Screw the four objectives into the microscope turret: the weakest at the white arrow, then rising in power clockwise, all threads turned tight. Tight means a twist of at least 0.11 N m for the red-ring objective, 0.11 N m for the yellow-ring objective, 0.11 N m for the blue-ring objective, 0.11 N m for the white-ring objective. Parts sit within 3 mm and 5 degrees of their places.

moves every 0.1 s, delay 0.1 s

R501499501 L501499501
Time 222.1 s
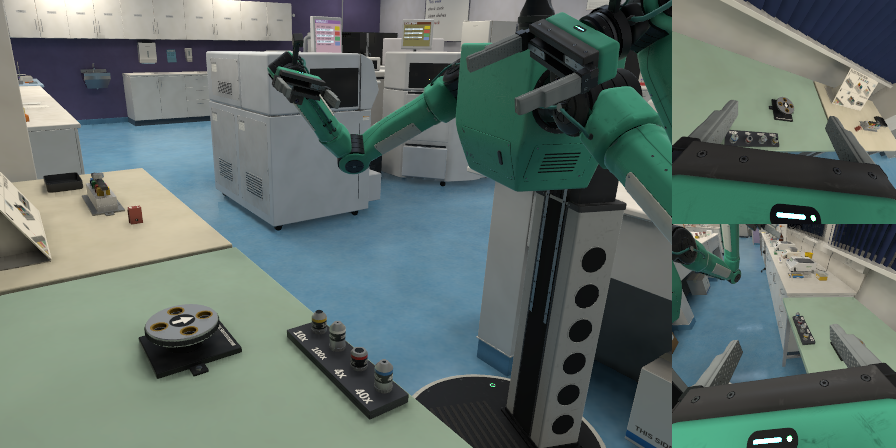C520 R487529536536524410412476459110e514579635 L547512411408537488474465590110e634571392

R501497501 L501496501
R501491501e500491499 L501490501e500490500
R501482501e500482500 L501481501e500482501
R501475502e500476500 L502475502e500476500
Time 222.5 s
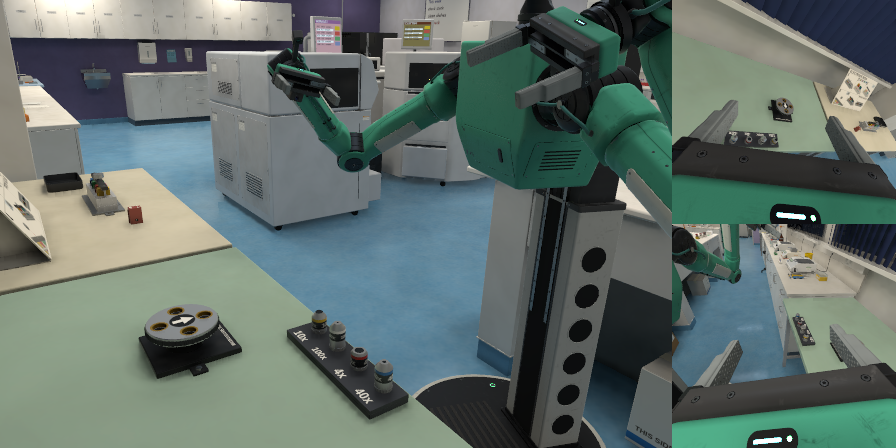C520 R487526536536524410412477459110e514577635 L546509410408538488473464590110e634570391

R502472502e498475499 L502472502e500472497
R501473501e498476499 L501473501e500473497
R501476501e498477499 L501475501e500475498
R501478501e500479499 L501478501e500478499
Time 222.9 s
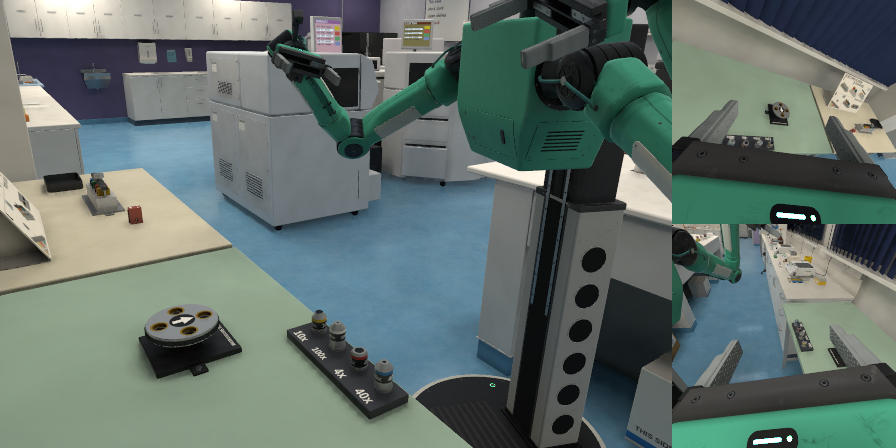C520 R487515536536524410412477459110e513567635 L547498411408537488473464590110e634559391

R501482501e502482500 L501483502e501484503
R501491501e503488500 L501491502e501492505
hold
hold
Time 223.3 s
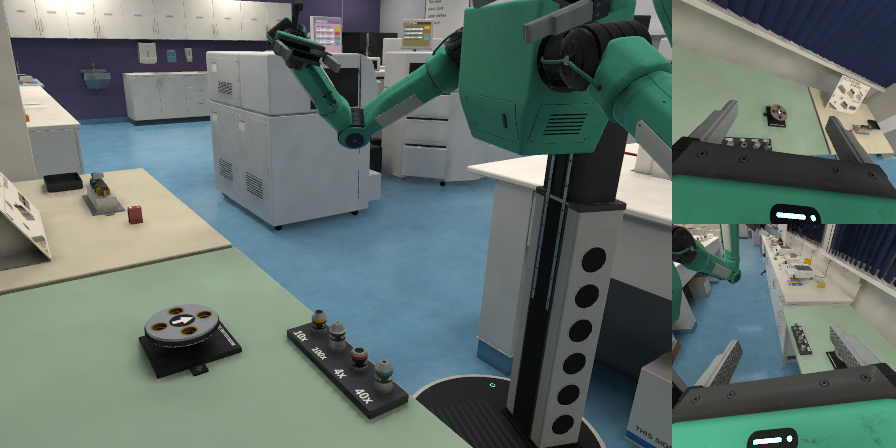C520 R487509536536524410412476459110e514559635 L547493411408538488473464590110e634552392

L501498501
hold
hold
B506498500
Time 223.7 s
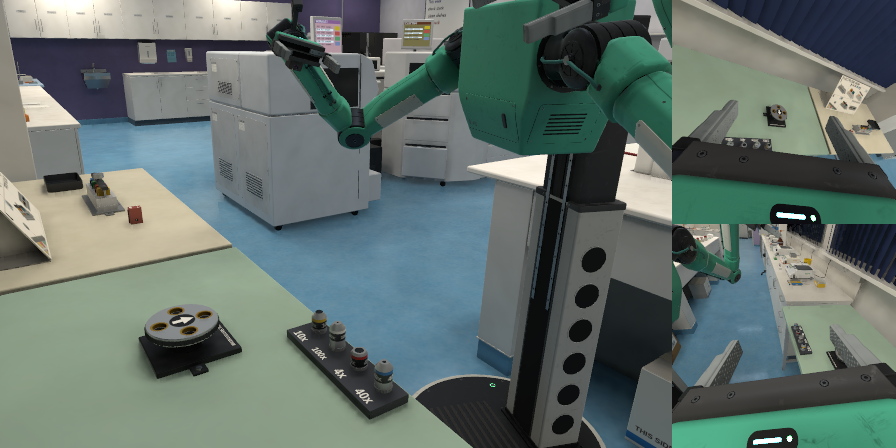C520 R487509536536524410412477459110e514559635 L547493411408538488473464590110e634552392

B518494500
R498500502 B532490500
B543487500
B549485500
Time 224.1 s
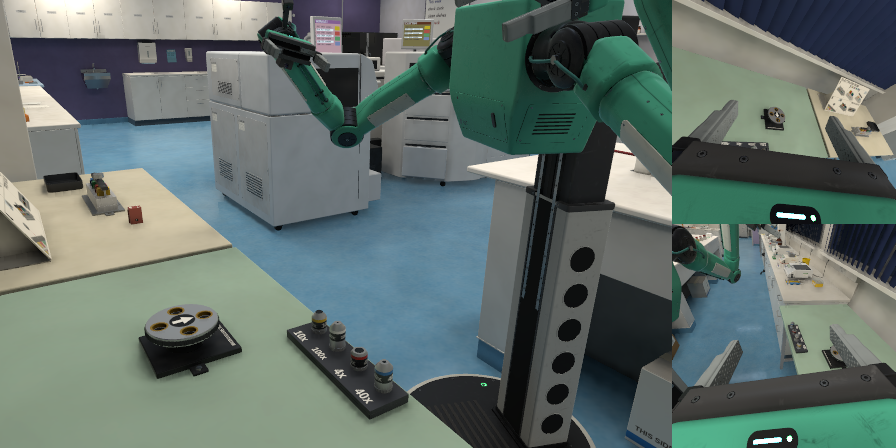C520 R479509537536524410412476459110e507559636 L538492412408537488474464590110e627552392

B550485501
B544487501
B535489500
B521493500
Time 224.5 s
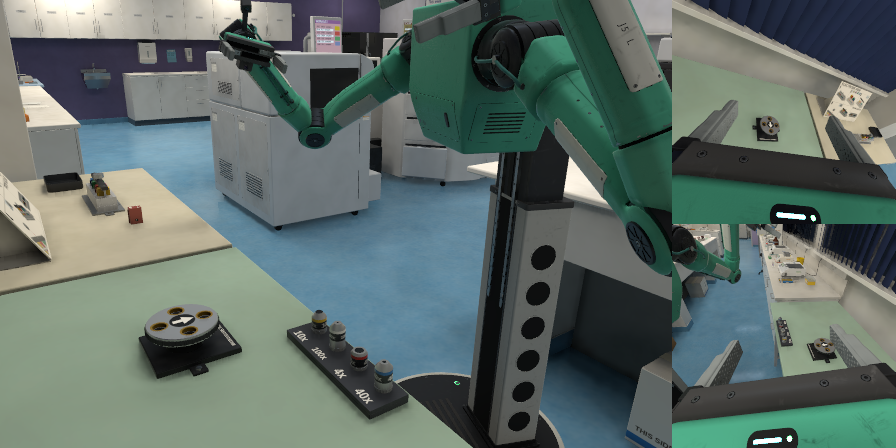C520 R456510539536524410412477459110e485559638 L515493414408538487473465590110e606552394

hold
hold
hold
hold
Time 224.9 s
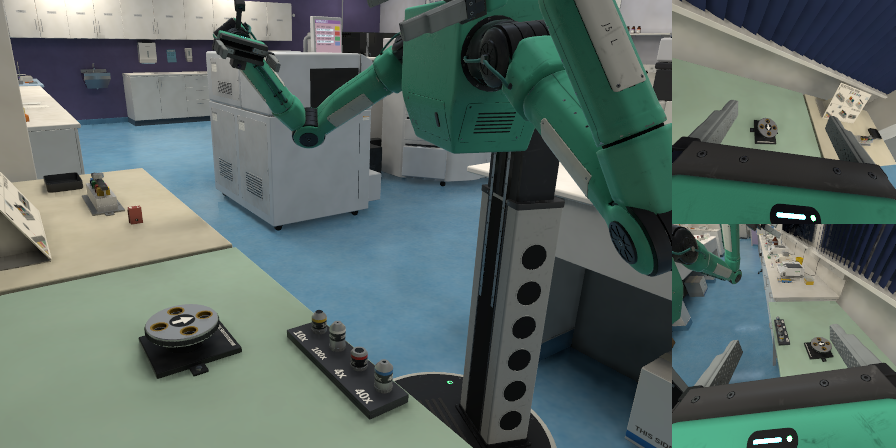C520 R454509539536524410412476459110e480559639 L514492414408537487473464590110e601552395

hold
hold
hold
hold
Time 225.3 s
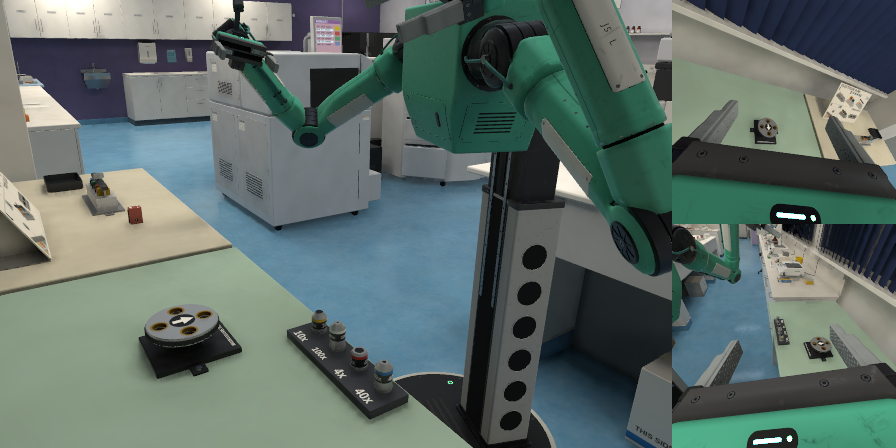C520 R453509539536524410412477459110e480559638 L512493414408538488473465590110e601552395

hold
hold
L500505500504498496460
L500513500508495492460
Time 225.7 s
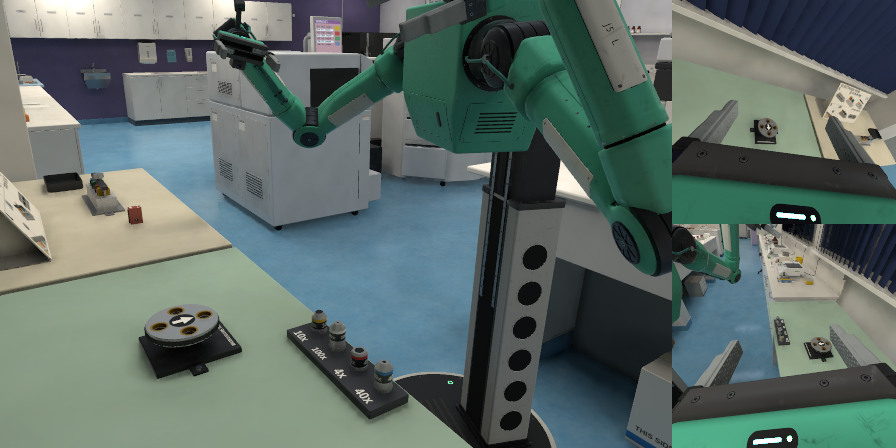C520 R453509539536524410412476459110e480559638 L513493414408537487473464590110e601552395

L500525500514488486460
L501536500520481480460
L501545499523474475472
L501550498524468472500
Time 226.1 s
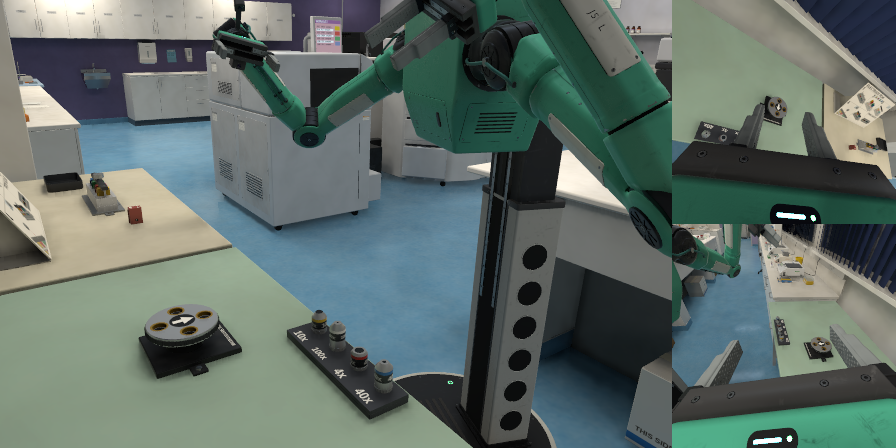C520 R453509539536524410412476459110e480559638 L513505413424562482446454571040e603544392

L501553498522462475500
L501554499520458480500
L500556499517455489500
L498558498516452498500
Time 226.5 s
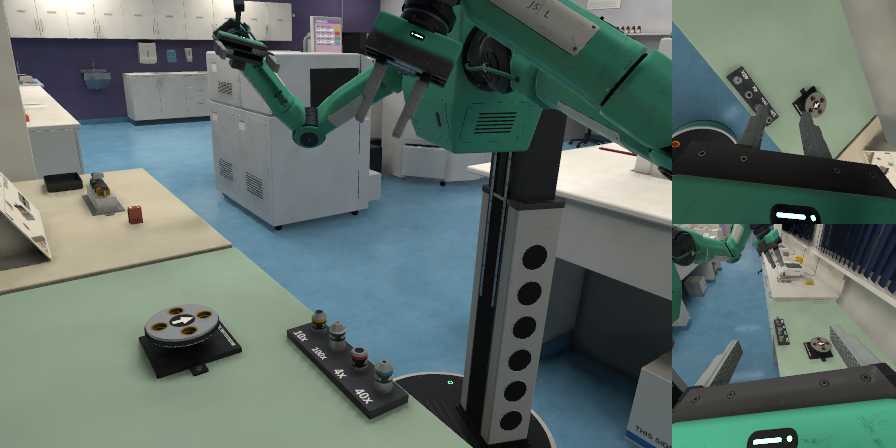C520 R453509539536524410412477459110e480559638 L512529412463589475407465513041e603525385

L496561498516451506500e506500501
L494562498516449511500
L494563499517448511500
L494562500518449508500
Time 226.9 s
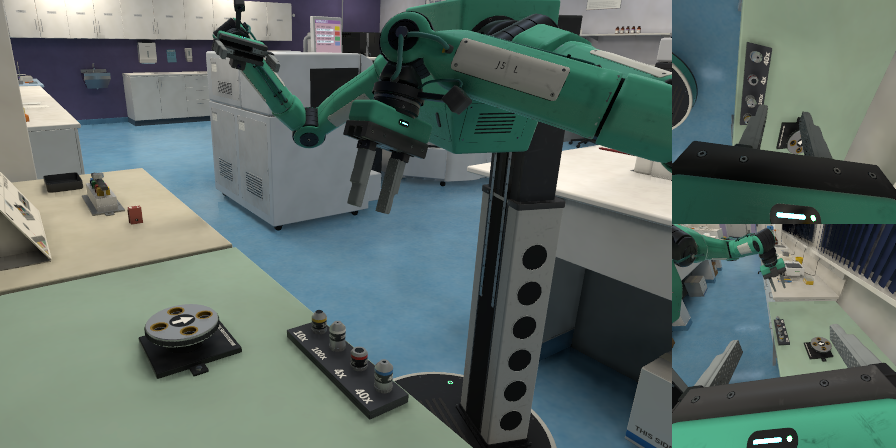C520 R453509539536524410412476459110e480559638 L510555411476594474428465440041e605524385

L495563501520448503500e491499497
L496560501520449499500e485503497
L497553500518453496500e484522502
L498544501515460494500
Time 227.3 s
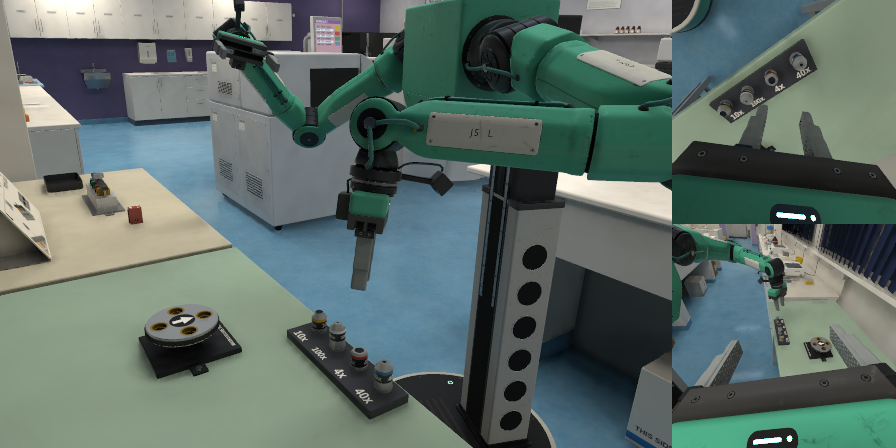C520 R453509539536524410412477459110e480559638 L508582411490599488492487401041e601525385

L499532502510471495500
L500519502505482497500
L501508502502491498500
hold
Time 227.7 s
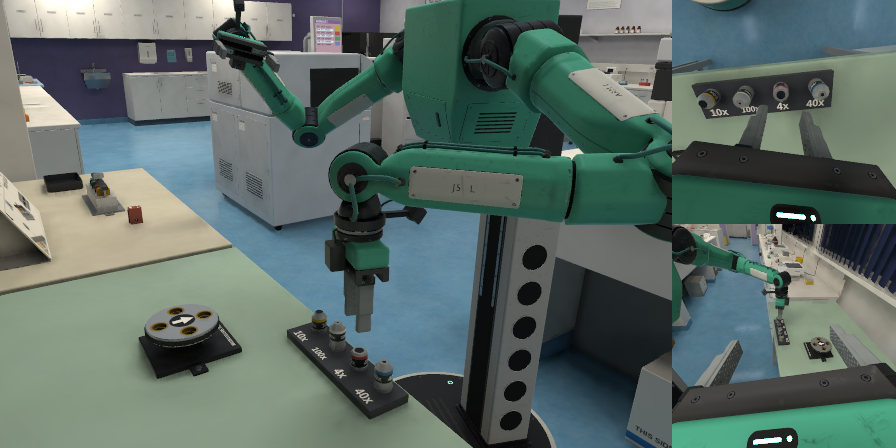C520 R453509539536524410412477459110e480559638 L507595411500600500529500404041e598538388

hold
hold
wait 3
L502498501
hold
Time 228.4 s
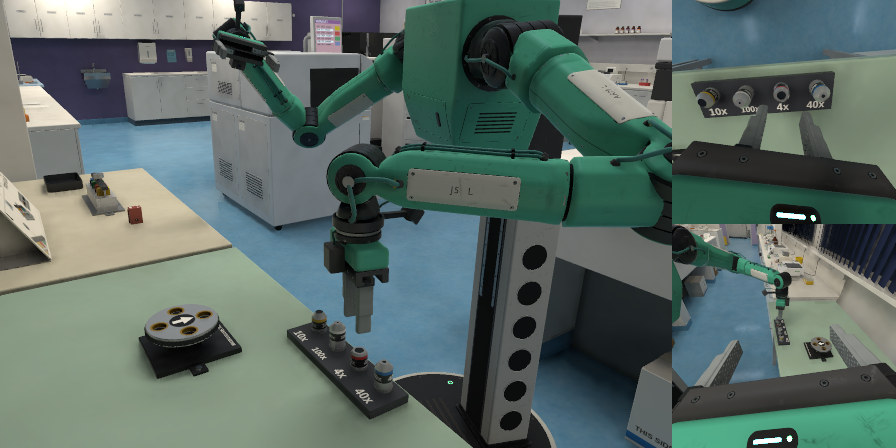C520 R453509539536524410412477459110e480559638 L507595412500600500530500405041e597539388

hold
hold
L502503503
L503509505
L504518505
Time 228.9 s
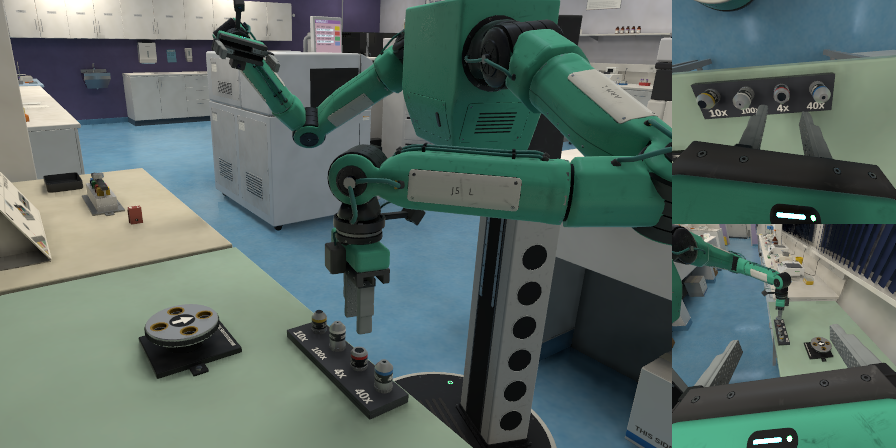C520 R453509539536524410412477459110e480559638 L507596412500600500530500405041e597539388

L503525504
L502528502
L502527501
L501520501
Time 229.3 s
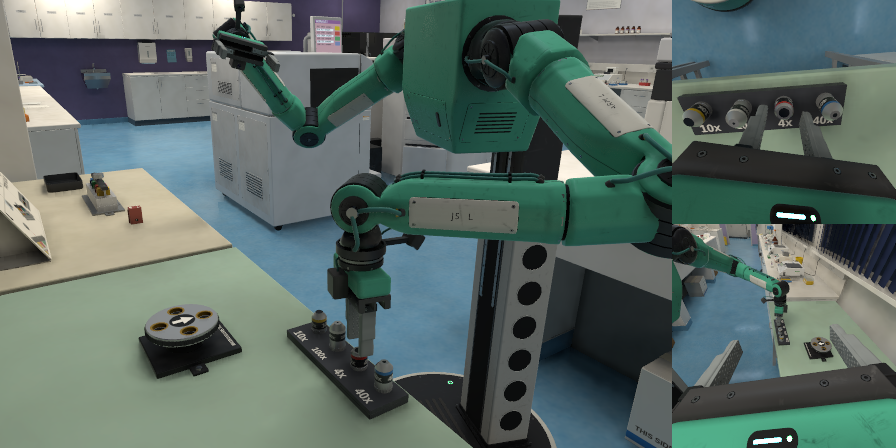C520 R453509539536524410412477459110e480559638 L508607413500600500530500405041e598543390

L501513501
L501505501
hold
hold
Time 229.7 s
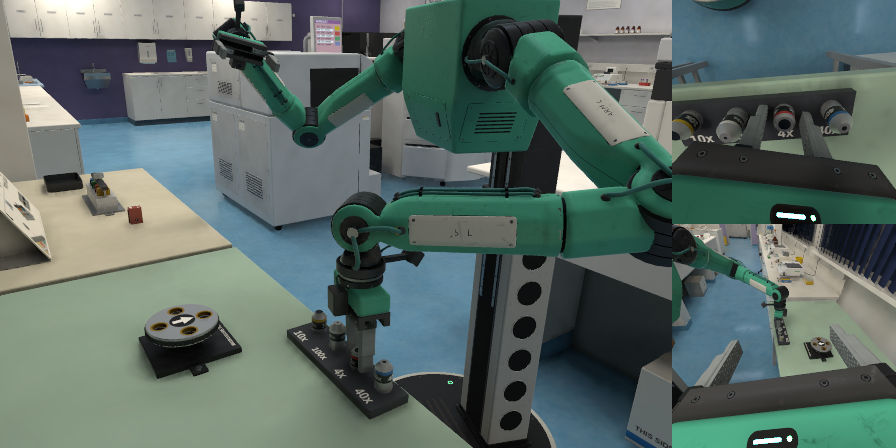C520 R453509539536524410412476459110e480559638 L508612413500600500530500405041e598547392

hold
L501499501500500500460
hold
hold
hold
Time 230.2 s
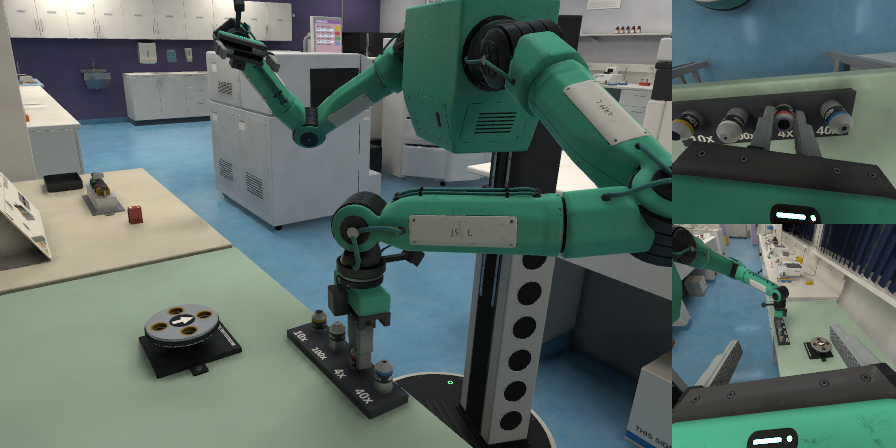C520 R453509539536524410412477459110e480559638 L508612413500600500530500405024e598547392

L501496501500497501500
L501492501500493501500
L500483501500485500500
L499473501500475500500
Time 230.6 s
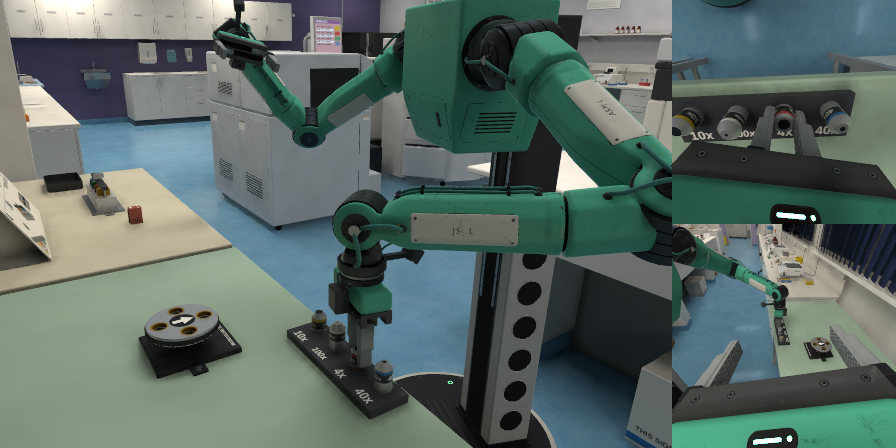C520 R453509539536524410412477459110e480559638 L508611413500600500534500406024e599546392

L494468503500465500500
L486468507500457501500
L474472511500453501500e467528510
L461480515500451501500e451516504
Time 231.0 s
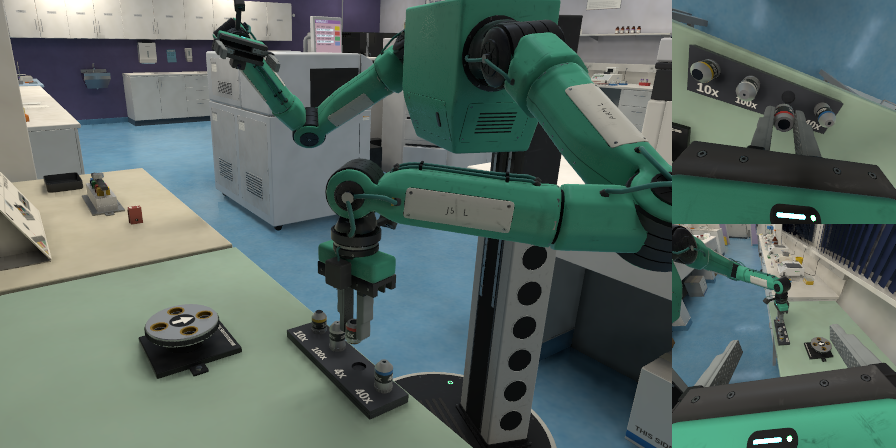C520 R453509539536524410412476459110e480559638 L505599414500600500574500433024e596550393

L450488518500451501500e441502498
L445493519500451501500e437500501
L443497521500451501500e437505509
L442499522500452502500e438509517
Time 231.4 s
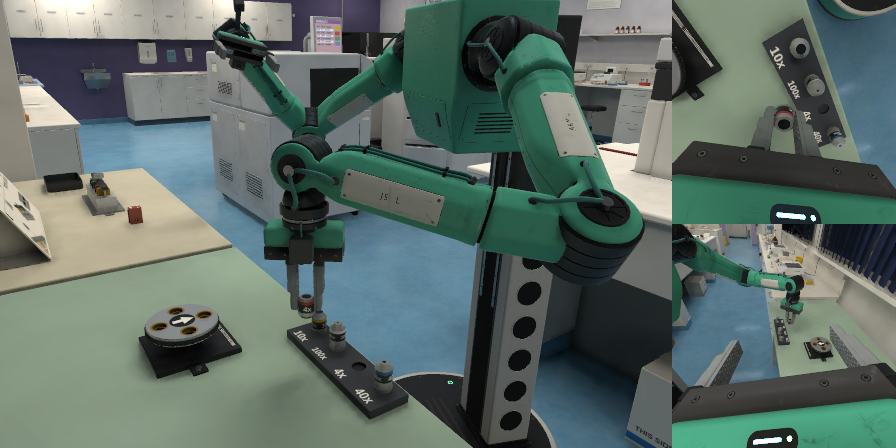C520 R453509539536524410412477459110e480559638 L485593421501600500600499498024e573554394

L442501521499451502500e439517527
L444504521499452501500e442522535
L450507520500455501500e450520537
L459508516499460501500
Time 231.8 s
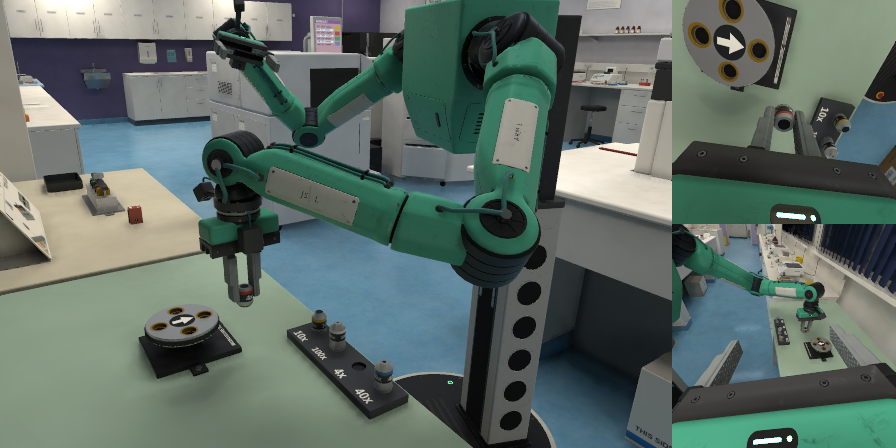C520 R453509539536524410412477459110e480559638 L460593430501600500577499564024e548560404

L473508510499469501500
L485507506500480501500
L495505503500489501500e493509513
L500502501500495501500
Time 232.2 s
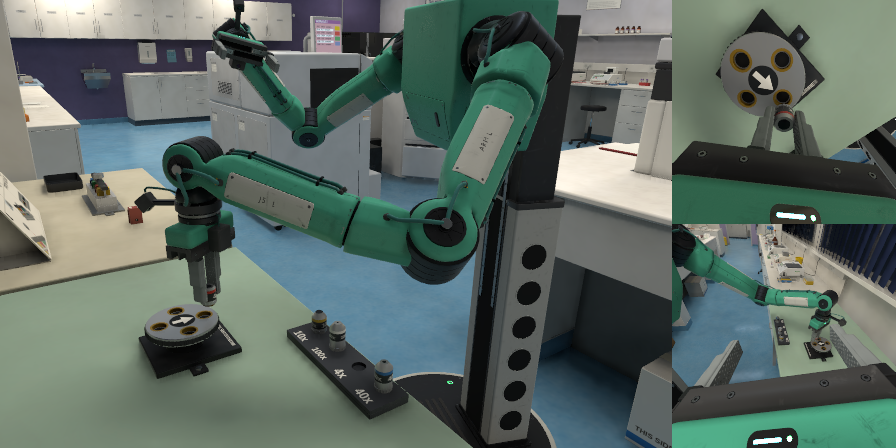C520 R453509539536524410412477459110e480559638 L446596435501600500540500592024e535565415

L501501500
hold
hold
hold
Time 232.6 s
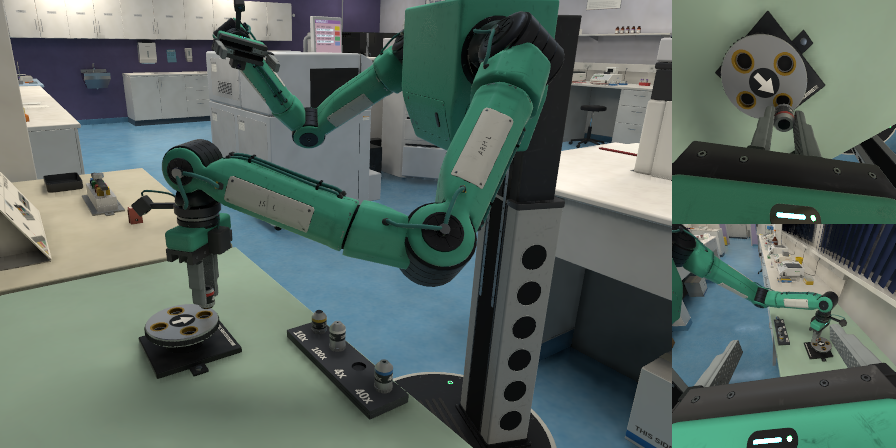C520 R453509539536524410412476459110e480559638 L446597435500600500536500593024e535567417

L499502500500504500500
L497506500500507500500
L497506501500507500500
L498504501500505500500
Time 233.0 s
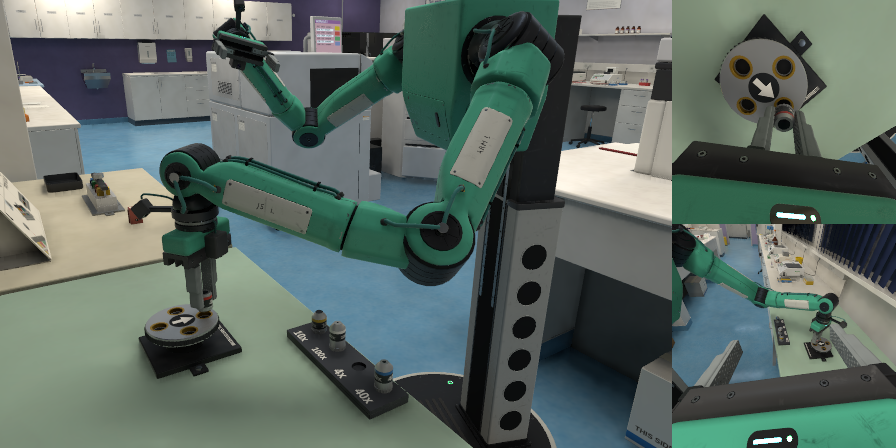C520 R453509539536524410412476459110e480559638 L445599435500600500542500591024e535567417

L499504500
L501505500500505500500
L502503501500525500500
L501500501500548500500
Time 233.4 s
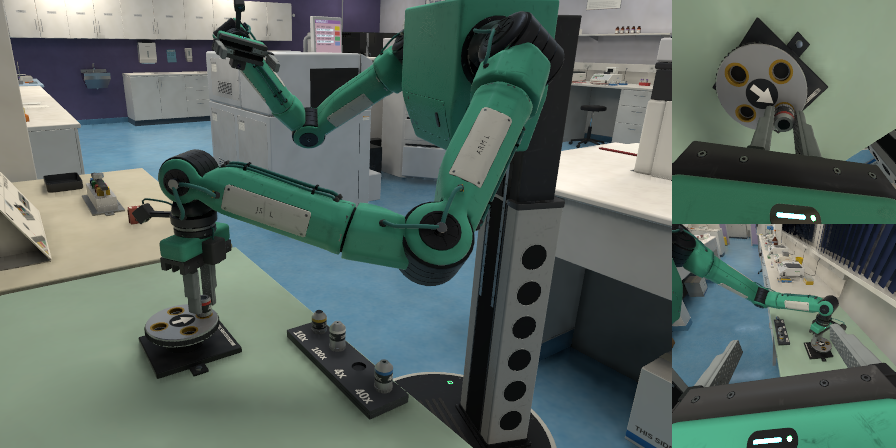C520 R453509539536524410412476459110e480559638 L444601435500600500550500586024e535567417

L501500501500559500500e498482485
L501500500500561500500
L501500500500562499500
L501500500500561499500
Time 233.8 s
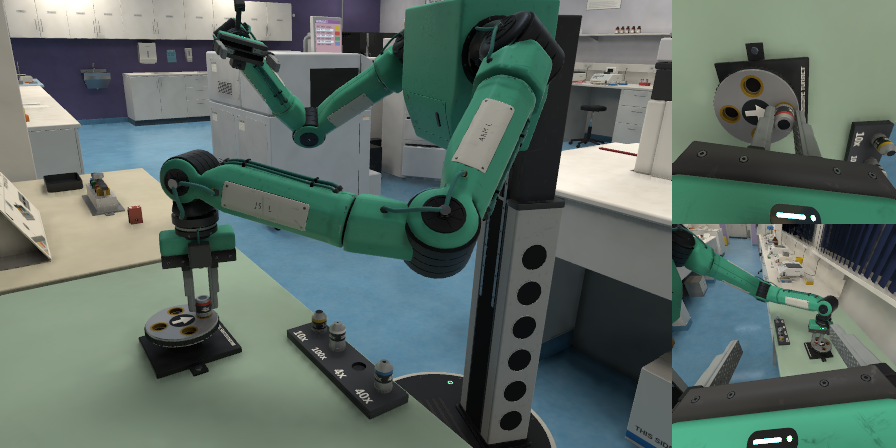C520 R453509539536524410412476459110e480559638 L445601436500600500598500518024e535560411

L500500500500560499500
L500500500500560499500
L500500500500561499500e495484492
L500499500500561499500
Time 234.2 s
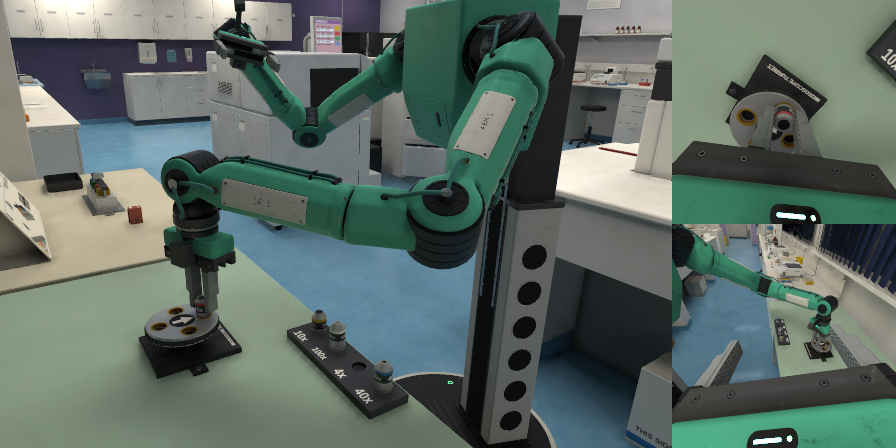C520 R454509539536524410412476459110e480559638 L445601436499600500576501435024e535555407

L500499500500561499500
L500499500499561499500
L500499500499561499500
L500499500499561499500
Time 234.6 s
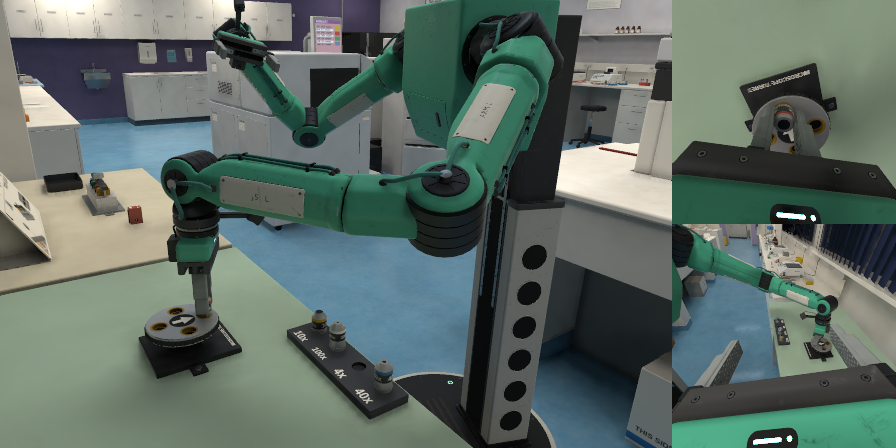C520 R453509539536524410412476459110e480559638 L445601435499600501496501400024e535549404

L499499500499562499500
L499499500499561499500
L499499500500561500500e494488497
L499499500500561500500
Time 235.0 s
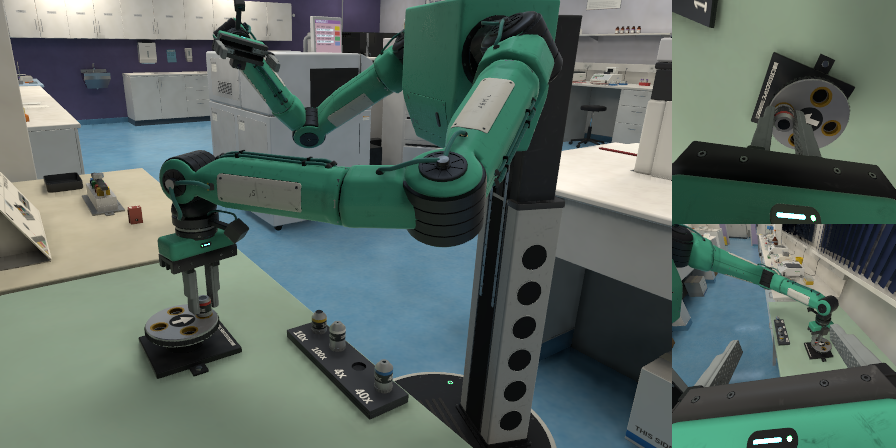C520 R453509539536524410412476459110e480559638 L445601435500600500419500441024e534545402

L499499500500561500500
L499499501500561499500
L499499501500561499500
L499499501500561500500
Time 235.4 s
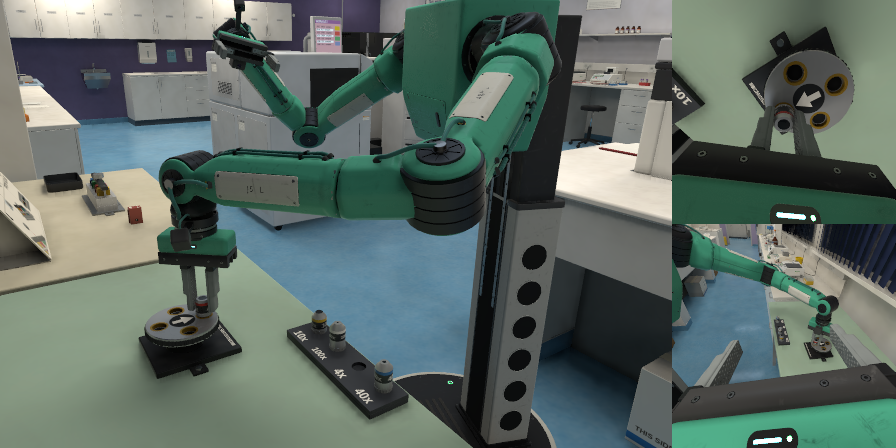C520 R453509539536524410412476459110e480559638 L445601435500600500404500527024e533540400

L499499501500561500500
L499499501500561499500e493490500
L499499501500561499500
L499499501499557500500
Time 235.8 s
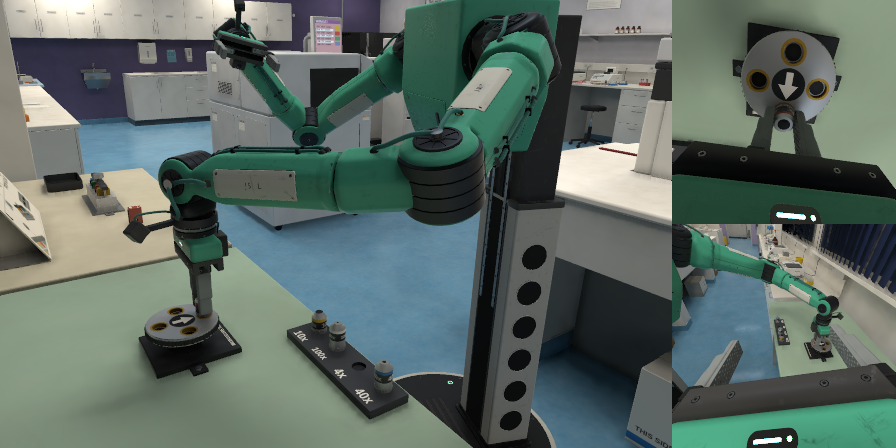C520 R453509539536524410412476459110e480559638 L445601435500600500461500592024e532537399

L499499501499537500500
hold
hold
hold
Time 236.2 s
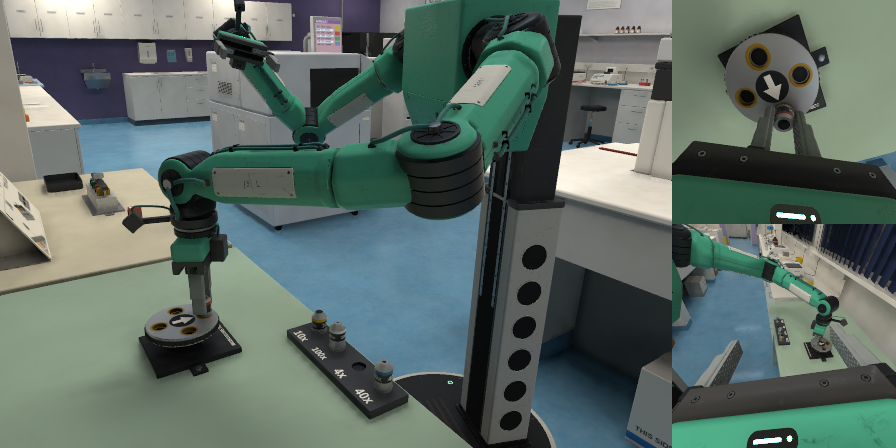C520 R453509539536524410412476459110e480559638 L445601435500600500504500600024e531535399

L500499500499476500510
L500499500499451501500
L500499501499441501500
L501499501500441500500e498506504
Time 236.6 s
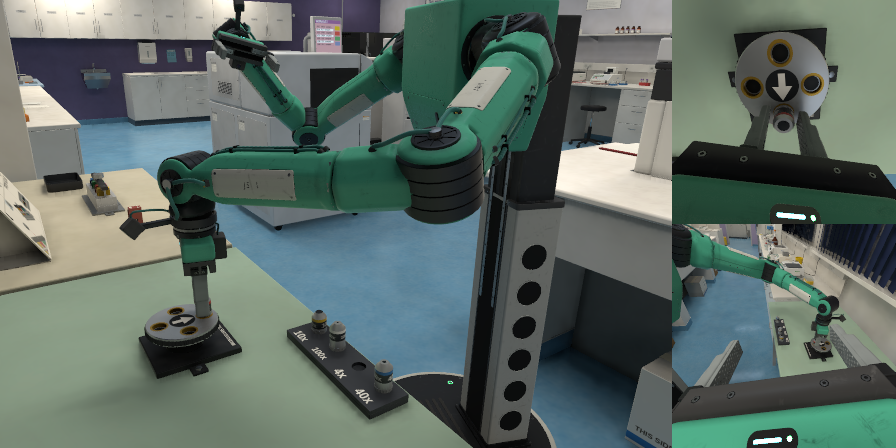C520 R453509539536524410412477459110e480559638 L444601435500600500460500591034e532536399

L501498501500441500500
L502498501499440501500
L502499501499440501500
L501499500500441501500
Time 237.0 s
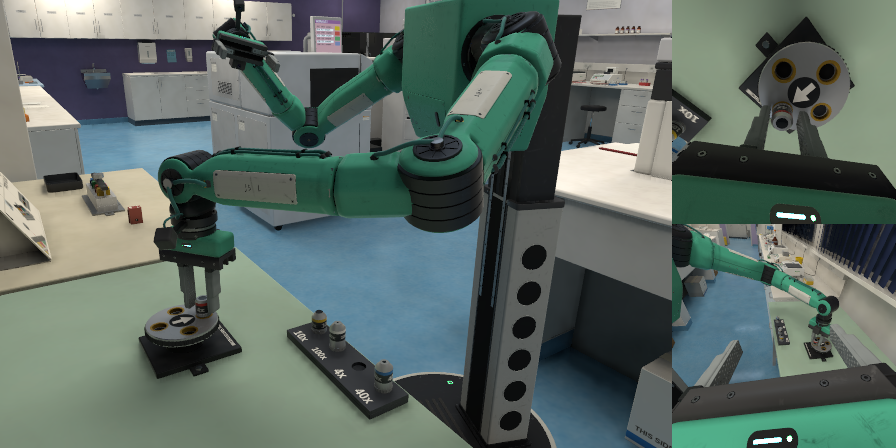C520 R453509539536524410412476459110e480559639 L445601436500600500404500527034e532539400

L501500500500441500500
L501499501500441500500e498507504
L501499501500441500500
L501499500499441501500
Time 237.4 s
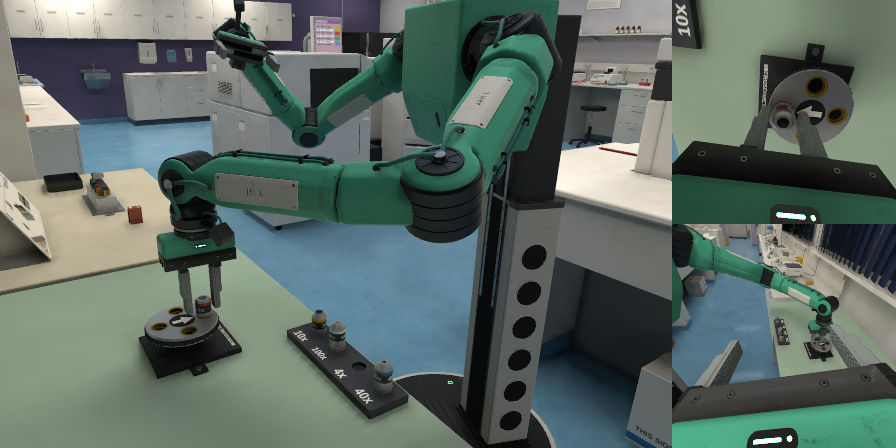C520 R453509539536524410412476459110e480559638 L445601435500600500417500444034e533543401

L501499501499441501500
L502499501500441501500
L502499500500440501500
L502500500500441500500e499509506
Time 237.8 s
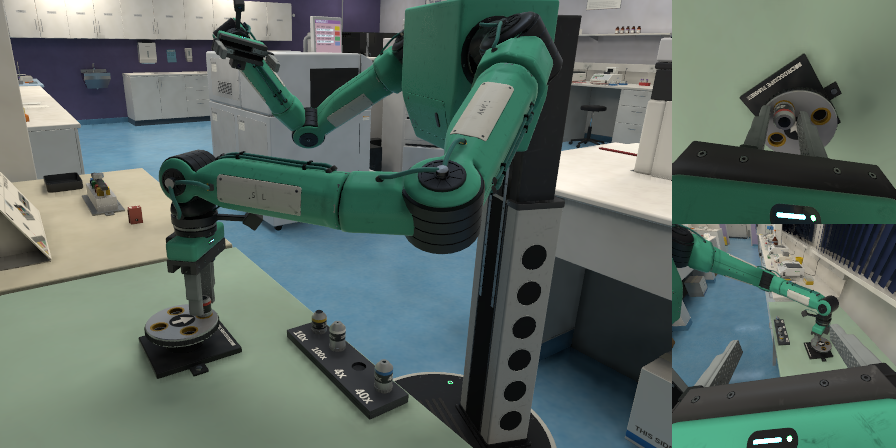C520 R453509539536524410412476459110e480559638 L445601435500600500490500401034e534548403

L501499501500441500500
L501499501500441501500
L501499501499440501500
L501499501500440501500
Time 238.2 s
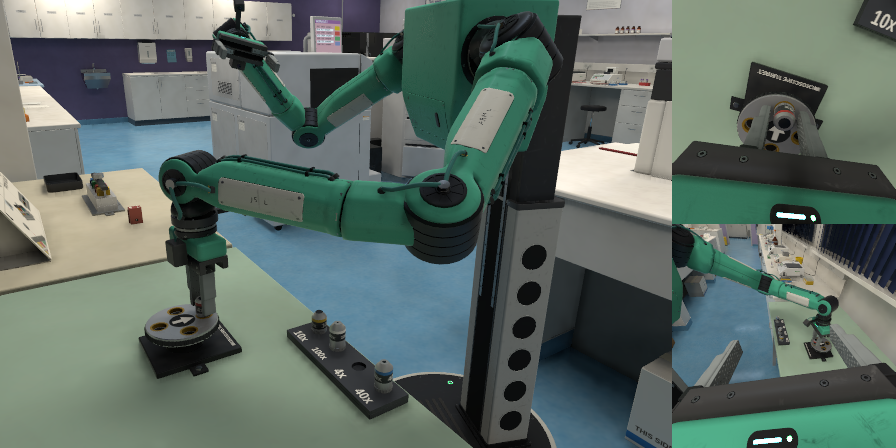C520 R453509539536524410412477459110e480559638 L445601435500600500570500429034e534552406

L501499501500441501500
L502500500499441501500e499512510
L502500501499441500500
L501499500500440501500
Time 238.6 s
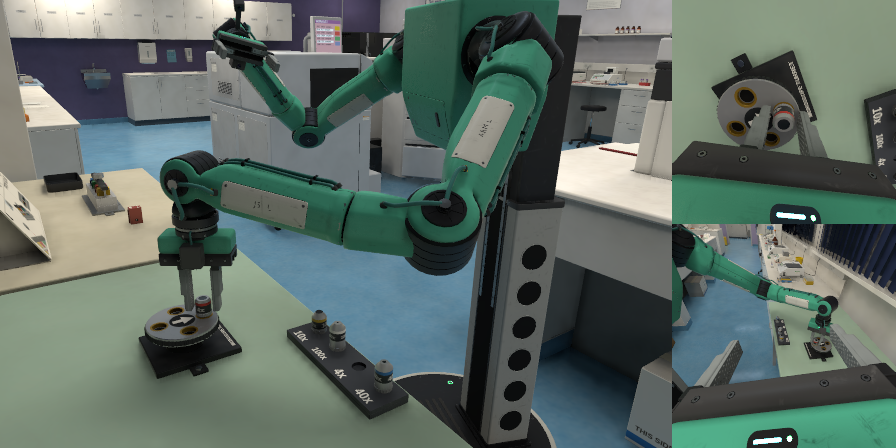C520 R453509539536524410412477459110e480559638 L445601435500600500600500508034e535558409

L501499501500441501500
L501499501499445501500e498513513
L501500501499465500500
L502499500
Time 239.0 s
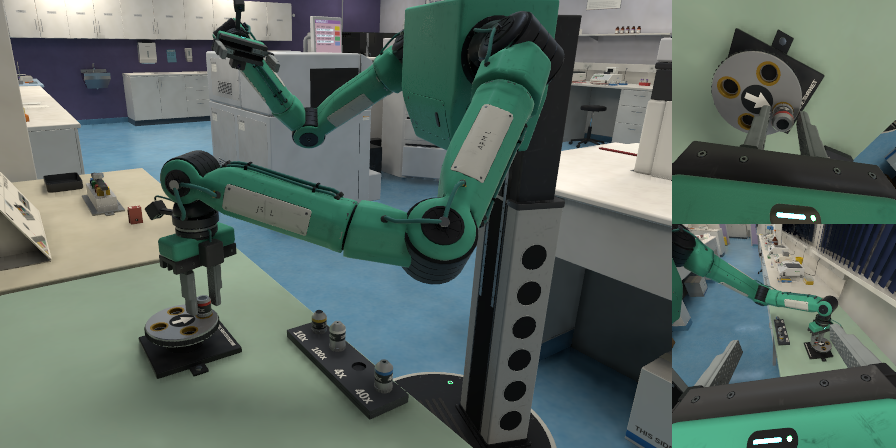C520 R453509539536524410412477459110e480559638 L445601436500600500563500578034e535564415

hold
L501499500
L501499500500504500466
L501499500500524500500
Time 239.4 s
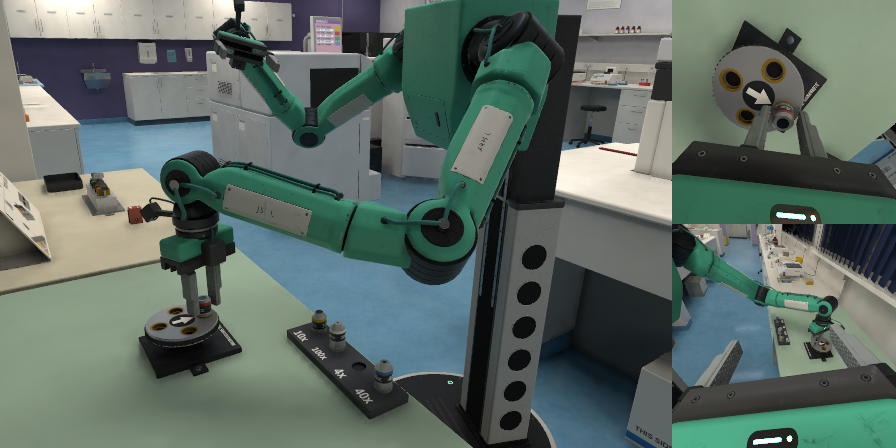C520 R453509539536524410412476459110e480559638 L445601435500600500559500580033e535565415

L501499501501547500500
L501499502501558499500
L501499502500560499500e496483488
L501498502501560499500
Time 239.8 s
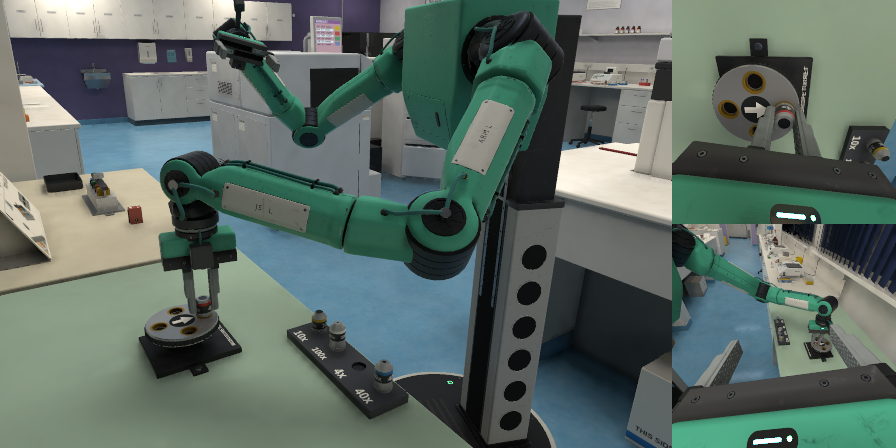C520 R453509539536524410412476459110e480559638 L445601435500600500596500527024e535561412

L501498502501560499500
L502498502500560499500
L502498502500560499500
L502498502500560498500
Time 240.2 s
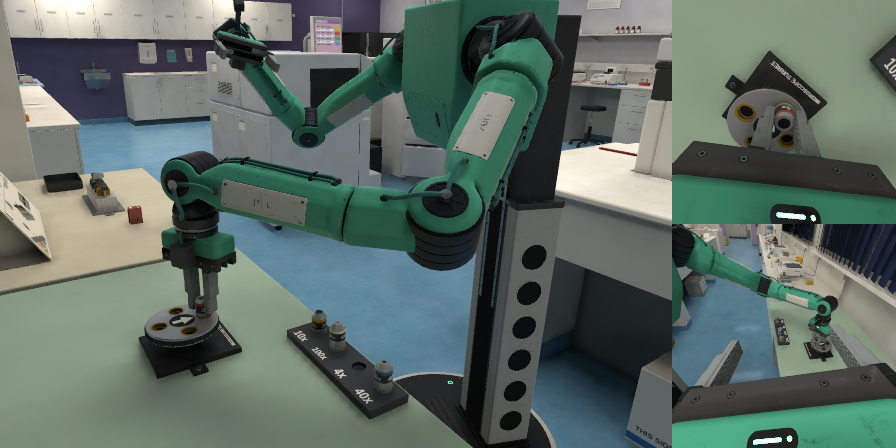C520 R453509539536524410412477459110e480559638 L445601435499600500582501442024e535555407

L502498502500560498500e494485494
L502498501500560498500
L502498501499560498500
L502498501499559498500
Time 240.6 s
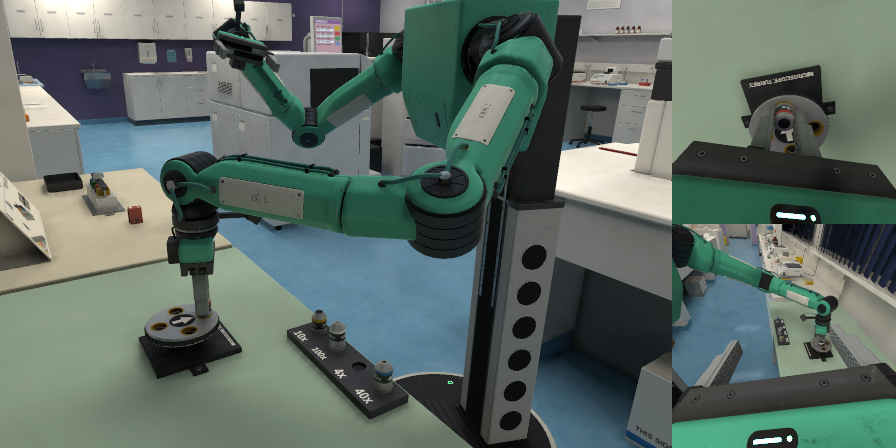C520 R453509539536524410412477459110e480559638 L445601435499600501507501400024e535549404

L502498501499560499500
L502498501499560499500
L502498501499560499500
L502498500499559499500e494488498
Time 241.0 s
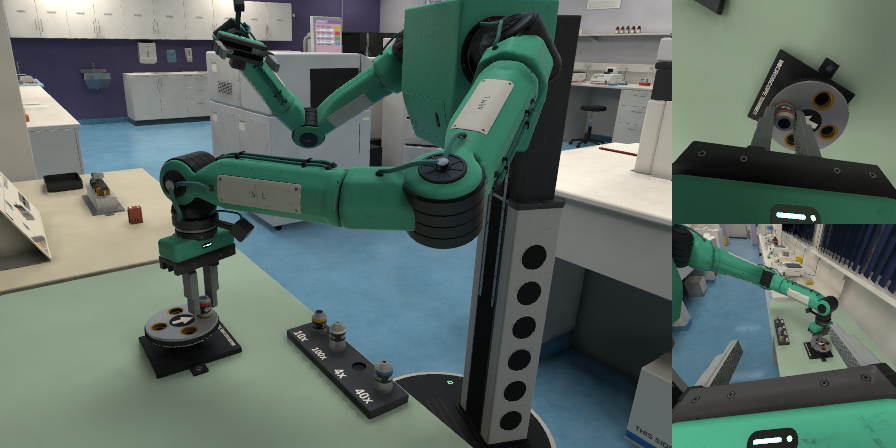C520 R453509539536524410412477459110e480559638 L445601436499600501427500432024e534545402

L501498500499559499500
L501498500499560499500
L501497500499560499500
L501497500499559499500
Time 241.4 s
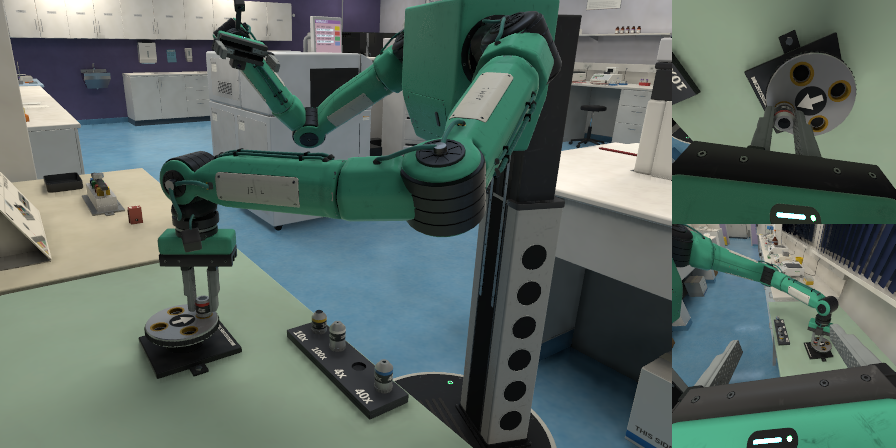C520 R453509539536524410412476459110e480559639 L445602436500600500401500512024e533541400

L501497500500560499500
L501497500500559499500
L500497500499560499500e494490499
L500497500499560499500
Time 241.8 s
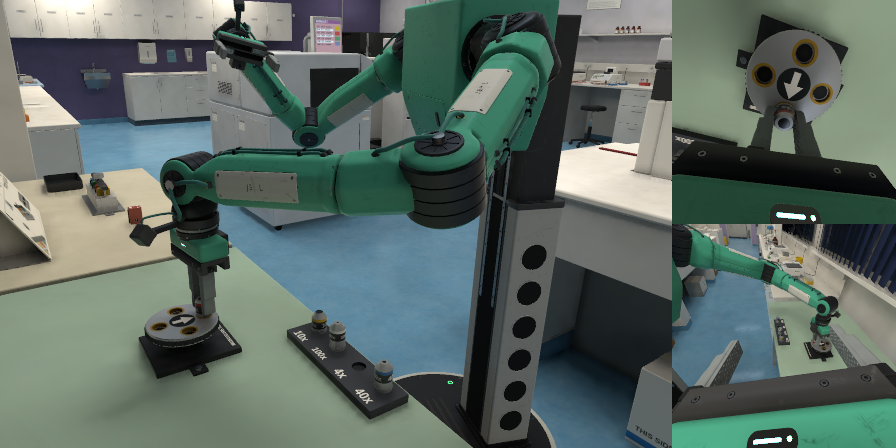C520 R453509539536524410412477459110e480559638 L445602435500600500446500584024e533538399

L500497501500556499500
L500497501500536500500
hold
hold
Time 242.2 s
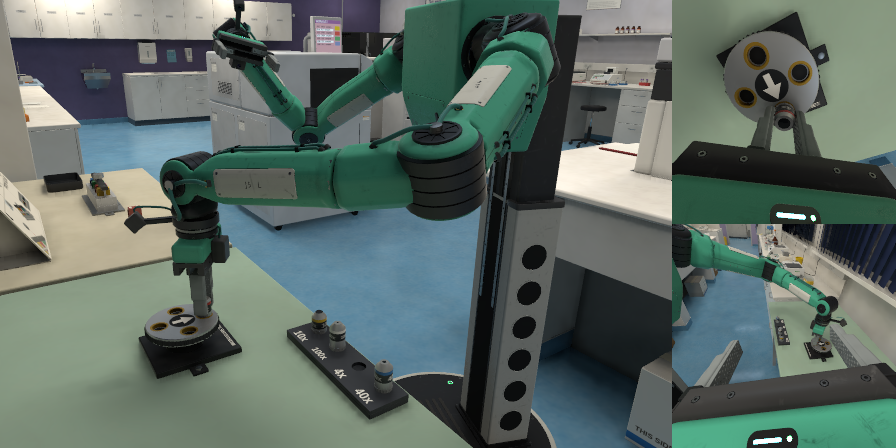C520 R453509539536524410412477459110e480559638 L445602435500600500508500600024e532535398

hold
L500497501499476500510
L500497501499451500500
L500497501500440501500e498505503
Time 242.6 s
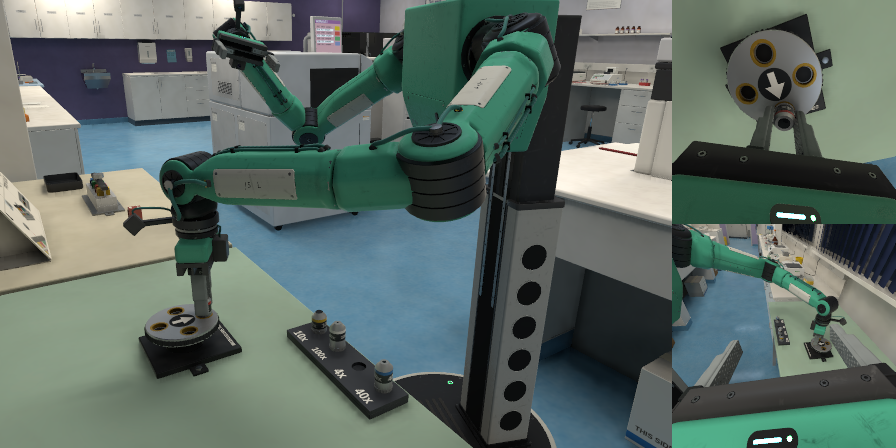C520 R453509539536524410412477459110e480559638 L445601435500600500485500599034e532535399

L501500501500440501500
L502500500500440500500
L502500501500440500500
L501499501499440500500
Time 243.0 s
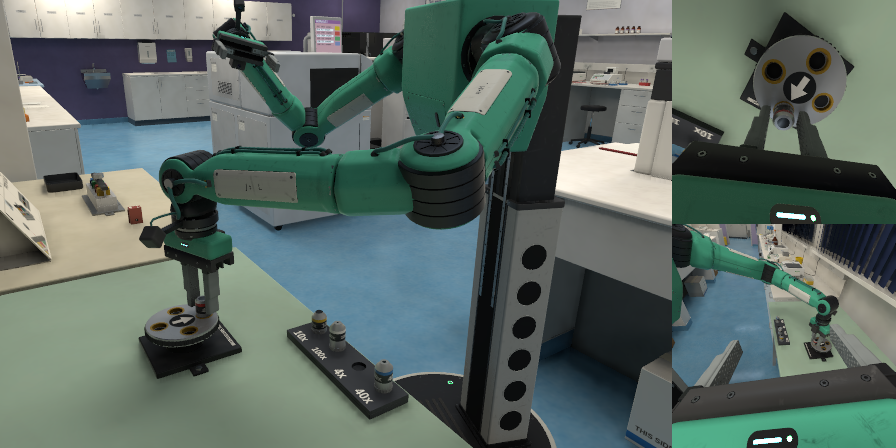C520 R453509539536524410412476459110e480559638 L445601435500600500414500551034e532538399

L501499501499440500500
L501499500500440501500
L501500500500441501500e500507504
L501499500500441500500
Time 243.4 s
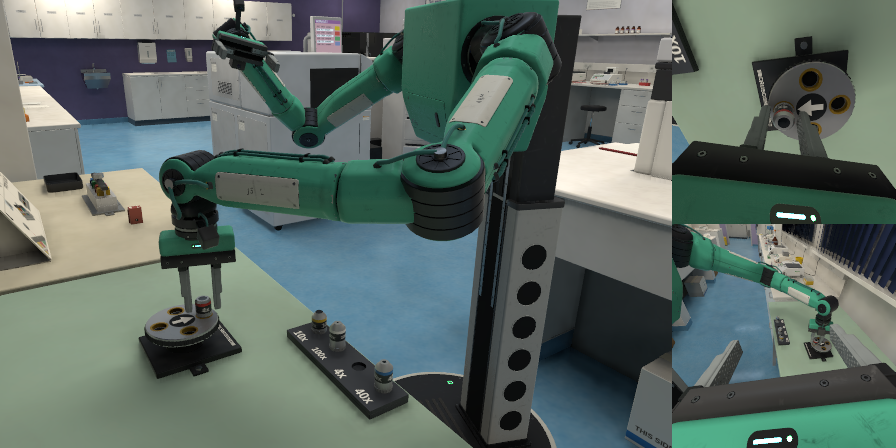C520 R453509539536524410412477459110e480559638 L445601435500600500406500465034e533542401

L501499500499440500500
L501499501499441501500
L501499502500441501500
L501499500500440501500e499509505
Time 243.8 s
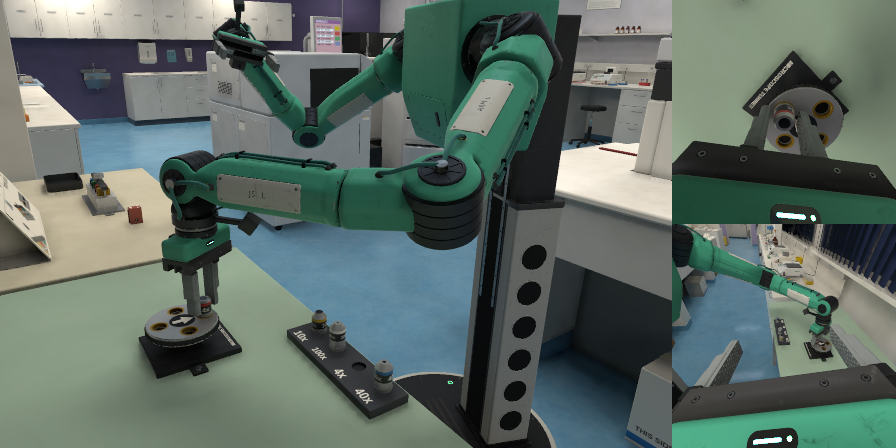C520 R453509539536524410412477459110e480559638 L445601436500600500466500406034e534546402

L502499500500440500500
L501499500500440500500
L501499501500440501500
L501499501499441501500
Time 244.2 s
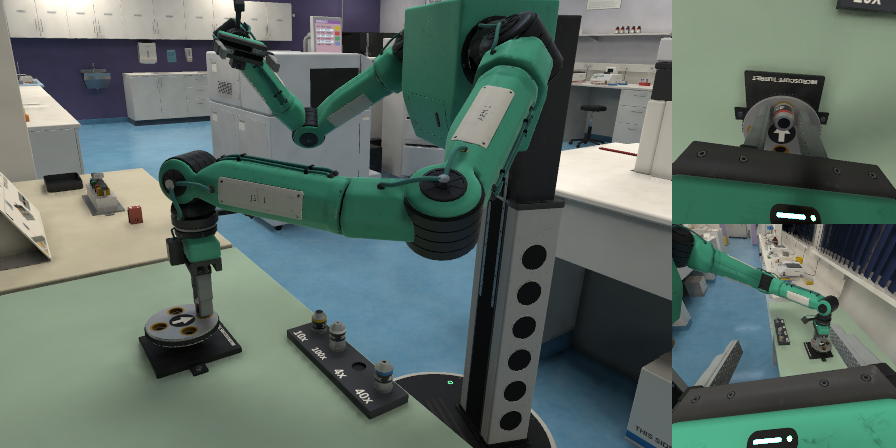C520 R453509539536524410412477459110e480559638 L445601435500600500552500414034e534550405

L501499501499441501500
L501500501500440501500e499512509
L502500500500440501500
L501499500500440500500
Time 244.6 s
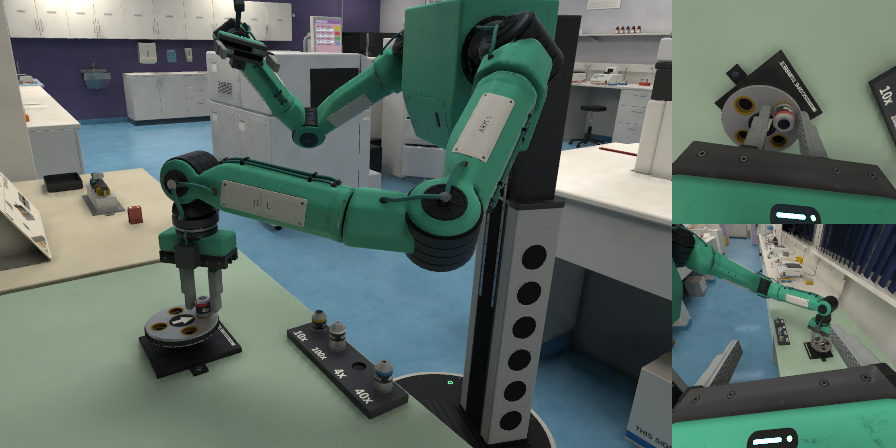C520 R453509539536524410412476459110e480559638 L445601435500600500599500485034e535556408

L501499501499441500500
L501499501499441501500
L501499501499445501500e499513513
L502499501500465500500
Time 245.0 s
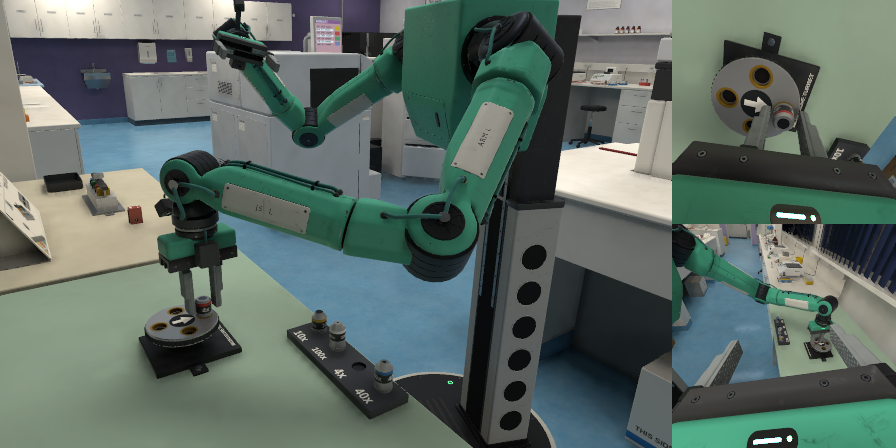C520 R453509539536524410412477459110e480559638 L445601436500600500575500566034e535563413

L501499500500486500500
hold
hold
L501499501500525500466
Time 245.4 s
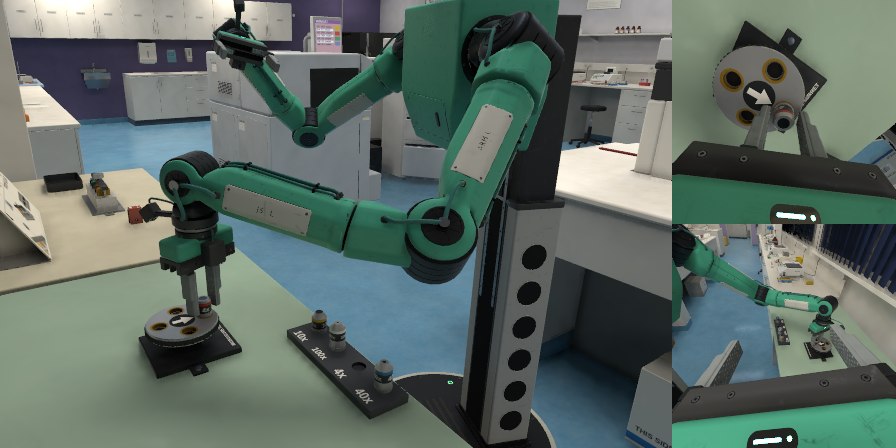C520 R453509539536524410412476459110e480559638 L445601435500600500559500581034e535565415

L501498501500550500500
L501498500500559500500
L501498501500560500500e497482487
L501498501500560499500
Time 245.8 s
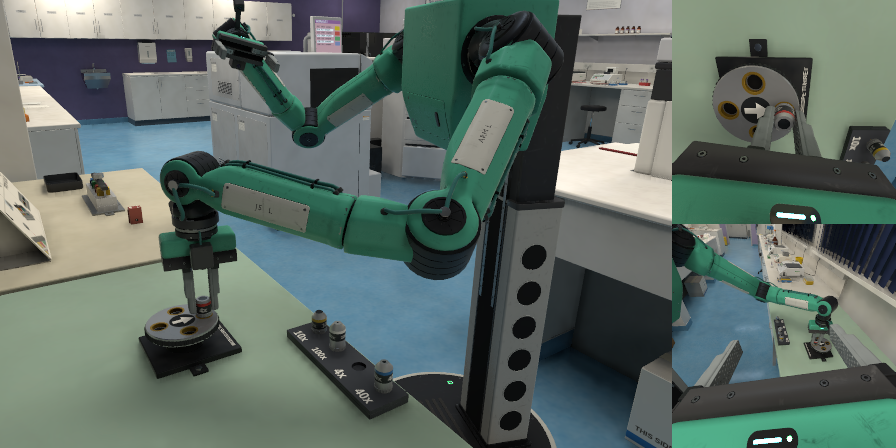C520 R453509539536524410412477459110e480559638 L445601435500600500597500526024e535561412

L501498501501560499500
L501498501500559499500
L502498501500559498500
L502498501500559498500
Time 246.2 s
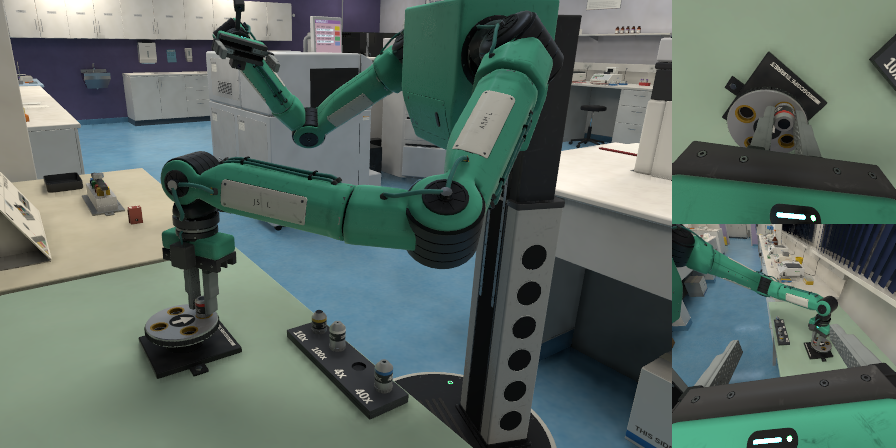C520 R453509539536524410412477459110e480559638 L445601435499600500587501451024e535554407

L502498501500560498500
L501497501500560498500e494485495
L501497501499559498500
L501497501499560499500
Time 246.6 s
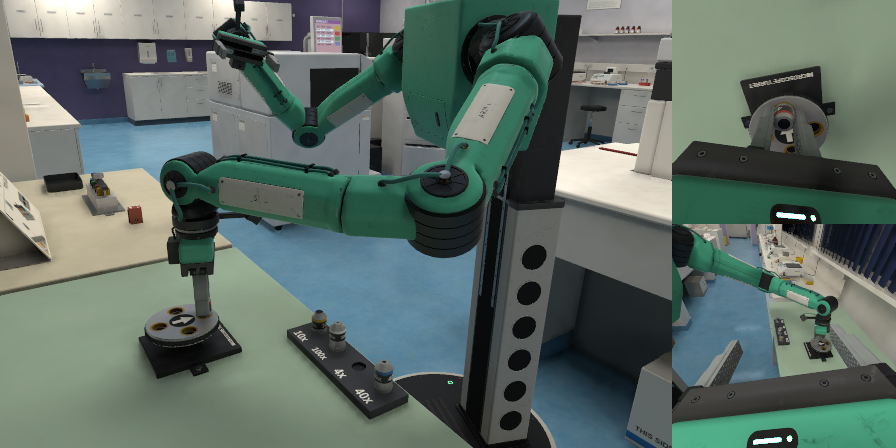C520 R453509539536524410412477459110e480559638 L445602435499600500507501400024e535549404

L501497501500560499500
L501497501499559499500
L501497501499559499500
L501497501500559499500
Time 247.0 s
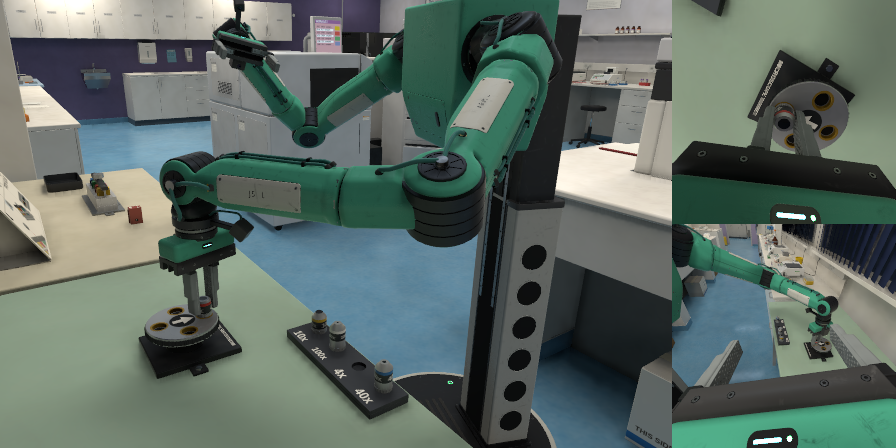C520 R453509539536524410412477459110e480559638 L445602435500600500427500431024e534545402

L501497501500560499500
L501497501500560499500e495488497
L501497501500559499500
L501497501500560499500
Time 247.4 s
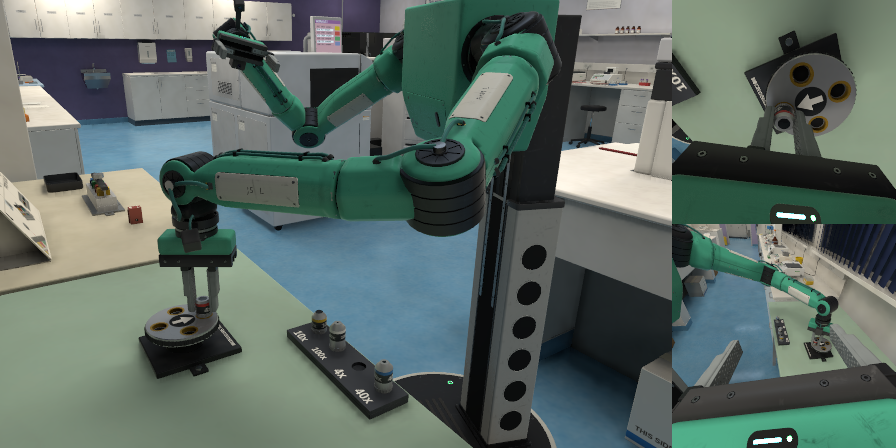C520 R453509539536524410412476459110e480559638 L445602435500600500401500512024e533541400

L501497501500560499500
L501497501500560499500
L501497501500559499500
L501497501499560499500
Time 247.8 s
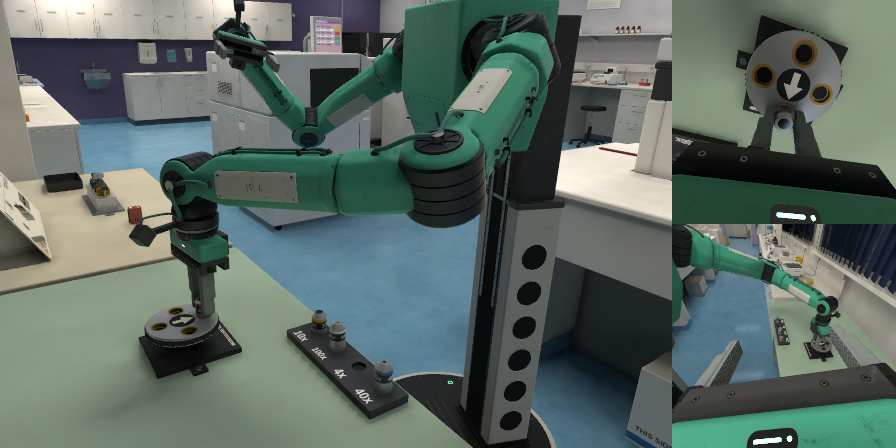C520 R453509539536524410412477459110e480559638 L445602435500600500447499585024e532537399

L501497501499556499500e494491500
L501497501499535499500
L501497501499513500500
hold
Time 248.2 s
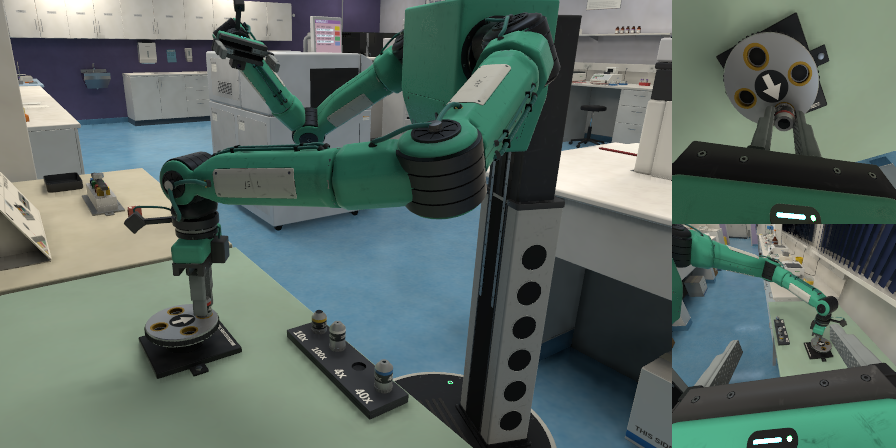C520 R453509539536524410412477459110e480559638 L445602435500600500508500600024e532534398

hold
L501497501500475500510
L501497501500451500500
L501497501499441500500
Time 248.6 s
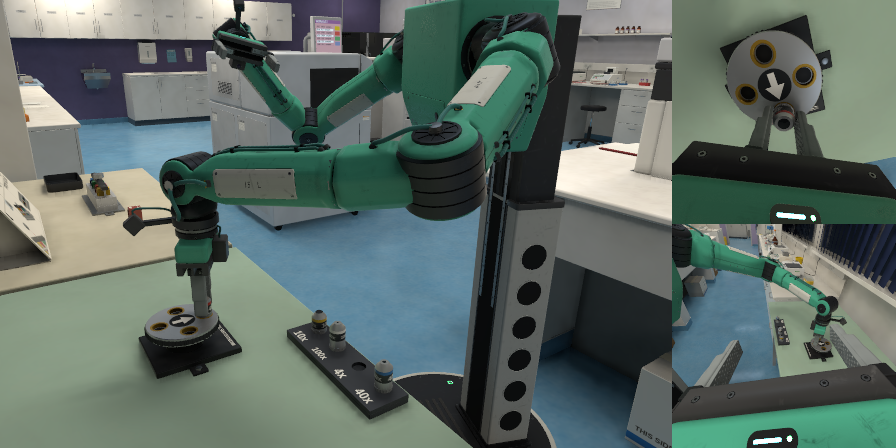C520 R453509539536524410412477459110e480559638 L445601435500600501484499599034e532535398

L501499500499441500500
L501500500499441500500e498506504
L501500500500440501500
L501500501500440501500
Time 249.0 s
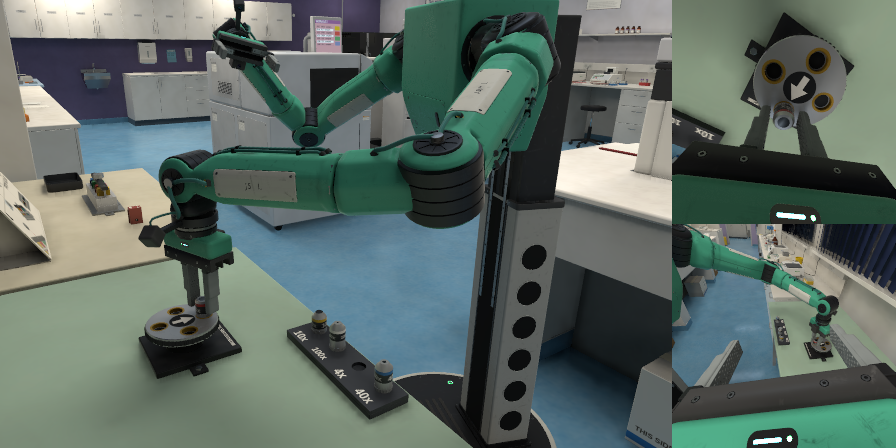C520 R453509539536524410412477459110e480559638 L445601435500600500414500551034e532538399

L502499501500441500500
L501499501500441500500
L501500500499440500500
L501499500499440500500e498506504
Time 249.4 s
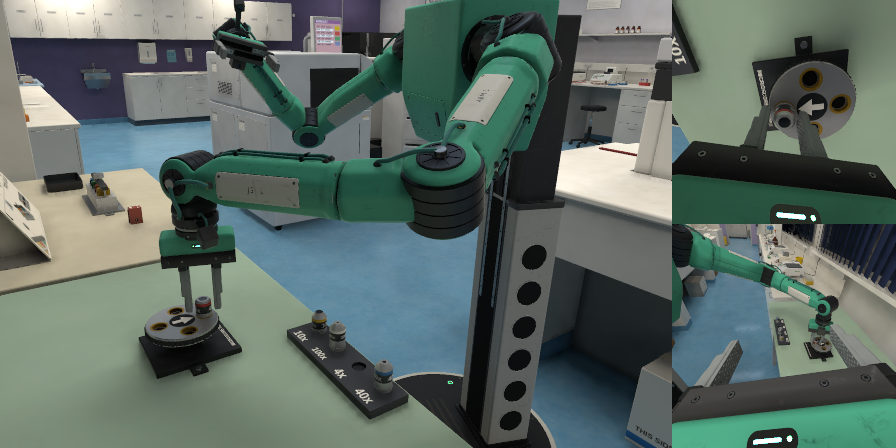C520 R453509539536524410412476459110e480559638 L445601436500600500406500466034e533542401

L501499500500440501500
L501498501500441501500
L501499501500440501500
L501499501500441500500
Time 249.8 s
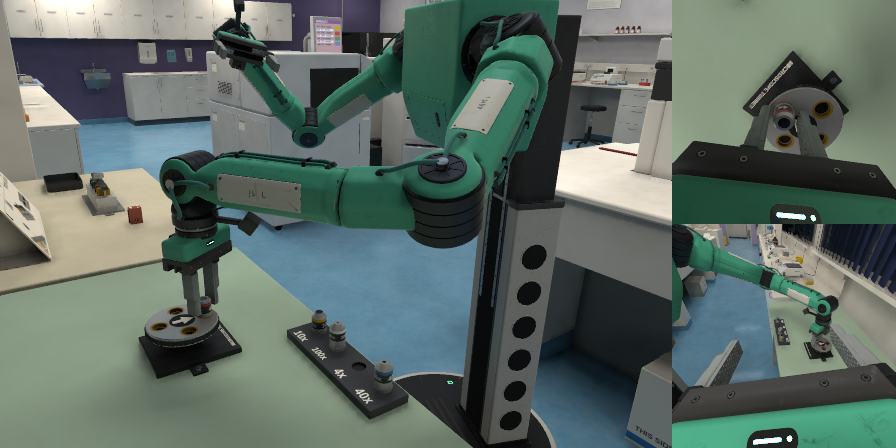C520 R453509539536524410412477459110e480559638 L445601436500600500466500406034e534545402

L501499500500440500500
L501499500499440500500
L501499501499440501500e499510507
L501499501499441501500
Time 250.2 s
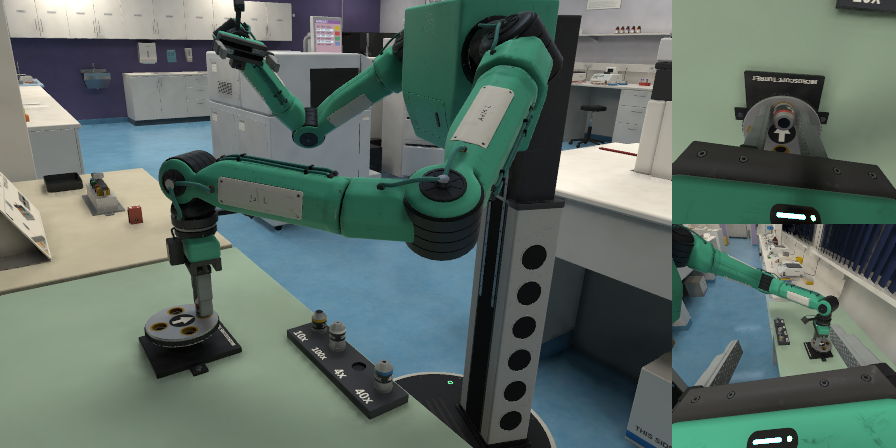C520 R453509539536524410412477459110e480559638 L445601435501600500551500414034e534550405

L502499501500440501500
L501500501500440501500
L501500500500441501500
L501499500499441501500e498512510
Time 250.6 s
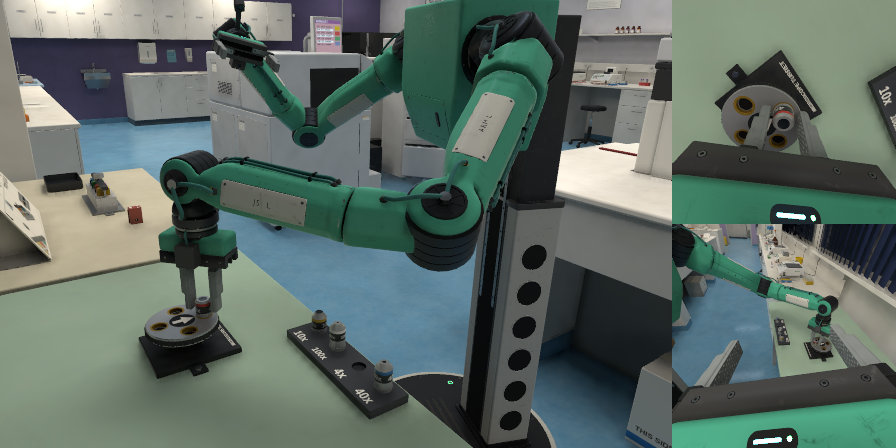C520 R453509539536524410412476459110e480559638 L445601436500600500599500485034e535556408

L501499501499441500500
L501499501500440501500
L502500501500445501500
L502499500499465500500
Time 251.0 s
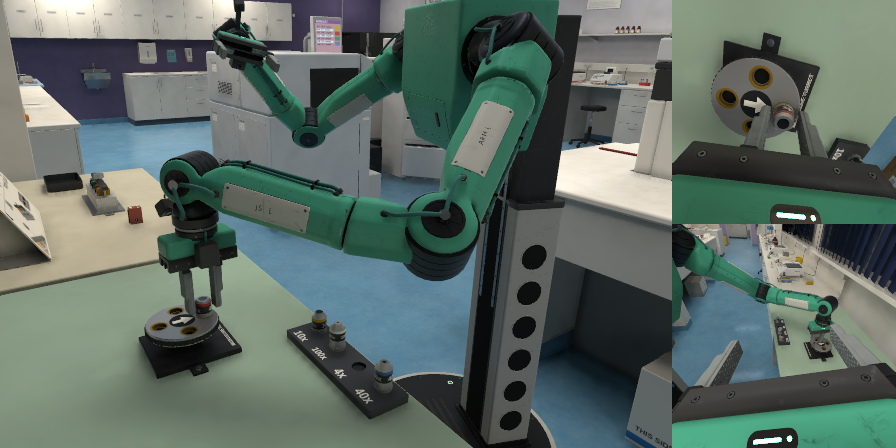C520 R453509539536524410412477459110e480559638 L445601436500600500575500566034e535562412

L501499500499487500500
hold
hold
L501499501500525500466e497490493
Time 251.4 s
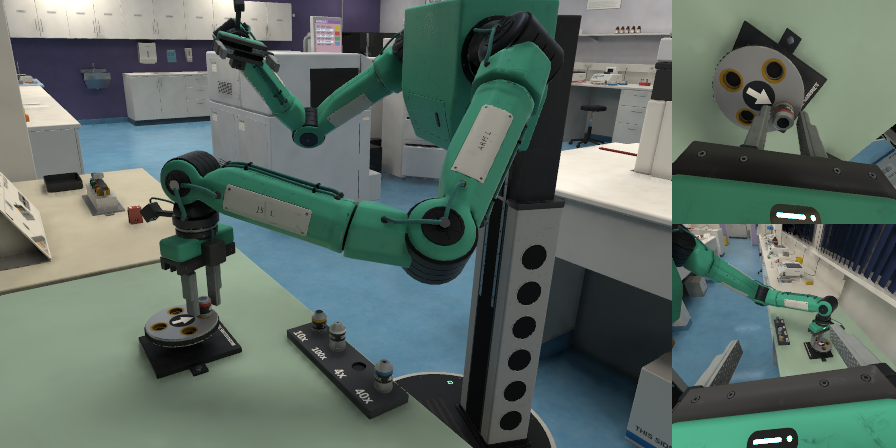C520 R453509539536524410412476459110e480559638 L445601435500600500559500581034e535565415

L500498501500549500500
L501498501501559499500
L501498501501560499500
L501498501501560499500
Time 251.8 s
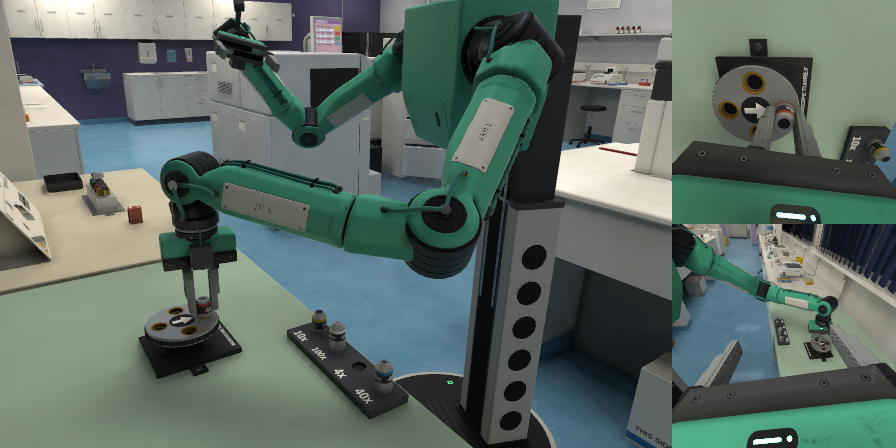C520 R453509539536524410412477459110e480559638 L445601435500600500597500526024e535560411

L501498501500560499500e496484491
L502497501500560499500
L502497501500559498500
L502497501500559498500
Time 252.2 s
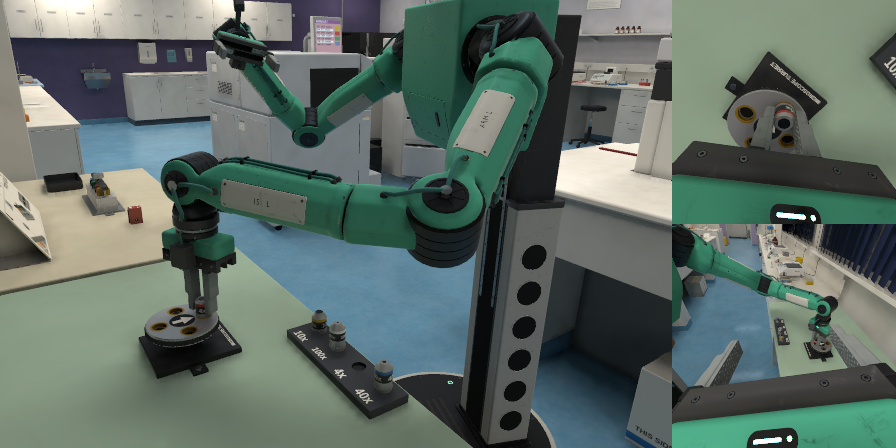C520 R453509539536524410412477459110e480559638 L445602435499600500581501441024e535554406

L502497501500560498500
L502497501500560498500
L502497501499560499500e494486495
L502497501499560499500
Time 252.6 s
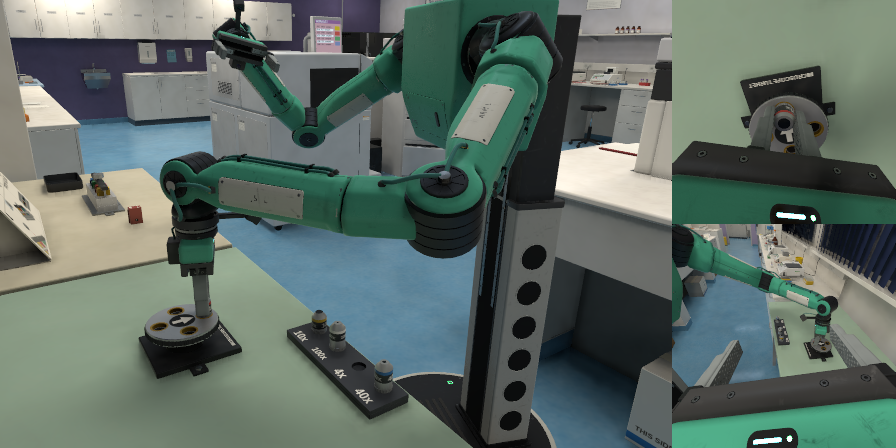C520 R453509539536524410412477459110e480559639 L445602435499600500507501400024e535549404

L502497501499560499500
L502497501499559499500
L501497501499560499500
L501497501499560499500
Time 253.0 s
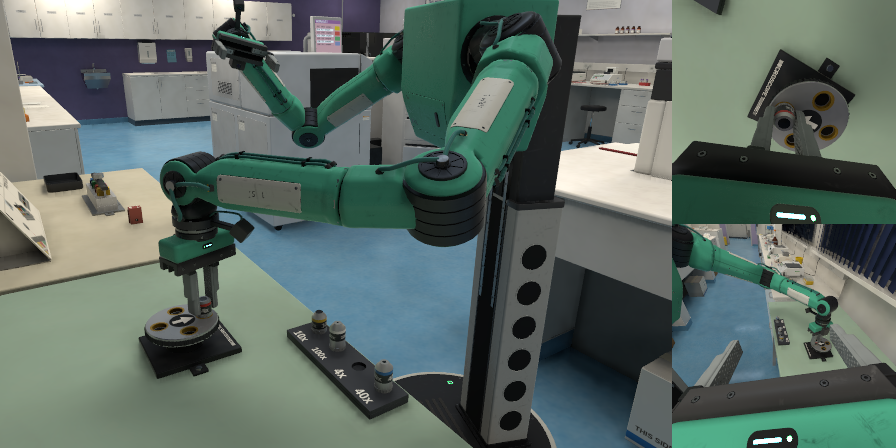C520 R453509539536524410412477459110e480559639 L445602436499600501427500432024e534544401

L501497500499559499500
L501497500499559499500e494489498
L501497500499560499500
L501497500499560499500
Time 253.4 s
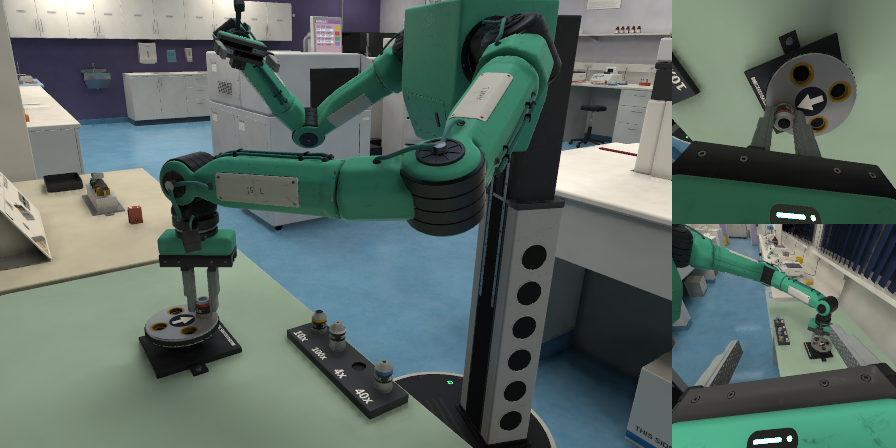C520 R453509539536524410412476459110e480559638 L445602436500600501401500513024e533541400

L501497500499559500500
L501497501499560500500
L501497501499560499500
L500497501499560499500e494490500
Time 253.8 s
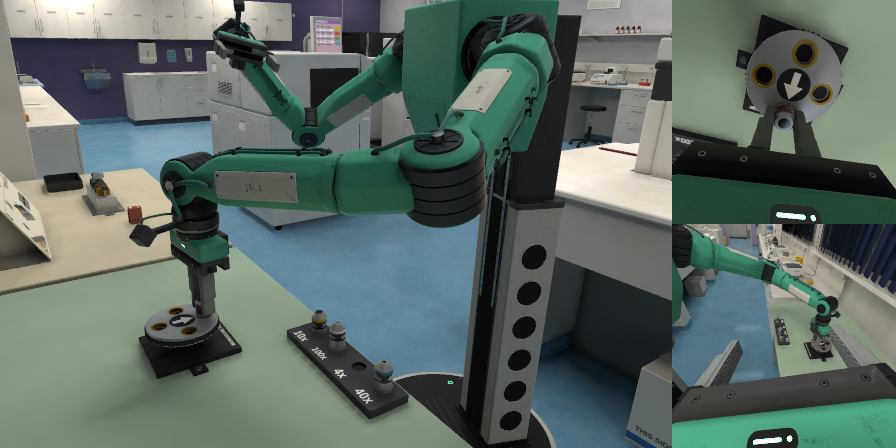C520 R453509539536524410412477459110e480559638 L445602435500600500447499585024e532537399

L500497501499555500500
L500497501499535500500
L500496501499514500500
hold
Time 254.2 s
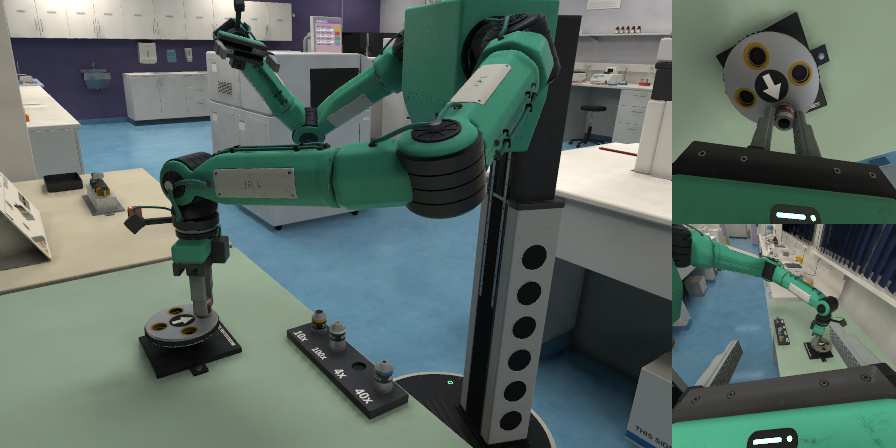C520 R453509539536524410412477459110e480559638 L445602435500600500508500600024e532534398

hold
L500496501499475500510
L500497501499451500500
L500497501499441500500
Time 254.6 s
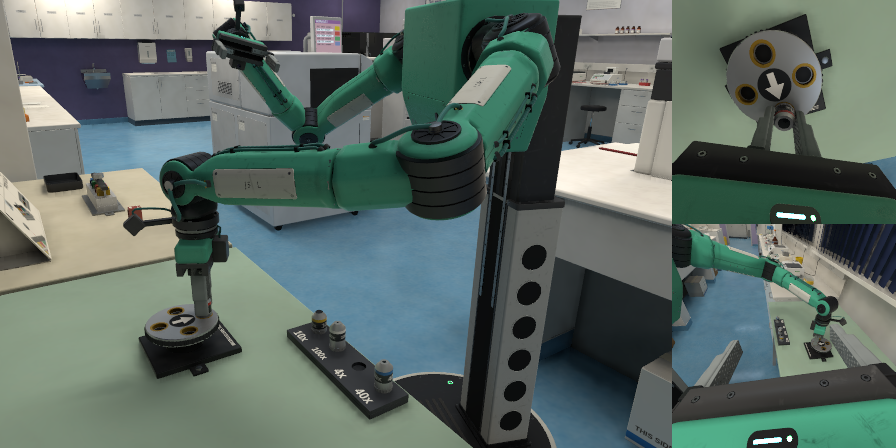C520 R453509539536524410412477459110e480559638 L445601435500600500486500599033e532535398

L502499501500440500500
L502500500500441501500e499506503
L501500500499442501500
L501499500499441500500
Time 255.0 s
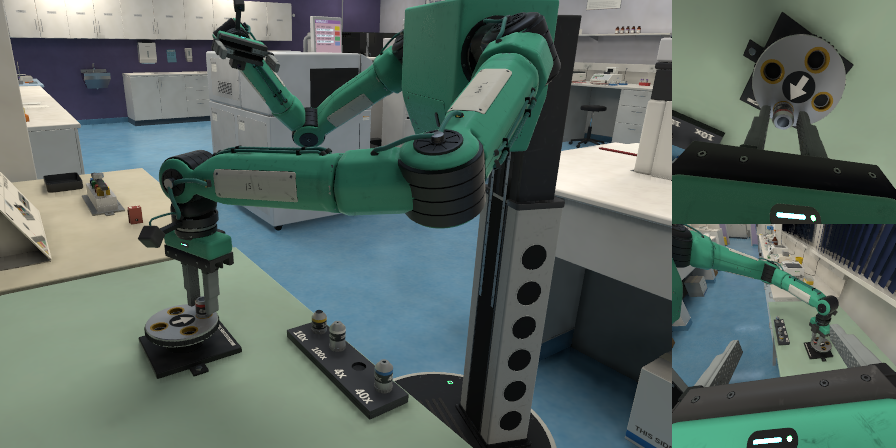C520 R453509539536524410412477459110e480559638 L445601435500600500415500552034e532538399

L501499501500441500500
L501499501500441501500
L502499500500441501500
L502499500500442500500e499507504
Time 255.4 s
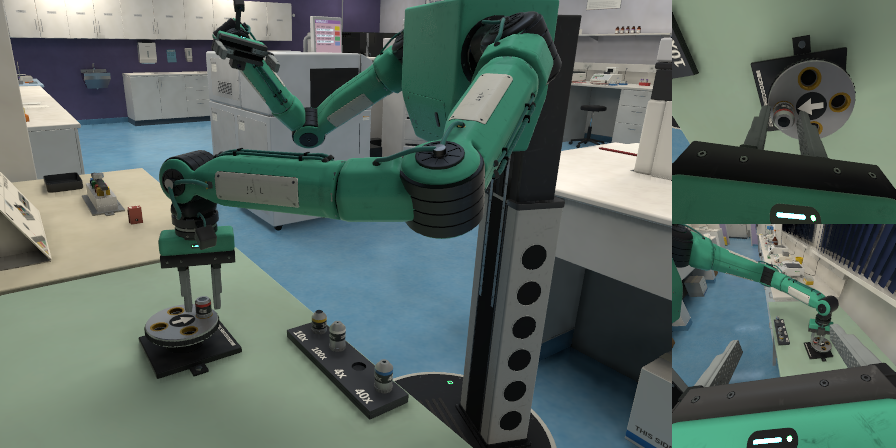C520 R453509539536524410412477459110e480559638 L445601436500600500405500469034e533541401

L501499501500441500500
L500499501499441500500
L501499501500442501500
L502500500500441501500
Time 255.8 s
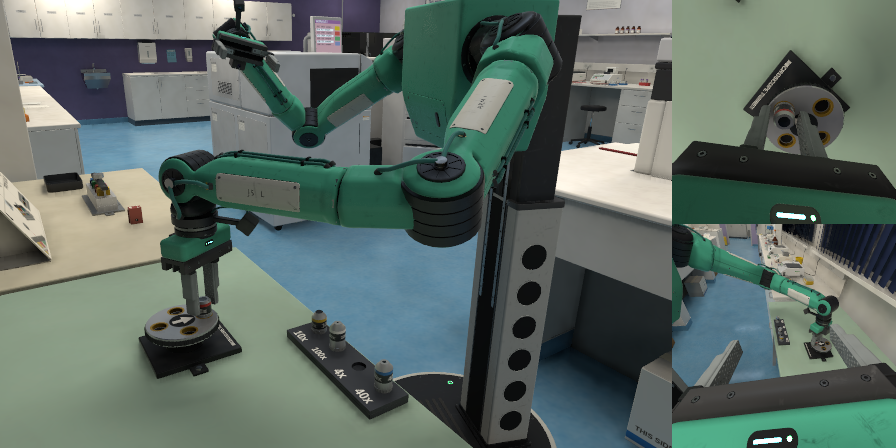C520 R453509539536524410412477459110e480559638 L445601436500600500462500407034e533545402

L501499500500441501500e499509506
L501499501500441500500
L501499501500445500500
L501500501500466500500
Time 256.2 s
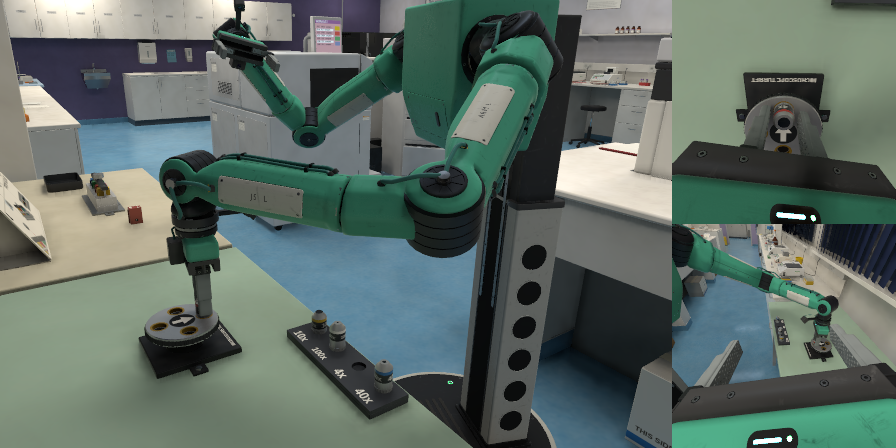C520 R453509539536524410412476459110e480559638 L445601436500600500546500411034e534549404

L501499500499487500500
hold
hold
L501498500500525500466
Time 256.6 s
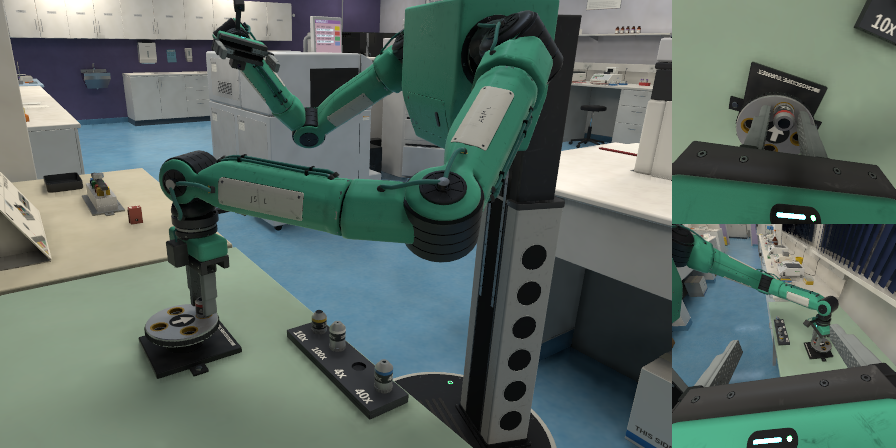C520 R453509539536524410412477459110e480559638 L445601435500600500563499423034e534551405

L501498500501550500500
L501499500501561500500
L501499501500561500500e495487495
L500499501500561499500
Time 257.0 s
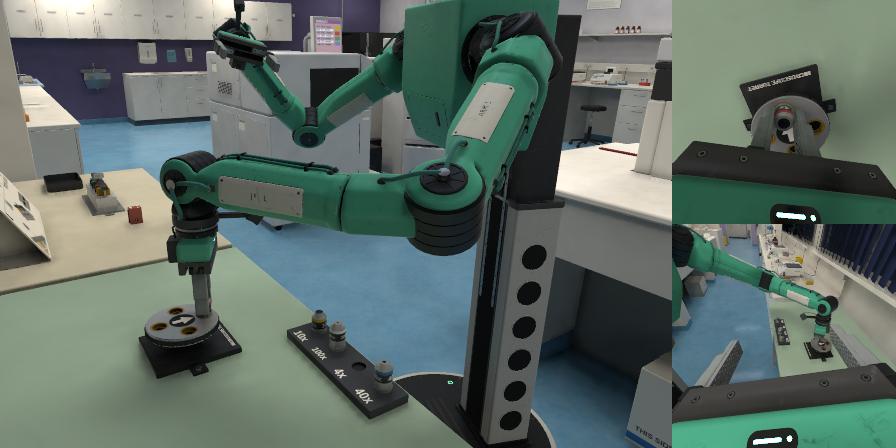C520 R453509539536524410412476459110e480559638 L445601435500600500499500400024e534548403

L500498501500560499500
L501498501500560500500
L501498501500561500500
L501498501500561499500
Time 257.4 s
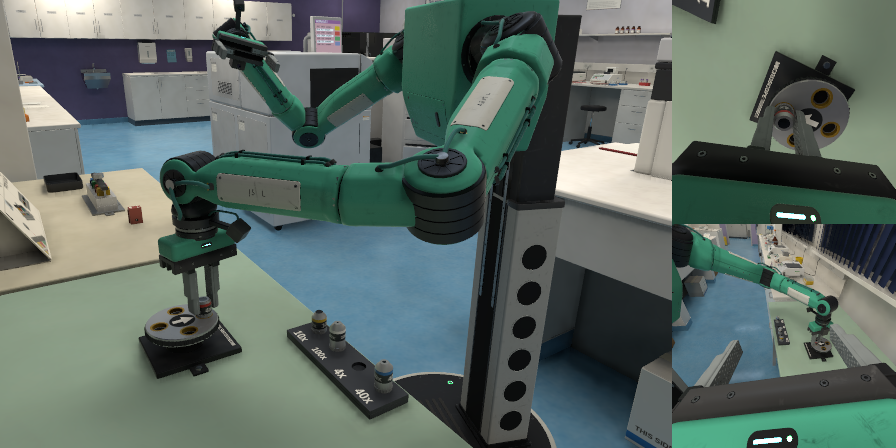C520 R453509539536524410412477459110e480559638 L445601435500600500421500438024e534544401

L501498501500560499500
L501498501500560499500e494489498
L501498502500561499500
L501498502500561499500
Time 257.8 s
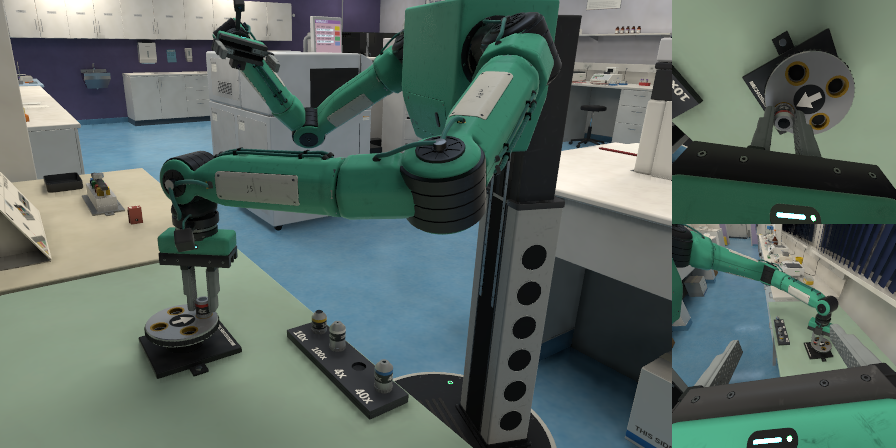C520 R453509539536524410412476459110e480559638 L445601435499600500403499523024e533540400

L501498502500561499500
L501498502500561499500
L501498501499557499500
L501498501499537500500
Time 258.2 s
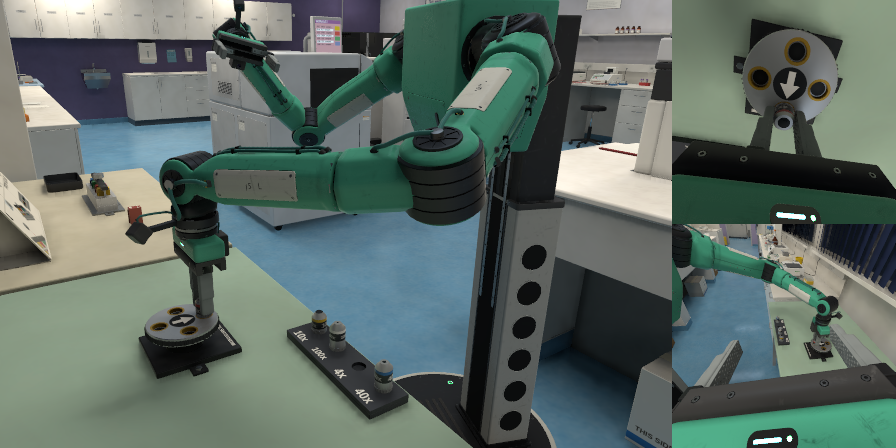C520 R453509539536524410412476459110e480559638 L445601435500600500455500589025e532537399

L501498501500515500500
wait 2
L500498501
hold
L500496501500501500517
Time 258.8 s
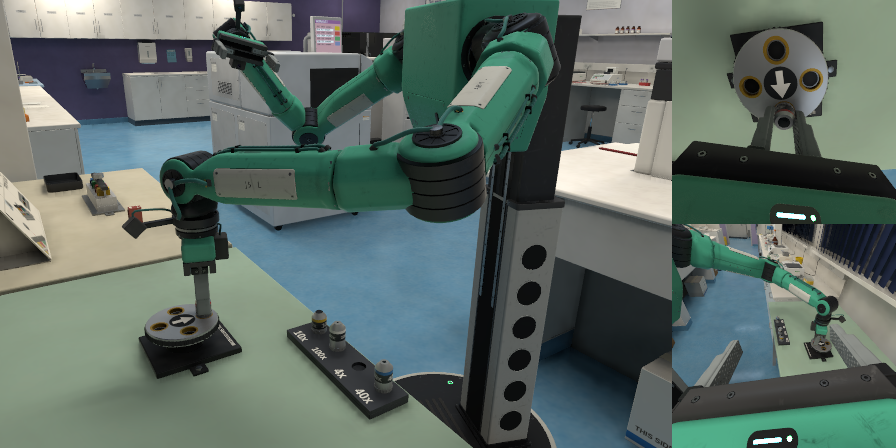C520 R453509539536524410412476459110e480559638 L445601435500600500476500597024e532536399

L500492501
L502486501500499500500
L503479500500497500500
L507475501500489501500e504489494
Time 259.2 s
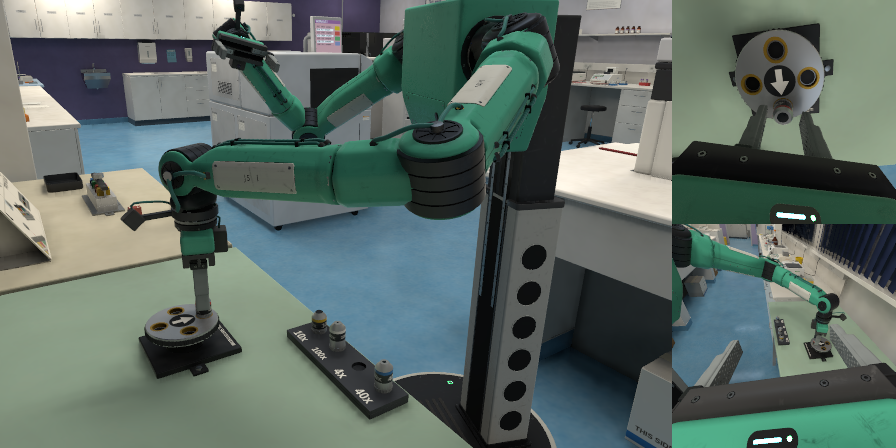C520 R453509539536524410412477459110e480559638 L445597436500600500475500597041e532535398

L513476501499478503500
L521482502499465504500
L527488502500453506500
L531492503501446506500
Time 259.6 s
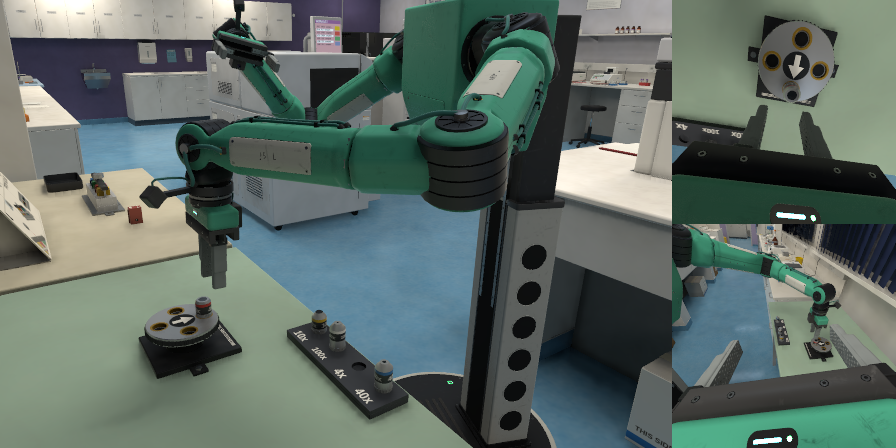C520 R453509539536524410412476459110e480559638 L451589436495600498440499580041e537531394

L533495503503443506500
L533496503504441505500
L534498503505441504500
L534501503505441502500e523500493
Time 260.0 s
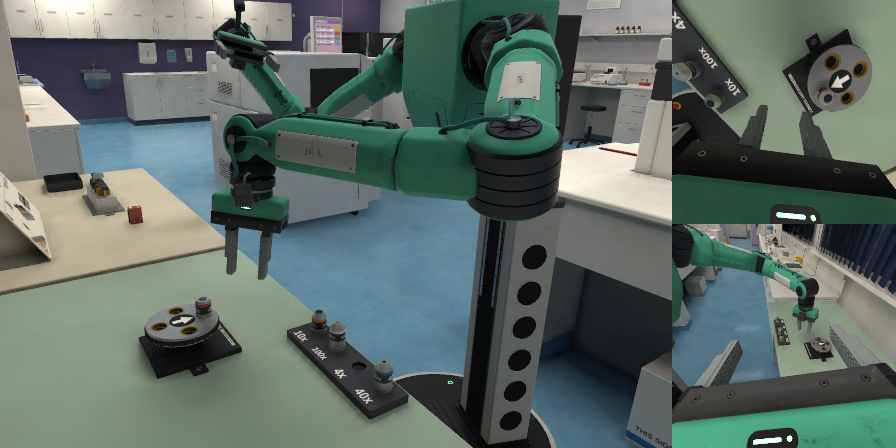C520 R453509539536524410412476459110e480559638 L465587437490599496401490508041e550532389

L535504504506441501500e522499494
L535509504506442500500e522501495
L536515504506441498500e521503496
L533517503505445497500
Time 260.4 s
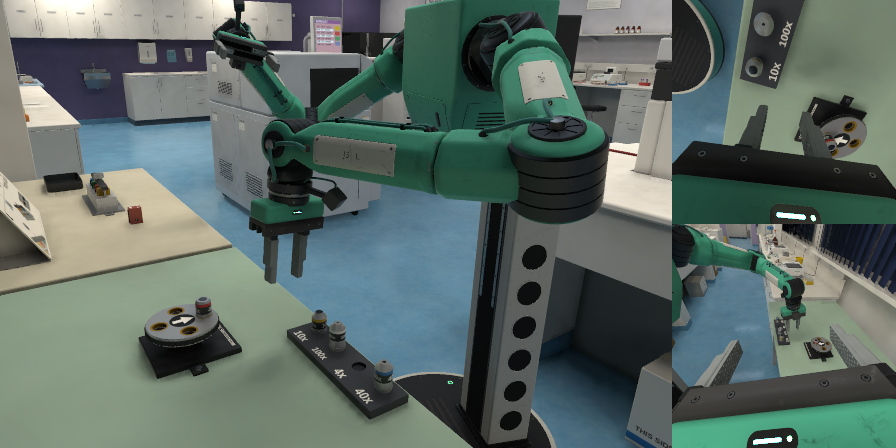C520 R453509539536524410412476459110e480559638 L480590438492600497430492429041e560532386

L530517503504450497500
L524515503503460497500
L517510503502473497500
L510505502501485498500
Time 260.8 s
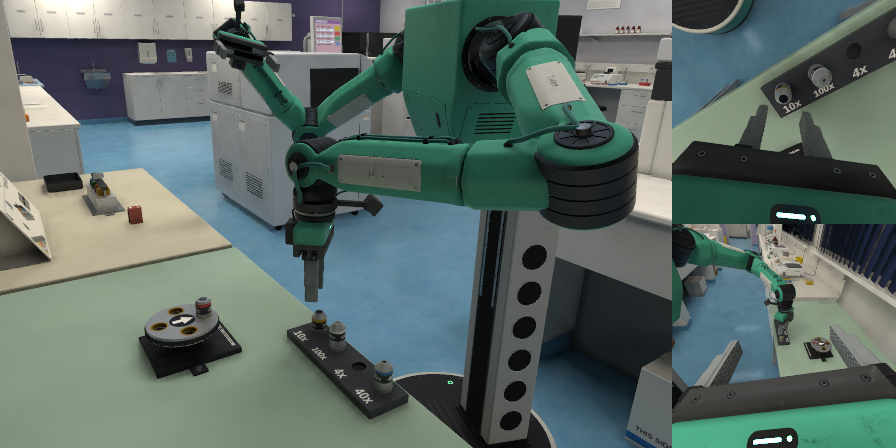C520 R453509539536524410412476459110e480559638 L491597439499600499489499401041e568533385

hold
hold
hold
L501505500
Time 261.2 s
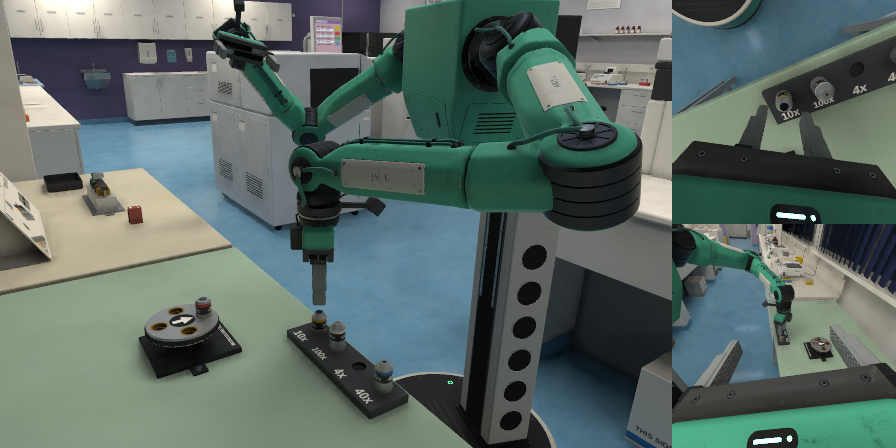C520 R453509539536524410412477459110e480559638 L493598439500600500497500400041e569533385

L500513500
L500522500
L500526500
L501522501
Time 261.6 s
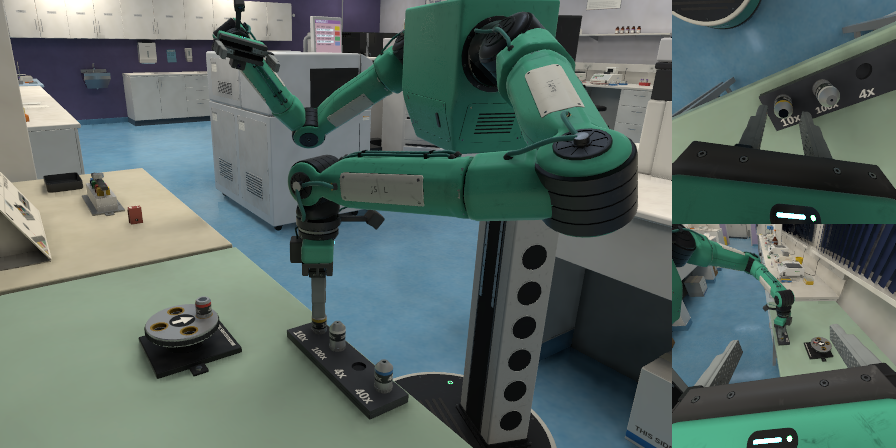C520 R453509539536524410412477459110e480559638 L492605439500600500497500400041e569535386

L501515501
L501506500
L501501500
hold
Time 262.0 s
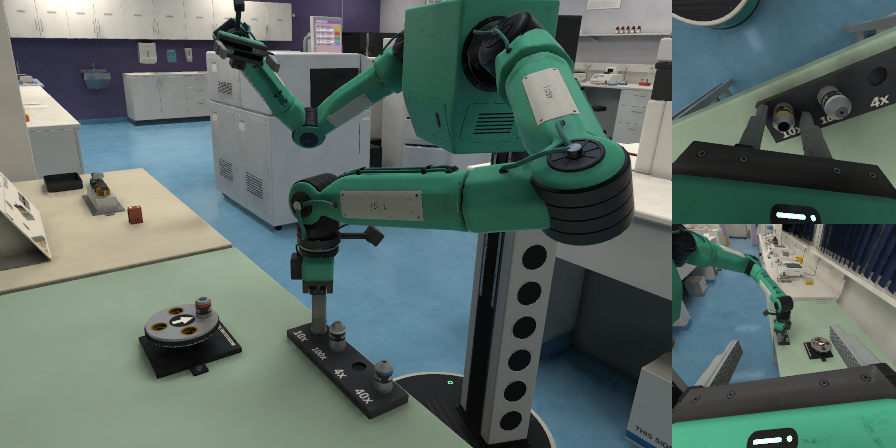C520 R453509539536524410412477459110e480559638 L492611439500600500497500400041e569538387

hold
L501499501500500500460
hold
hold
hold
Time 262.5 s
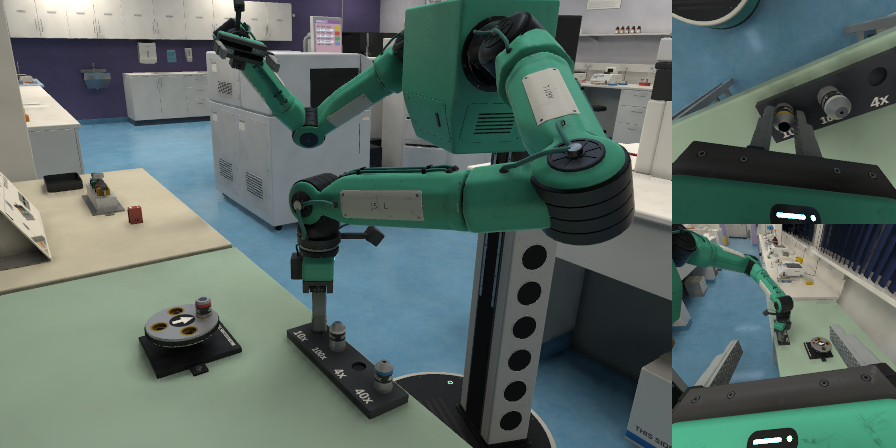C520 R453509539536524410412477459110e480559638 L492611439500600500497500400024e569538387

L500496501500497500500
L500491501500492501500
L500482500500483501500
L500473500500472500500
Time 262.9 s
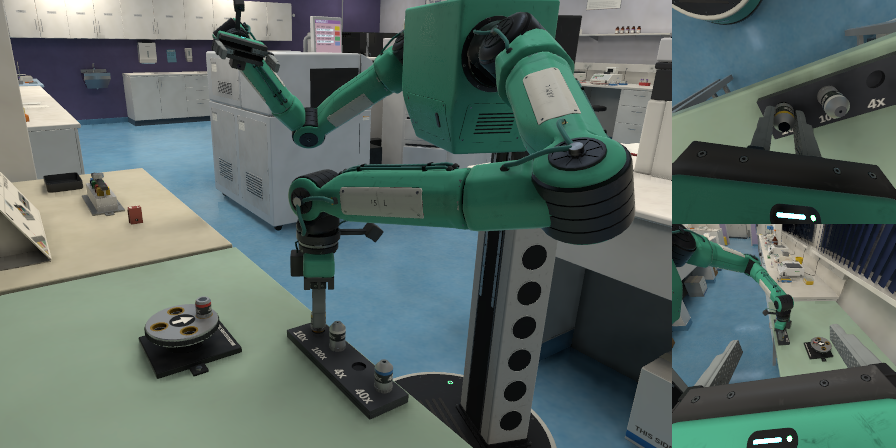C520 R453509539536524410412477459110e480559638 L492609439500600500506500400024e569538387

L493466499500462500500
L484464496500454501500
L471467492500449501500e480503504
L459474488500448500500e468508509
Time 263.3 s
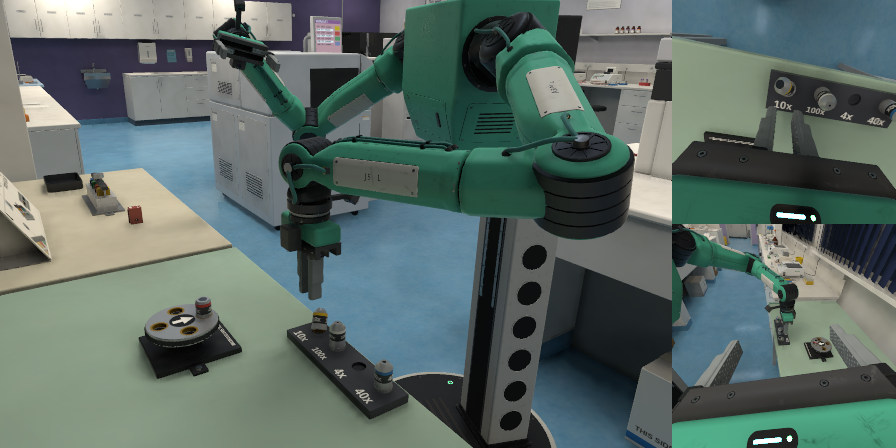C520 R453509539536524410412476459110e480559638 L487595437499600500561500421009e568536386

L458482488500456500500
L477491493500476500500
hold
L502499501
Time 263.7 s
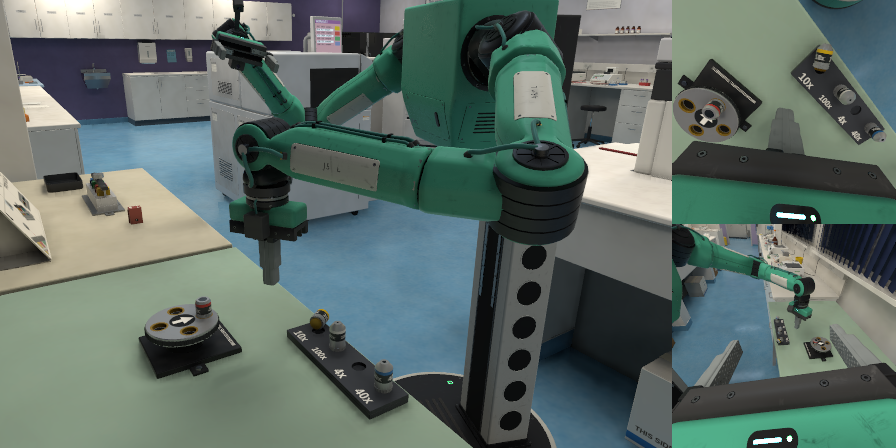C520 R453509539536524410412477459110e480559638 L474589433501600500592499460000e557539390

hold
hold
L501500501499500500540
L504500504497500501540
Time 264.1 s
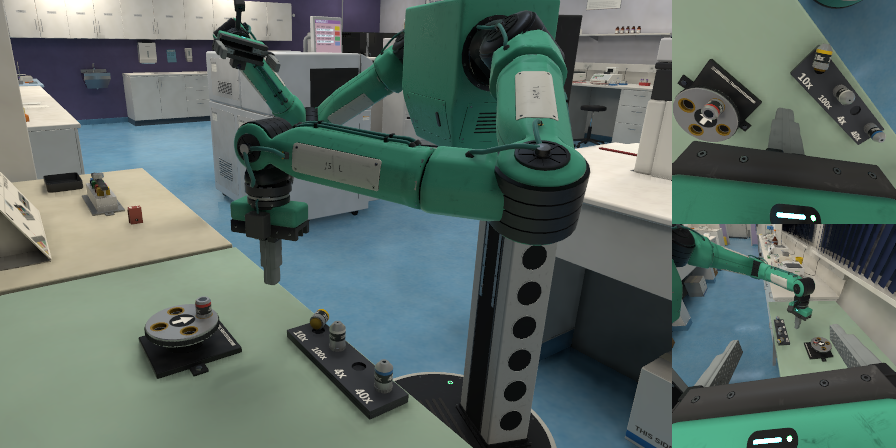C520 R453509539536524410412477459110e480559638 L474589433500600500592500460000e557539390

L510501508493500503540
L518505513487500505525
L524508518481500508500
L528510522477499509500
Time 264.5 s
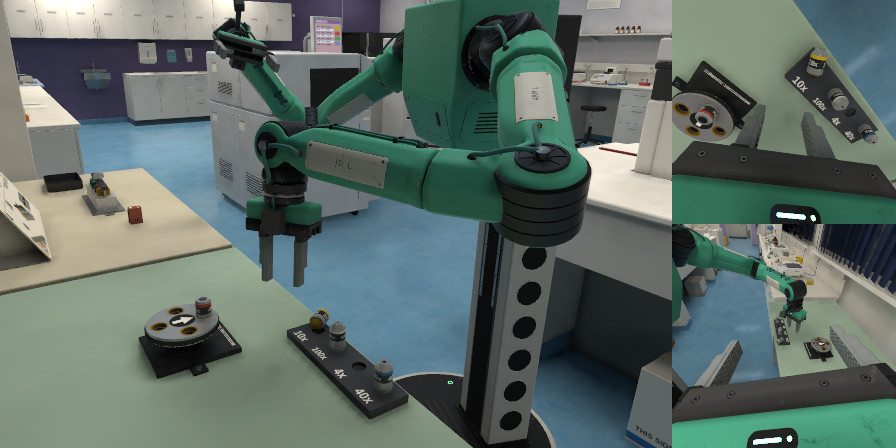C520 R453509539536524410412476459110e480559638 L479591437495599486592499460046e558540390

L531512525476499510500
L528512523478500509500
L524512520481500508500
L517509514486500506500
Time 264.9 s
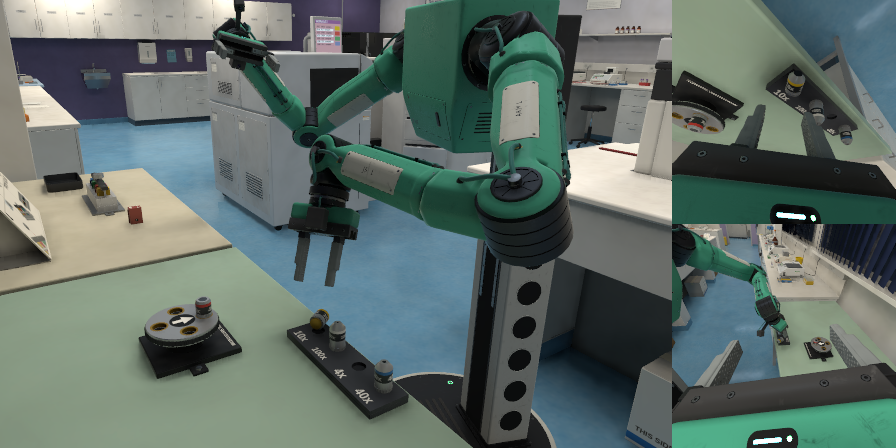C520 R453509539536524410412476459110e480559638 L491596446481587455592500461046e557548394

L511505509491500504500
L506502504
hold
hold
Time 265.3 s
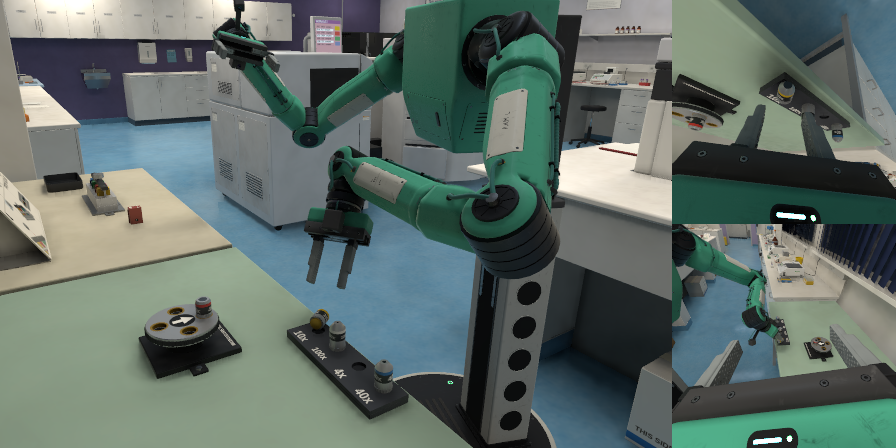C520 R453509539536524410412476459110e480559638 L495598449477581446592500461046e554554398

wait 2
L500504498
L499509495
L498516492e503498498
L497521490e504498498
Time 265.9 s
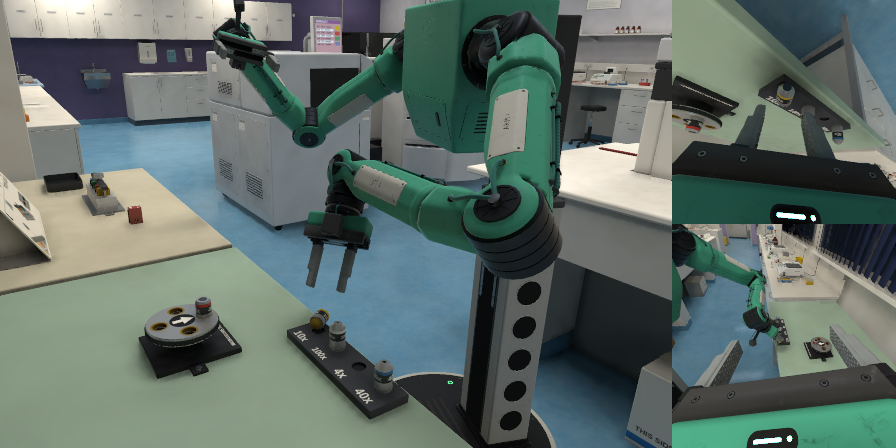C520 R453509539536524410412476459110e480559638 L494600448477581446592500462046e555554397

L496522489e505499498
L497519489
L498513491
L499507494
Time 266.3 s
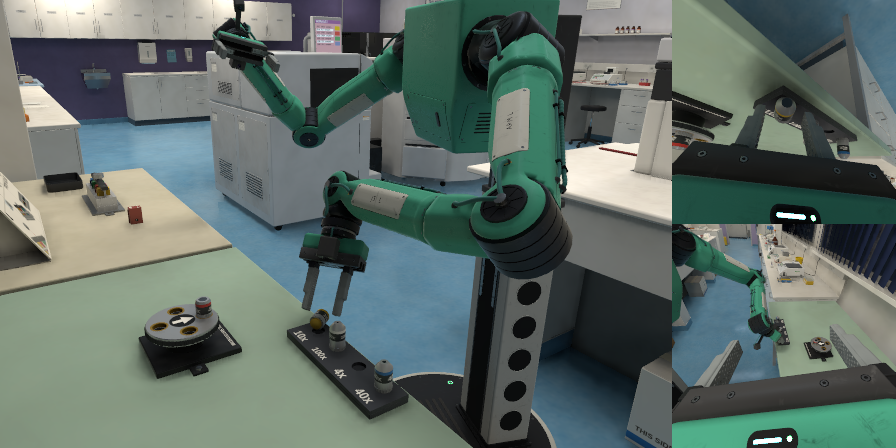C520 R453509539536524410412477459110e480559638 L493609444478581446592500462046e557553396

hold
hold
hold
L501499501500499500460
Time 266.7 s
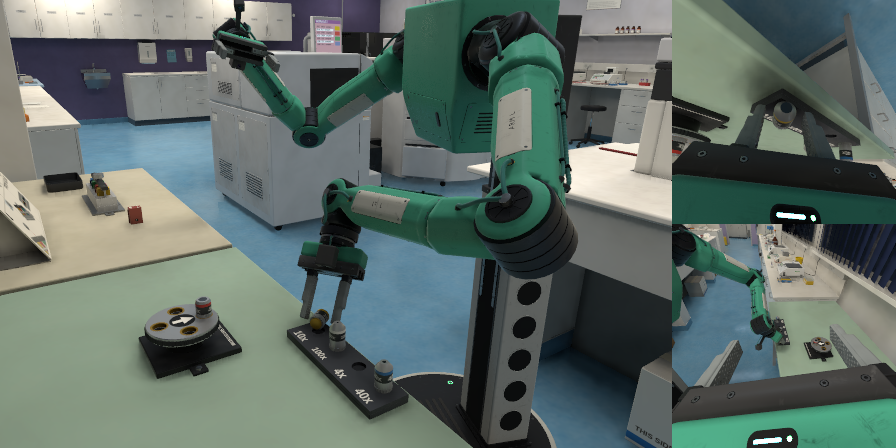C520 R453509539536524410412476459110e480559638 L492611442478581446592500462046e558553396

L501500501500499500460
L500500501500500500466
hold
L501497500
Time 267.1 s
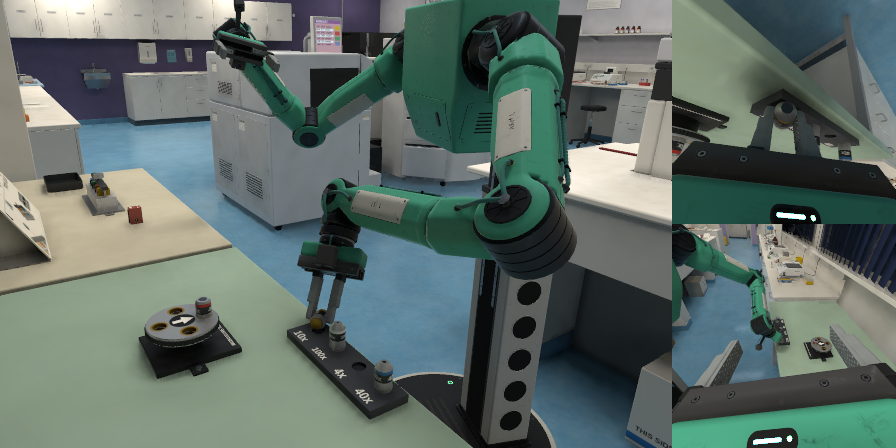C520 R453509539536524410412476459110e480559638 L492611442478581446593500462024e558553396

L501492500
L500484500
L500475501
L499469502499504498500
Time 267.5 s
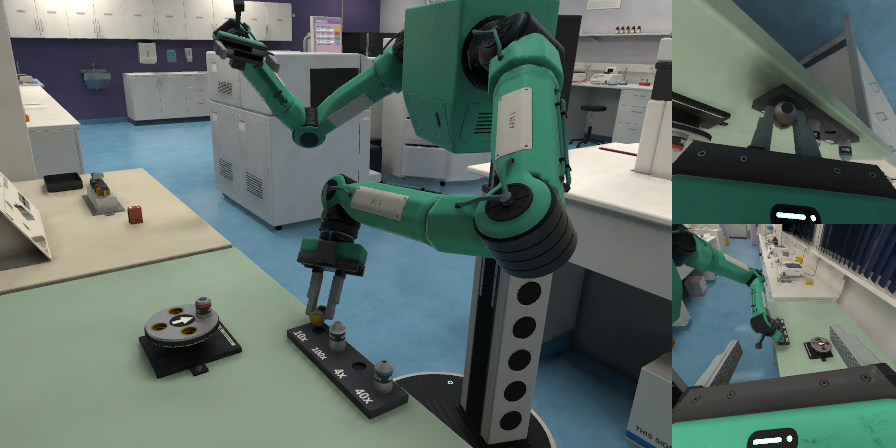C520 R453509539536524410412477459110e480559638 L492609442478581446593500462024e558552396

L497468502497510495500
L494473502495519491500e489483494
L490481503493529487500e488480494
L487490505490537483500e488482495
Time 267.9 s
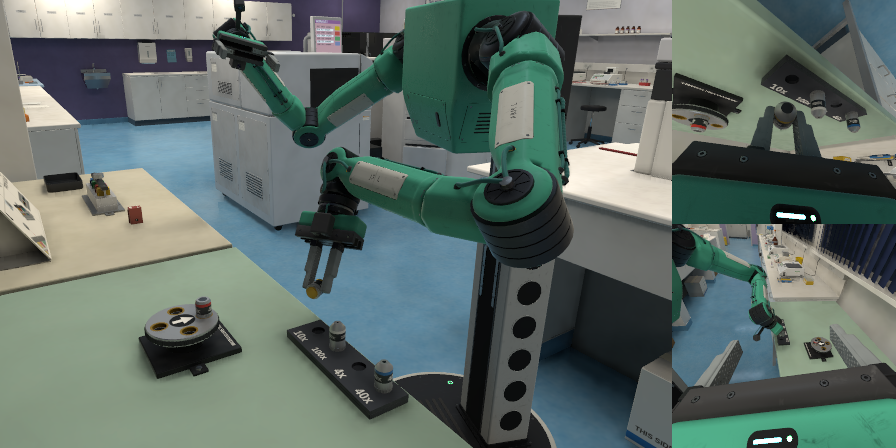C520 R453509539536524410412476459110e480559638 L490596442475581446585492448024e555547394

L485496506487543481500e488483496
L484498505485546480500
L484499505483546480500
L485499506481546480500
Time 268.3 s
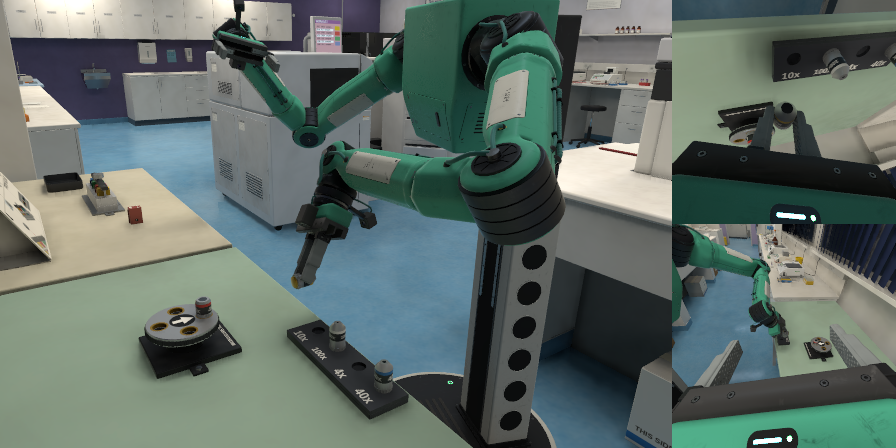C520 R453509539536524410412477459110e480559638 L484594445464579450535462415024e551539392

L485498506480545481500e487483499
L484498506478545482500e486481499
L484498506476545483500
L484498506474545483500
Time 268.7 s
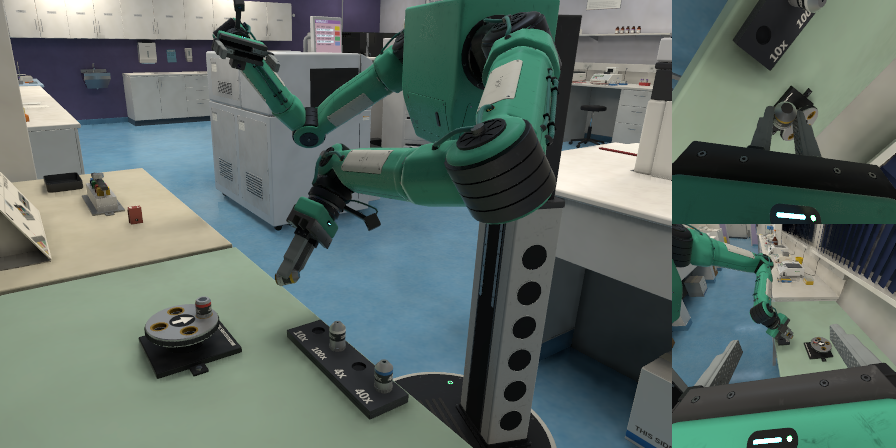C520 R453509539536524410412476459110e480559638 L477594447453576454466437430024e546532391

L484497506473543484500
L484497506472542484500e484482502
L484498507470542485500e482481503
L485500506469540486500e483483504
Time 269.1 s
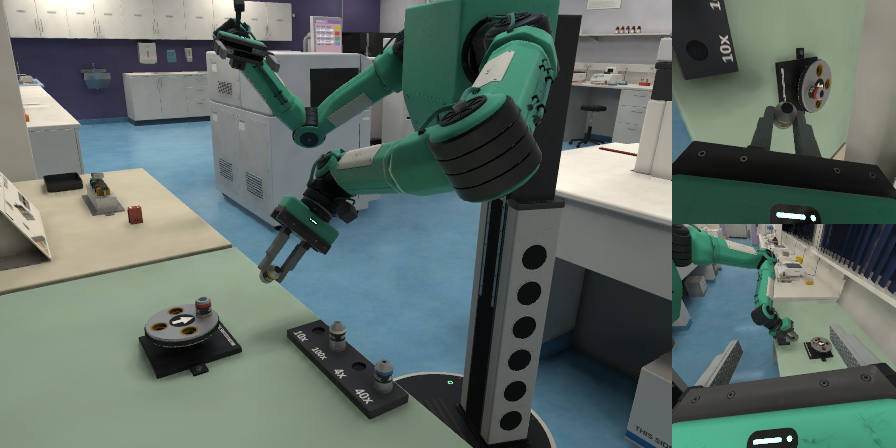C520 R453509539536524410412476459110e480559638 L470593449442571459424435495024e541526391

L488503505471535488500e485488505
L491508504473531490500e485489505
L495514503476527492500
L497519502479522493500
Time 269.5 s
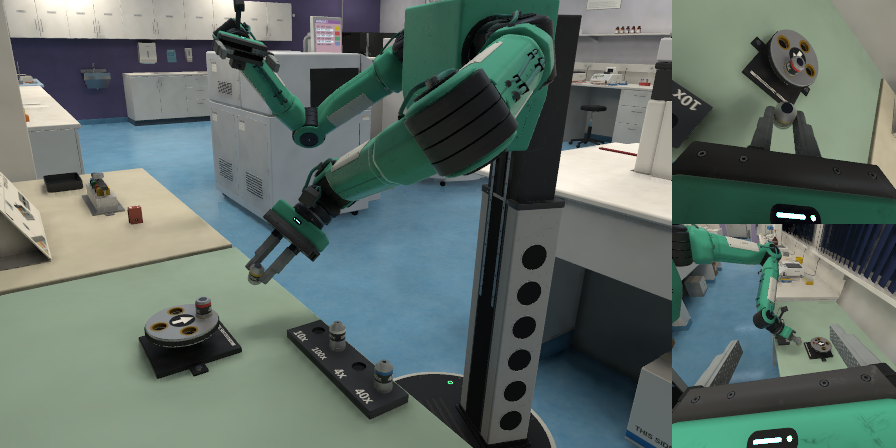C520 R453509539536524410412477459110e480559638 L464595451433565464430461560024e534520393

L499523501482519494500
L500523501484516495500
L501520501486514496500e497513505
L502515501488511497500e501515503
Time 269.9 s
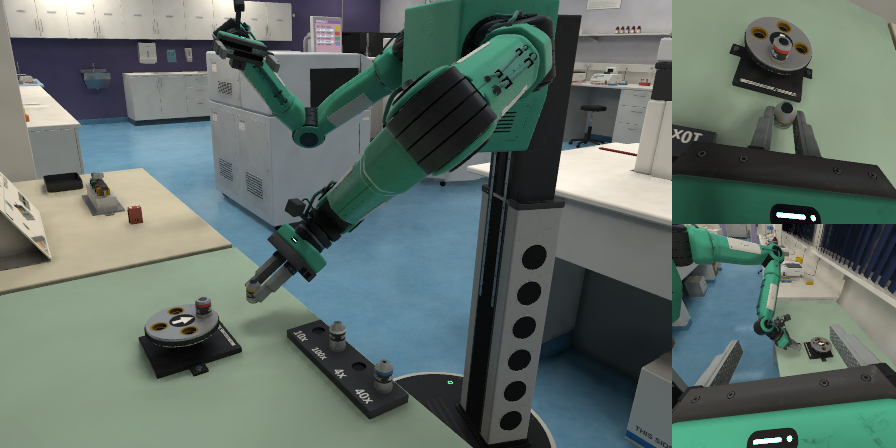C520 R453509539536524410412477459110e480559638 L463605451428561466449487585024e529521396

L502510500492507498500e503512501
L501505500496504499500e502507501
hold
hold
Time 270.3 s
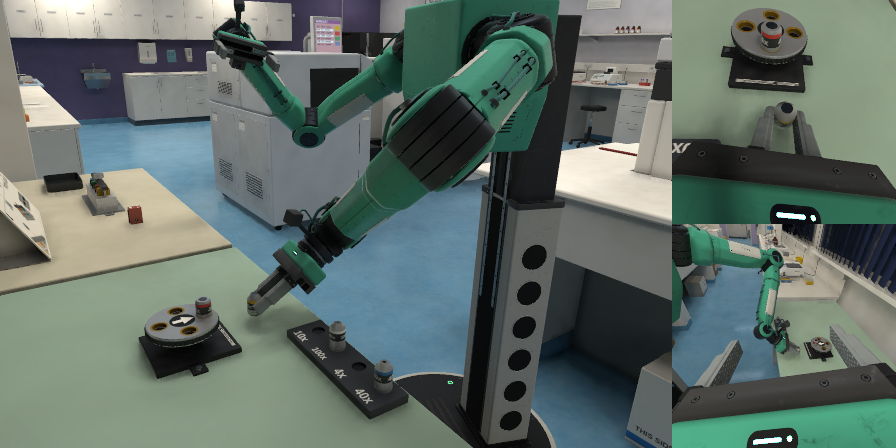C520 R453509539536524410412476459110e480559638 L463610451426559467460500591024e530525396

L501499501
hold
L501500501
L501501500
L501503500
L501506500
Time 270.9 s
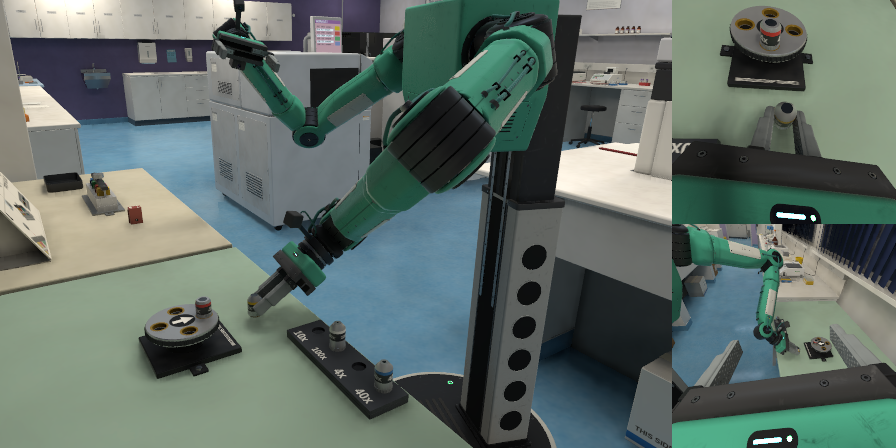C520 R453509539536524410412477459110e480559638 L463610451426559468460500592024e530526396

L501506501
L501504501
L501502500
hold
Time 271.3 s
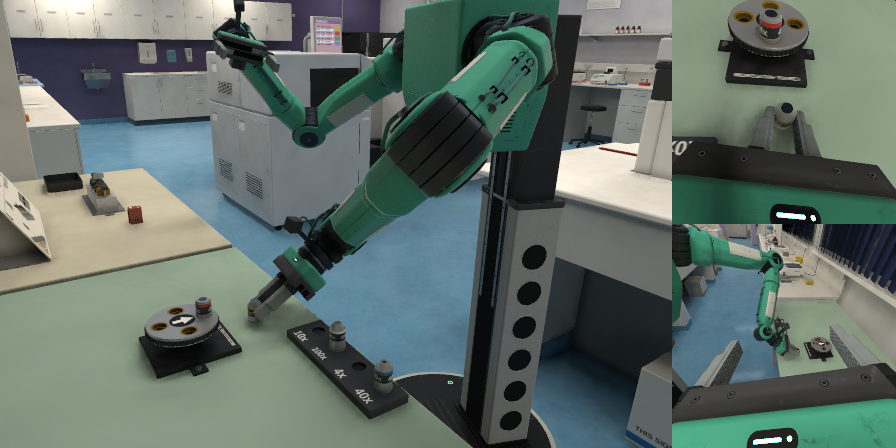C520 R453509539536524410412477459110e480559638 L463613452426559468460500592024e530527397

hold
hold
L501499501500500500520
hold
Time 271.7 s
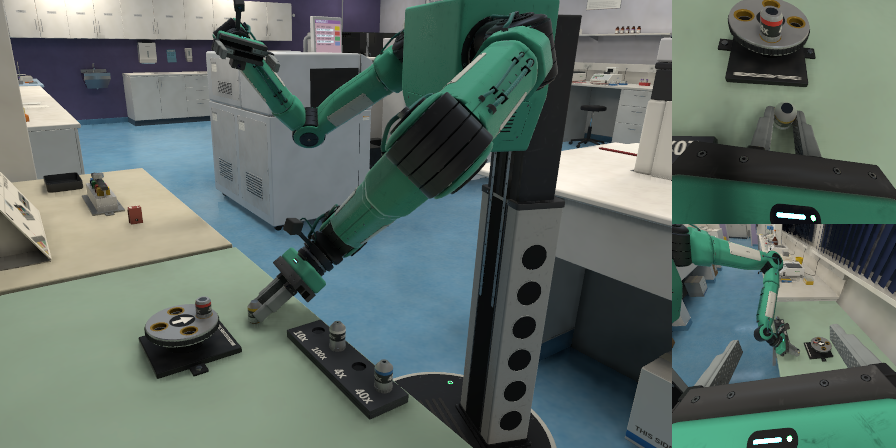C520 R453509539536524410412476459110e480559638 L463613451426559468460500592025e530528397

hold
L501499500
L502497500
L503494501
L505489503500500499500
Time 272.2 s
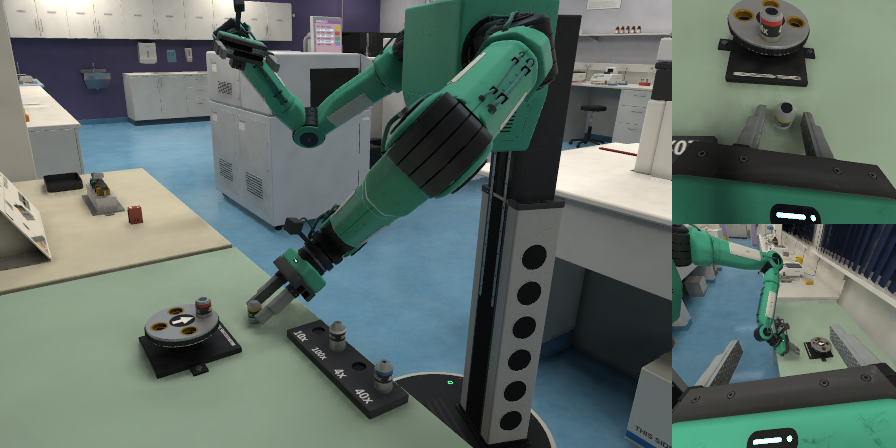C520 R453509539536524410412477459110e480559638 L463613452426559468460500592044e530527397

L508482504501500497500
L508478504505499491500
L507478503512496484500
L504482502518491477500e510476490
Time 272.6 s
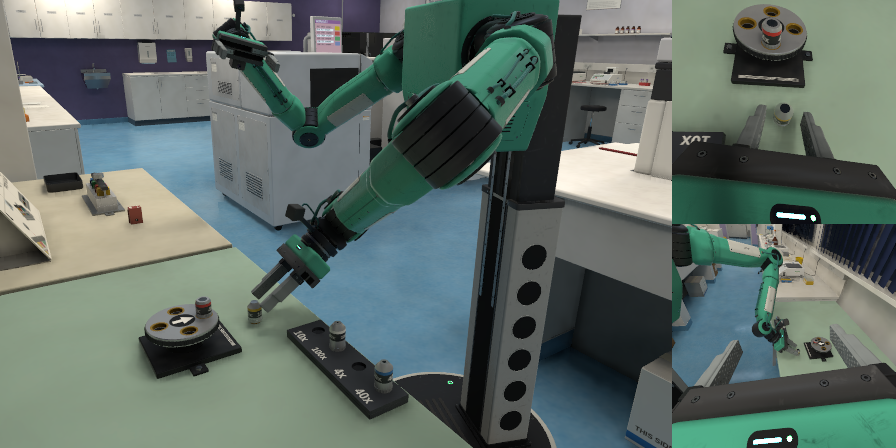C520 R453509539536524410412477459110e480559638 L466607453430564469459500591044e532523395

L500490500522486473500e508484493
L497495499524482471500e504494497
L495497498524478472500e496498502
L494499499521476473500e488500506
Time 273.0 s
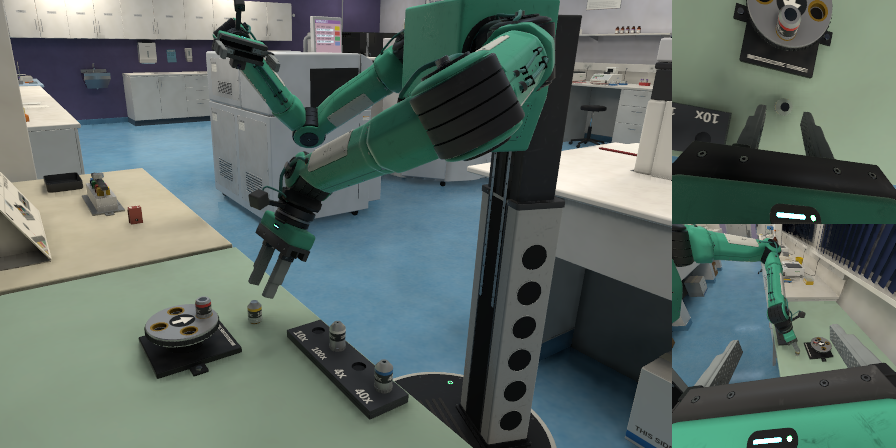C520 R453509539536524410412476459110e480559638 L466602452465592482442493581044e536516391

L495499500515481479500
L498499501509487486500
L501499501504494493500
hold
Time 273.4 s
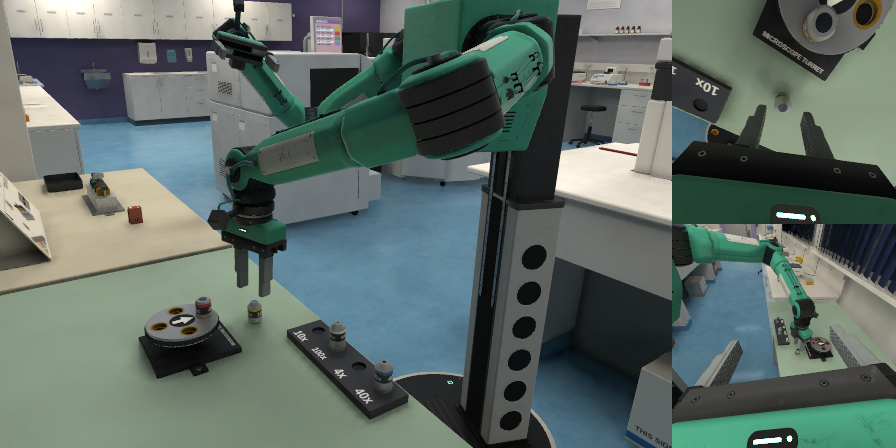C520 R453509539536524410412477459110e480559638 L463602452498600499420499561044e532516393

hold
hold
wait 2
L501500500
L501501500
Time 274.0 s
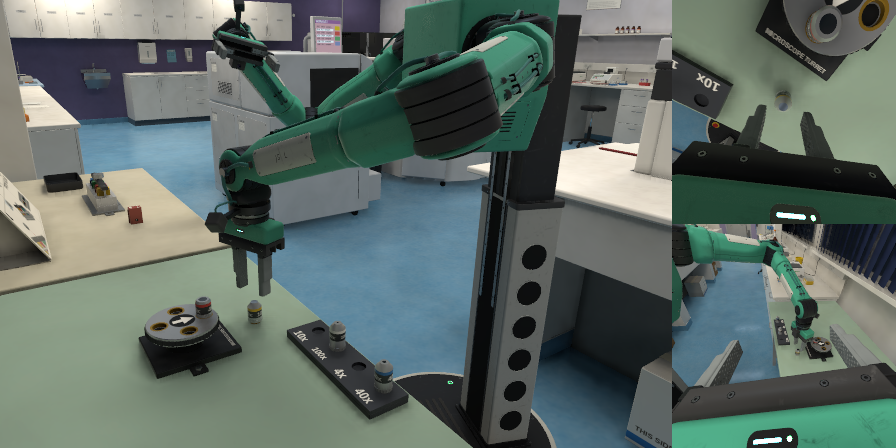C520 R453509539536524410412477459110e480559639 L463602452500600500420500559044e531516394

hold
hold
hold
L501504500
L501511500
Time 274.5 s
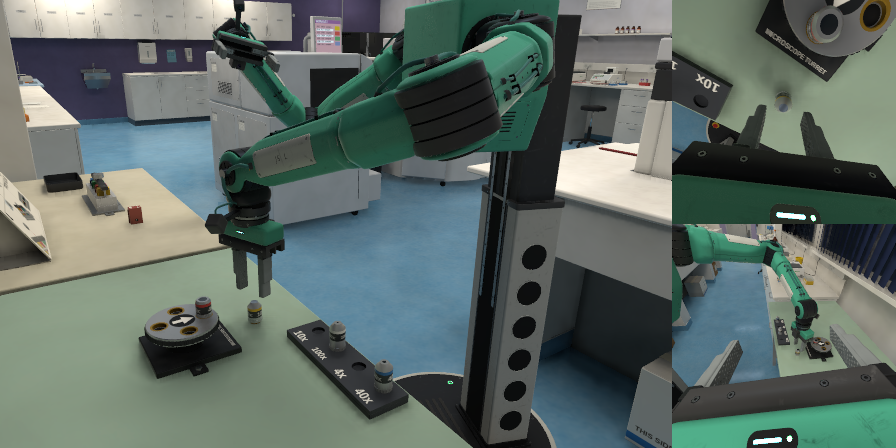C520 R453509539536524410412476459110e480559638 L463602452500600500420500559044e531516394

L501519500
L501523500
L501519500
L501512501
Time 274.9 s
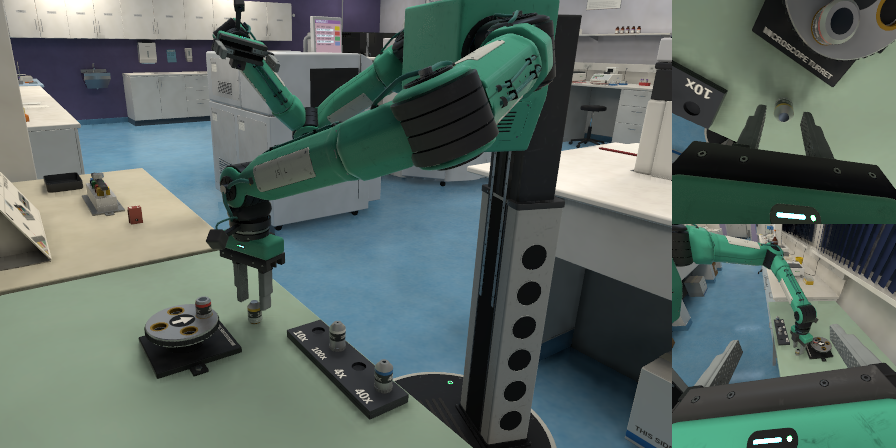C520 R453509539536524410412476459110e480559638 L463610452500600500420500559044e531520395

L501505500
L501501500
hold
hold
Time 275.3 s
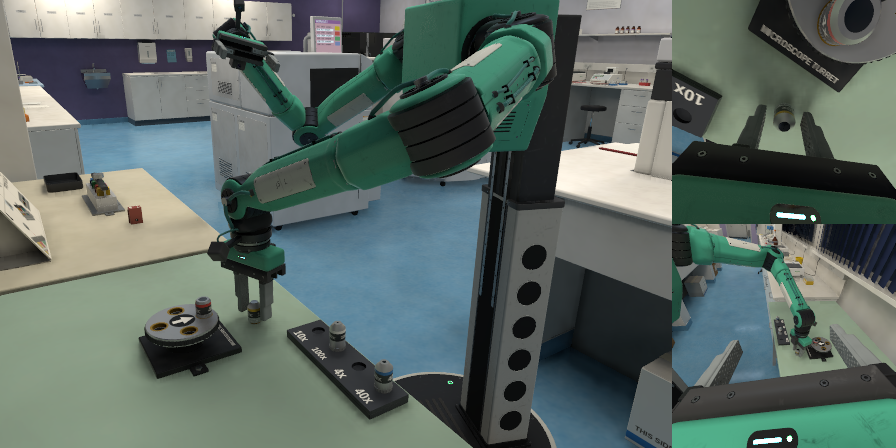C520 R453509539536524410412477459110e480559638 L463613452500600500420499559044e530522395

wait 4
L501498501499500500460
L501498501499500500460
L501499500500500500466
hold
L501498500500496500500
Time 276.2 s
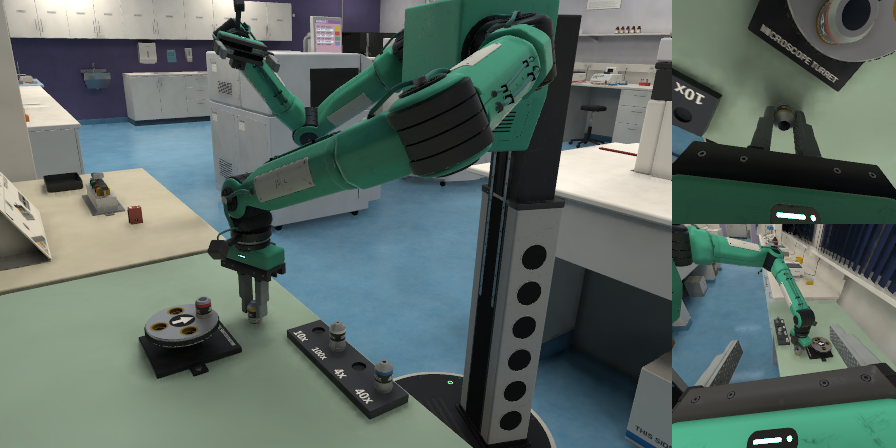C520 R453509539536524410412477459110e480559638 L463613452500600500420500559024e530522396

L501495501500490500500
L500489501500480500500e498495500
L500482500500469500500
L501476501500457500500
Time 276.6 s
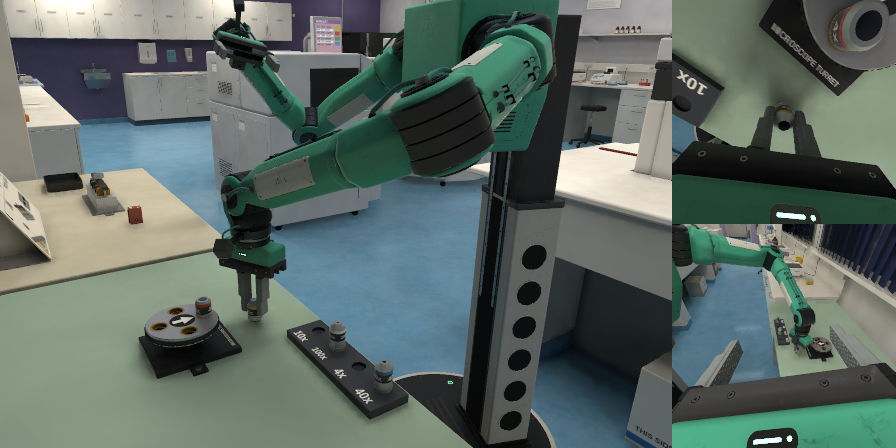C520 R453509539536524410412477459110e480559638 L463611452500600500411500546024e530521395

L501472501500448500500
L501471501500444500500e503493497
L501470501501442500500e503492497
L499471499500442501500e503493497
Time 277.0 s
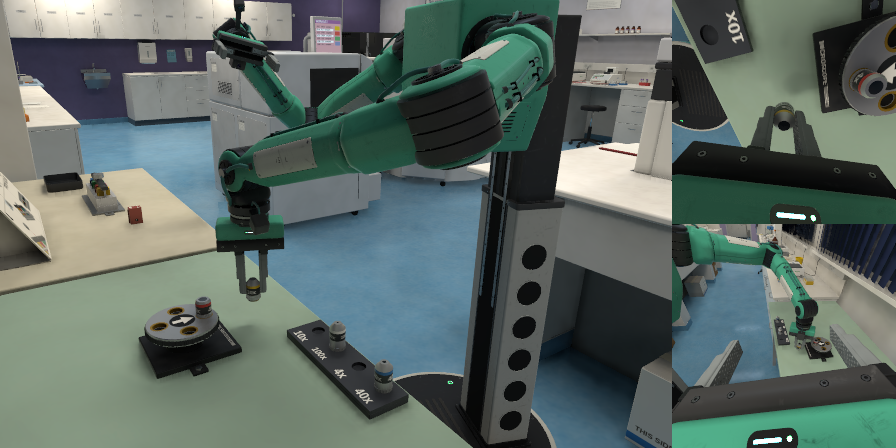C520 R453509539536524410412476459110e480559638 L463602452500600500401500487024e532518394

L498474496500442500500e502494498
L494478491500442500500e502495498
L488483484500442500500e501498499
L485488478500442500500e498499501
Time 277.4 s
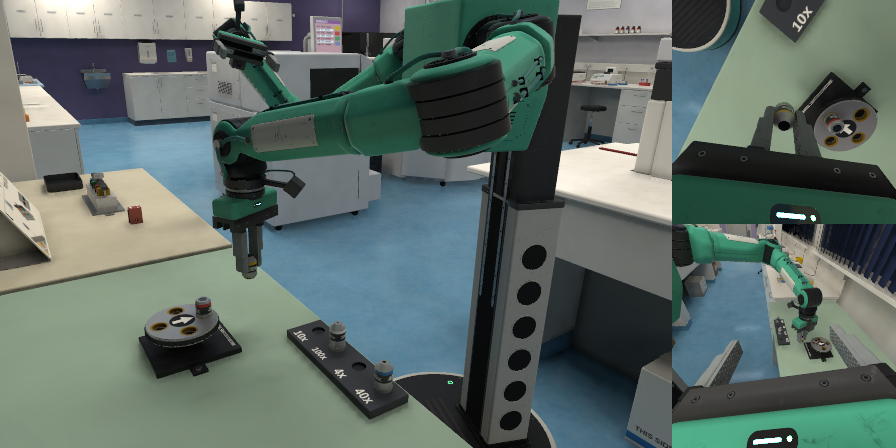C520 R453509539536524410412476459110e480559638 L462589450500600500455500411024e534515392

L481492473500441501500e498499501
L480495470500441501500e496500502
L480498470500442501500e495503503
L479499471500442501500e494505504
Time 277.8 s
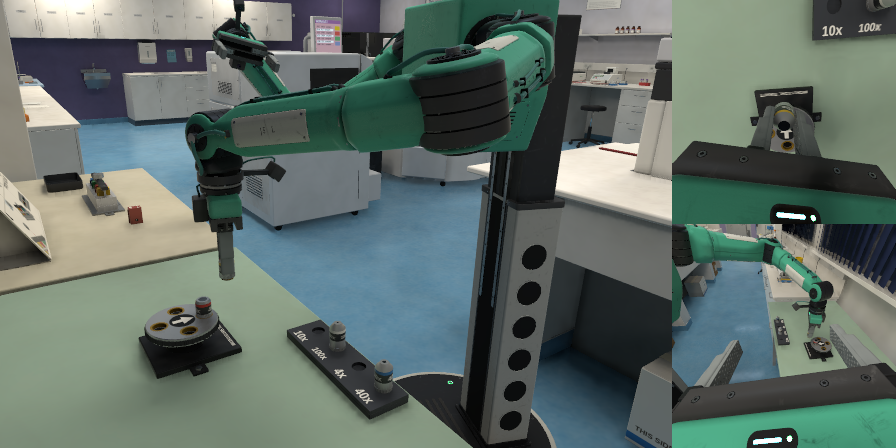C520 R453509539536524410412477459110e480559638 L454586439500600500538500408024e534515392

L480502472500442501500e492505505
L482505475500442501500e490505506
L486509480500442501500e490505506
L491512486500442501500
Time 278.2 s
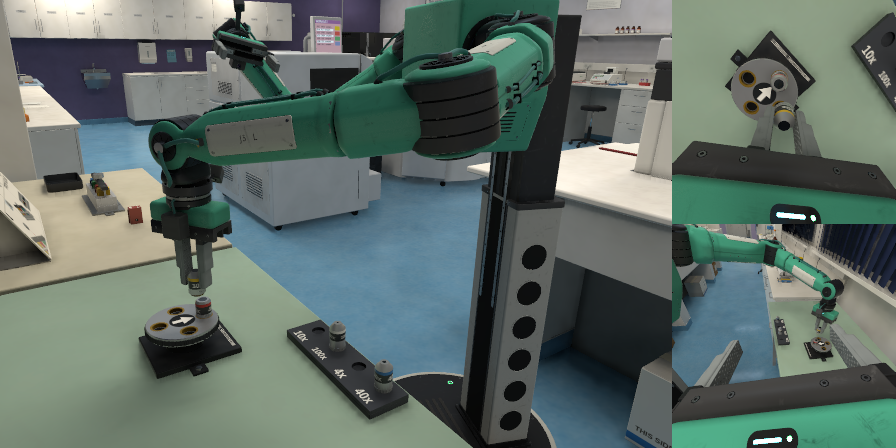C520 R453509539536524410412477459110e480559638 L444587427500600500595500469024e532516394

L496515493499442500500
L499517498499445500500
L500516500500451501500e496509504
L501512500500462501500e497506503
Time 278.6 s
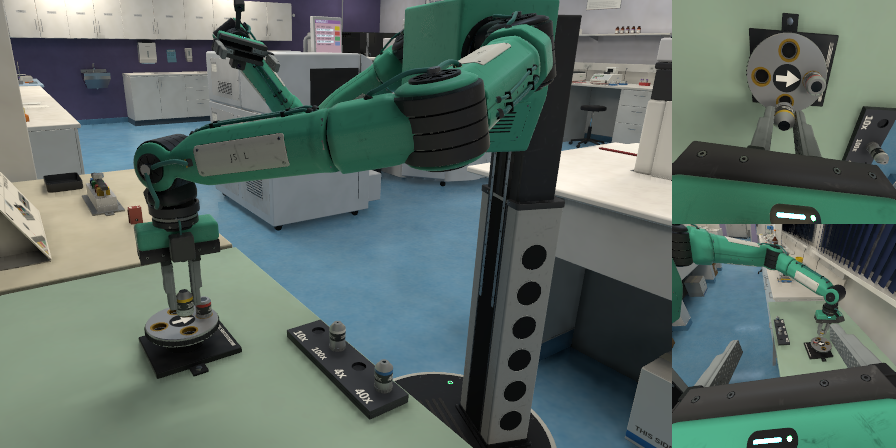C520 R453509539536524410412476459110e480559638 L441594423501600500586500550024e530520395

L502507500500474501500e498504502
L501503501500486501500
L501501501500494500500
L501499501
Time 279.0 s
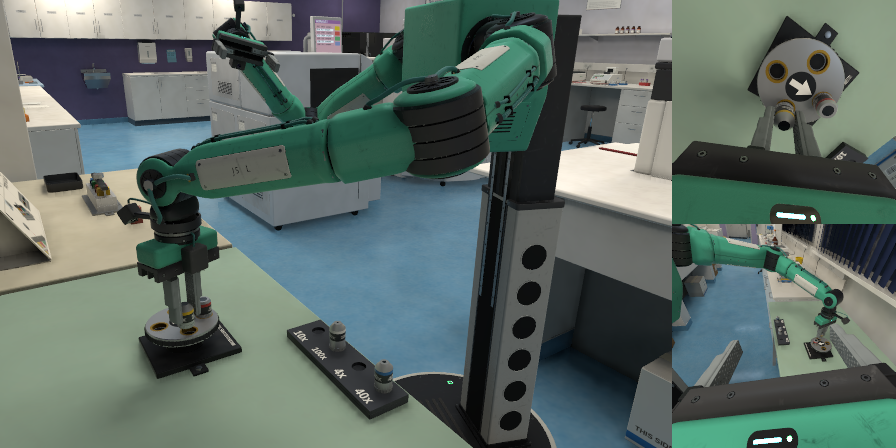C520 R453509539536524410412476459110e480559638 L441598423499600500559500581024e530522396

hold
hold
L502500501500498500500
L503502501500497500500
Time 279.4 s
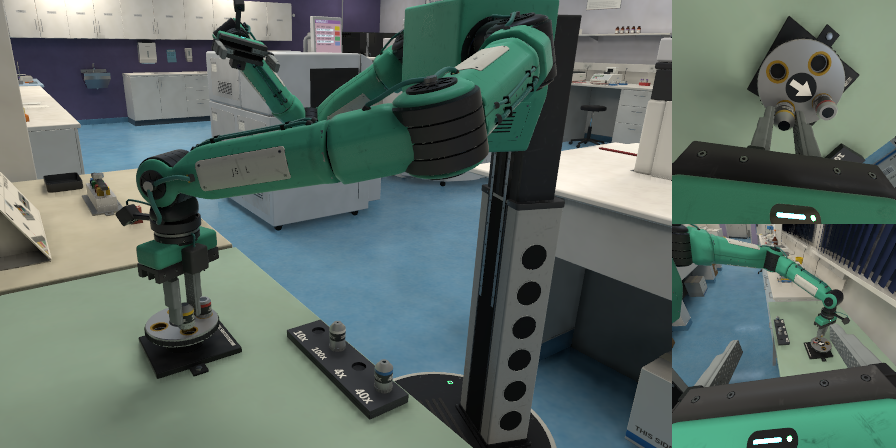C520 R453509539536524410412477459110e480559638 L441599423500600500557500582024e530522396

L503504501
L502504501500503500500
L501502501499525500500
L500500501499548500500
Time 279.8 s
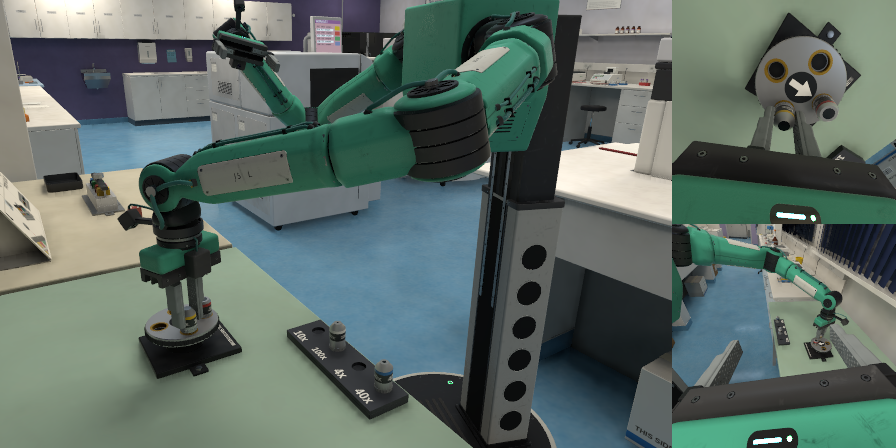C520 R453509539536524410412476459110e480559638 L442600423500600500560500580024e530523396

L500500501500559500500e495497502
L500500501500561500500
L501500501499562500500
L501500501499561500500e496499502
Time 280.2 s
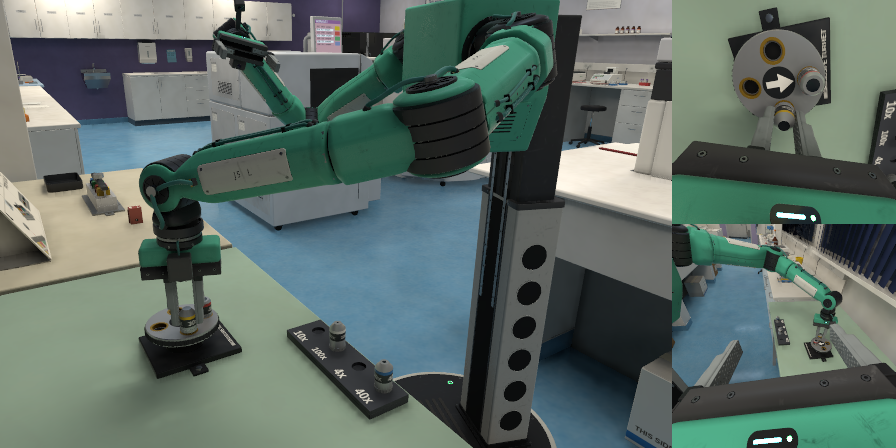C520 R453509539536524410412476459110e480559638 L442600423500600500600500508024e530522396

L501500501500561499500
L501500501500561499500
L501500501499561500500e495498502
L501500501499562500500
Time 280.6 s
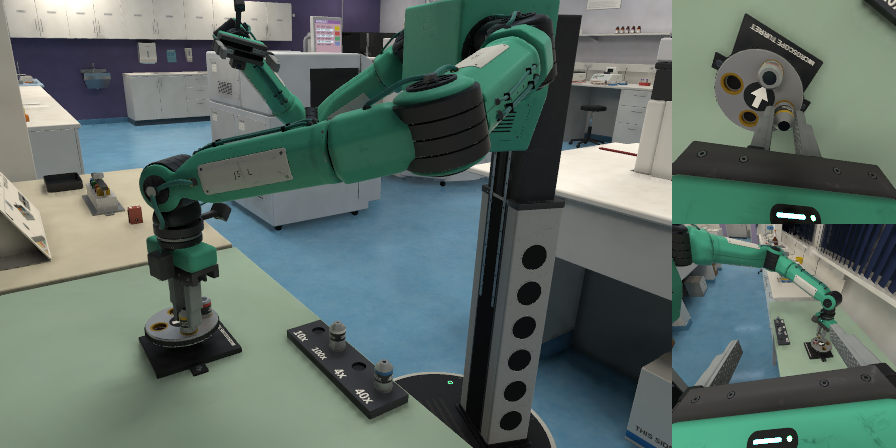C520 R453509539536524410412476459110e480559638 L442600423500600500568501427024e530521396

L501500501499561499500
L501500501499561499500e494498503
L501500501499561500500
L501500501499562500500
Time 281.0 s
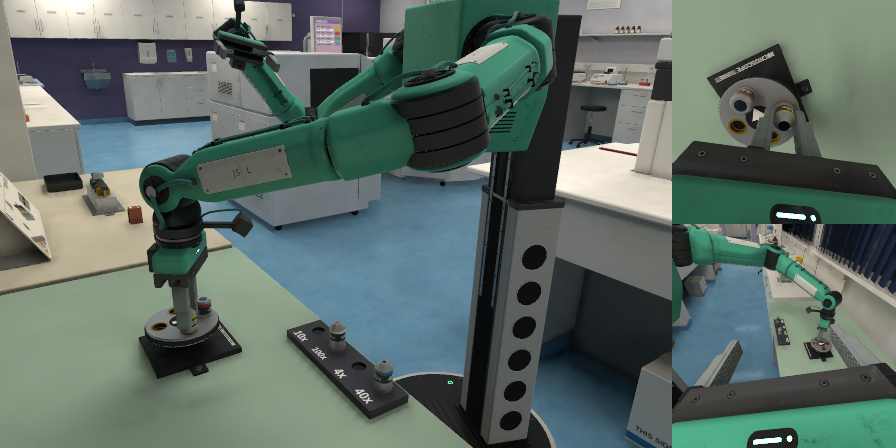C520 R453509539536524410412476459110e480559638 L442600423500600501484500401024e530520395

L501500501499561499500e495499503
L501500501499561500500
L501500501499561500500
L501500501499561500500e496498502
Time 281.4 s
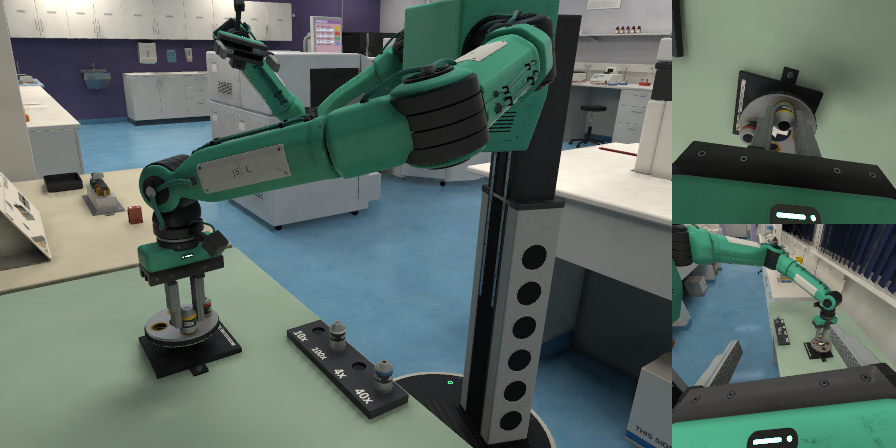C520 R453509539536524410412476459110e480559638 L442600423500600501413500451024e529519396

L501500501499561500500
L501500501499561500500
L501500501499561500500e496499502
L501500501499562500500
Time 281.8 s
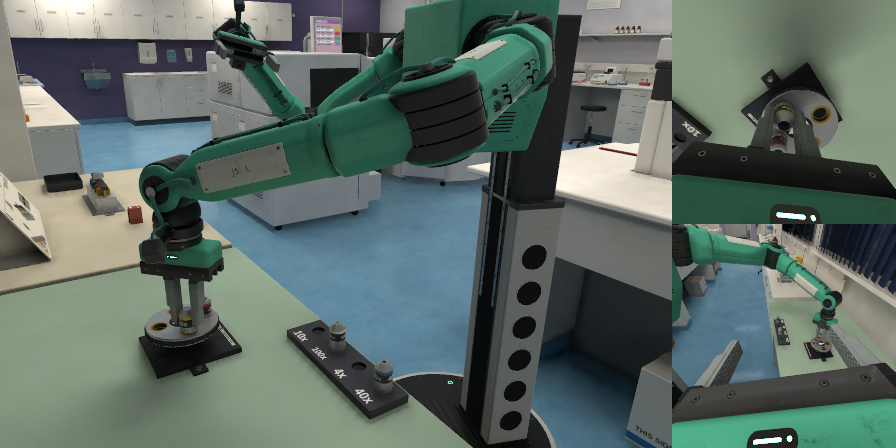C520 R453509539536524410412476459110e480559638 L442600423500600500407500537024e529519396

L500500501499561500500
L500500501499561500500e497498502
L500500501499561500500
L500500501499556500500
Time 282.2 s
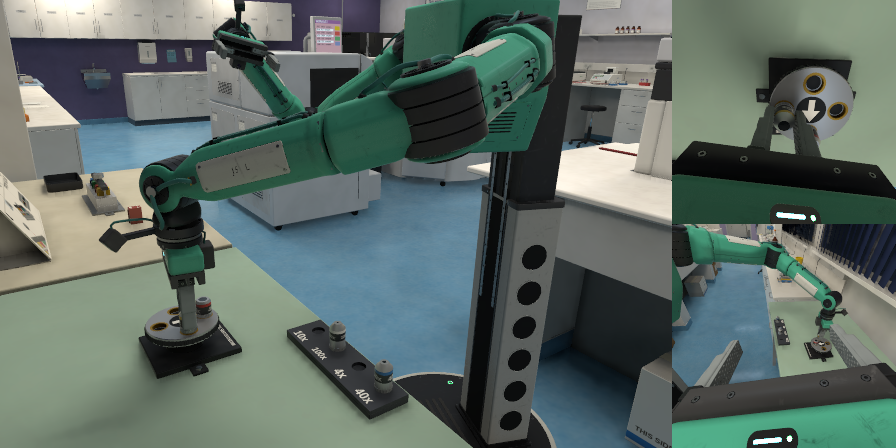C520 R453509539536524410412476459110e480559638 L442600423500600500462500592024e529518396

L500500501499536500500
hold
hold
hold
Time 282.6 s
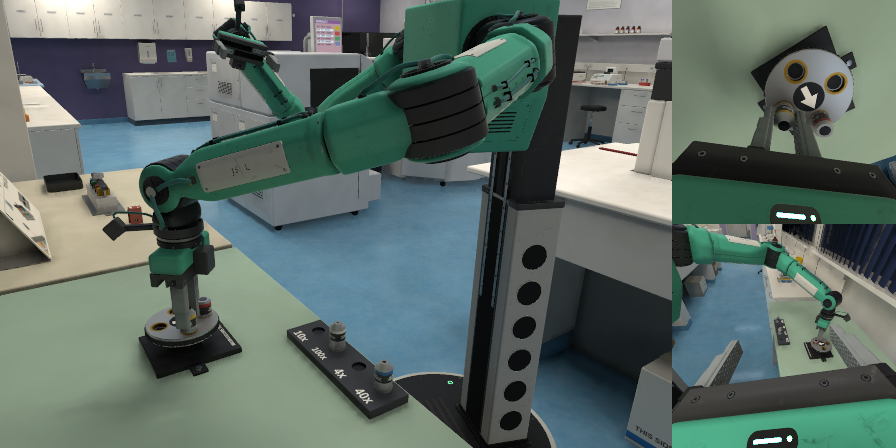C520 R453509539536524410412476459110e480559638 L442600423500600500515500599024e529518396

L500500501500475500510e497499502
L500500501500450500500
L500499500499440500500
L501498500499439501500e499502501
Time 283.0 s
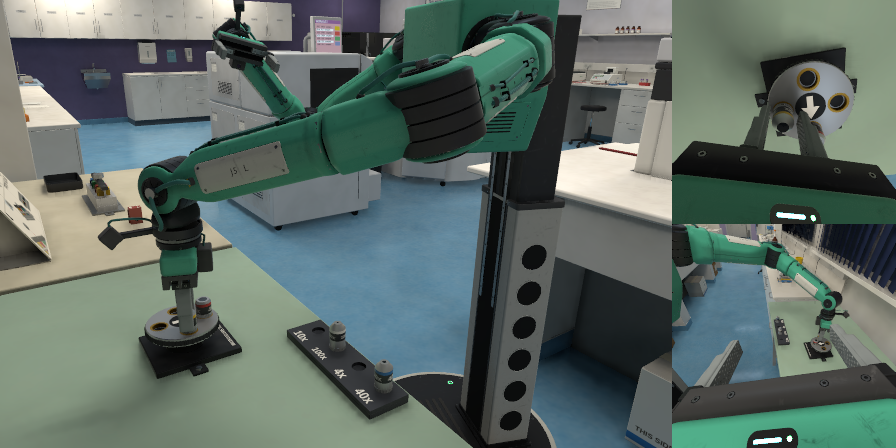C520 R453509539536524410412477459110e480559638 L442601423500600501469499595034e528518396

L502498500499439501500
L502498500500439500500
L501499501500439500500e498501502
L500500501500438500500
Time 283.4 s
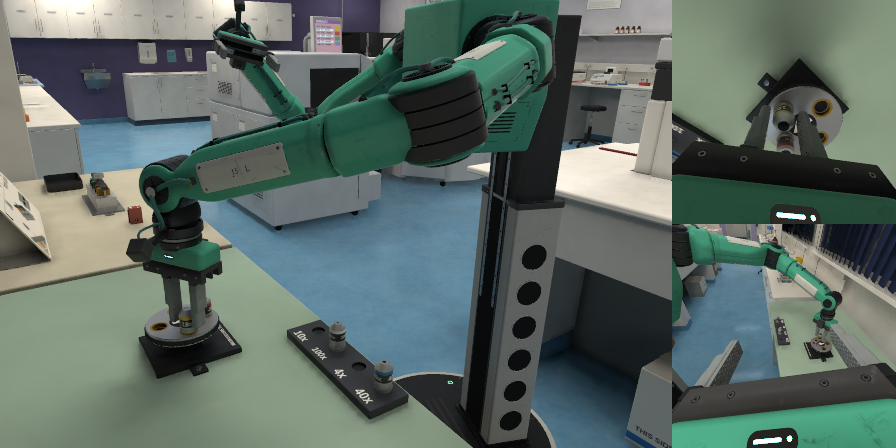C520 R453509539536524410412476459110e480559638 L442601423500600500406500535034e529519396

L500499501500439501500
L501499500500439501500e497503502
L502499500500440500500
L501498501500439500500
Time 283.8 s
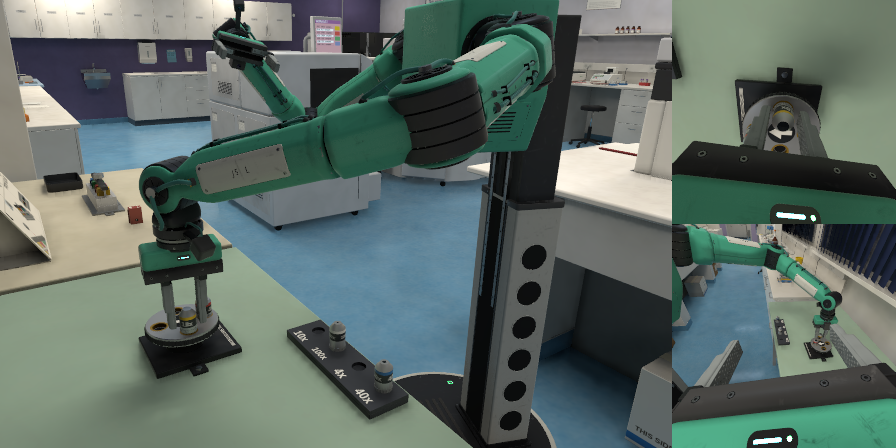C520 R453509539536524410412477459110e480559638 L442601423500600500414500448034e529519396

L501499501500439500500e498502502
L500499500500438501500
L501499500500439501500
L502499501500439501500e499502501
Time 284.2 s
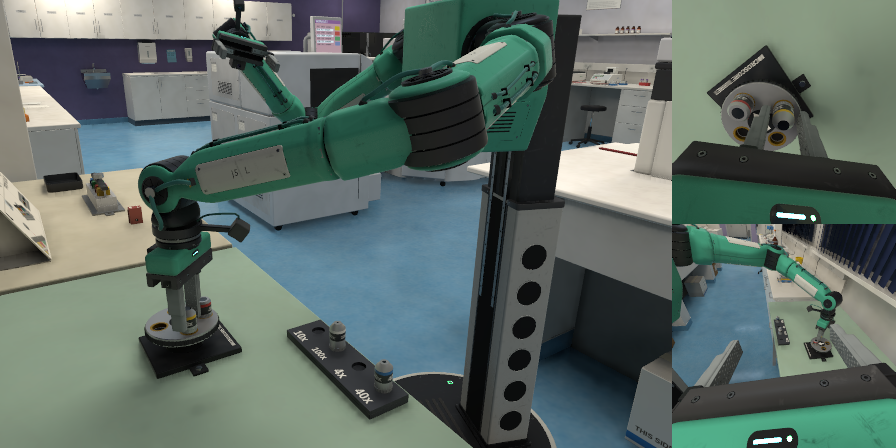C520 R453509539536524410412477459110e480559638 L442601423500600500488500401034e529520396

L502499501500439500500
L500498500500440500500
L501499500500440501500e497503502
L501499501500439501500
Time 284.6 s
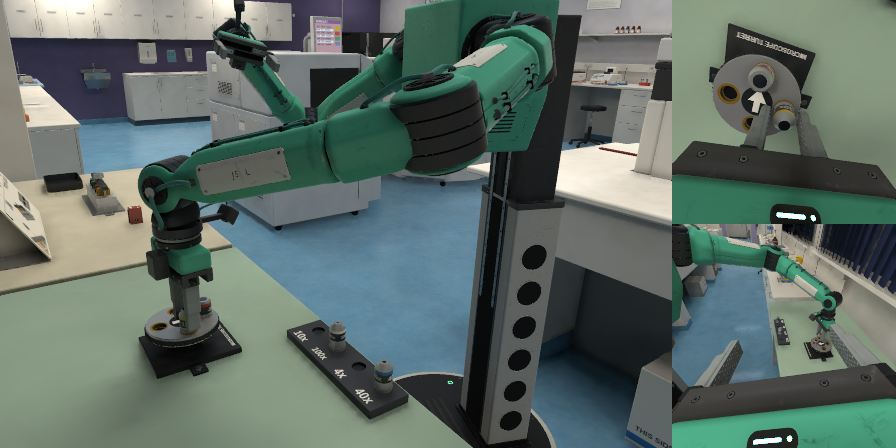C520 R453509539536524410412477459110e480559638 L442601423500600500570499428034e529521396

L501499501500438501500
L501499500500439501500e498503502
L501499500500439501500
L501499501500439501500
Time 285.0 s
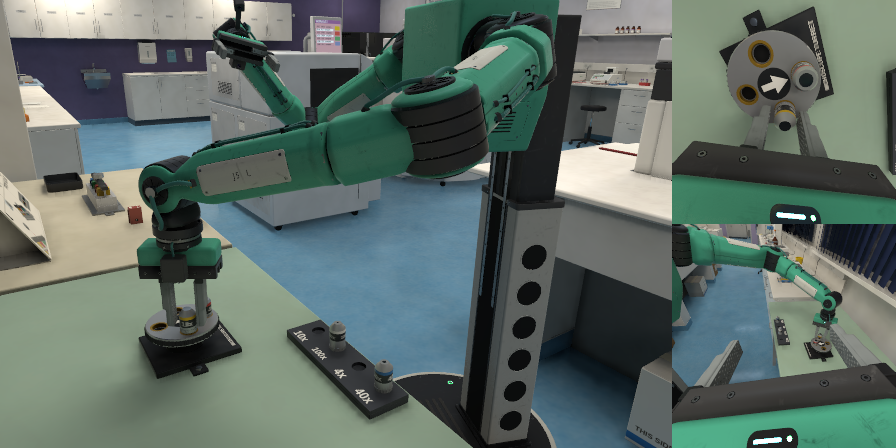C520 R453509539536524410412476459110e480559638 L442601422500600499599500510034e530522396

L501499501500439501500e497503502
L500498501500443501500
L501498500500464500500
L502499501500486500500
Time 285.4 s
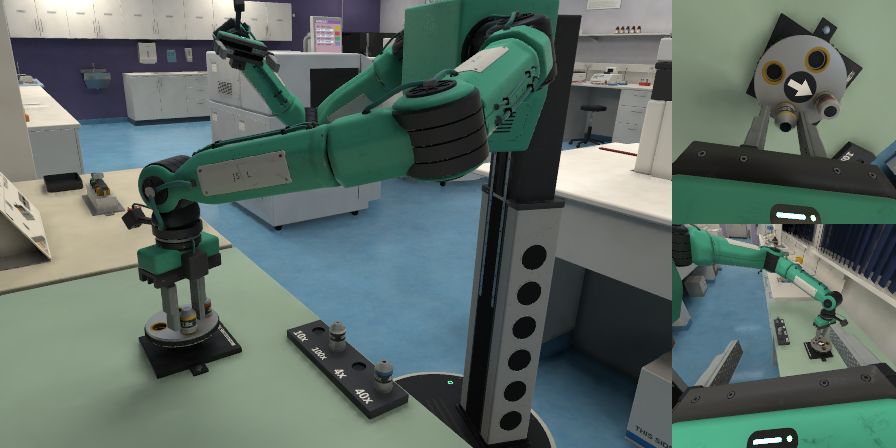C520 R453509539536524410412477459110e480559638 L442601423500600500559500581034e530523396

L501499501
hold
L501499500500505500466
L501499500500526500500
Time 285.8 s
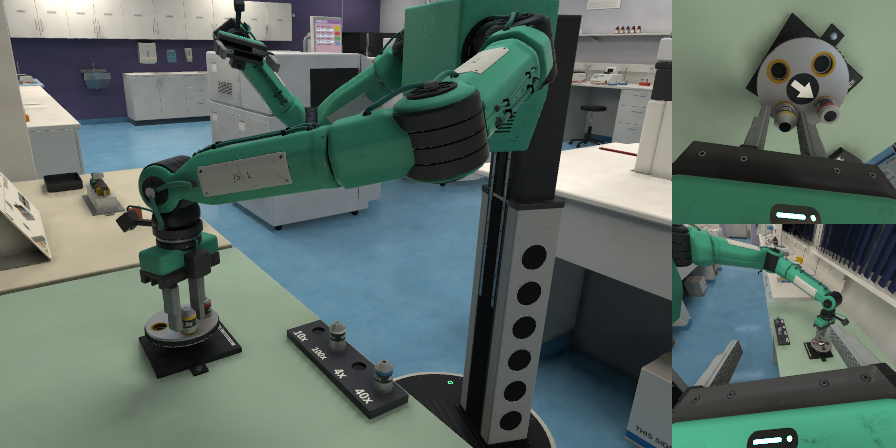C520 R453509539536524410412476459110e480559638 L442601423500600500555500583034e530523396

L501499500500548500500e495498502
L500499499500558500500
L500499499500561500500e497496501
L500499499500561500500
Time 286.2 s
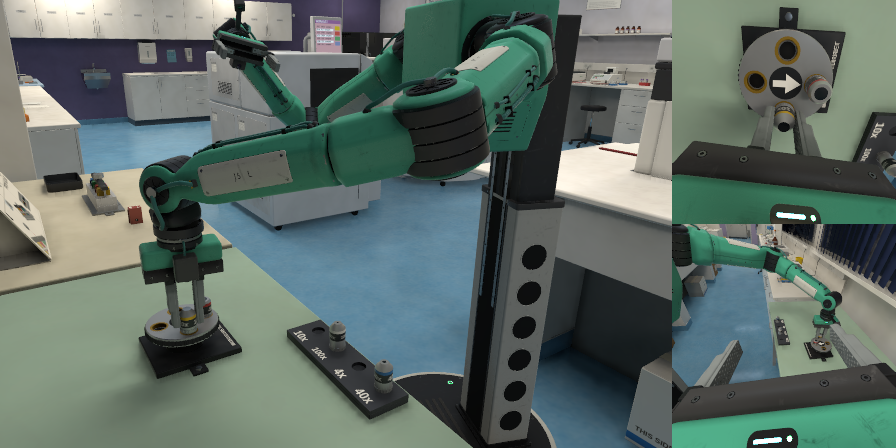C520 R453509539536524410412476459110e480559639 L442601423500600500595500530024e530523396

L500499499500562500500
L500499499499562499500e497498502
L500498499499561499500
L500498499499561499500e496496502
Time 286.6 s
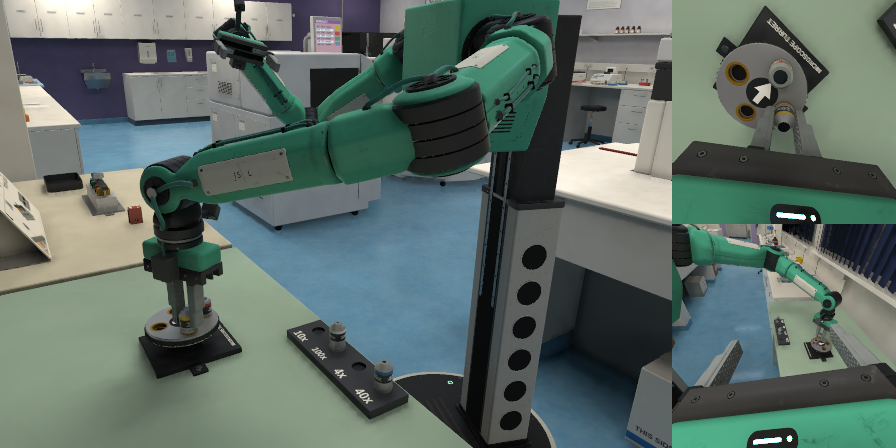C520 R453509539536524410412476459110e480559638 L442601423500600500583500444024e530522396

L500498499499562500500
L499498499499562500500
L499498499499561500500e496497502
L499498499499562500500
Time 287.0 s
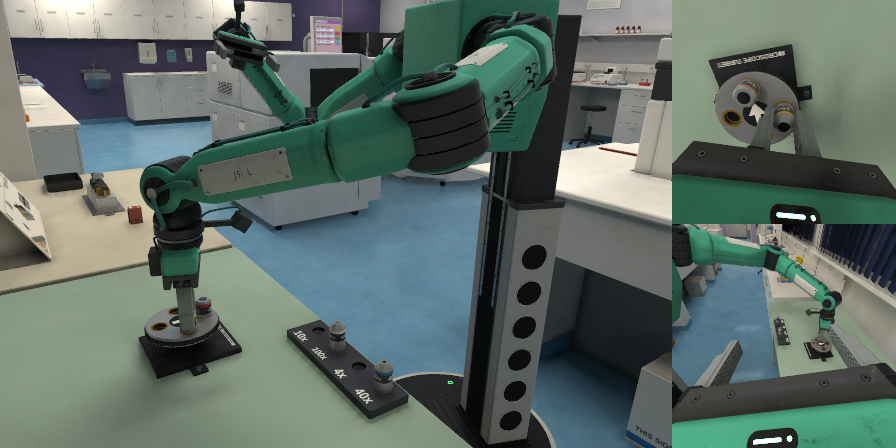C520 R453509539536524410412476459110e480559638 L442601423500600501508501400024e530521396

L499498500499562500500
L499498500499561500500e494498503
L499498500499561500500
L499498500499562500500
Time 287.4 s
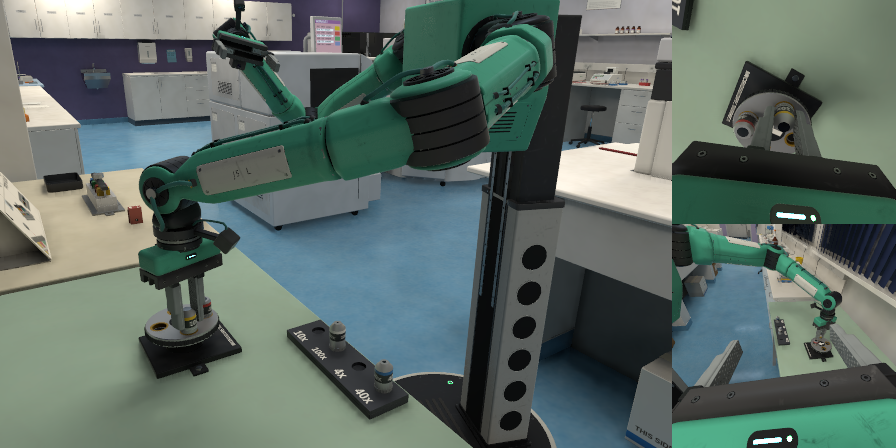C520 R453509539536524410412476459110e480559638 L442601423500600501427501432024e529520396

L499498500499562500500e496497502
L499498500499562500500
L499498500499562500500
L500498500499562501500e495497502
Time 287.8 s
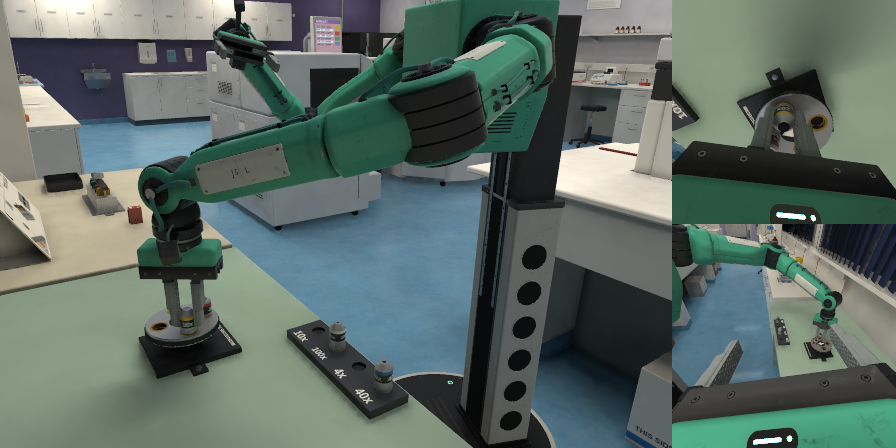C520 R453509539536524410412476459110e480559638 L442601423500600501401500515024e529519396

L500498500499562501500
L500498500499562500500
L500498500499562500500
L500498500499561501500e495497502
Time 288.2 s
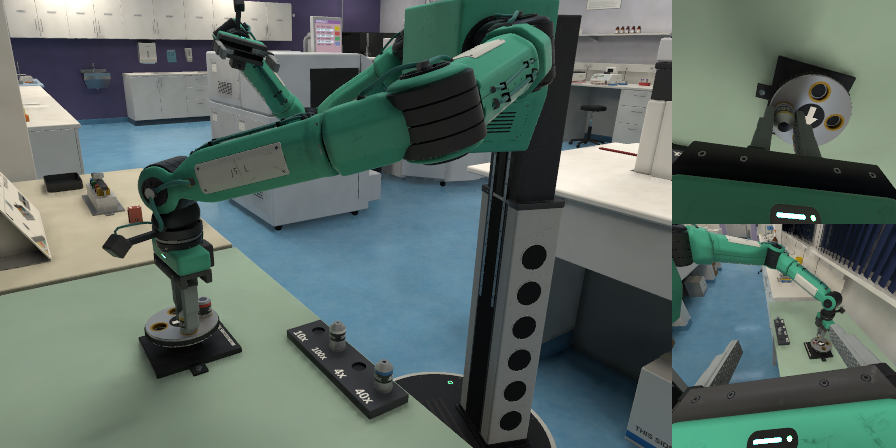C520 R453509539536524410412477459110e480559638 L442601423501600500442500581024e528518396

L500498500500557500500
L500498500499536500500
L500498500499514501500
hold
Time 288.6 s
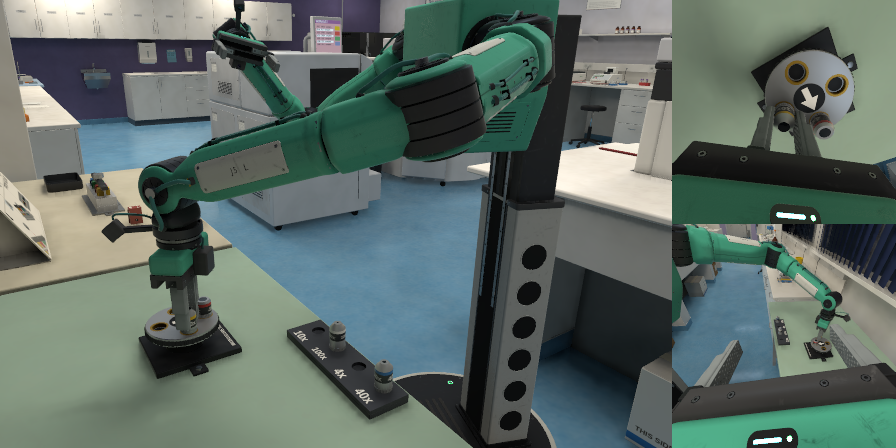C520 R453509539536524410412476459110e480559638 L442601423500600500514500599024e528517396

hold
L500498500500475501510
L500498500500450501500
L501499500499439500500e498502502
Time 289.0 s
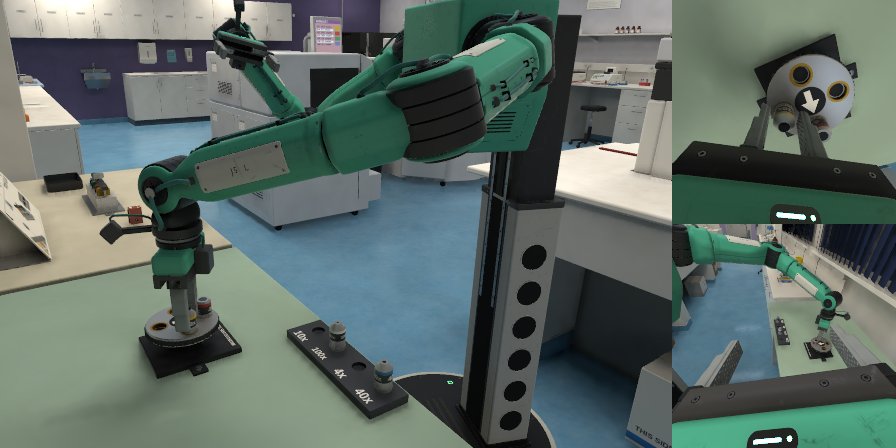C520 R453509539536524410412477459110e480559638 L442601423500600501491499600034e528518396

L501499501499439500500
L501499501500438501500e496500502
L502499501500439501500
L501498500500439500500
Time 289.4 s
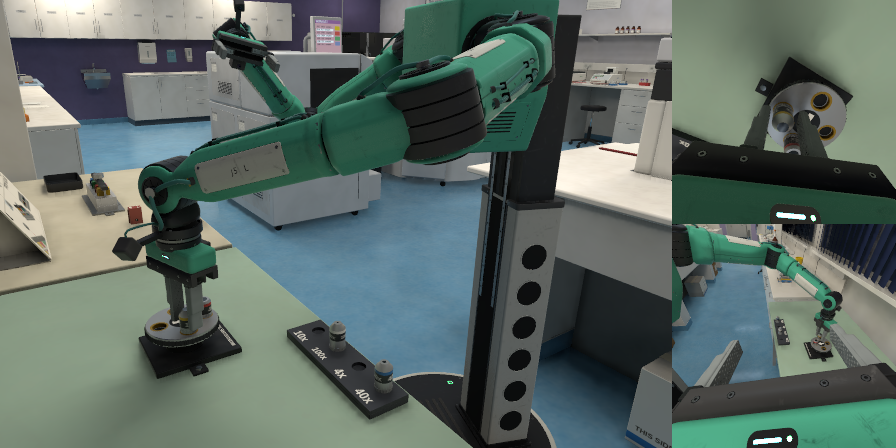C520 R453509539536524410412477459110e480559638 L442601423500600500416500555034e528518396

L501499501500439500500
L501499501500439501500e497502502
L501499501500439501500
L501498500500439501500
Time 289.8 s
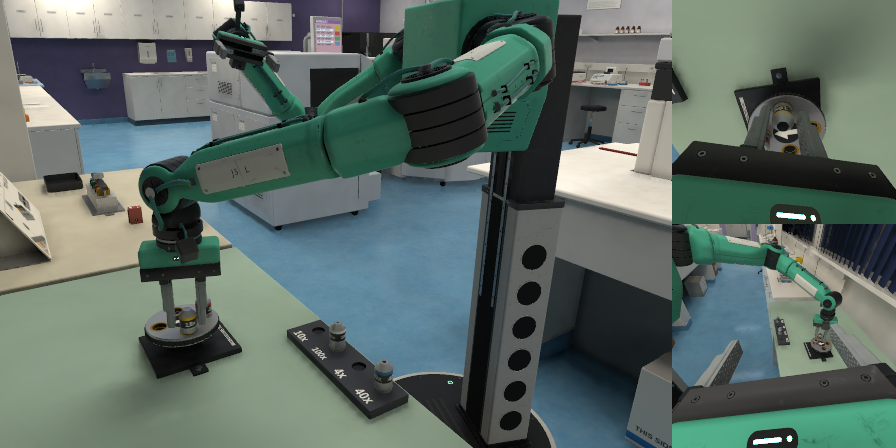C520 R453509539536524410412477459110e480559638 L442601423500600500405500468034e529519396

L502500500500439500500e497502502
L501499501501439500500
L500498501501439500500
L501499501500439500500e498503502
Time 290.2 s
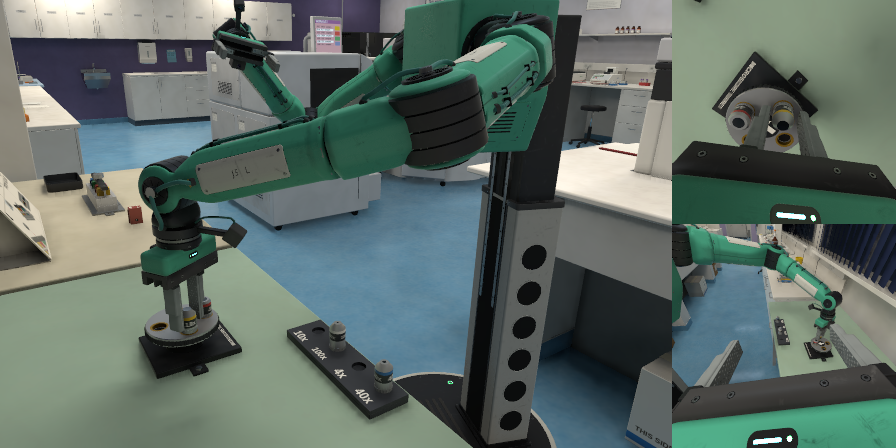C520 R453509539536524410412477459110e480559638 L442601423500600500466500406034e529520396

L502499501500439501500
L501499501500439501500
L501499500500439500500e498501502
L501499500500440500500
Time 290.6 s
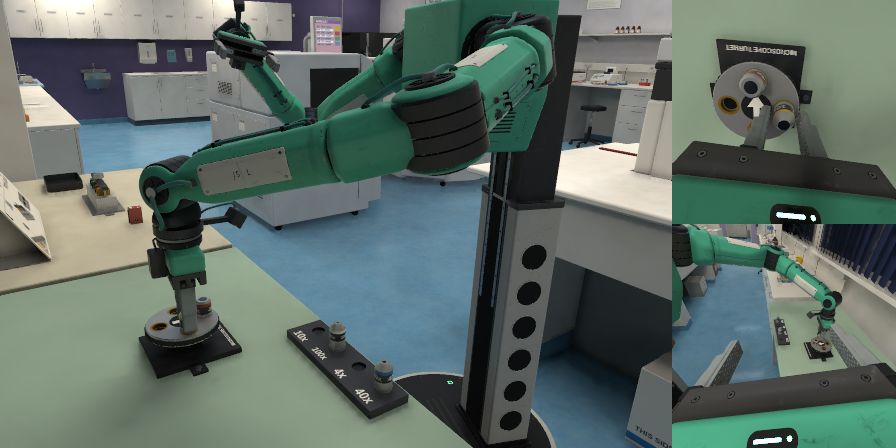C520 R453509539536524410412476459110e480559638 L442601423500600500553500415034e530521396

L501498501500440501500
L502499501500439501500e497504502
L501499500500439500500
L501499501500439500500
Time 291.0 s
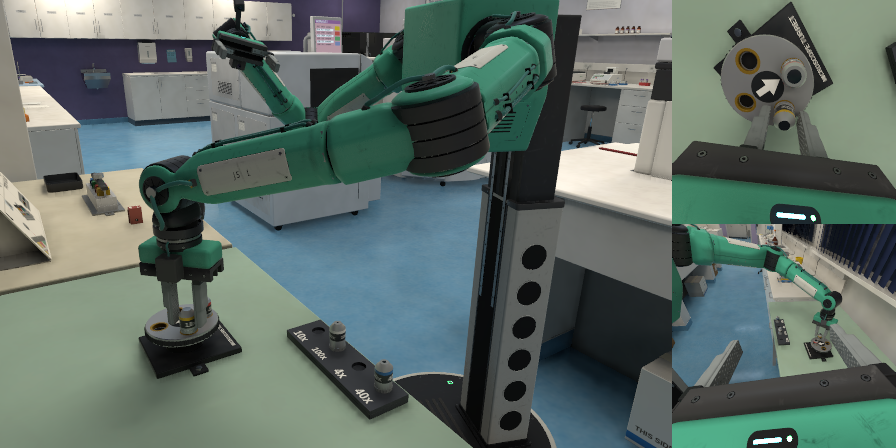C520 R453509539536524410412477459110e480559638 L442601423500600500599500488034e530522396

L501499501500439501500e497503502
L501499501500439501500
L501498500500444501500
L501499501500464500500
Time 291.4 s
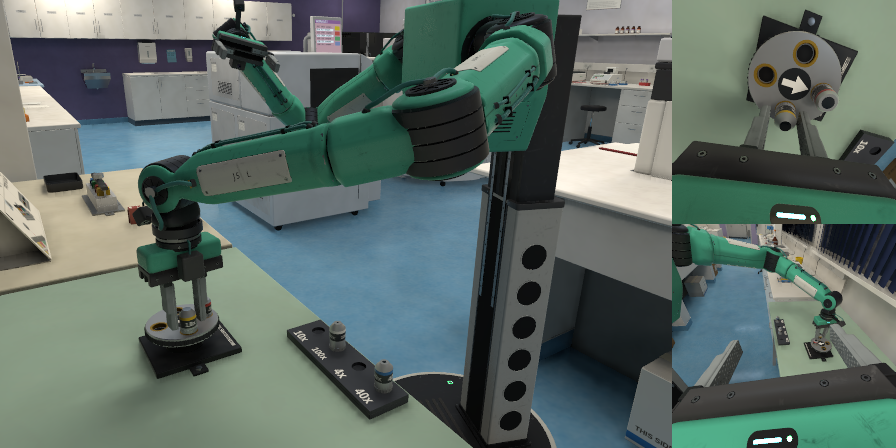C520 R453509539536524410412477459110e480559638 L442601423500600500571500570034e530523396

hold
L501499501
hold
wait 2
L501499500500525500466e497496501
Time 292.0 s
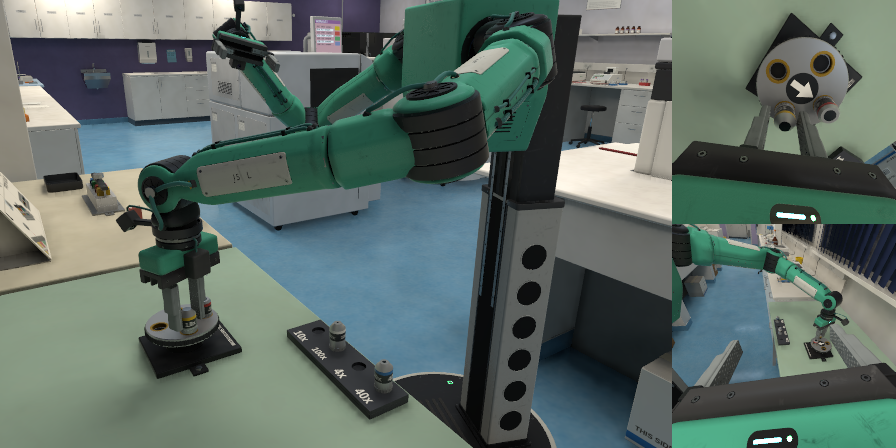C520 R453509539536524410412476459110e480559639 L442601423500600500555500583034e530524396

L501499500500550500500
L501498501500560500500
L500498500500560500500e496499502
L500498500500561500500
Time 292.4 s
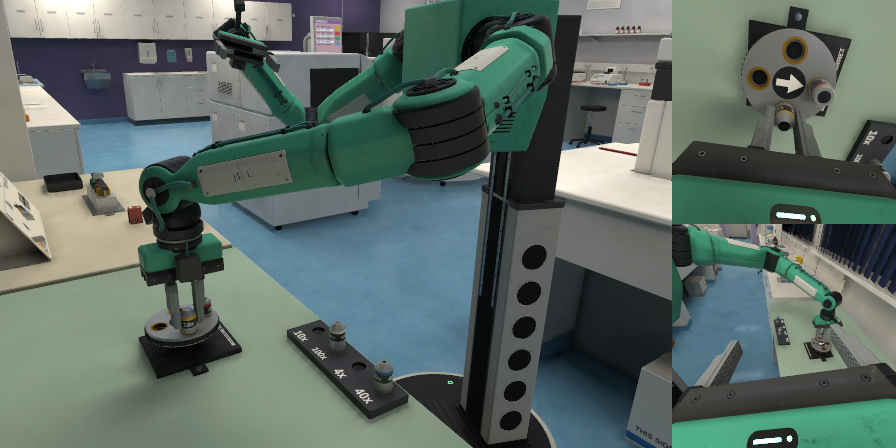C520 R453509539536524410412476459110e480559638 L442601423500600500592500540024e530523396

L500498500500561500500e495496502
L500498500500561500500
L500498500500562500500
L500498500499562500500e496498502
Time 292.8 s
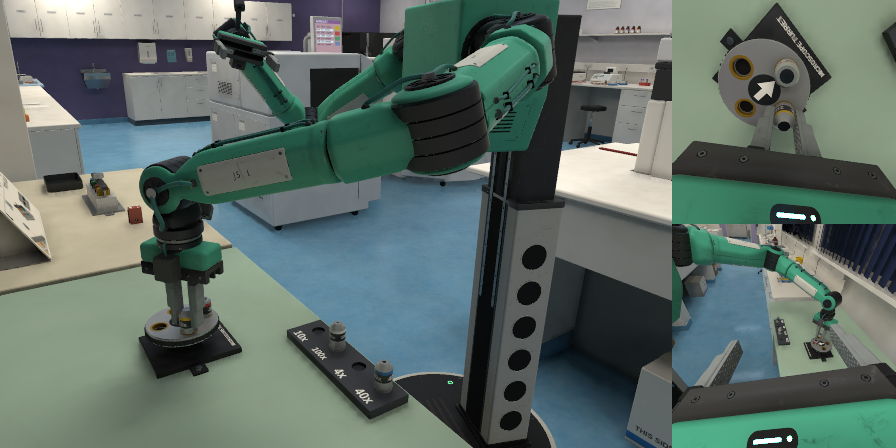C520 R453509539536524410412476459110e480559638 L442601423500600500593500464024e530521396

L500498500499561500500
L500498500499561499500
L501498500499560499500e496498502
L500498500499561500500
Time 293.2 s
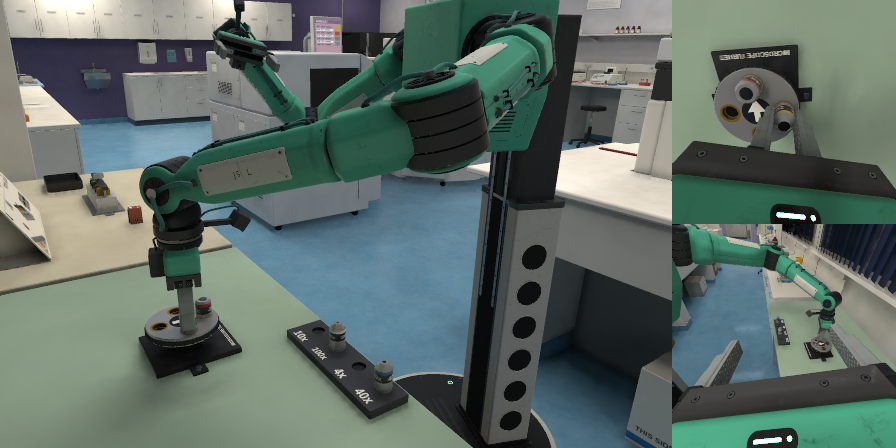C520 R453509539536524410412476459110e480559638 L442601423500600500518500402024e530521396

L500498500499561500500
L500498500499561500500e496496502
L500498500499560500500
L500498499499560500500
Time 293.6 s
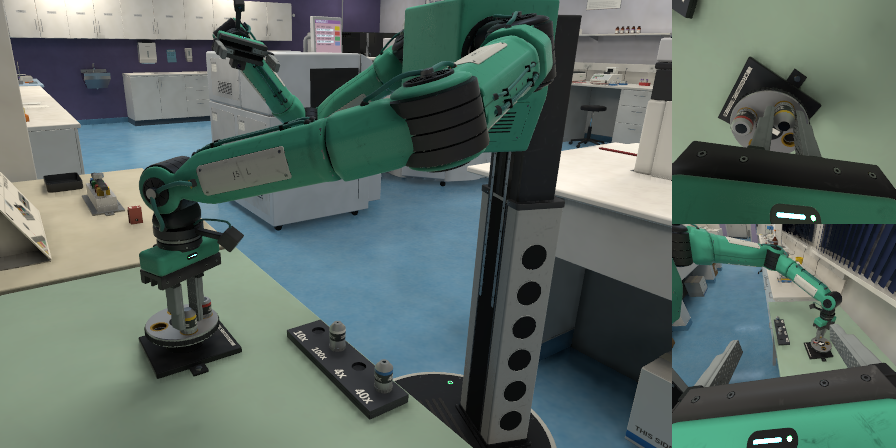C520 R453509539536524410412476459110e480559638 L442601423500600501434500425024e529519396

L500498499499561500500
L500498499499562500500e496497502
L500498499499561500500
L500498499499561500500
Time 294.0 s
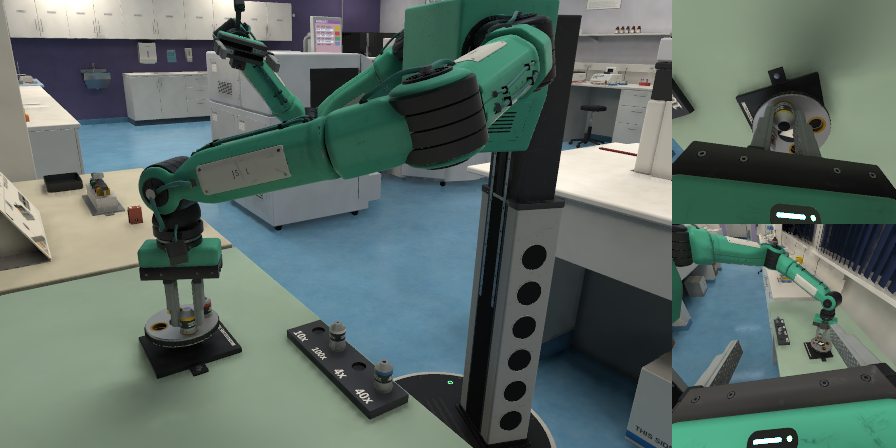C520 R453509539536524410412476459110e480559638 L442601423500600501400500505024e529519396

L500498499499561500500e497499502
L500498500499561501500
L500498500499561501500e495497502
L500498500499561500500
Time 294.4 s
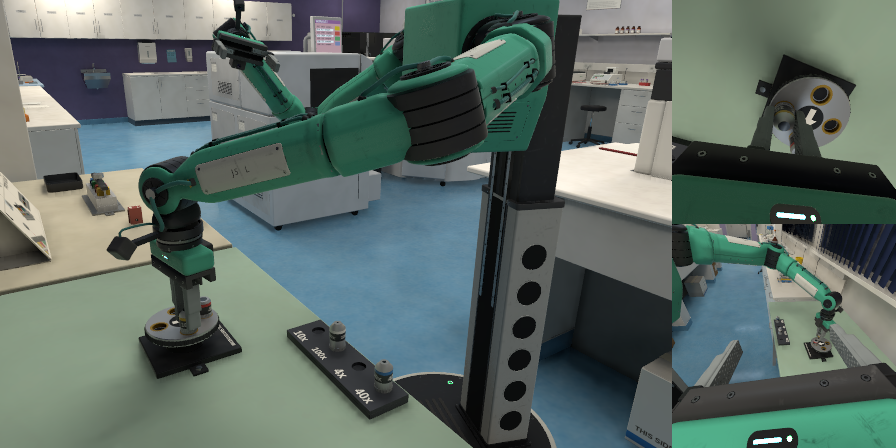C520 R453509539536524410412476459110e480559638 L442601423500600501442500581024e529518396

L500498500499557500500
L500498500499536501500
L500498500499513501500
hold
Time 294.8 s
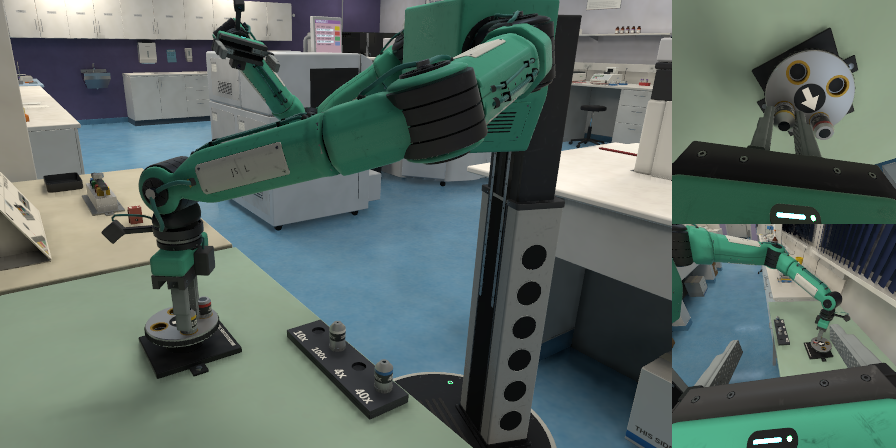C520 R453509539536524410412477459110e480559638 L442601423500600500513500599024e529518396

hold
L500498500499475501510e496499502
L500498500499450501500
L500498500499439501500
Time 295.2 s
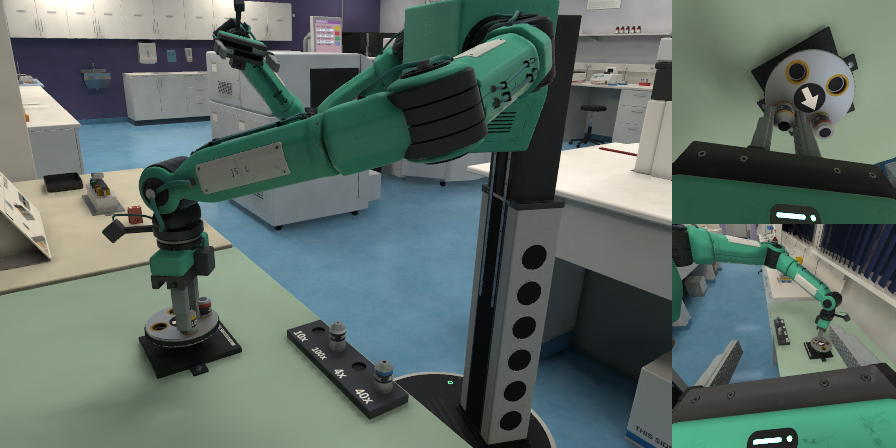C520 R453509539536524410412476459110e480559638 L442601423500600500503500600024e528518396

L501499501500438501500e497503502
L501499501500439500500
L501498501500439500500e497501502
L502499501500439500500
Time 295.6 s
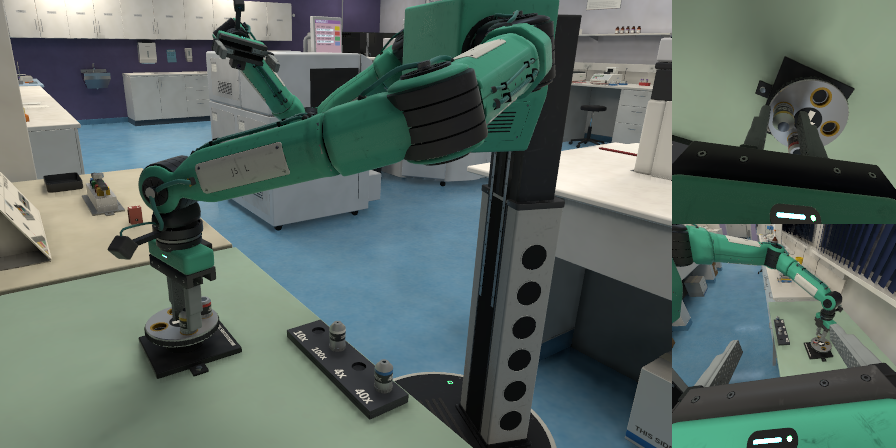C520 R453509539536524410412476459110e480559638 L442601423500600500423500564034e529518396

L501499500500440501500
L501499500500439501500e497502502
L501499501500439500500
L501498501500439500500
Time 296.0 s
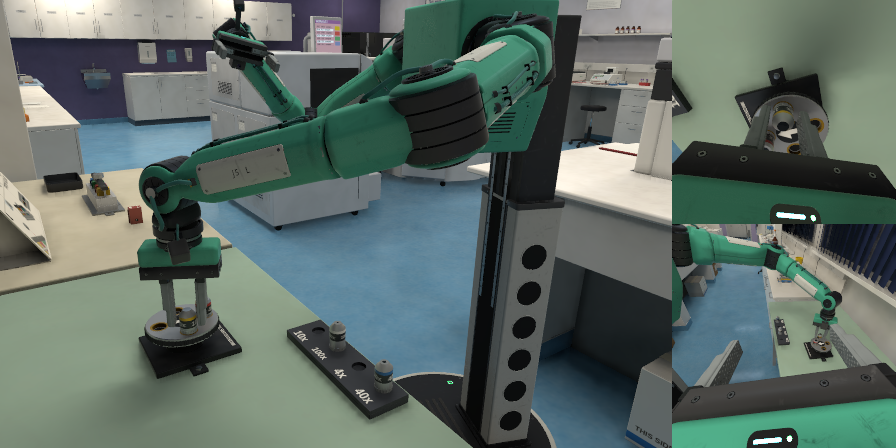C520 R453509539536524410412477459110e480559638 L442601423500600500402500480034e529519395

L502499501500439500500e497502502
L501499500500439501500
L501499501500439501500
L501499501500439500500e498503502
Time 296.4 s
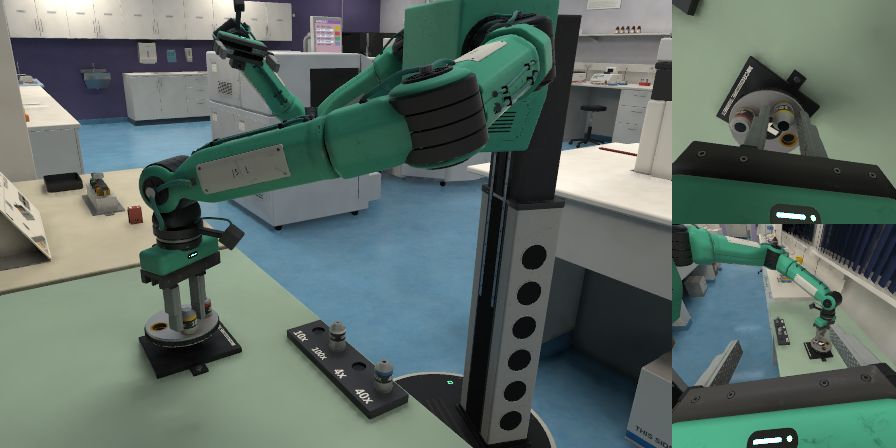C520 R453509539536524410412477459110e480559638 L442601423500600500455500411034e529519396

L501499501500439500500
L501499501500439500500e498502502
L502499501500439501500
L501498500500439501500
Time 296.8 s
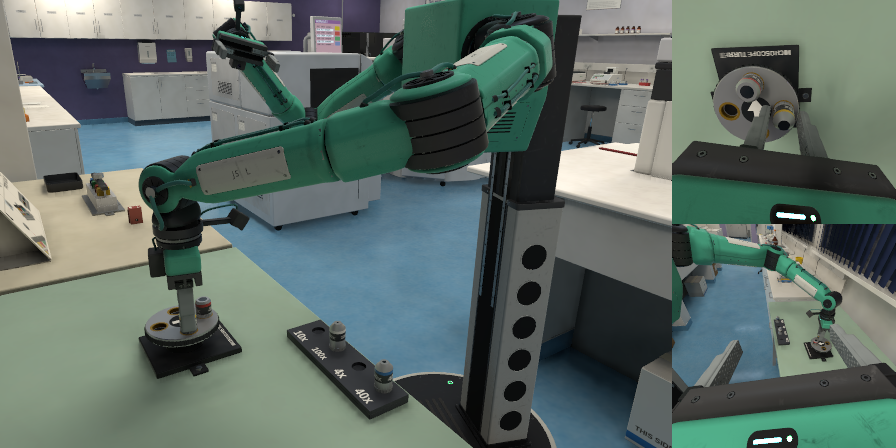C520 R453509539536524410412477459110e480559638 L442601423500600500543500409034e529521396

L501499500500439501500e497502502
L501499501500440501500
L501498501500439501500
L502499501500439500500e498503502
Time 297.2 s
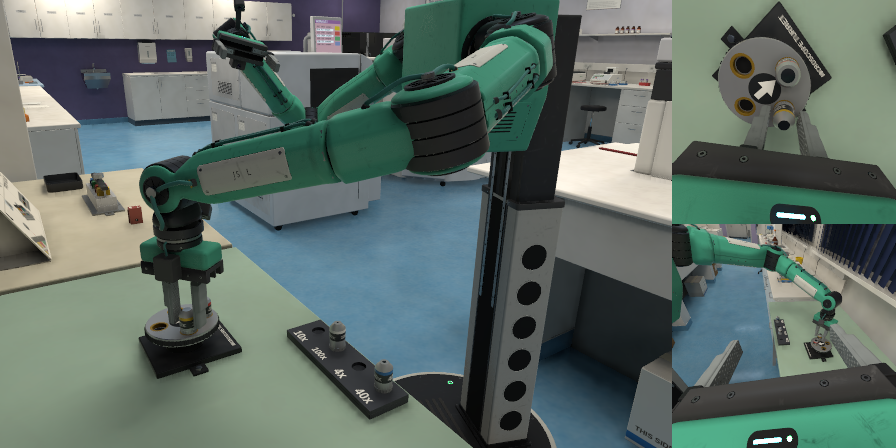C520 R453509539536524410412476459110e480559638 L442601423500600500597500477034e530521396

L501499501501439501500
L501499501500439501500
L501499500500443500500e498503502
L501499500500464500500
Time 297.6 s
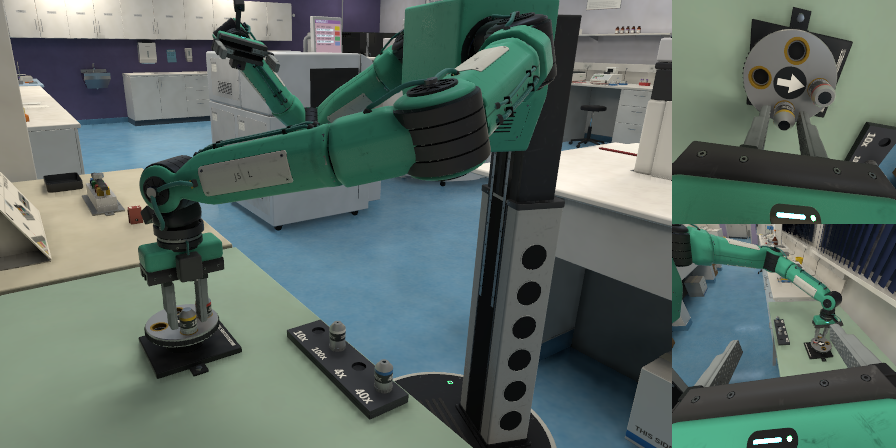C520 R453509539536524410412477459110e480559638 L442601423500600500579500562034e530523396

hold
L501498501500498500500
L501498501
hold
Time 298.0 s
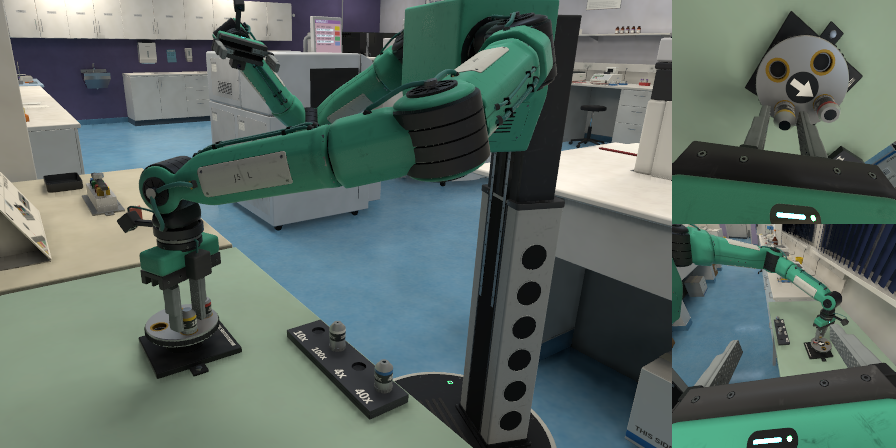C520 R453509539536524410412477459110e480559638 L442601423500600500555500584034e530523396

hold
hold
L501499501500525500466
L501499501500550500500
L501499501500560500500e498497501
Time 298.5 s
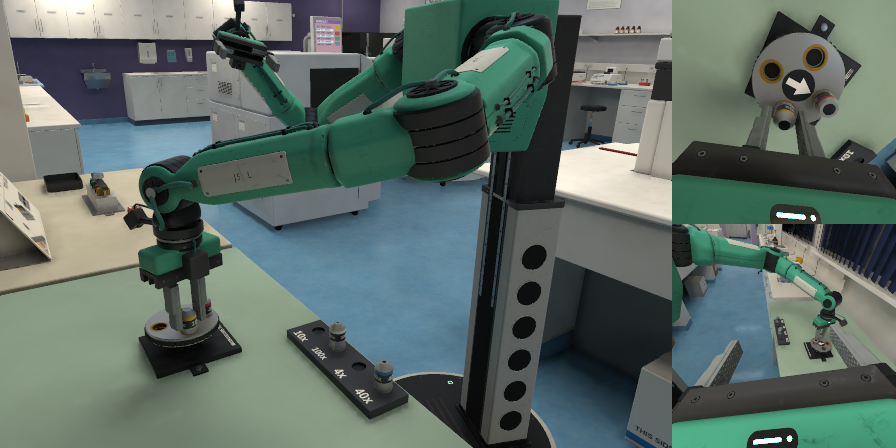C520 R453509539536524410412476459110e480559638 L442601423500600500573500568024e530523396

L501499501500561500500
L501499501500561500500
L501499501500561500500e495497502
L501499501500562500500
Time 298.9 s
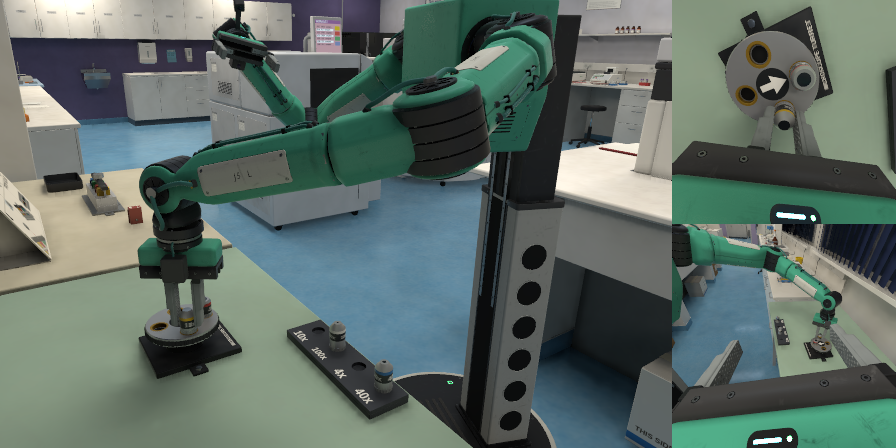C520 R453509539536524410412477459110e480559638 L442601423500600500599500485024e530522396

L502499501500561499500
L502499501499561499500e496498502
L502498501499561500500
L502498501499562499500
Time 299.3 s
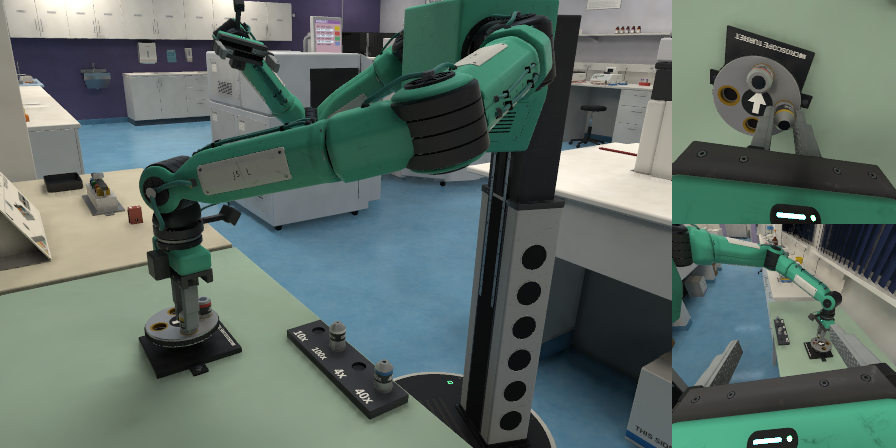C520 R453509539536524410412477459110e480559638 L442601423499600500550500413024e530521395

L502498501499561499500e497498502
L502498500499561499500
L502498500499561499500
L502498500499562500500e495496502
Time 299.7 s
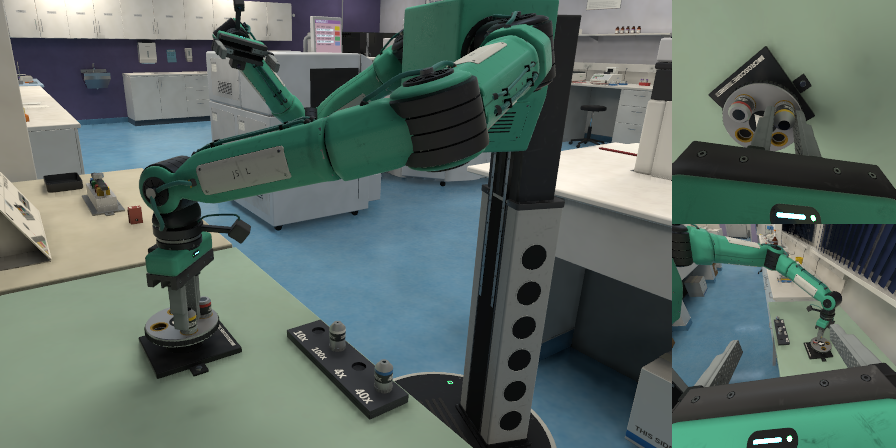C520 R453509539536524410412477459110e480559639 L442601423500600501463500407024e529520395

L502498500499560500500
L502498500499561500500
L502498500499561500500
L501498500499561500500e497499502
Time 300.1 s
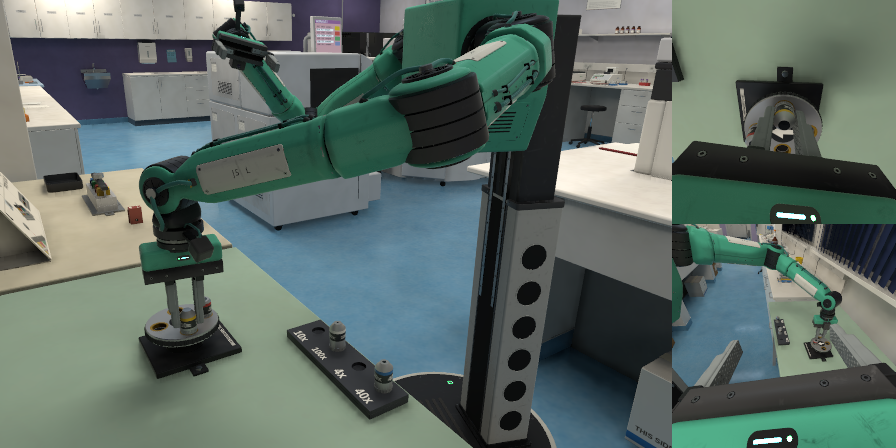C520 R453509539536524410412477459110e480559639 L442601423500600501404500472024e529519395

L501498499499561500500
L501498499499561500500e496497502
L501498499499561500500
L501498500499561500500
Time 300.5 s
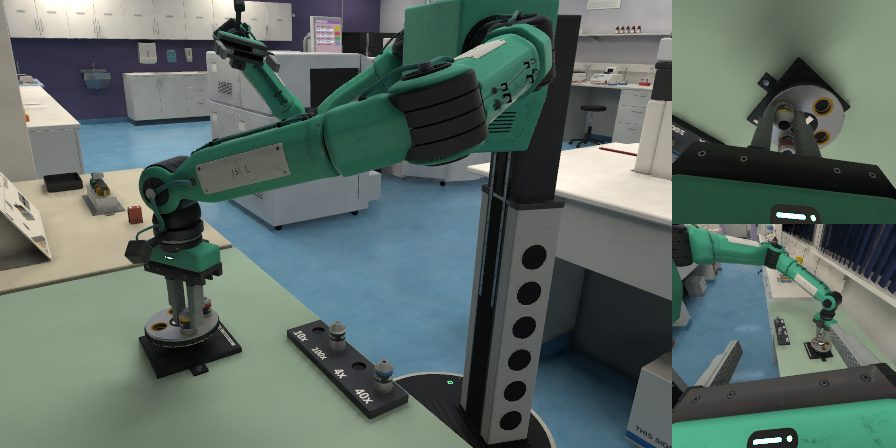C520 R453509539536524410412476459110e480559639 L442601423500600501418500558024e529518396

L501498500499561501500e498498501
L501498500499561501500
L500498500499557500500
L500498500499536500500
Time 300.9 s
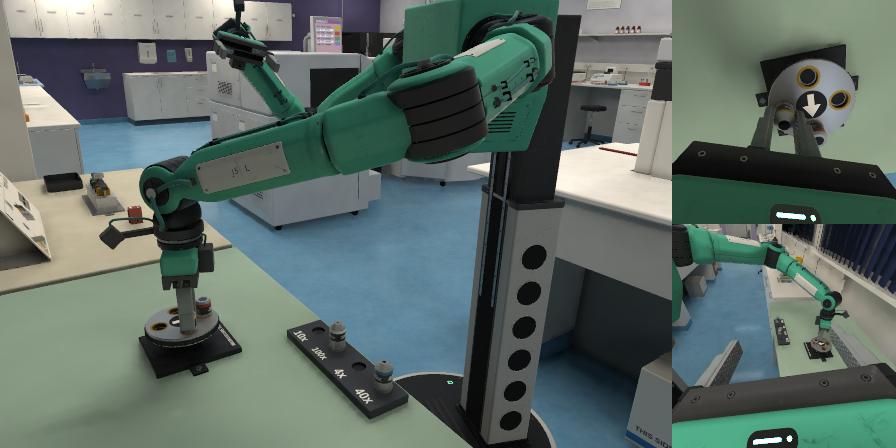C520 R453509539536524410412477459110e480559638 L442601423500600500494500600024e529518396

L500498500499513501500
hold
hold
L500498500499475501510e496498502
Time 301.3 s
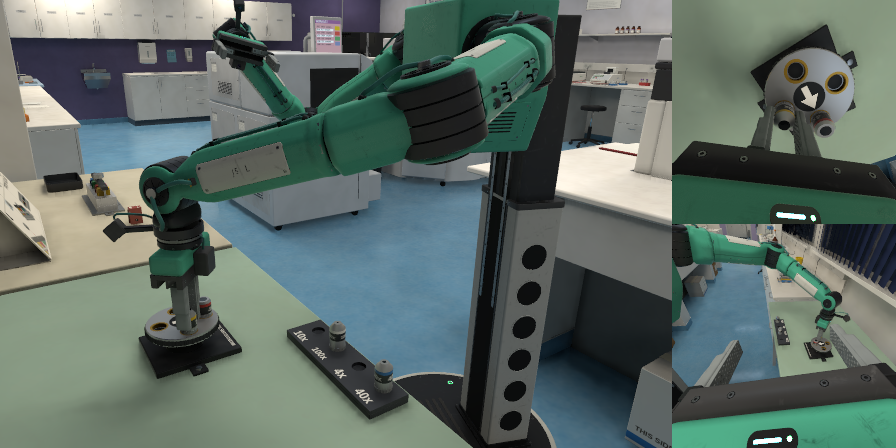C520 R453509539536524410412476459110e480559638 L442601423500600500515500599024e529518396

L500498500499450501500
L501498501500440501500
L502499501500440501500e499502501
L502499501500440500500
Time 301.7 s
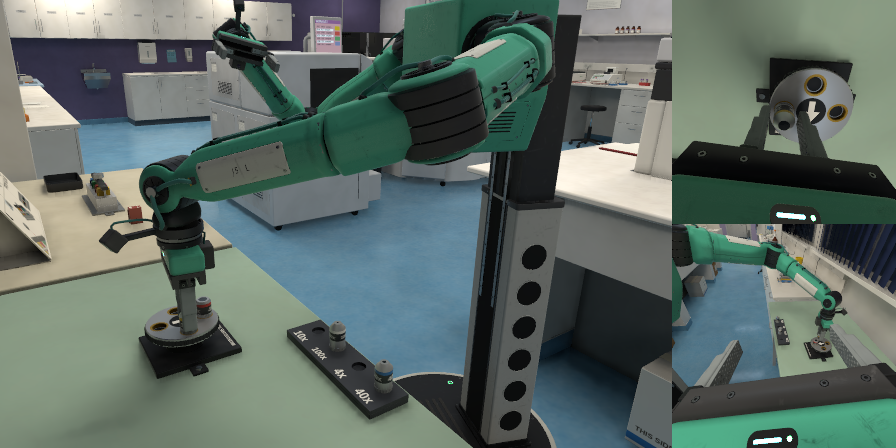C520 R453509539536524410412477459110e480559638 L442601423500600500449500586034e529518395

L501499501500440500500
L501500501500440500500e497502502
L501499500500439500500
L501498501500440501500
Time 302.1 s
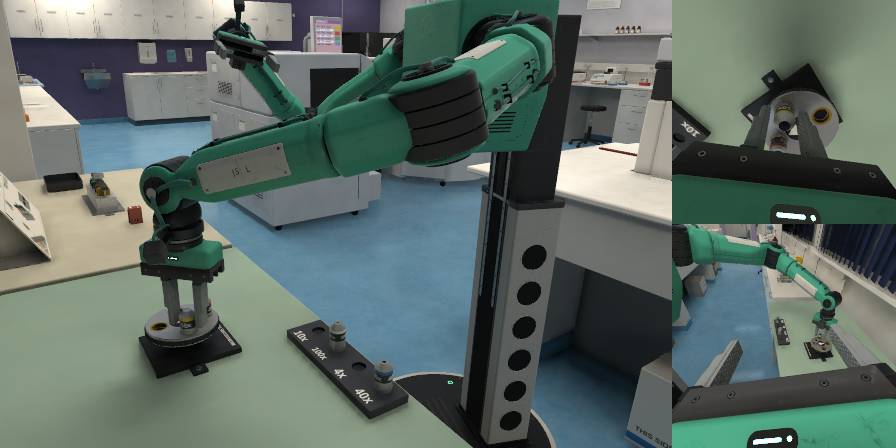C520 R453509539536524410412476459110e480559638 L442601423500600500401500515034e529518396

L501499501500440501500e497502502
L501499500500440500500
L501498500500439500500
L501500501500439500500e498502502
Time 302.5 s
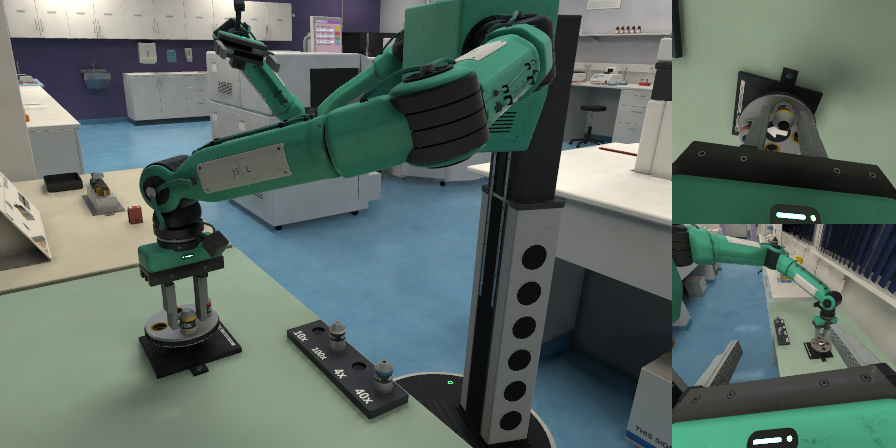C520 R453509539536524410412476459110e480559638 L442601423500600500426500432034e529519395

L500499501500440501500
L501498501500440501500
L502499501500444500500e498503502
L501499500500464500500
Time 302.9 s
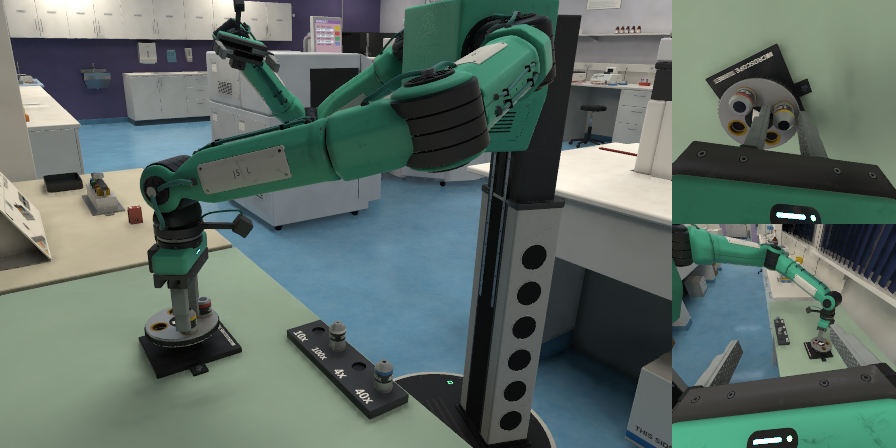C520 R453509539536524410412477459110e480559638 L442601423500600500506500400034e530520395

hold
L501499501
L502499501500500500500
hold
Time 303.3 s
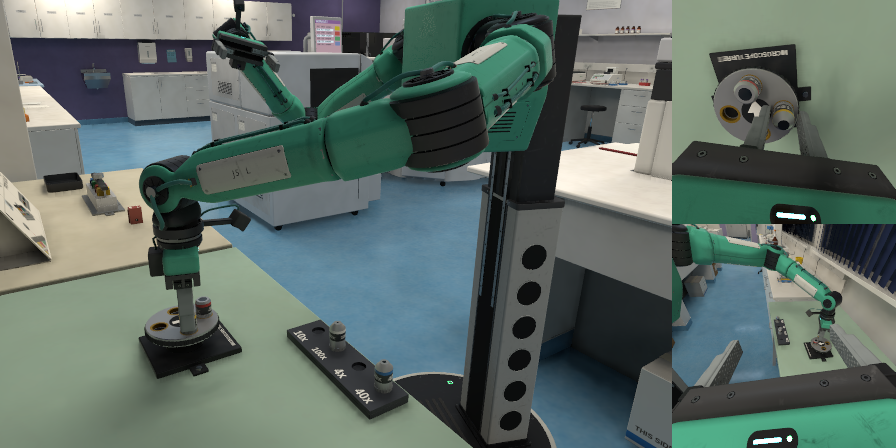C520 R453509539536524410412477459110e480559638 L442601423500600500526500404034e529520396

L501499501
L501499501500504500466
L501499501500524500500
L501499501500545500500
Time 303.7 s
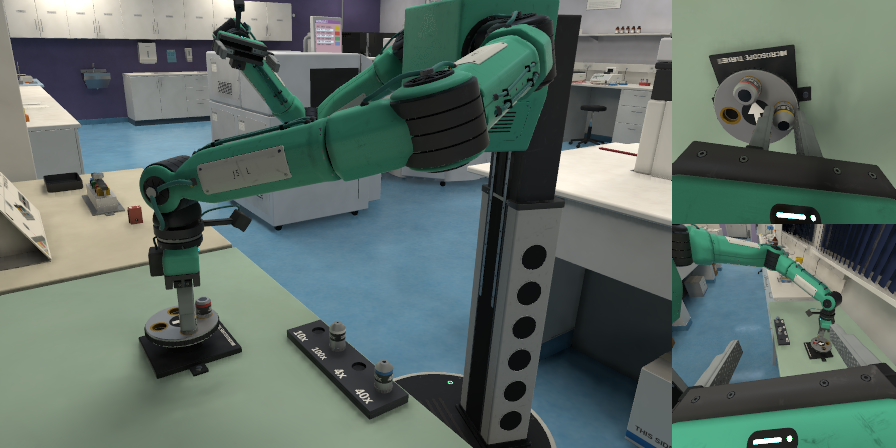C520 R453509539536524410412477459110e480559638 L442601423500600500521500402024e529520396

L501499500500555500500e495498502
L501499500500557499500
L501499500500558499500
L501499501500557500500e496499502
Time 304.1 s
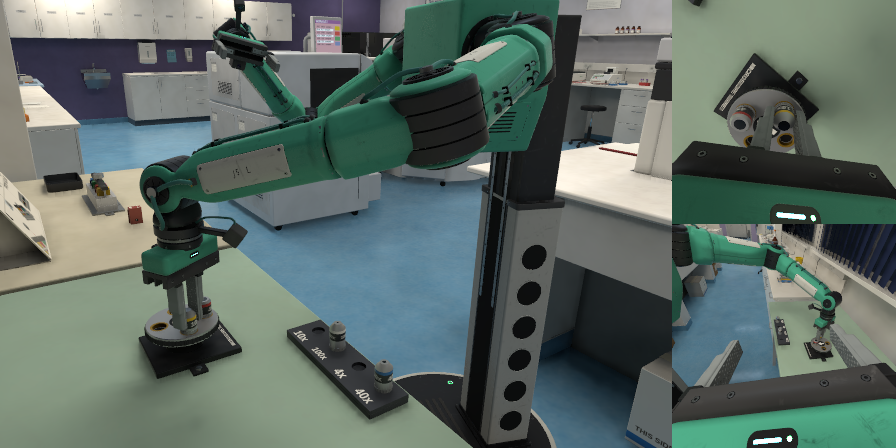C520 R453509539536524410412476459110e480559638 L442601423500600500444500417024e529519396

L501499501500558500500
L501499501500558499500
L501499501500558499500e497498502
L501499501499558500500
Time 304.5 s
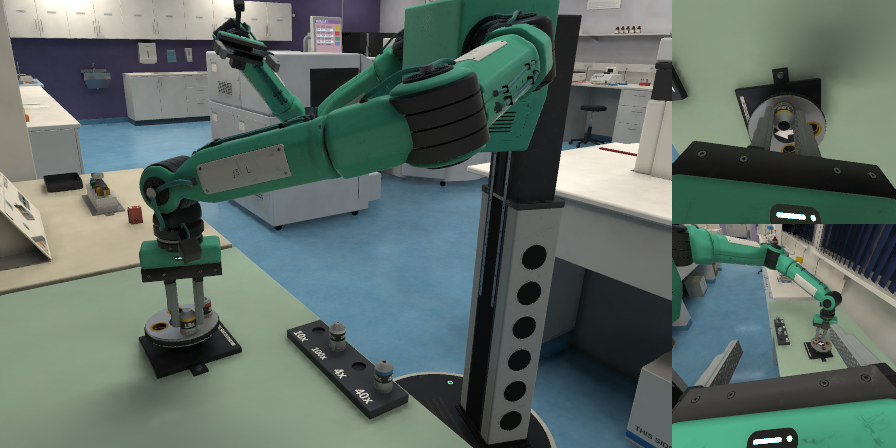C520 R453509539536524410412477459110e480559638 L442601423500600500401500488024e529519395

L501499501499557500500
L501498501499557499500
L501498501499558499500e494498503
L501498501499555500500
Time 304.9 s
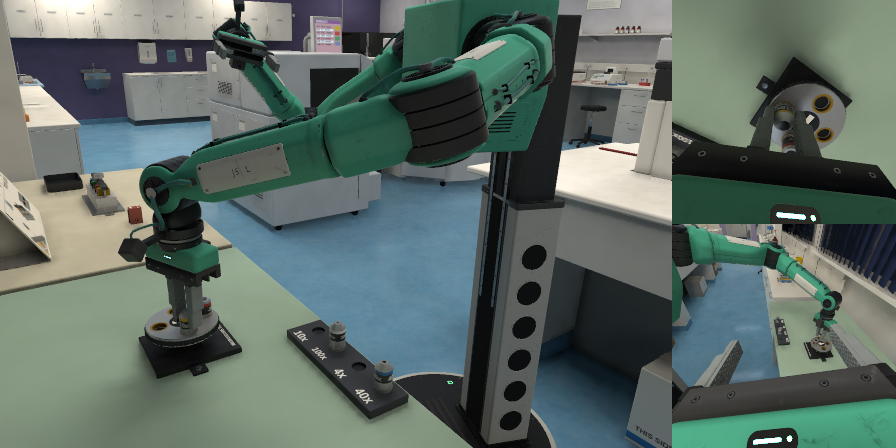C520 R453509539536524410412477459110e480559638 L442601423500600500425500566025e529519396

L501498501500535500500
L501499500
hold
hold
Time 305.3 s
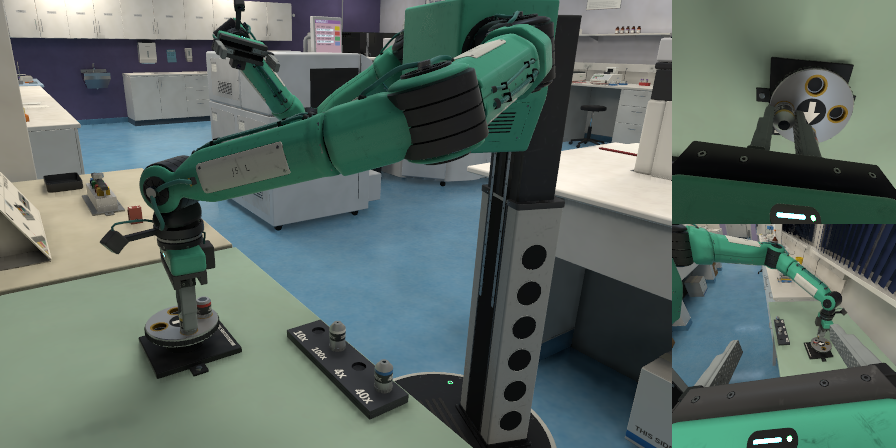C520 R453509539536524410412476459110e480559638 L442601423500600500457500590024e529518396

L501494500500501500516
L501489500
L502479500500500501500
L505475500499496502500
L512474497497487505500e515486490
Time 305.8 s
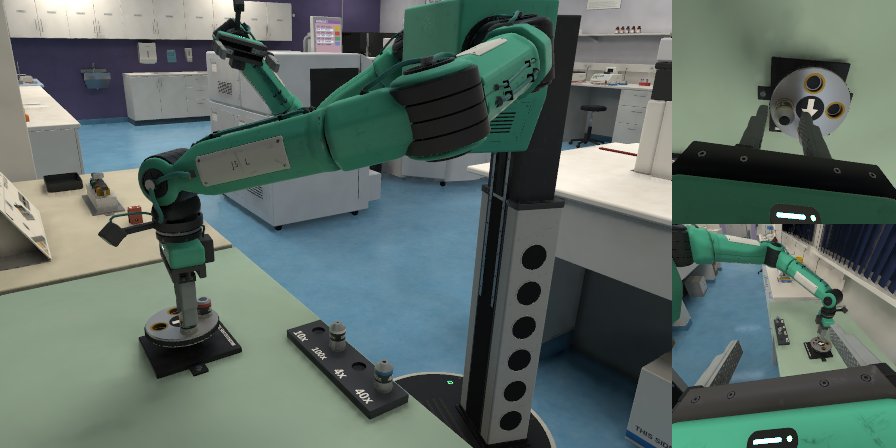C520 R453509539536524410412477459110e480559638 L442597423499600500457500590040e530516395

L520476493496478510500
L531482488496466516500
L541487485497456521500
L547491483500450523500
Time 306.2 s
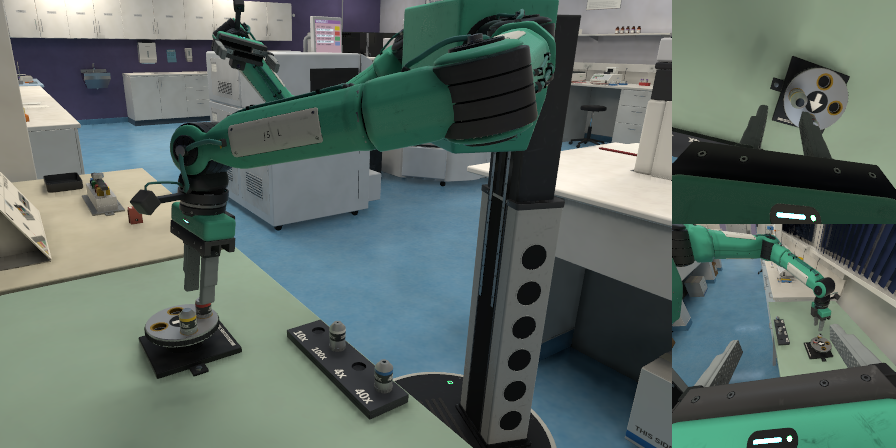C520 R453509539536524410412477459110e480559638 L450587419486599493431496573040e543511388

L550493483504449522500
L553496483509447518500
L555499484513446514500
L557503484516445510500
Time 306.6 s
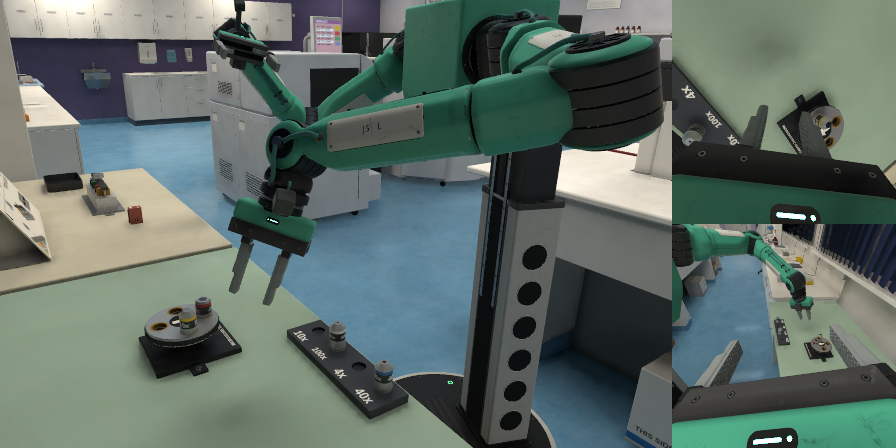C520 R454509539536524410412476459110e480559638 L471585412467592479406468506040e570511381

L558509485518446505500
L558516486521446500500
L556521488523448495500
L551522490520453491500
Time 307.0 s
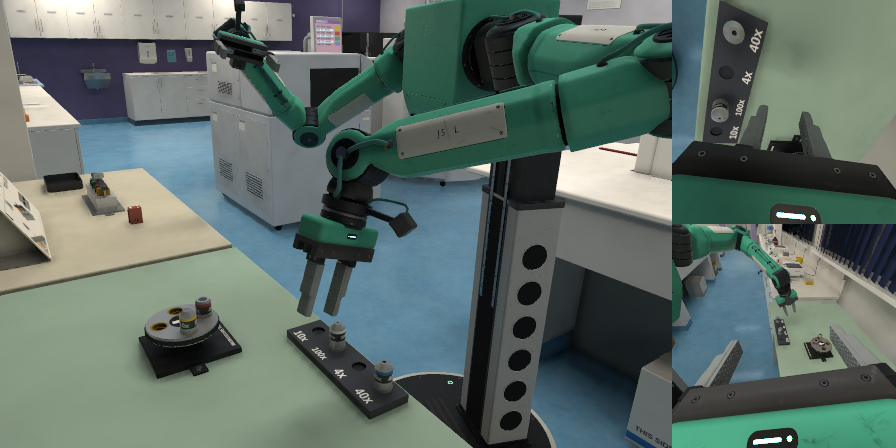C520 R453509539536524410412476459110e480559638 L495589405477595481436470430040e591507381

L544519493516460490500
L531514496511471491500
L521509497507481494500
L510503499503491497500
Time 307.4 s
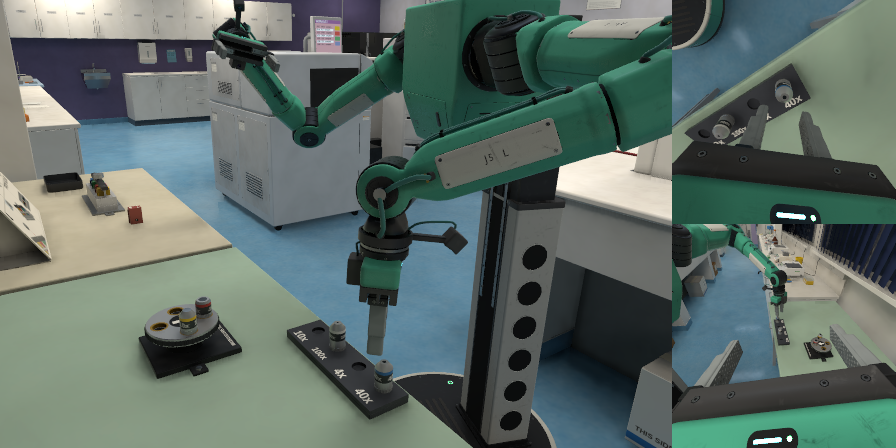C520 R453509539536524410412477459110e480559638 L513597401497600497486497401040e599504382

hold
hold
hold
L500505501
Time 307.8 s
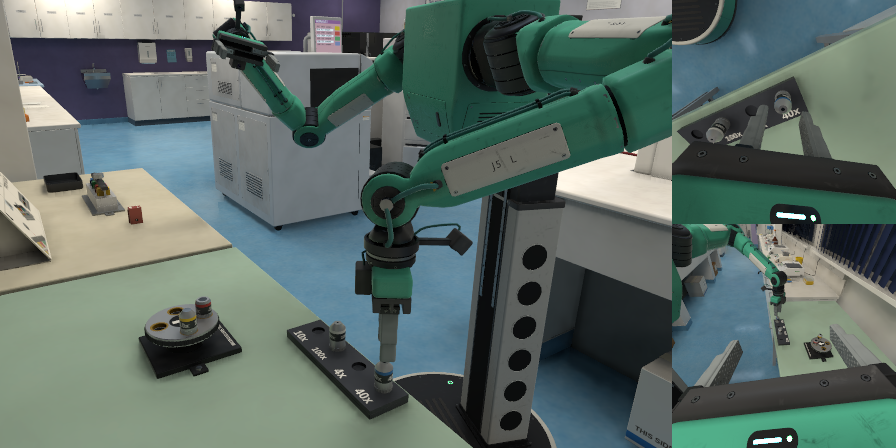C520 R453509539536524410412476459110e480559638 L516598400500600500494500400040e600504382

L500512502
L500520502
L499524501
L500520501
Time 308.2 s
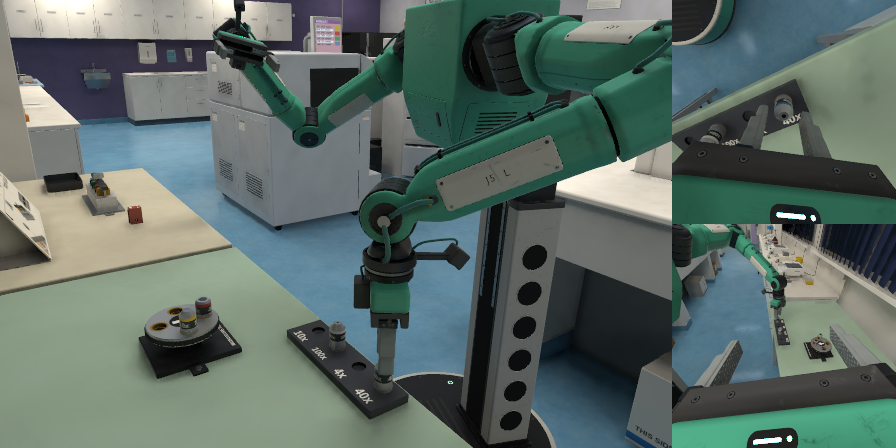C520 R453509539536524410412477459110e480559638 L515605401500600500493500400040e597505382

L501513501
L501505501
hold
hold
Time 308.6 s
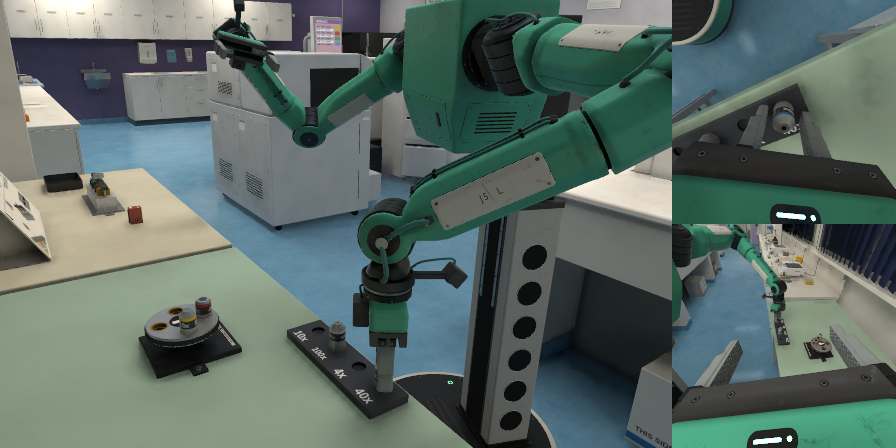C520 R453509539536524410412476459110e480559638 L515610401500600500494500400040e594507381

hold
L500499501500500500460
hold
hold
hold
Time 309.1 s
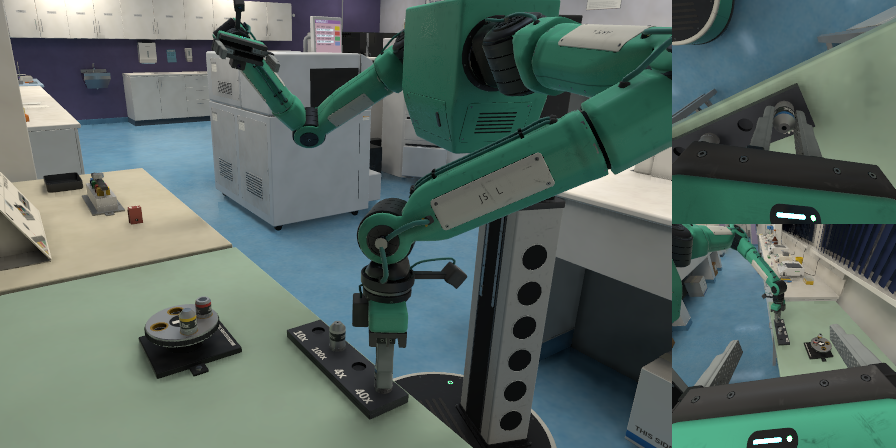C520 R453509539536524410412477459110e480559638 L515610401500600500493500400024e594507381

L501498501
L501494501500496500500
L501487501500492500500
L500477502500485500500
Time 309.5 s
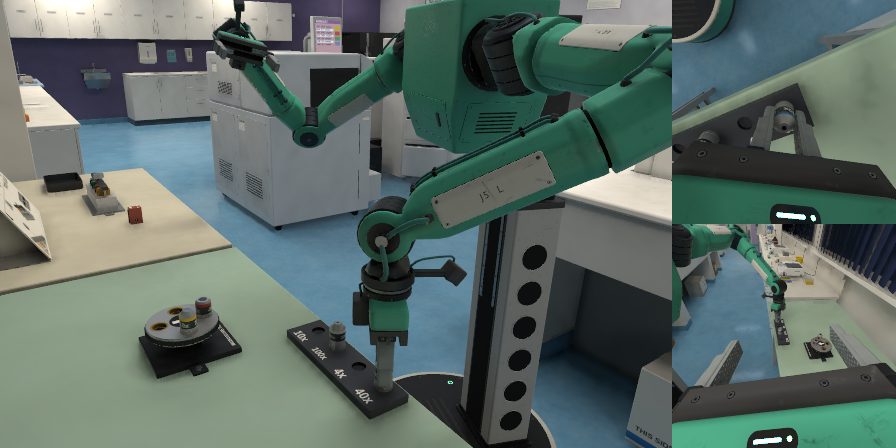C520 R453509539536524410412477459110e480559638 L515609401500600500497500400024e595507381

L497469503500477501500
L488466505500470501500
L478466508500466500500
L464472512500465500500
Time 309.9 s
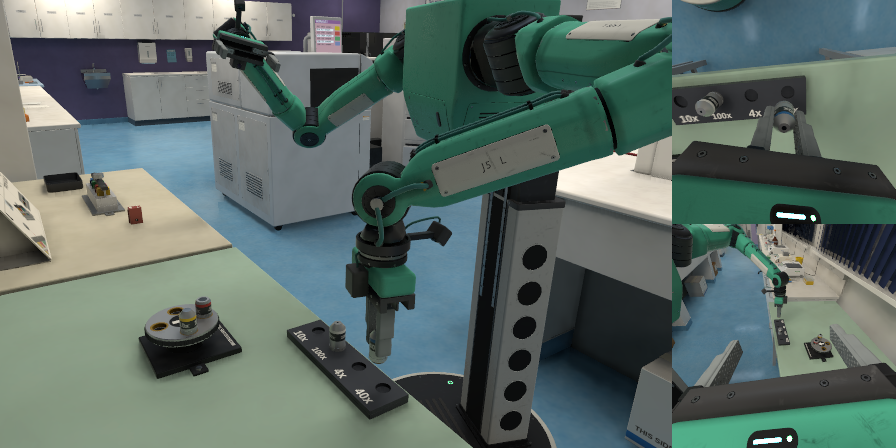C520 R454509539536524410412476459110e480559638 L512597402500600500533500406024e597505382

L452478515500464500500e456510495
L444483517500464501500e446509497
L441484518500464501500e443508500
L441487519500464501500e441509504
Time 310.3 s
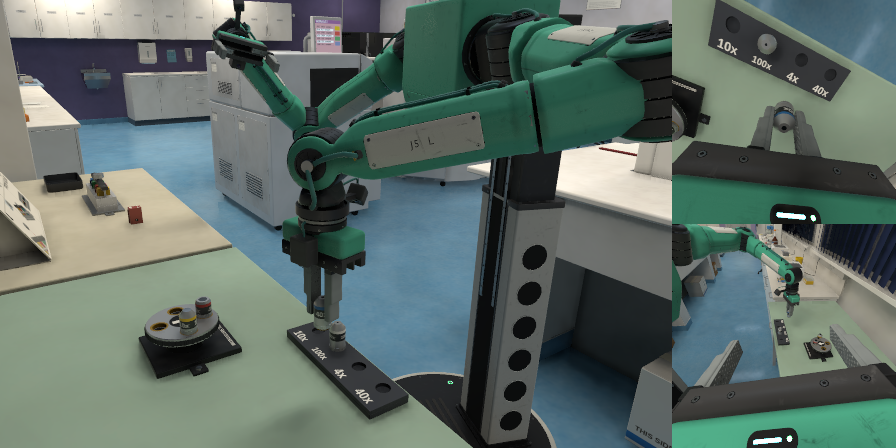C520 R453509539536524410412477459110e480559638 L491588408500600500576500435024e581508380

L441489519500463501500e440508508
L441493518500464501500
L441495518500464501500
L440497519500464501500
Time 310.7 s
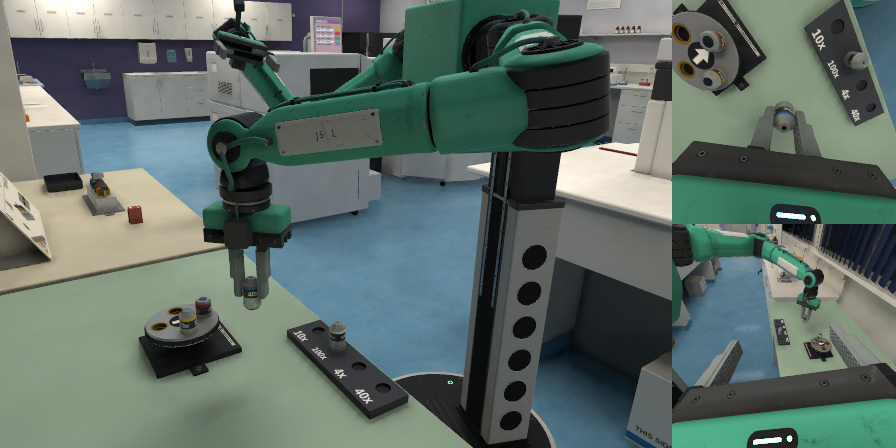C520 R453509539536524410412477459110e480559638 L465584415500600500599500483024e556512383

L440500519500464501500
L443503517500464501500e443506528
L450506515499464501500
L462511511499464501500
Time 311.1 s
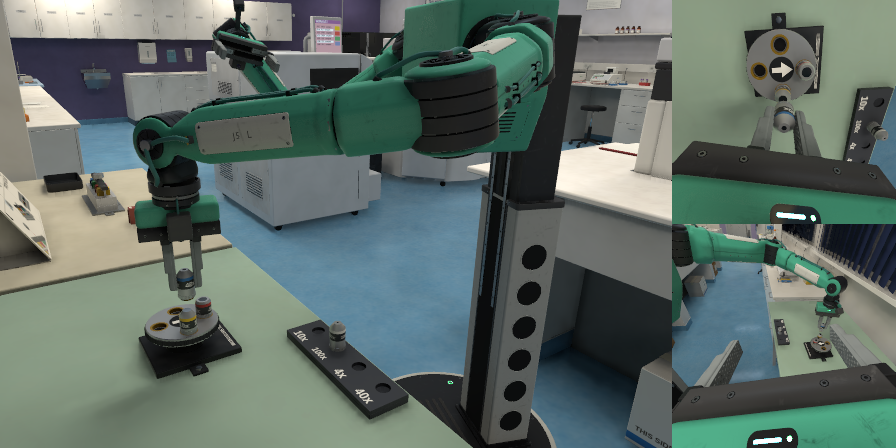C520 R453509539536524410412477459110e480559638 L440585423501600500593499536024e532516393

L474518508499464501500
L486522504499468501500
L495523501500473501500
L501518500500481501500
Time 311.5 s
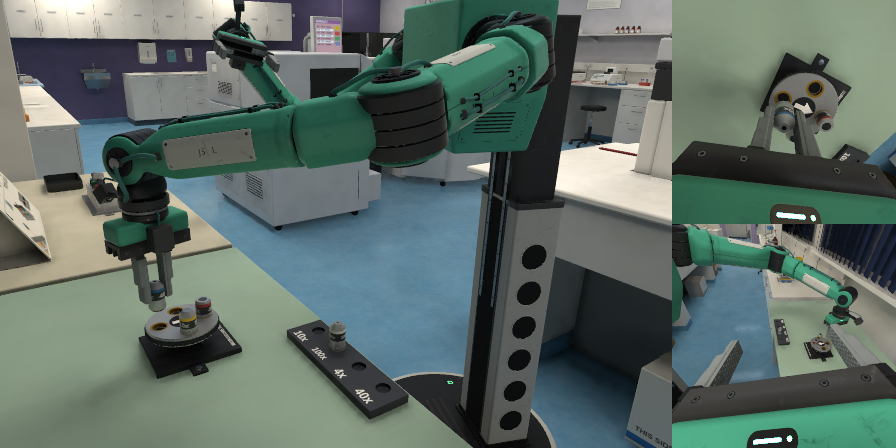C520 R453509539536524410412477459110e480559639 L430593426501600500565500576024e520520402

L502511499500488501500
L502504500
hold
hold
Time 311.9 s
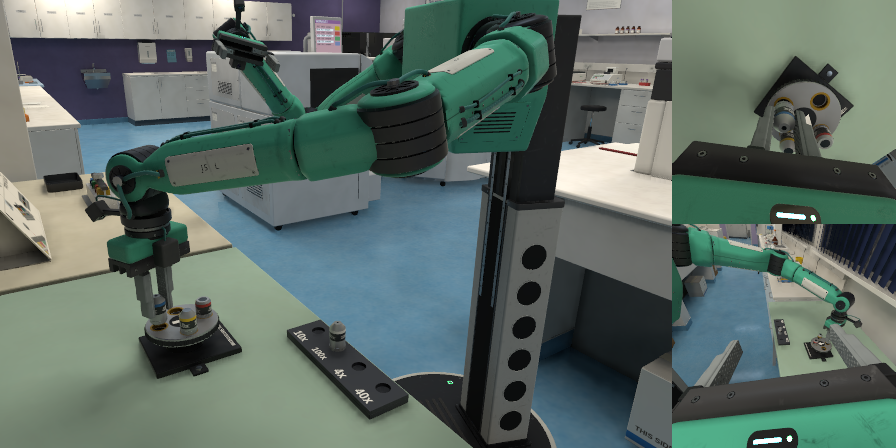C520 R453509539536524410412476459110e480559639 L430597426500600500553500585024e520523403

hold
L501501500500498500500
L500503500
L500504500e495500504
L501504500500503500500
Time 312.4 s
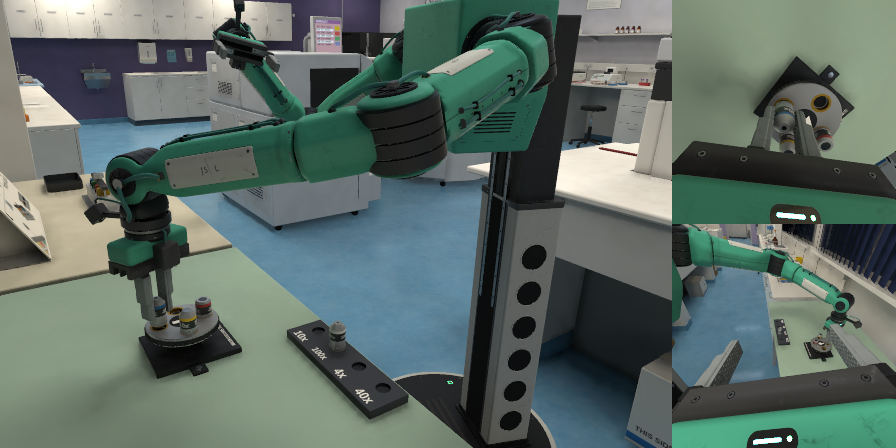C520 R453509539536524410412477459110e480559639 L430599426500600500551500586024e520524403

L501502500499524500500
L501500500499547500500
L501500500499559500500e497498502
L501500500499561500500
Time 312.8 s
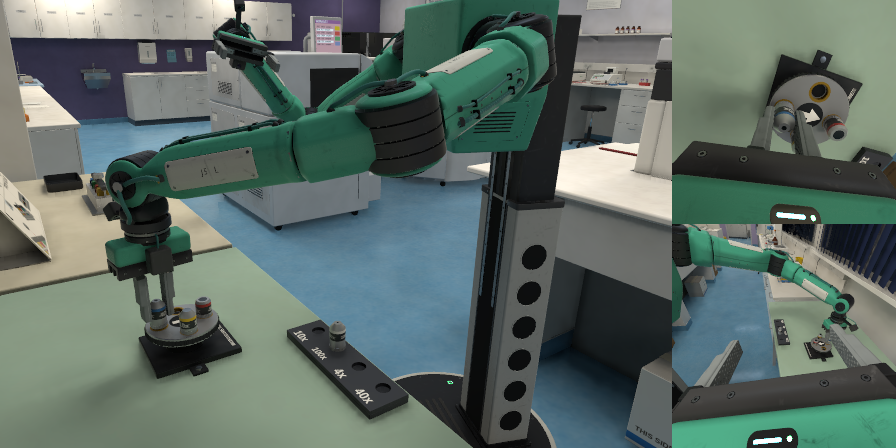C520 R453509539536524410412476459110e480559639 L430599426500600500584500555024e519524403

L501500500499562500500
L501500501499561500500e495499503
L501500501499561500500
L501500501499561500500
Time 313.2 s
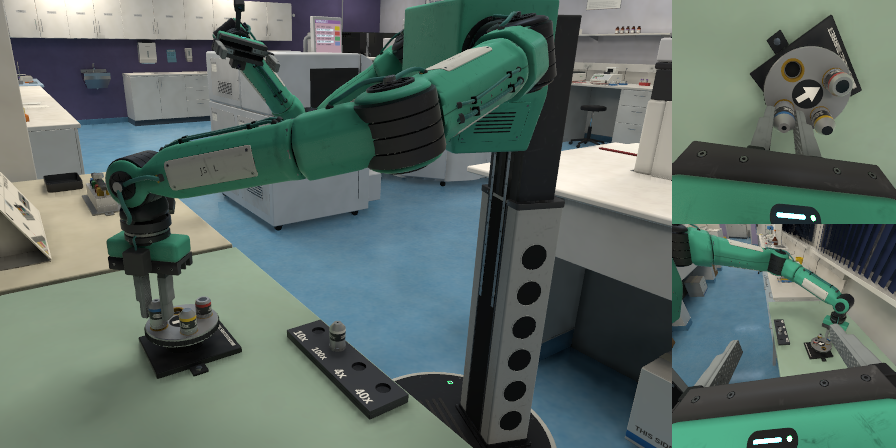C520 R453509539536524410412476459110e480559638 L430599426500600500598500478024e519523403

L501500501499561500500e495499503
L501500501499561500500
L501500501499561500500
L501500501499561500500e495499503
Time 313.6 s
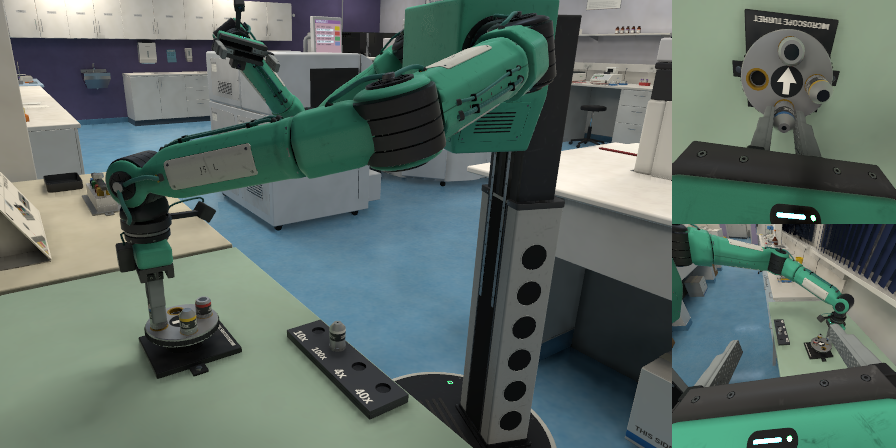C520 R453509539536524410412476459110e480559638 L430599426500600500533500406024e519522403

L501500501499561500500
L501500501499561500500
L501500501499561500500e496499503
L501500501499561500500
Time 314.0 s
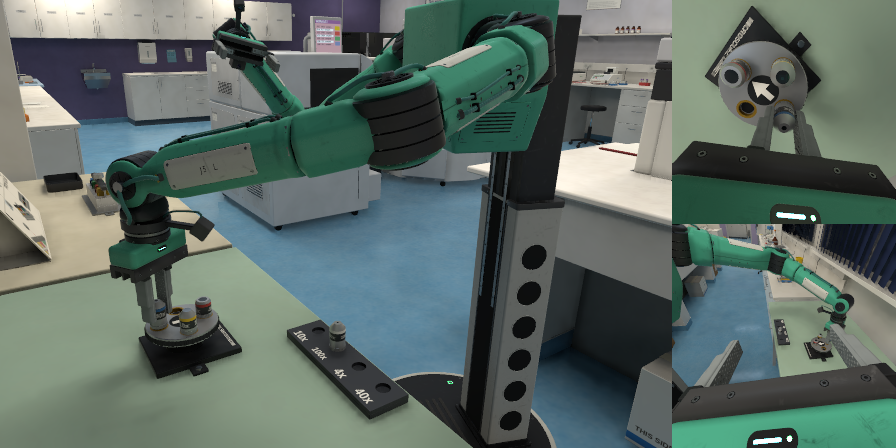C520 R453509539536524410412476459110e480559638 L430600426500600500447500415024e519521403

L501500501499561500500
L501500501499561500500e495499503
L501500501499561500500
L501500501499561500500
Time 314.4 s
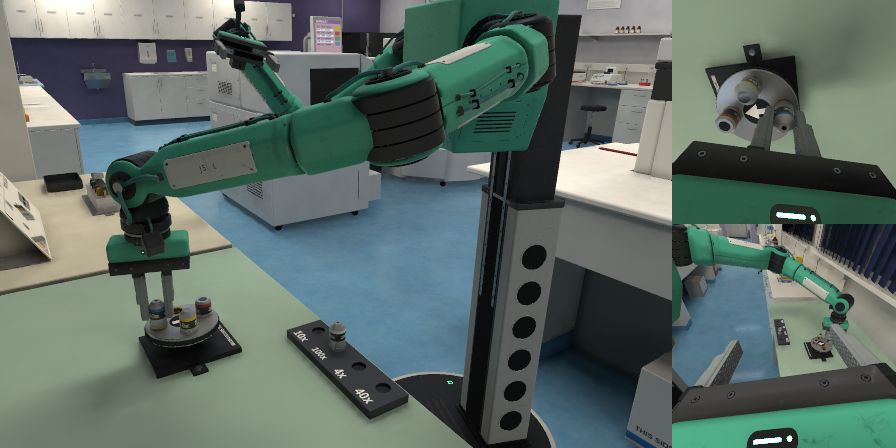C520 R453509539536524410412476459110e480559638 L430600426500600501401500489024e519520403

L501500501499561500500e496501503
L501500500499561500500
L501500500499561500500e495498503
L501500500499562500500
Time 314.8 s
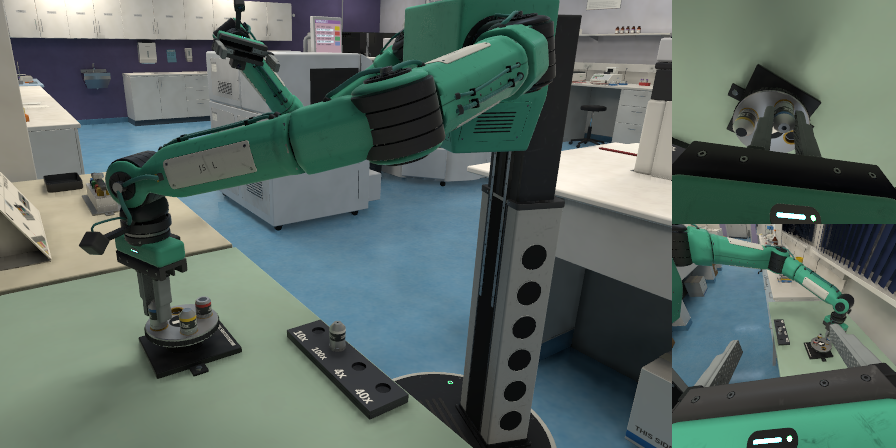C520 R453509539536524410412476459110e480559638 L430600426500600501429500570024e518520403

L501500500499562500500
L501500500499557500500
L501500501499536500500
Le496498503
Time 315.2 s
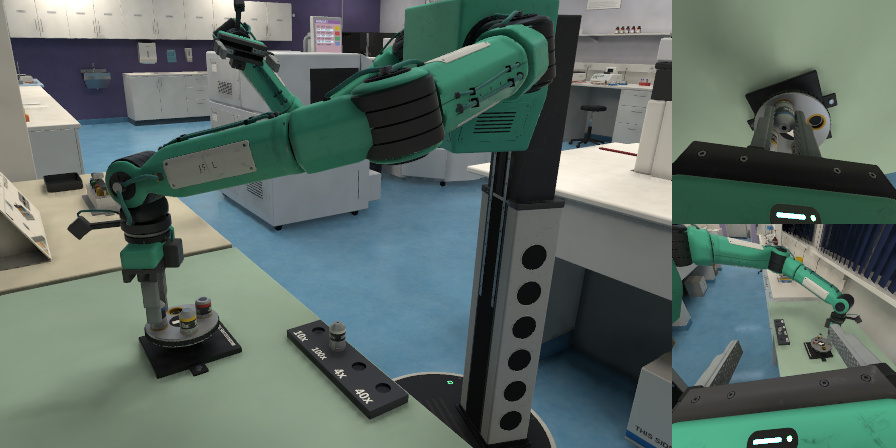C520 R453509539536524410412476459110e480559639 L430600426500600500505500600024e518520403

hold
hold
L501500501499475500510
L501500500499450501500
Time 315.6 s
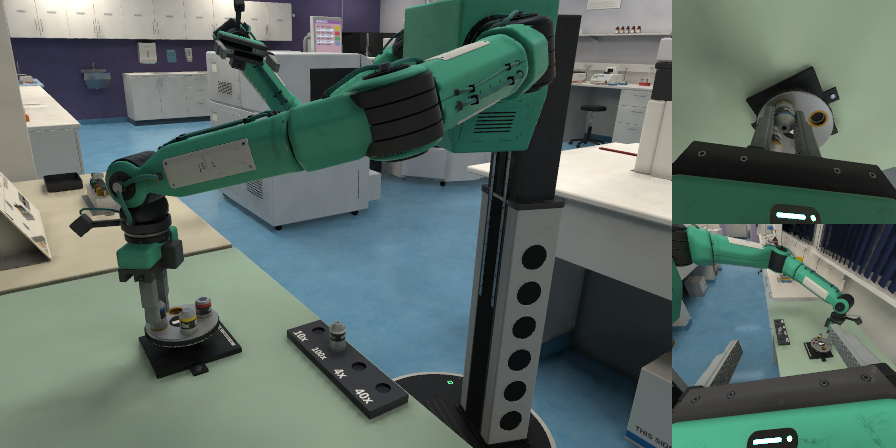C520 R453509539536524410412476459110e480559638 L430600426500600500506500600027e518519403

L501499500500440501500e497503502
L501498500500439501500
L501498500500439500500e496501503
L501499501500439500500
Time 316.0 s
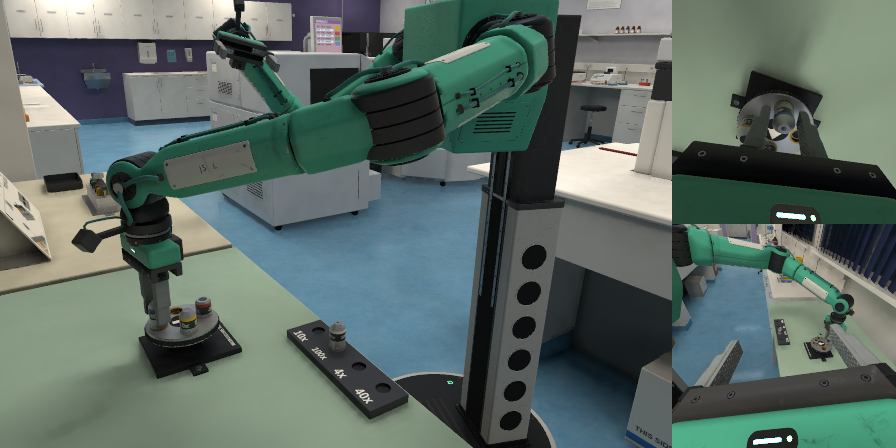C520 R453509539536524410412476459110e480559639 L430600426500600500428500569034e519520403

L501499501500439500500
L501499501500439500500e497502503
L501499500500439500500
L501498500500439501500
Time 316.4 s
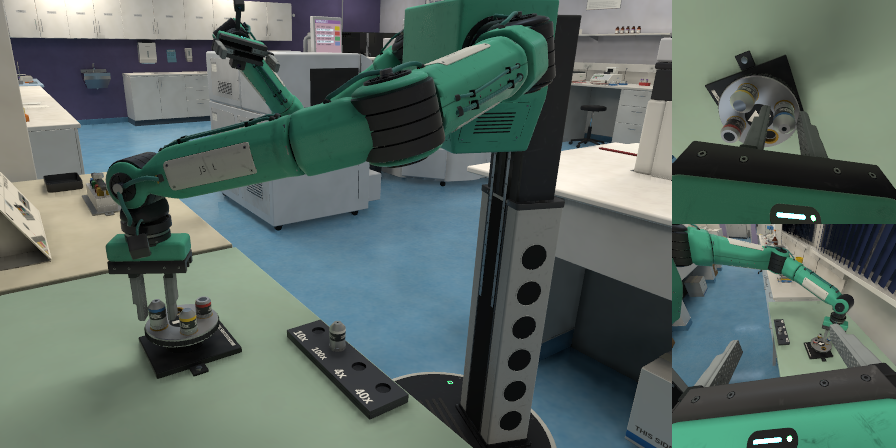C520 R453509539536524410412477459110e480559638 L430600426500600500401500485034e519521403

L502499501500440500500e496501503
L501499501500439500500
L500498500500439500500
L502499500500439500500e499503502
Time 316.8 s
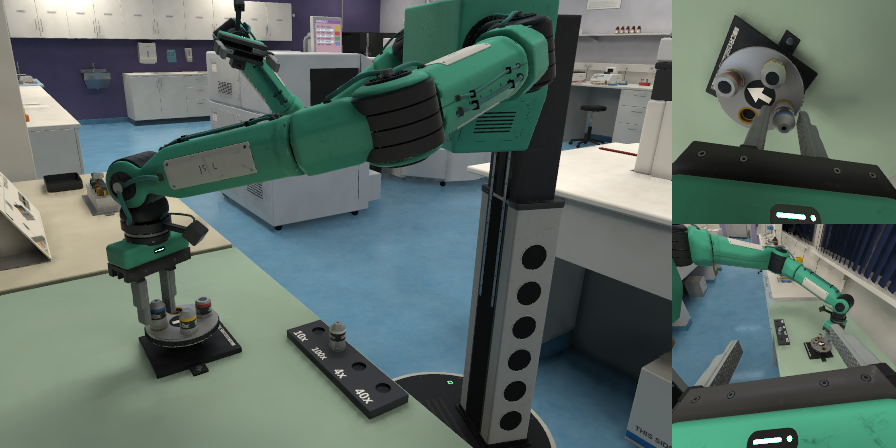C520 R453509539536524410412476459110e480559639 L430600426500600500450500413034e519521403

L501499501500440501500
L501499501500439501500
L501499501500439500500e497502503
L501499500500439500500
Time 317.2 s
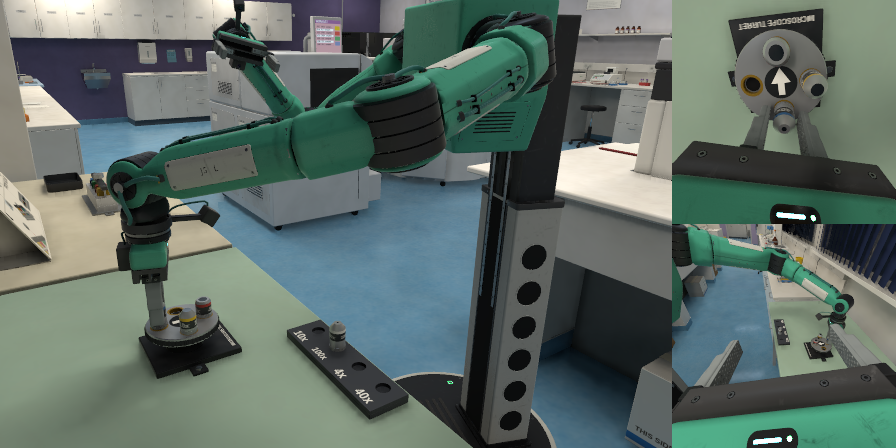C520 R453509539536524410412476459110e480559638 L430600426500600500536500407034e519522403

L501499500500439501500
L501499501500439501500e498502502
L502499501500439500500
L501498501500439500500
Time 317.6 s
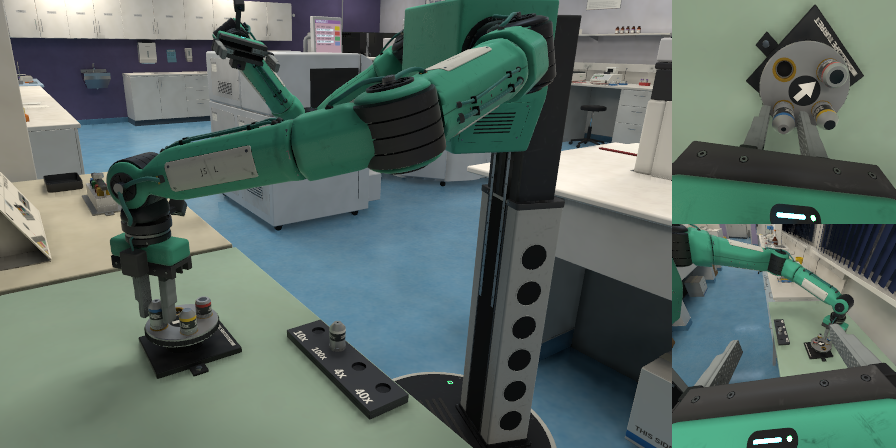C520 R453509539536524410412477459110e480559638 L430600426500600500596500470034e519523403

L501499500500439501500e499502502
L501499500500439501500
L501498500500439501500
L502499501500443500500e497503503
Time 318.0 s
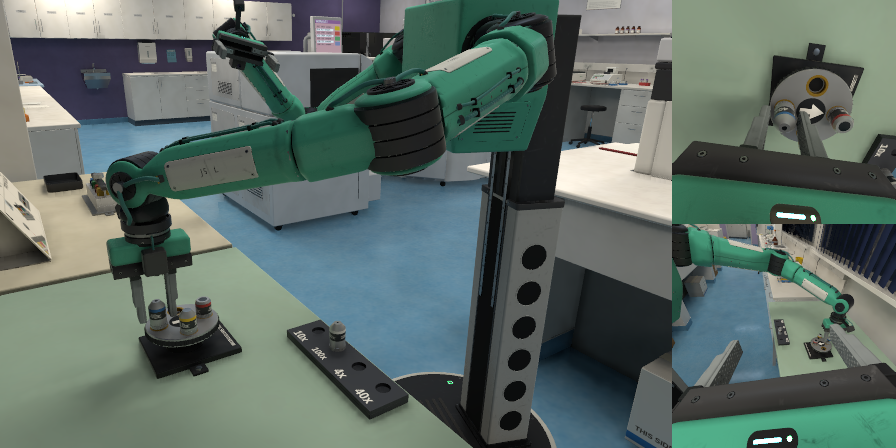C520 R453509539536524410412476459110e480559638 L430600426500600500582500557034e519523403

L501499501500464500500
hold
hold
hold
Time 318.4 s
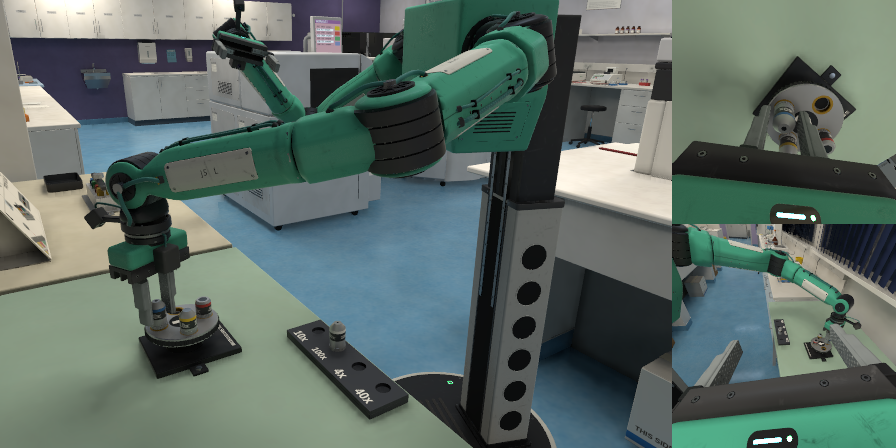C520 R453509539536524410412477459110e480559638 L430600426500600500551500586034e519524403

L501499501500525501466
L501499500500550500500
L501499500500560500500e496497502
L501498501500561500500
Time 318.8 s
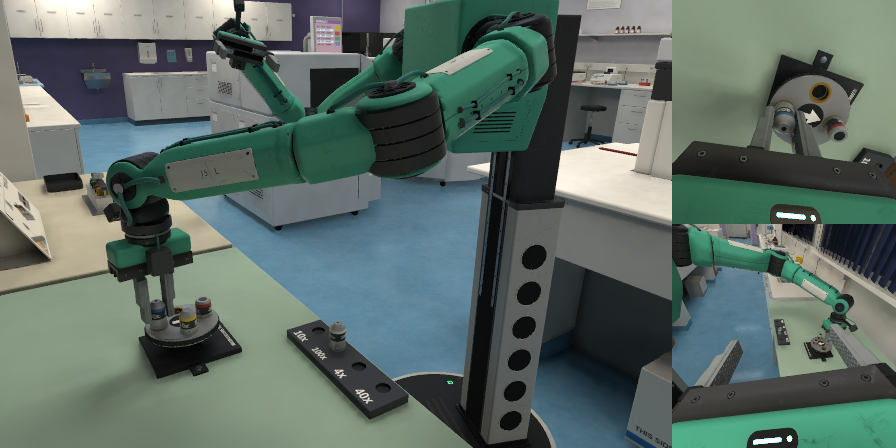C520 R453509539536524410412476459110e480559639 L430600426500600500584500554024e520524403

L501498501499561499500
L501498501499561500500e495498503
L501498501500561500500
L501498501500561499500
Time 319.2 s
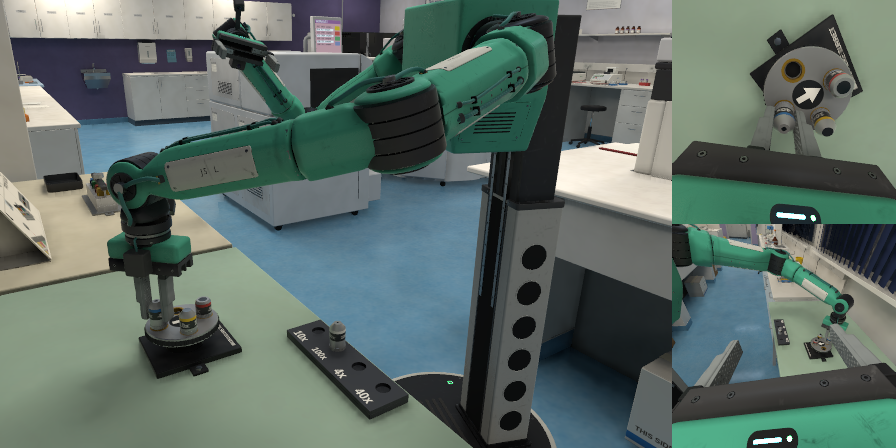C520 R453509539536524410412477459110e480559638 L430600426500600500595500468024e519522403

L501498501499562499500e497499503
L501498501499561500500
L502498501499561499500e496498503
L502498500499561499500
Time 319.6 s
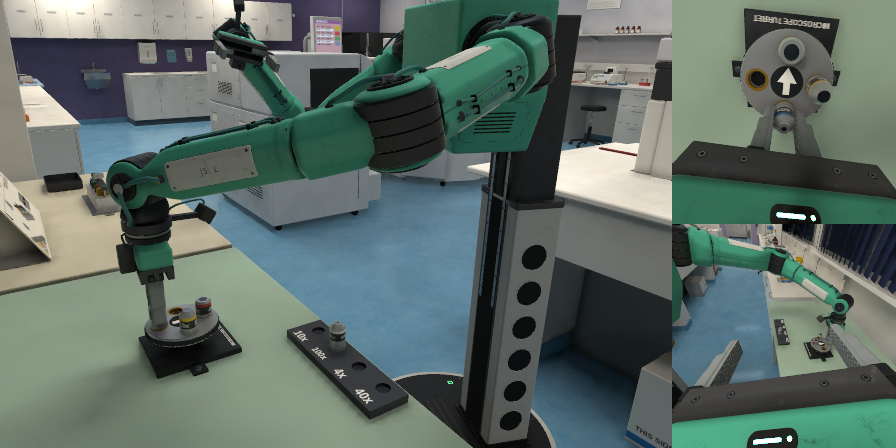C520 R453509539536524410412477459110e480559638 L430600426500600500534501406024e519522403

L502498500499562499500
L501498500499561500500e495498503
L501498500499561500500
L501498500499562500500
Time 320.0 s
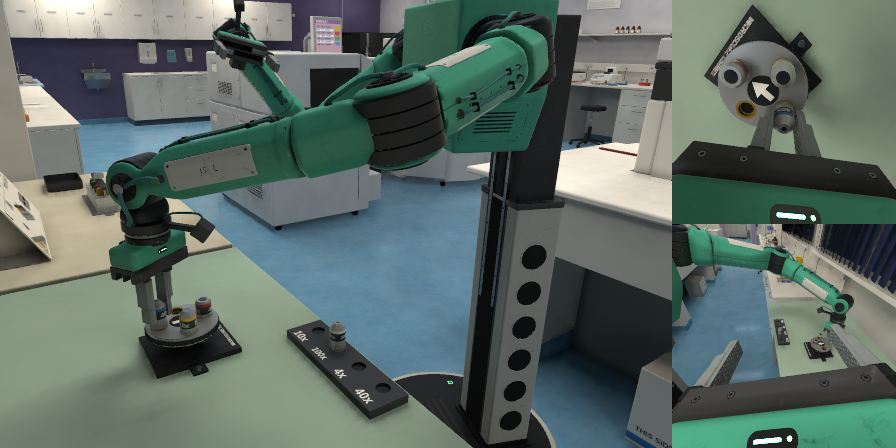C520 R453509539536524410412476459110e480559639 L430600426500600501447501415024e519521403

L501498500499561500500e495497503
L501498500499560500500
L501498500499561500500
L501498500499561500500
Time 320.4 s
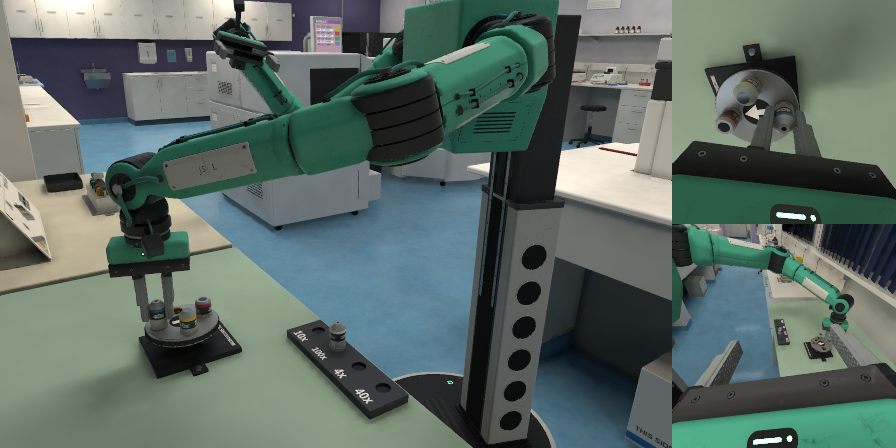C520 R453509539536524410412476459110e480559639 L430600426500600501401500489024e519520403

L501498500499561500500e496498503
L501498500499561500500
L501498500499561500500
L501498500499562501500e496499502
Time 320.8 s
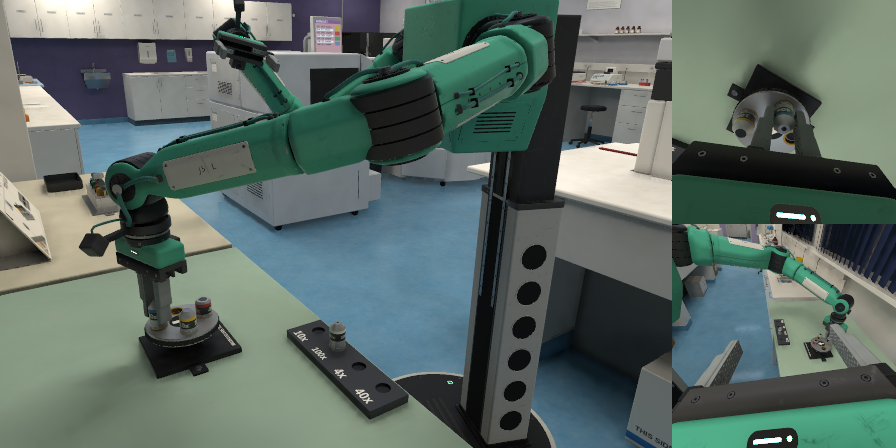C520 R453509539536524410412476459110e480559639 L430600426501600501429500570024e518520403

L501498500499562501500
L501498500499557500500
L501498501499536501500
L501498501500513501500
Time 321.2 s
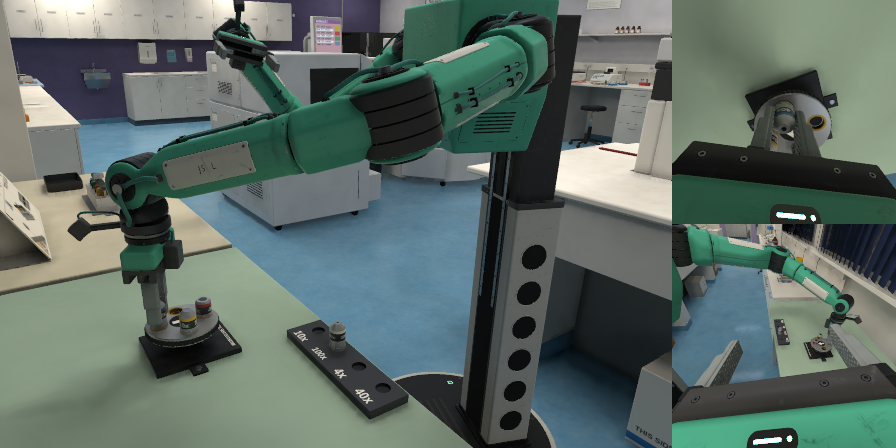C520 R453509539536524410412477459110e480559638 L430600426500600500505500600024e518520403

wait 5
L501497501
hold
hold
L501497501500475500510e496498503
L501497501500450501500
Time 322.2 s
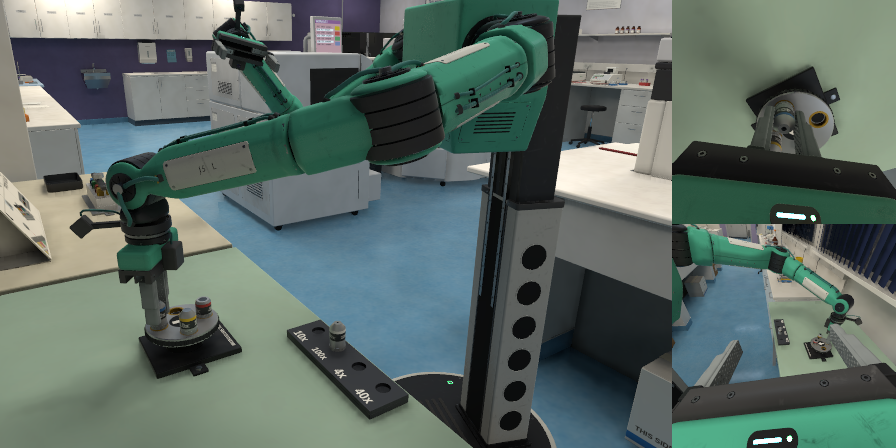C520 R453509539536524410412477459110e480559639 L430600426500600500506500600024e519520403

L501497501499440501500
L502499501500440500500e496502503
L501500500500439500500
L501499500500439500500
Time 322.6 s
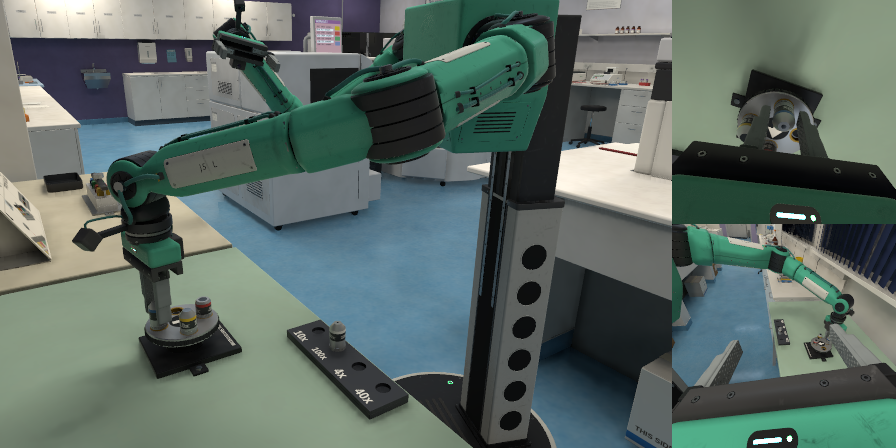C520 R453509539536524410412476459110e480559639 L430600426500600500427500568034e518520403

L502499501500440500500e499502502
L502499501500438501500
L501499500500439501500
L501499500500440500500e497501503
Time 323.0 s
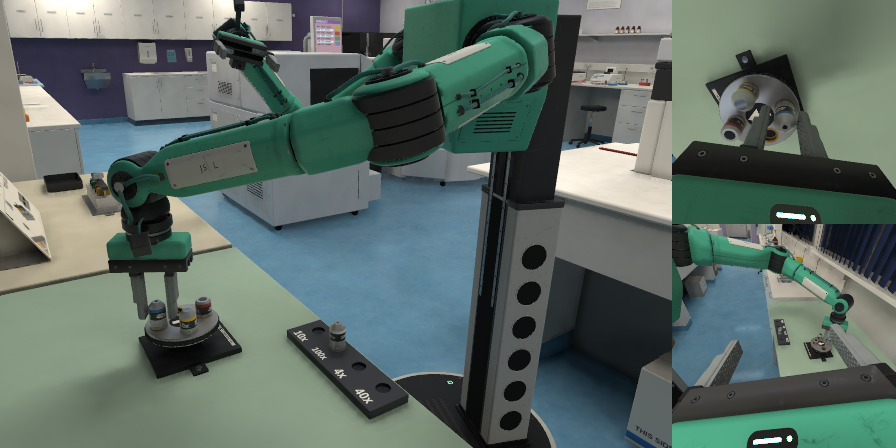C520 R453509539536524410412477459110e480559638 L430600426500600500400500496034e519520403

L501499500500439500500
L500498501500438500500
L502499501500439500500e497502503
L501499501500439501500
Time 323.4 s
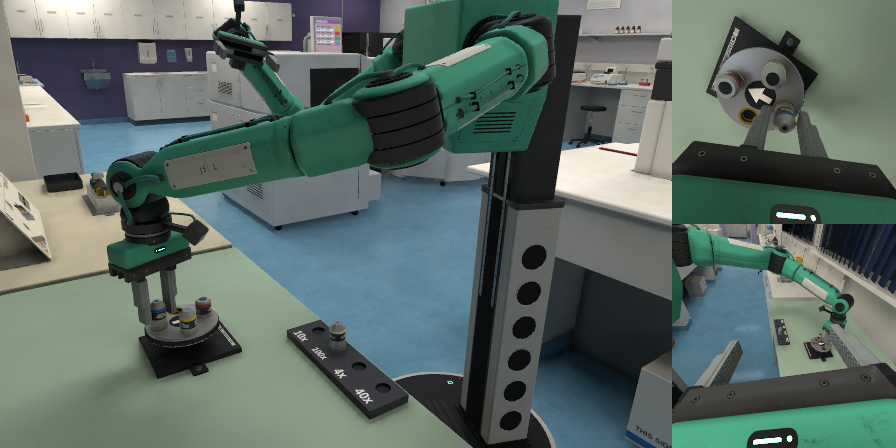C520 R453509539536524410412477459110e480559638 L430600426500600500450500413034e519521403

L501498501500439501500
L501499500500439500500e497502503
L501499500500439500500
L501499501500440501500
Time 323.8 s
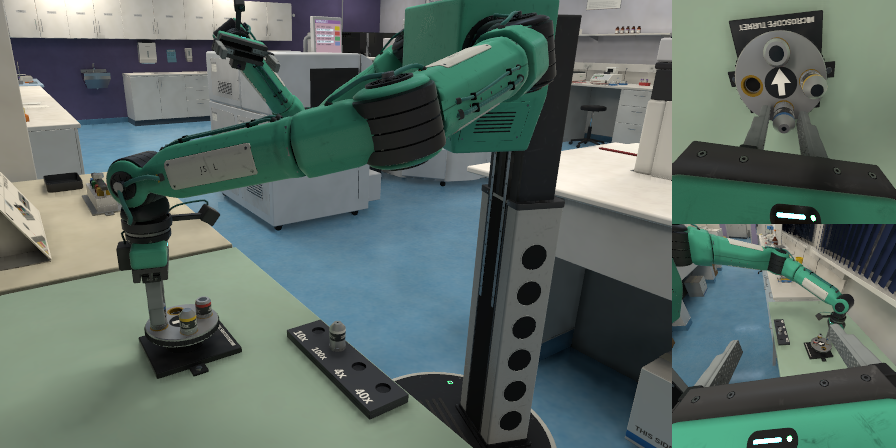C520 R453509539536524410412476459110e480559639 L430600426500600500537499407034e519521403

L501499501500440501500e498502502
L502499500500439501500
L501498500500439501500
L501499501500440500500e498503503
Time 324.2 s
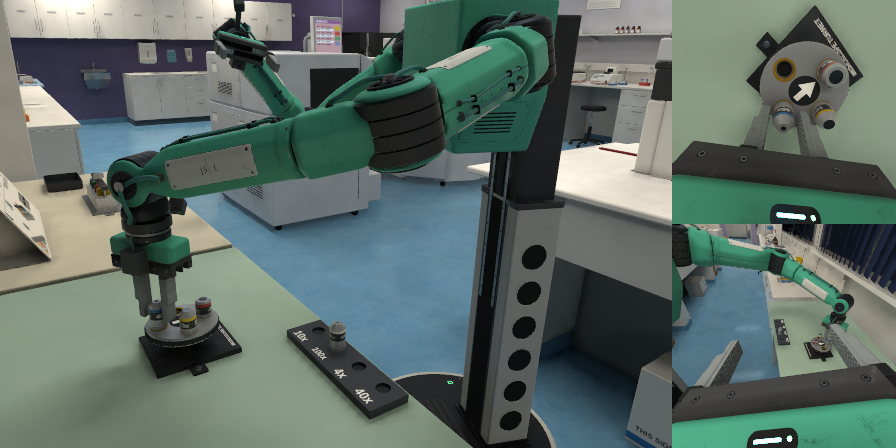C520 R453509539536524410412477459110e480559638 L430600426500600499596500471034e519522403

L501499501500439500500
L501499501500439501500e499502502
L501499501500440501500
L501498500500444501500
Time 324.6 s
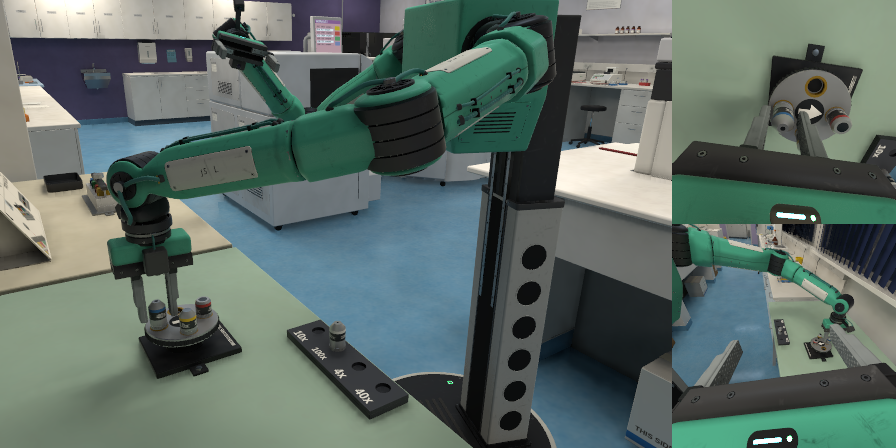C520 R453509539536524410412477459110e480559638 L430600426500600500582500557034e519523403

L501499500500464501500
L501499500500487500500e498499502
L501499501500498500500
hold
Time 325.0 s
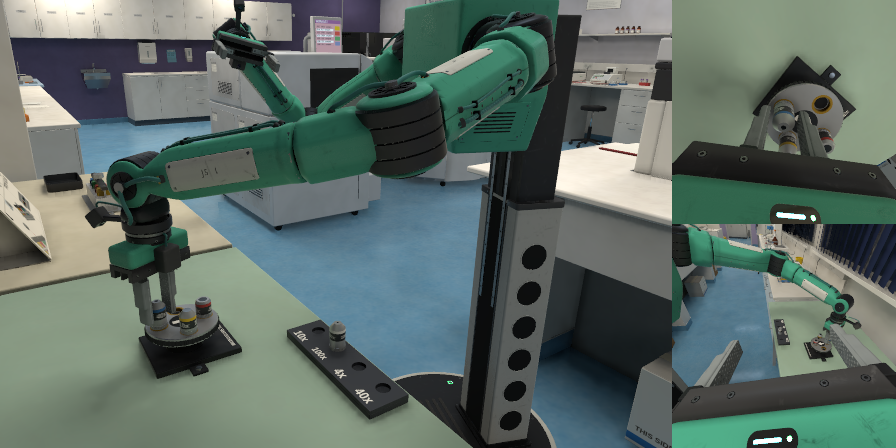C520 R453509539536524410412476459110e480559639 L430600426500600500551500586034e520524403

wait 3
L501499500
hold
L501499500
L501499500
hold
hold
L501499501500525500466
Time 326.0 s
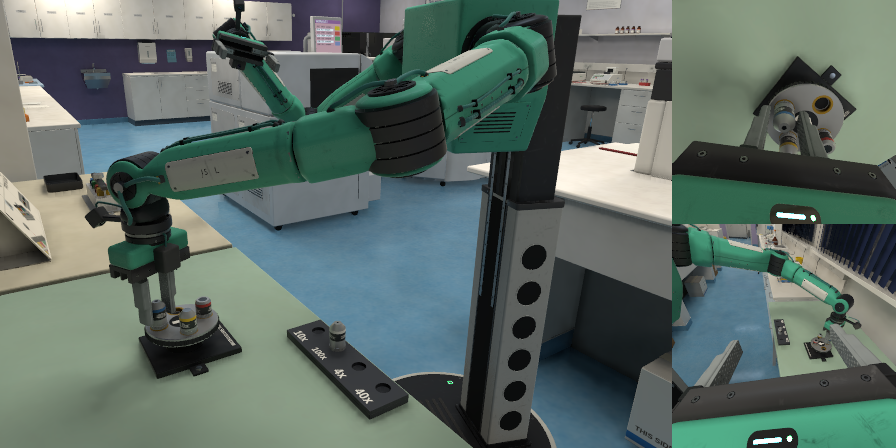C520 R453509539536524410412476459110e480559638 L430600426500600500551500586034e520524403

L501499501500550500500
L501499501500560500500e497497502
L501499501500560499500
L502499501500561499500
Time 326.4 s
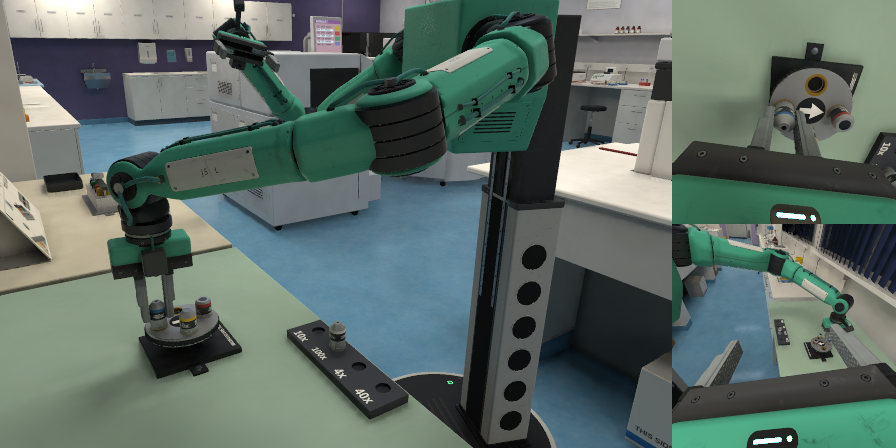C520 R453509539536524410412476459110e480559638 L430600426500600500594500534024e520523403

L502499501500561500500e496499502
L502499501500562500500
L502499501499561499500
L502499501499561499500e497499503
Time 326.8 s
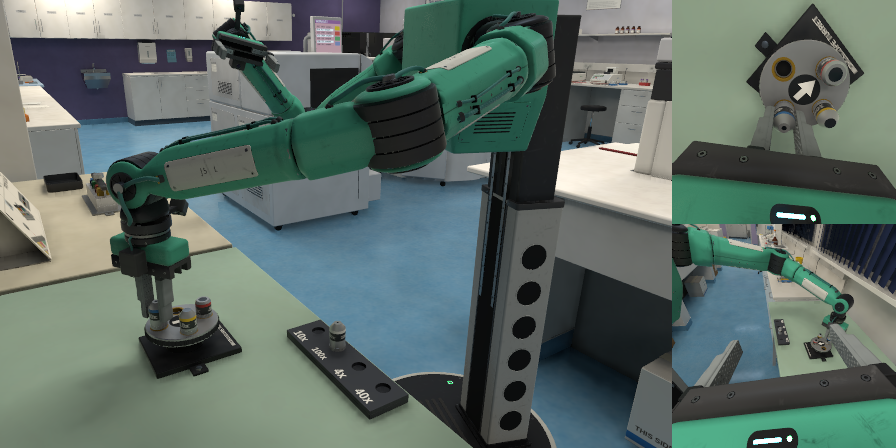C520 R453509539536524410412477459110e480559638 L430600426500600500585500448024e519522403

L502499501500562499500
L502499501499562499500
L502499501499561500500e495499503
L502499500499561499500
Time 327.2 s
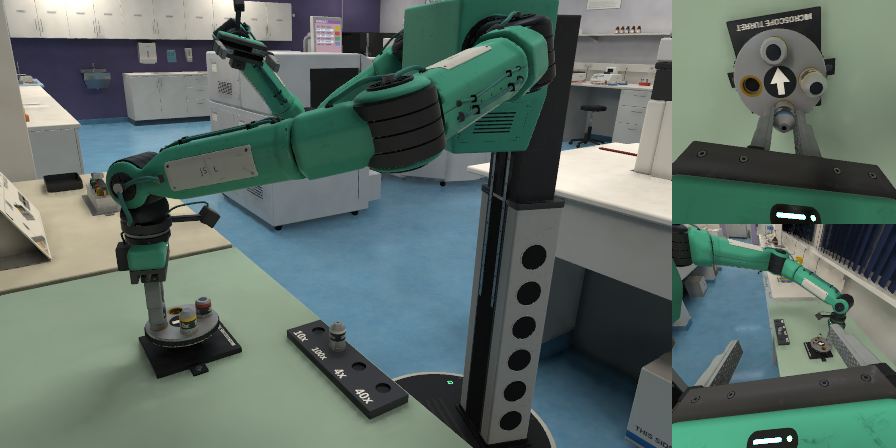C520 R453509539536524410412477459110e480559639 L430600426499600500512500401024e519522403

L502499500499561499500
L502499500499561500500e497498502
L502499500499561500500
L502499500499560500500
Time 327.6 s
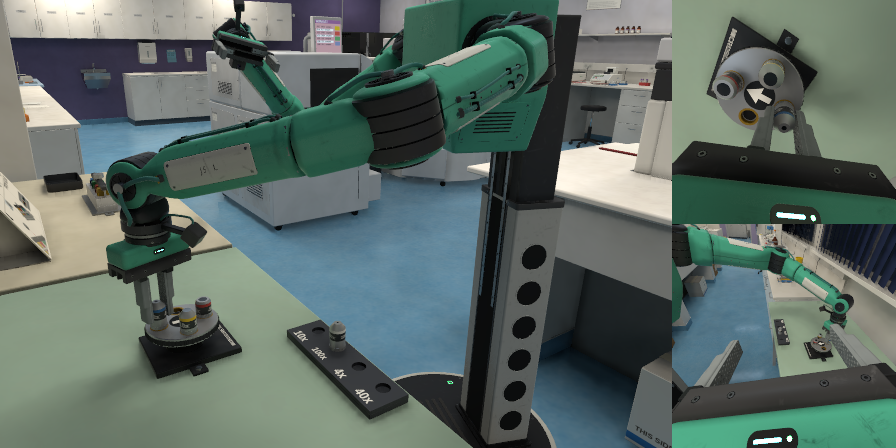C520 R453509539536524410412476459110e480559639 L430600426500600501429500429024e519521403

L502498500499560500500e495499503
L502498500499561500500
L502498500499561500500
L502498500499561500500e495498503
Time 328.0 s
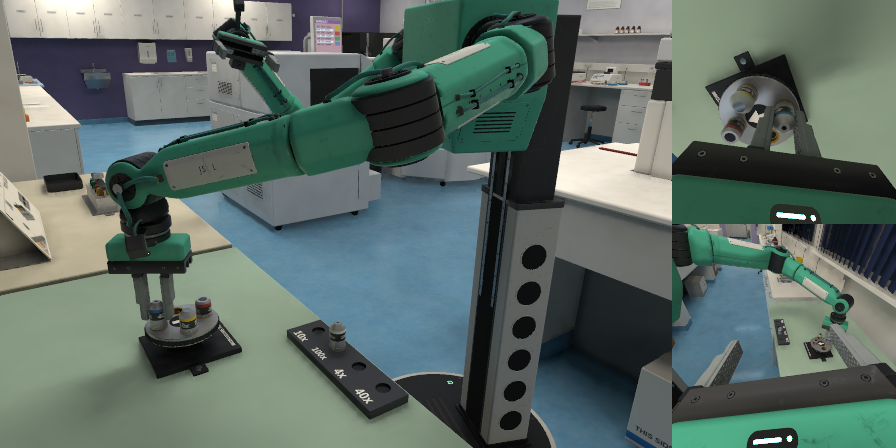C520 R453509539536524410412477459110e480559639 L430600426500600501401500511024e519520403

L501498500499561500500
L501498500499561500500
L501498500499561501500e497499502
L501498500499561501500
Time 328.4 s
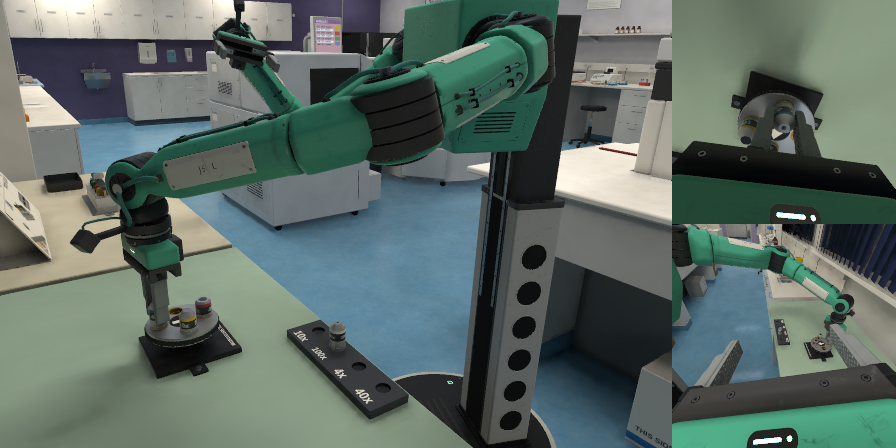C520 R453509539536524410412476459110e480559639 L430600426500600501447500585024e518520403

L501498500499557500500
L501498500499536500500
hold
hold
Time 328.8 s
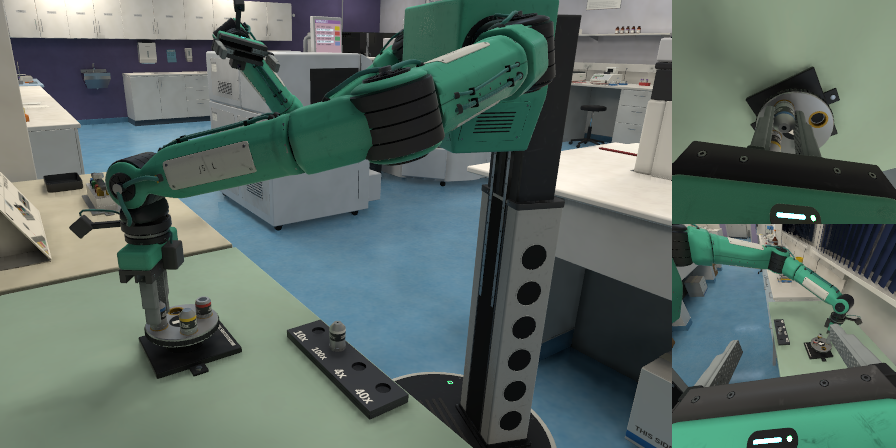C520 R453509539536524410412477459110e480559639 L430600426500600500510500600024e518520403

hold
L501498500499475501510e497498502
L501498500499450501500
L501499501500440501500
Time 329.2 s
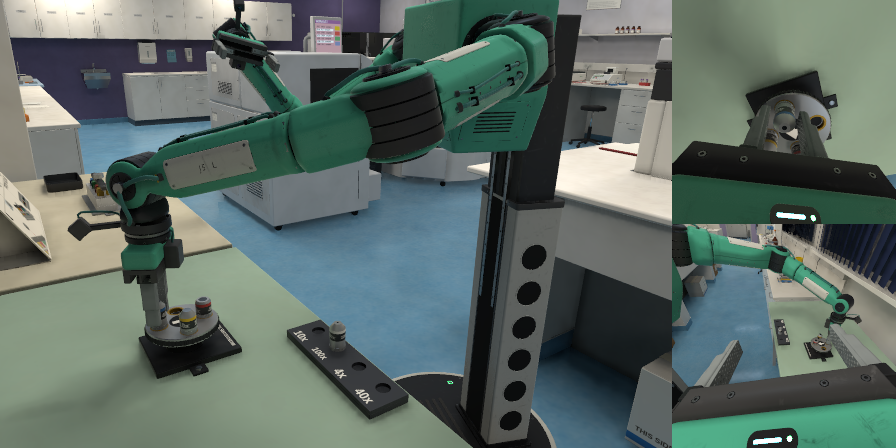C520 R453509539536524410412476459110e480559639 L430600426500600500485500599034e518519403

L501500501500440500500e497502503
L501499500500439500500
L501498501500439500500
L502499501500438500500e496502503
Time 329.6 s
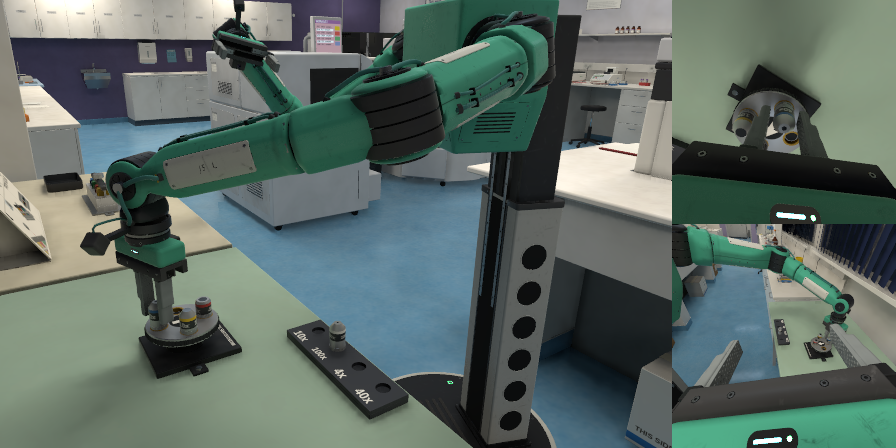C520 R453509539536524410412477459110e480559638 L430600426500600500414500551034e518520403

L501499501500439500500
L501498500500440501500
L501499500500439501500e498502502
L501499500500439500500
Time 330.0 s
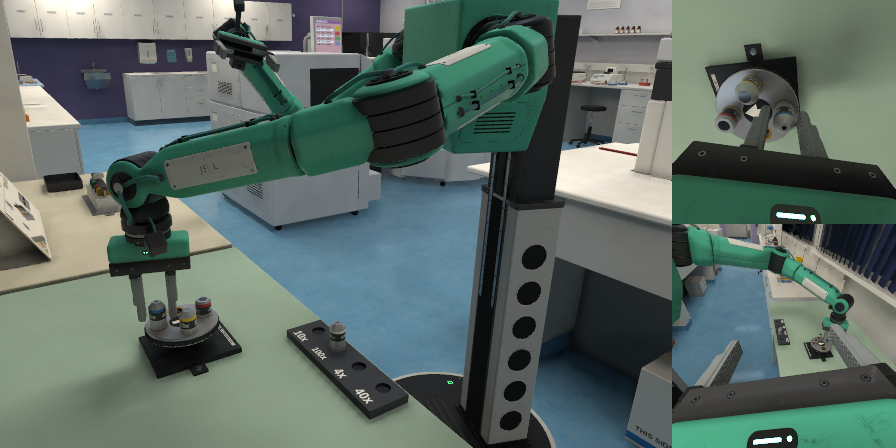C520 R453509539536524410412476459110e480559638 L430600426500600500407500464034e519521403

L501499501500439500500
L502500501500439500500e496502503
L501498501500439500500
L500498501500439501500
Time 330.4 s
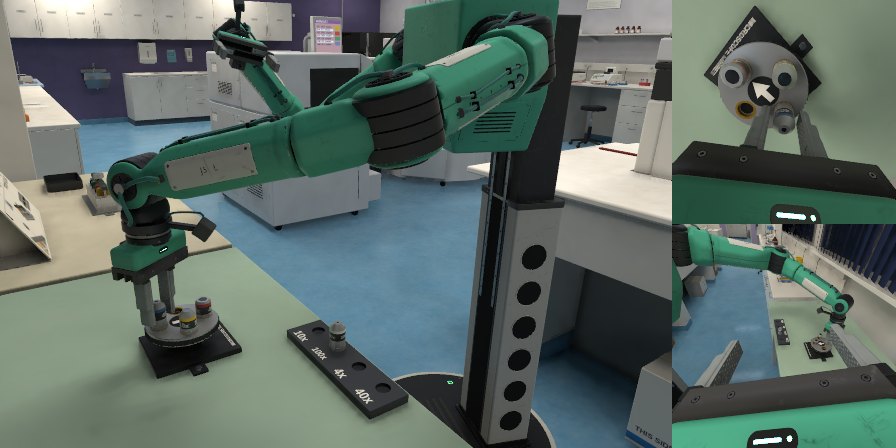C520 R453509539536524410412477459110e480559638 L430600426500600500471500404034e519521403

L501499501500439501500e498503502
L501499500500439501500
L501498500500439500500
L501499500500440500500e498501503
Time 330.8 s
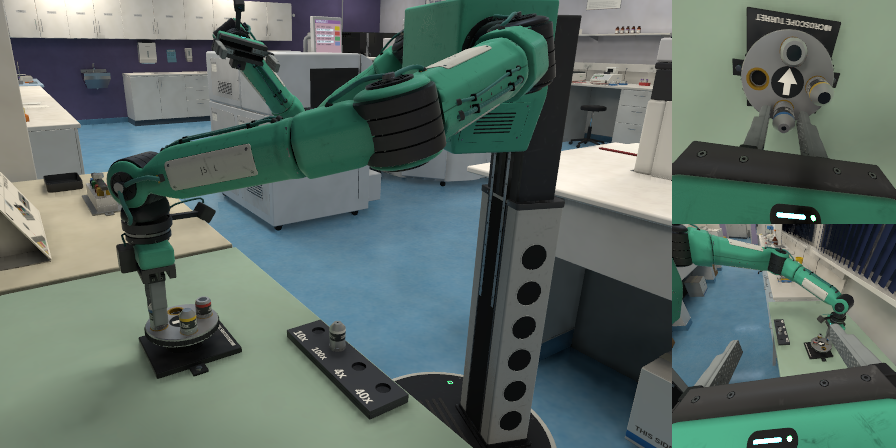C520 R453509539536524410412476459110e480559638 L430600426500600500557500418034e519522403

L502499501500440501500
L501499501500439501500
L502499501500439501500e498502502
L501499500500439501500
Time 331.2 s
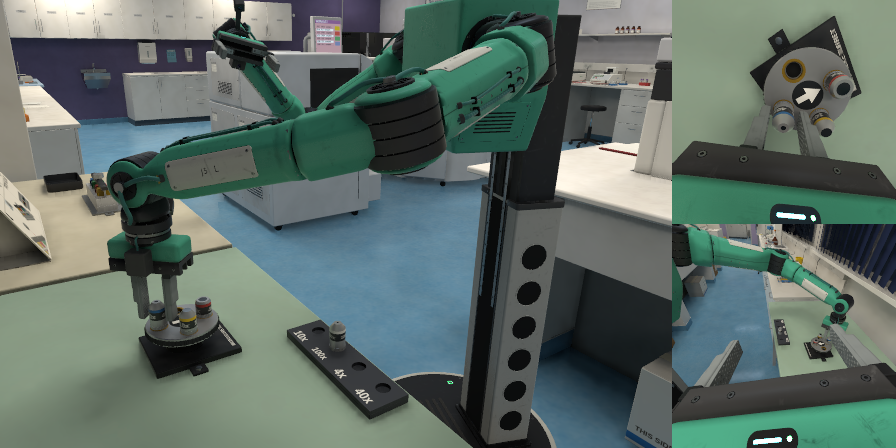C520 R453509539536524410412476459110e480559638 L430600426500600500600500494034e519523403

L501498500500440501500
L501499501501439500500e498504503
L501499501500443500500
L501499500500463501500
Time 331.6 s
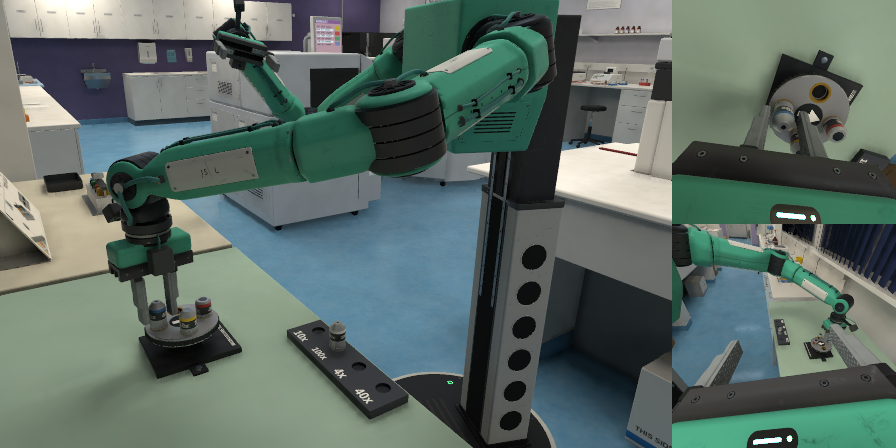C520 R453509539536524410412476459110e480559638 L430600426500600500568500573034e520523403

L501499501500487501500
hold
hold
L501499500500525500466
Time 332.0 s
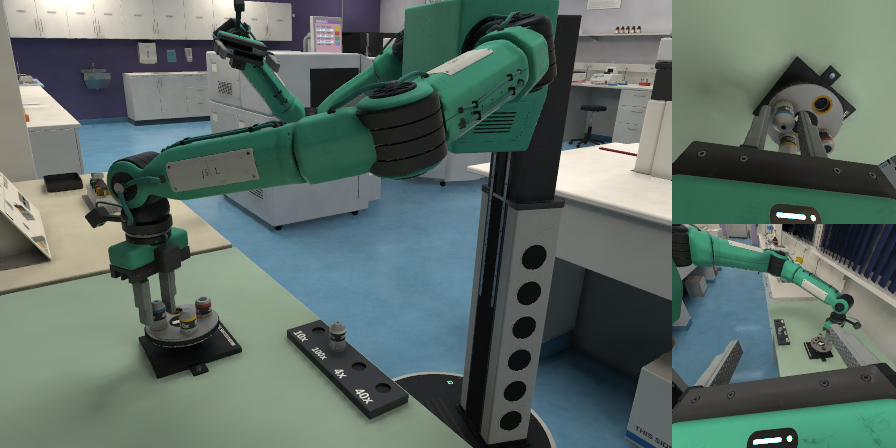C520 R453509539536524410412476459110e480559638 L430600426500600500551500586034e520524403

L501499500500550500500e496496502
L501499500500560499500
L501499501499560499500
L501499501499561500500
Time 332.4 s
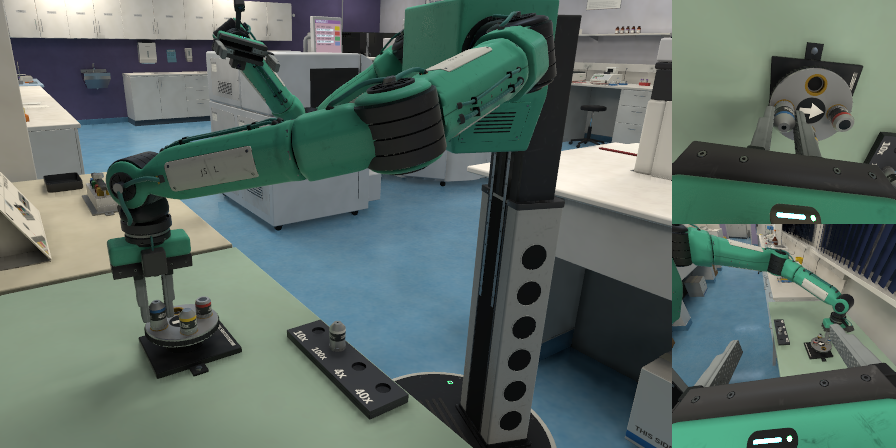C520 R453509539536524410412476459110e480559638 L430600426500600500594500534024e519523403

L502499501500561500500e496498502
L502499501500561499500
L502499501499561499500
R502499501 L502499501500561500500e497499502
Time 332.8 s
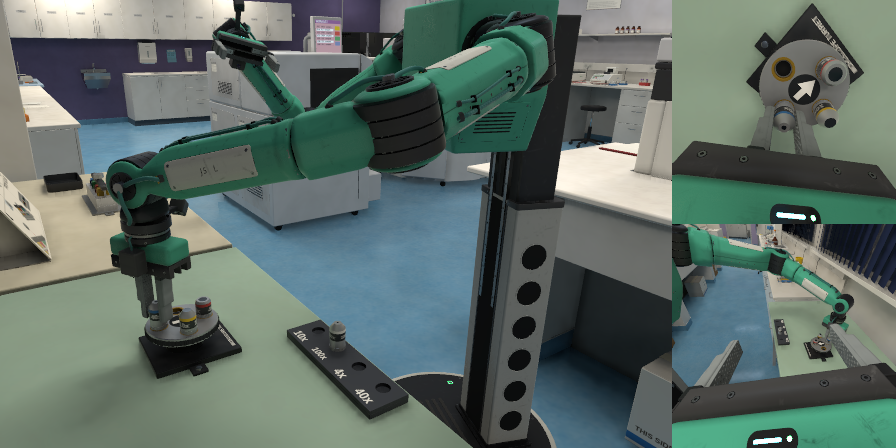C520 R453509539536524410412477459110e480559638 L430600426500600500585500447024e519522403

L502499501499561499500
L502499501499561499500
L502499501499561499500e497498503
L502499500499561499500
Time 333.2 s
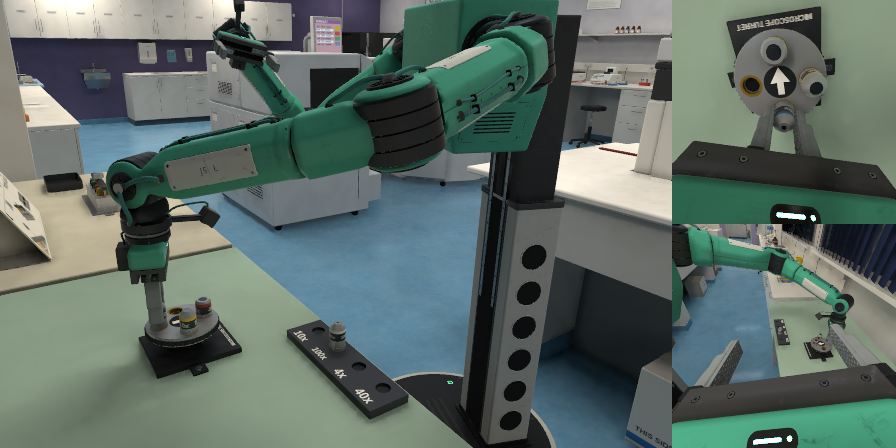C520 R453509539536524410412477459110e480559639 L430600426499600500511500401024e519522403

L502499500499561499500
L502499500499561499500e497499503
L502499500499561500500
L502499500499561500500
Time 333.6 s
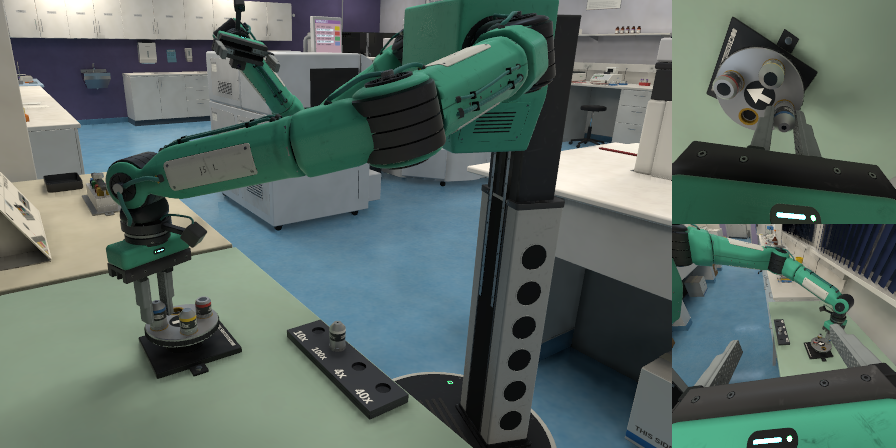C520 R453509539536524410412476459110e480559639 L430600426500600501429500429024e519521403

L502499500499560500500e495498503
L502499500499560500500
L502498500499561500500
L502498500499562500500e495499503
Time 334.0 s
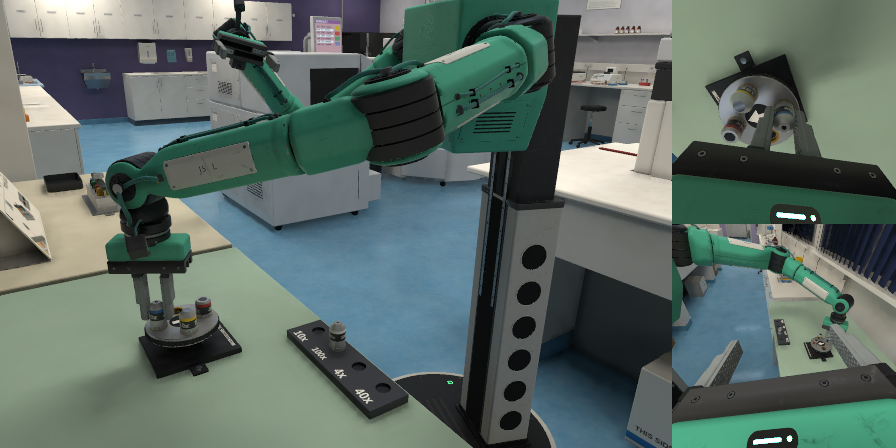C520 R453509539536524410412477459110e480559639 L430600426500600501401500511024e519520403

L501498500499561500500
L501498500499561500500
L501498500499561501500e497499502
L501498500499561501500
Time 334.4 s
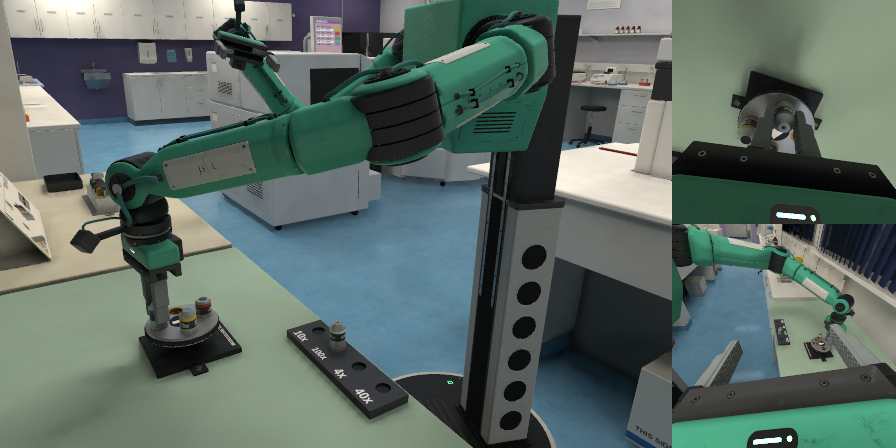C520 R453509539536524410412476459110e480559639 L430600426500600501447500585024e518520403

L501498500499557500500
L501498500499537501500
L501498500499513501500
hold
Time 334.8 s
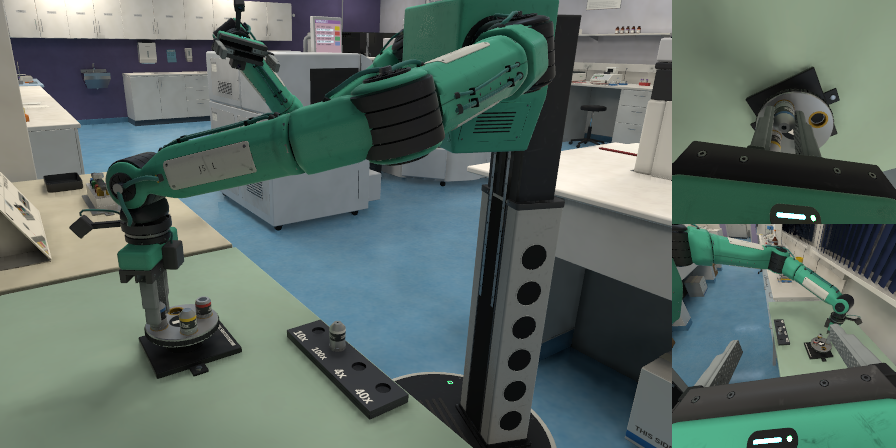C520 R453509539536524410412477459110e480559639 L430600426500600500510500600024e519520403

hold
L501498500500477500510e496499503
L501498500500454501500
L501498501499444501500
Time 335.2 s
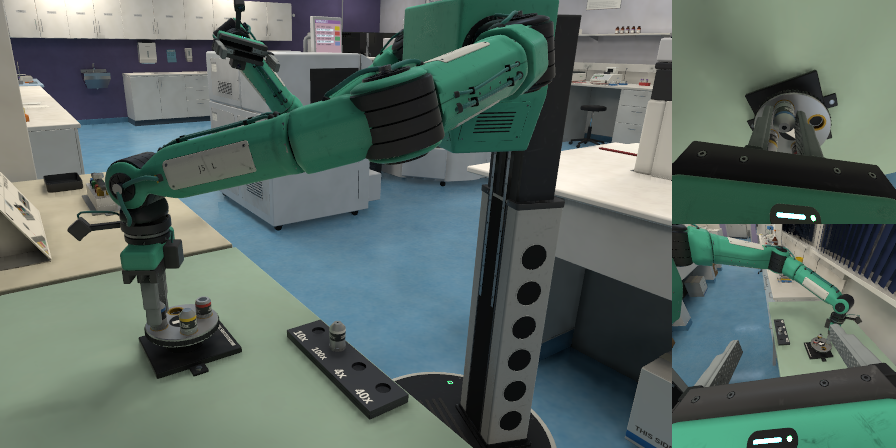C520 R453509539536524410412476459110e480559639 L430600426500600501488499599034e518520403

L501500501499443500500e498502503
L501500501500443500500
L501499500500443501500e497500502
L501499500500444500500
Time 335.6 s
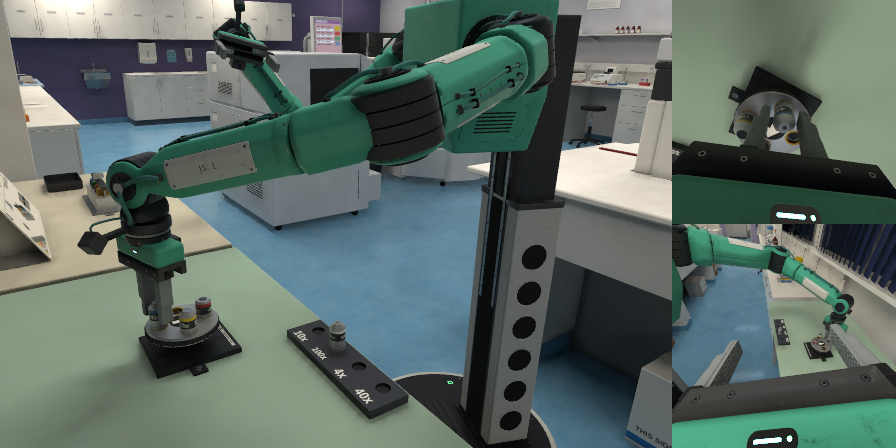C520 R453509539536524410412477459110e480559639 L430600426500600500418500557034e519520403

L501498501500444500500
L501499501500443500500e497502503
L501499501500443501500
L501498500500443501500
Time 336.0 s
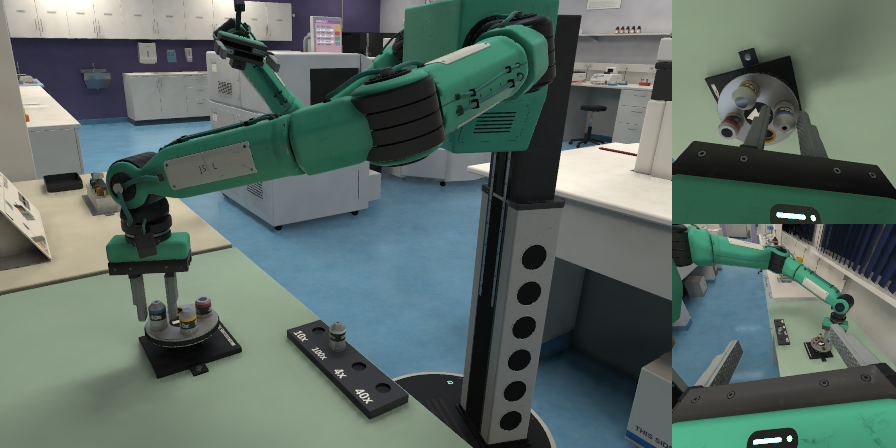C520 R453509539536524410412476459110e480559639 L430600426500600500403500478034e519520403

L502499500500443500500e496501503
L502499500500443500500
L501498501500444500500
L501499501500444500500
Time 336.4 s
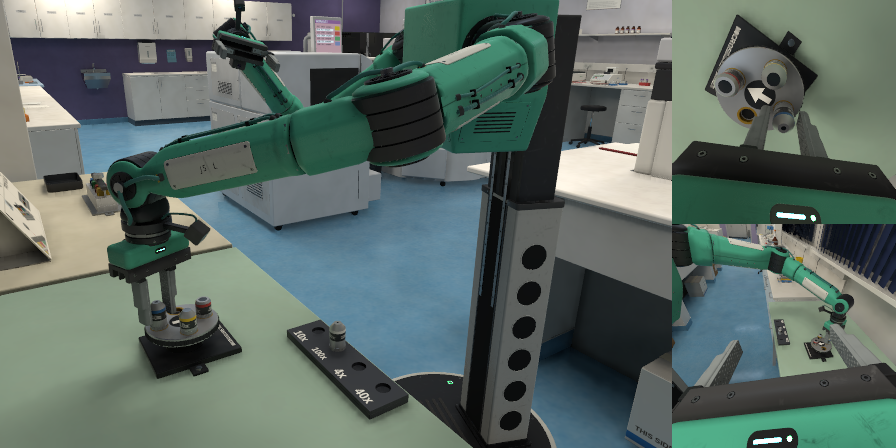C520 R453509539536524410412476459110e480559639 L430600426500600500451500413034e519520403

L501499501500443501500e496503503
L501499501500443501500
L501498500500447501500e497501502
L501499500500466500500
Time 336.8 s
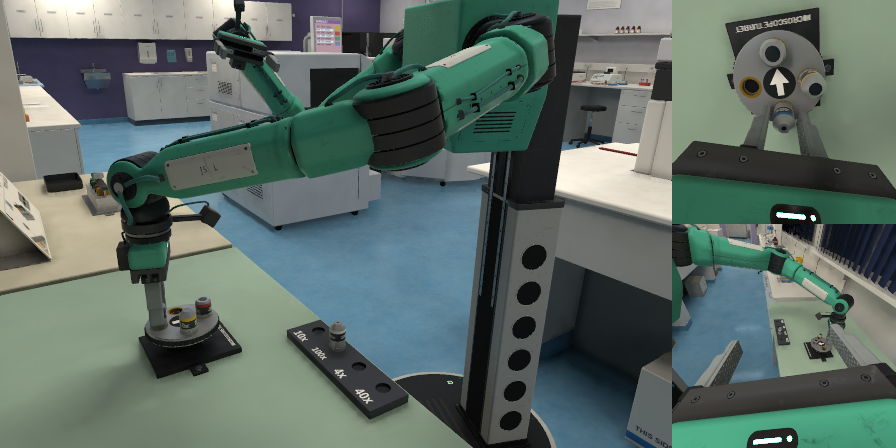C520 R453509539536524410412477459110e480559639 L430600426500600500532500405034e519522403

hold
hold
hold
L501498501500522500466
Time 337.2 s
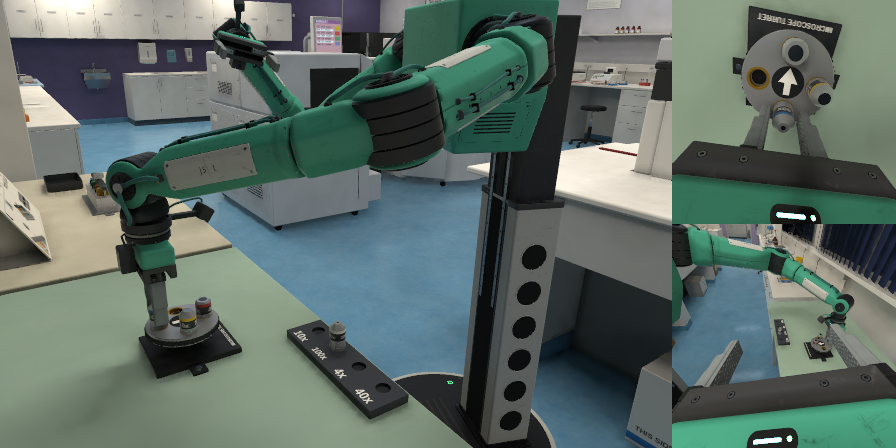C520 R453509539536524410412477459110e480559638 L430600426500600500550500413034e519522403

L501499501500545500500
L501499501500554500500e498498502
L501499500500555500500
L501499500500555500500
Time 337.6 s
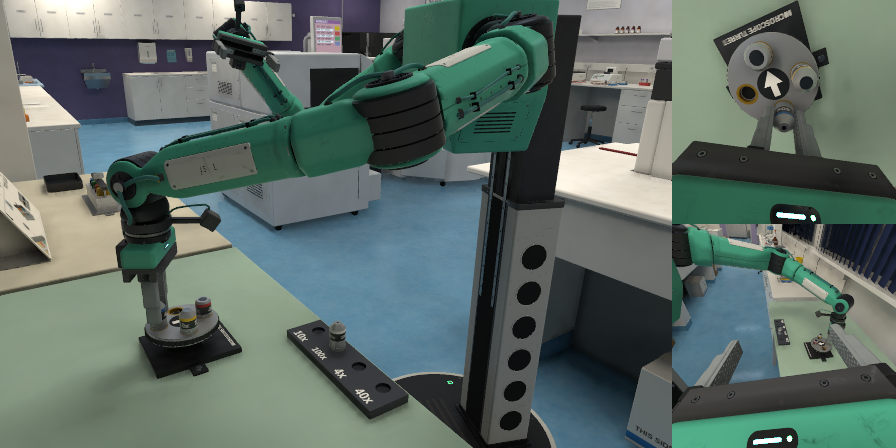C520 R453509539536524410412476459110e480559638 L430600426500600500490500400024e519521403

L501499500500554500500e497498502
L501499501500554499500
L501499501500555499500
L501499501500555500500
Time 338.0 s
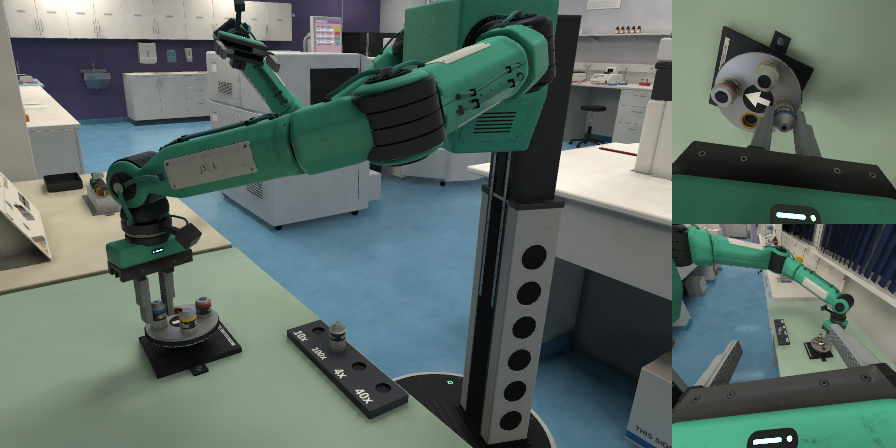C520 R453509539536524410412476459110e480559639 L430600426500600500422500438024e519520403

L502499501500555500500e497499502
L502499501499555499500
L502499501499555499500
L502499501500555500500
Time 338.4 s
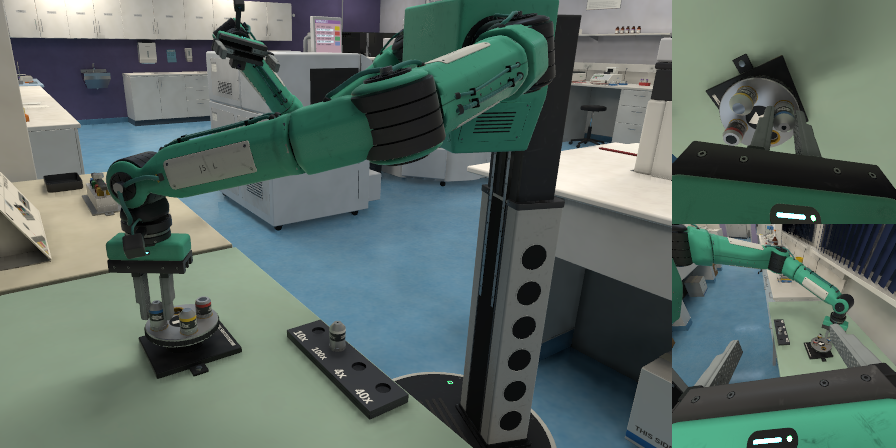C520 R453509539536524410412477459110e480559639 L430600426500600500401500514024e519520403

L502499501500555499500e497500503
L502499501499555499500
L502499501499551500500e495499503
L502499501500534500500
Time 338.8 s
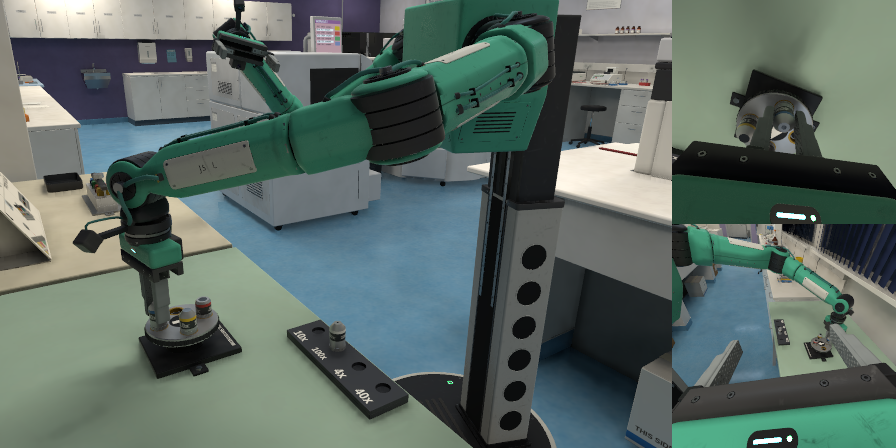C520 R453509539536524410412476459110e480559639 L430600426500600500440500580025e519520403

L501499500
L501499500500504499500
hold
hold
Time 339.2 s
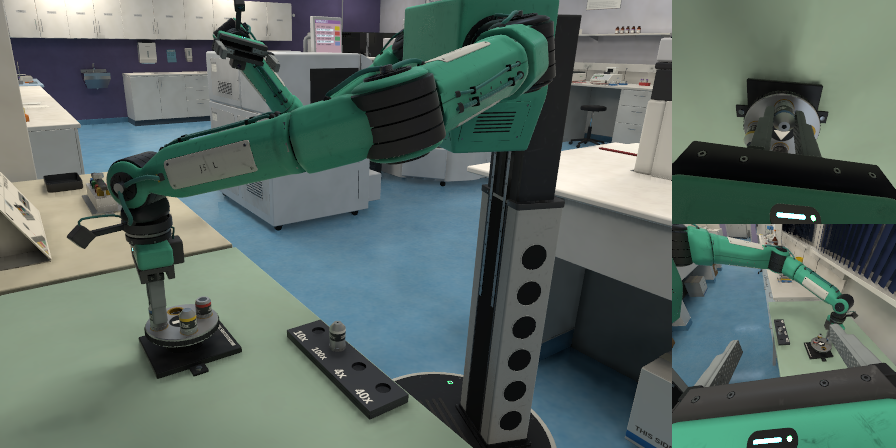C520 R453509539536524410412476459110e480559639 L430600426500600500457500590024e519520403

L501495500499501500516
L501489500
L501481500
L504475501500498502500
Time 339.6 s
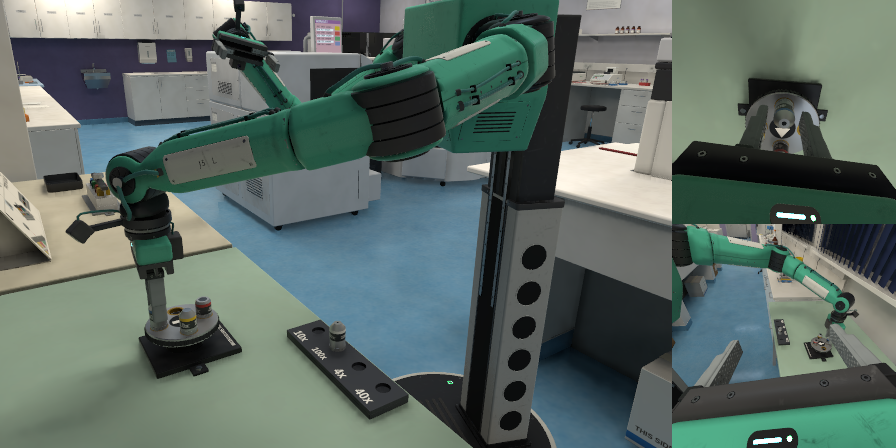C520 R453509539536524410412477459110e480559639 L430597426500600500457500590040e519519403

L512472501499491506500
L522473500497483509500e527484479
L536479499497472515500
L548485499498463519500
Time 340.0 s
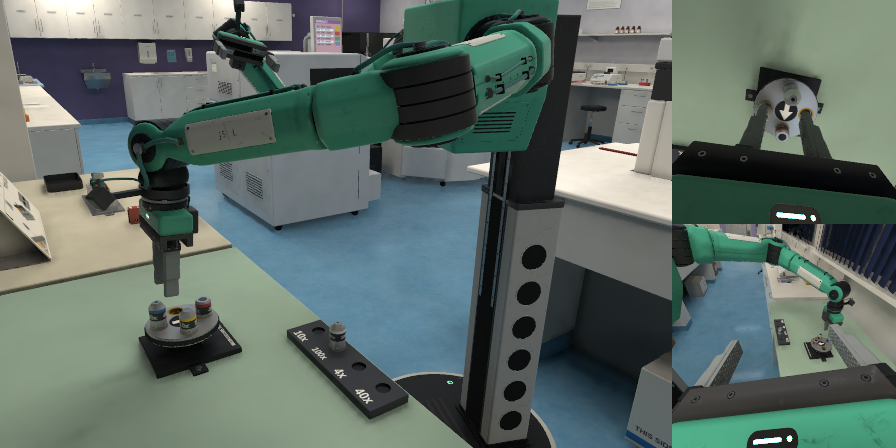C520 R453509539536524410412477459110e480559639 L436586425490599496442498581040e526513396

L557491499501458519500
L562494500505455516500
L565500502509454510500
L565507502513454504500
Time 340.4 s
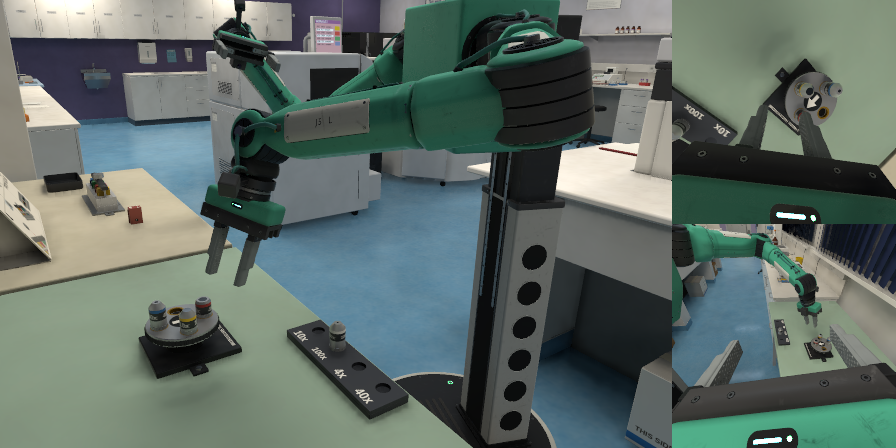C520 R454509539536524410412476459110e480559638 L461583425471595486408476532040e552512384

L564516502515456497500
L563524503516458491500
L556527504514462488500e521500498
L547526503512468487500e513498499
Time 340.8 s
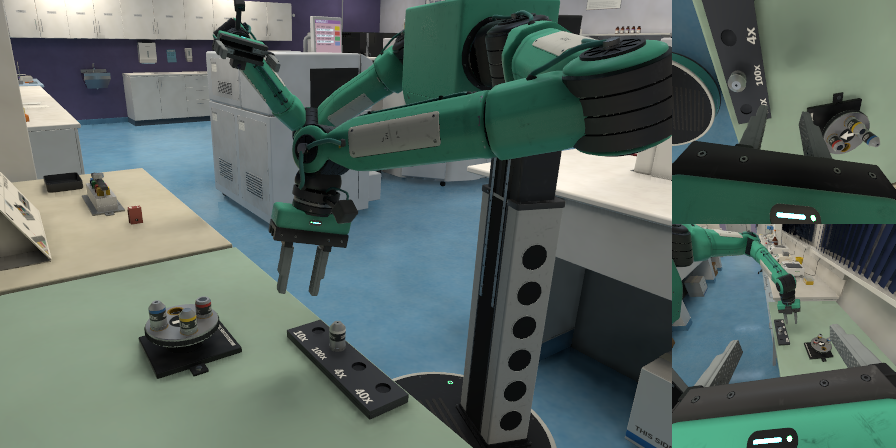C520 R453509539536524410412476459110e480559638 L487591425484598491408482466040e571512381

L534519502509478489500
L522512502505486492500
L511505502502493495500
hold
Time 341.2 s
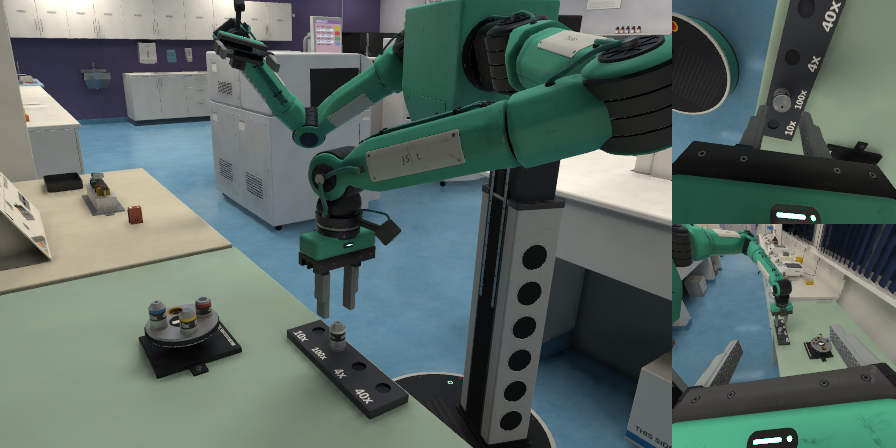C520 R453509539536524410412477459110e480559638 L500598426499600499420499440040e577512380

hold
L501505501
L501511500
L501519500
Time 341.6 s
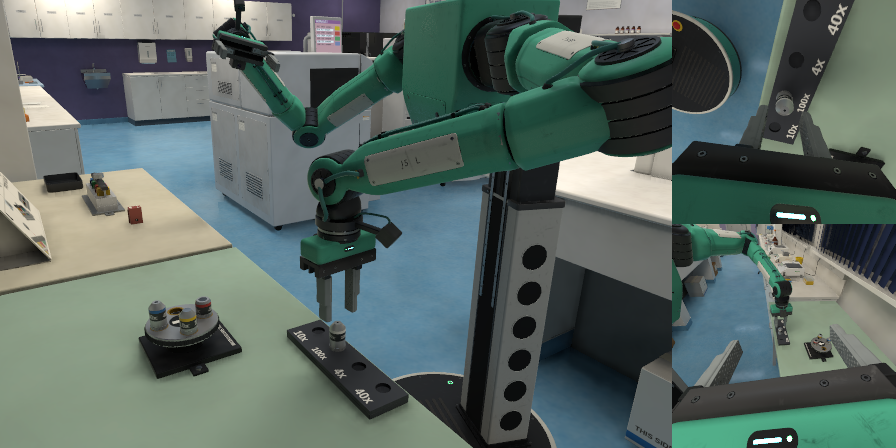C520 R453509539536524410412476459110e480559638 L500600426500600500421500439040e576512381

L500523501
L500520501
L500512500
hold
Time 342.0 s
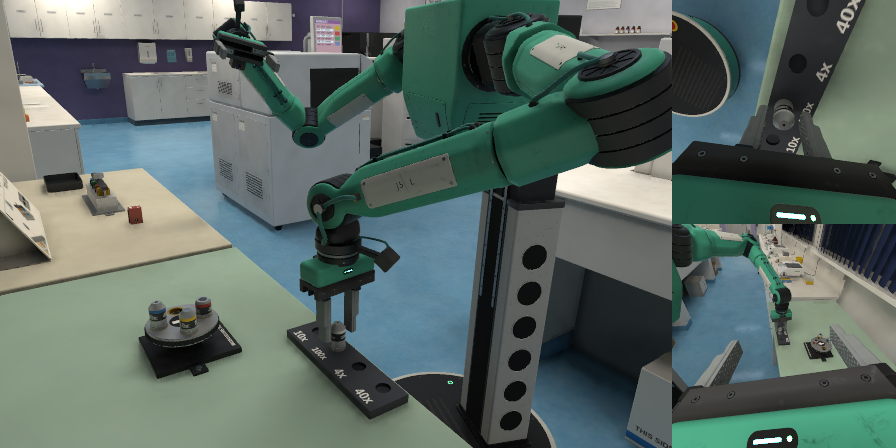C520 R453509539536524410412477459110e480559638 L500609426500600500421500439040e573515381

L501500501
hold
L501499501
L501499501500500501460
hold
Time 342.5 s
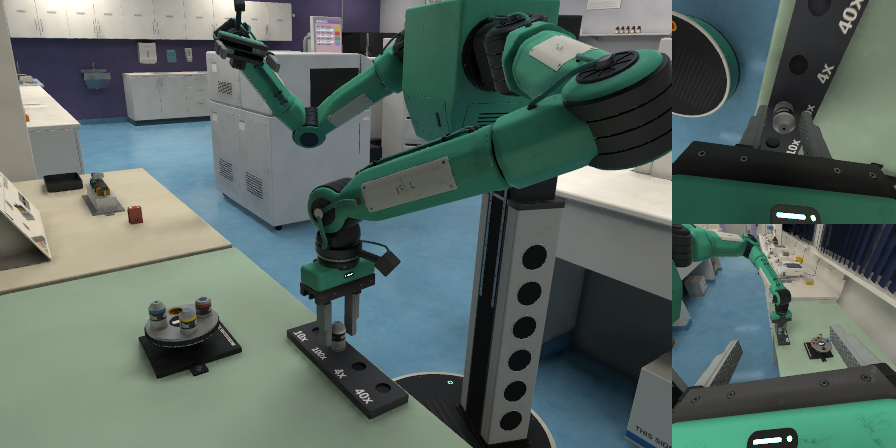C520 R453509539536524410412476459110e480559638 L500610426500600500421500439040e573515381

L501499501500500500500
hold
L500498501500499500500
L499494501500494500500
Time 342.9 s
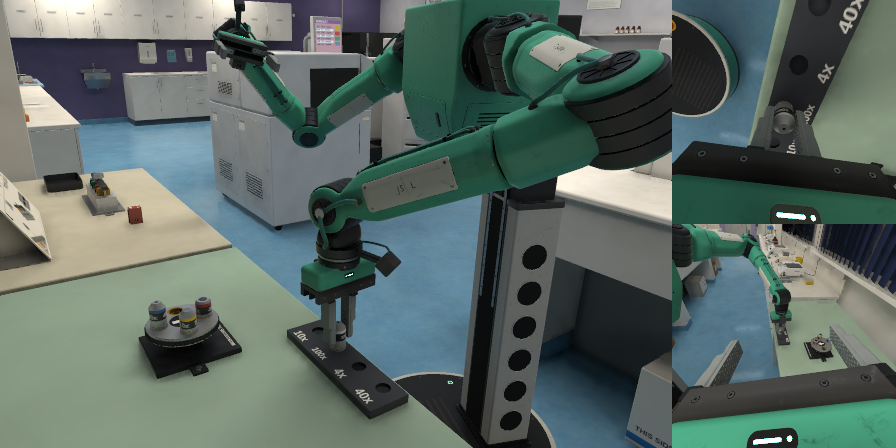C520 R453509539536524410412477459110e480559638 L500610426500600500421500439024e573515381

L497488502500487500500
L489480503500475500500
L478472505500463501500
L466467507500453501500
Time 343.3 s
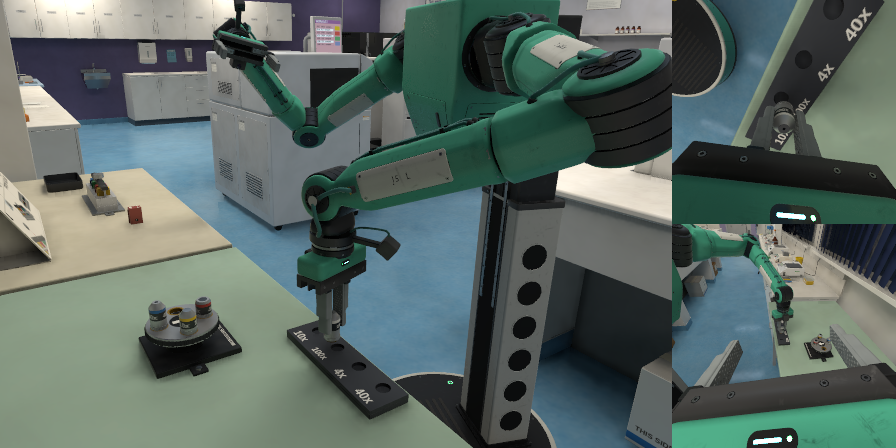C520 R454509539536524410412476459110e480559638 L497604426500600500440500420024e573515381

L457464509500446500500e464500505
L451464510500444500500e458500507
L448467511500443501500e454499510
L446473511500443501500
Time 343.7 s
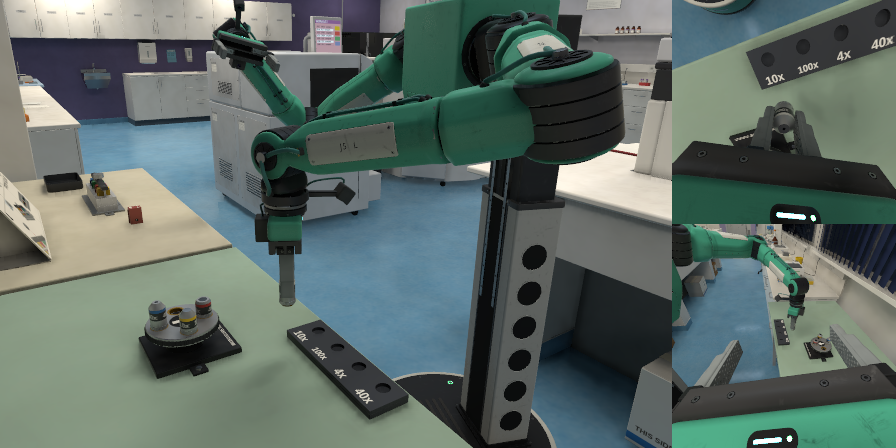C520 R453509539536524410412477459110e480559638 L478589430500600500514500401024e560515383

L444478511500442501500
L443488511500443501500
L442495511500443501500e449507525
L445502510500442501500e452507527
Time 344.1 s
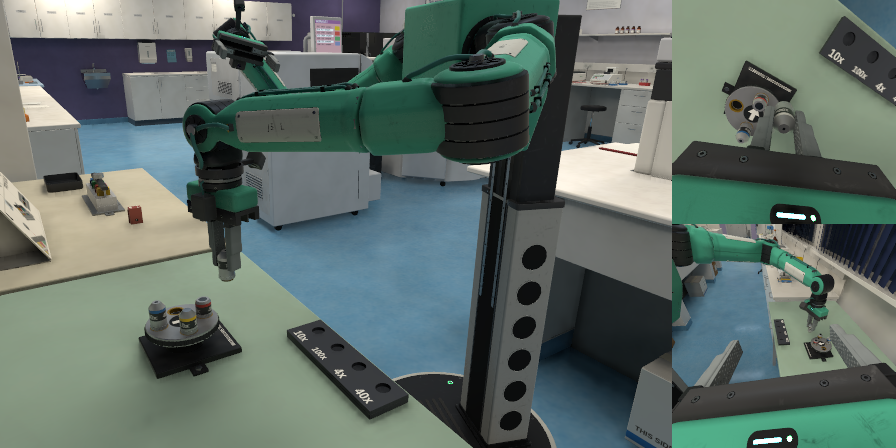C520 R453509539536524410412476459110e480559638 L453582434501600500584499446024e539517390

L453507509499443502500e458509527
L466516506499443502500e471513522
L479522503499444501500e480516518
L490525501500449501500e489515512
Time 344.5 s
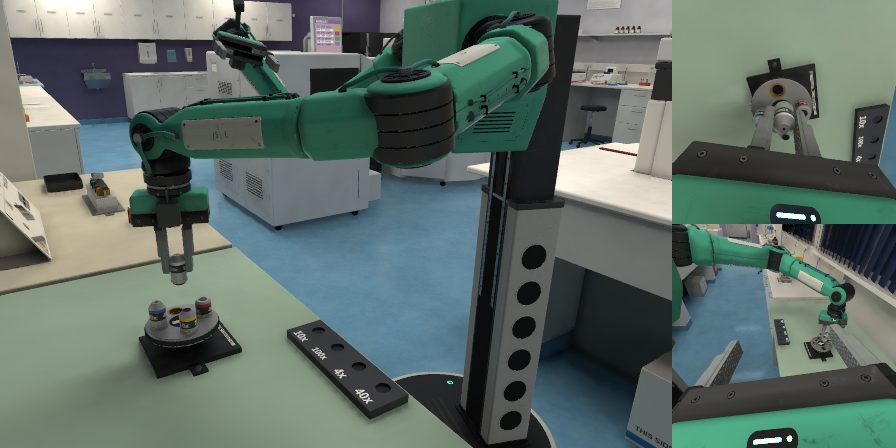C520 R453509539536524410412477459110e480559638 L435587438501600500596499527024e522520400

L498524500500457501500
L502518499499469501500
L502512500499480501500
L501504500500491501500
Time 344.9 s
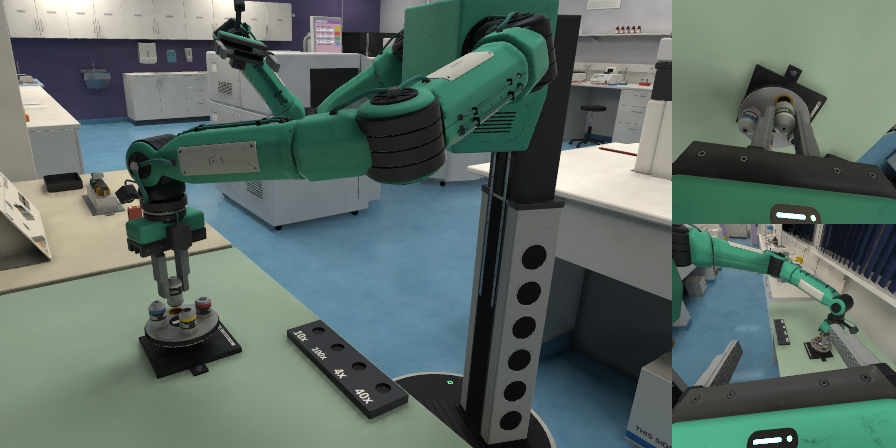C520 R453509539536524410412476459110e480559639 L433596438500600500567500574024e520526403

hold
L501499501500500500500
L501499501
hold
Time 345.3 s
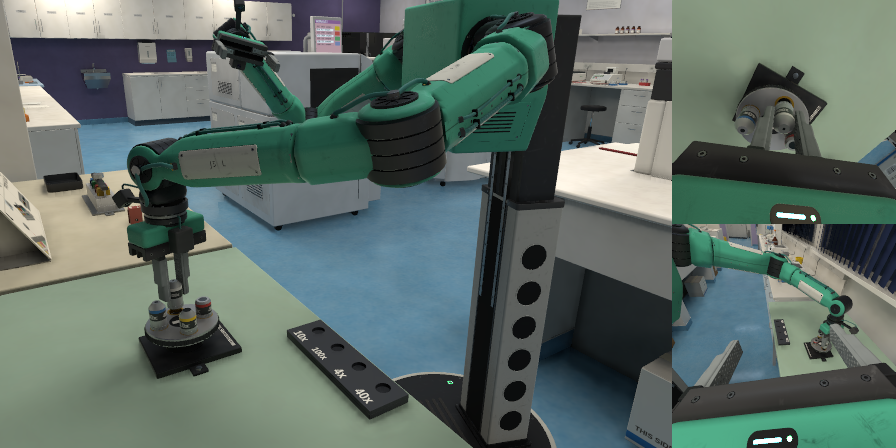C520 R453509539536524410412476459110e480559639 L433597438500600500563500577024e520527404

hold
L501500501500499500500
L500502501500498500500
L500504501500498500500
L500504501500503500500
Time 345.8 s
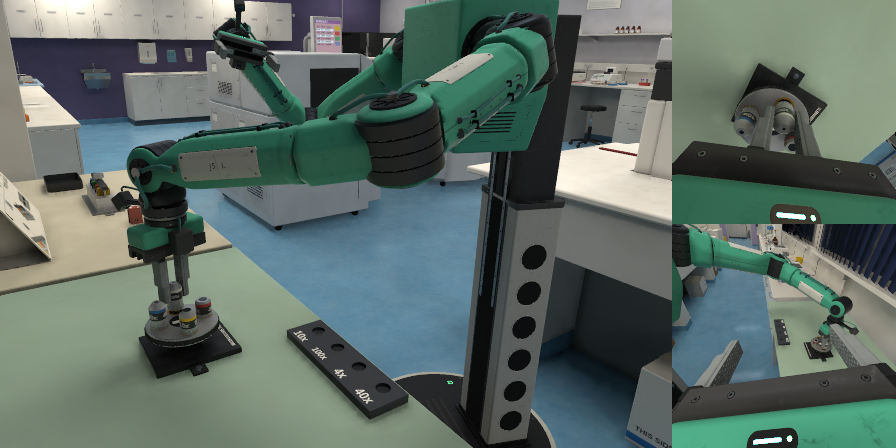C520 R453509539536524410412476459110e480559639 L433598438500600500562500579024e520527404

L501502501500525500500
L501500501500548501500e497496501
L501500501500559500500
L501500501500561500500
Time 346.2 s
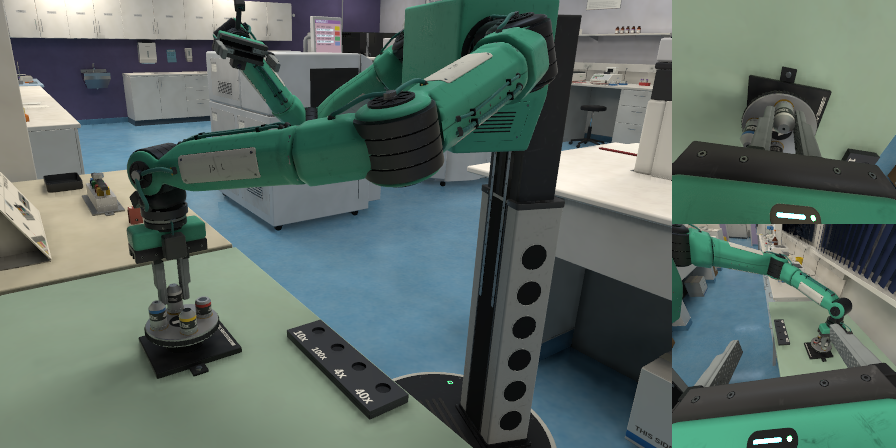C520 R453509539536524410412476459110e480559639 L433599438500600500590500543024e519527404

L502500501500561500500e497497501
L502500501500561500500
L502500501500561500500
L502500501500561499500e497497502
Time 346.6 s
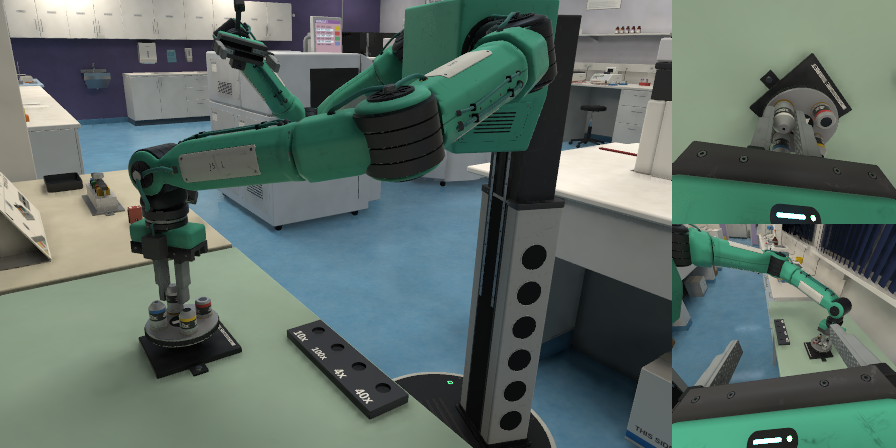C520 R453509539536524410412477459110e480559638 L433599438500600500590500456024e519525404

L502500501500562499500
L502500501499561499500
L501500500499561499500e495496503
L501500500499561499500
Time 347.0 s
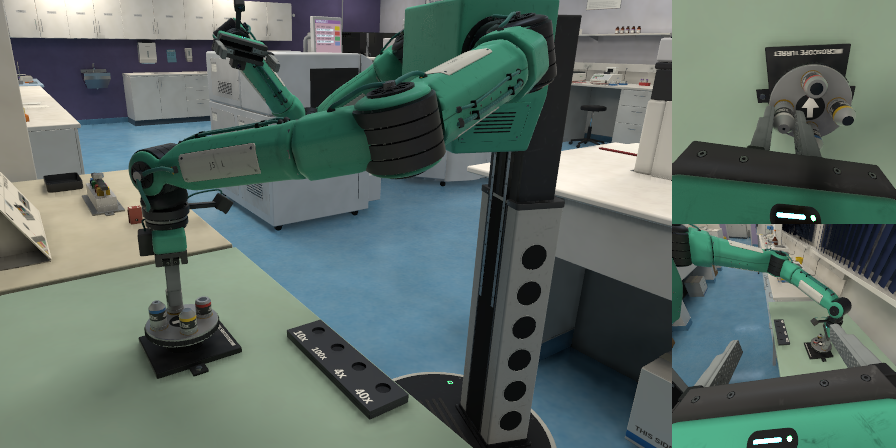C520 R453509539536524410412476459110e480559638 L433599438499600500521500402024e519524403

L501500500499561499500
L501500500499561499500e496498503
L501500500499561500500
L501500500499561500500
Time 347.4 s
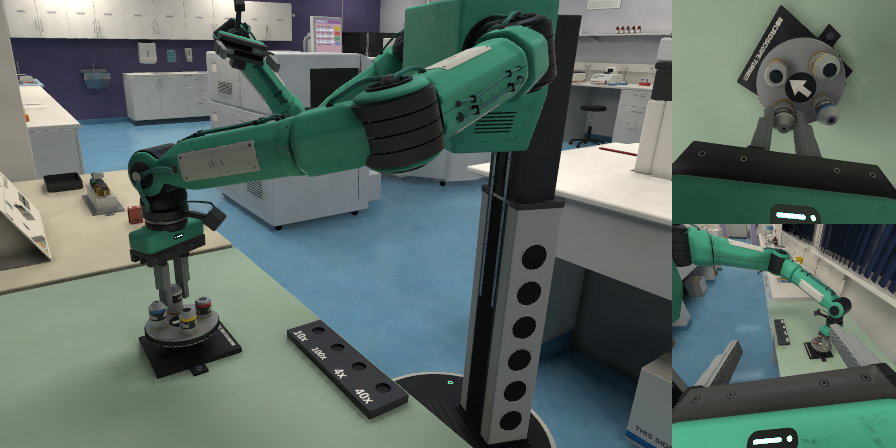C520 R453509539536524410412476459110e480559638 L433599438500600501437500423024e519522403

L501500500499561500500e495497503
L501500501499560500500
L501500501499560500500
L501500501499562500500
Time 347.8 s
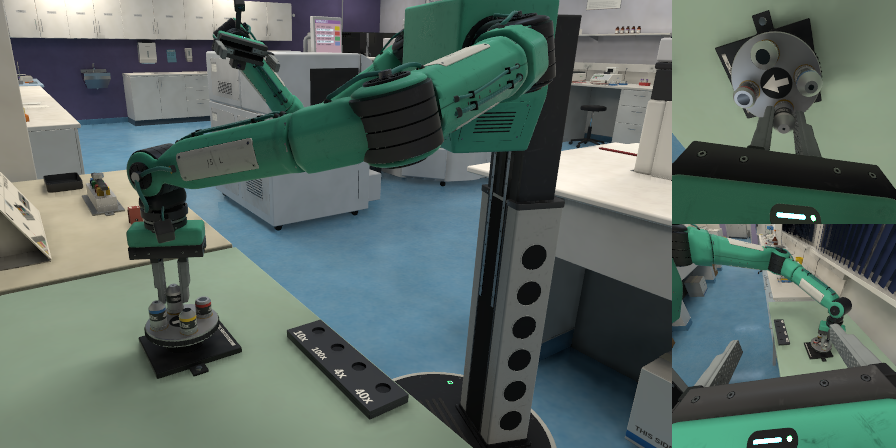C520 R453509539536524410412476459110e480559639 L433599438500600501400500501024e518521404

L501500501499562500500e495496503
L500500501499561500500
L500500501499560501500
L501500501499561501500
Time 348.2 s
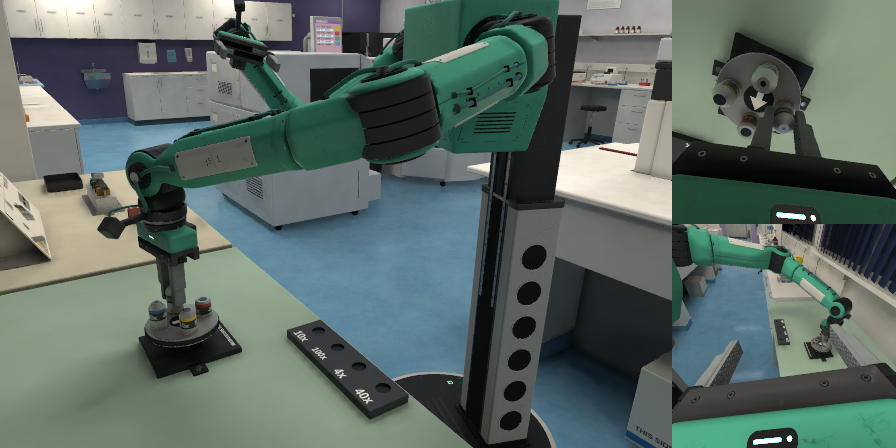C520 R453509539536524410412476459110e480559639 L433599438500600501439500579024e518520404

L501500501499562500500e496498503
L501500501499557500500
L501500501499536501500
L501500501499514501500
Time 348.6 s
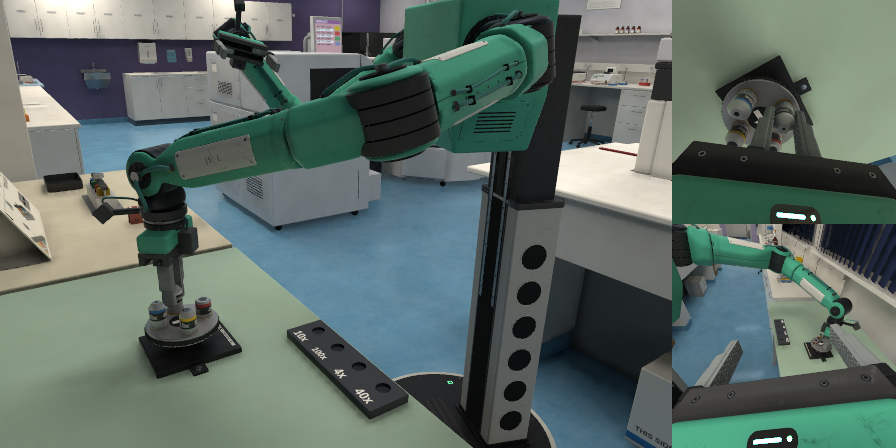C520 R453509539536524410412476459110e480559638 L433599438500600500518500598024e517519404

hold
hold
L501500501500474501510
L501500501500449501500e498502502
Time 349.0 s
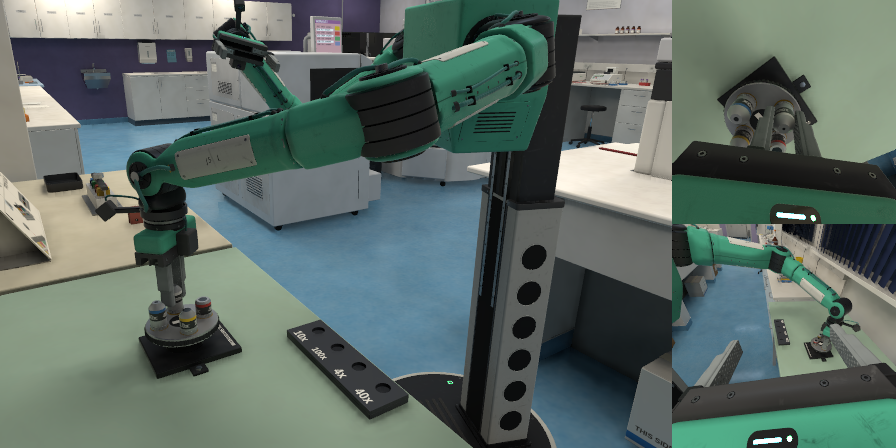C520 R453509539536524410412476459110e480559639 L433599438500600500520500598027e517519404

L501499500499439501500
L501498500499440500500
L501499500500439500500e499503502
L501499500500439501500
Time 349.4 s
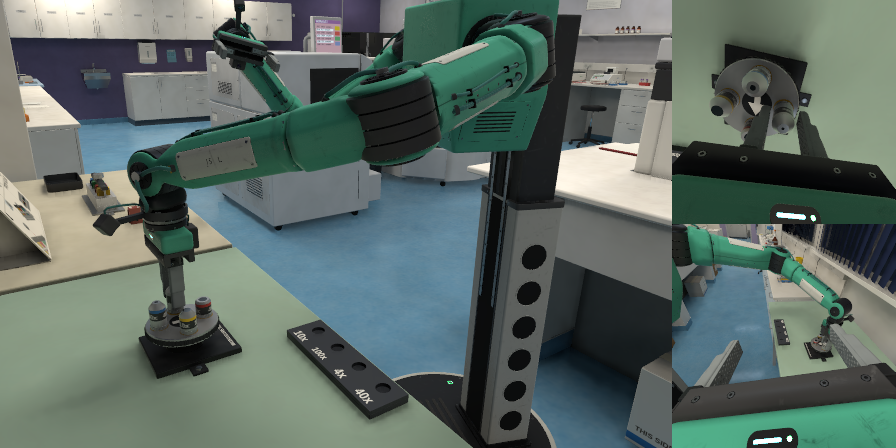C520 R453509539536524410412476459110e480559639 L433599438500600500437500577034e518520404

L501498500500440501500e497501502
L501499501500439500500
L501499501500439500500
L501499501500439501500e499505502
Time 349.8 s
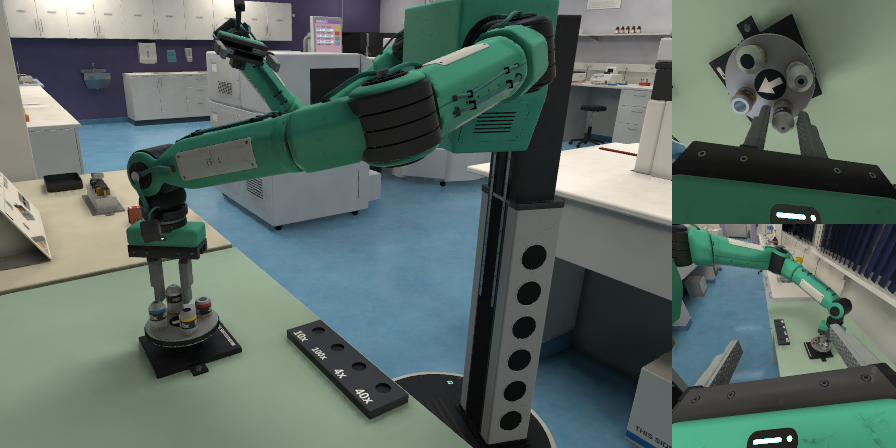C520 R453509539536524410412476459110e480559639 L433599438500600500400500499034e518521404

L501499500500439501500
L501499500500439500500e497502503
L502499500500439500500
L501498500500439501500
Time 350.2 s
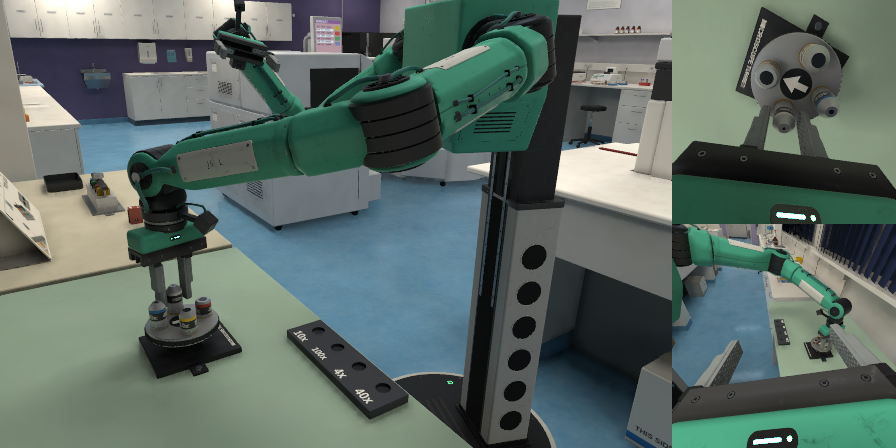C520 R453509539536524410412476459110e480559639 L433599438500600500439500421034e518522404

L501499500500439501500e498502502
L501499501501439500500
L501499501501439500500
L502500500500439500500
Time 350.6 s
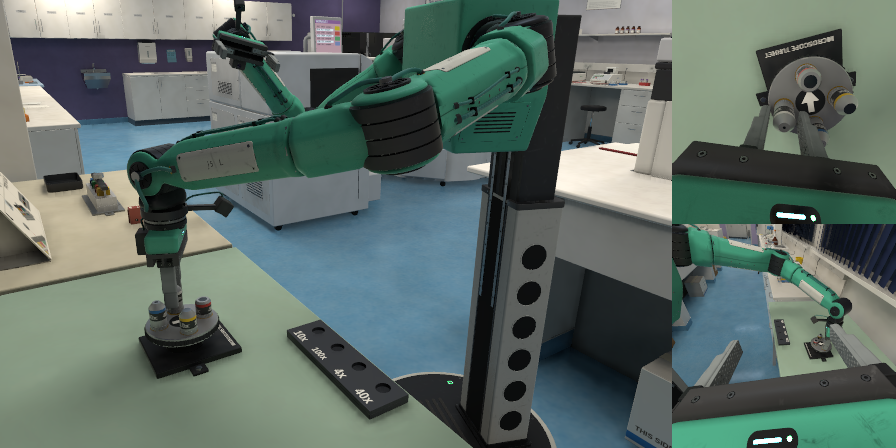C520 R453509539536524410412476459110e480559639 L433599438500600500524500403034e518523404

L501499500500439501500e498503502
L501499500500439501500
L502499500500439500500
L502499501500439500500e498504503
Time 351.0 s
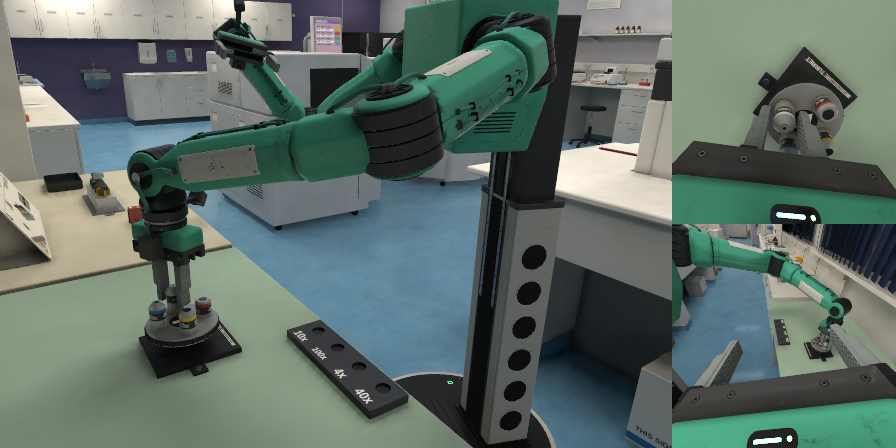C520 R453509539536524410412476459110e480559638 L433599438500600500591500459034e519525404

L501499501500440501500
L500498501500440501500
L501499500500439500500e498505503
L501499500500443500500
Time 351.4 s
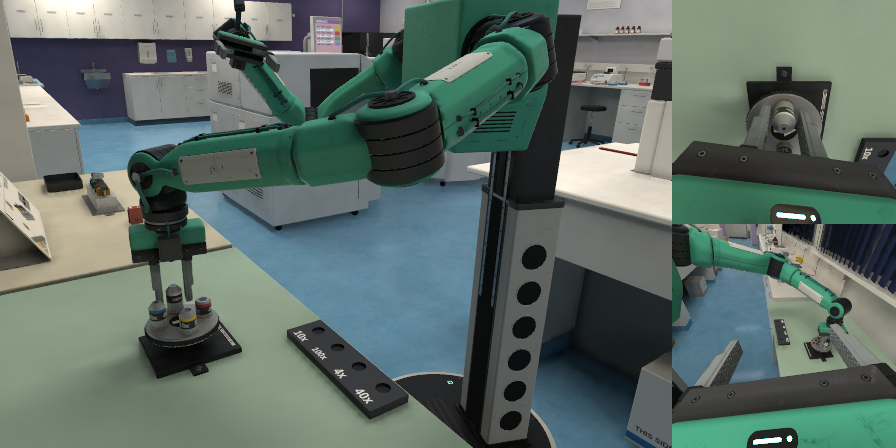C520 R453509539536524410412476459110e480559639 L433599438500600500589500545034e520527404

L501499500500464501500
L502499501500487501500
hold
hold
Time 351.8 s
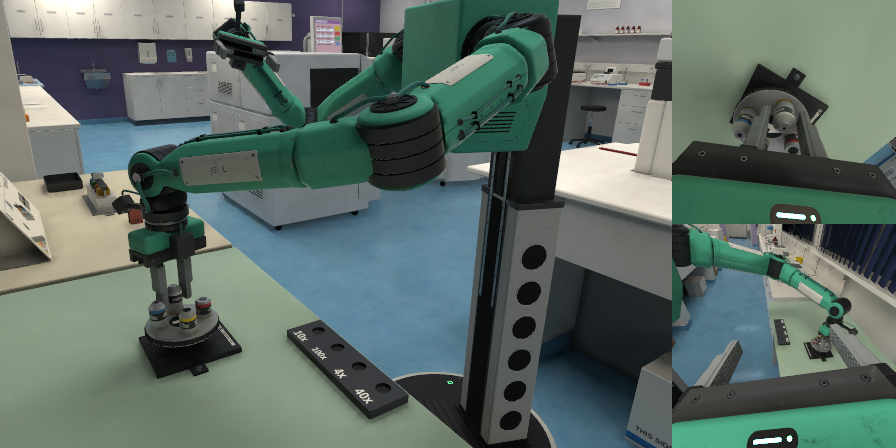C520 R453509539536524410412477459110e480559639 L433599438500600500561500579034e520528404

L501499500499525500466
L501499500499550499500e496495502
L501499501500560499500
L501499501500560499500
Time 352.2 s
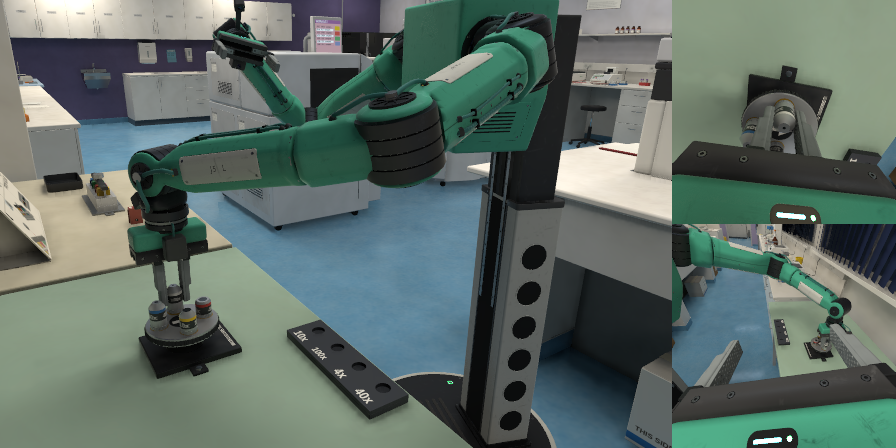C520 R453509539536524410412477459110e480559639 L433599438500600500590500543024e520527404

L501499501500562500500e496496502
L501499501500562499500
L502499501499561499500
L502499501500561499500e496496502
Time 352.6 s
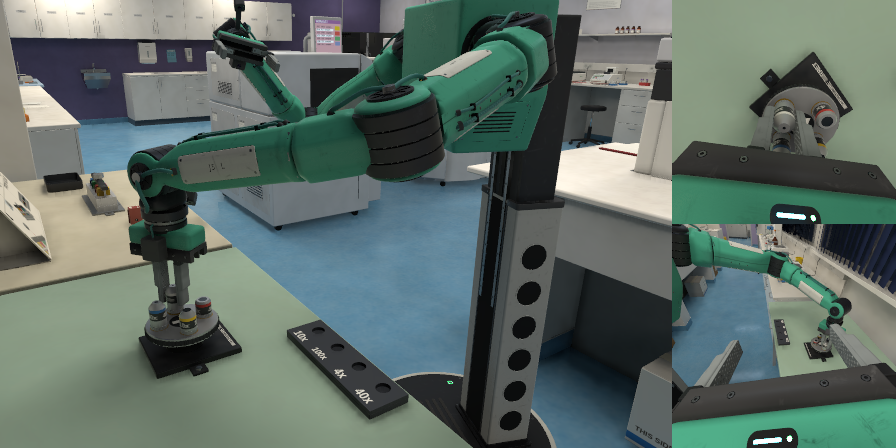C520 R453509539536524410412476459110e480559639 L433599438500600500594500466024e519525404

L502499501499561499500
L502499501499561499500
L502499501499561499500e496497503
L502499500499561499500
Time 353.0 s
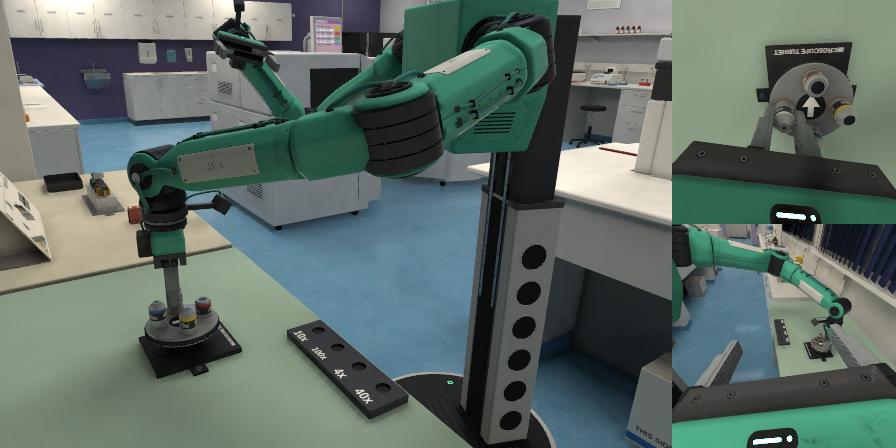C520 R453509539536524410412477459110e480559639 L432599438499600500521501402024e519524404

L502499500499561499500
L502498500499561499500e496498503
L502498500499561500500
L502498500499561500500e496496502
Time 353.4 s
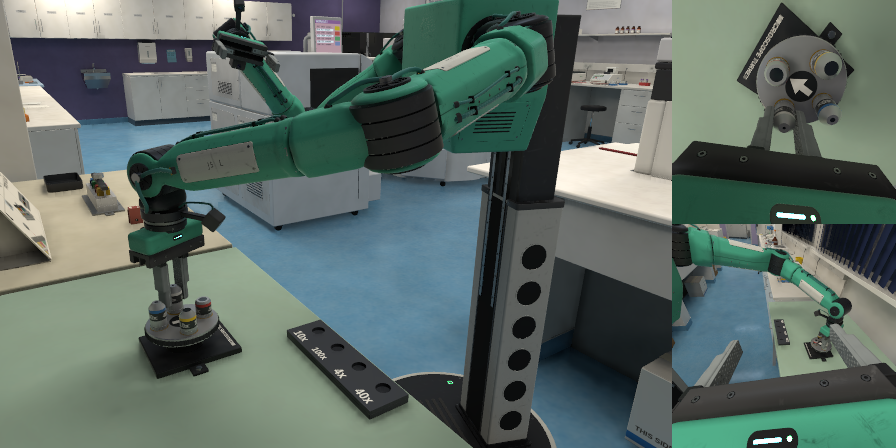C520 R453509539536524410412477459110e480559639 L433600438500600501436501423024e519523404

L502498499498561500500
L502498499499561500500
L501498499499560500500e496497503
L501498499499560500500
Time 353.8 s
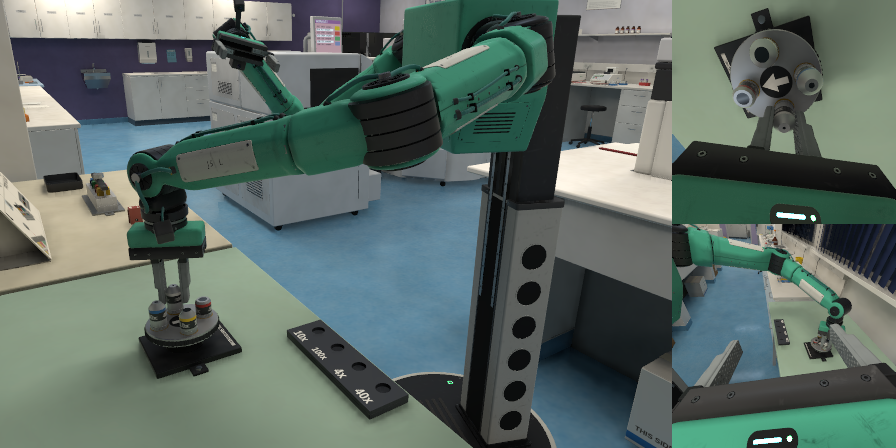C520 R453509539536524410412477459110e480559639 L433600438500600501400500501024e518522404

L501498499499561500500
L501498499499561500500e497497502
L501498499499561501500
L500498499499561501500
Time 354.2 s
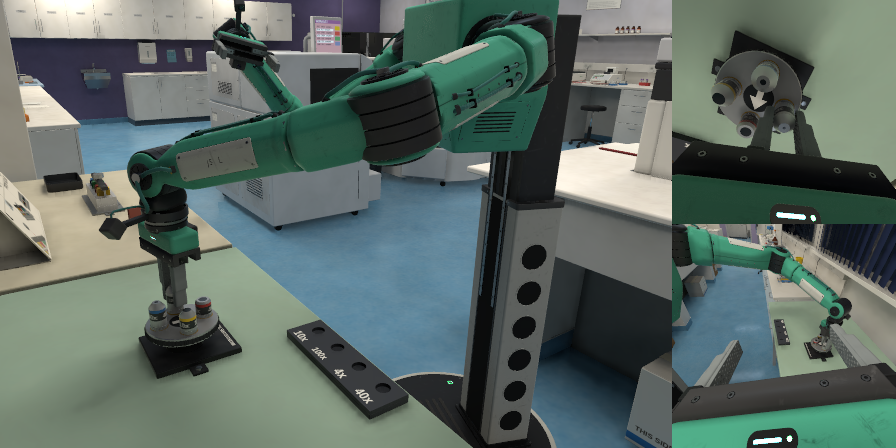C520 R453509539536524410412476459110e480559639 L433600438500600501431500572024e518520404

L500498500499561501500e497498502
L500498500499557501500
L500498500499536501500
L500498500500513501500
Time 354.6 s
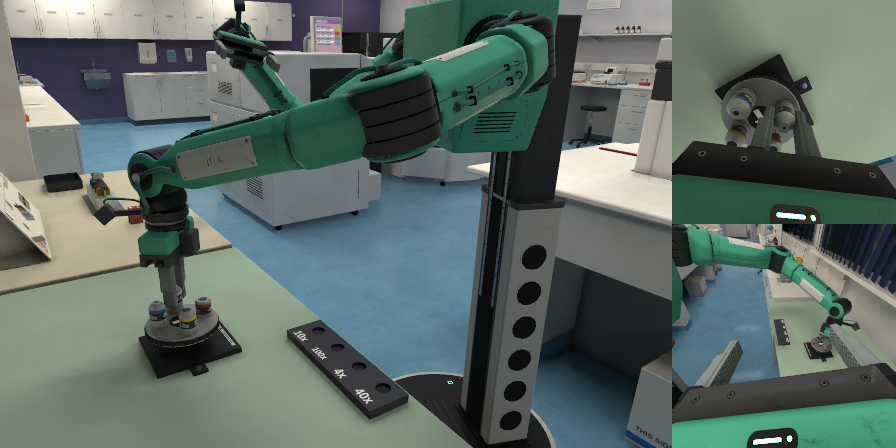C520 R453509539536524410412476459110e480559638 L433600438500600500518500598024e518519404

hold
hold
L500498500499475501510
L500498500499450501500e498501502
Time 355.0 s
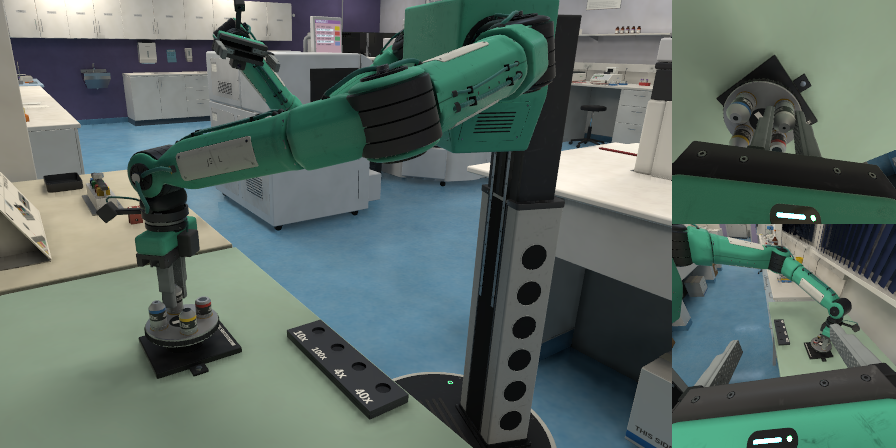C520 R453509539536524410412476459110e480559638 L433600438500600500519500598026e518519404

L501499501500440501500
L501499501500439501500e498502502
L502499501500439500500
L501499501500439500500e497502503
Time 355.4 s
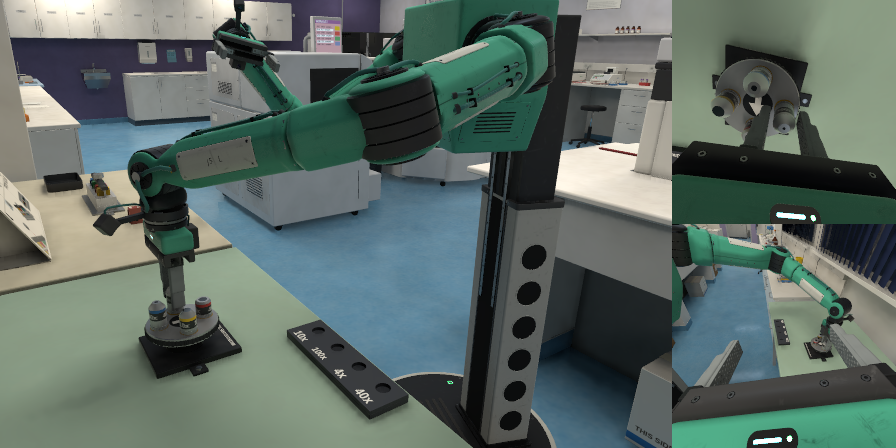C520 R453509539536524410412477459110e480559639 L433599438500600500437500577034e518520404

L501500500500439501500
L501499500500439501500
L502499500500439500500e499502502
L501499501500439500500
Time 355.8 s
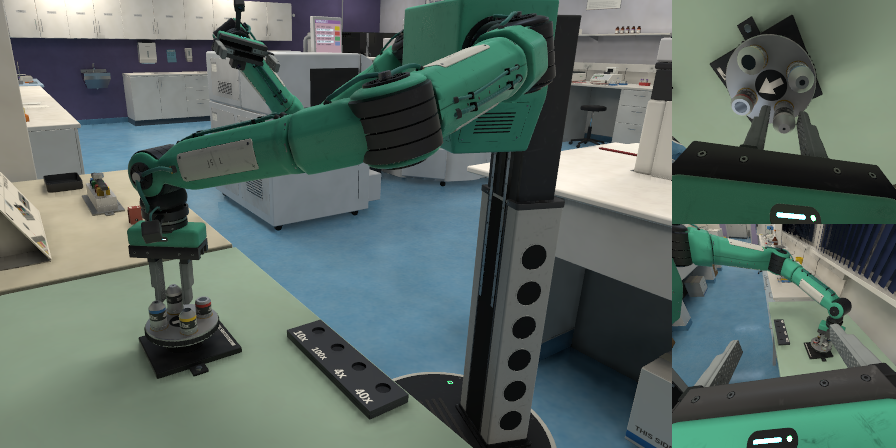C520 R453509539536524410412477459110e480559638 L433599438500600500400500498034e518521404

L500498501500440501500
L501499501500439501500e499505502
L501499500500438500500
L502500500501439500500e498502502
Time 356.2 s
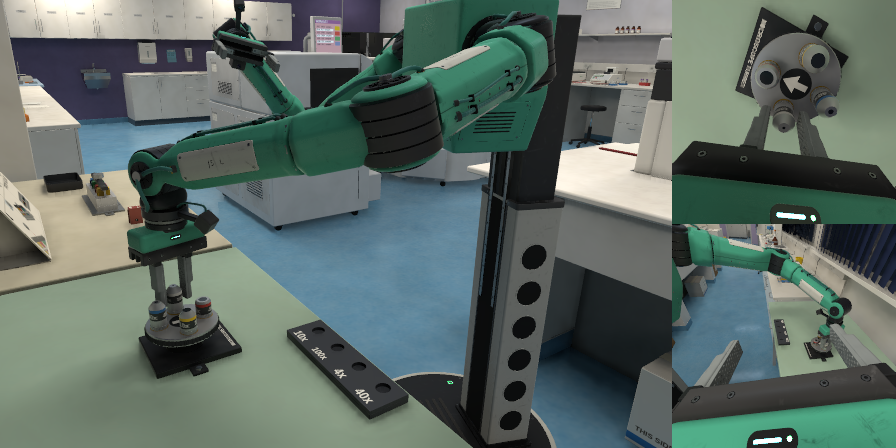C520 R453509539536524410412476459110e480559639 L433599438500600500440499420034e518522404

L501499501500440501500
L501498500500439501500
L502499501500440500500e497503503
L501499500500439500500
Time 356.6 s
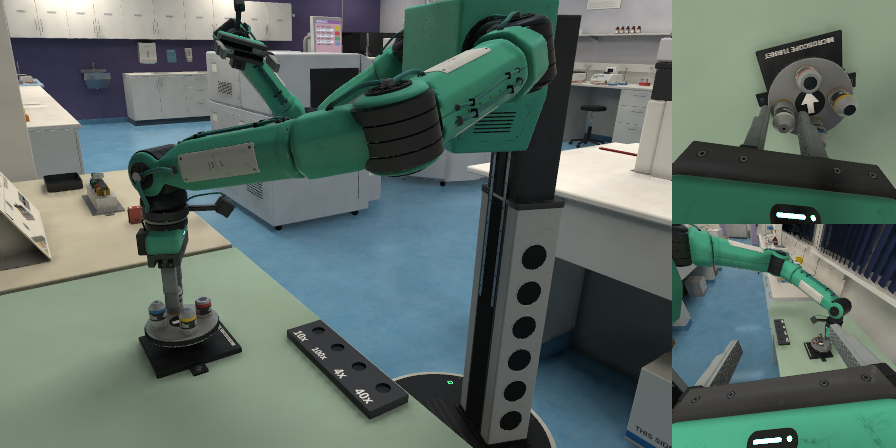C520 R453509539536524410412477459110e480559639 L433599438500600500525500403034e519523404

L500498501500439501500
L501499500500439501500e499505502
L502499500500439501500
L502499500500439501500
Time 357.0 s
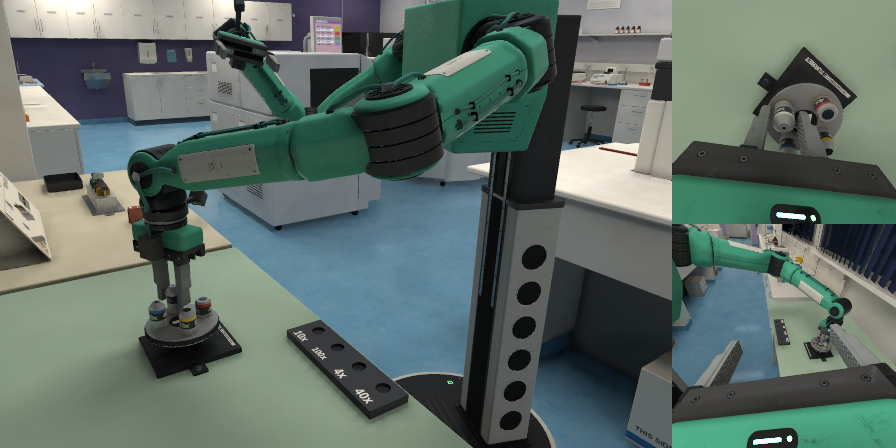C520 R453509539536524410412477459110e480559639 L433599438500600499591500459034e519525404

L501500501500439501500e498504503
L500499501500439501500
L501499501500440501500
L502499500501443500500e499504502
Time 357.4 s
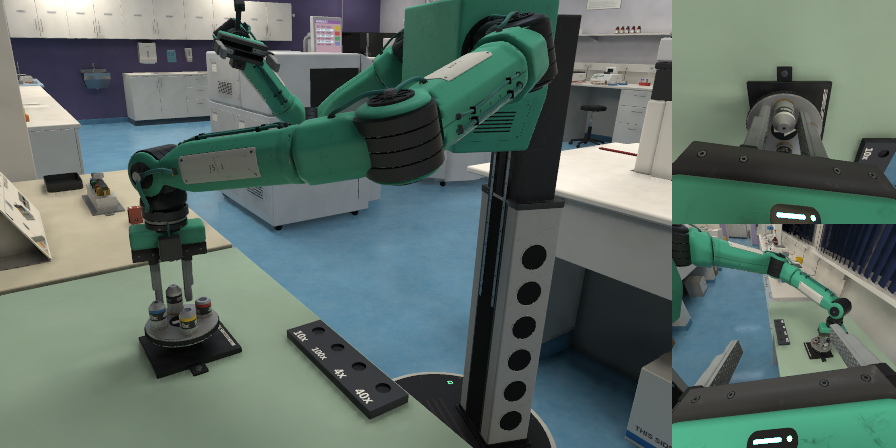C520 R453509539536524410412476459110e480559639 L433599438500600499589500546034e519526404

L501499500501464500500
L500498500500486500500
L501499501
hold
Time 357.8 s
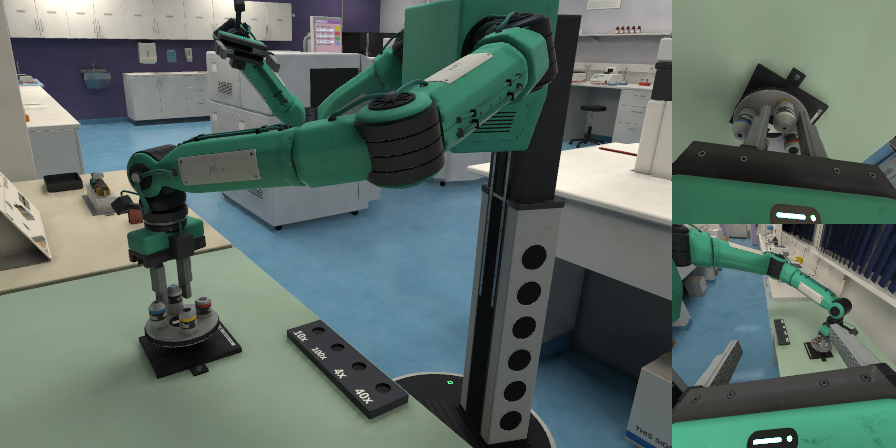C520 R453509539536524410412477459110e480559639 L433599438500600500561500579034e520527404

L501499500500505500466
L501499500500525500500
L501499500500548500500
L501499500500559500500e497496501
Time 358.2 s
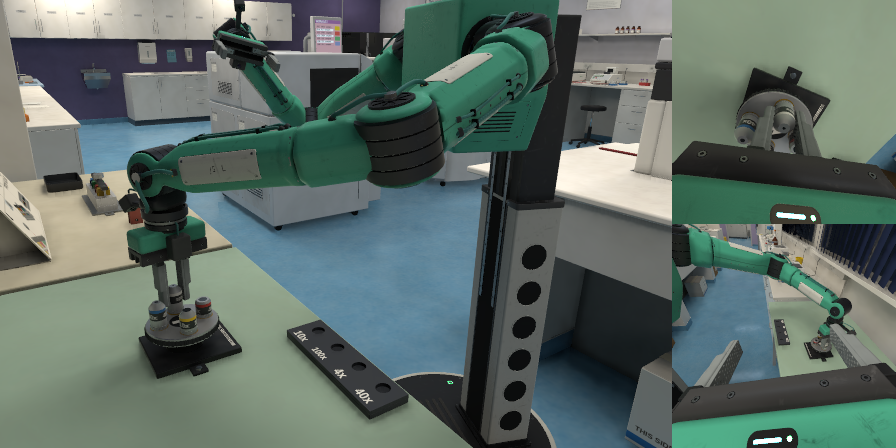C520 R453509539536524410412476459110e480559639 L433599438500600500579500562024e520527404

L501499500500561500500
L501499500500561500500
L501499500500561500500e496496502
L501499501500561500500
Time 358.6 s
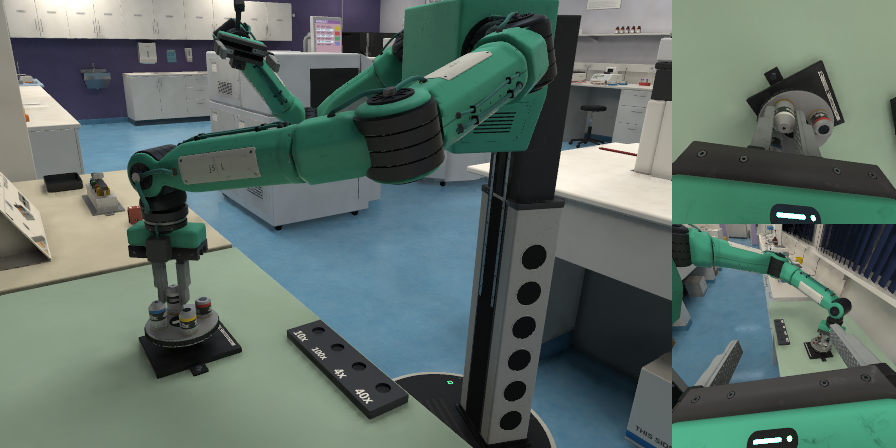C520 R453509539536524410412477459110e480559638 L433599438500600500597500477024e519526404

L501499501500561500500
L502499500499561500500e496497502
L502498500499562500500
L502498500499561499500
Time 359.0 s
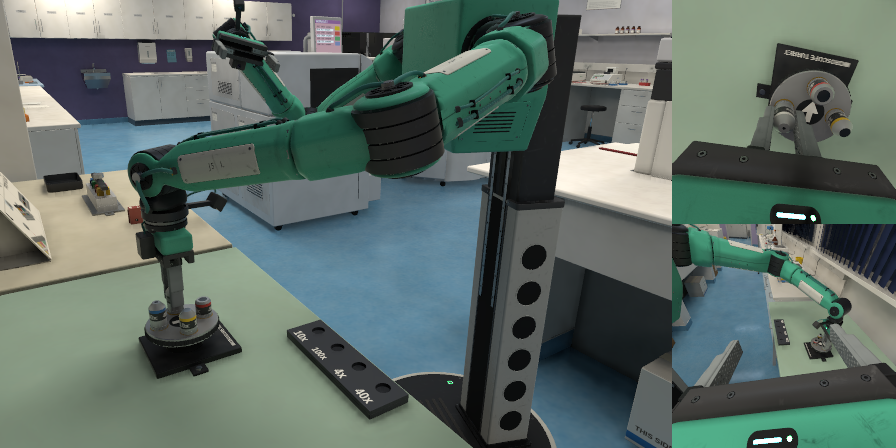C520 R453509539536524410412477459110e480559639 L433600438499600500542500409024e519524404

L502498500499560499500e495497503
L502498500499561500500
L502498500499561499500
L502498500499561499500e495496503
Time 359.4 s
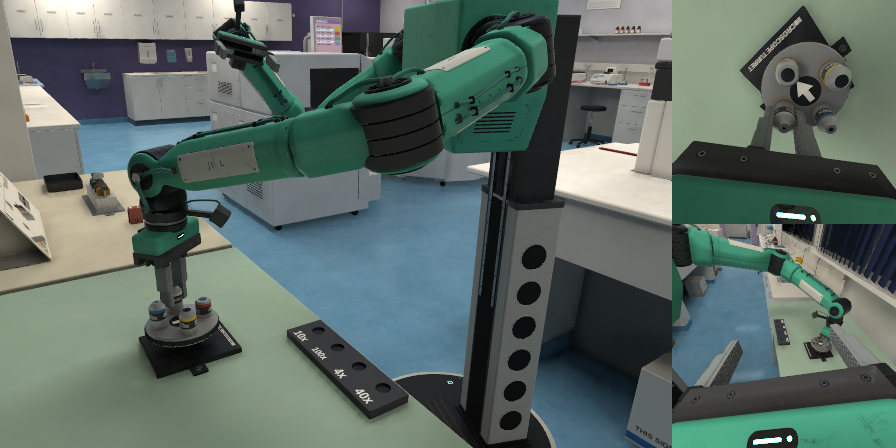C520 R453509539536524410412477459110e480559639 L433600438500600501455500411024e519523404

L502498500499561500500
L501498500499561500500
L501498500499560500500e496497503
L501498500499561500500
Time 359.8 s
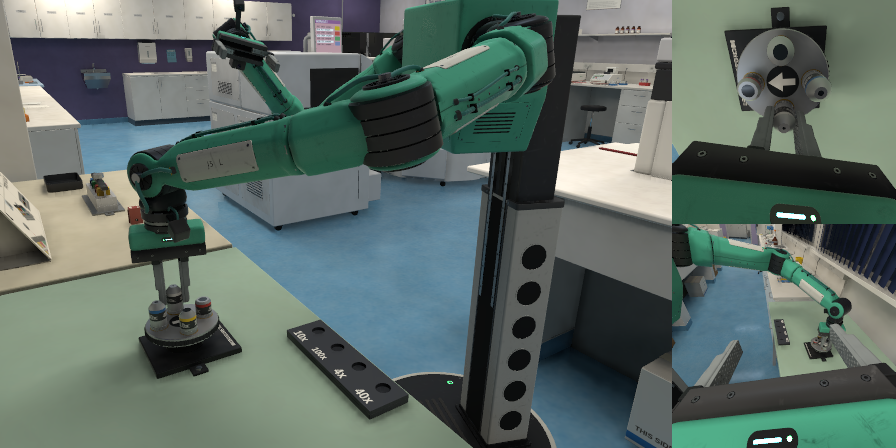C520 R453509539536524410412477459110e480559639 L433600438500600501405500469024e518522404

L501498500499561500500
L501498500499561500500e495497503
L501498500499561500500
L501498500499561501500
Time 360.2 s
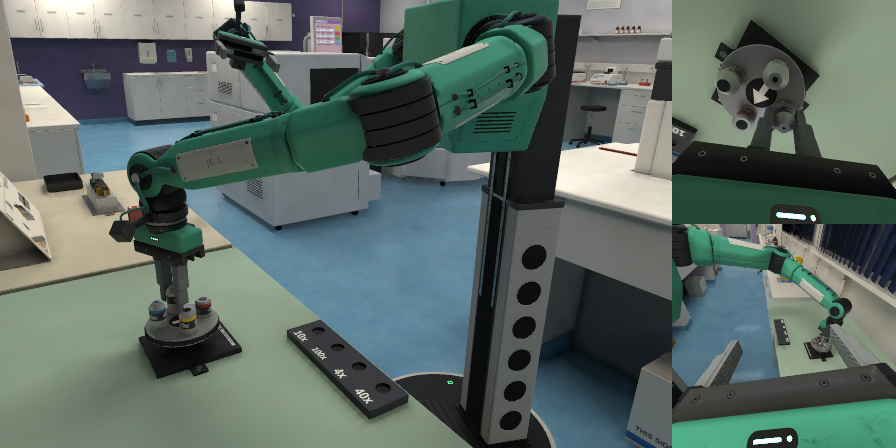C520 R453509539536524410412476459110e480559639 L433600438500600501423500564024e518520404

L501498500499561501500e496497502
L501498500499561500500
L501498500499557501500
L501498500499536501500
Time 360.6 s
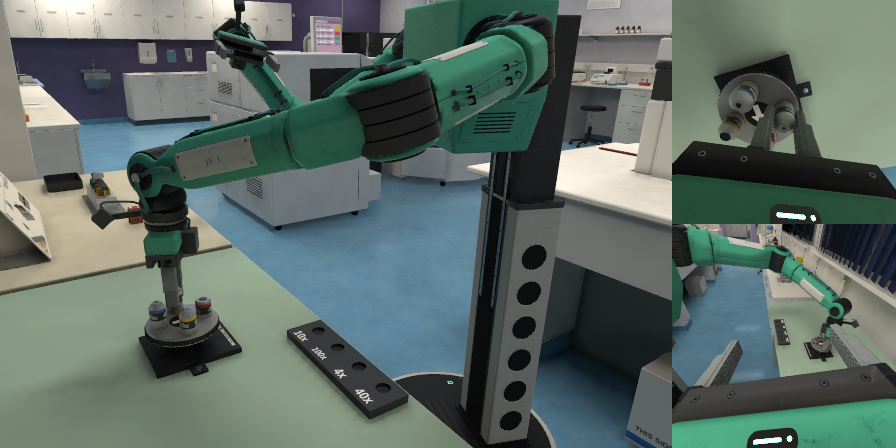C520 R453509539536524410412477459110e480559639 L433600438500600500501500600024e517519404

hold
L501498500500502501500
hold
hold
L500498500499475501510
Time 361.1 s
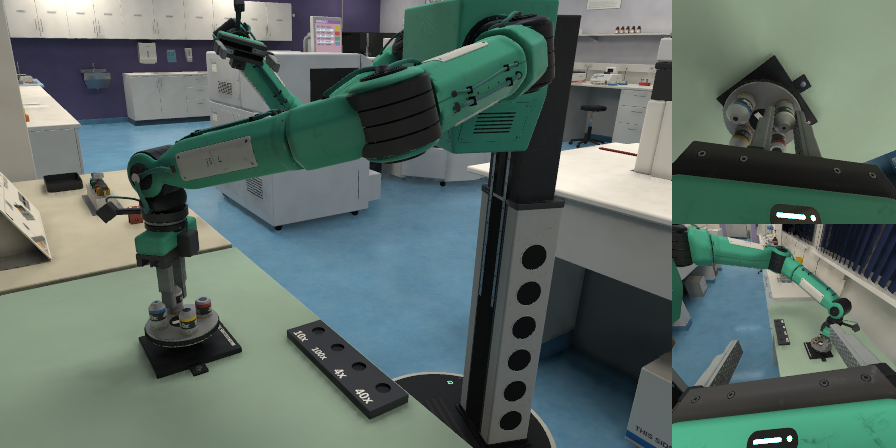C520 R453509539536524410412476459110e480559638 L433600438500600500523500597024e518519404

L500498500499450501500e497502503
L501498501500439501500
L502499501500439501500e497500502
L502500500500440500500
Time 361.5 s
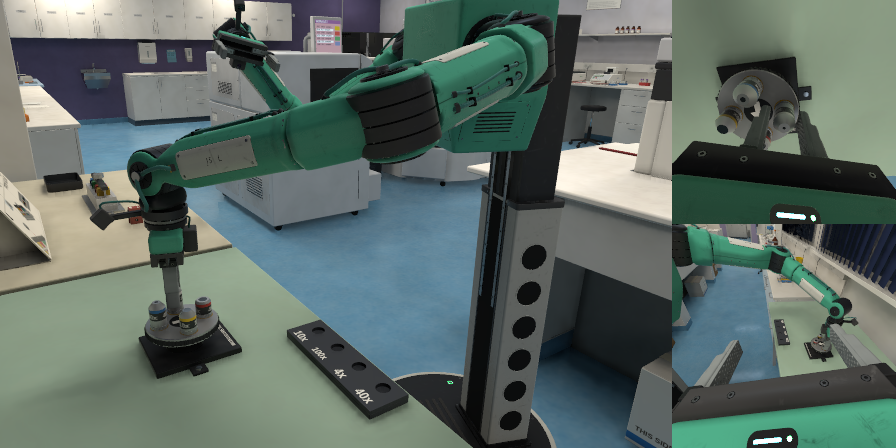C520 R453509539536524410412476459110e480559639 L433599438500600500465500594034e518520404

L501499500500440500500
L501499501500439500500
L501499501500439501500e498502502
L501499501500439501500
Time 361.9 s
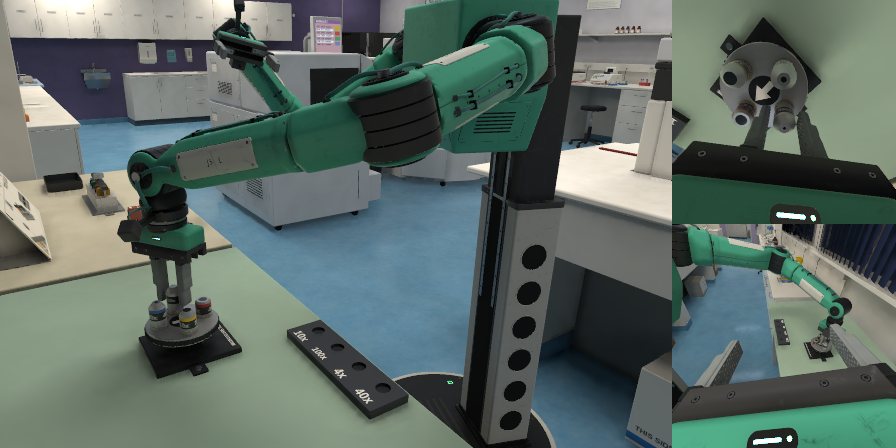C520 R453509539536524410412477459110e480559638 L433599438500600500405500532034e518521404

L501499500500440501500
L501500500500440500500e498503503
L501499500500439500500
L501498501500439500500
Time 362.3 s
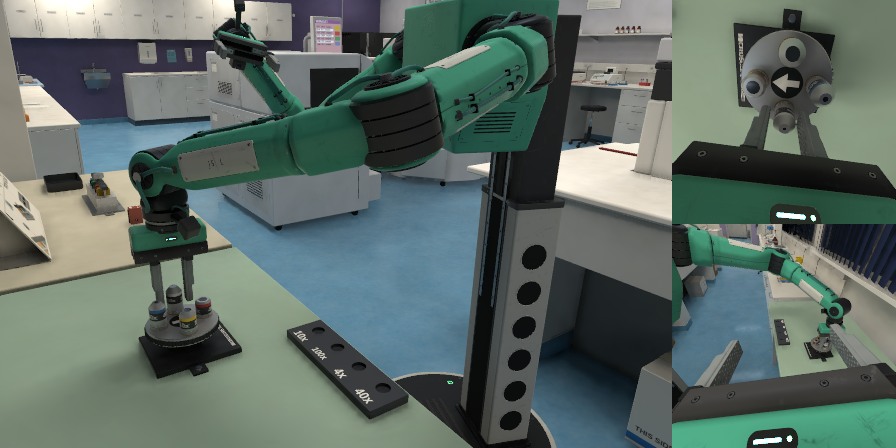C520 R453509539536524410412476459110e480559639 L433600438500600500416500446034e518522404

L501499501500439501500e498503502
L501499500500439501500
L501499500500439501500
L502499501501439500500e497504503
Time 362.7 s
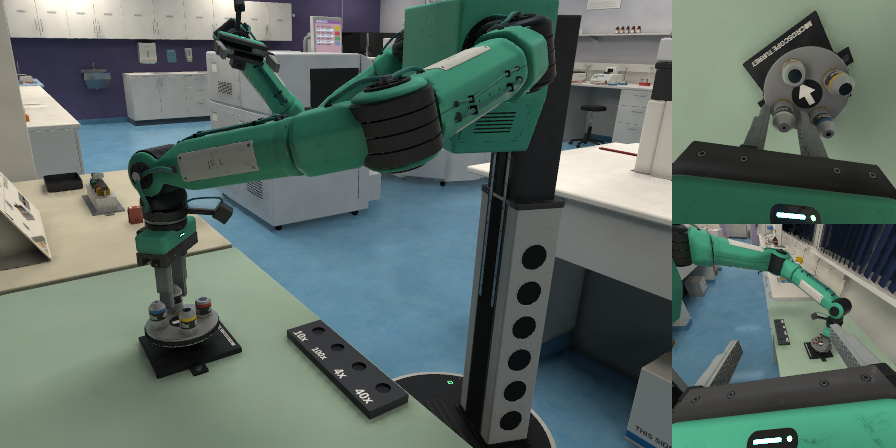C520 R453509539536524410412476459110e480559639 L433599438500600499491499400034e519523404

L501499501501439501500
L501498500500439501500
L501499500500440500500e498504503
L501499500500438500500
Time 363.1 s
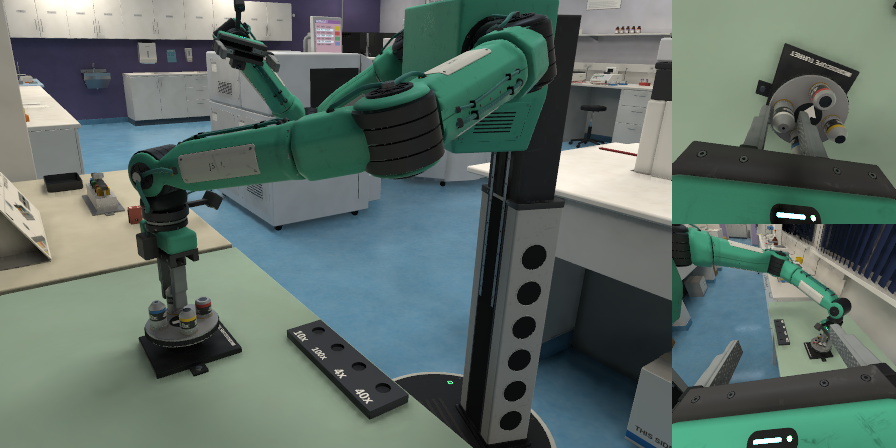C520 R453509539536524410412476459110e480559639 L433599438500600500572500431034e519525404

L501499501500438500500
L502500501500439501500e498504502
L501499501500439501500
L501499500500439501500
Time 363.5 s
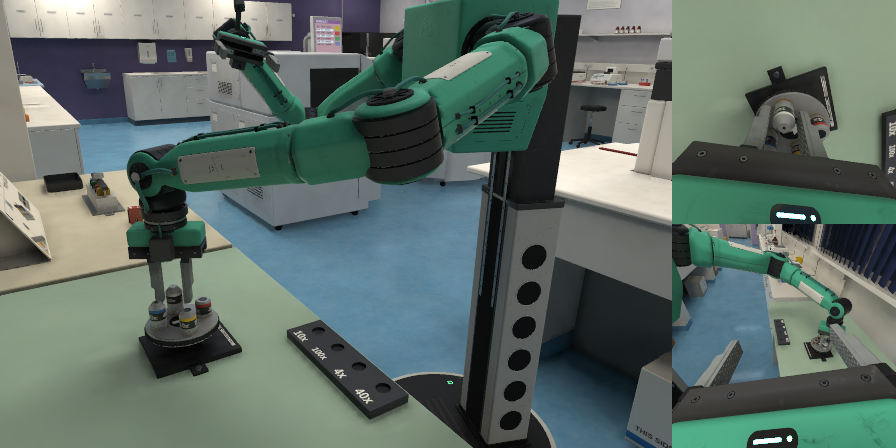C520 R453509539536524410412477459110e480559639 L433599438500600500599500514034e519526404

L501498500500444501500e497504503
L501499500500465500500
L501499501500486500500
hold
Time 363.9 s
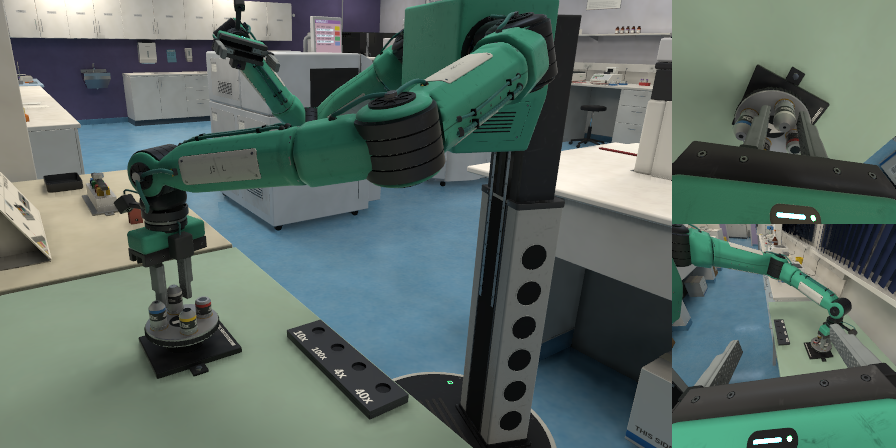C520 R453509539536524410412476459110e480559639 L433599438500600500563500578034e520527404

hold
L501498500500526500466
L501498500500550500500
L501499500500560500500e497495501
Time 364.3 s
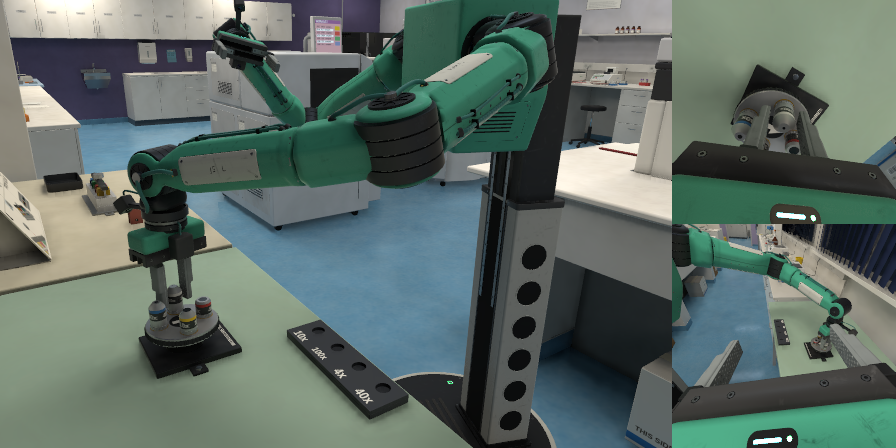C520 R453509539536524410412477459110e480559639 L433599438500600500571500570031e520527404

L501499500500560500500
L501499500500561500500
L501499500500562500500e496497502
L501499501499561500500
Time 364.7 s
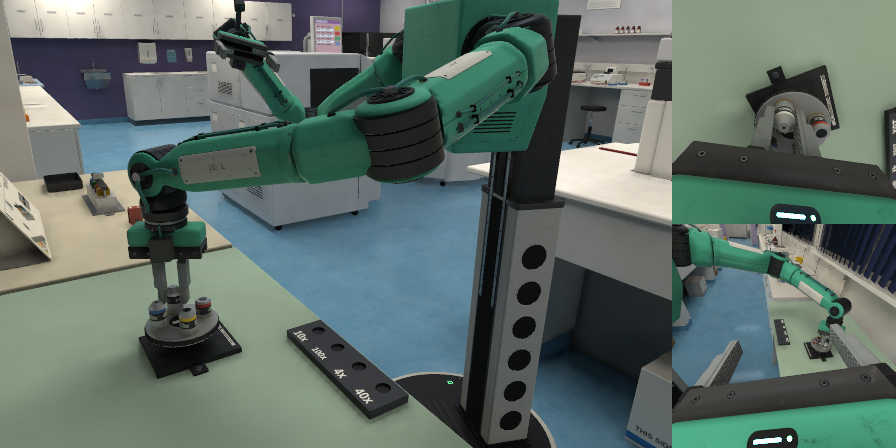C520 R453509539536524410412476459110e480559639 L433599438500600500599500488024e519526404

L501499501499560499500
L502499500499562499500e497497502
L502499500499561499500
L502499500499561499500
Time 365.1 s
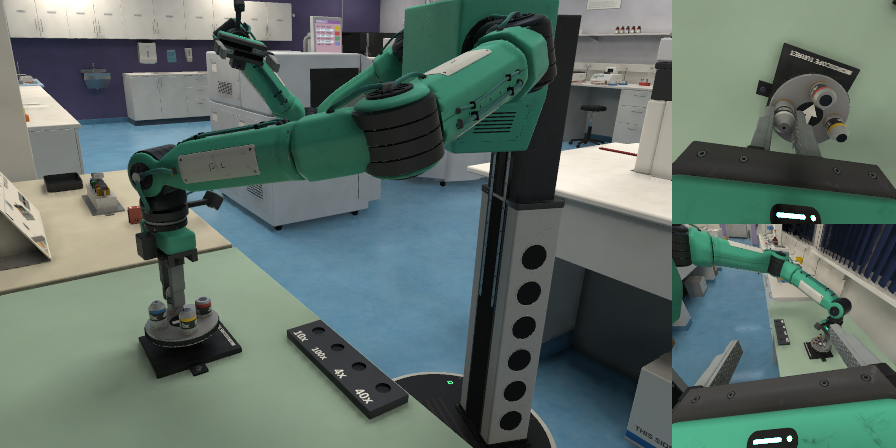C520 R453509539536524410412477459110e480559639 L433599438499600500552501415024e519524404

L502499500499561499500e495496503
L502499500499561499500
L502499500499561500500
L502499500499560500500e495498503
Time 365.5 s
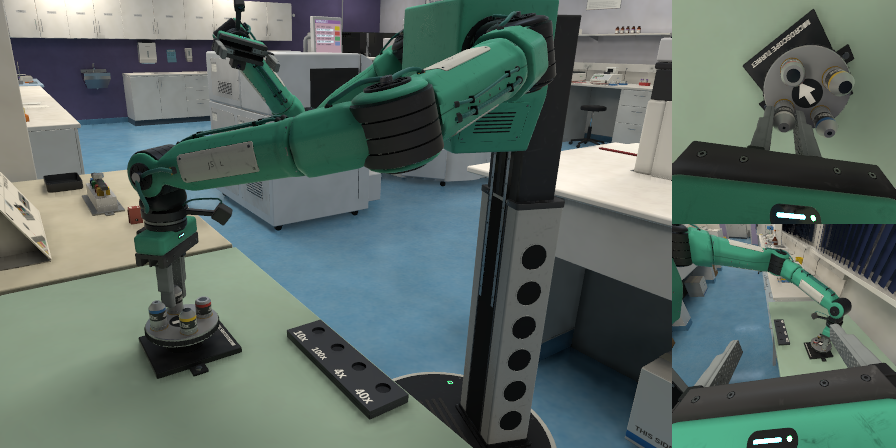C520 R453509539536524410412476459110e480559639 L433599438500600501465501406024e519523404

L502499500499561500500
L501499500499562500500
L501498500499562500500e495496503
L501498500499561500500
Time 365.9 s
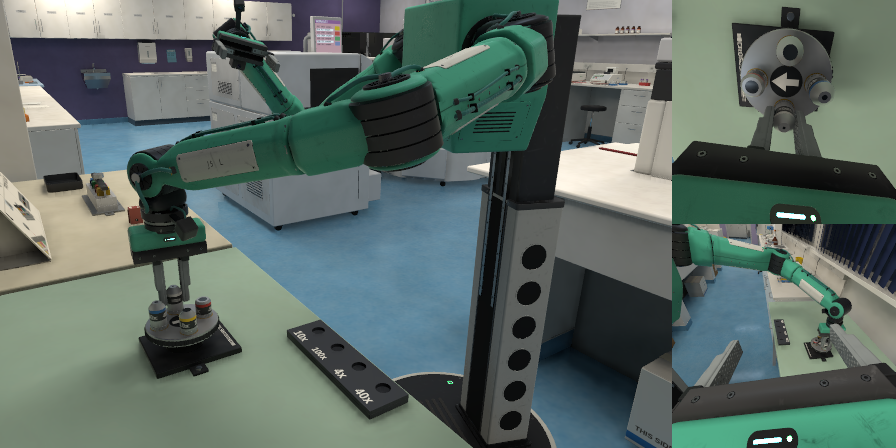C520 R453509539536524410412476459110e480559639 L433599438500600501405500468024e518522404

L501498500499560500500
L501498500499561501500
L501498500499561501500e496497502
L501498500499561501500
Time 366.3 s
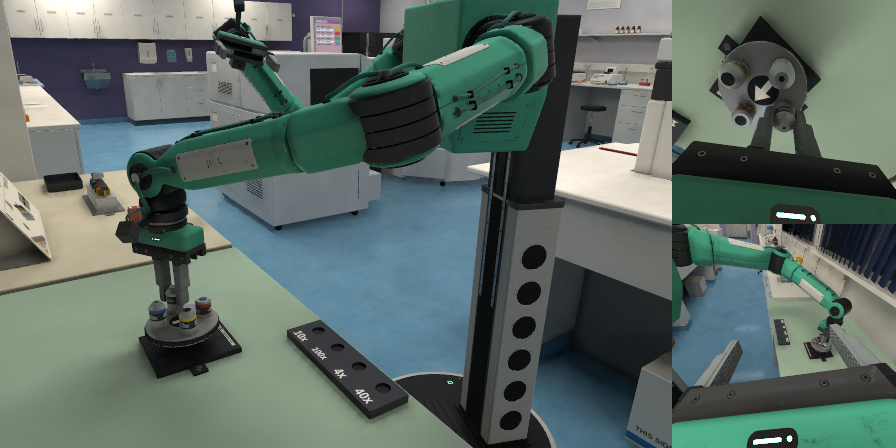C520 R453509539536524410412477459110e480559639 L433600438500600501416500555024e518521404

L501498500499561501500
L501498500499561501500e497498502
L501498500499556501500
L501498500499536501500
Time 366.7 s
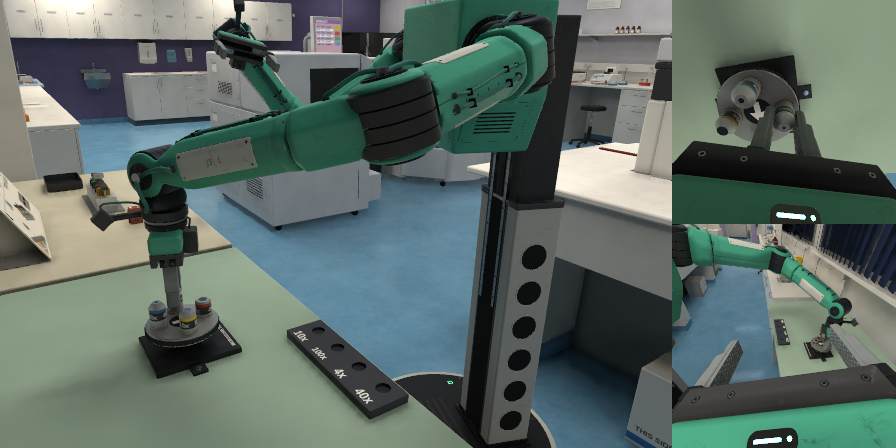C520 R453509539536524410412477459110e480559639 L433600438500600500491500600024e518520404

L501498500500514501500
hold
hold
L500498500500476501510
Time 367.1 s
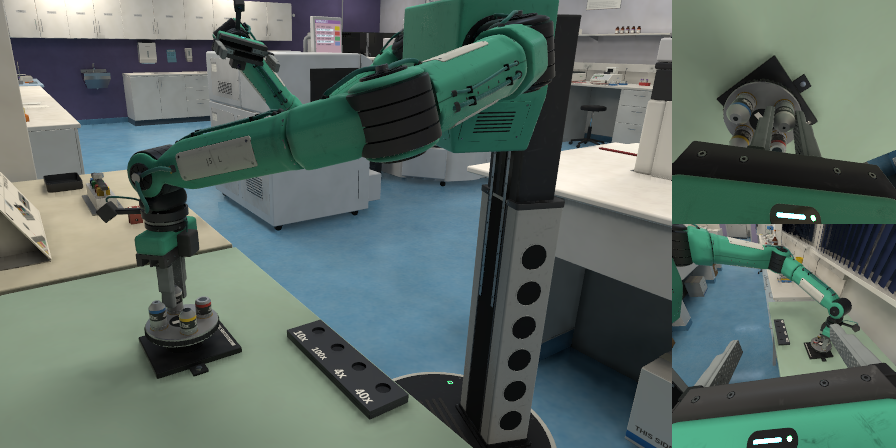C520 R453509539536524410412477459110e480559639 L433600438500600500523500597024e518519404

L500498500500452501500e497500502
L501499501500442500500
L501499501500442500500
L501499501500442500500e497503503
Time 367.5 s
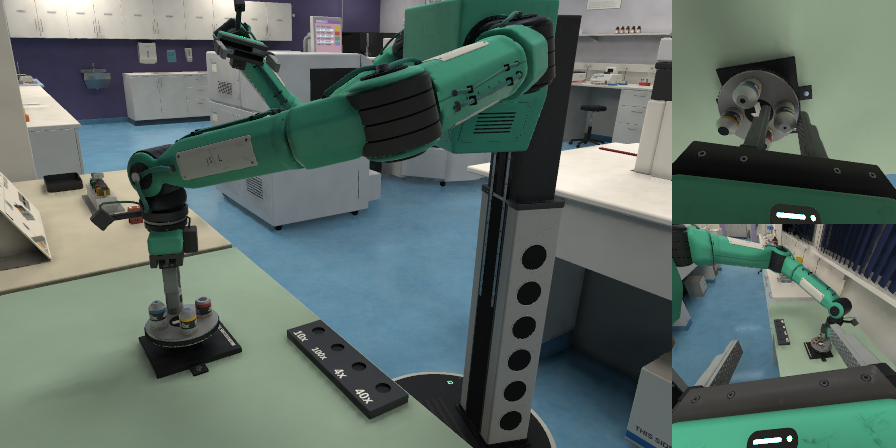C520 R453509539536524410412476459110e480559639 L433599438500600500469500595034e518519404

L502500500500442500500
L501499500500442501500
L502499500499442501500e498503502
L501499501500442500500
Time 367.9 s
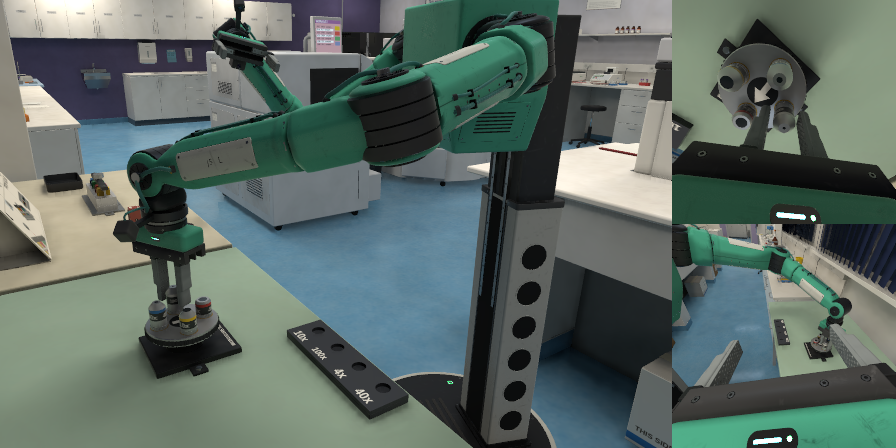C520 R453509539536524410412476459110e480559638 L433599438500600500408500539034e518521404

L501499501500442500500
L501499501500442500500e497502503
L501499501500442501500
L501499500500442501500
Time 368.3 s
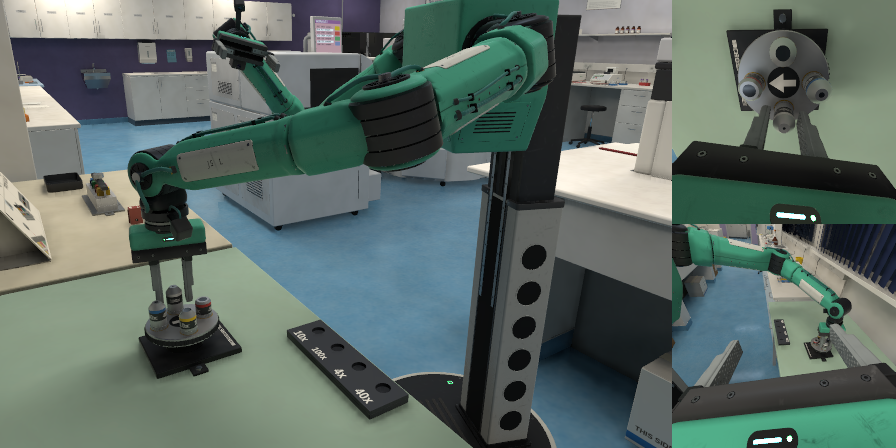C520 R453509539536524410412477459110e480559639 L433599438500600500410500456034e518522404

L501499500500442500500e499502502
L501499500500441500500
L501499501500446500500
L502499501500466500500
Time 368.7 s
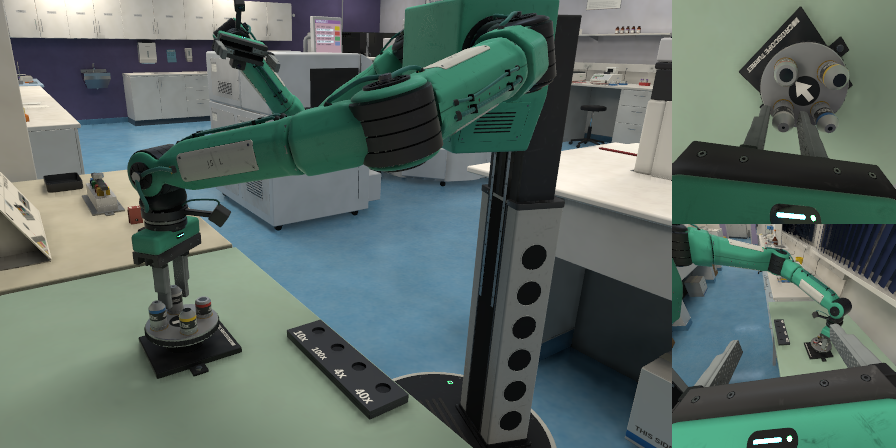C520 R453509539536524410412476459110e480559639 L433599438500600500475500403034e518522404

L501499501500487501500
hold
hold
L501498500500523500466
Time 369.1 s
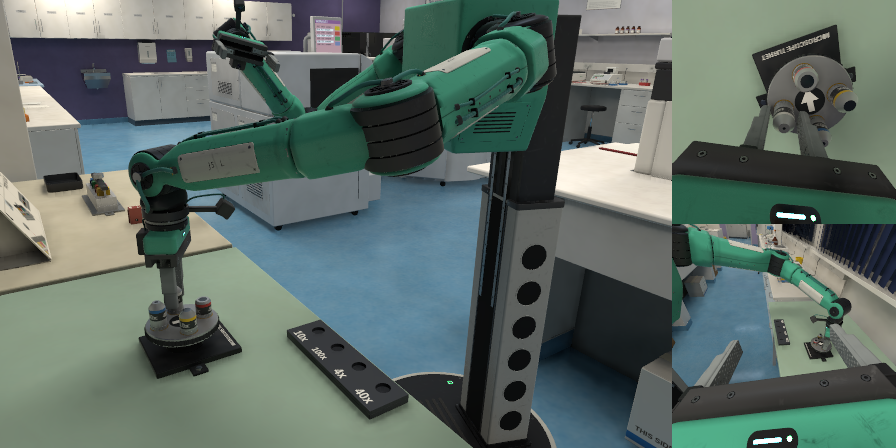C520 R453509539536524410412477459110e480559639 L433600438500600499506499400034e519523404

L501498500500545499500e497496502
L501499500500553499500
L501499500500554499500
L501498500500554500500e496497502
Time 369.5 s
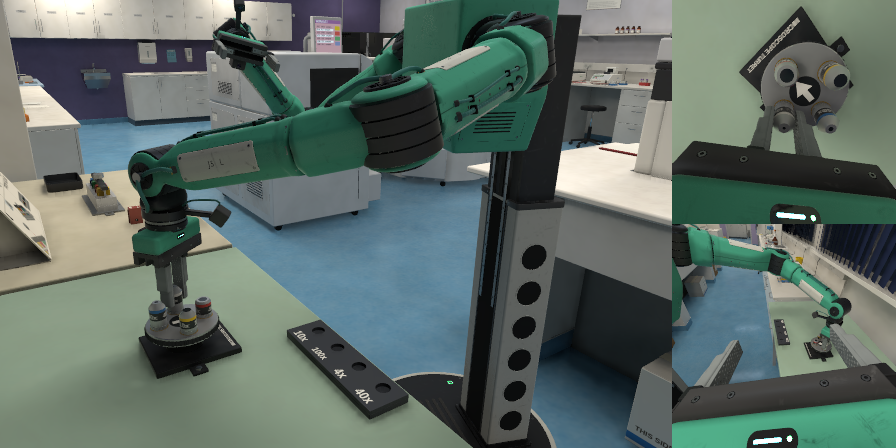C520 R453509539536524410412476459110e480559639 L433599438500600500455500411024e519522404

L501498500500555500500
L501498500499554499500
L501498500499554500500
L501498500500554500500e497497502
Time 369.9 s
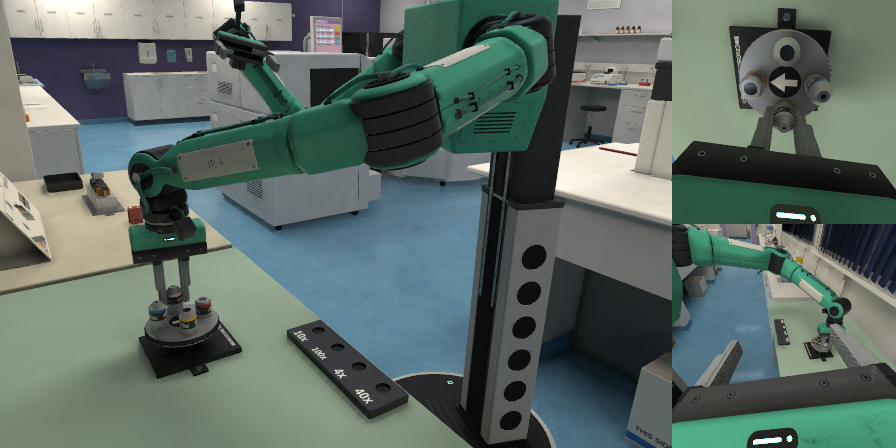C520 R453509539536524410412477459110e480559639 L433600438500600500408500461024e518521404

L501498500499555499500
L501498501499554500500
L501498501500554500500e495498503
L501498500499555500500
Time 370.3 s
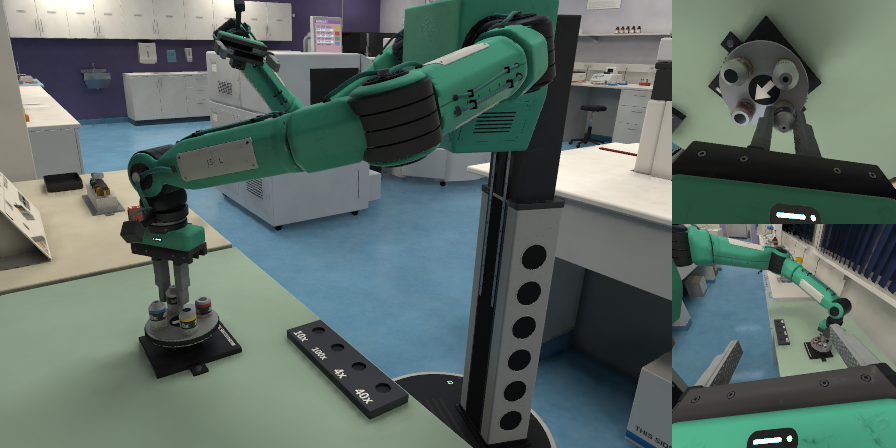C520 R453509539536524410412476459110e480559639 L433600438500600500412500547024e518521404

L501498500499551500500
L502498501500534499500
L502498501500514500500
hold
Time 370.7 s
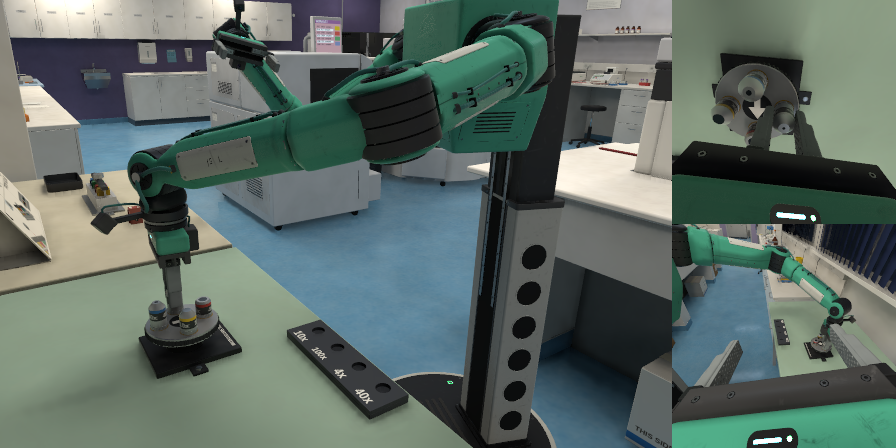C520 R453509539536524410412477459110e480559639 L433599438500600500460500591025e518520404

hold
L502495500500501500516
L502491501
L501485501
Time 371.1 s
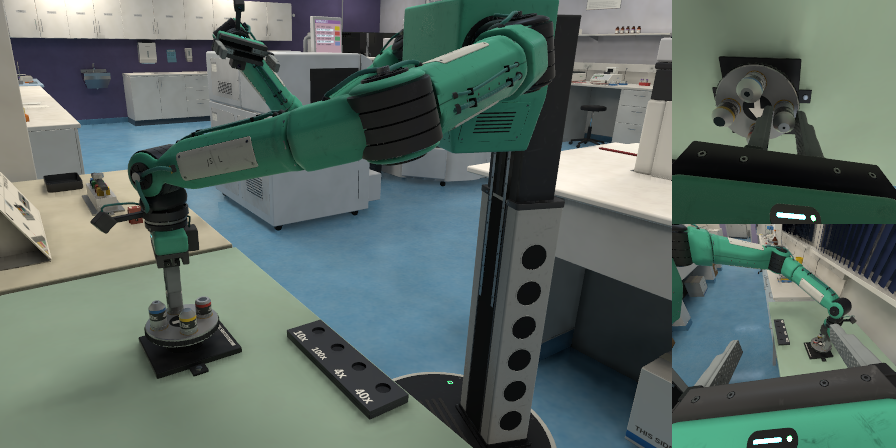C520 R453509539536524410412477459110e480559639 L433599438500600500462500592027e518520403

L501480501500499500500
L502474501499496503500e502488496
L505470502498491506500e509485491
L509468502498483513500e519485484
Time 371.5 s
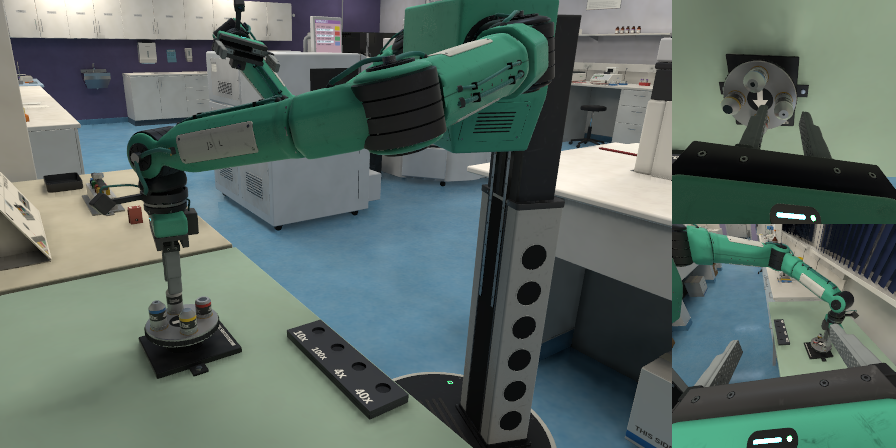C520 R453509539536524410412477459110e480559639 L433591438498600499460500592040e519516402

L513467504498475519500
L517467505500468526500
L519468506503465530500
L518471506506468529500
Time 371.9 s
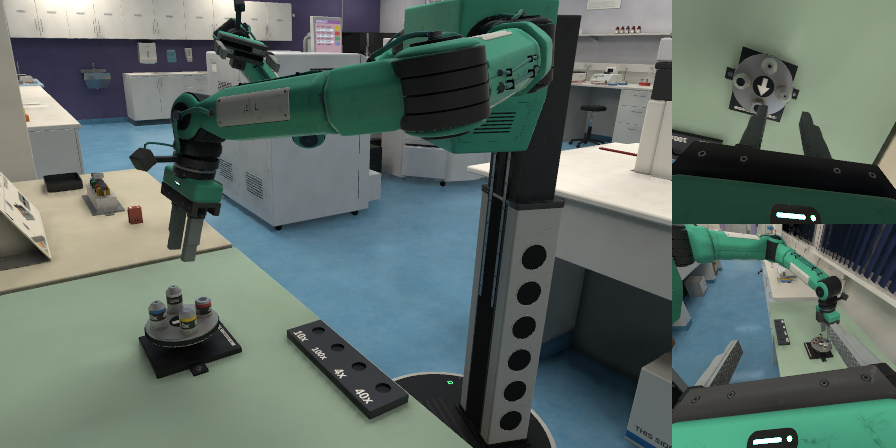C520 R453509539536524410412476459110e480559639 L438578439473596492433487573040e532511393

L515475506507473526500
L511483504506481519500
L507489503505489512500
L504495502502495505500
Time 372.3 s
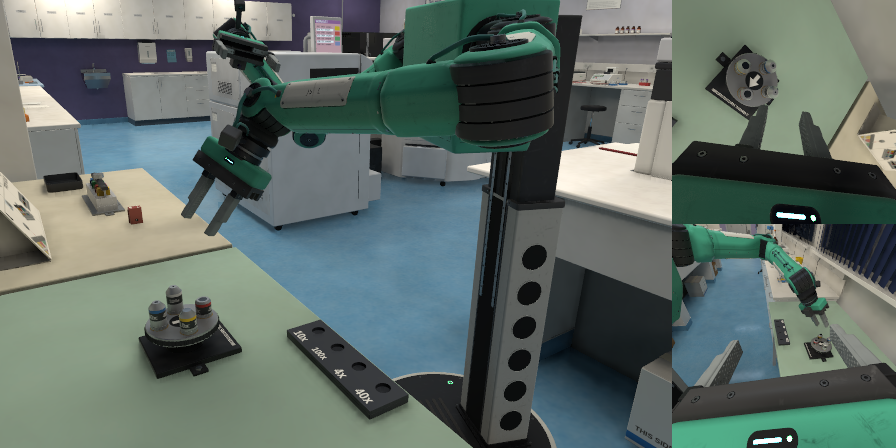C520 R454509539536524410412476459110e480559638 L445567441444581484421453540040e544512387

hold
L501499501500500500500
hold
L501499500
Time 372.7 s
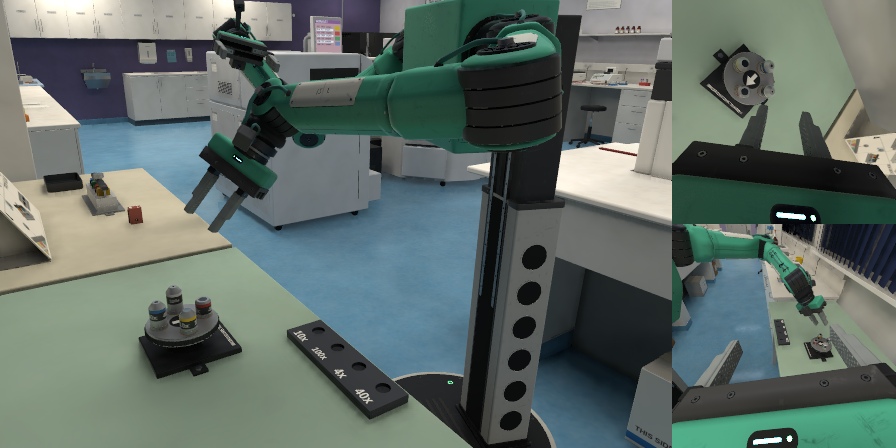C520 R453509539536524410412477459110e480559638 L445566442441579483422449536040e546513387

hold
hold
hold
hold
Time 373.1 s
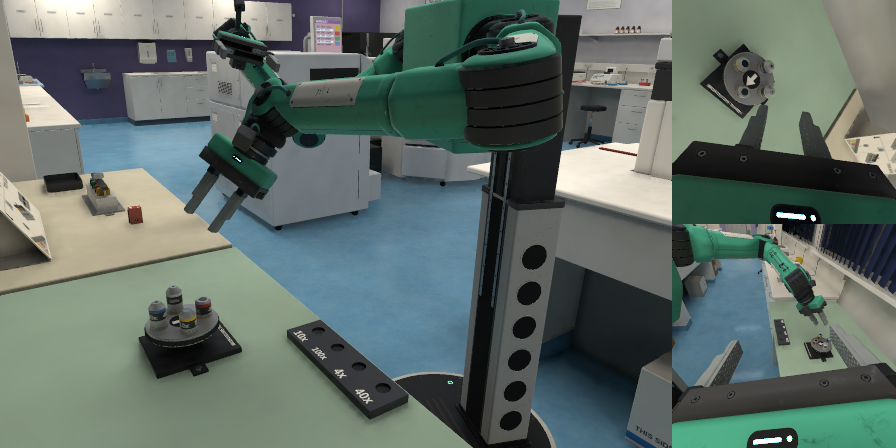C520 R453509539536524410412476459110e480559638 L445566442441579483422449536040e546513387

hold
hold
hold
hold
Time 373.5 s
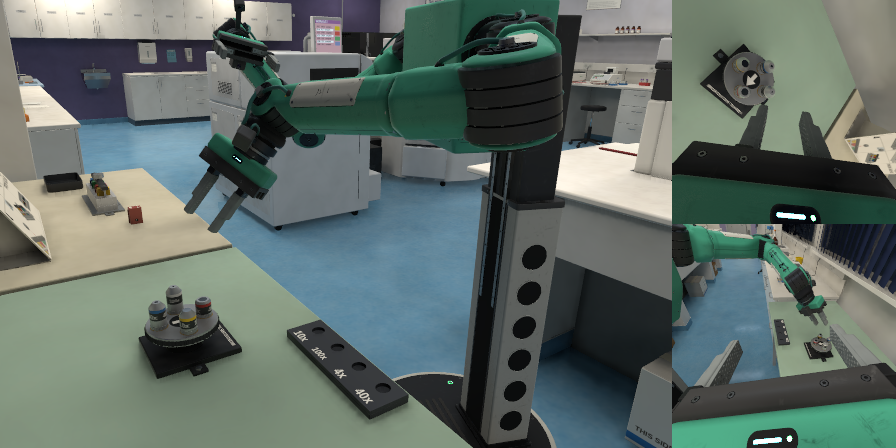C520 R453509539536524410412476459110e480559638 L445566442441579483422449536040e546513387

done
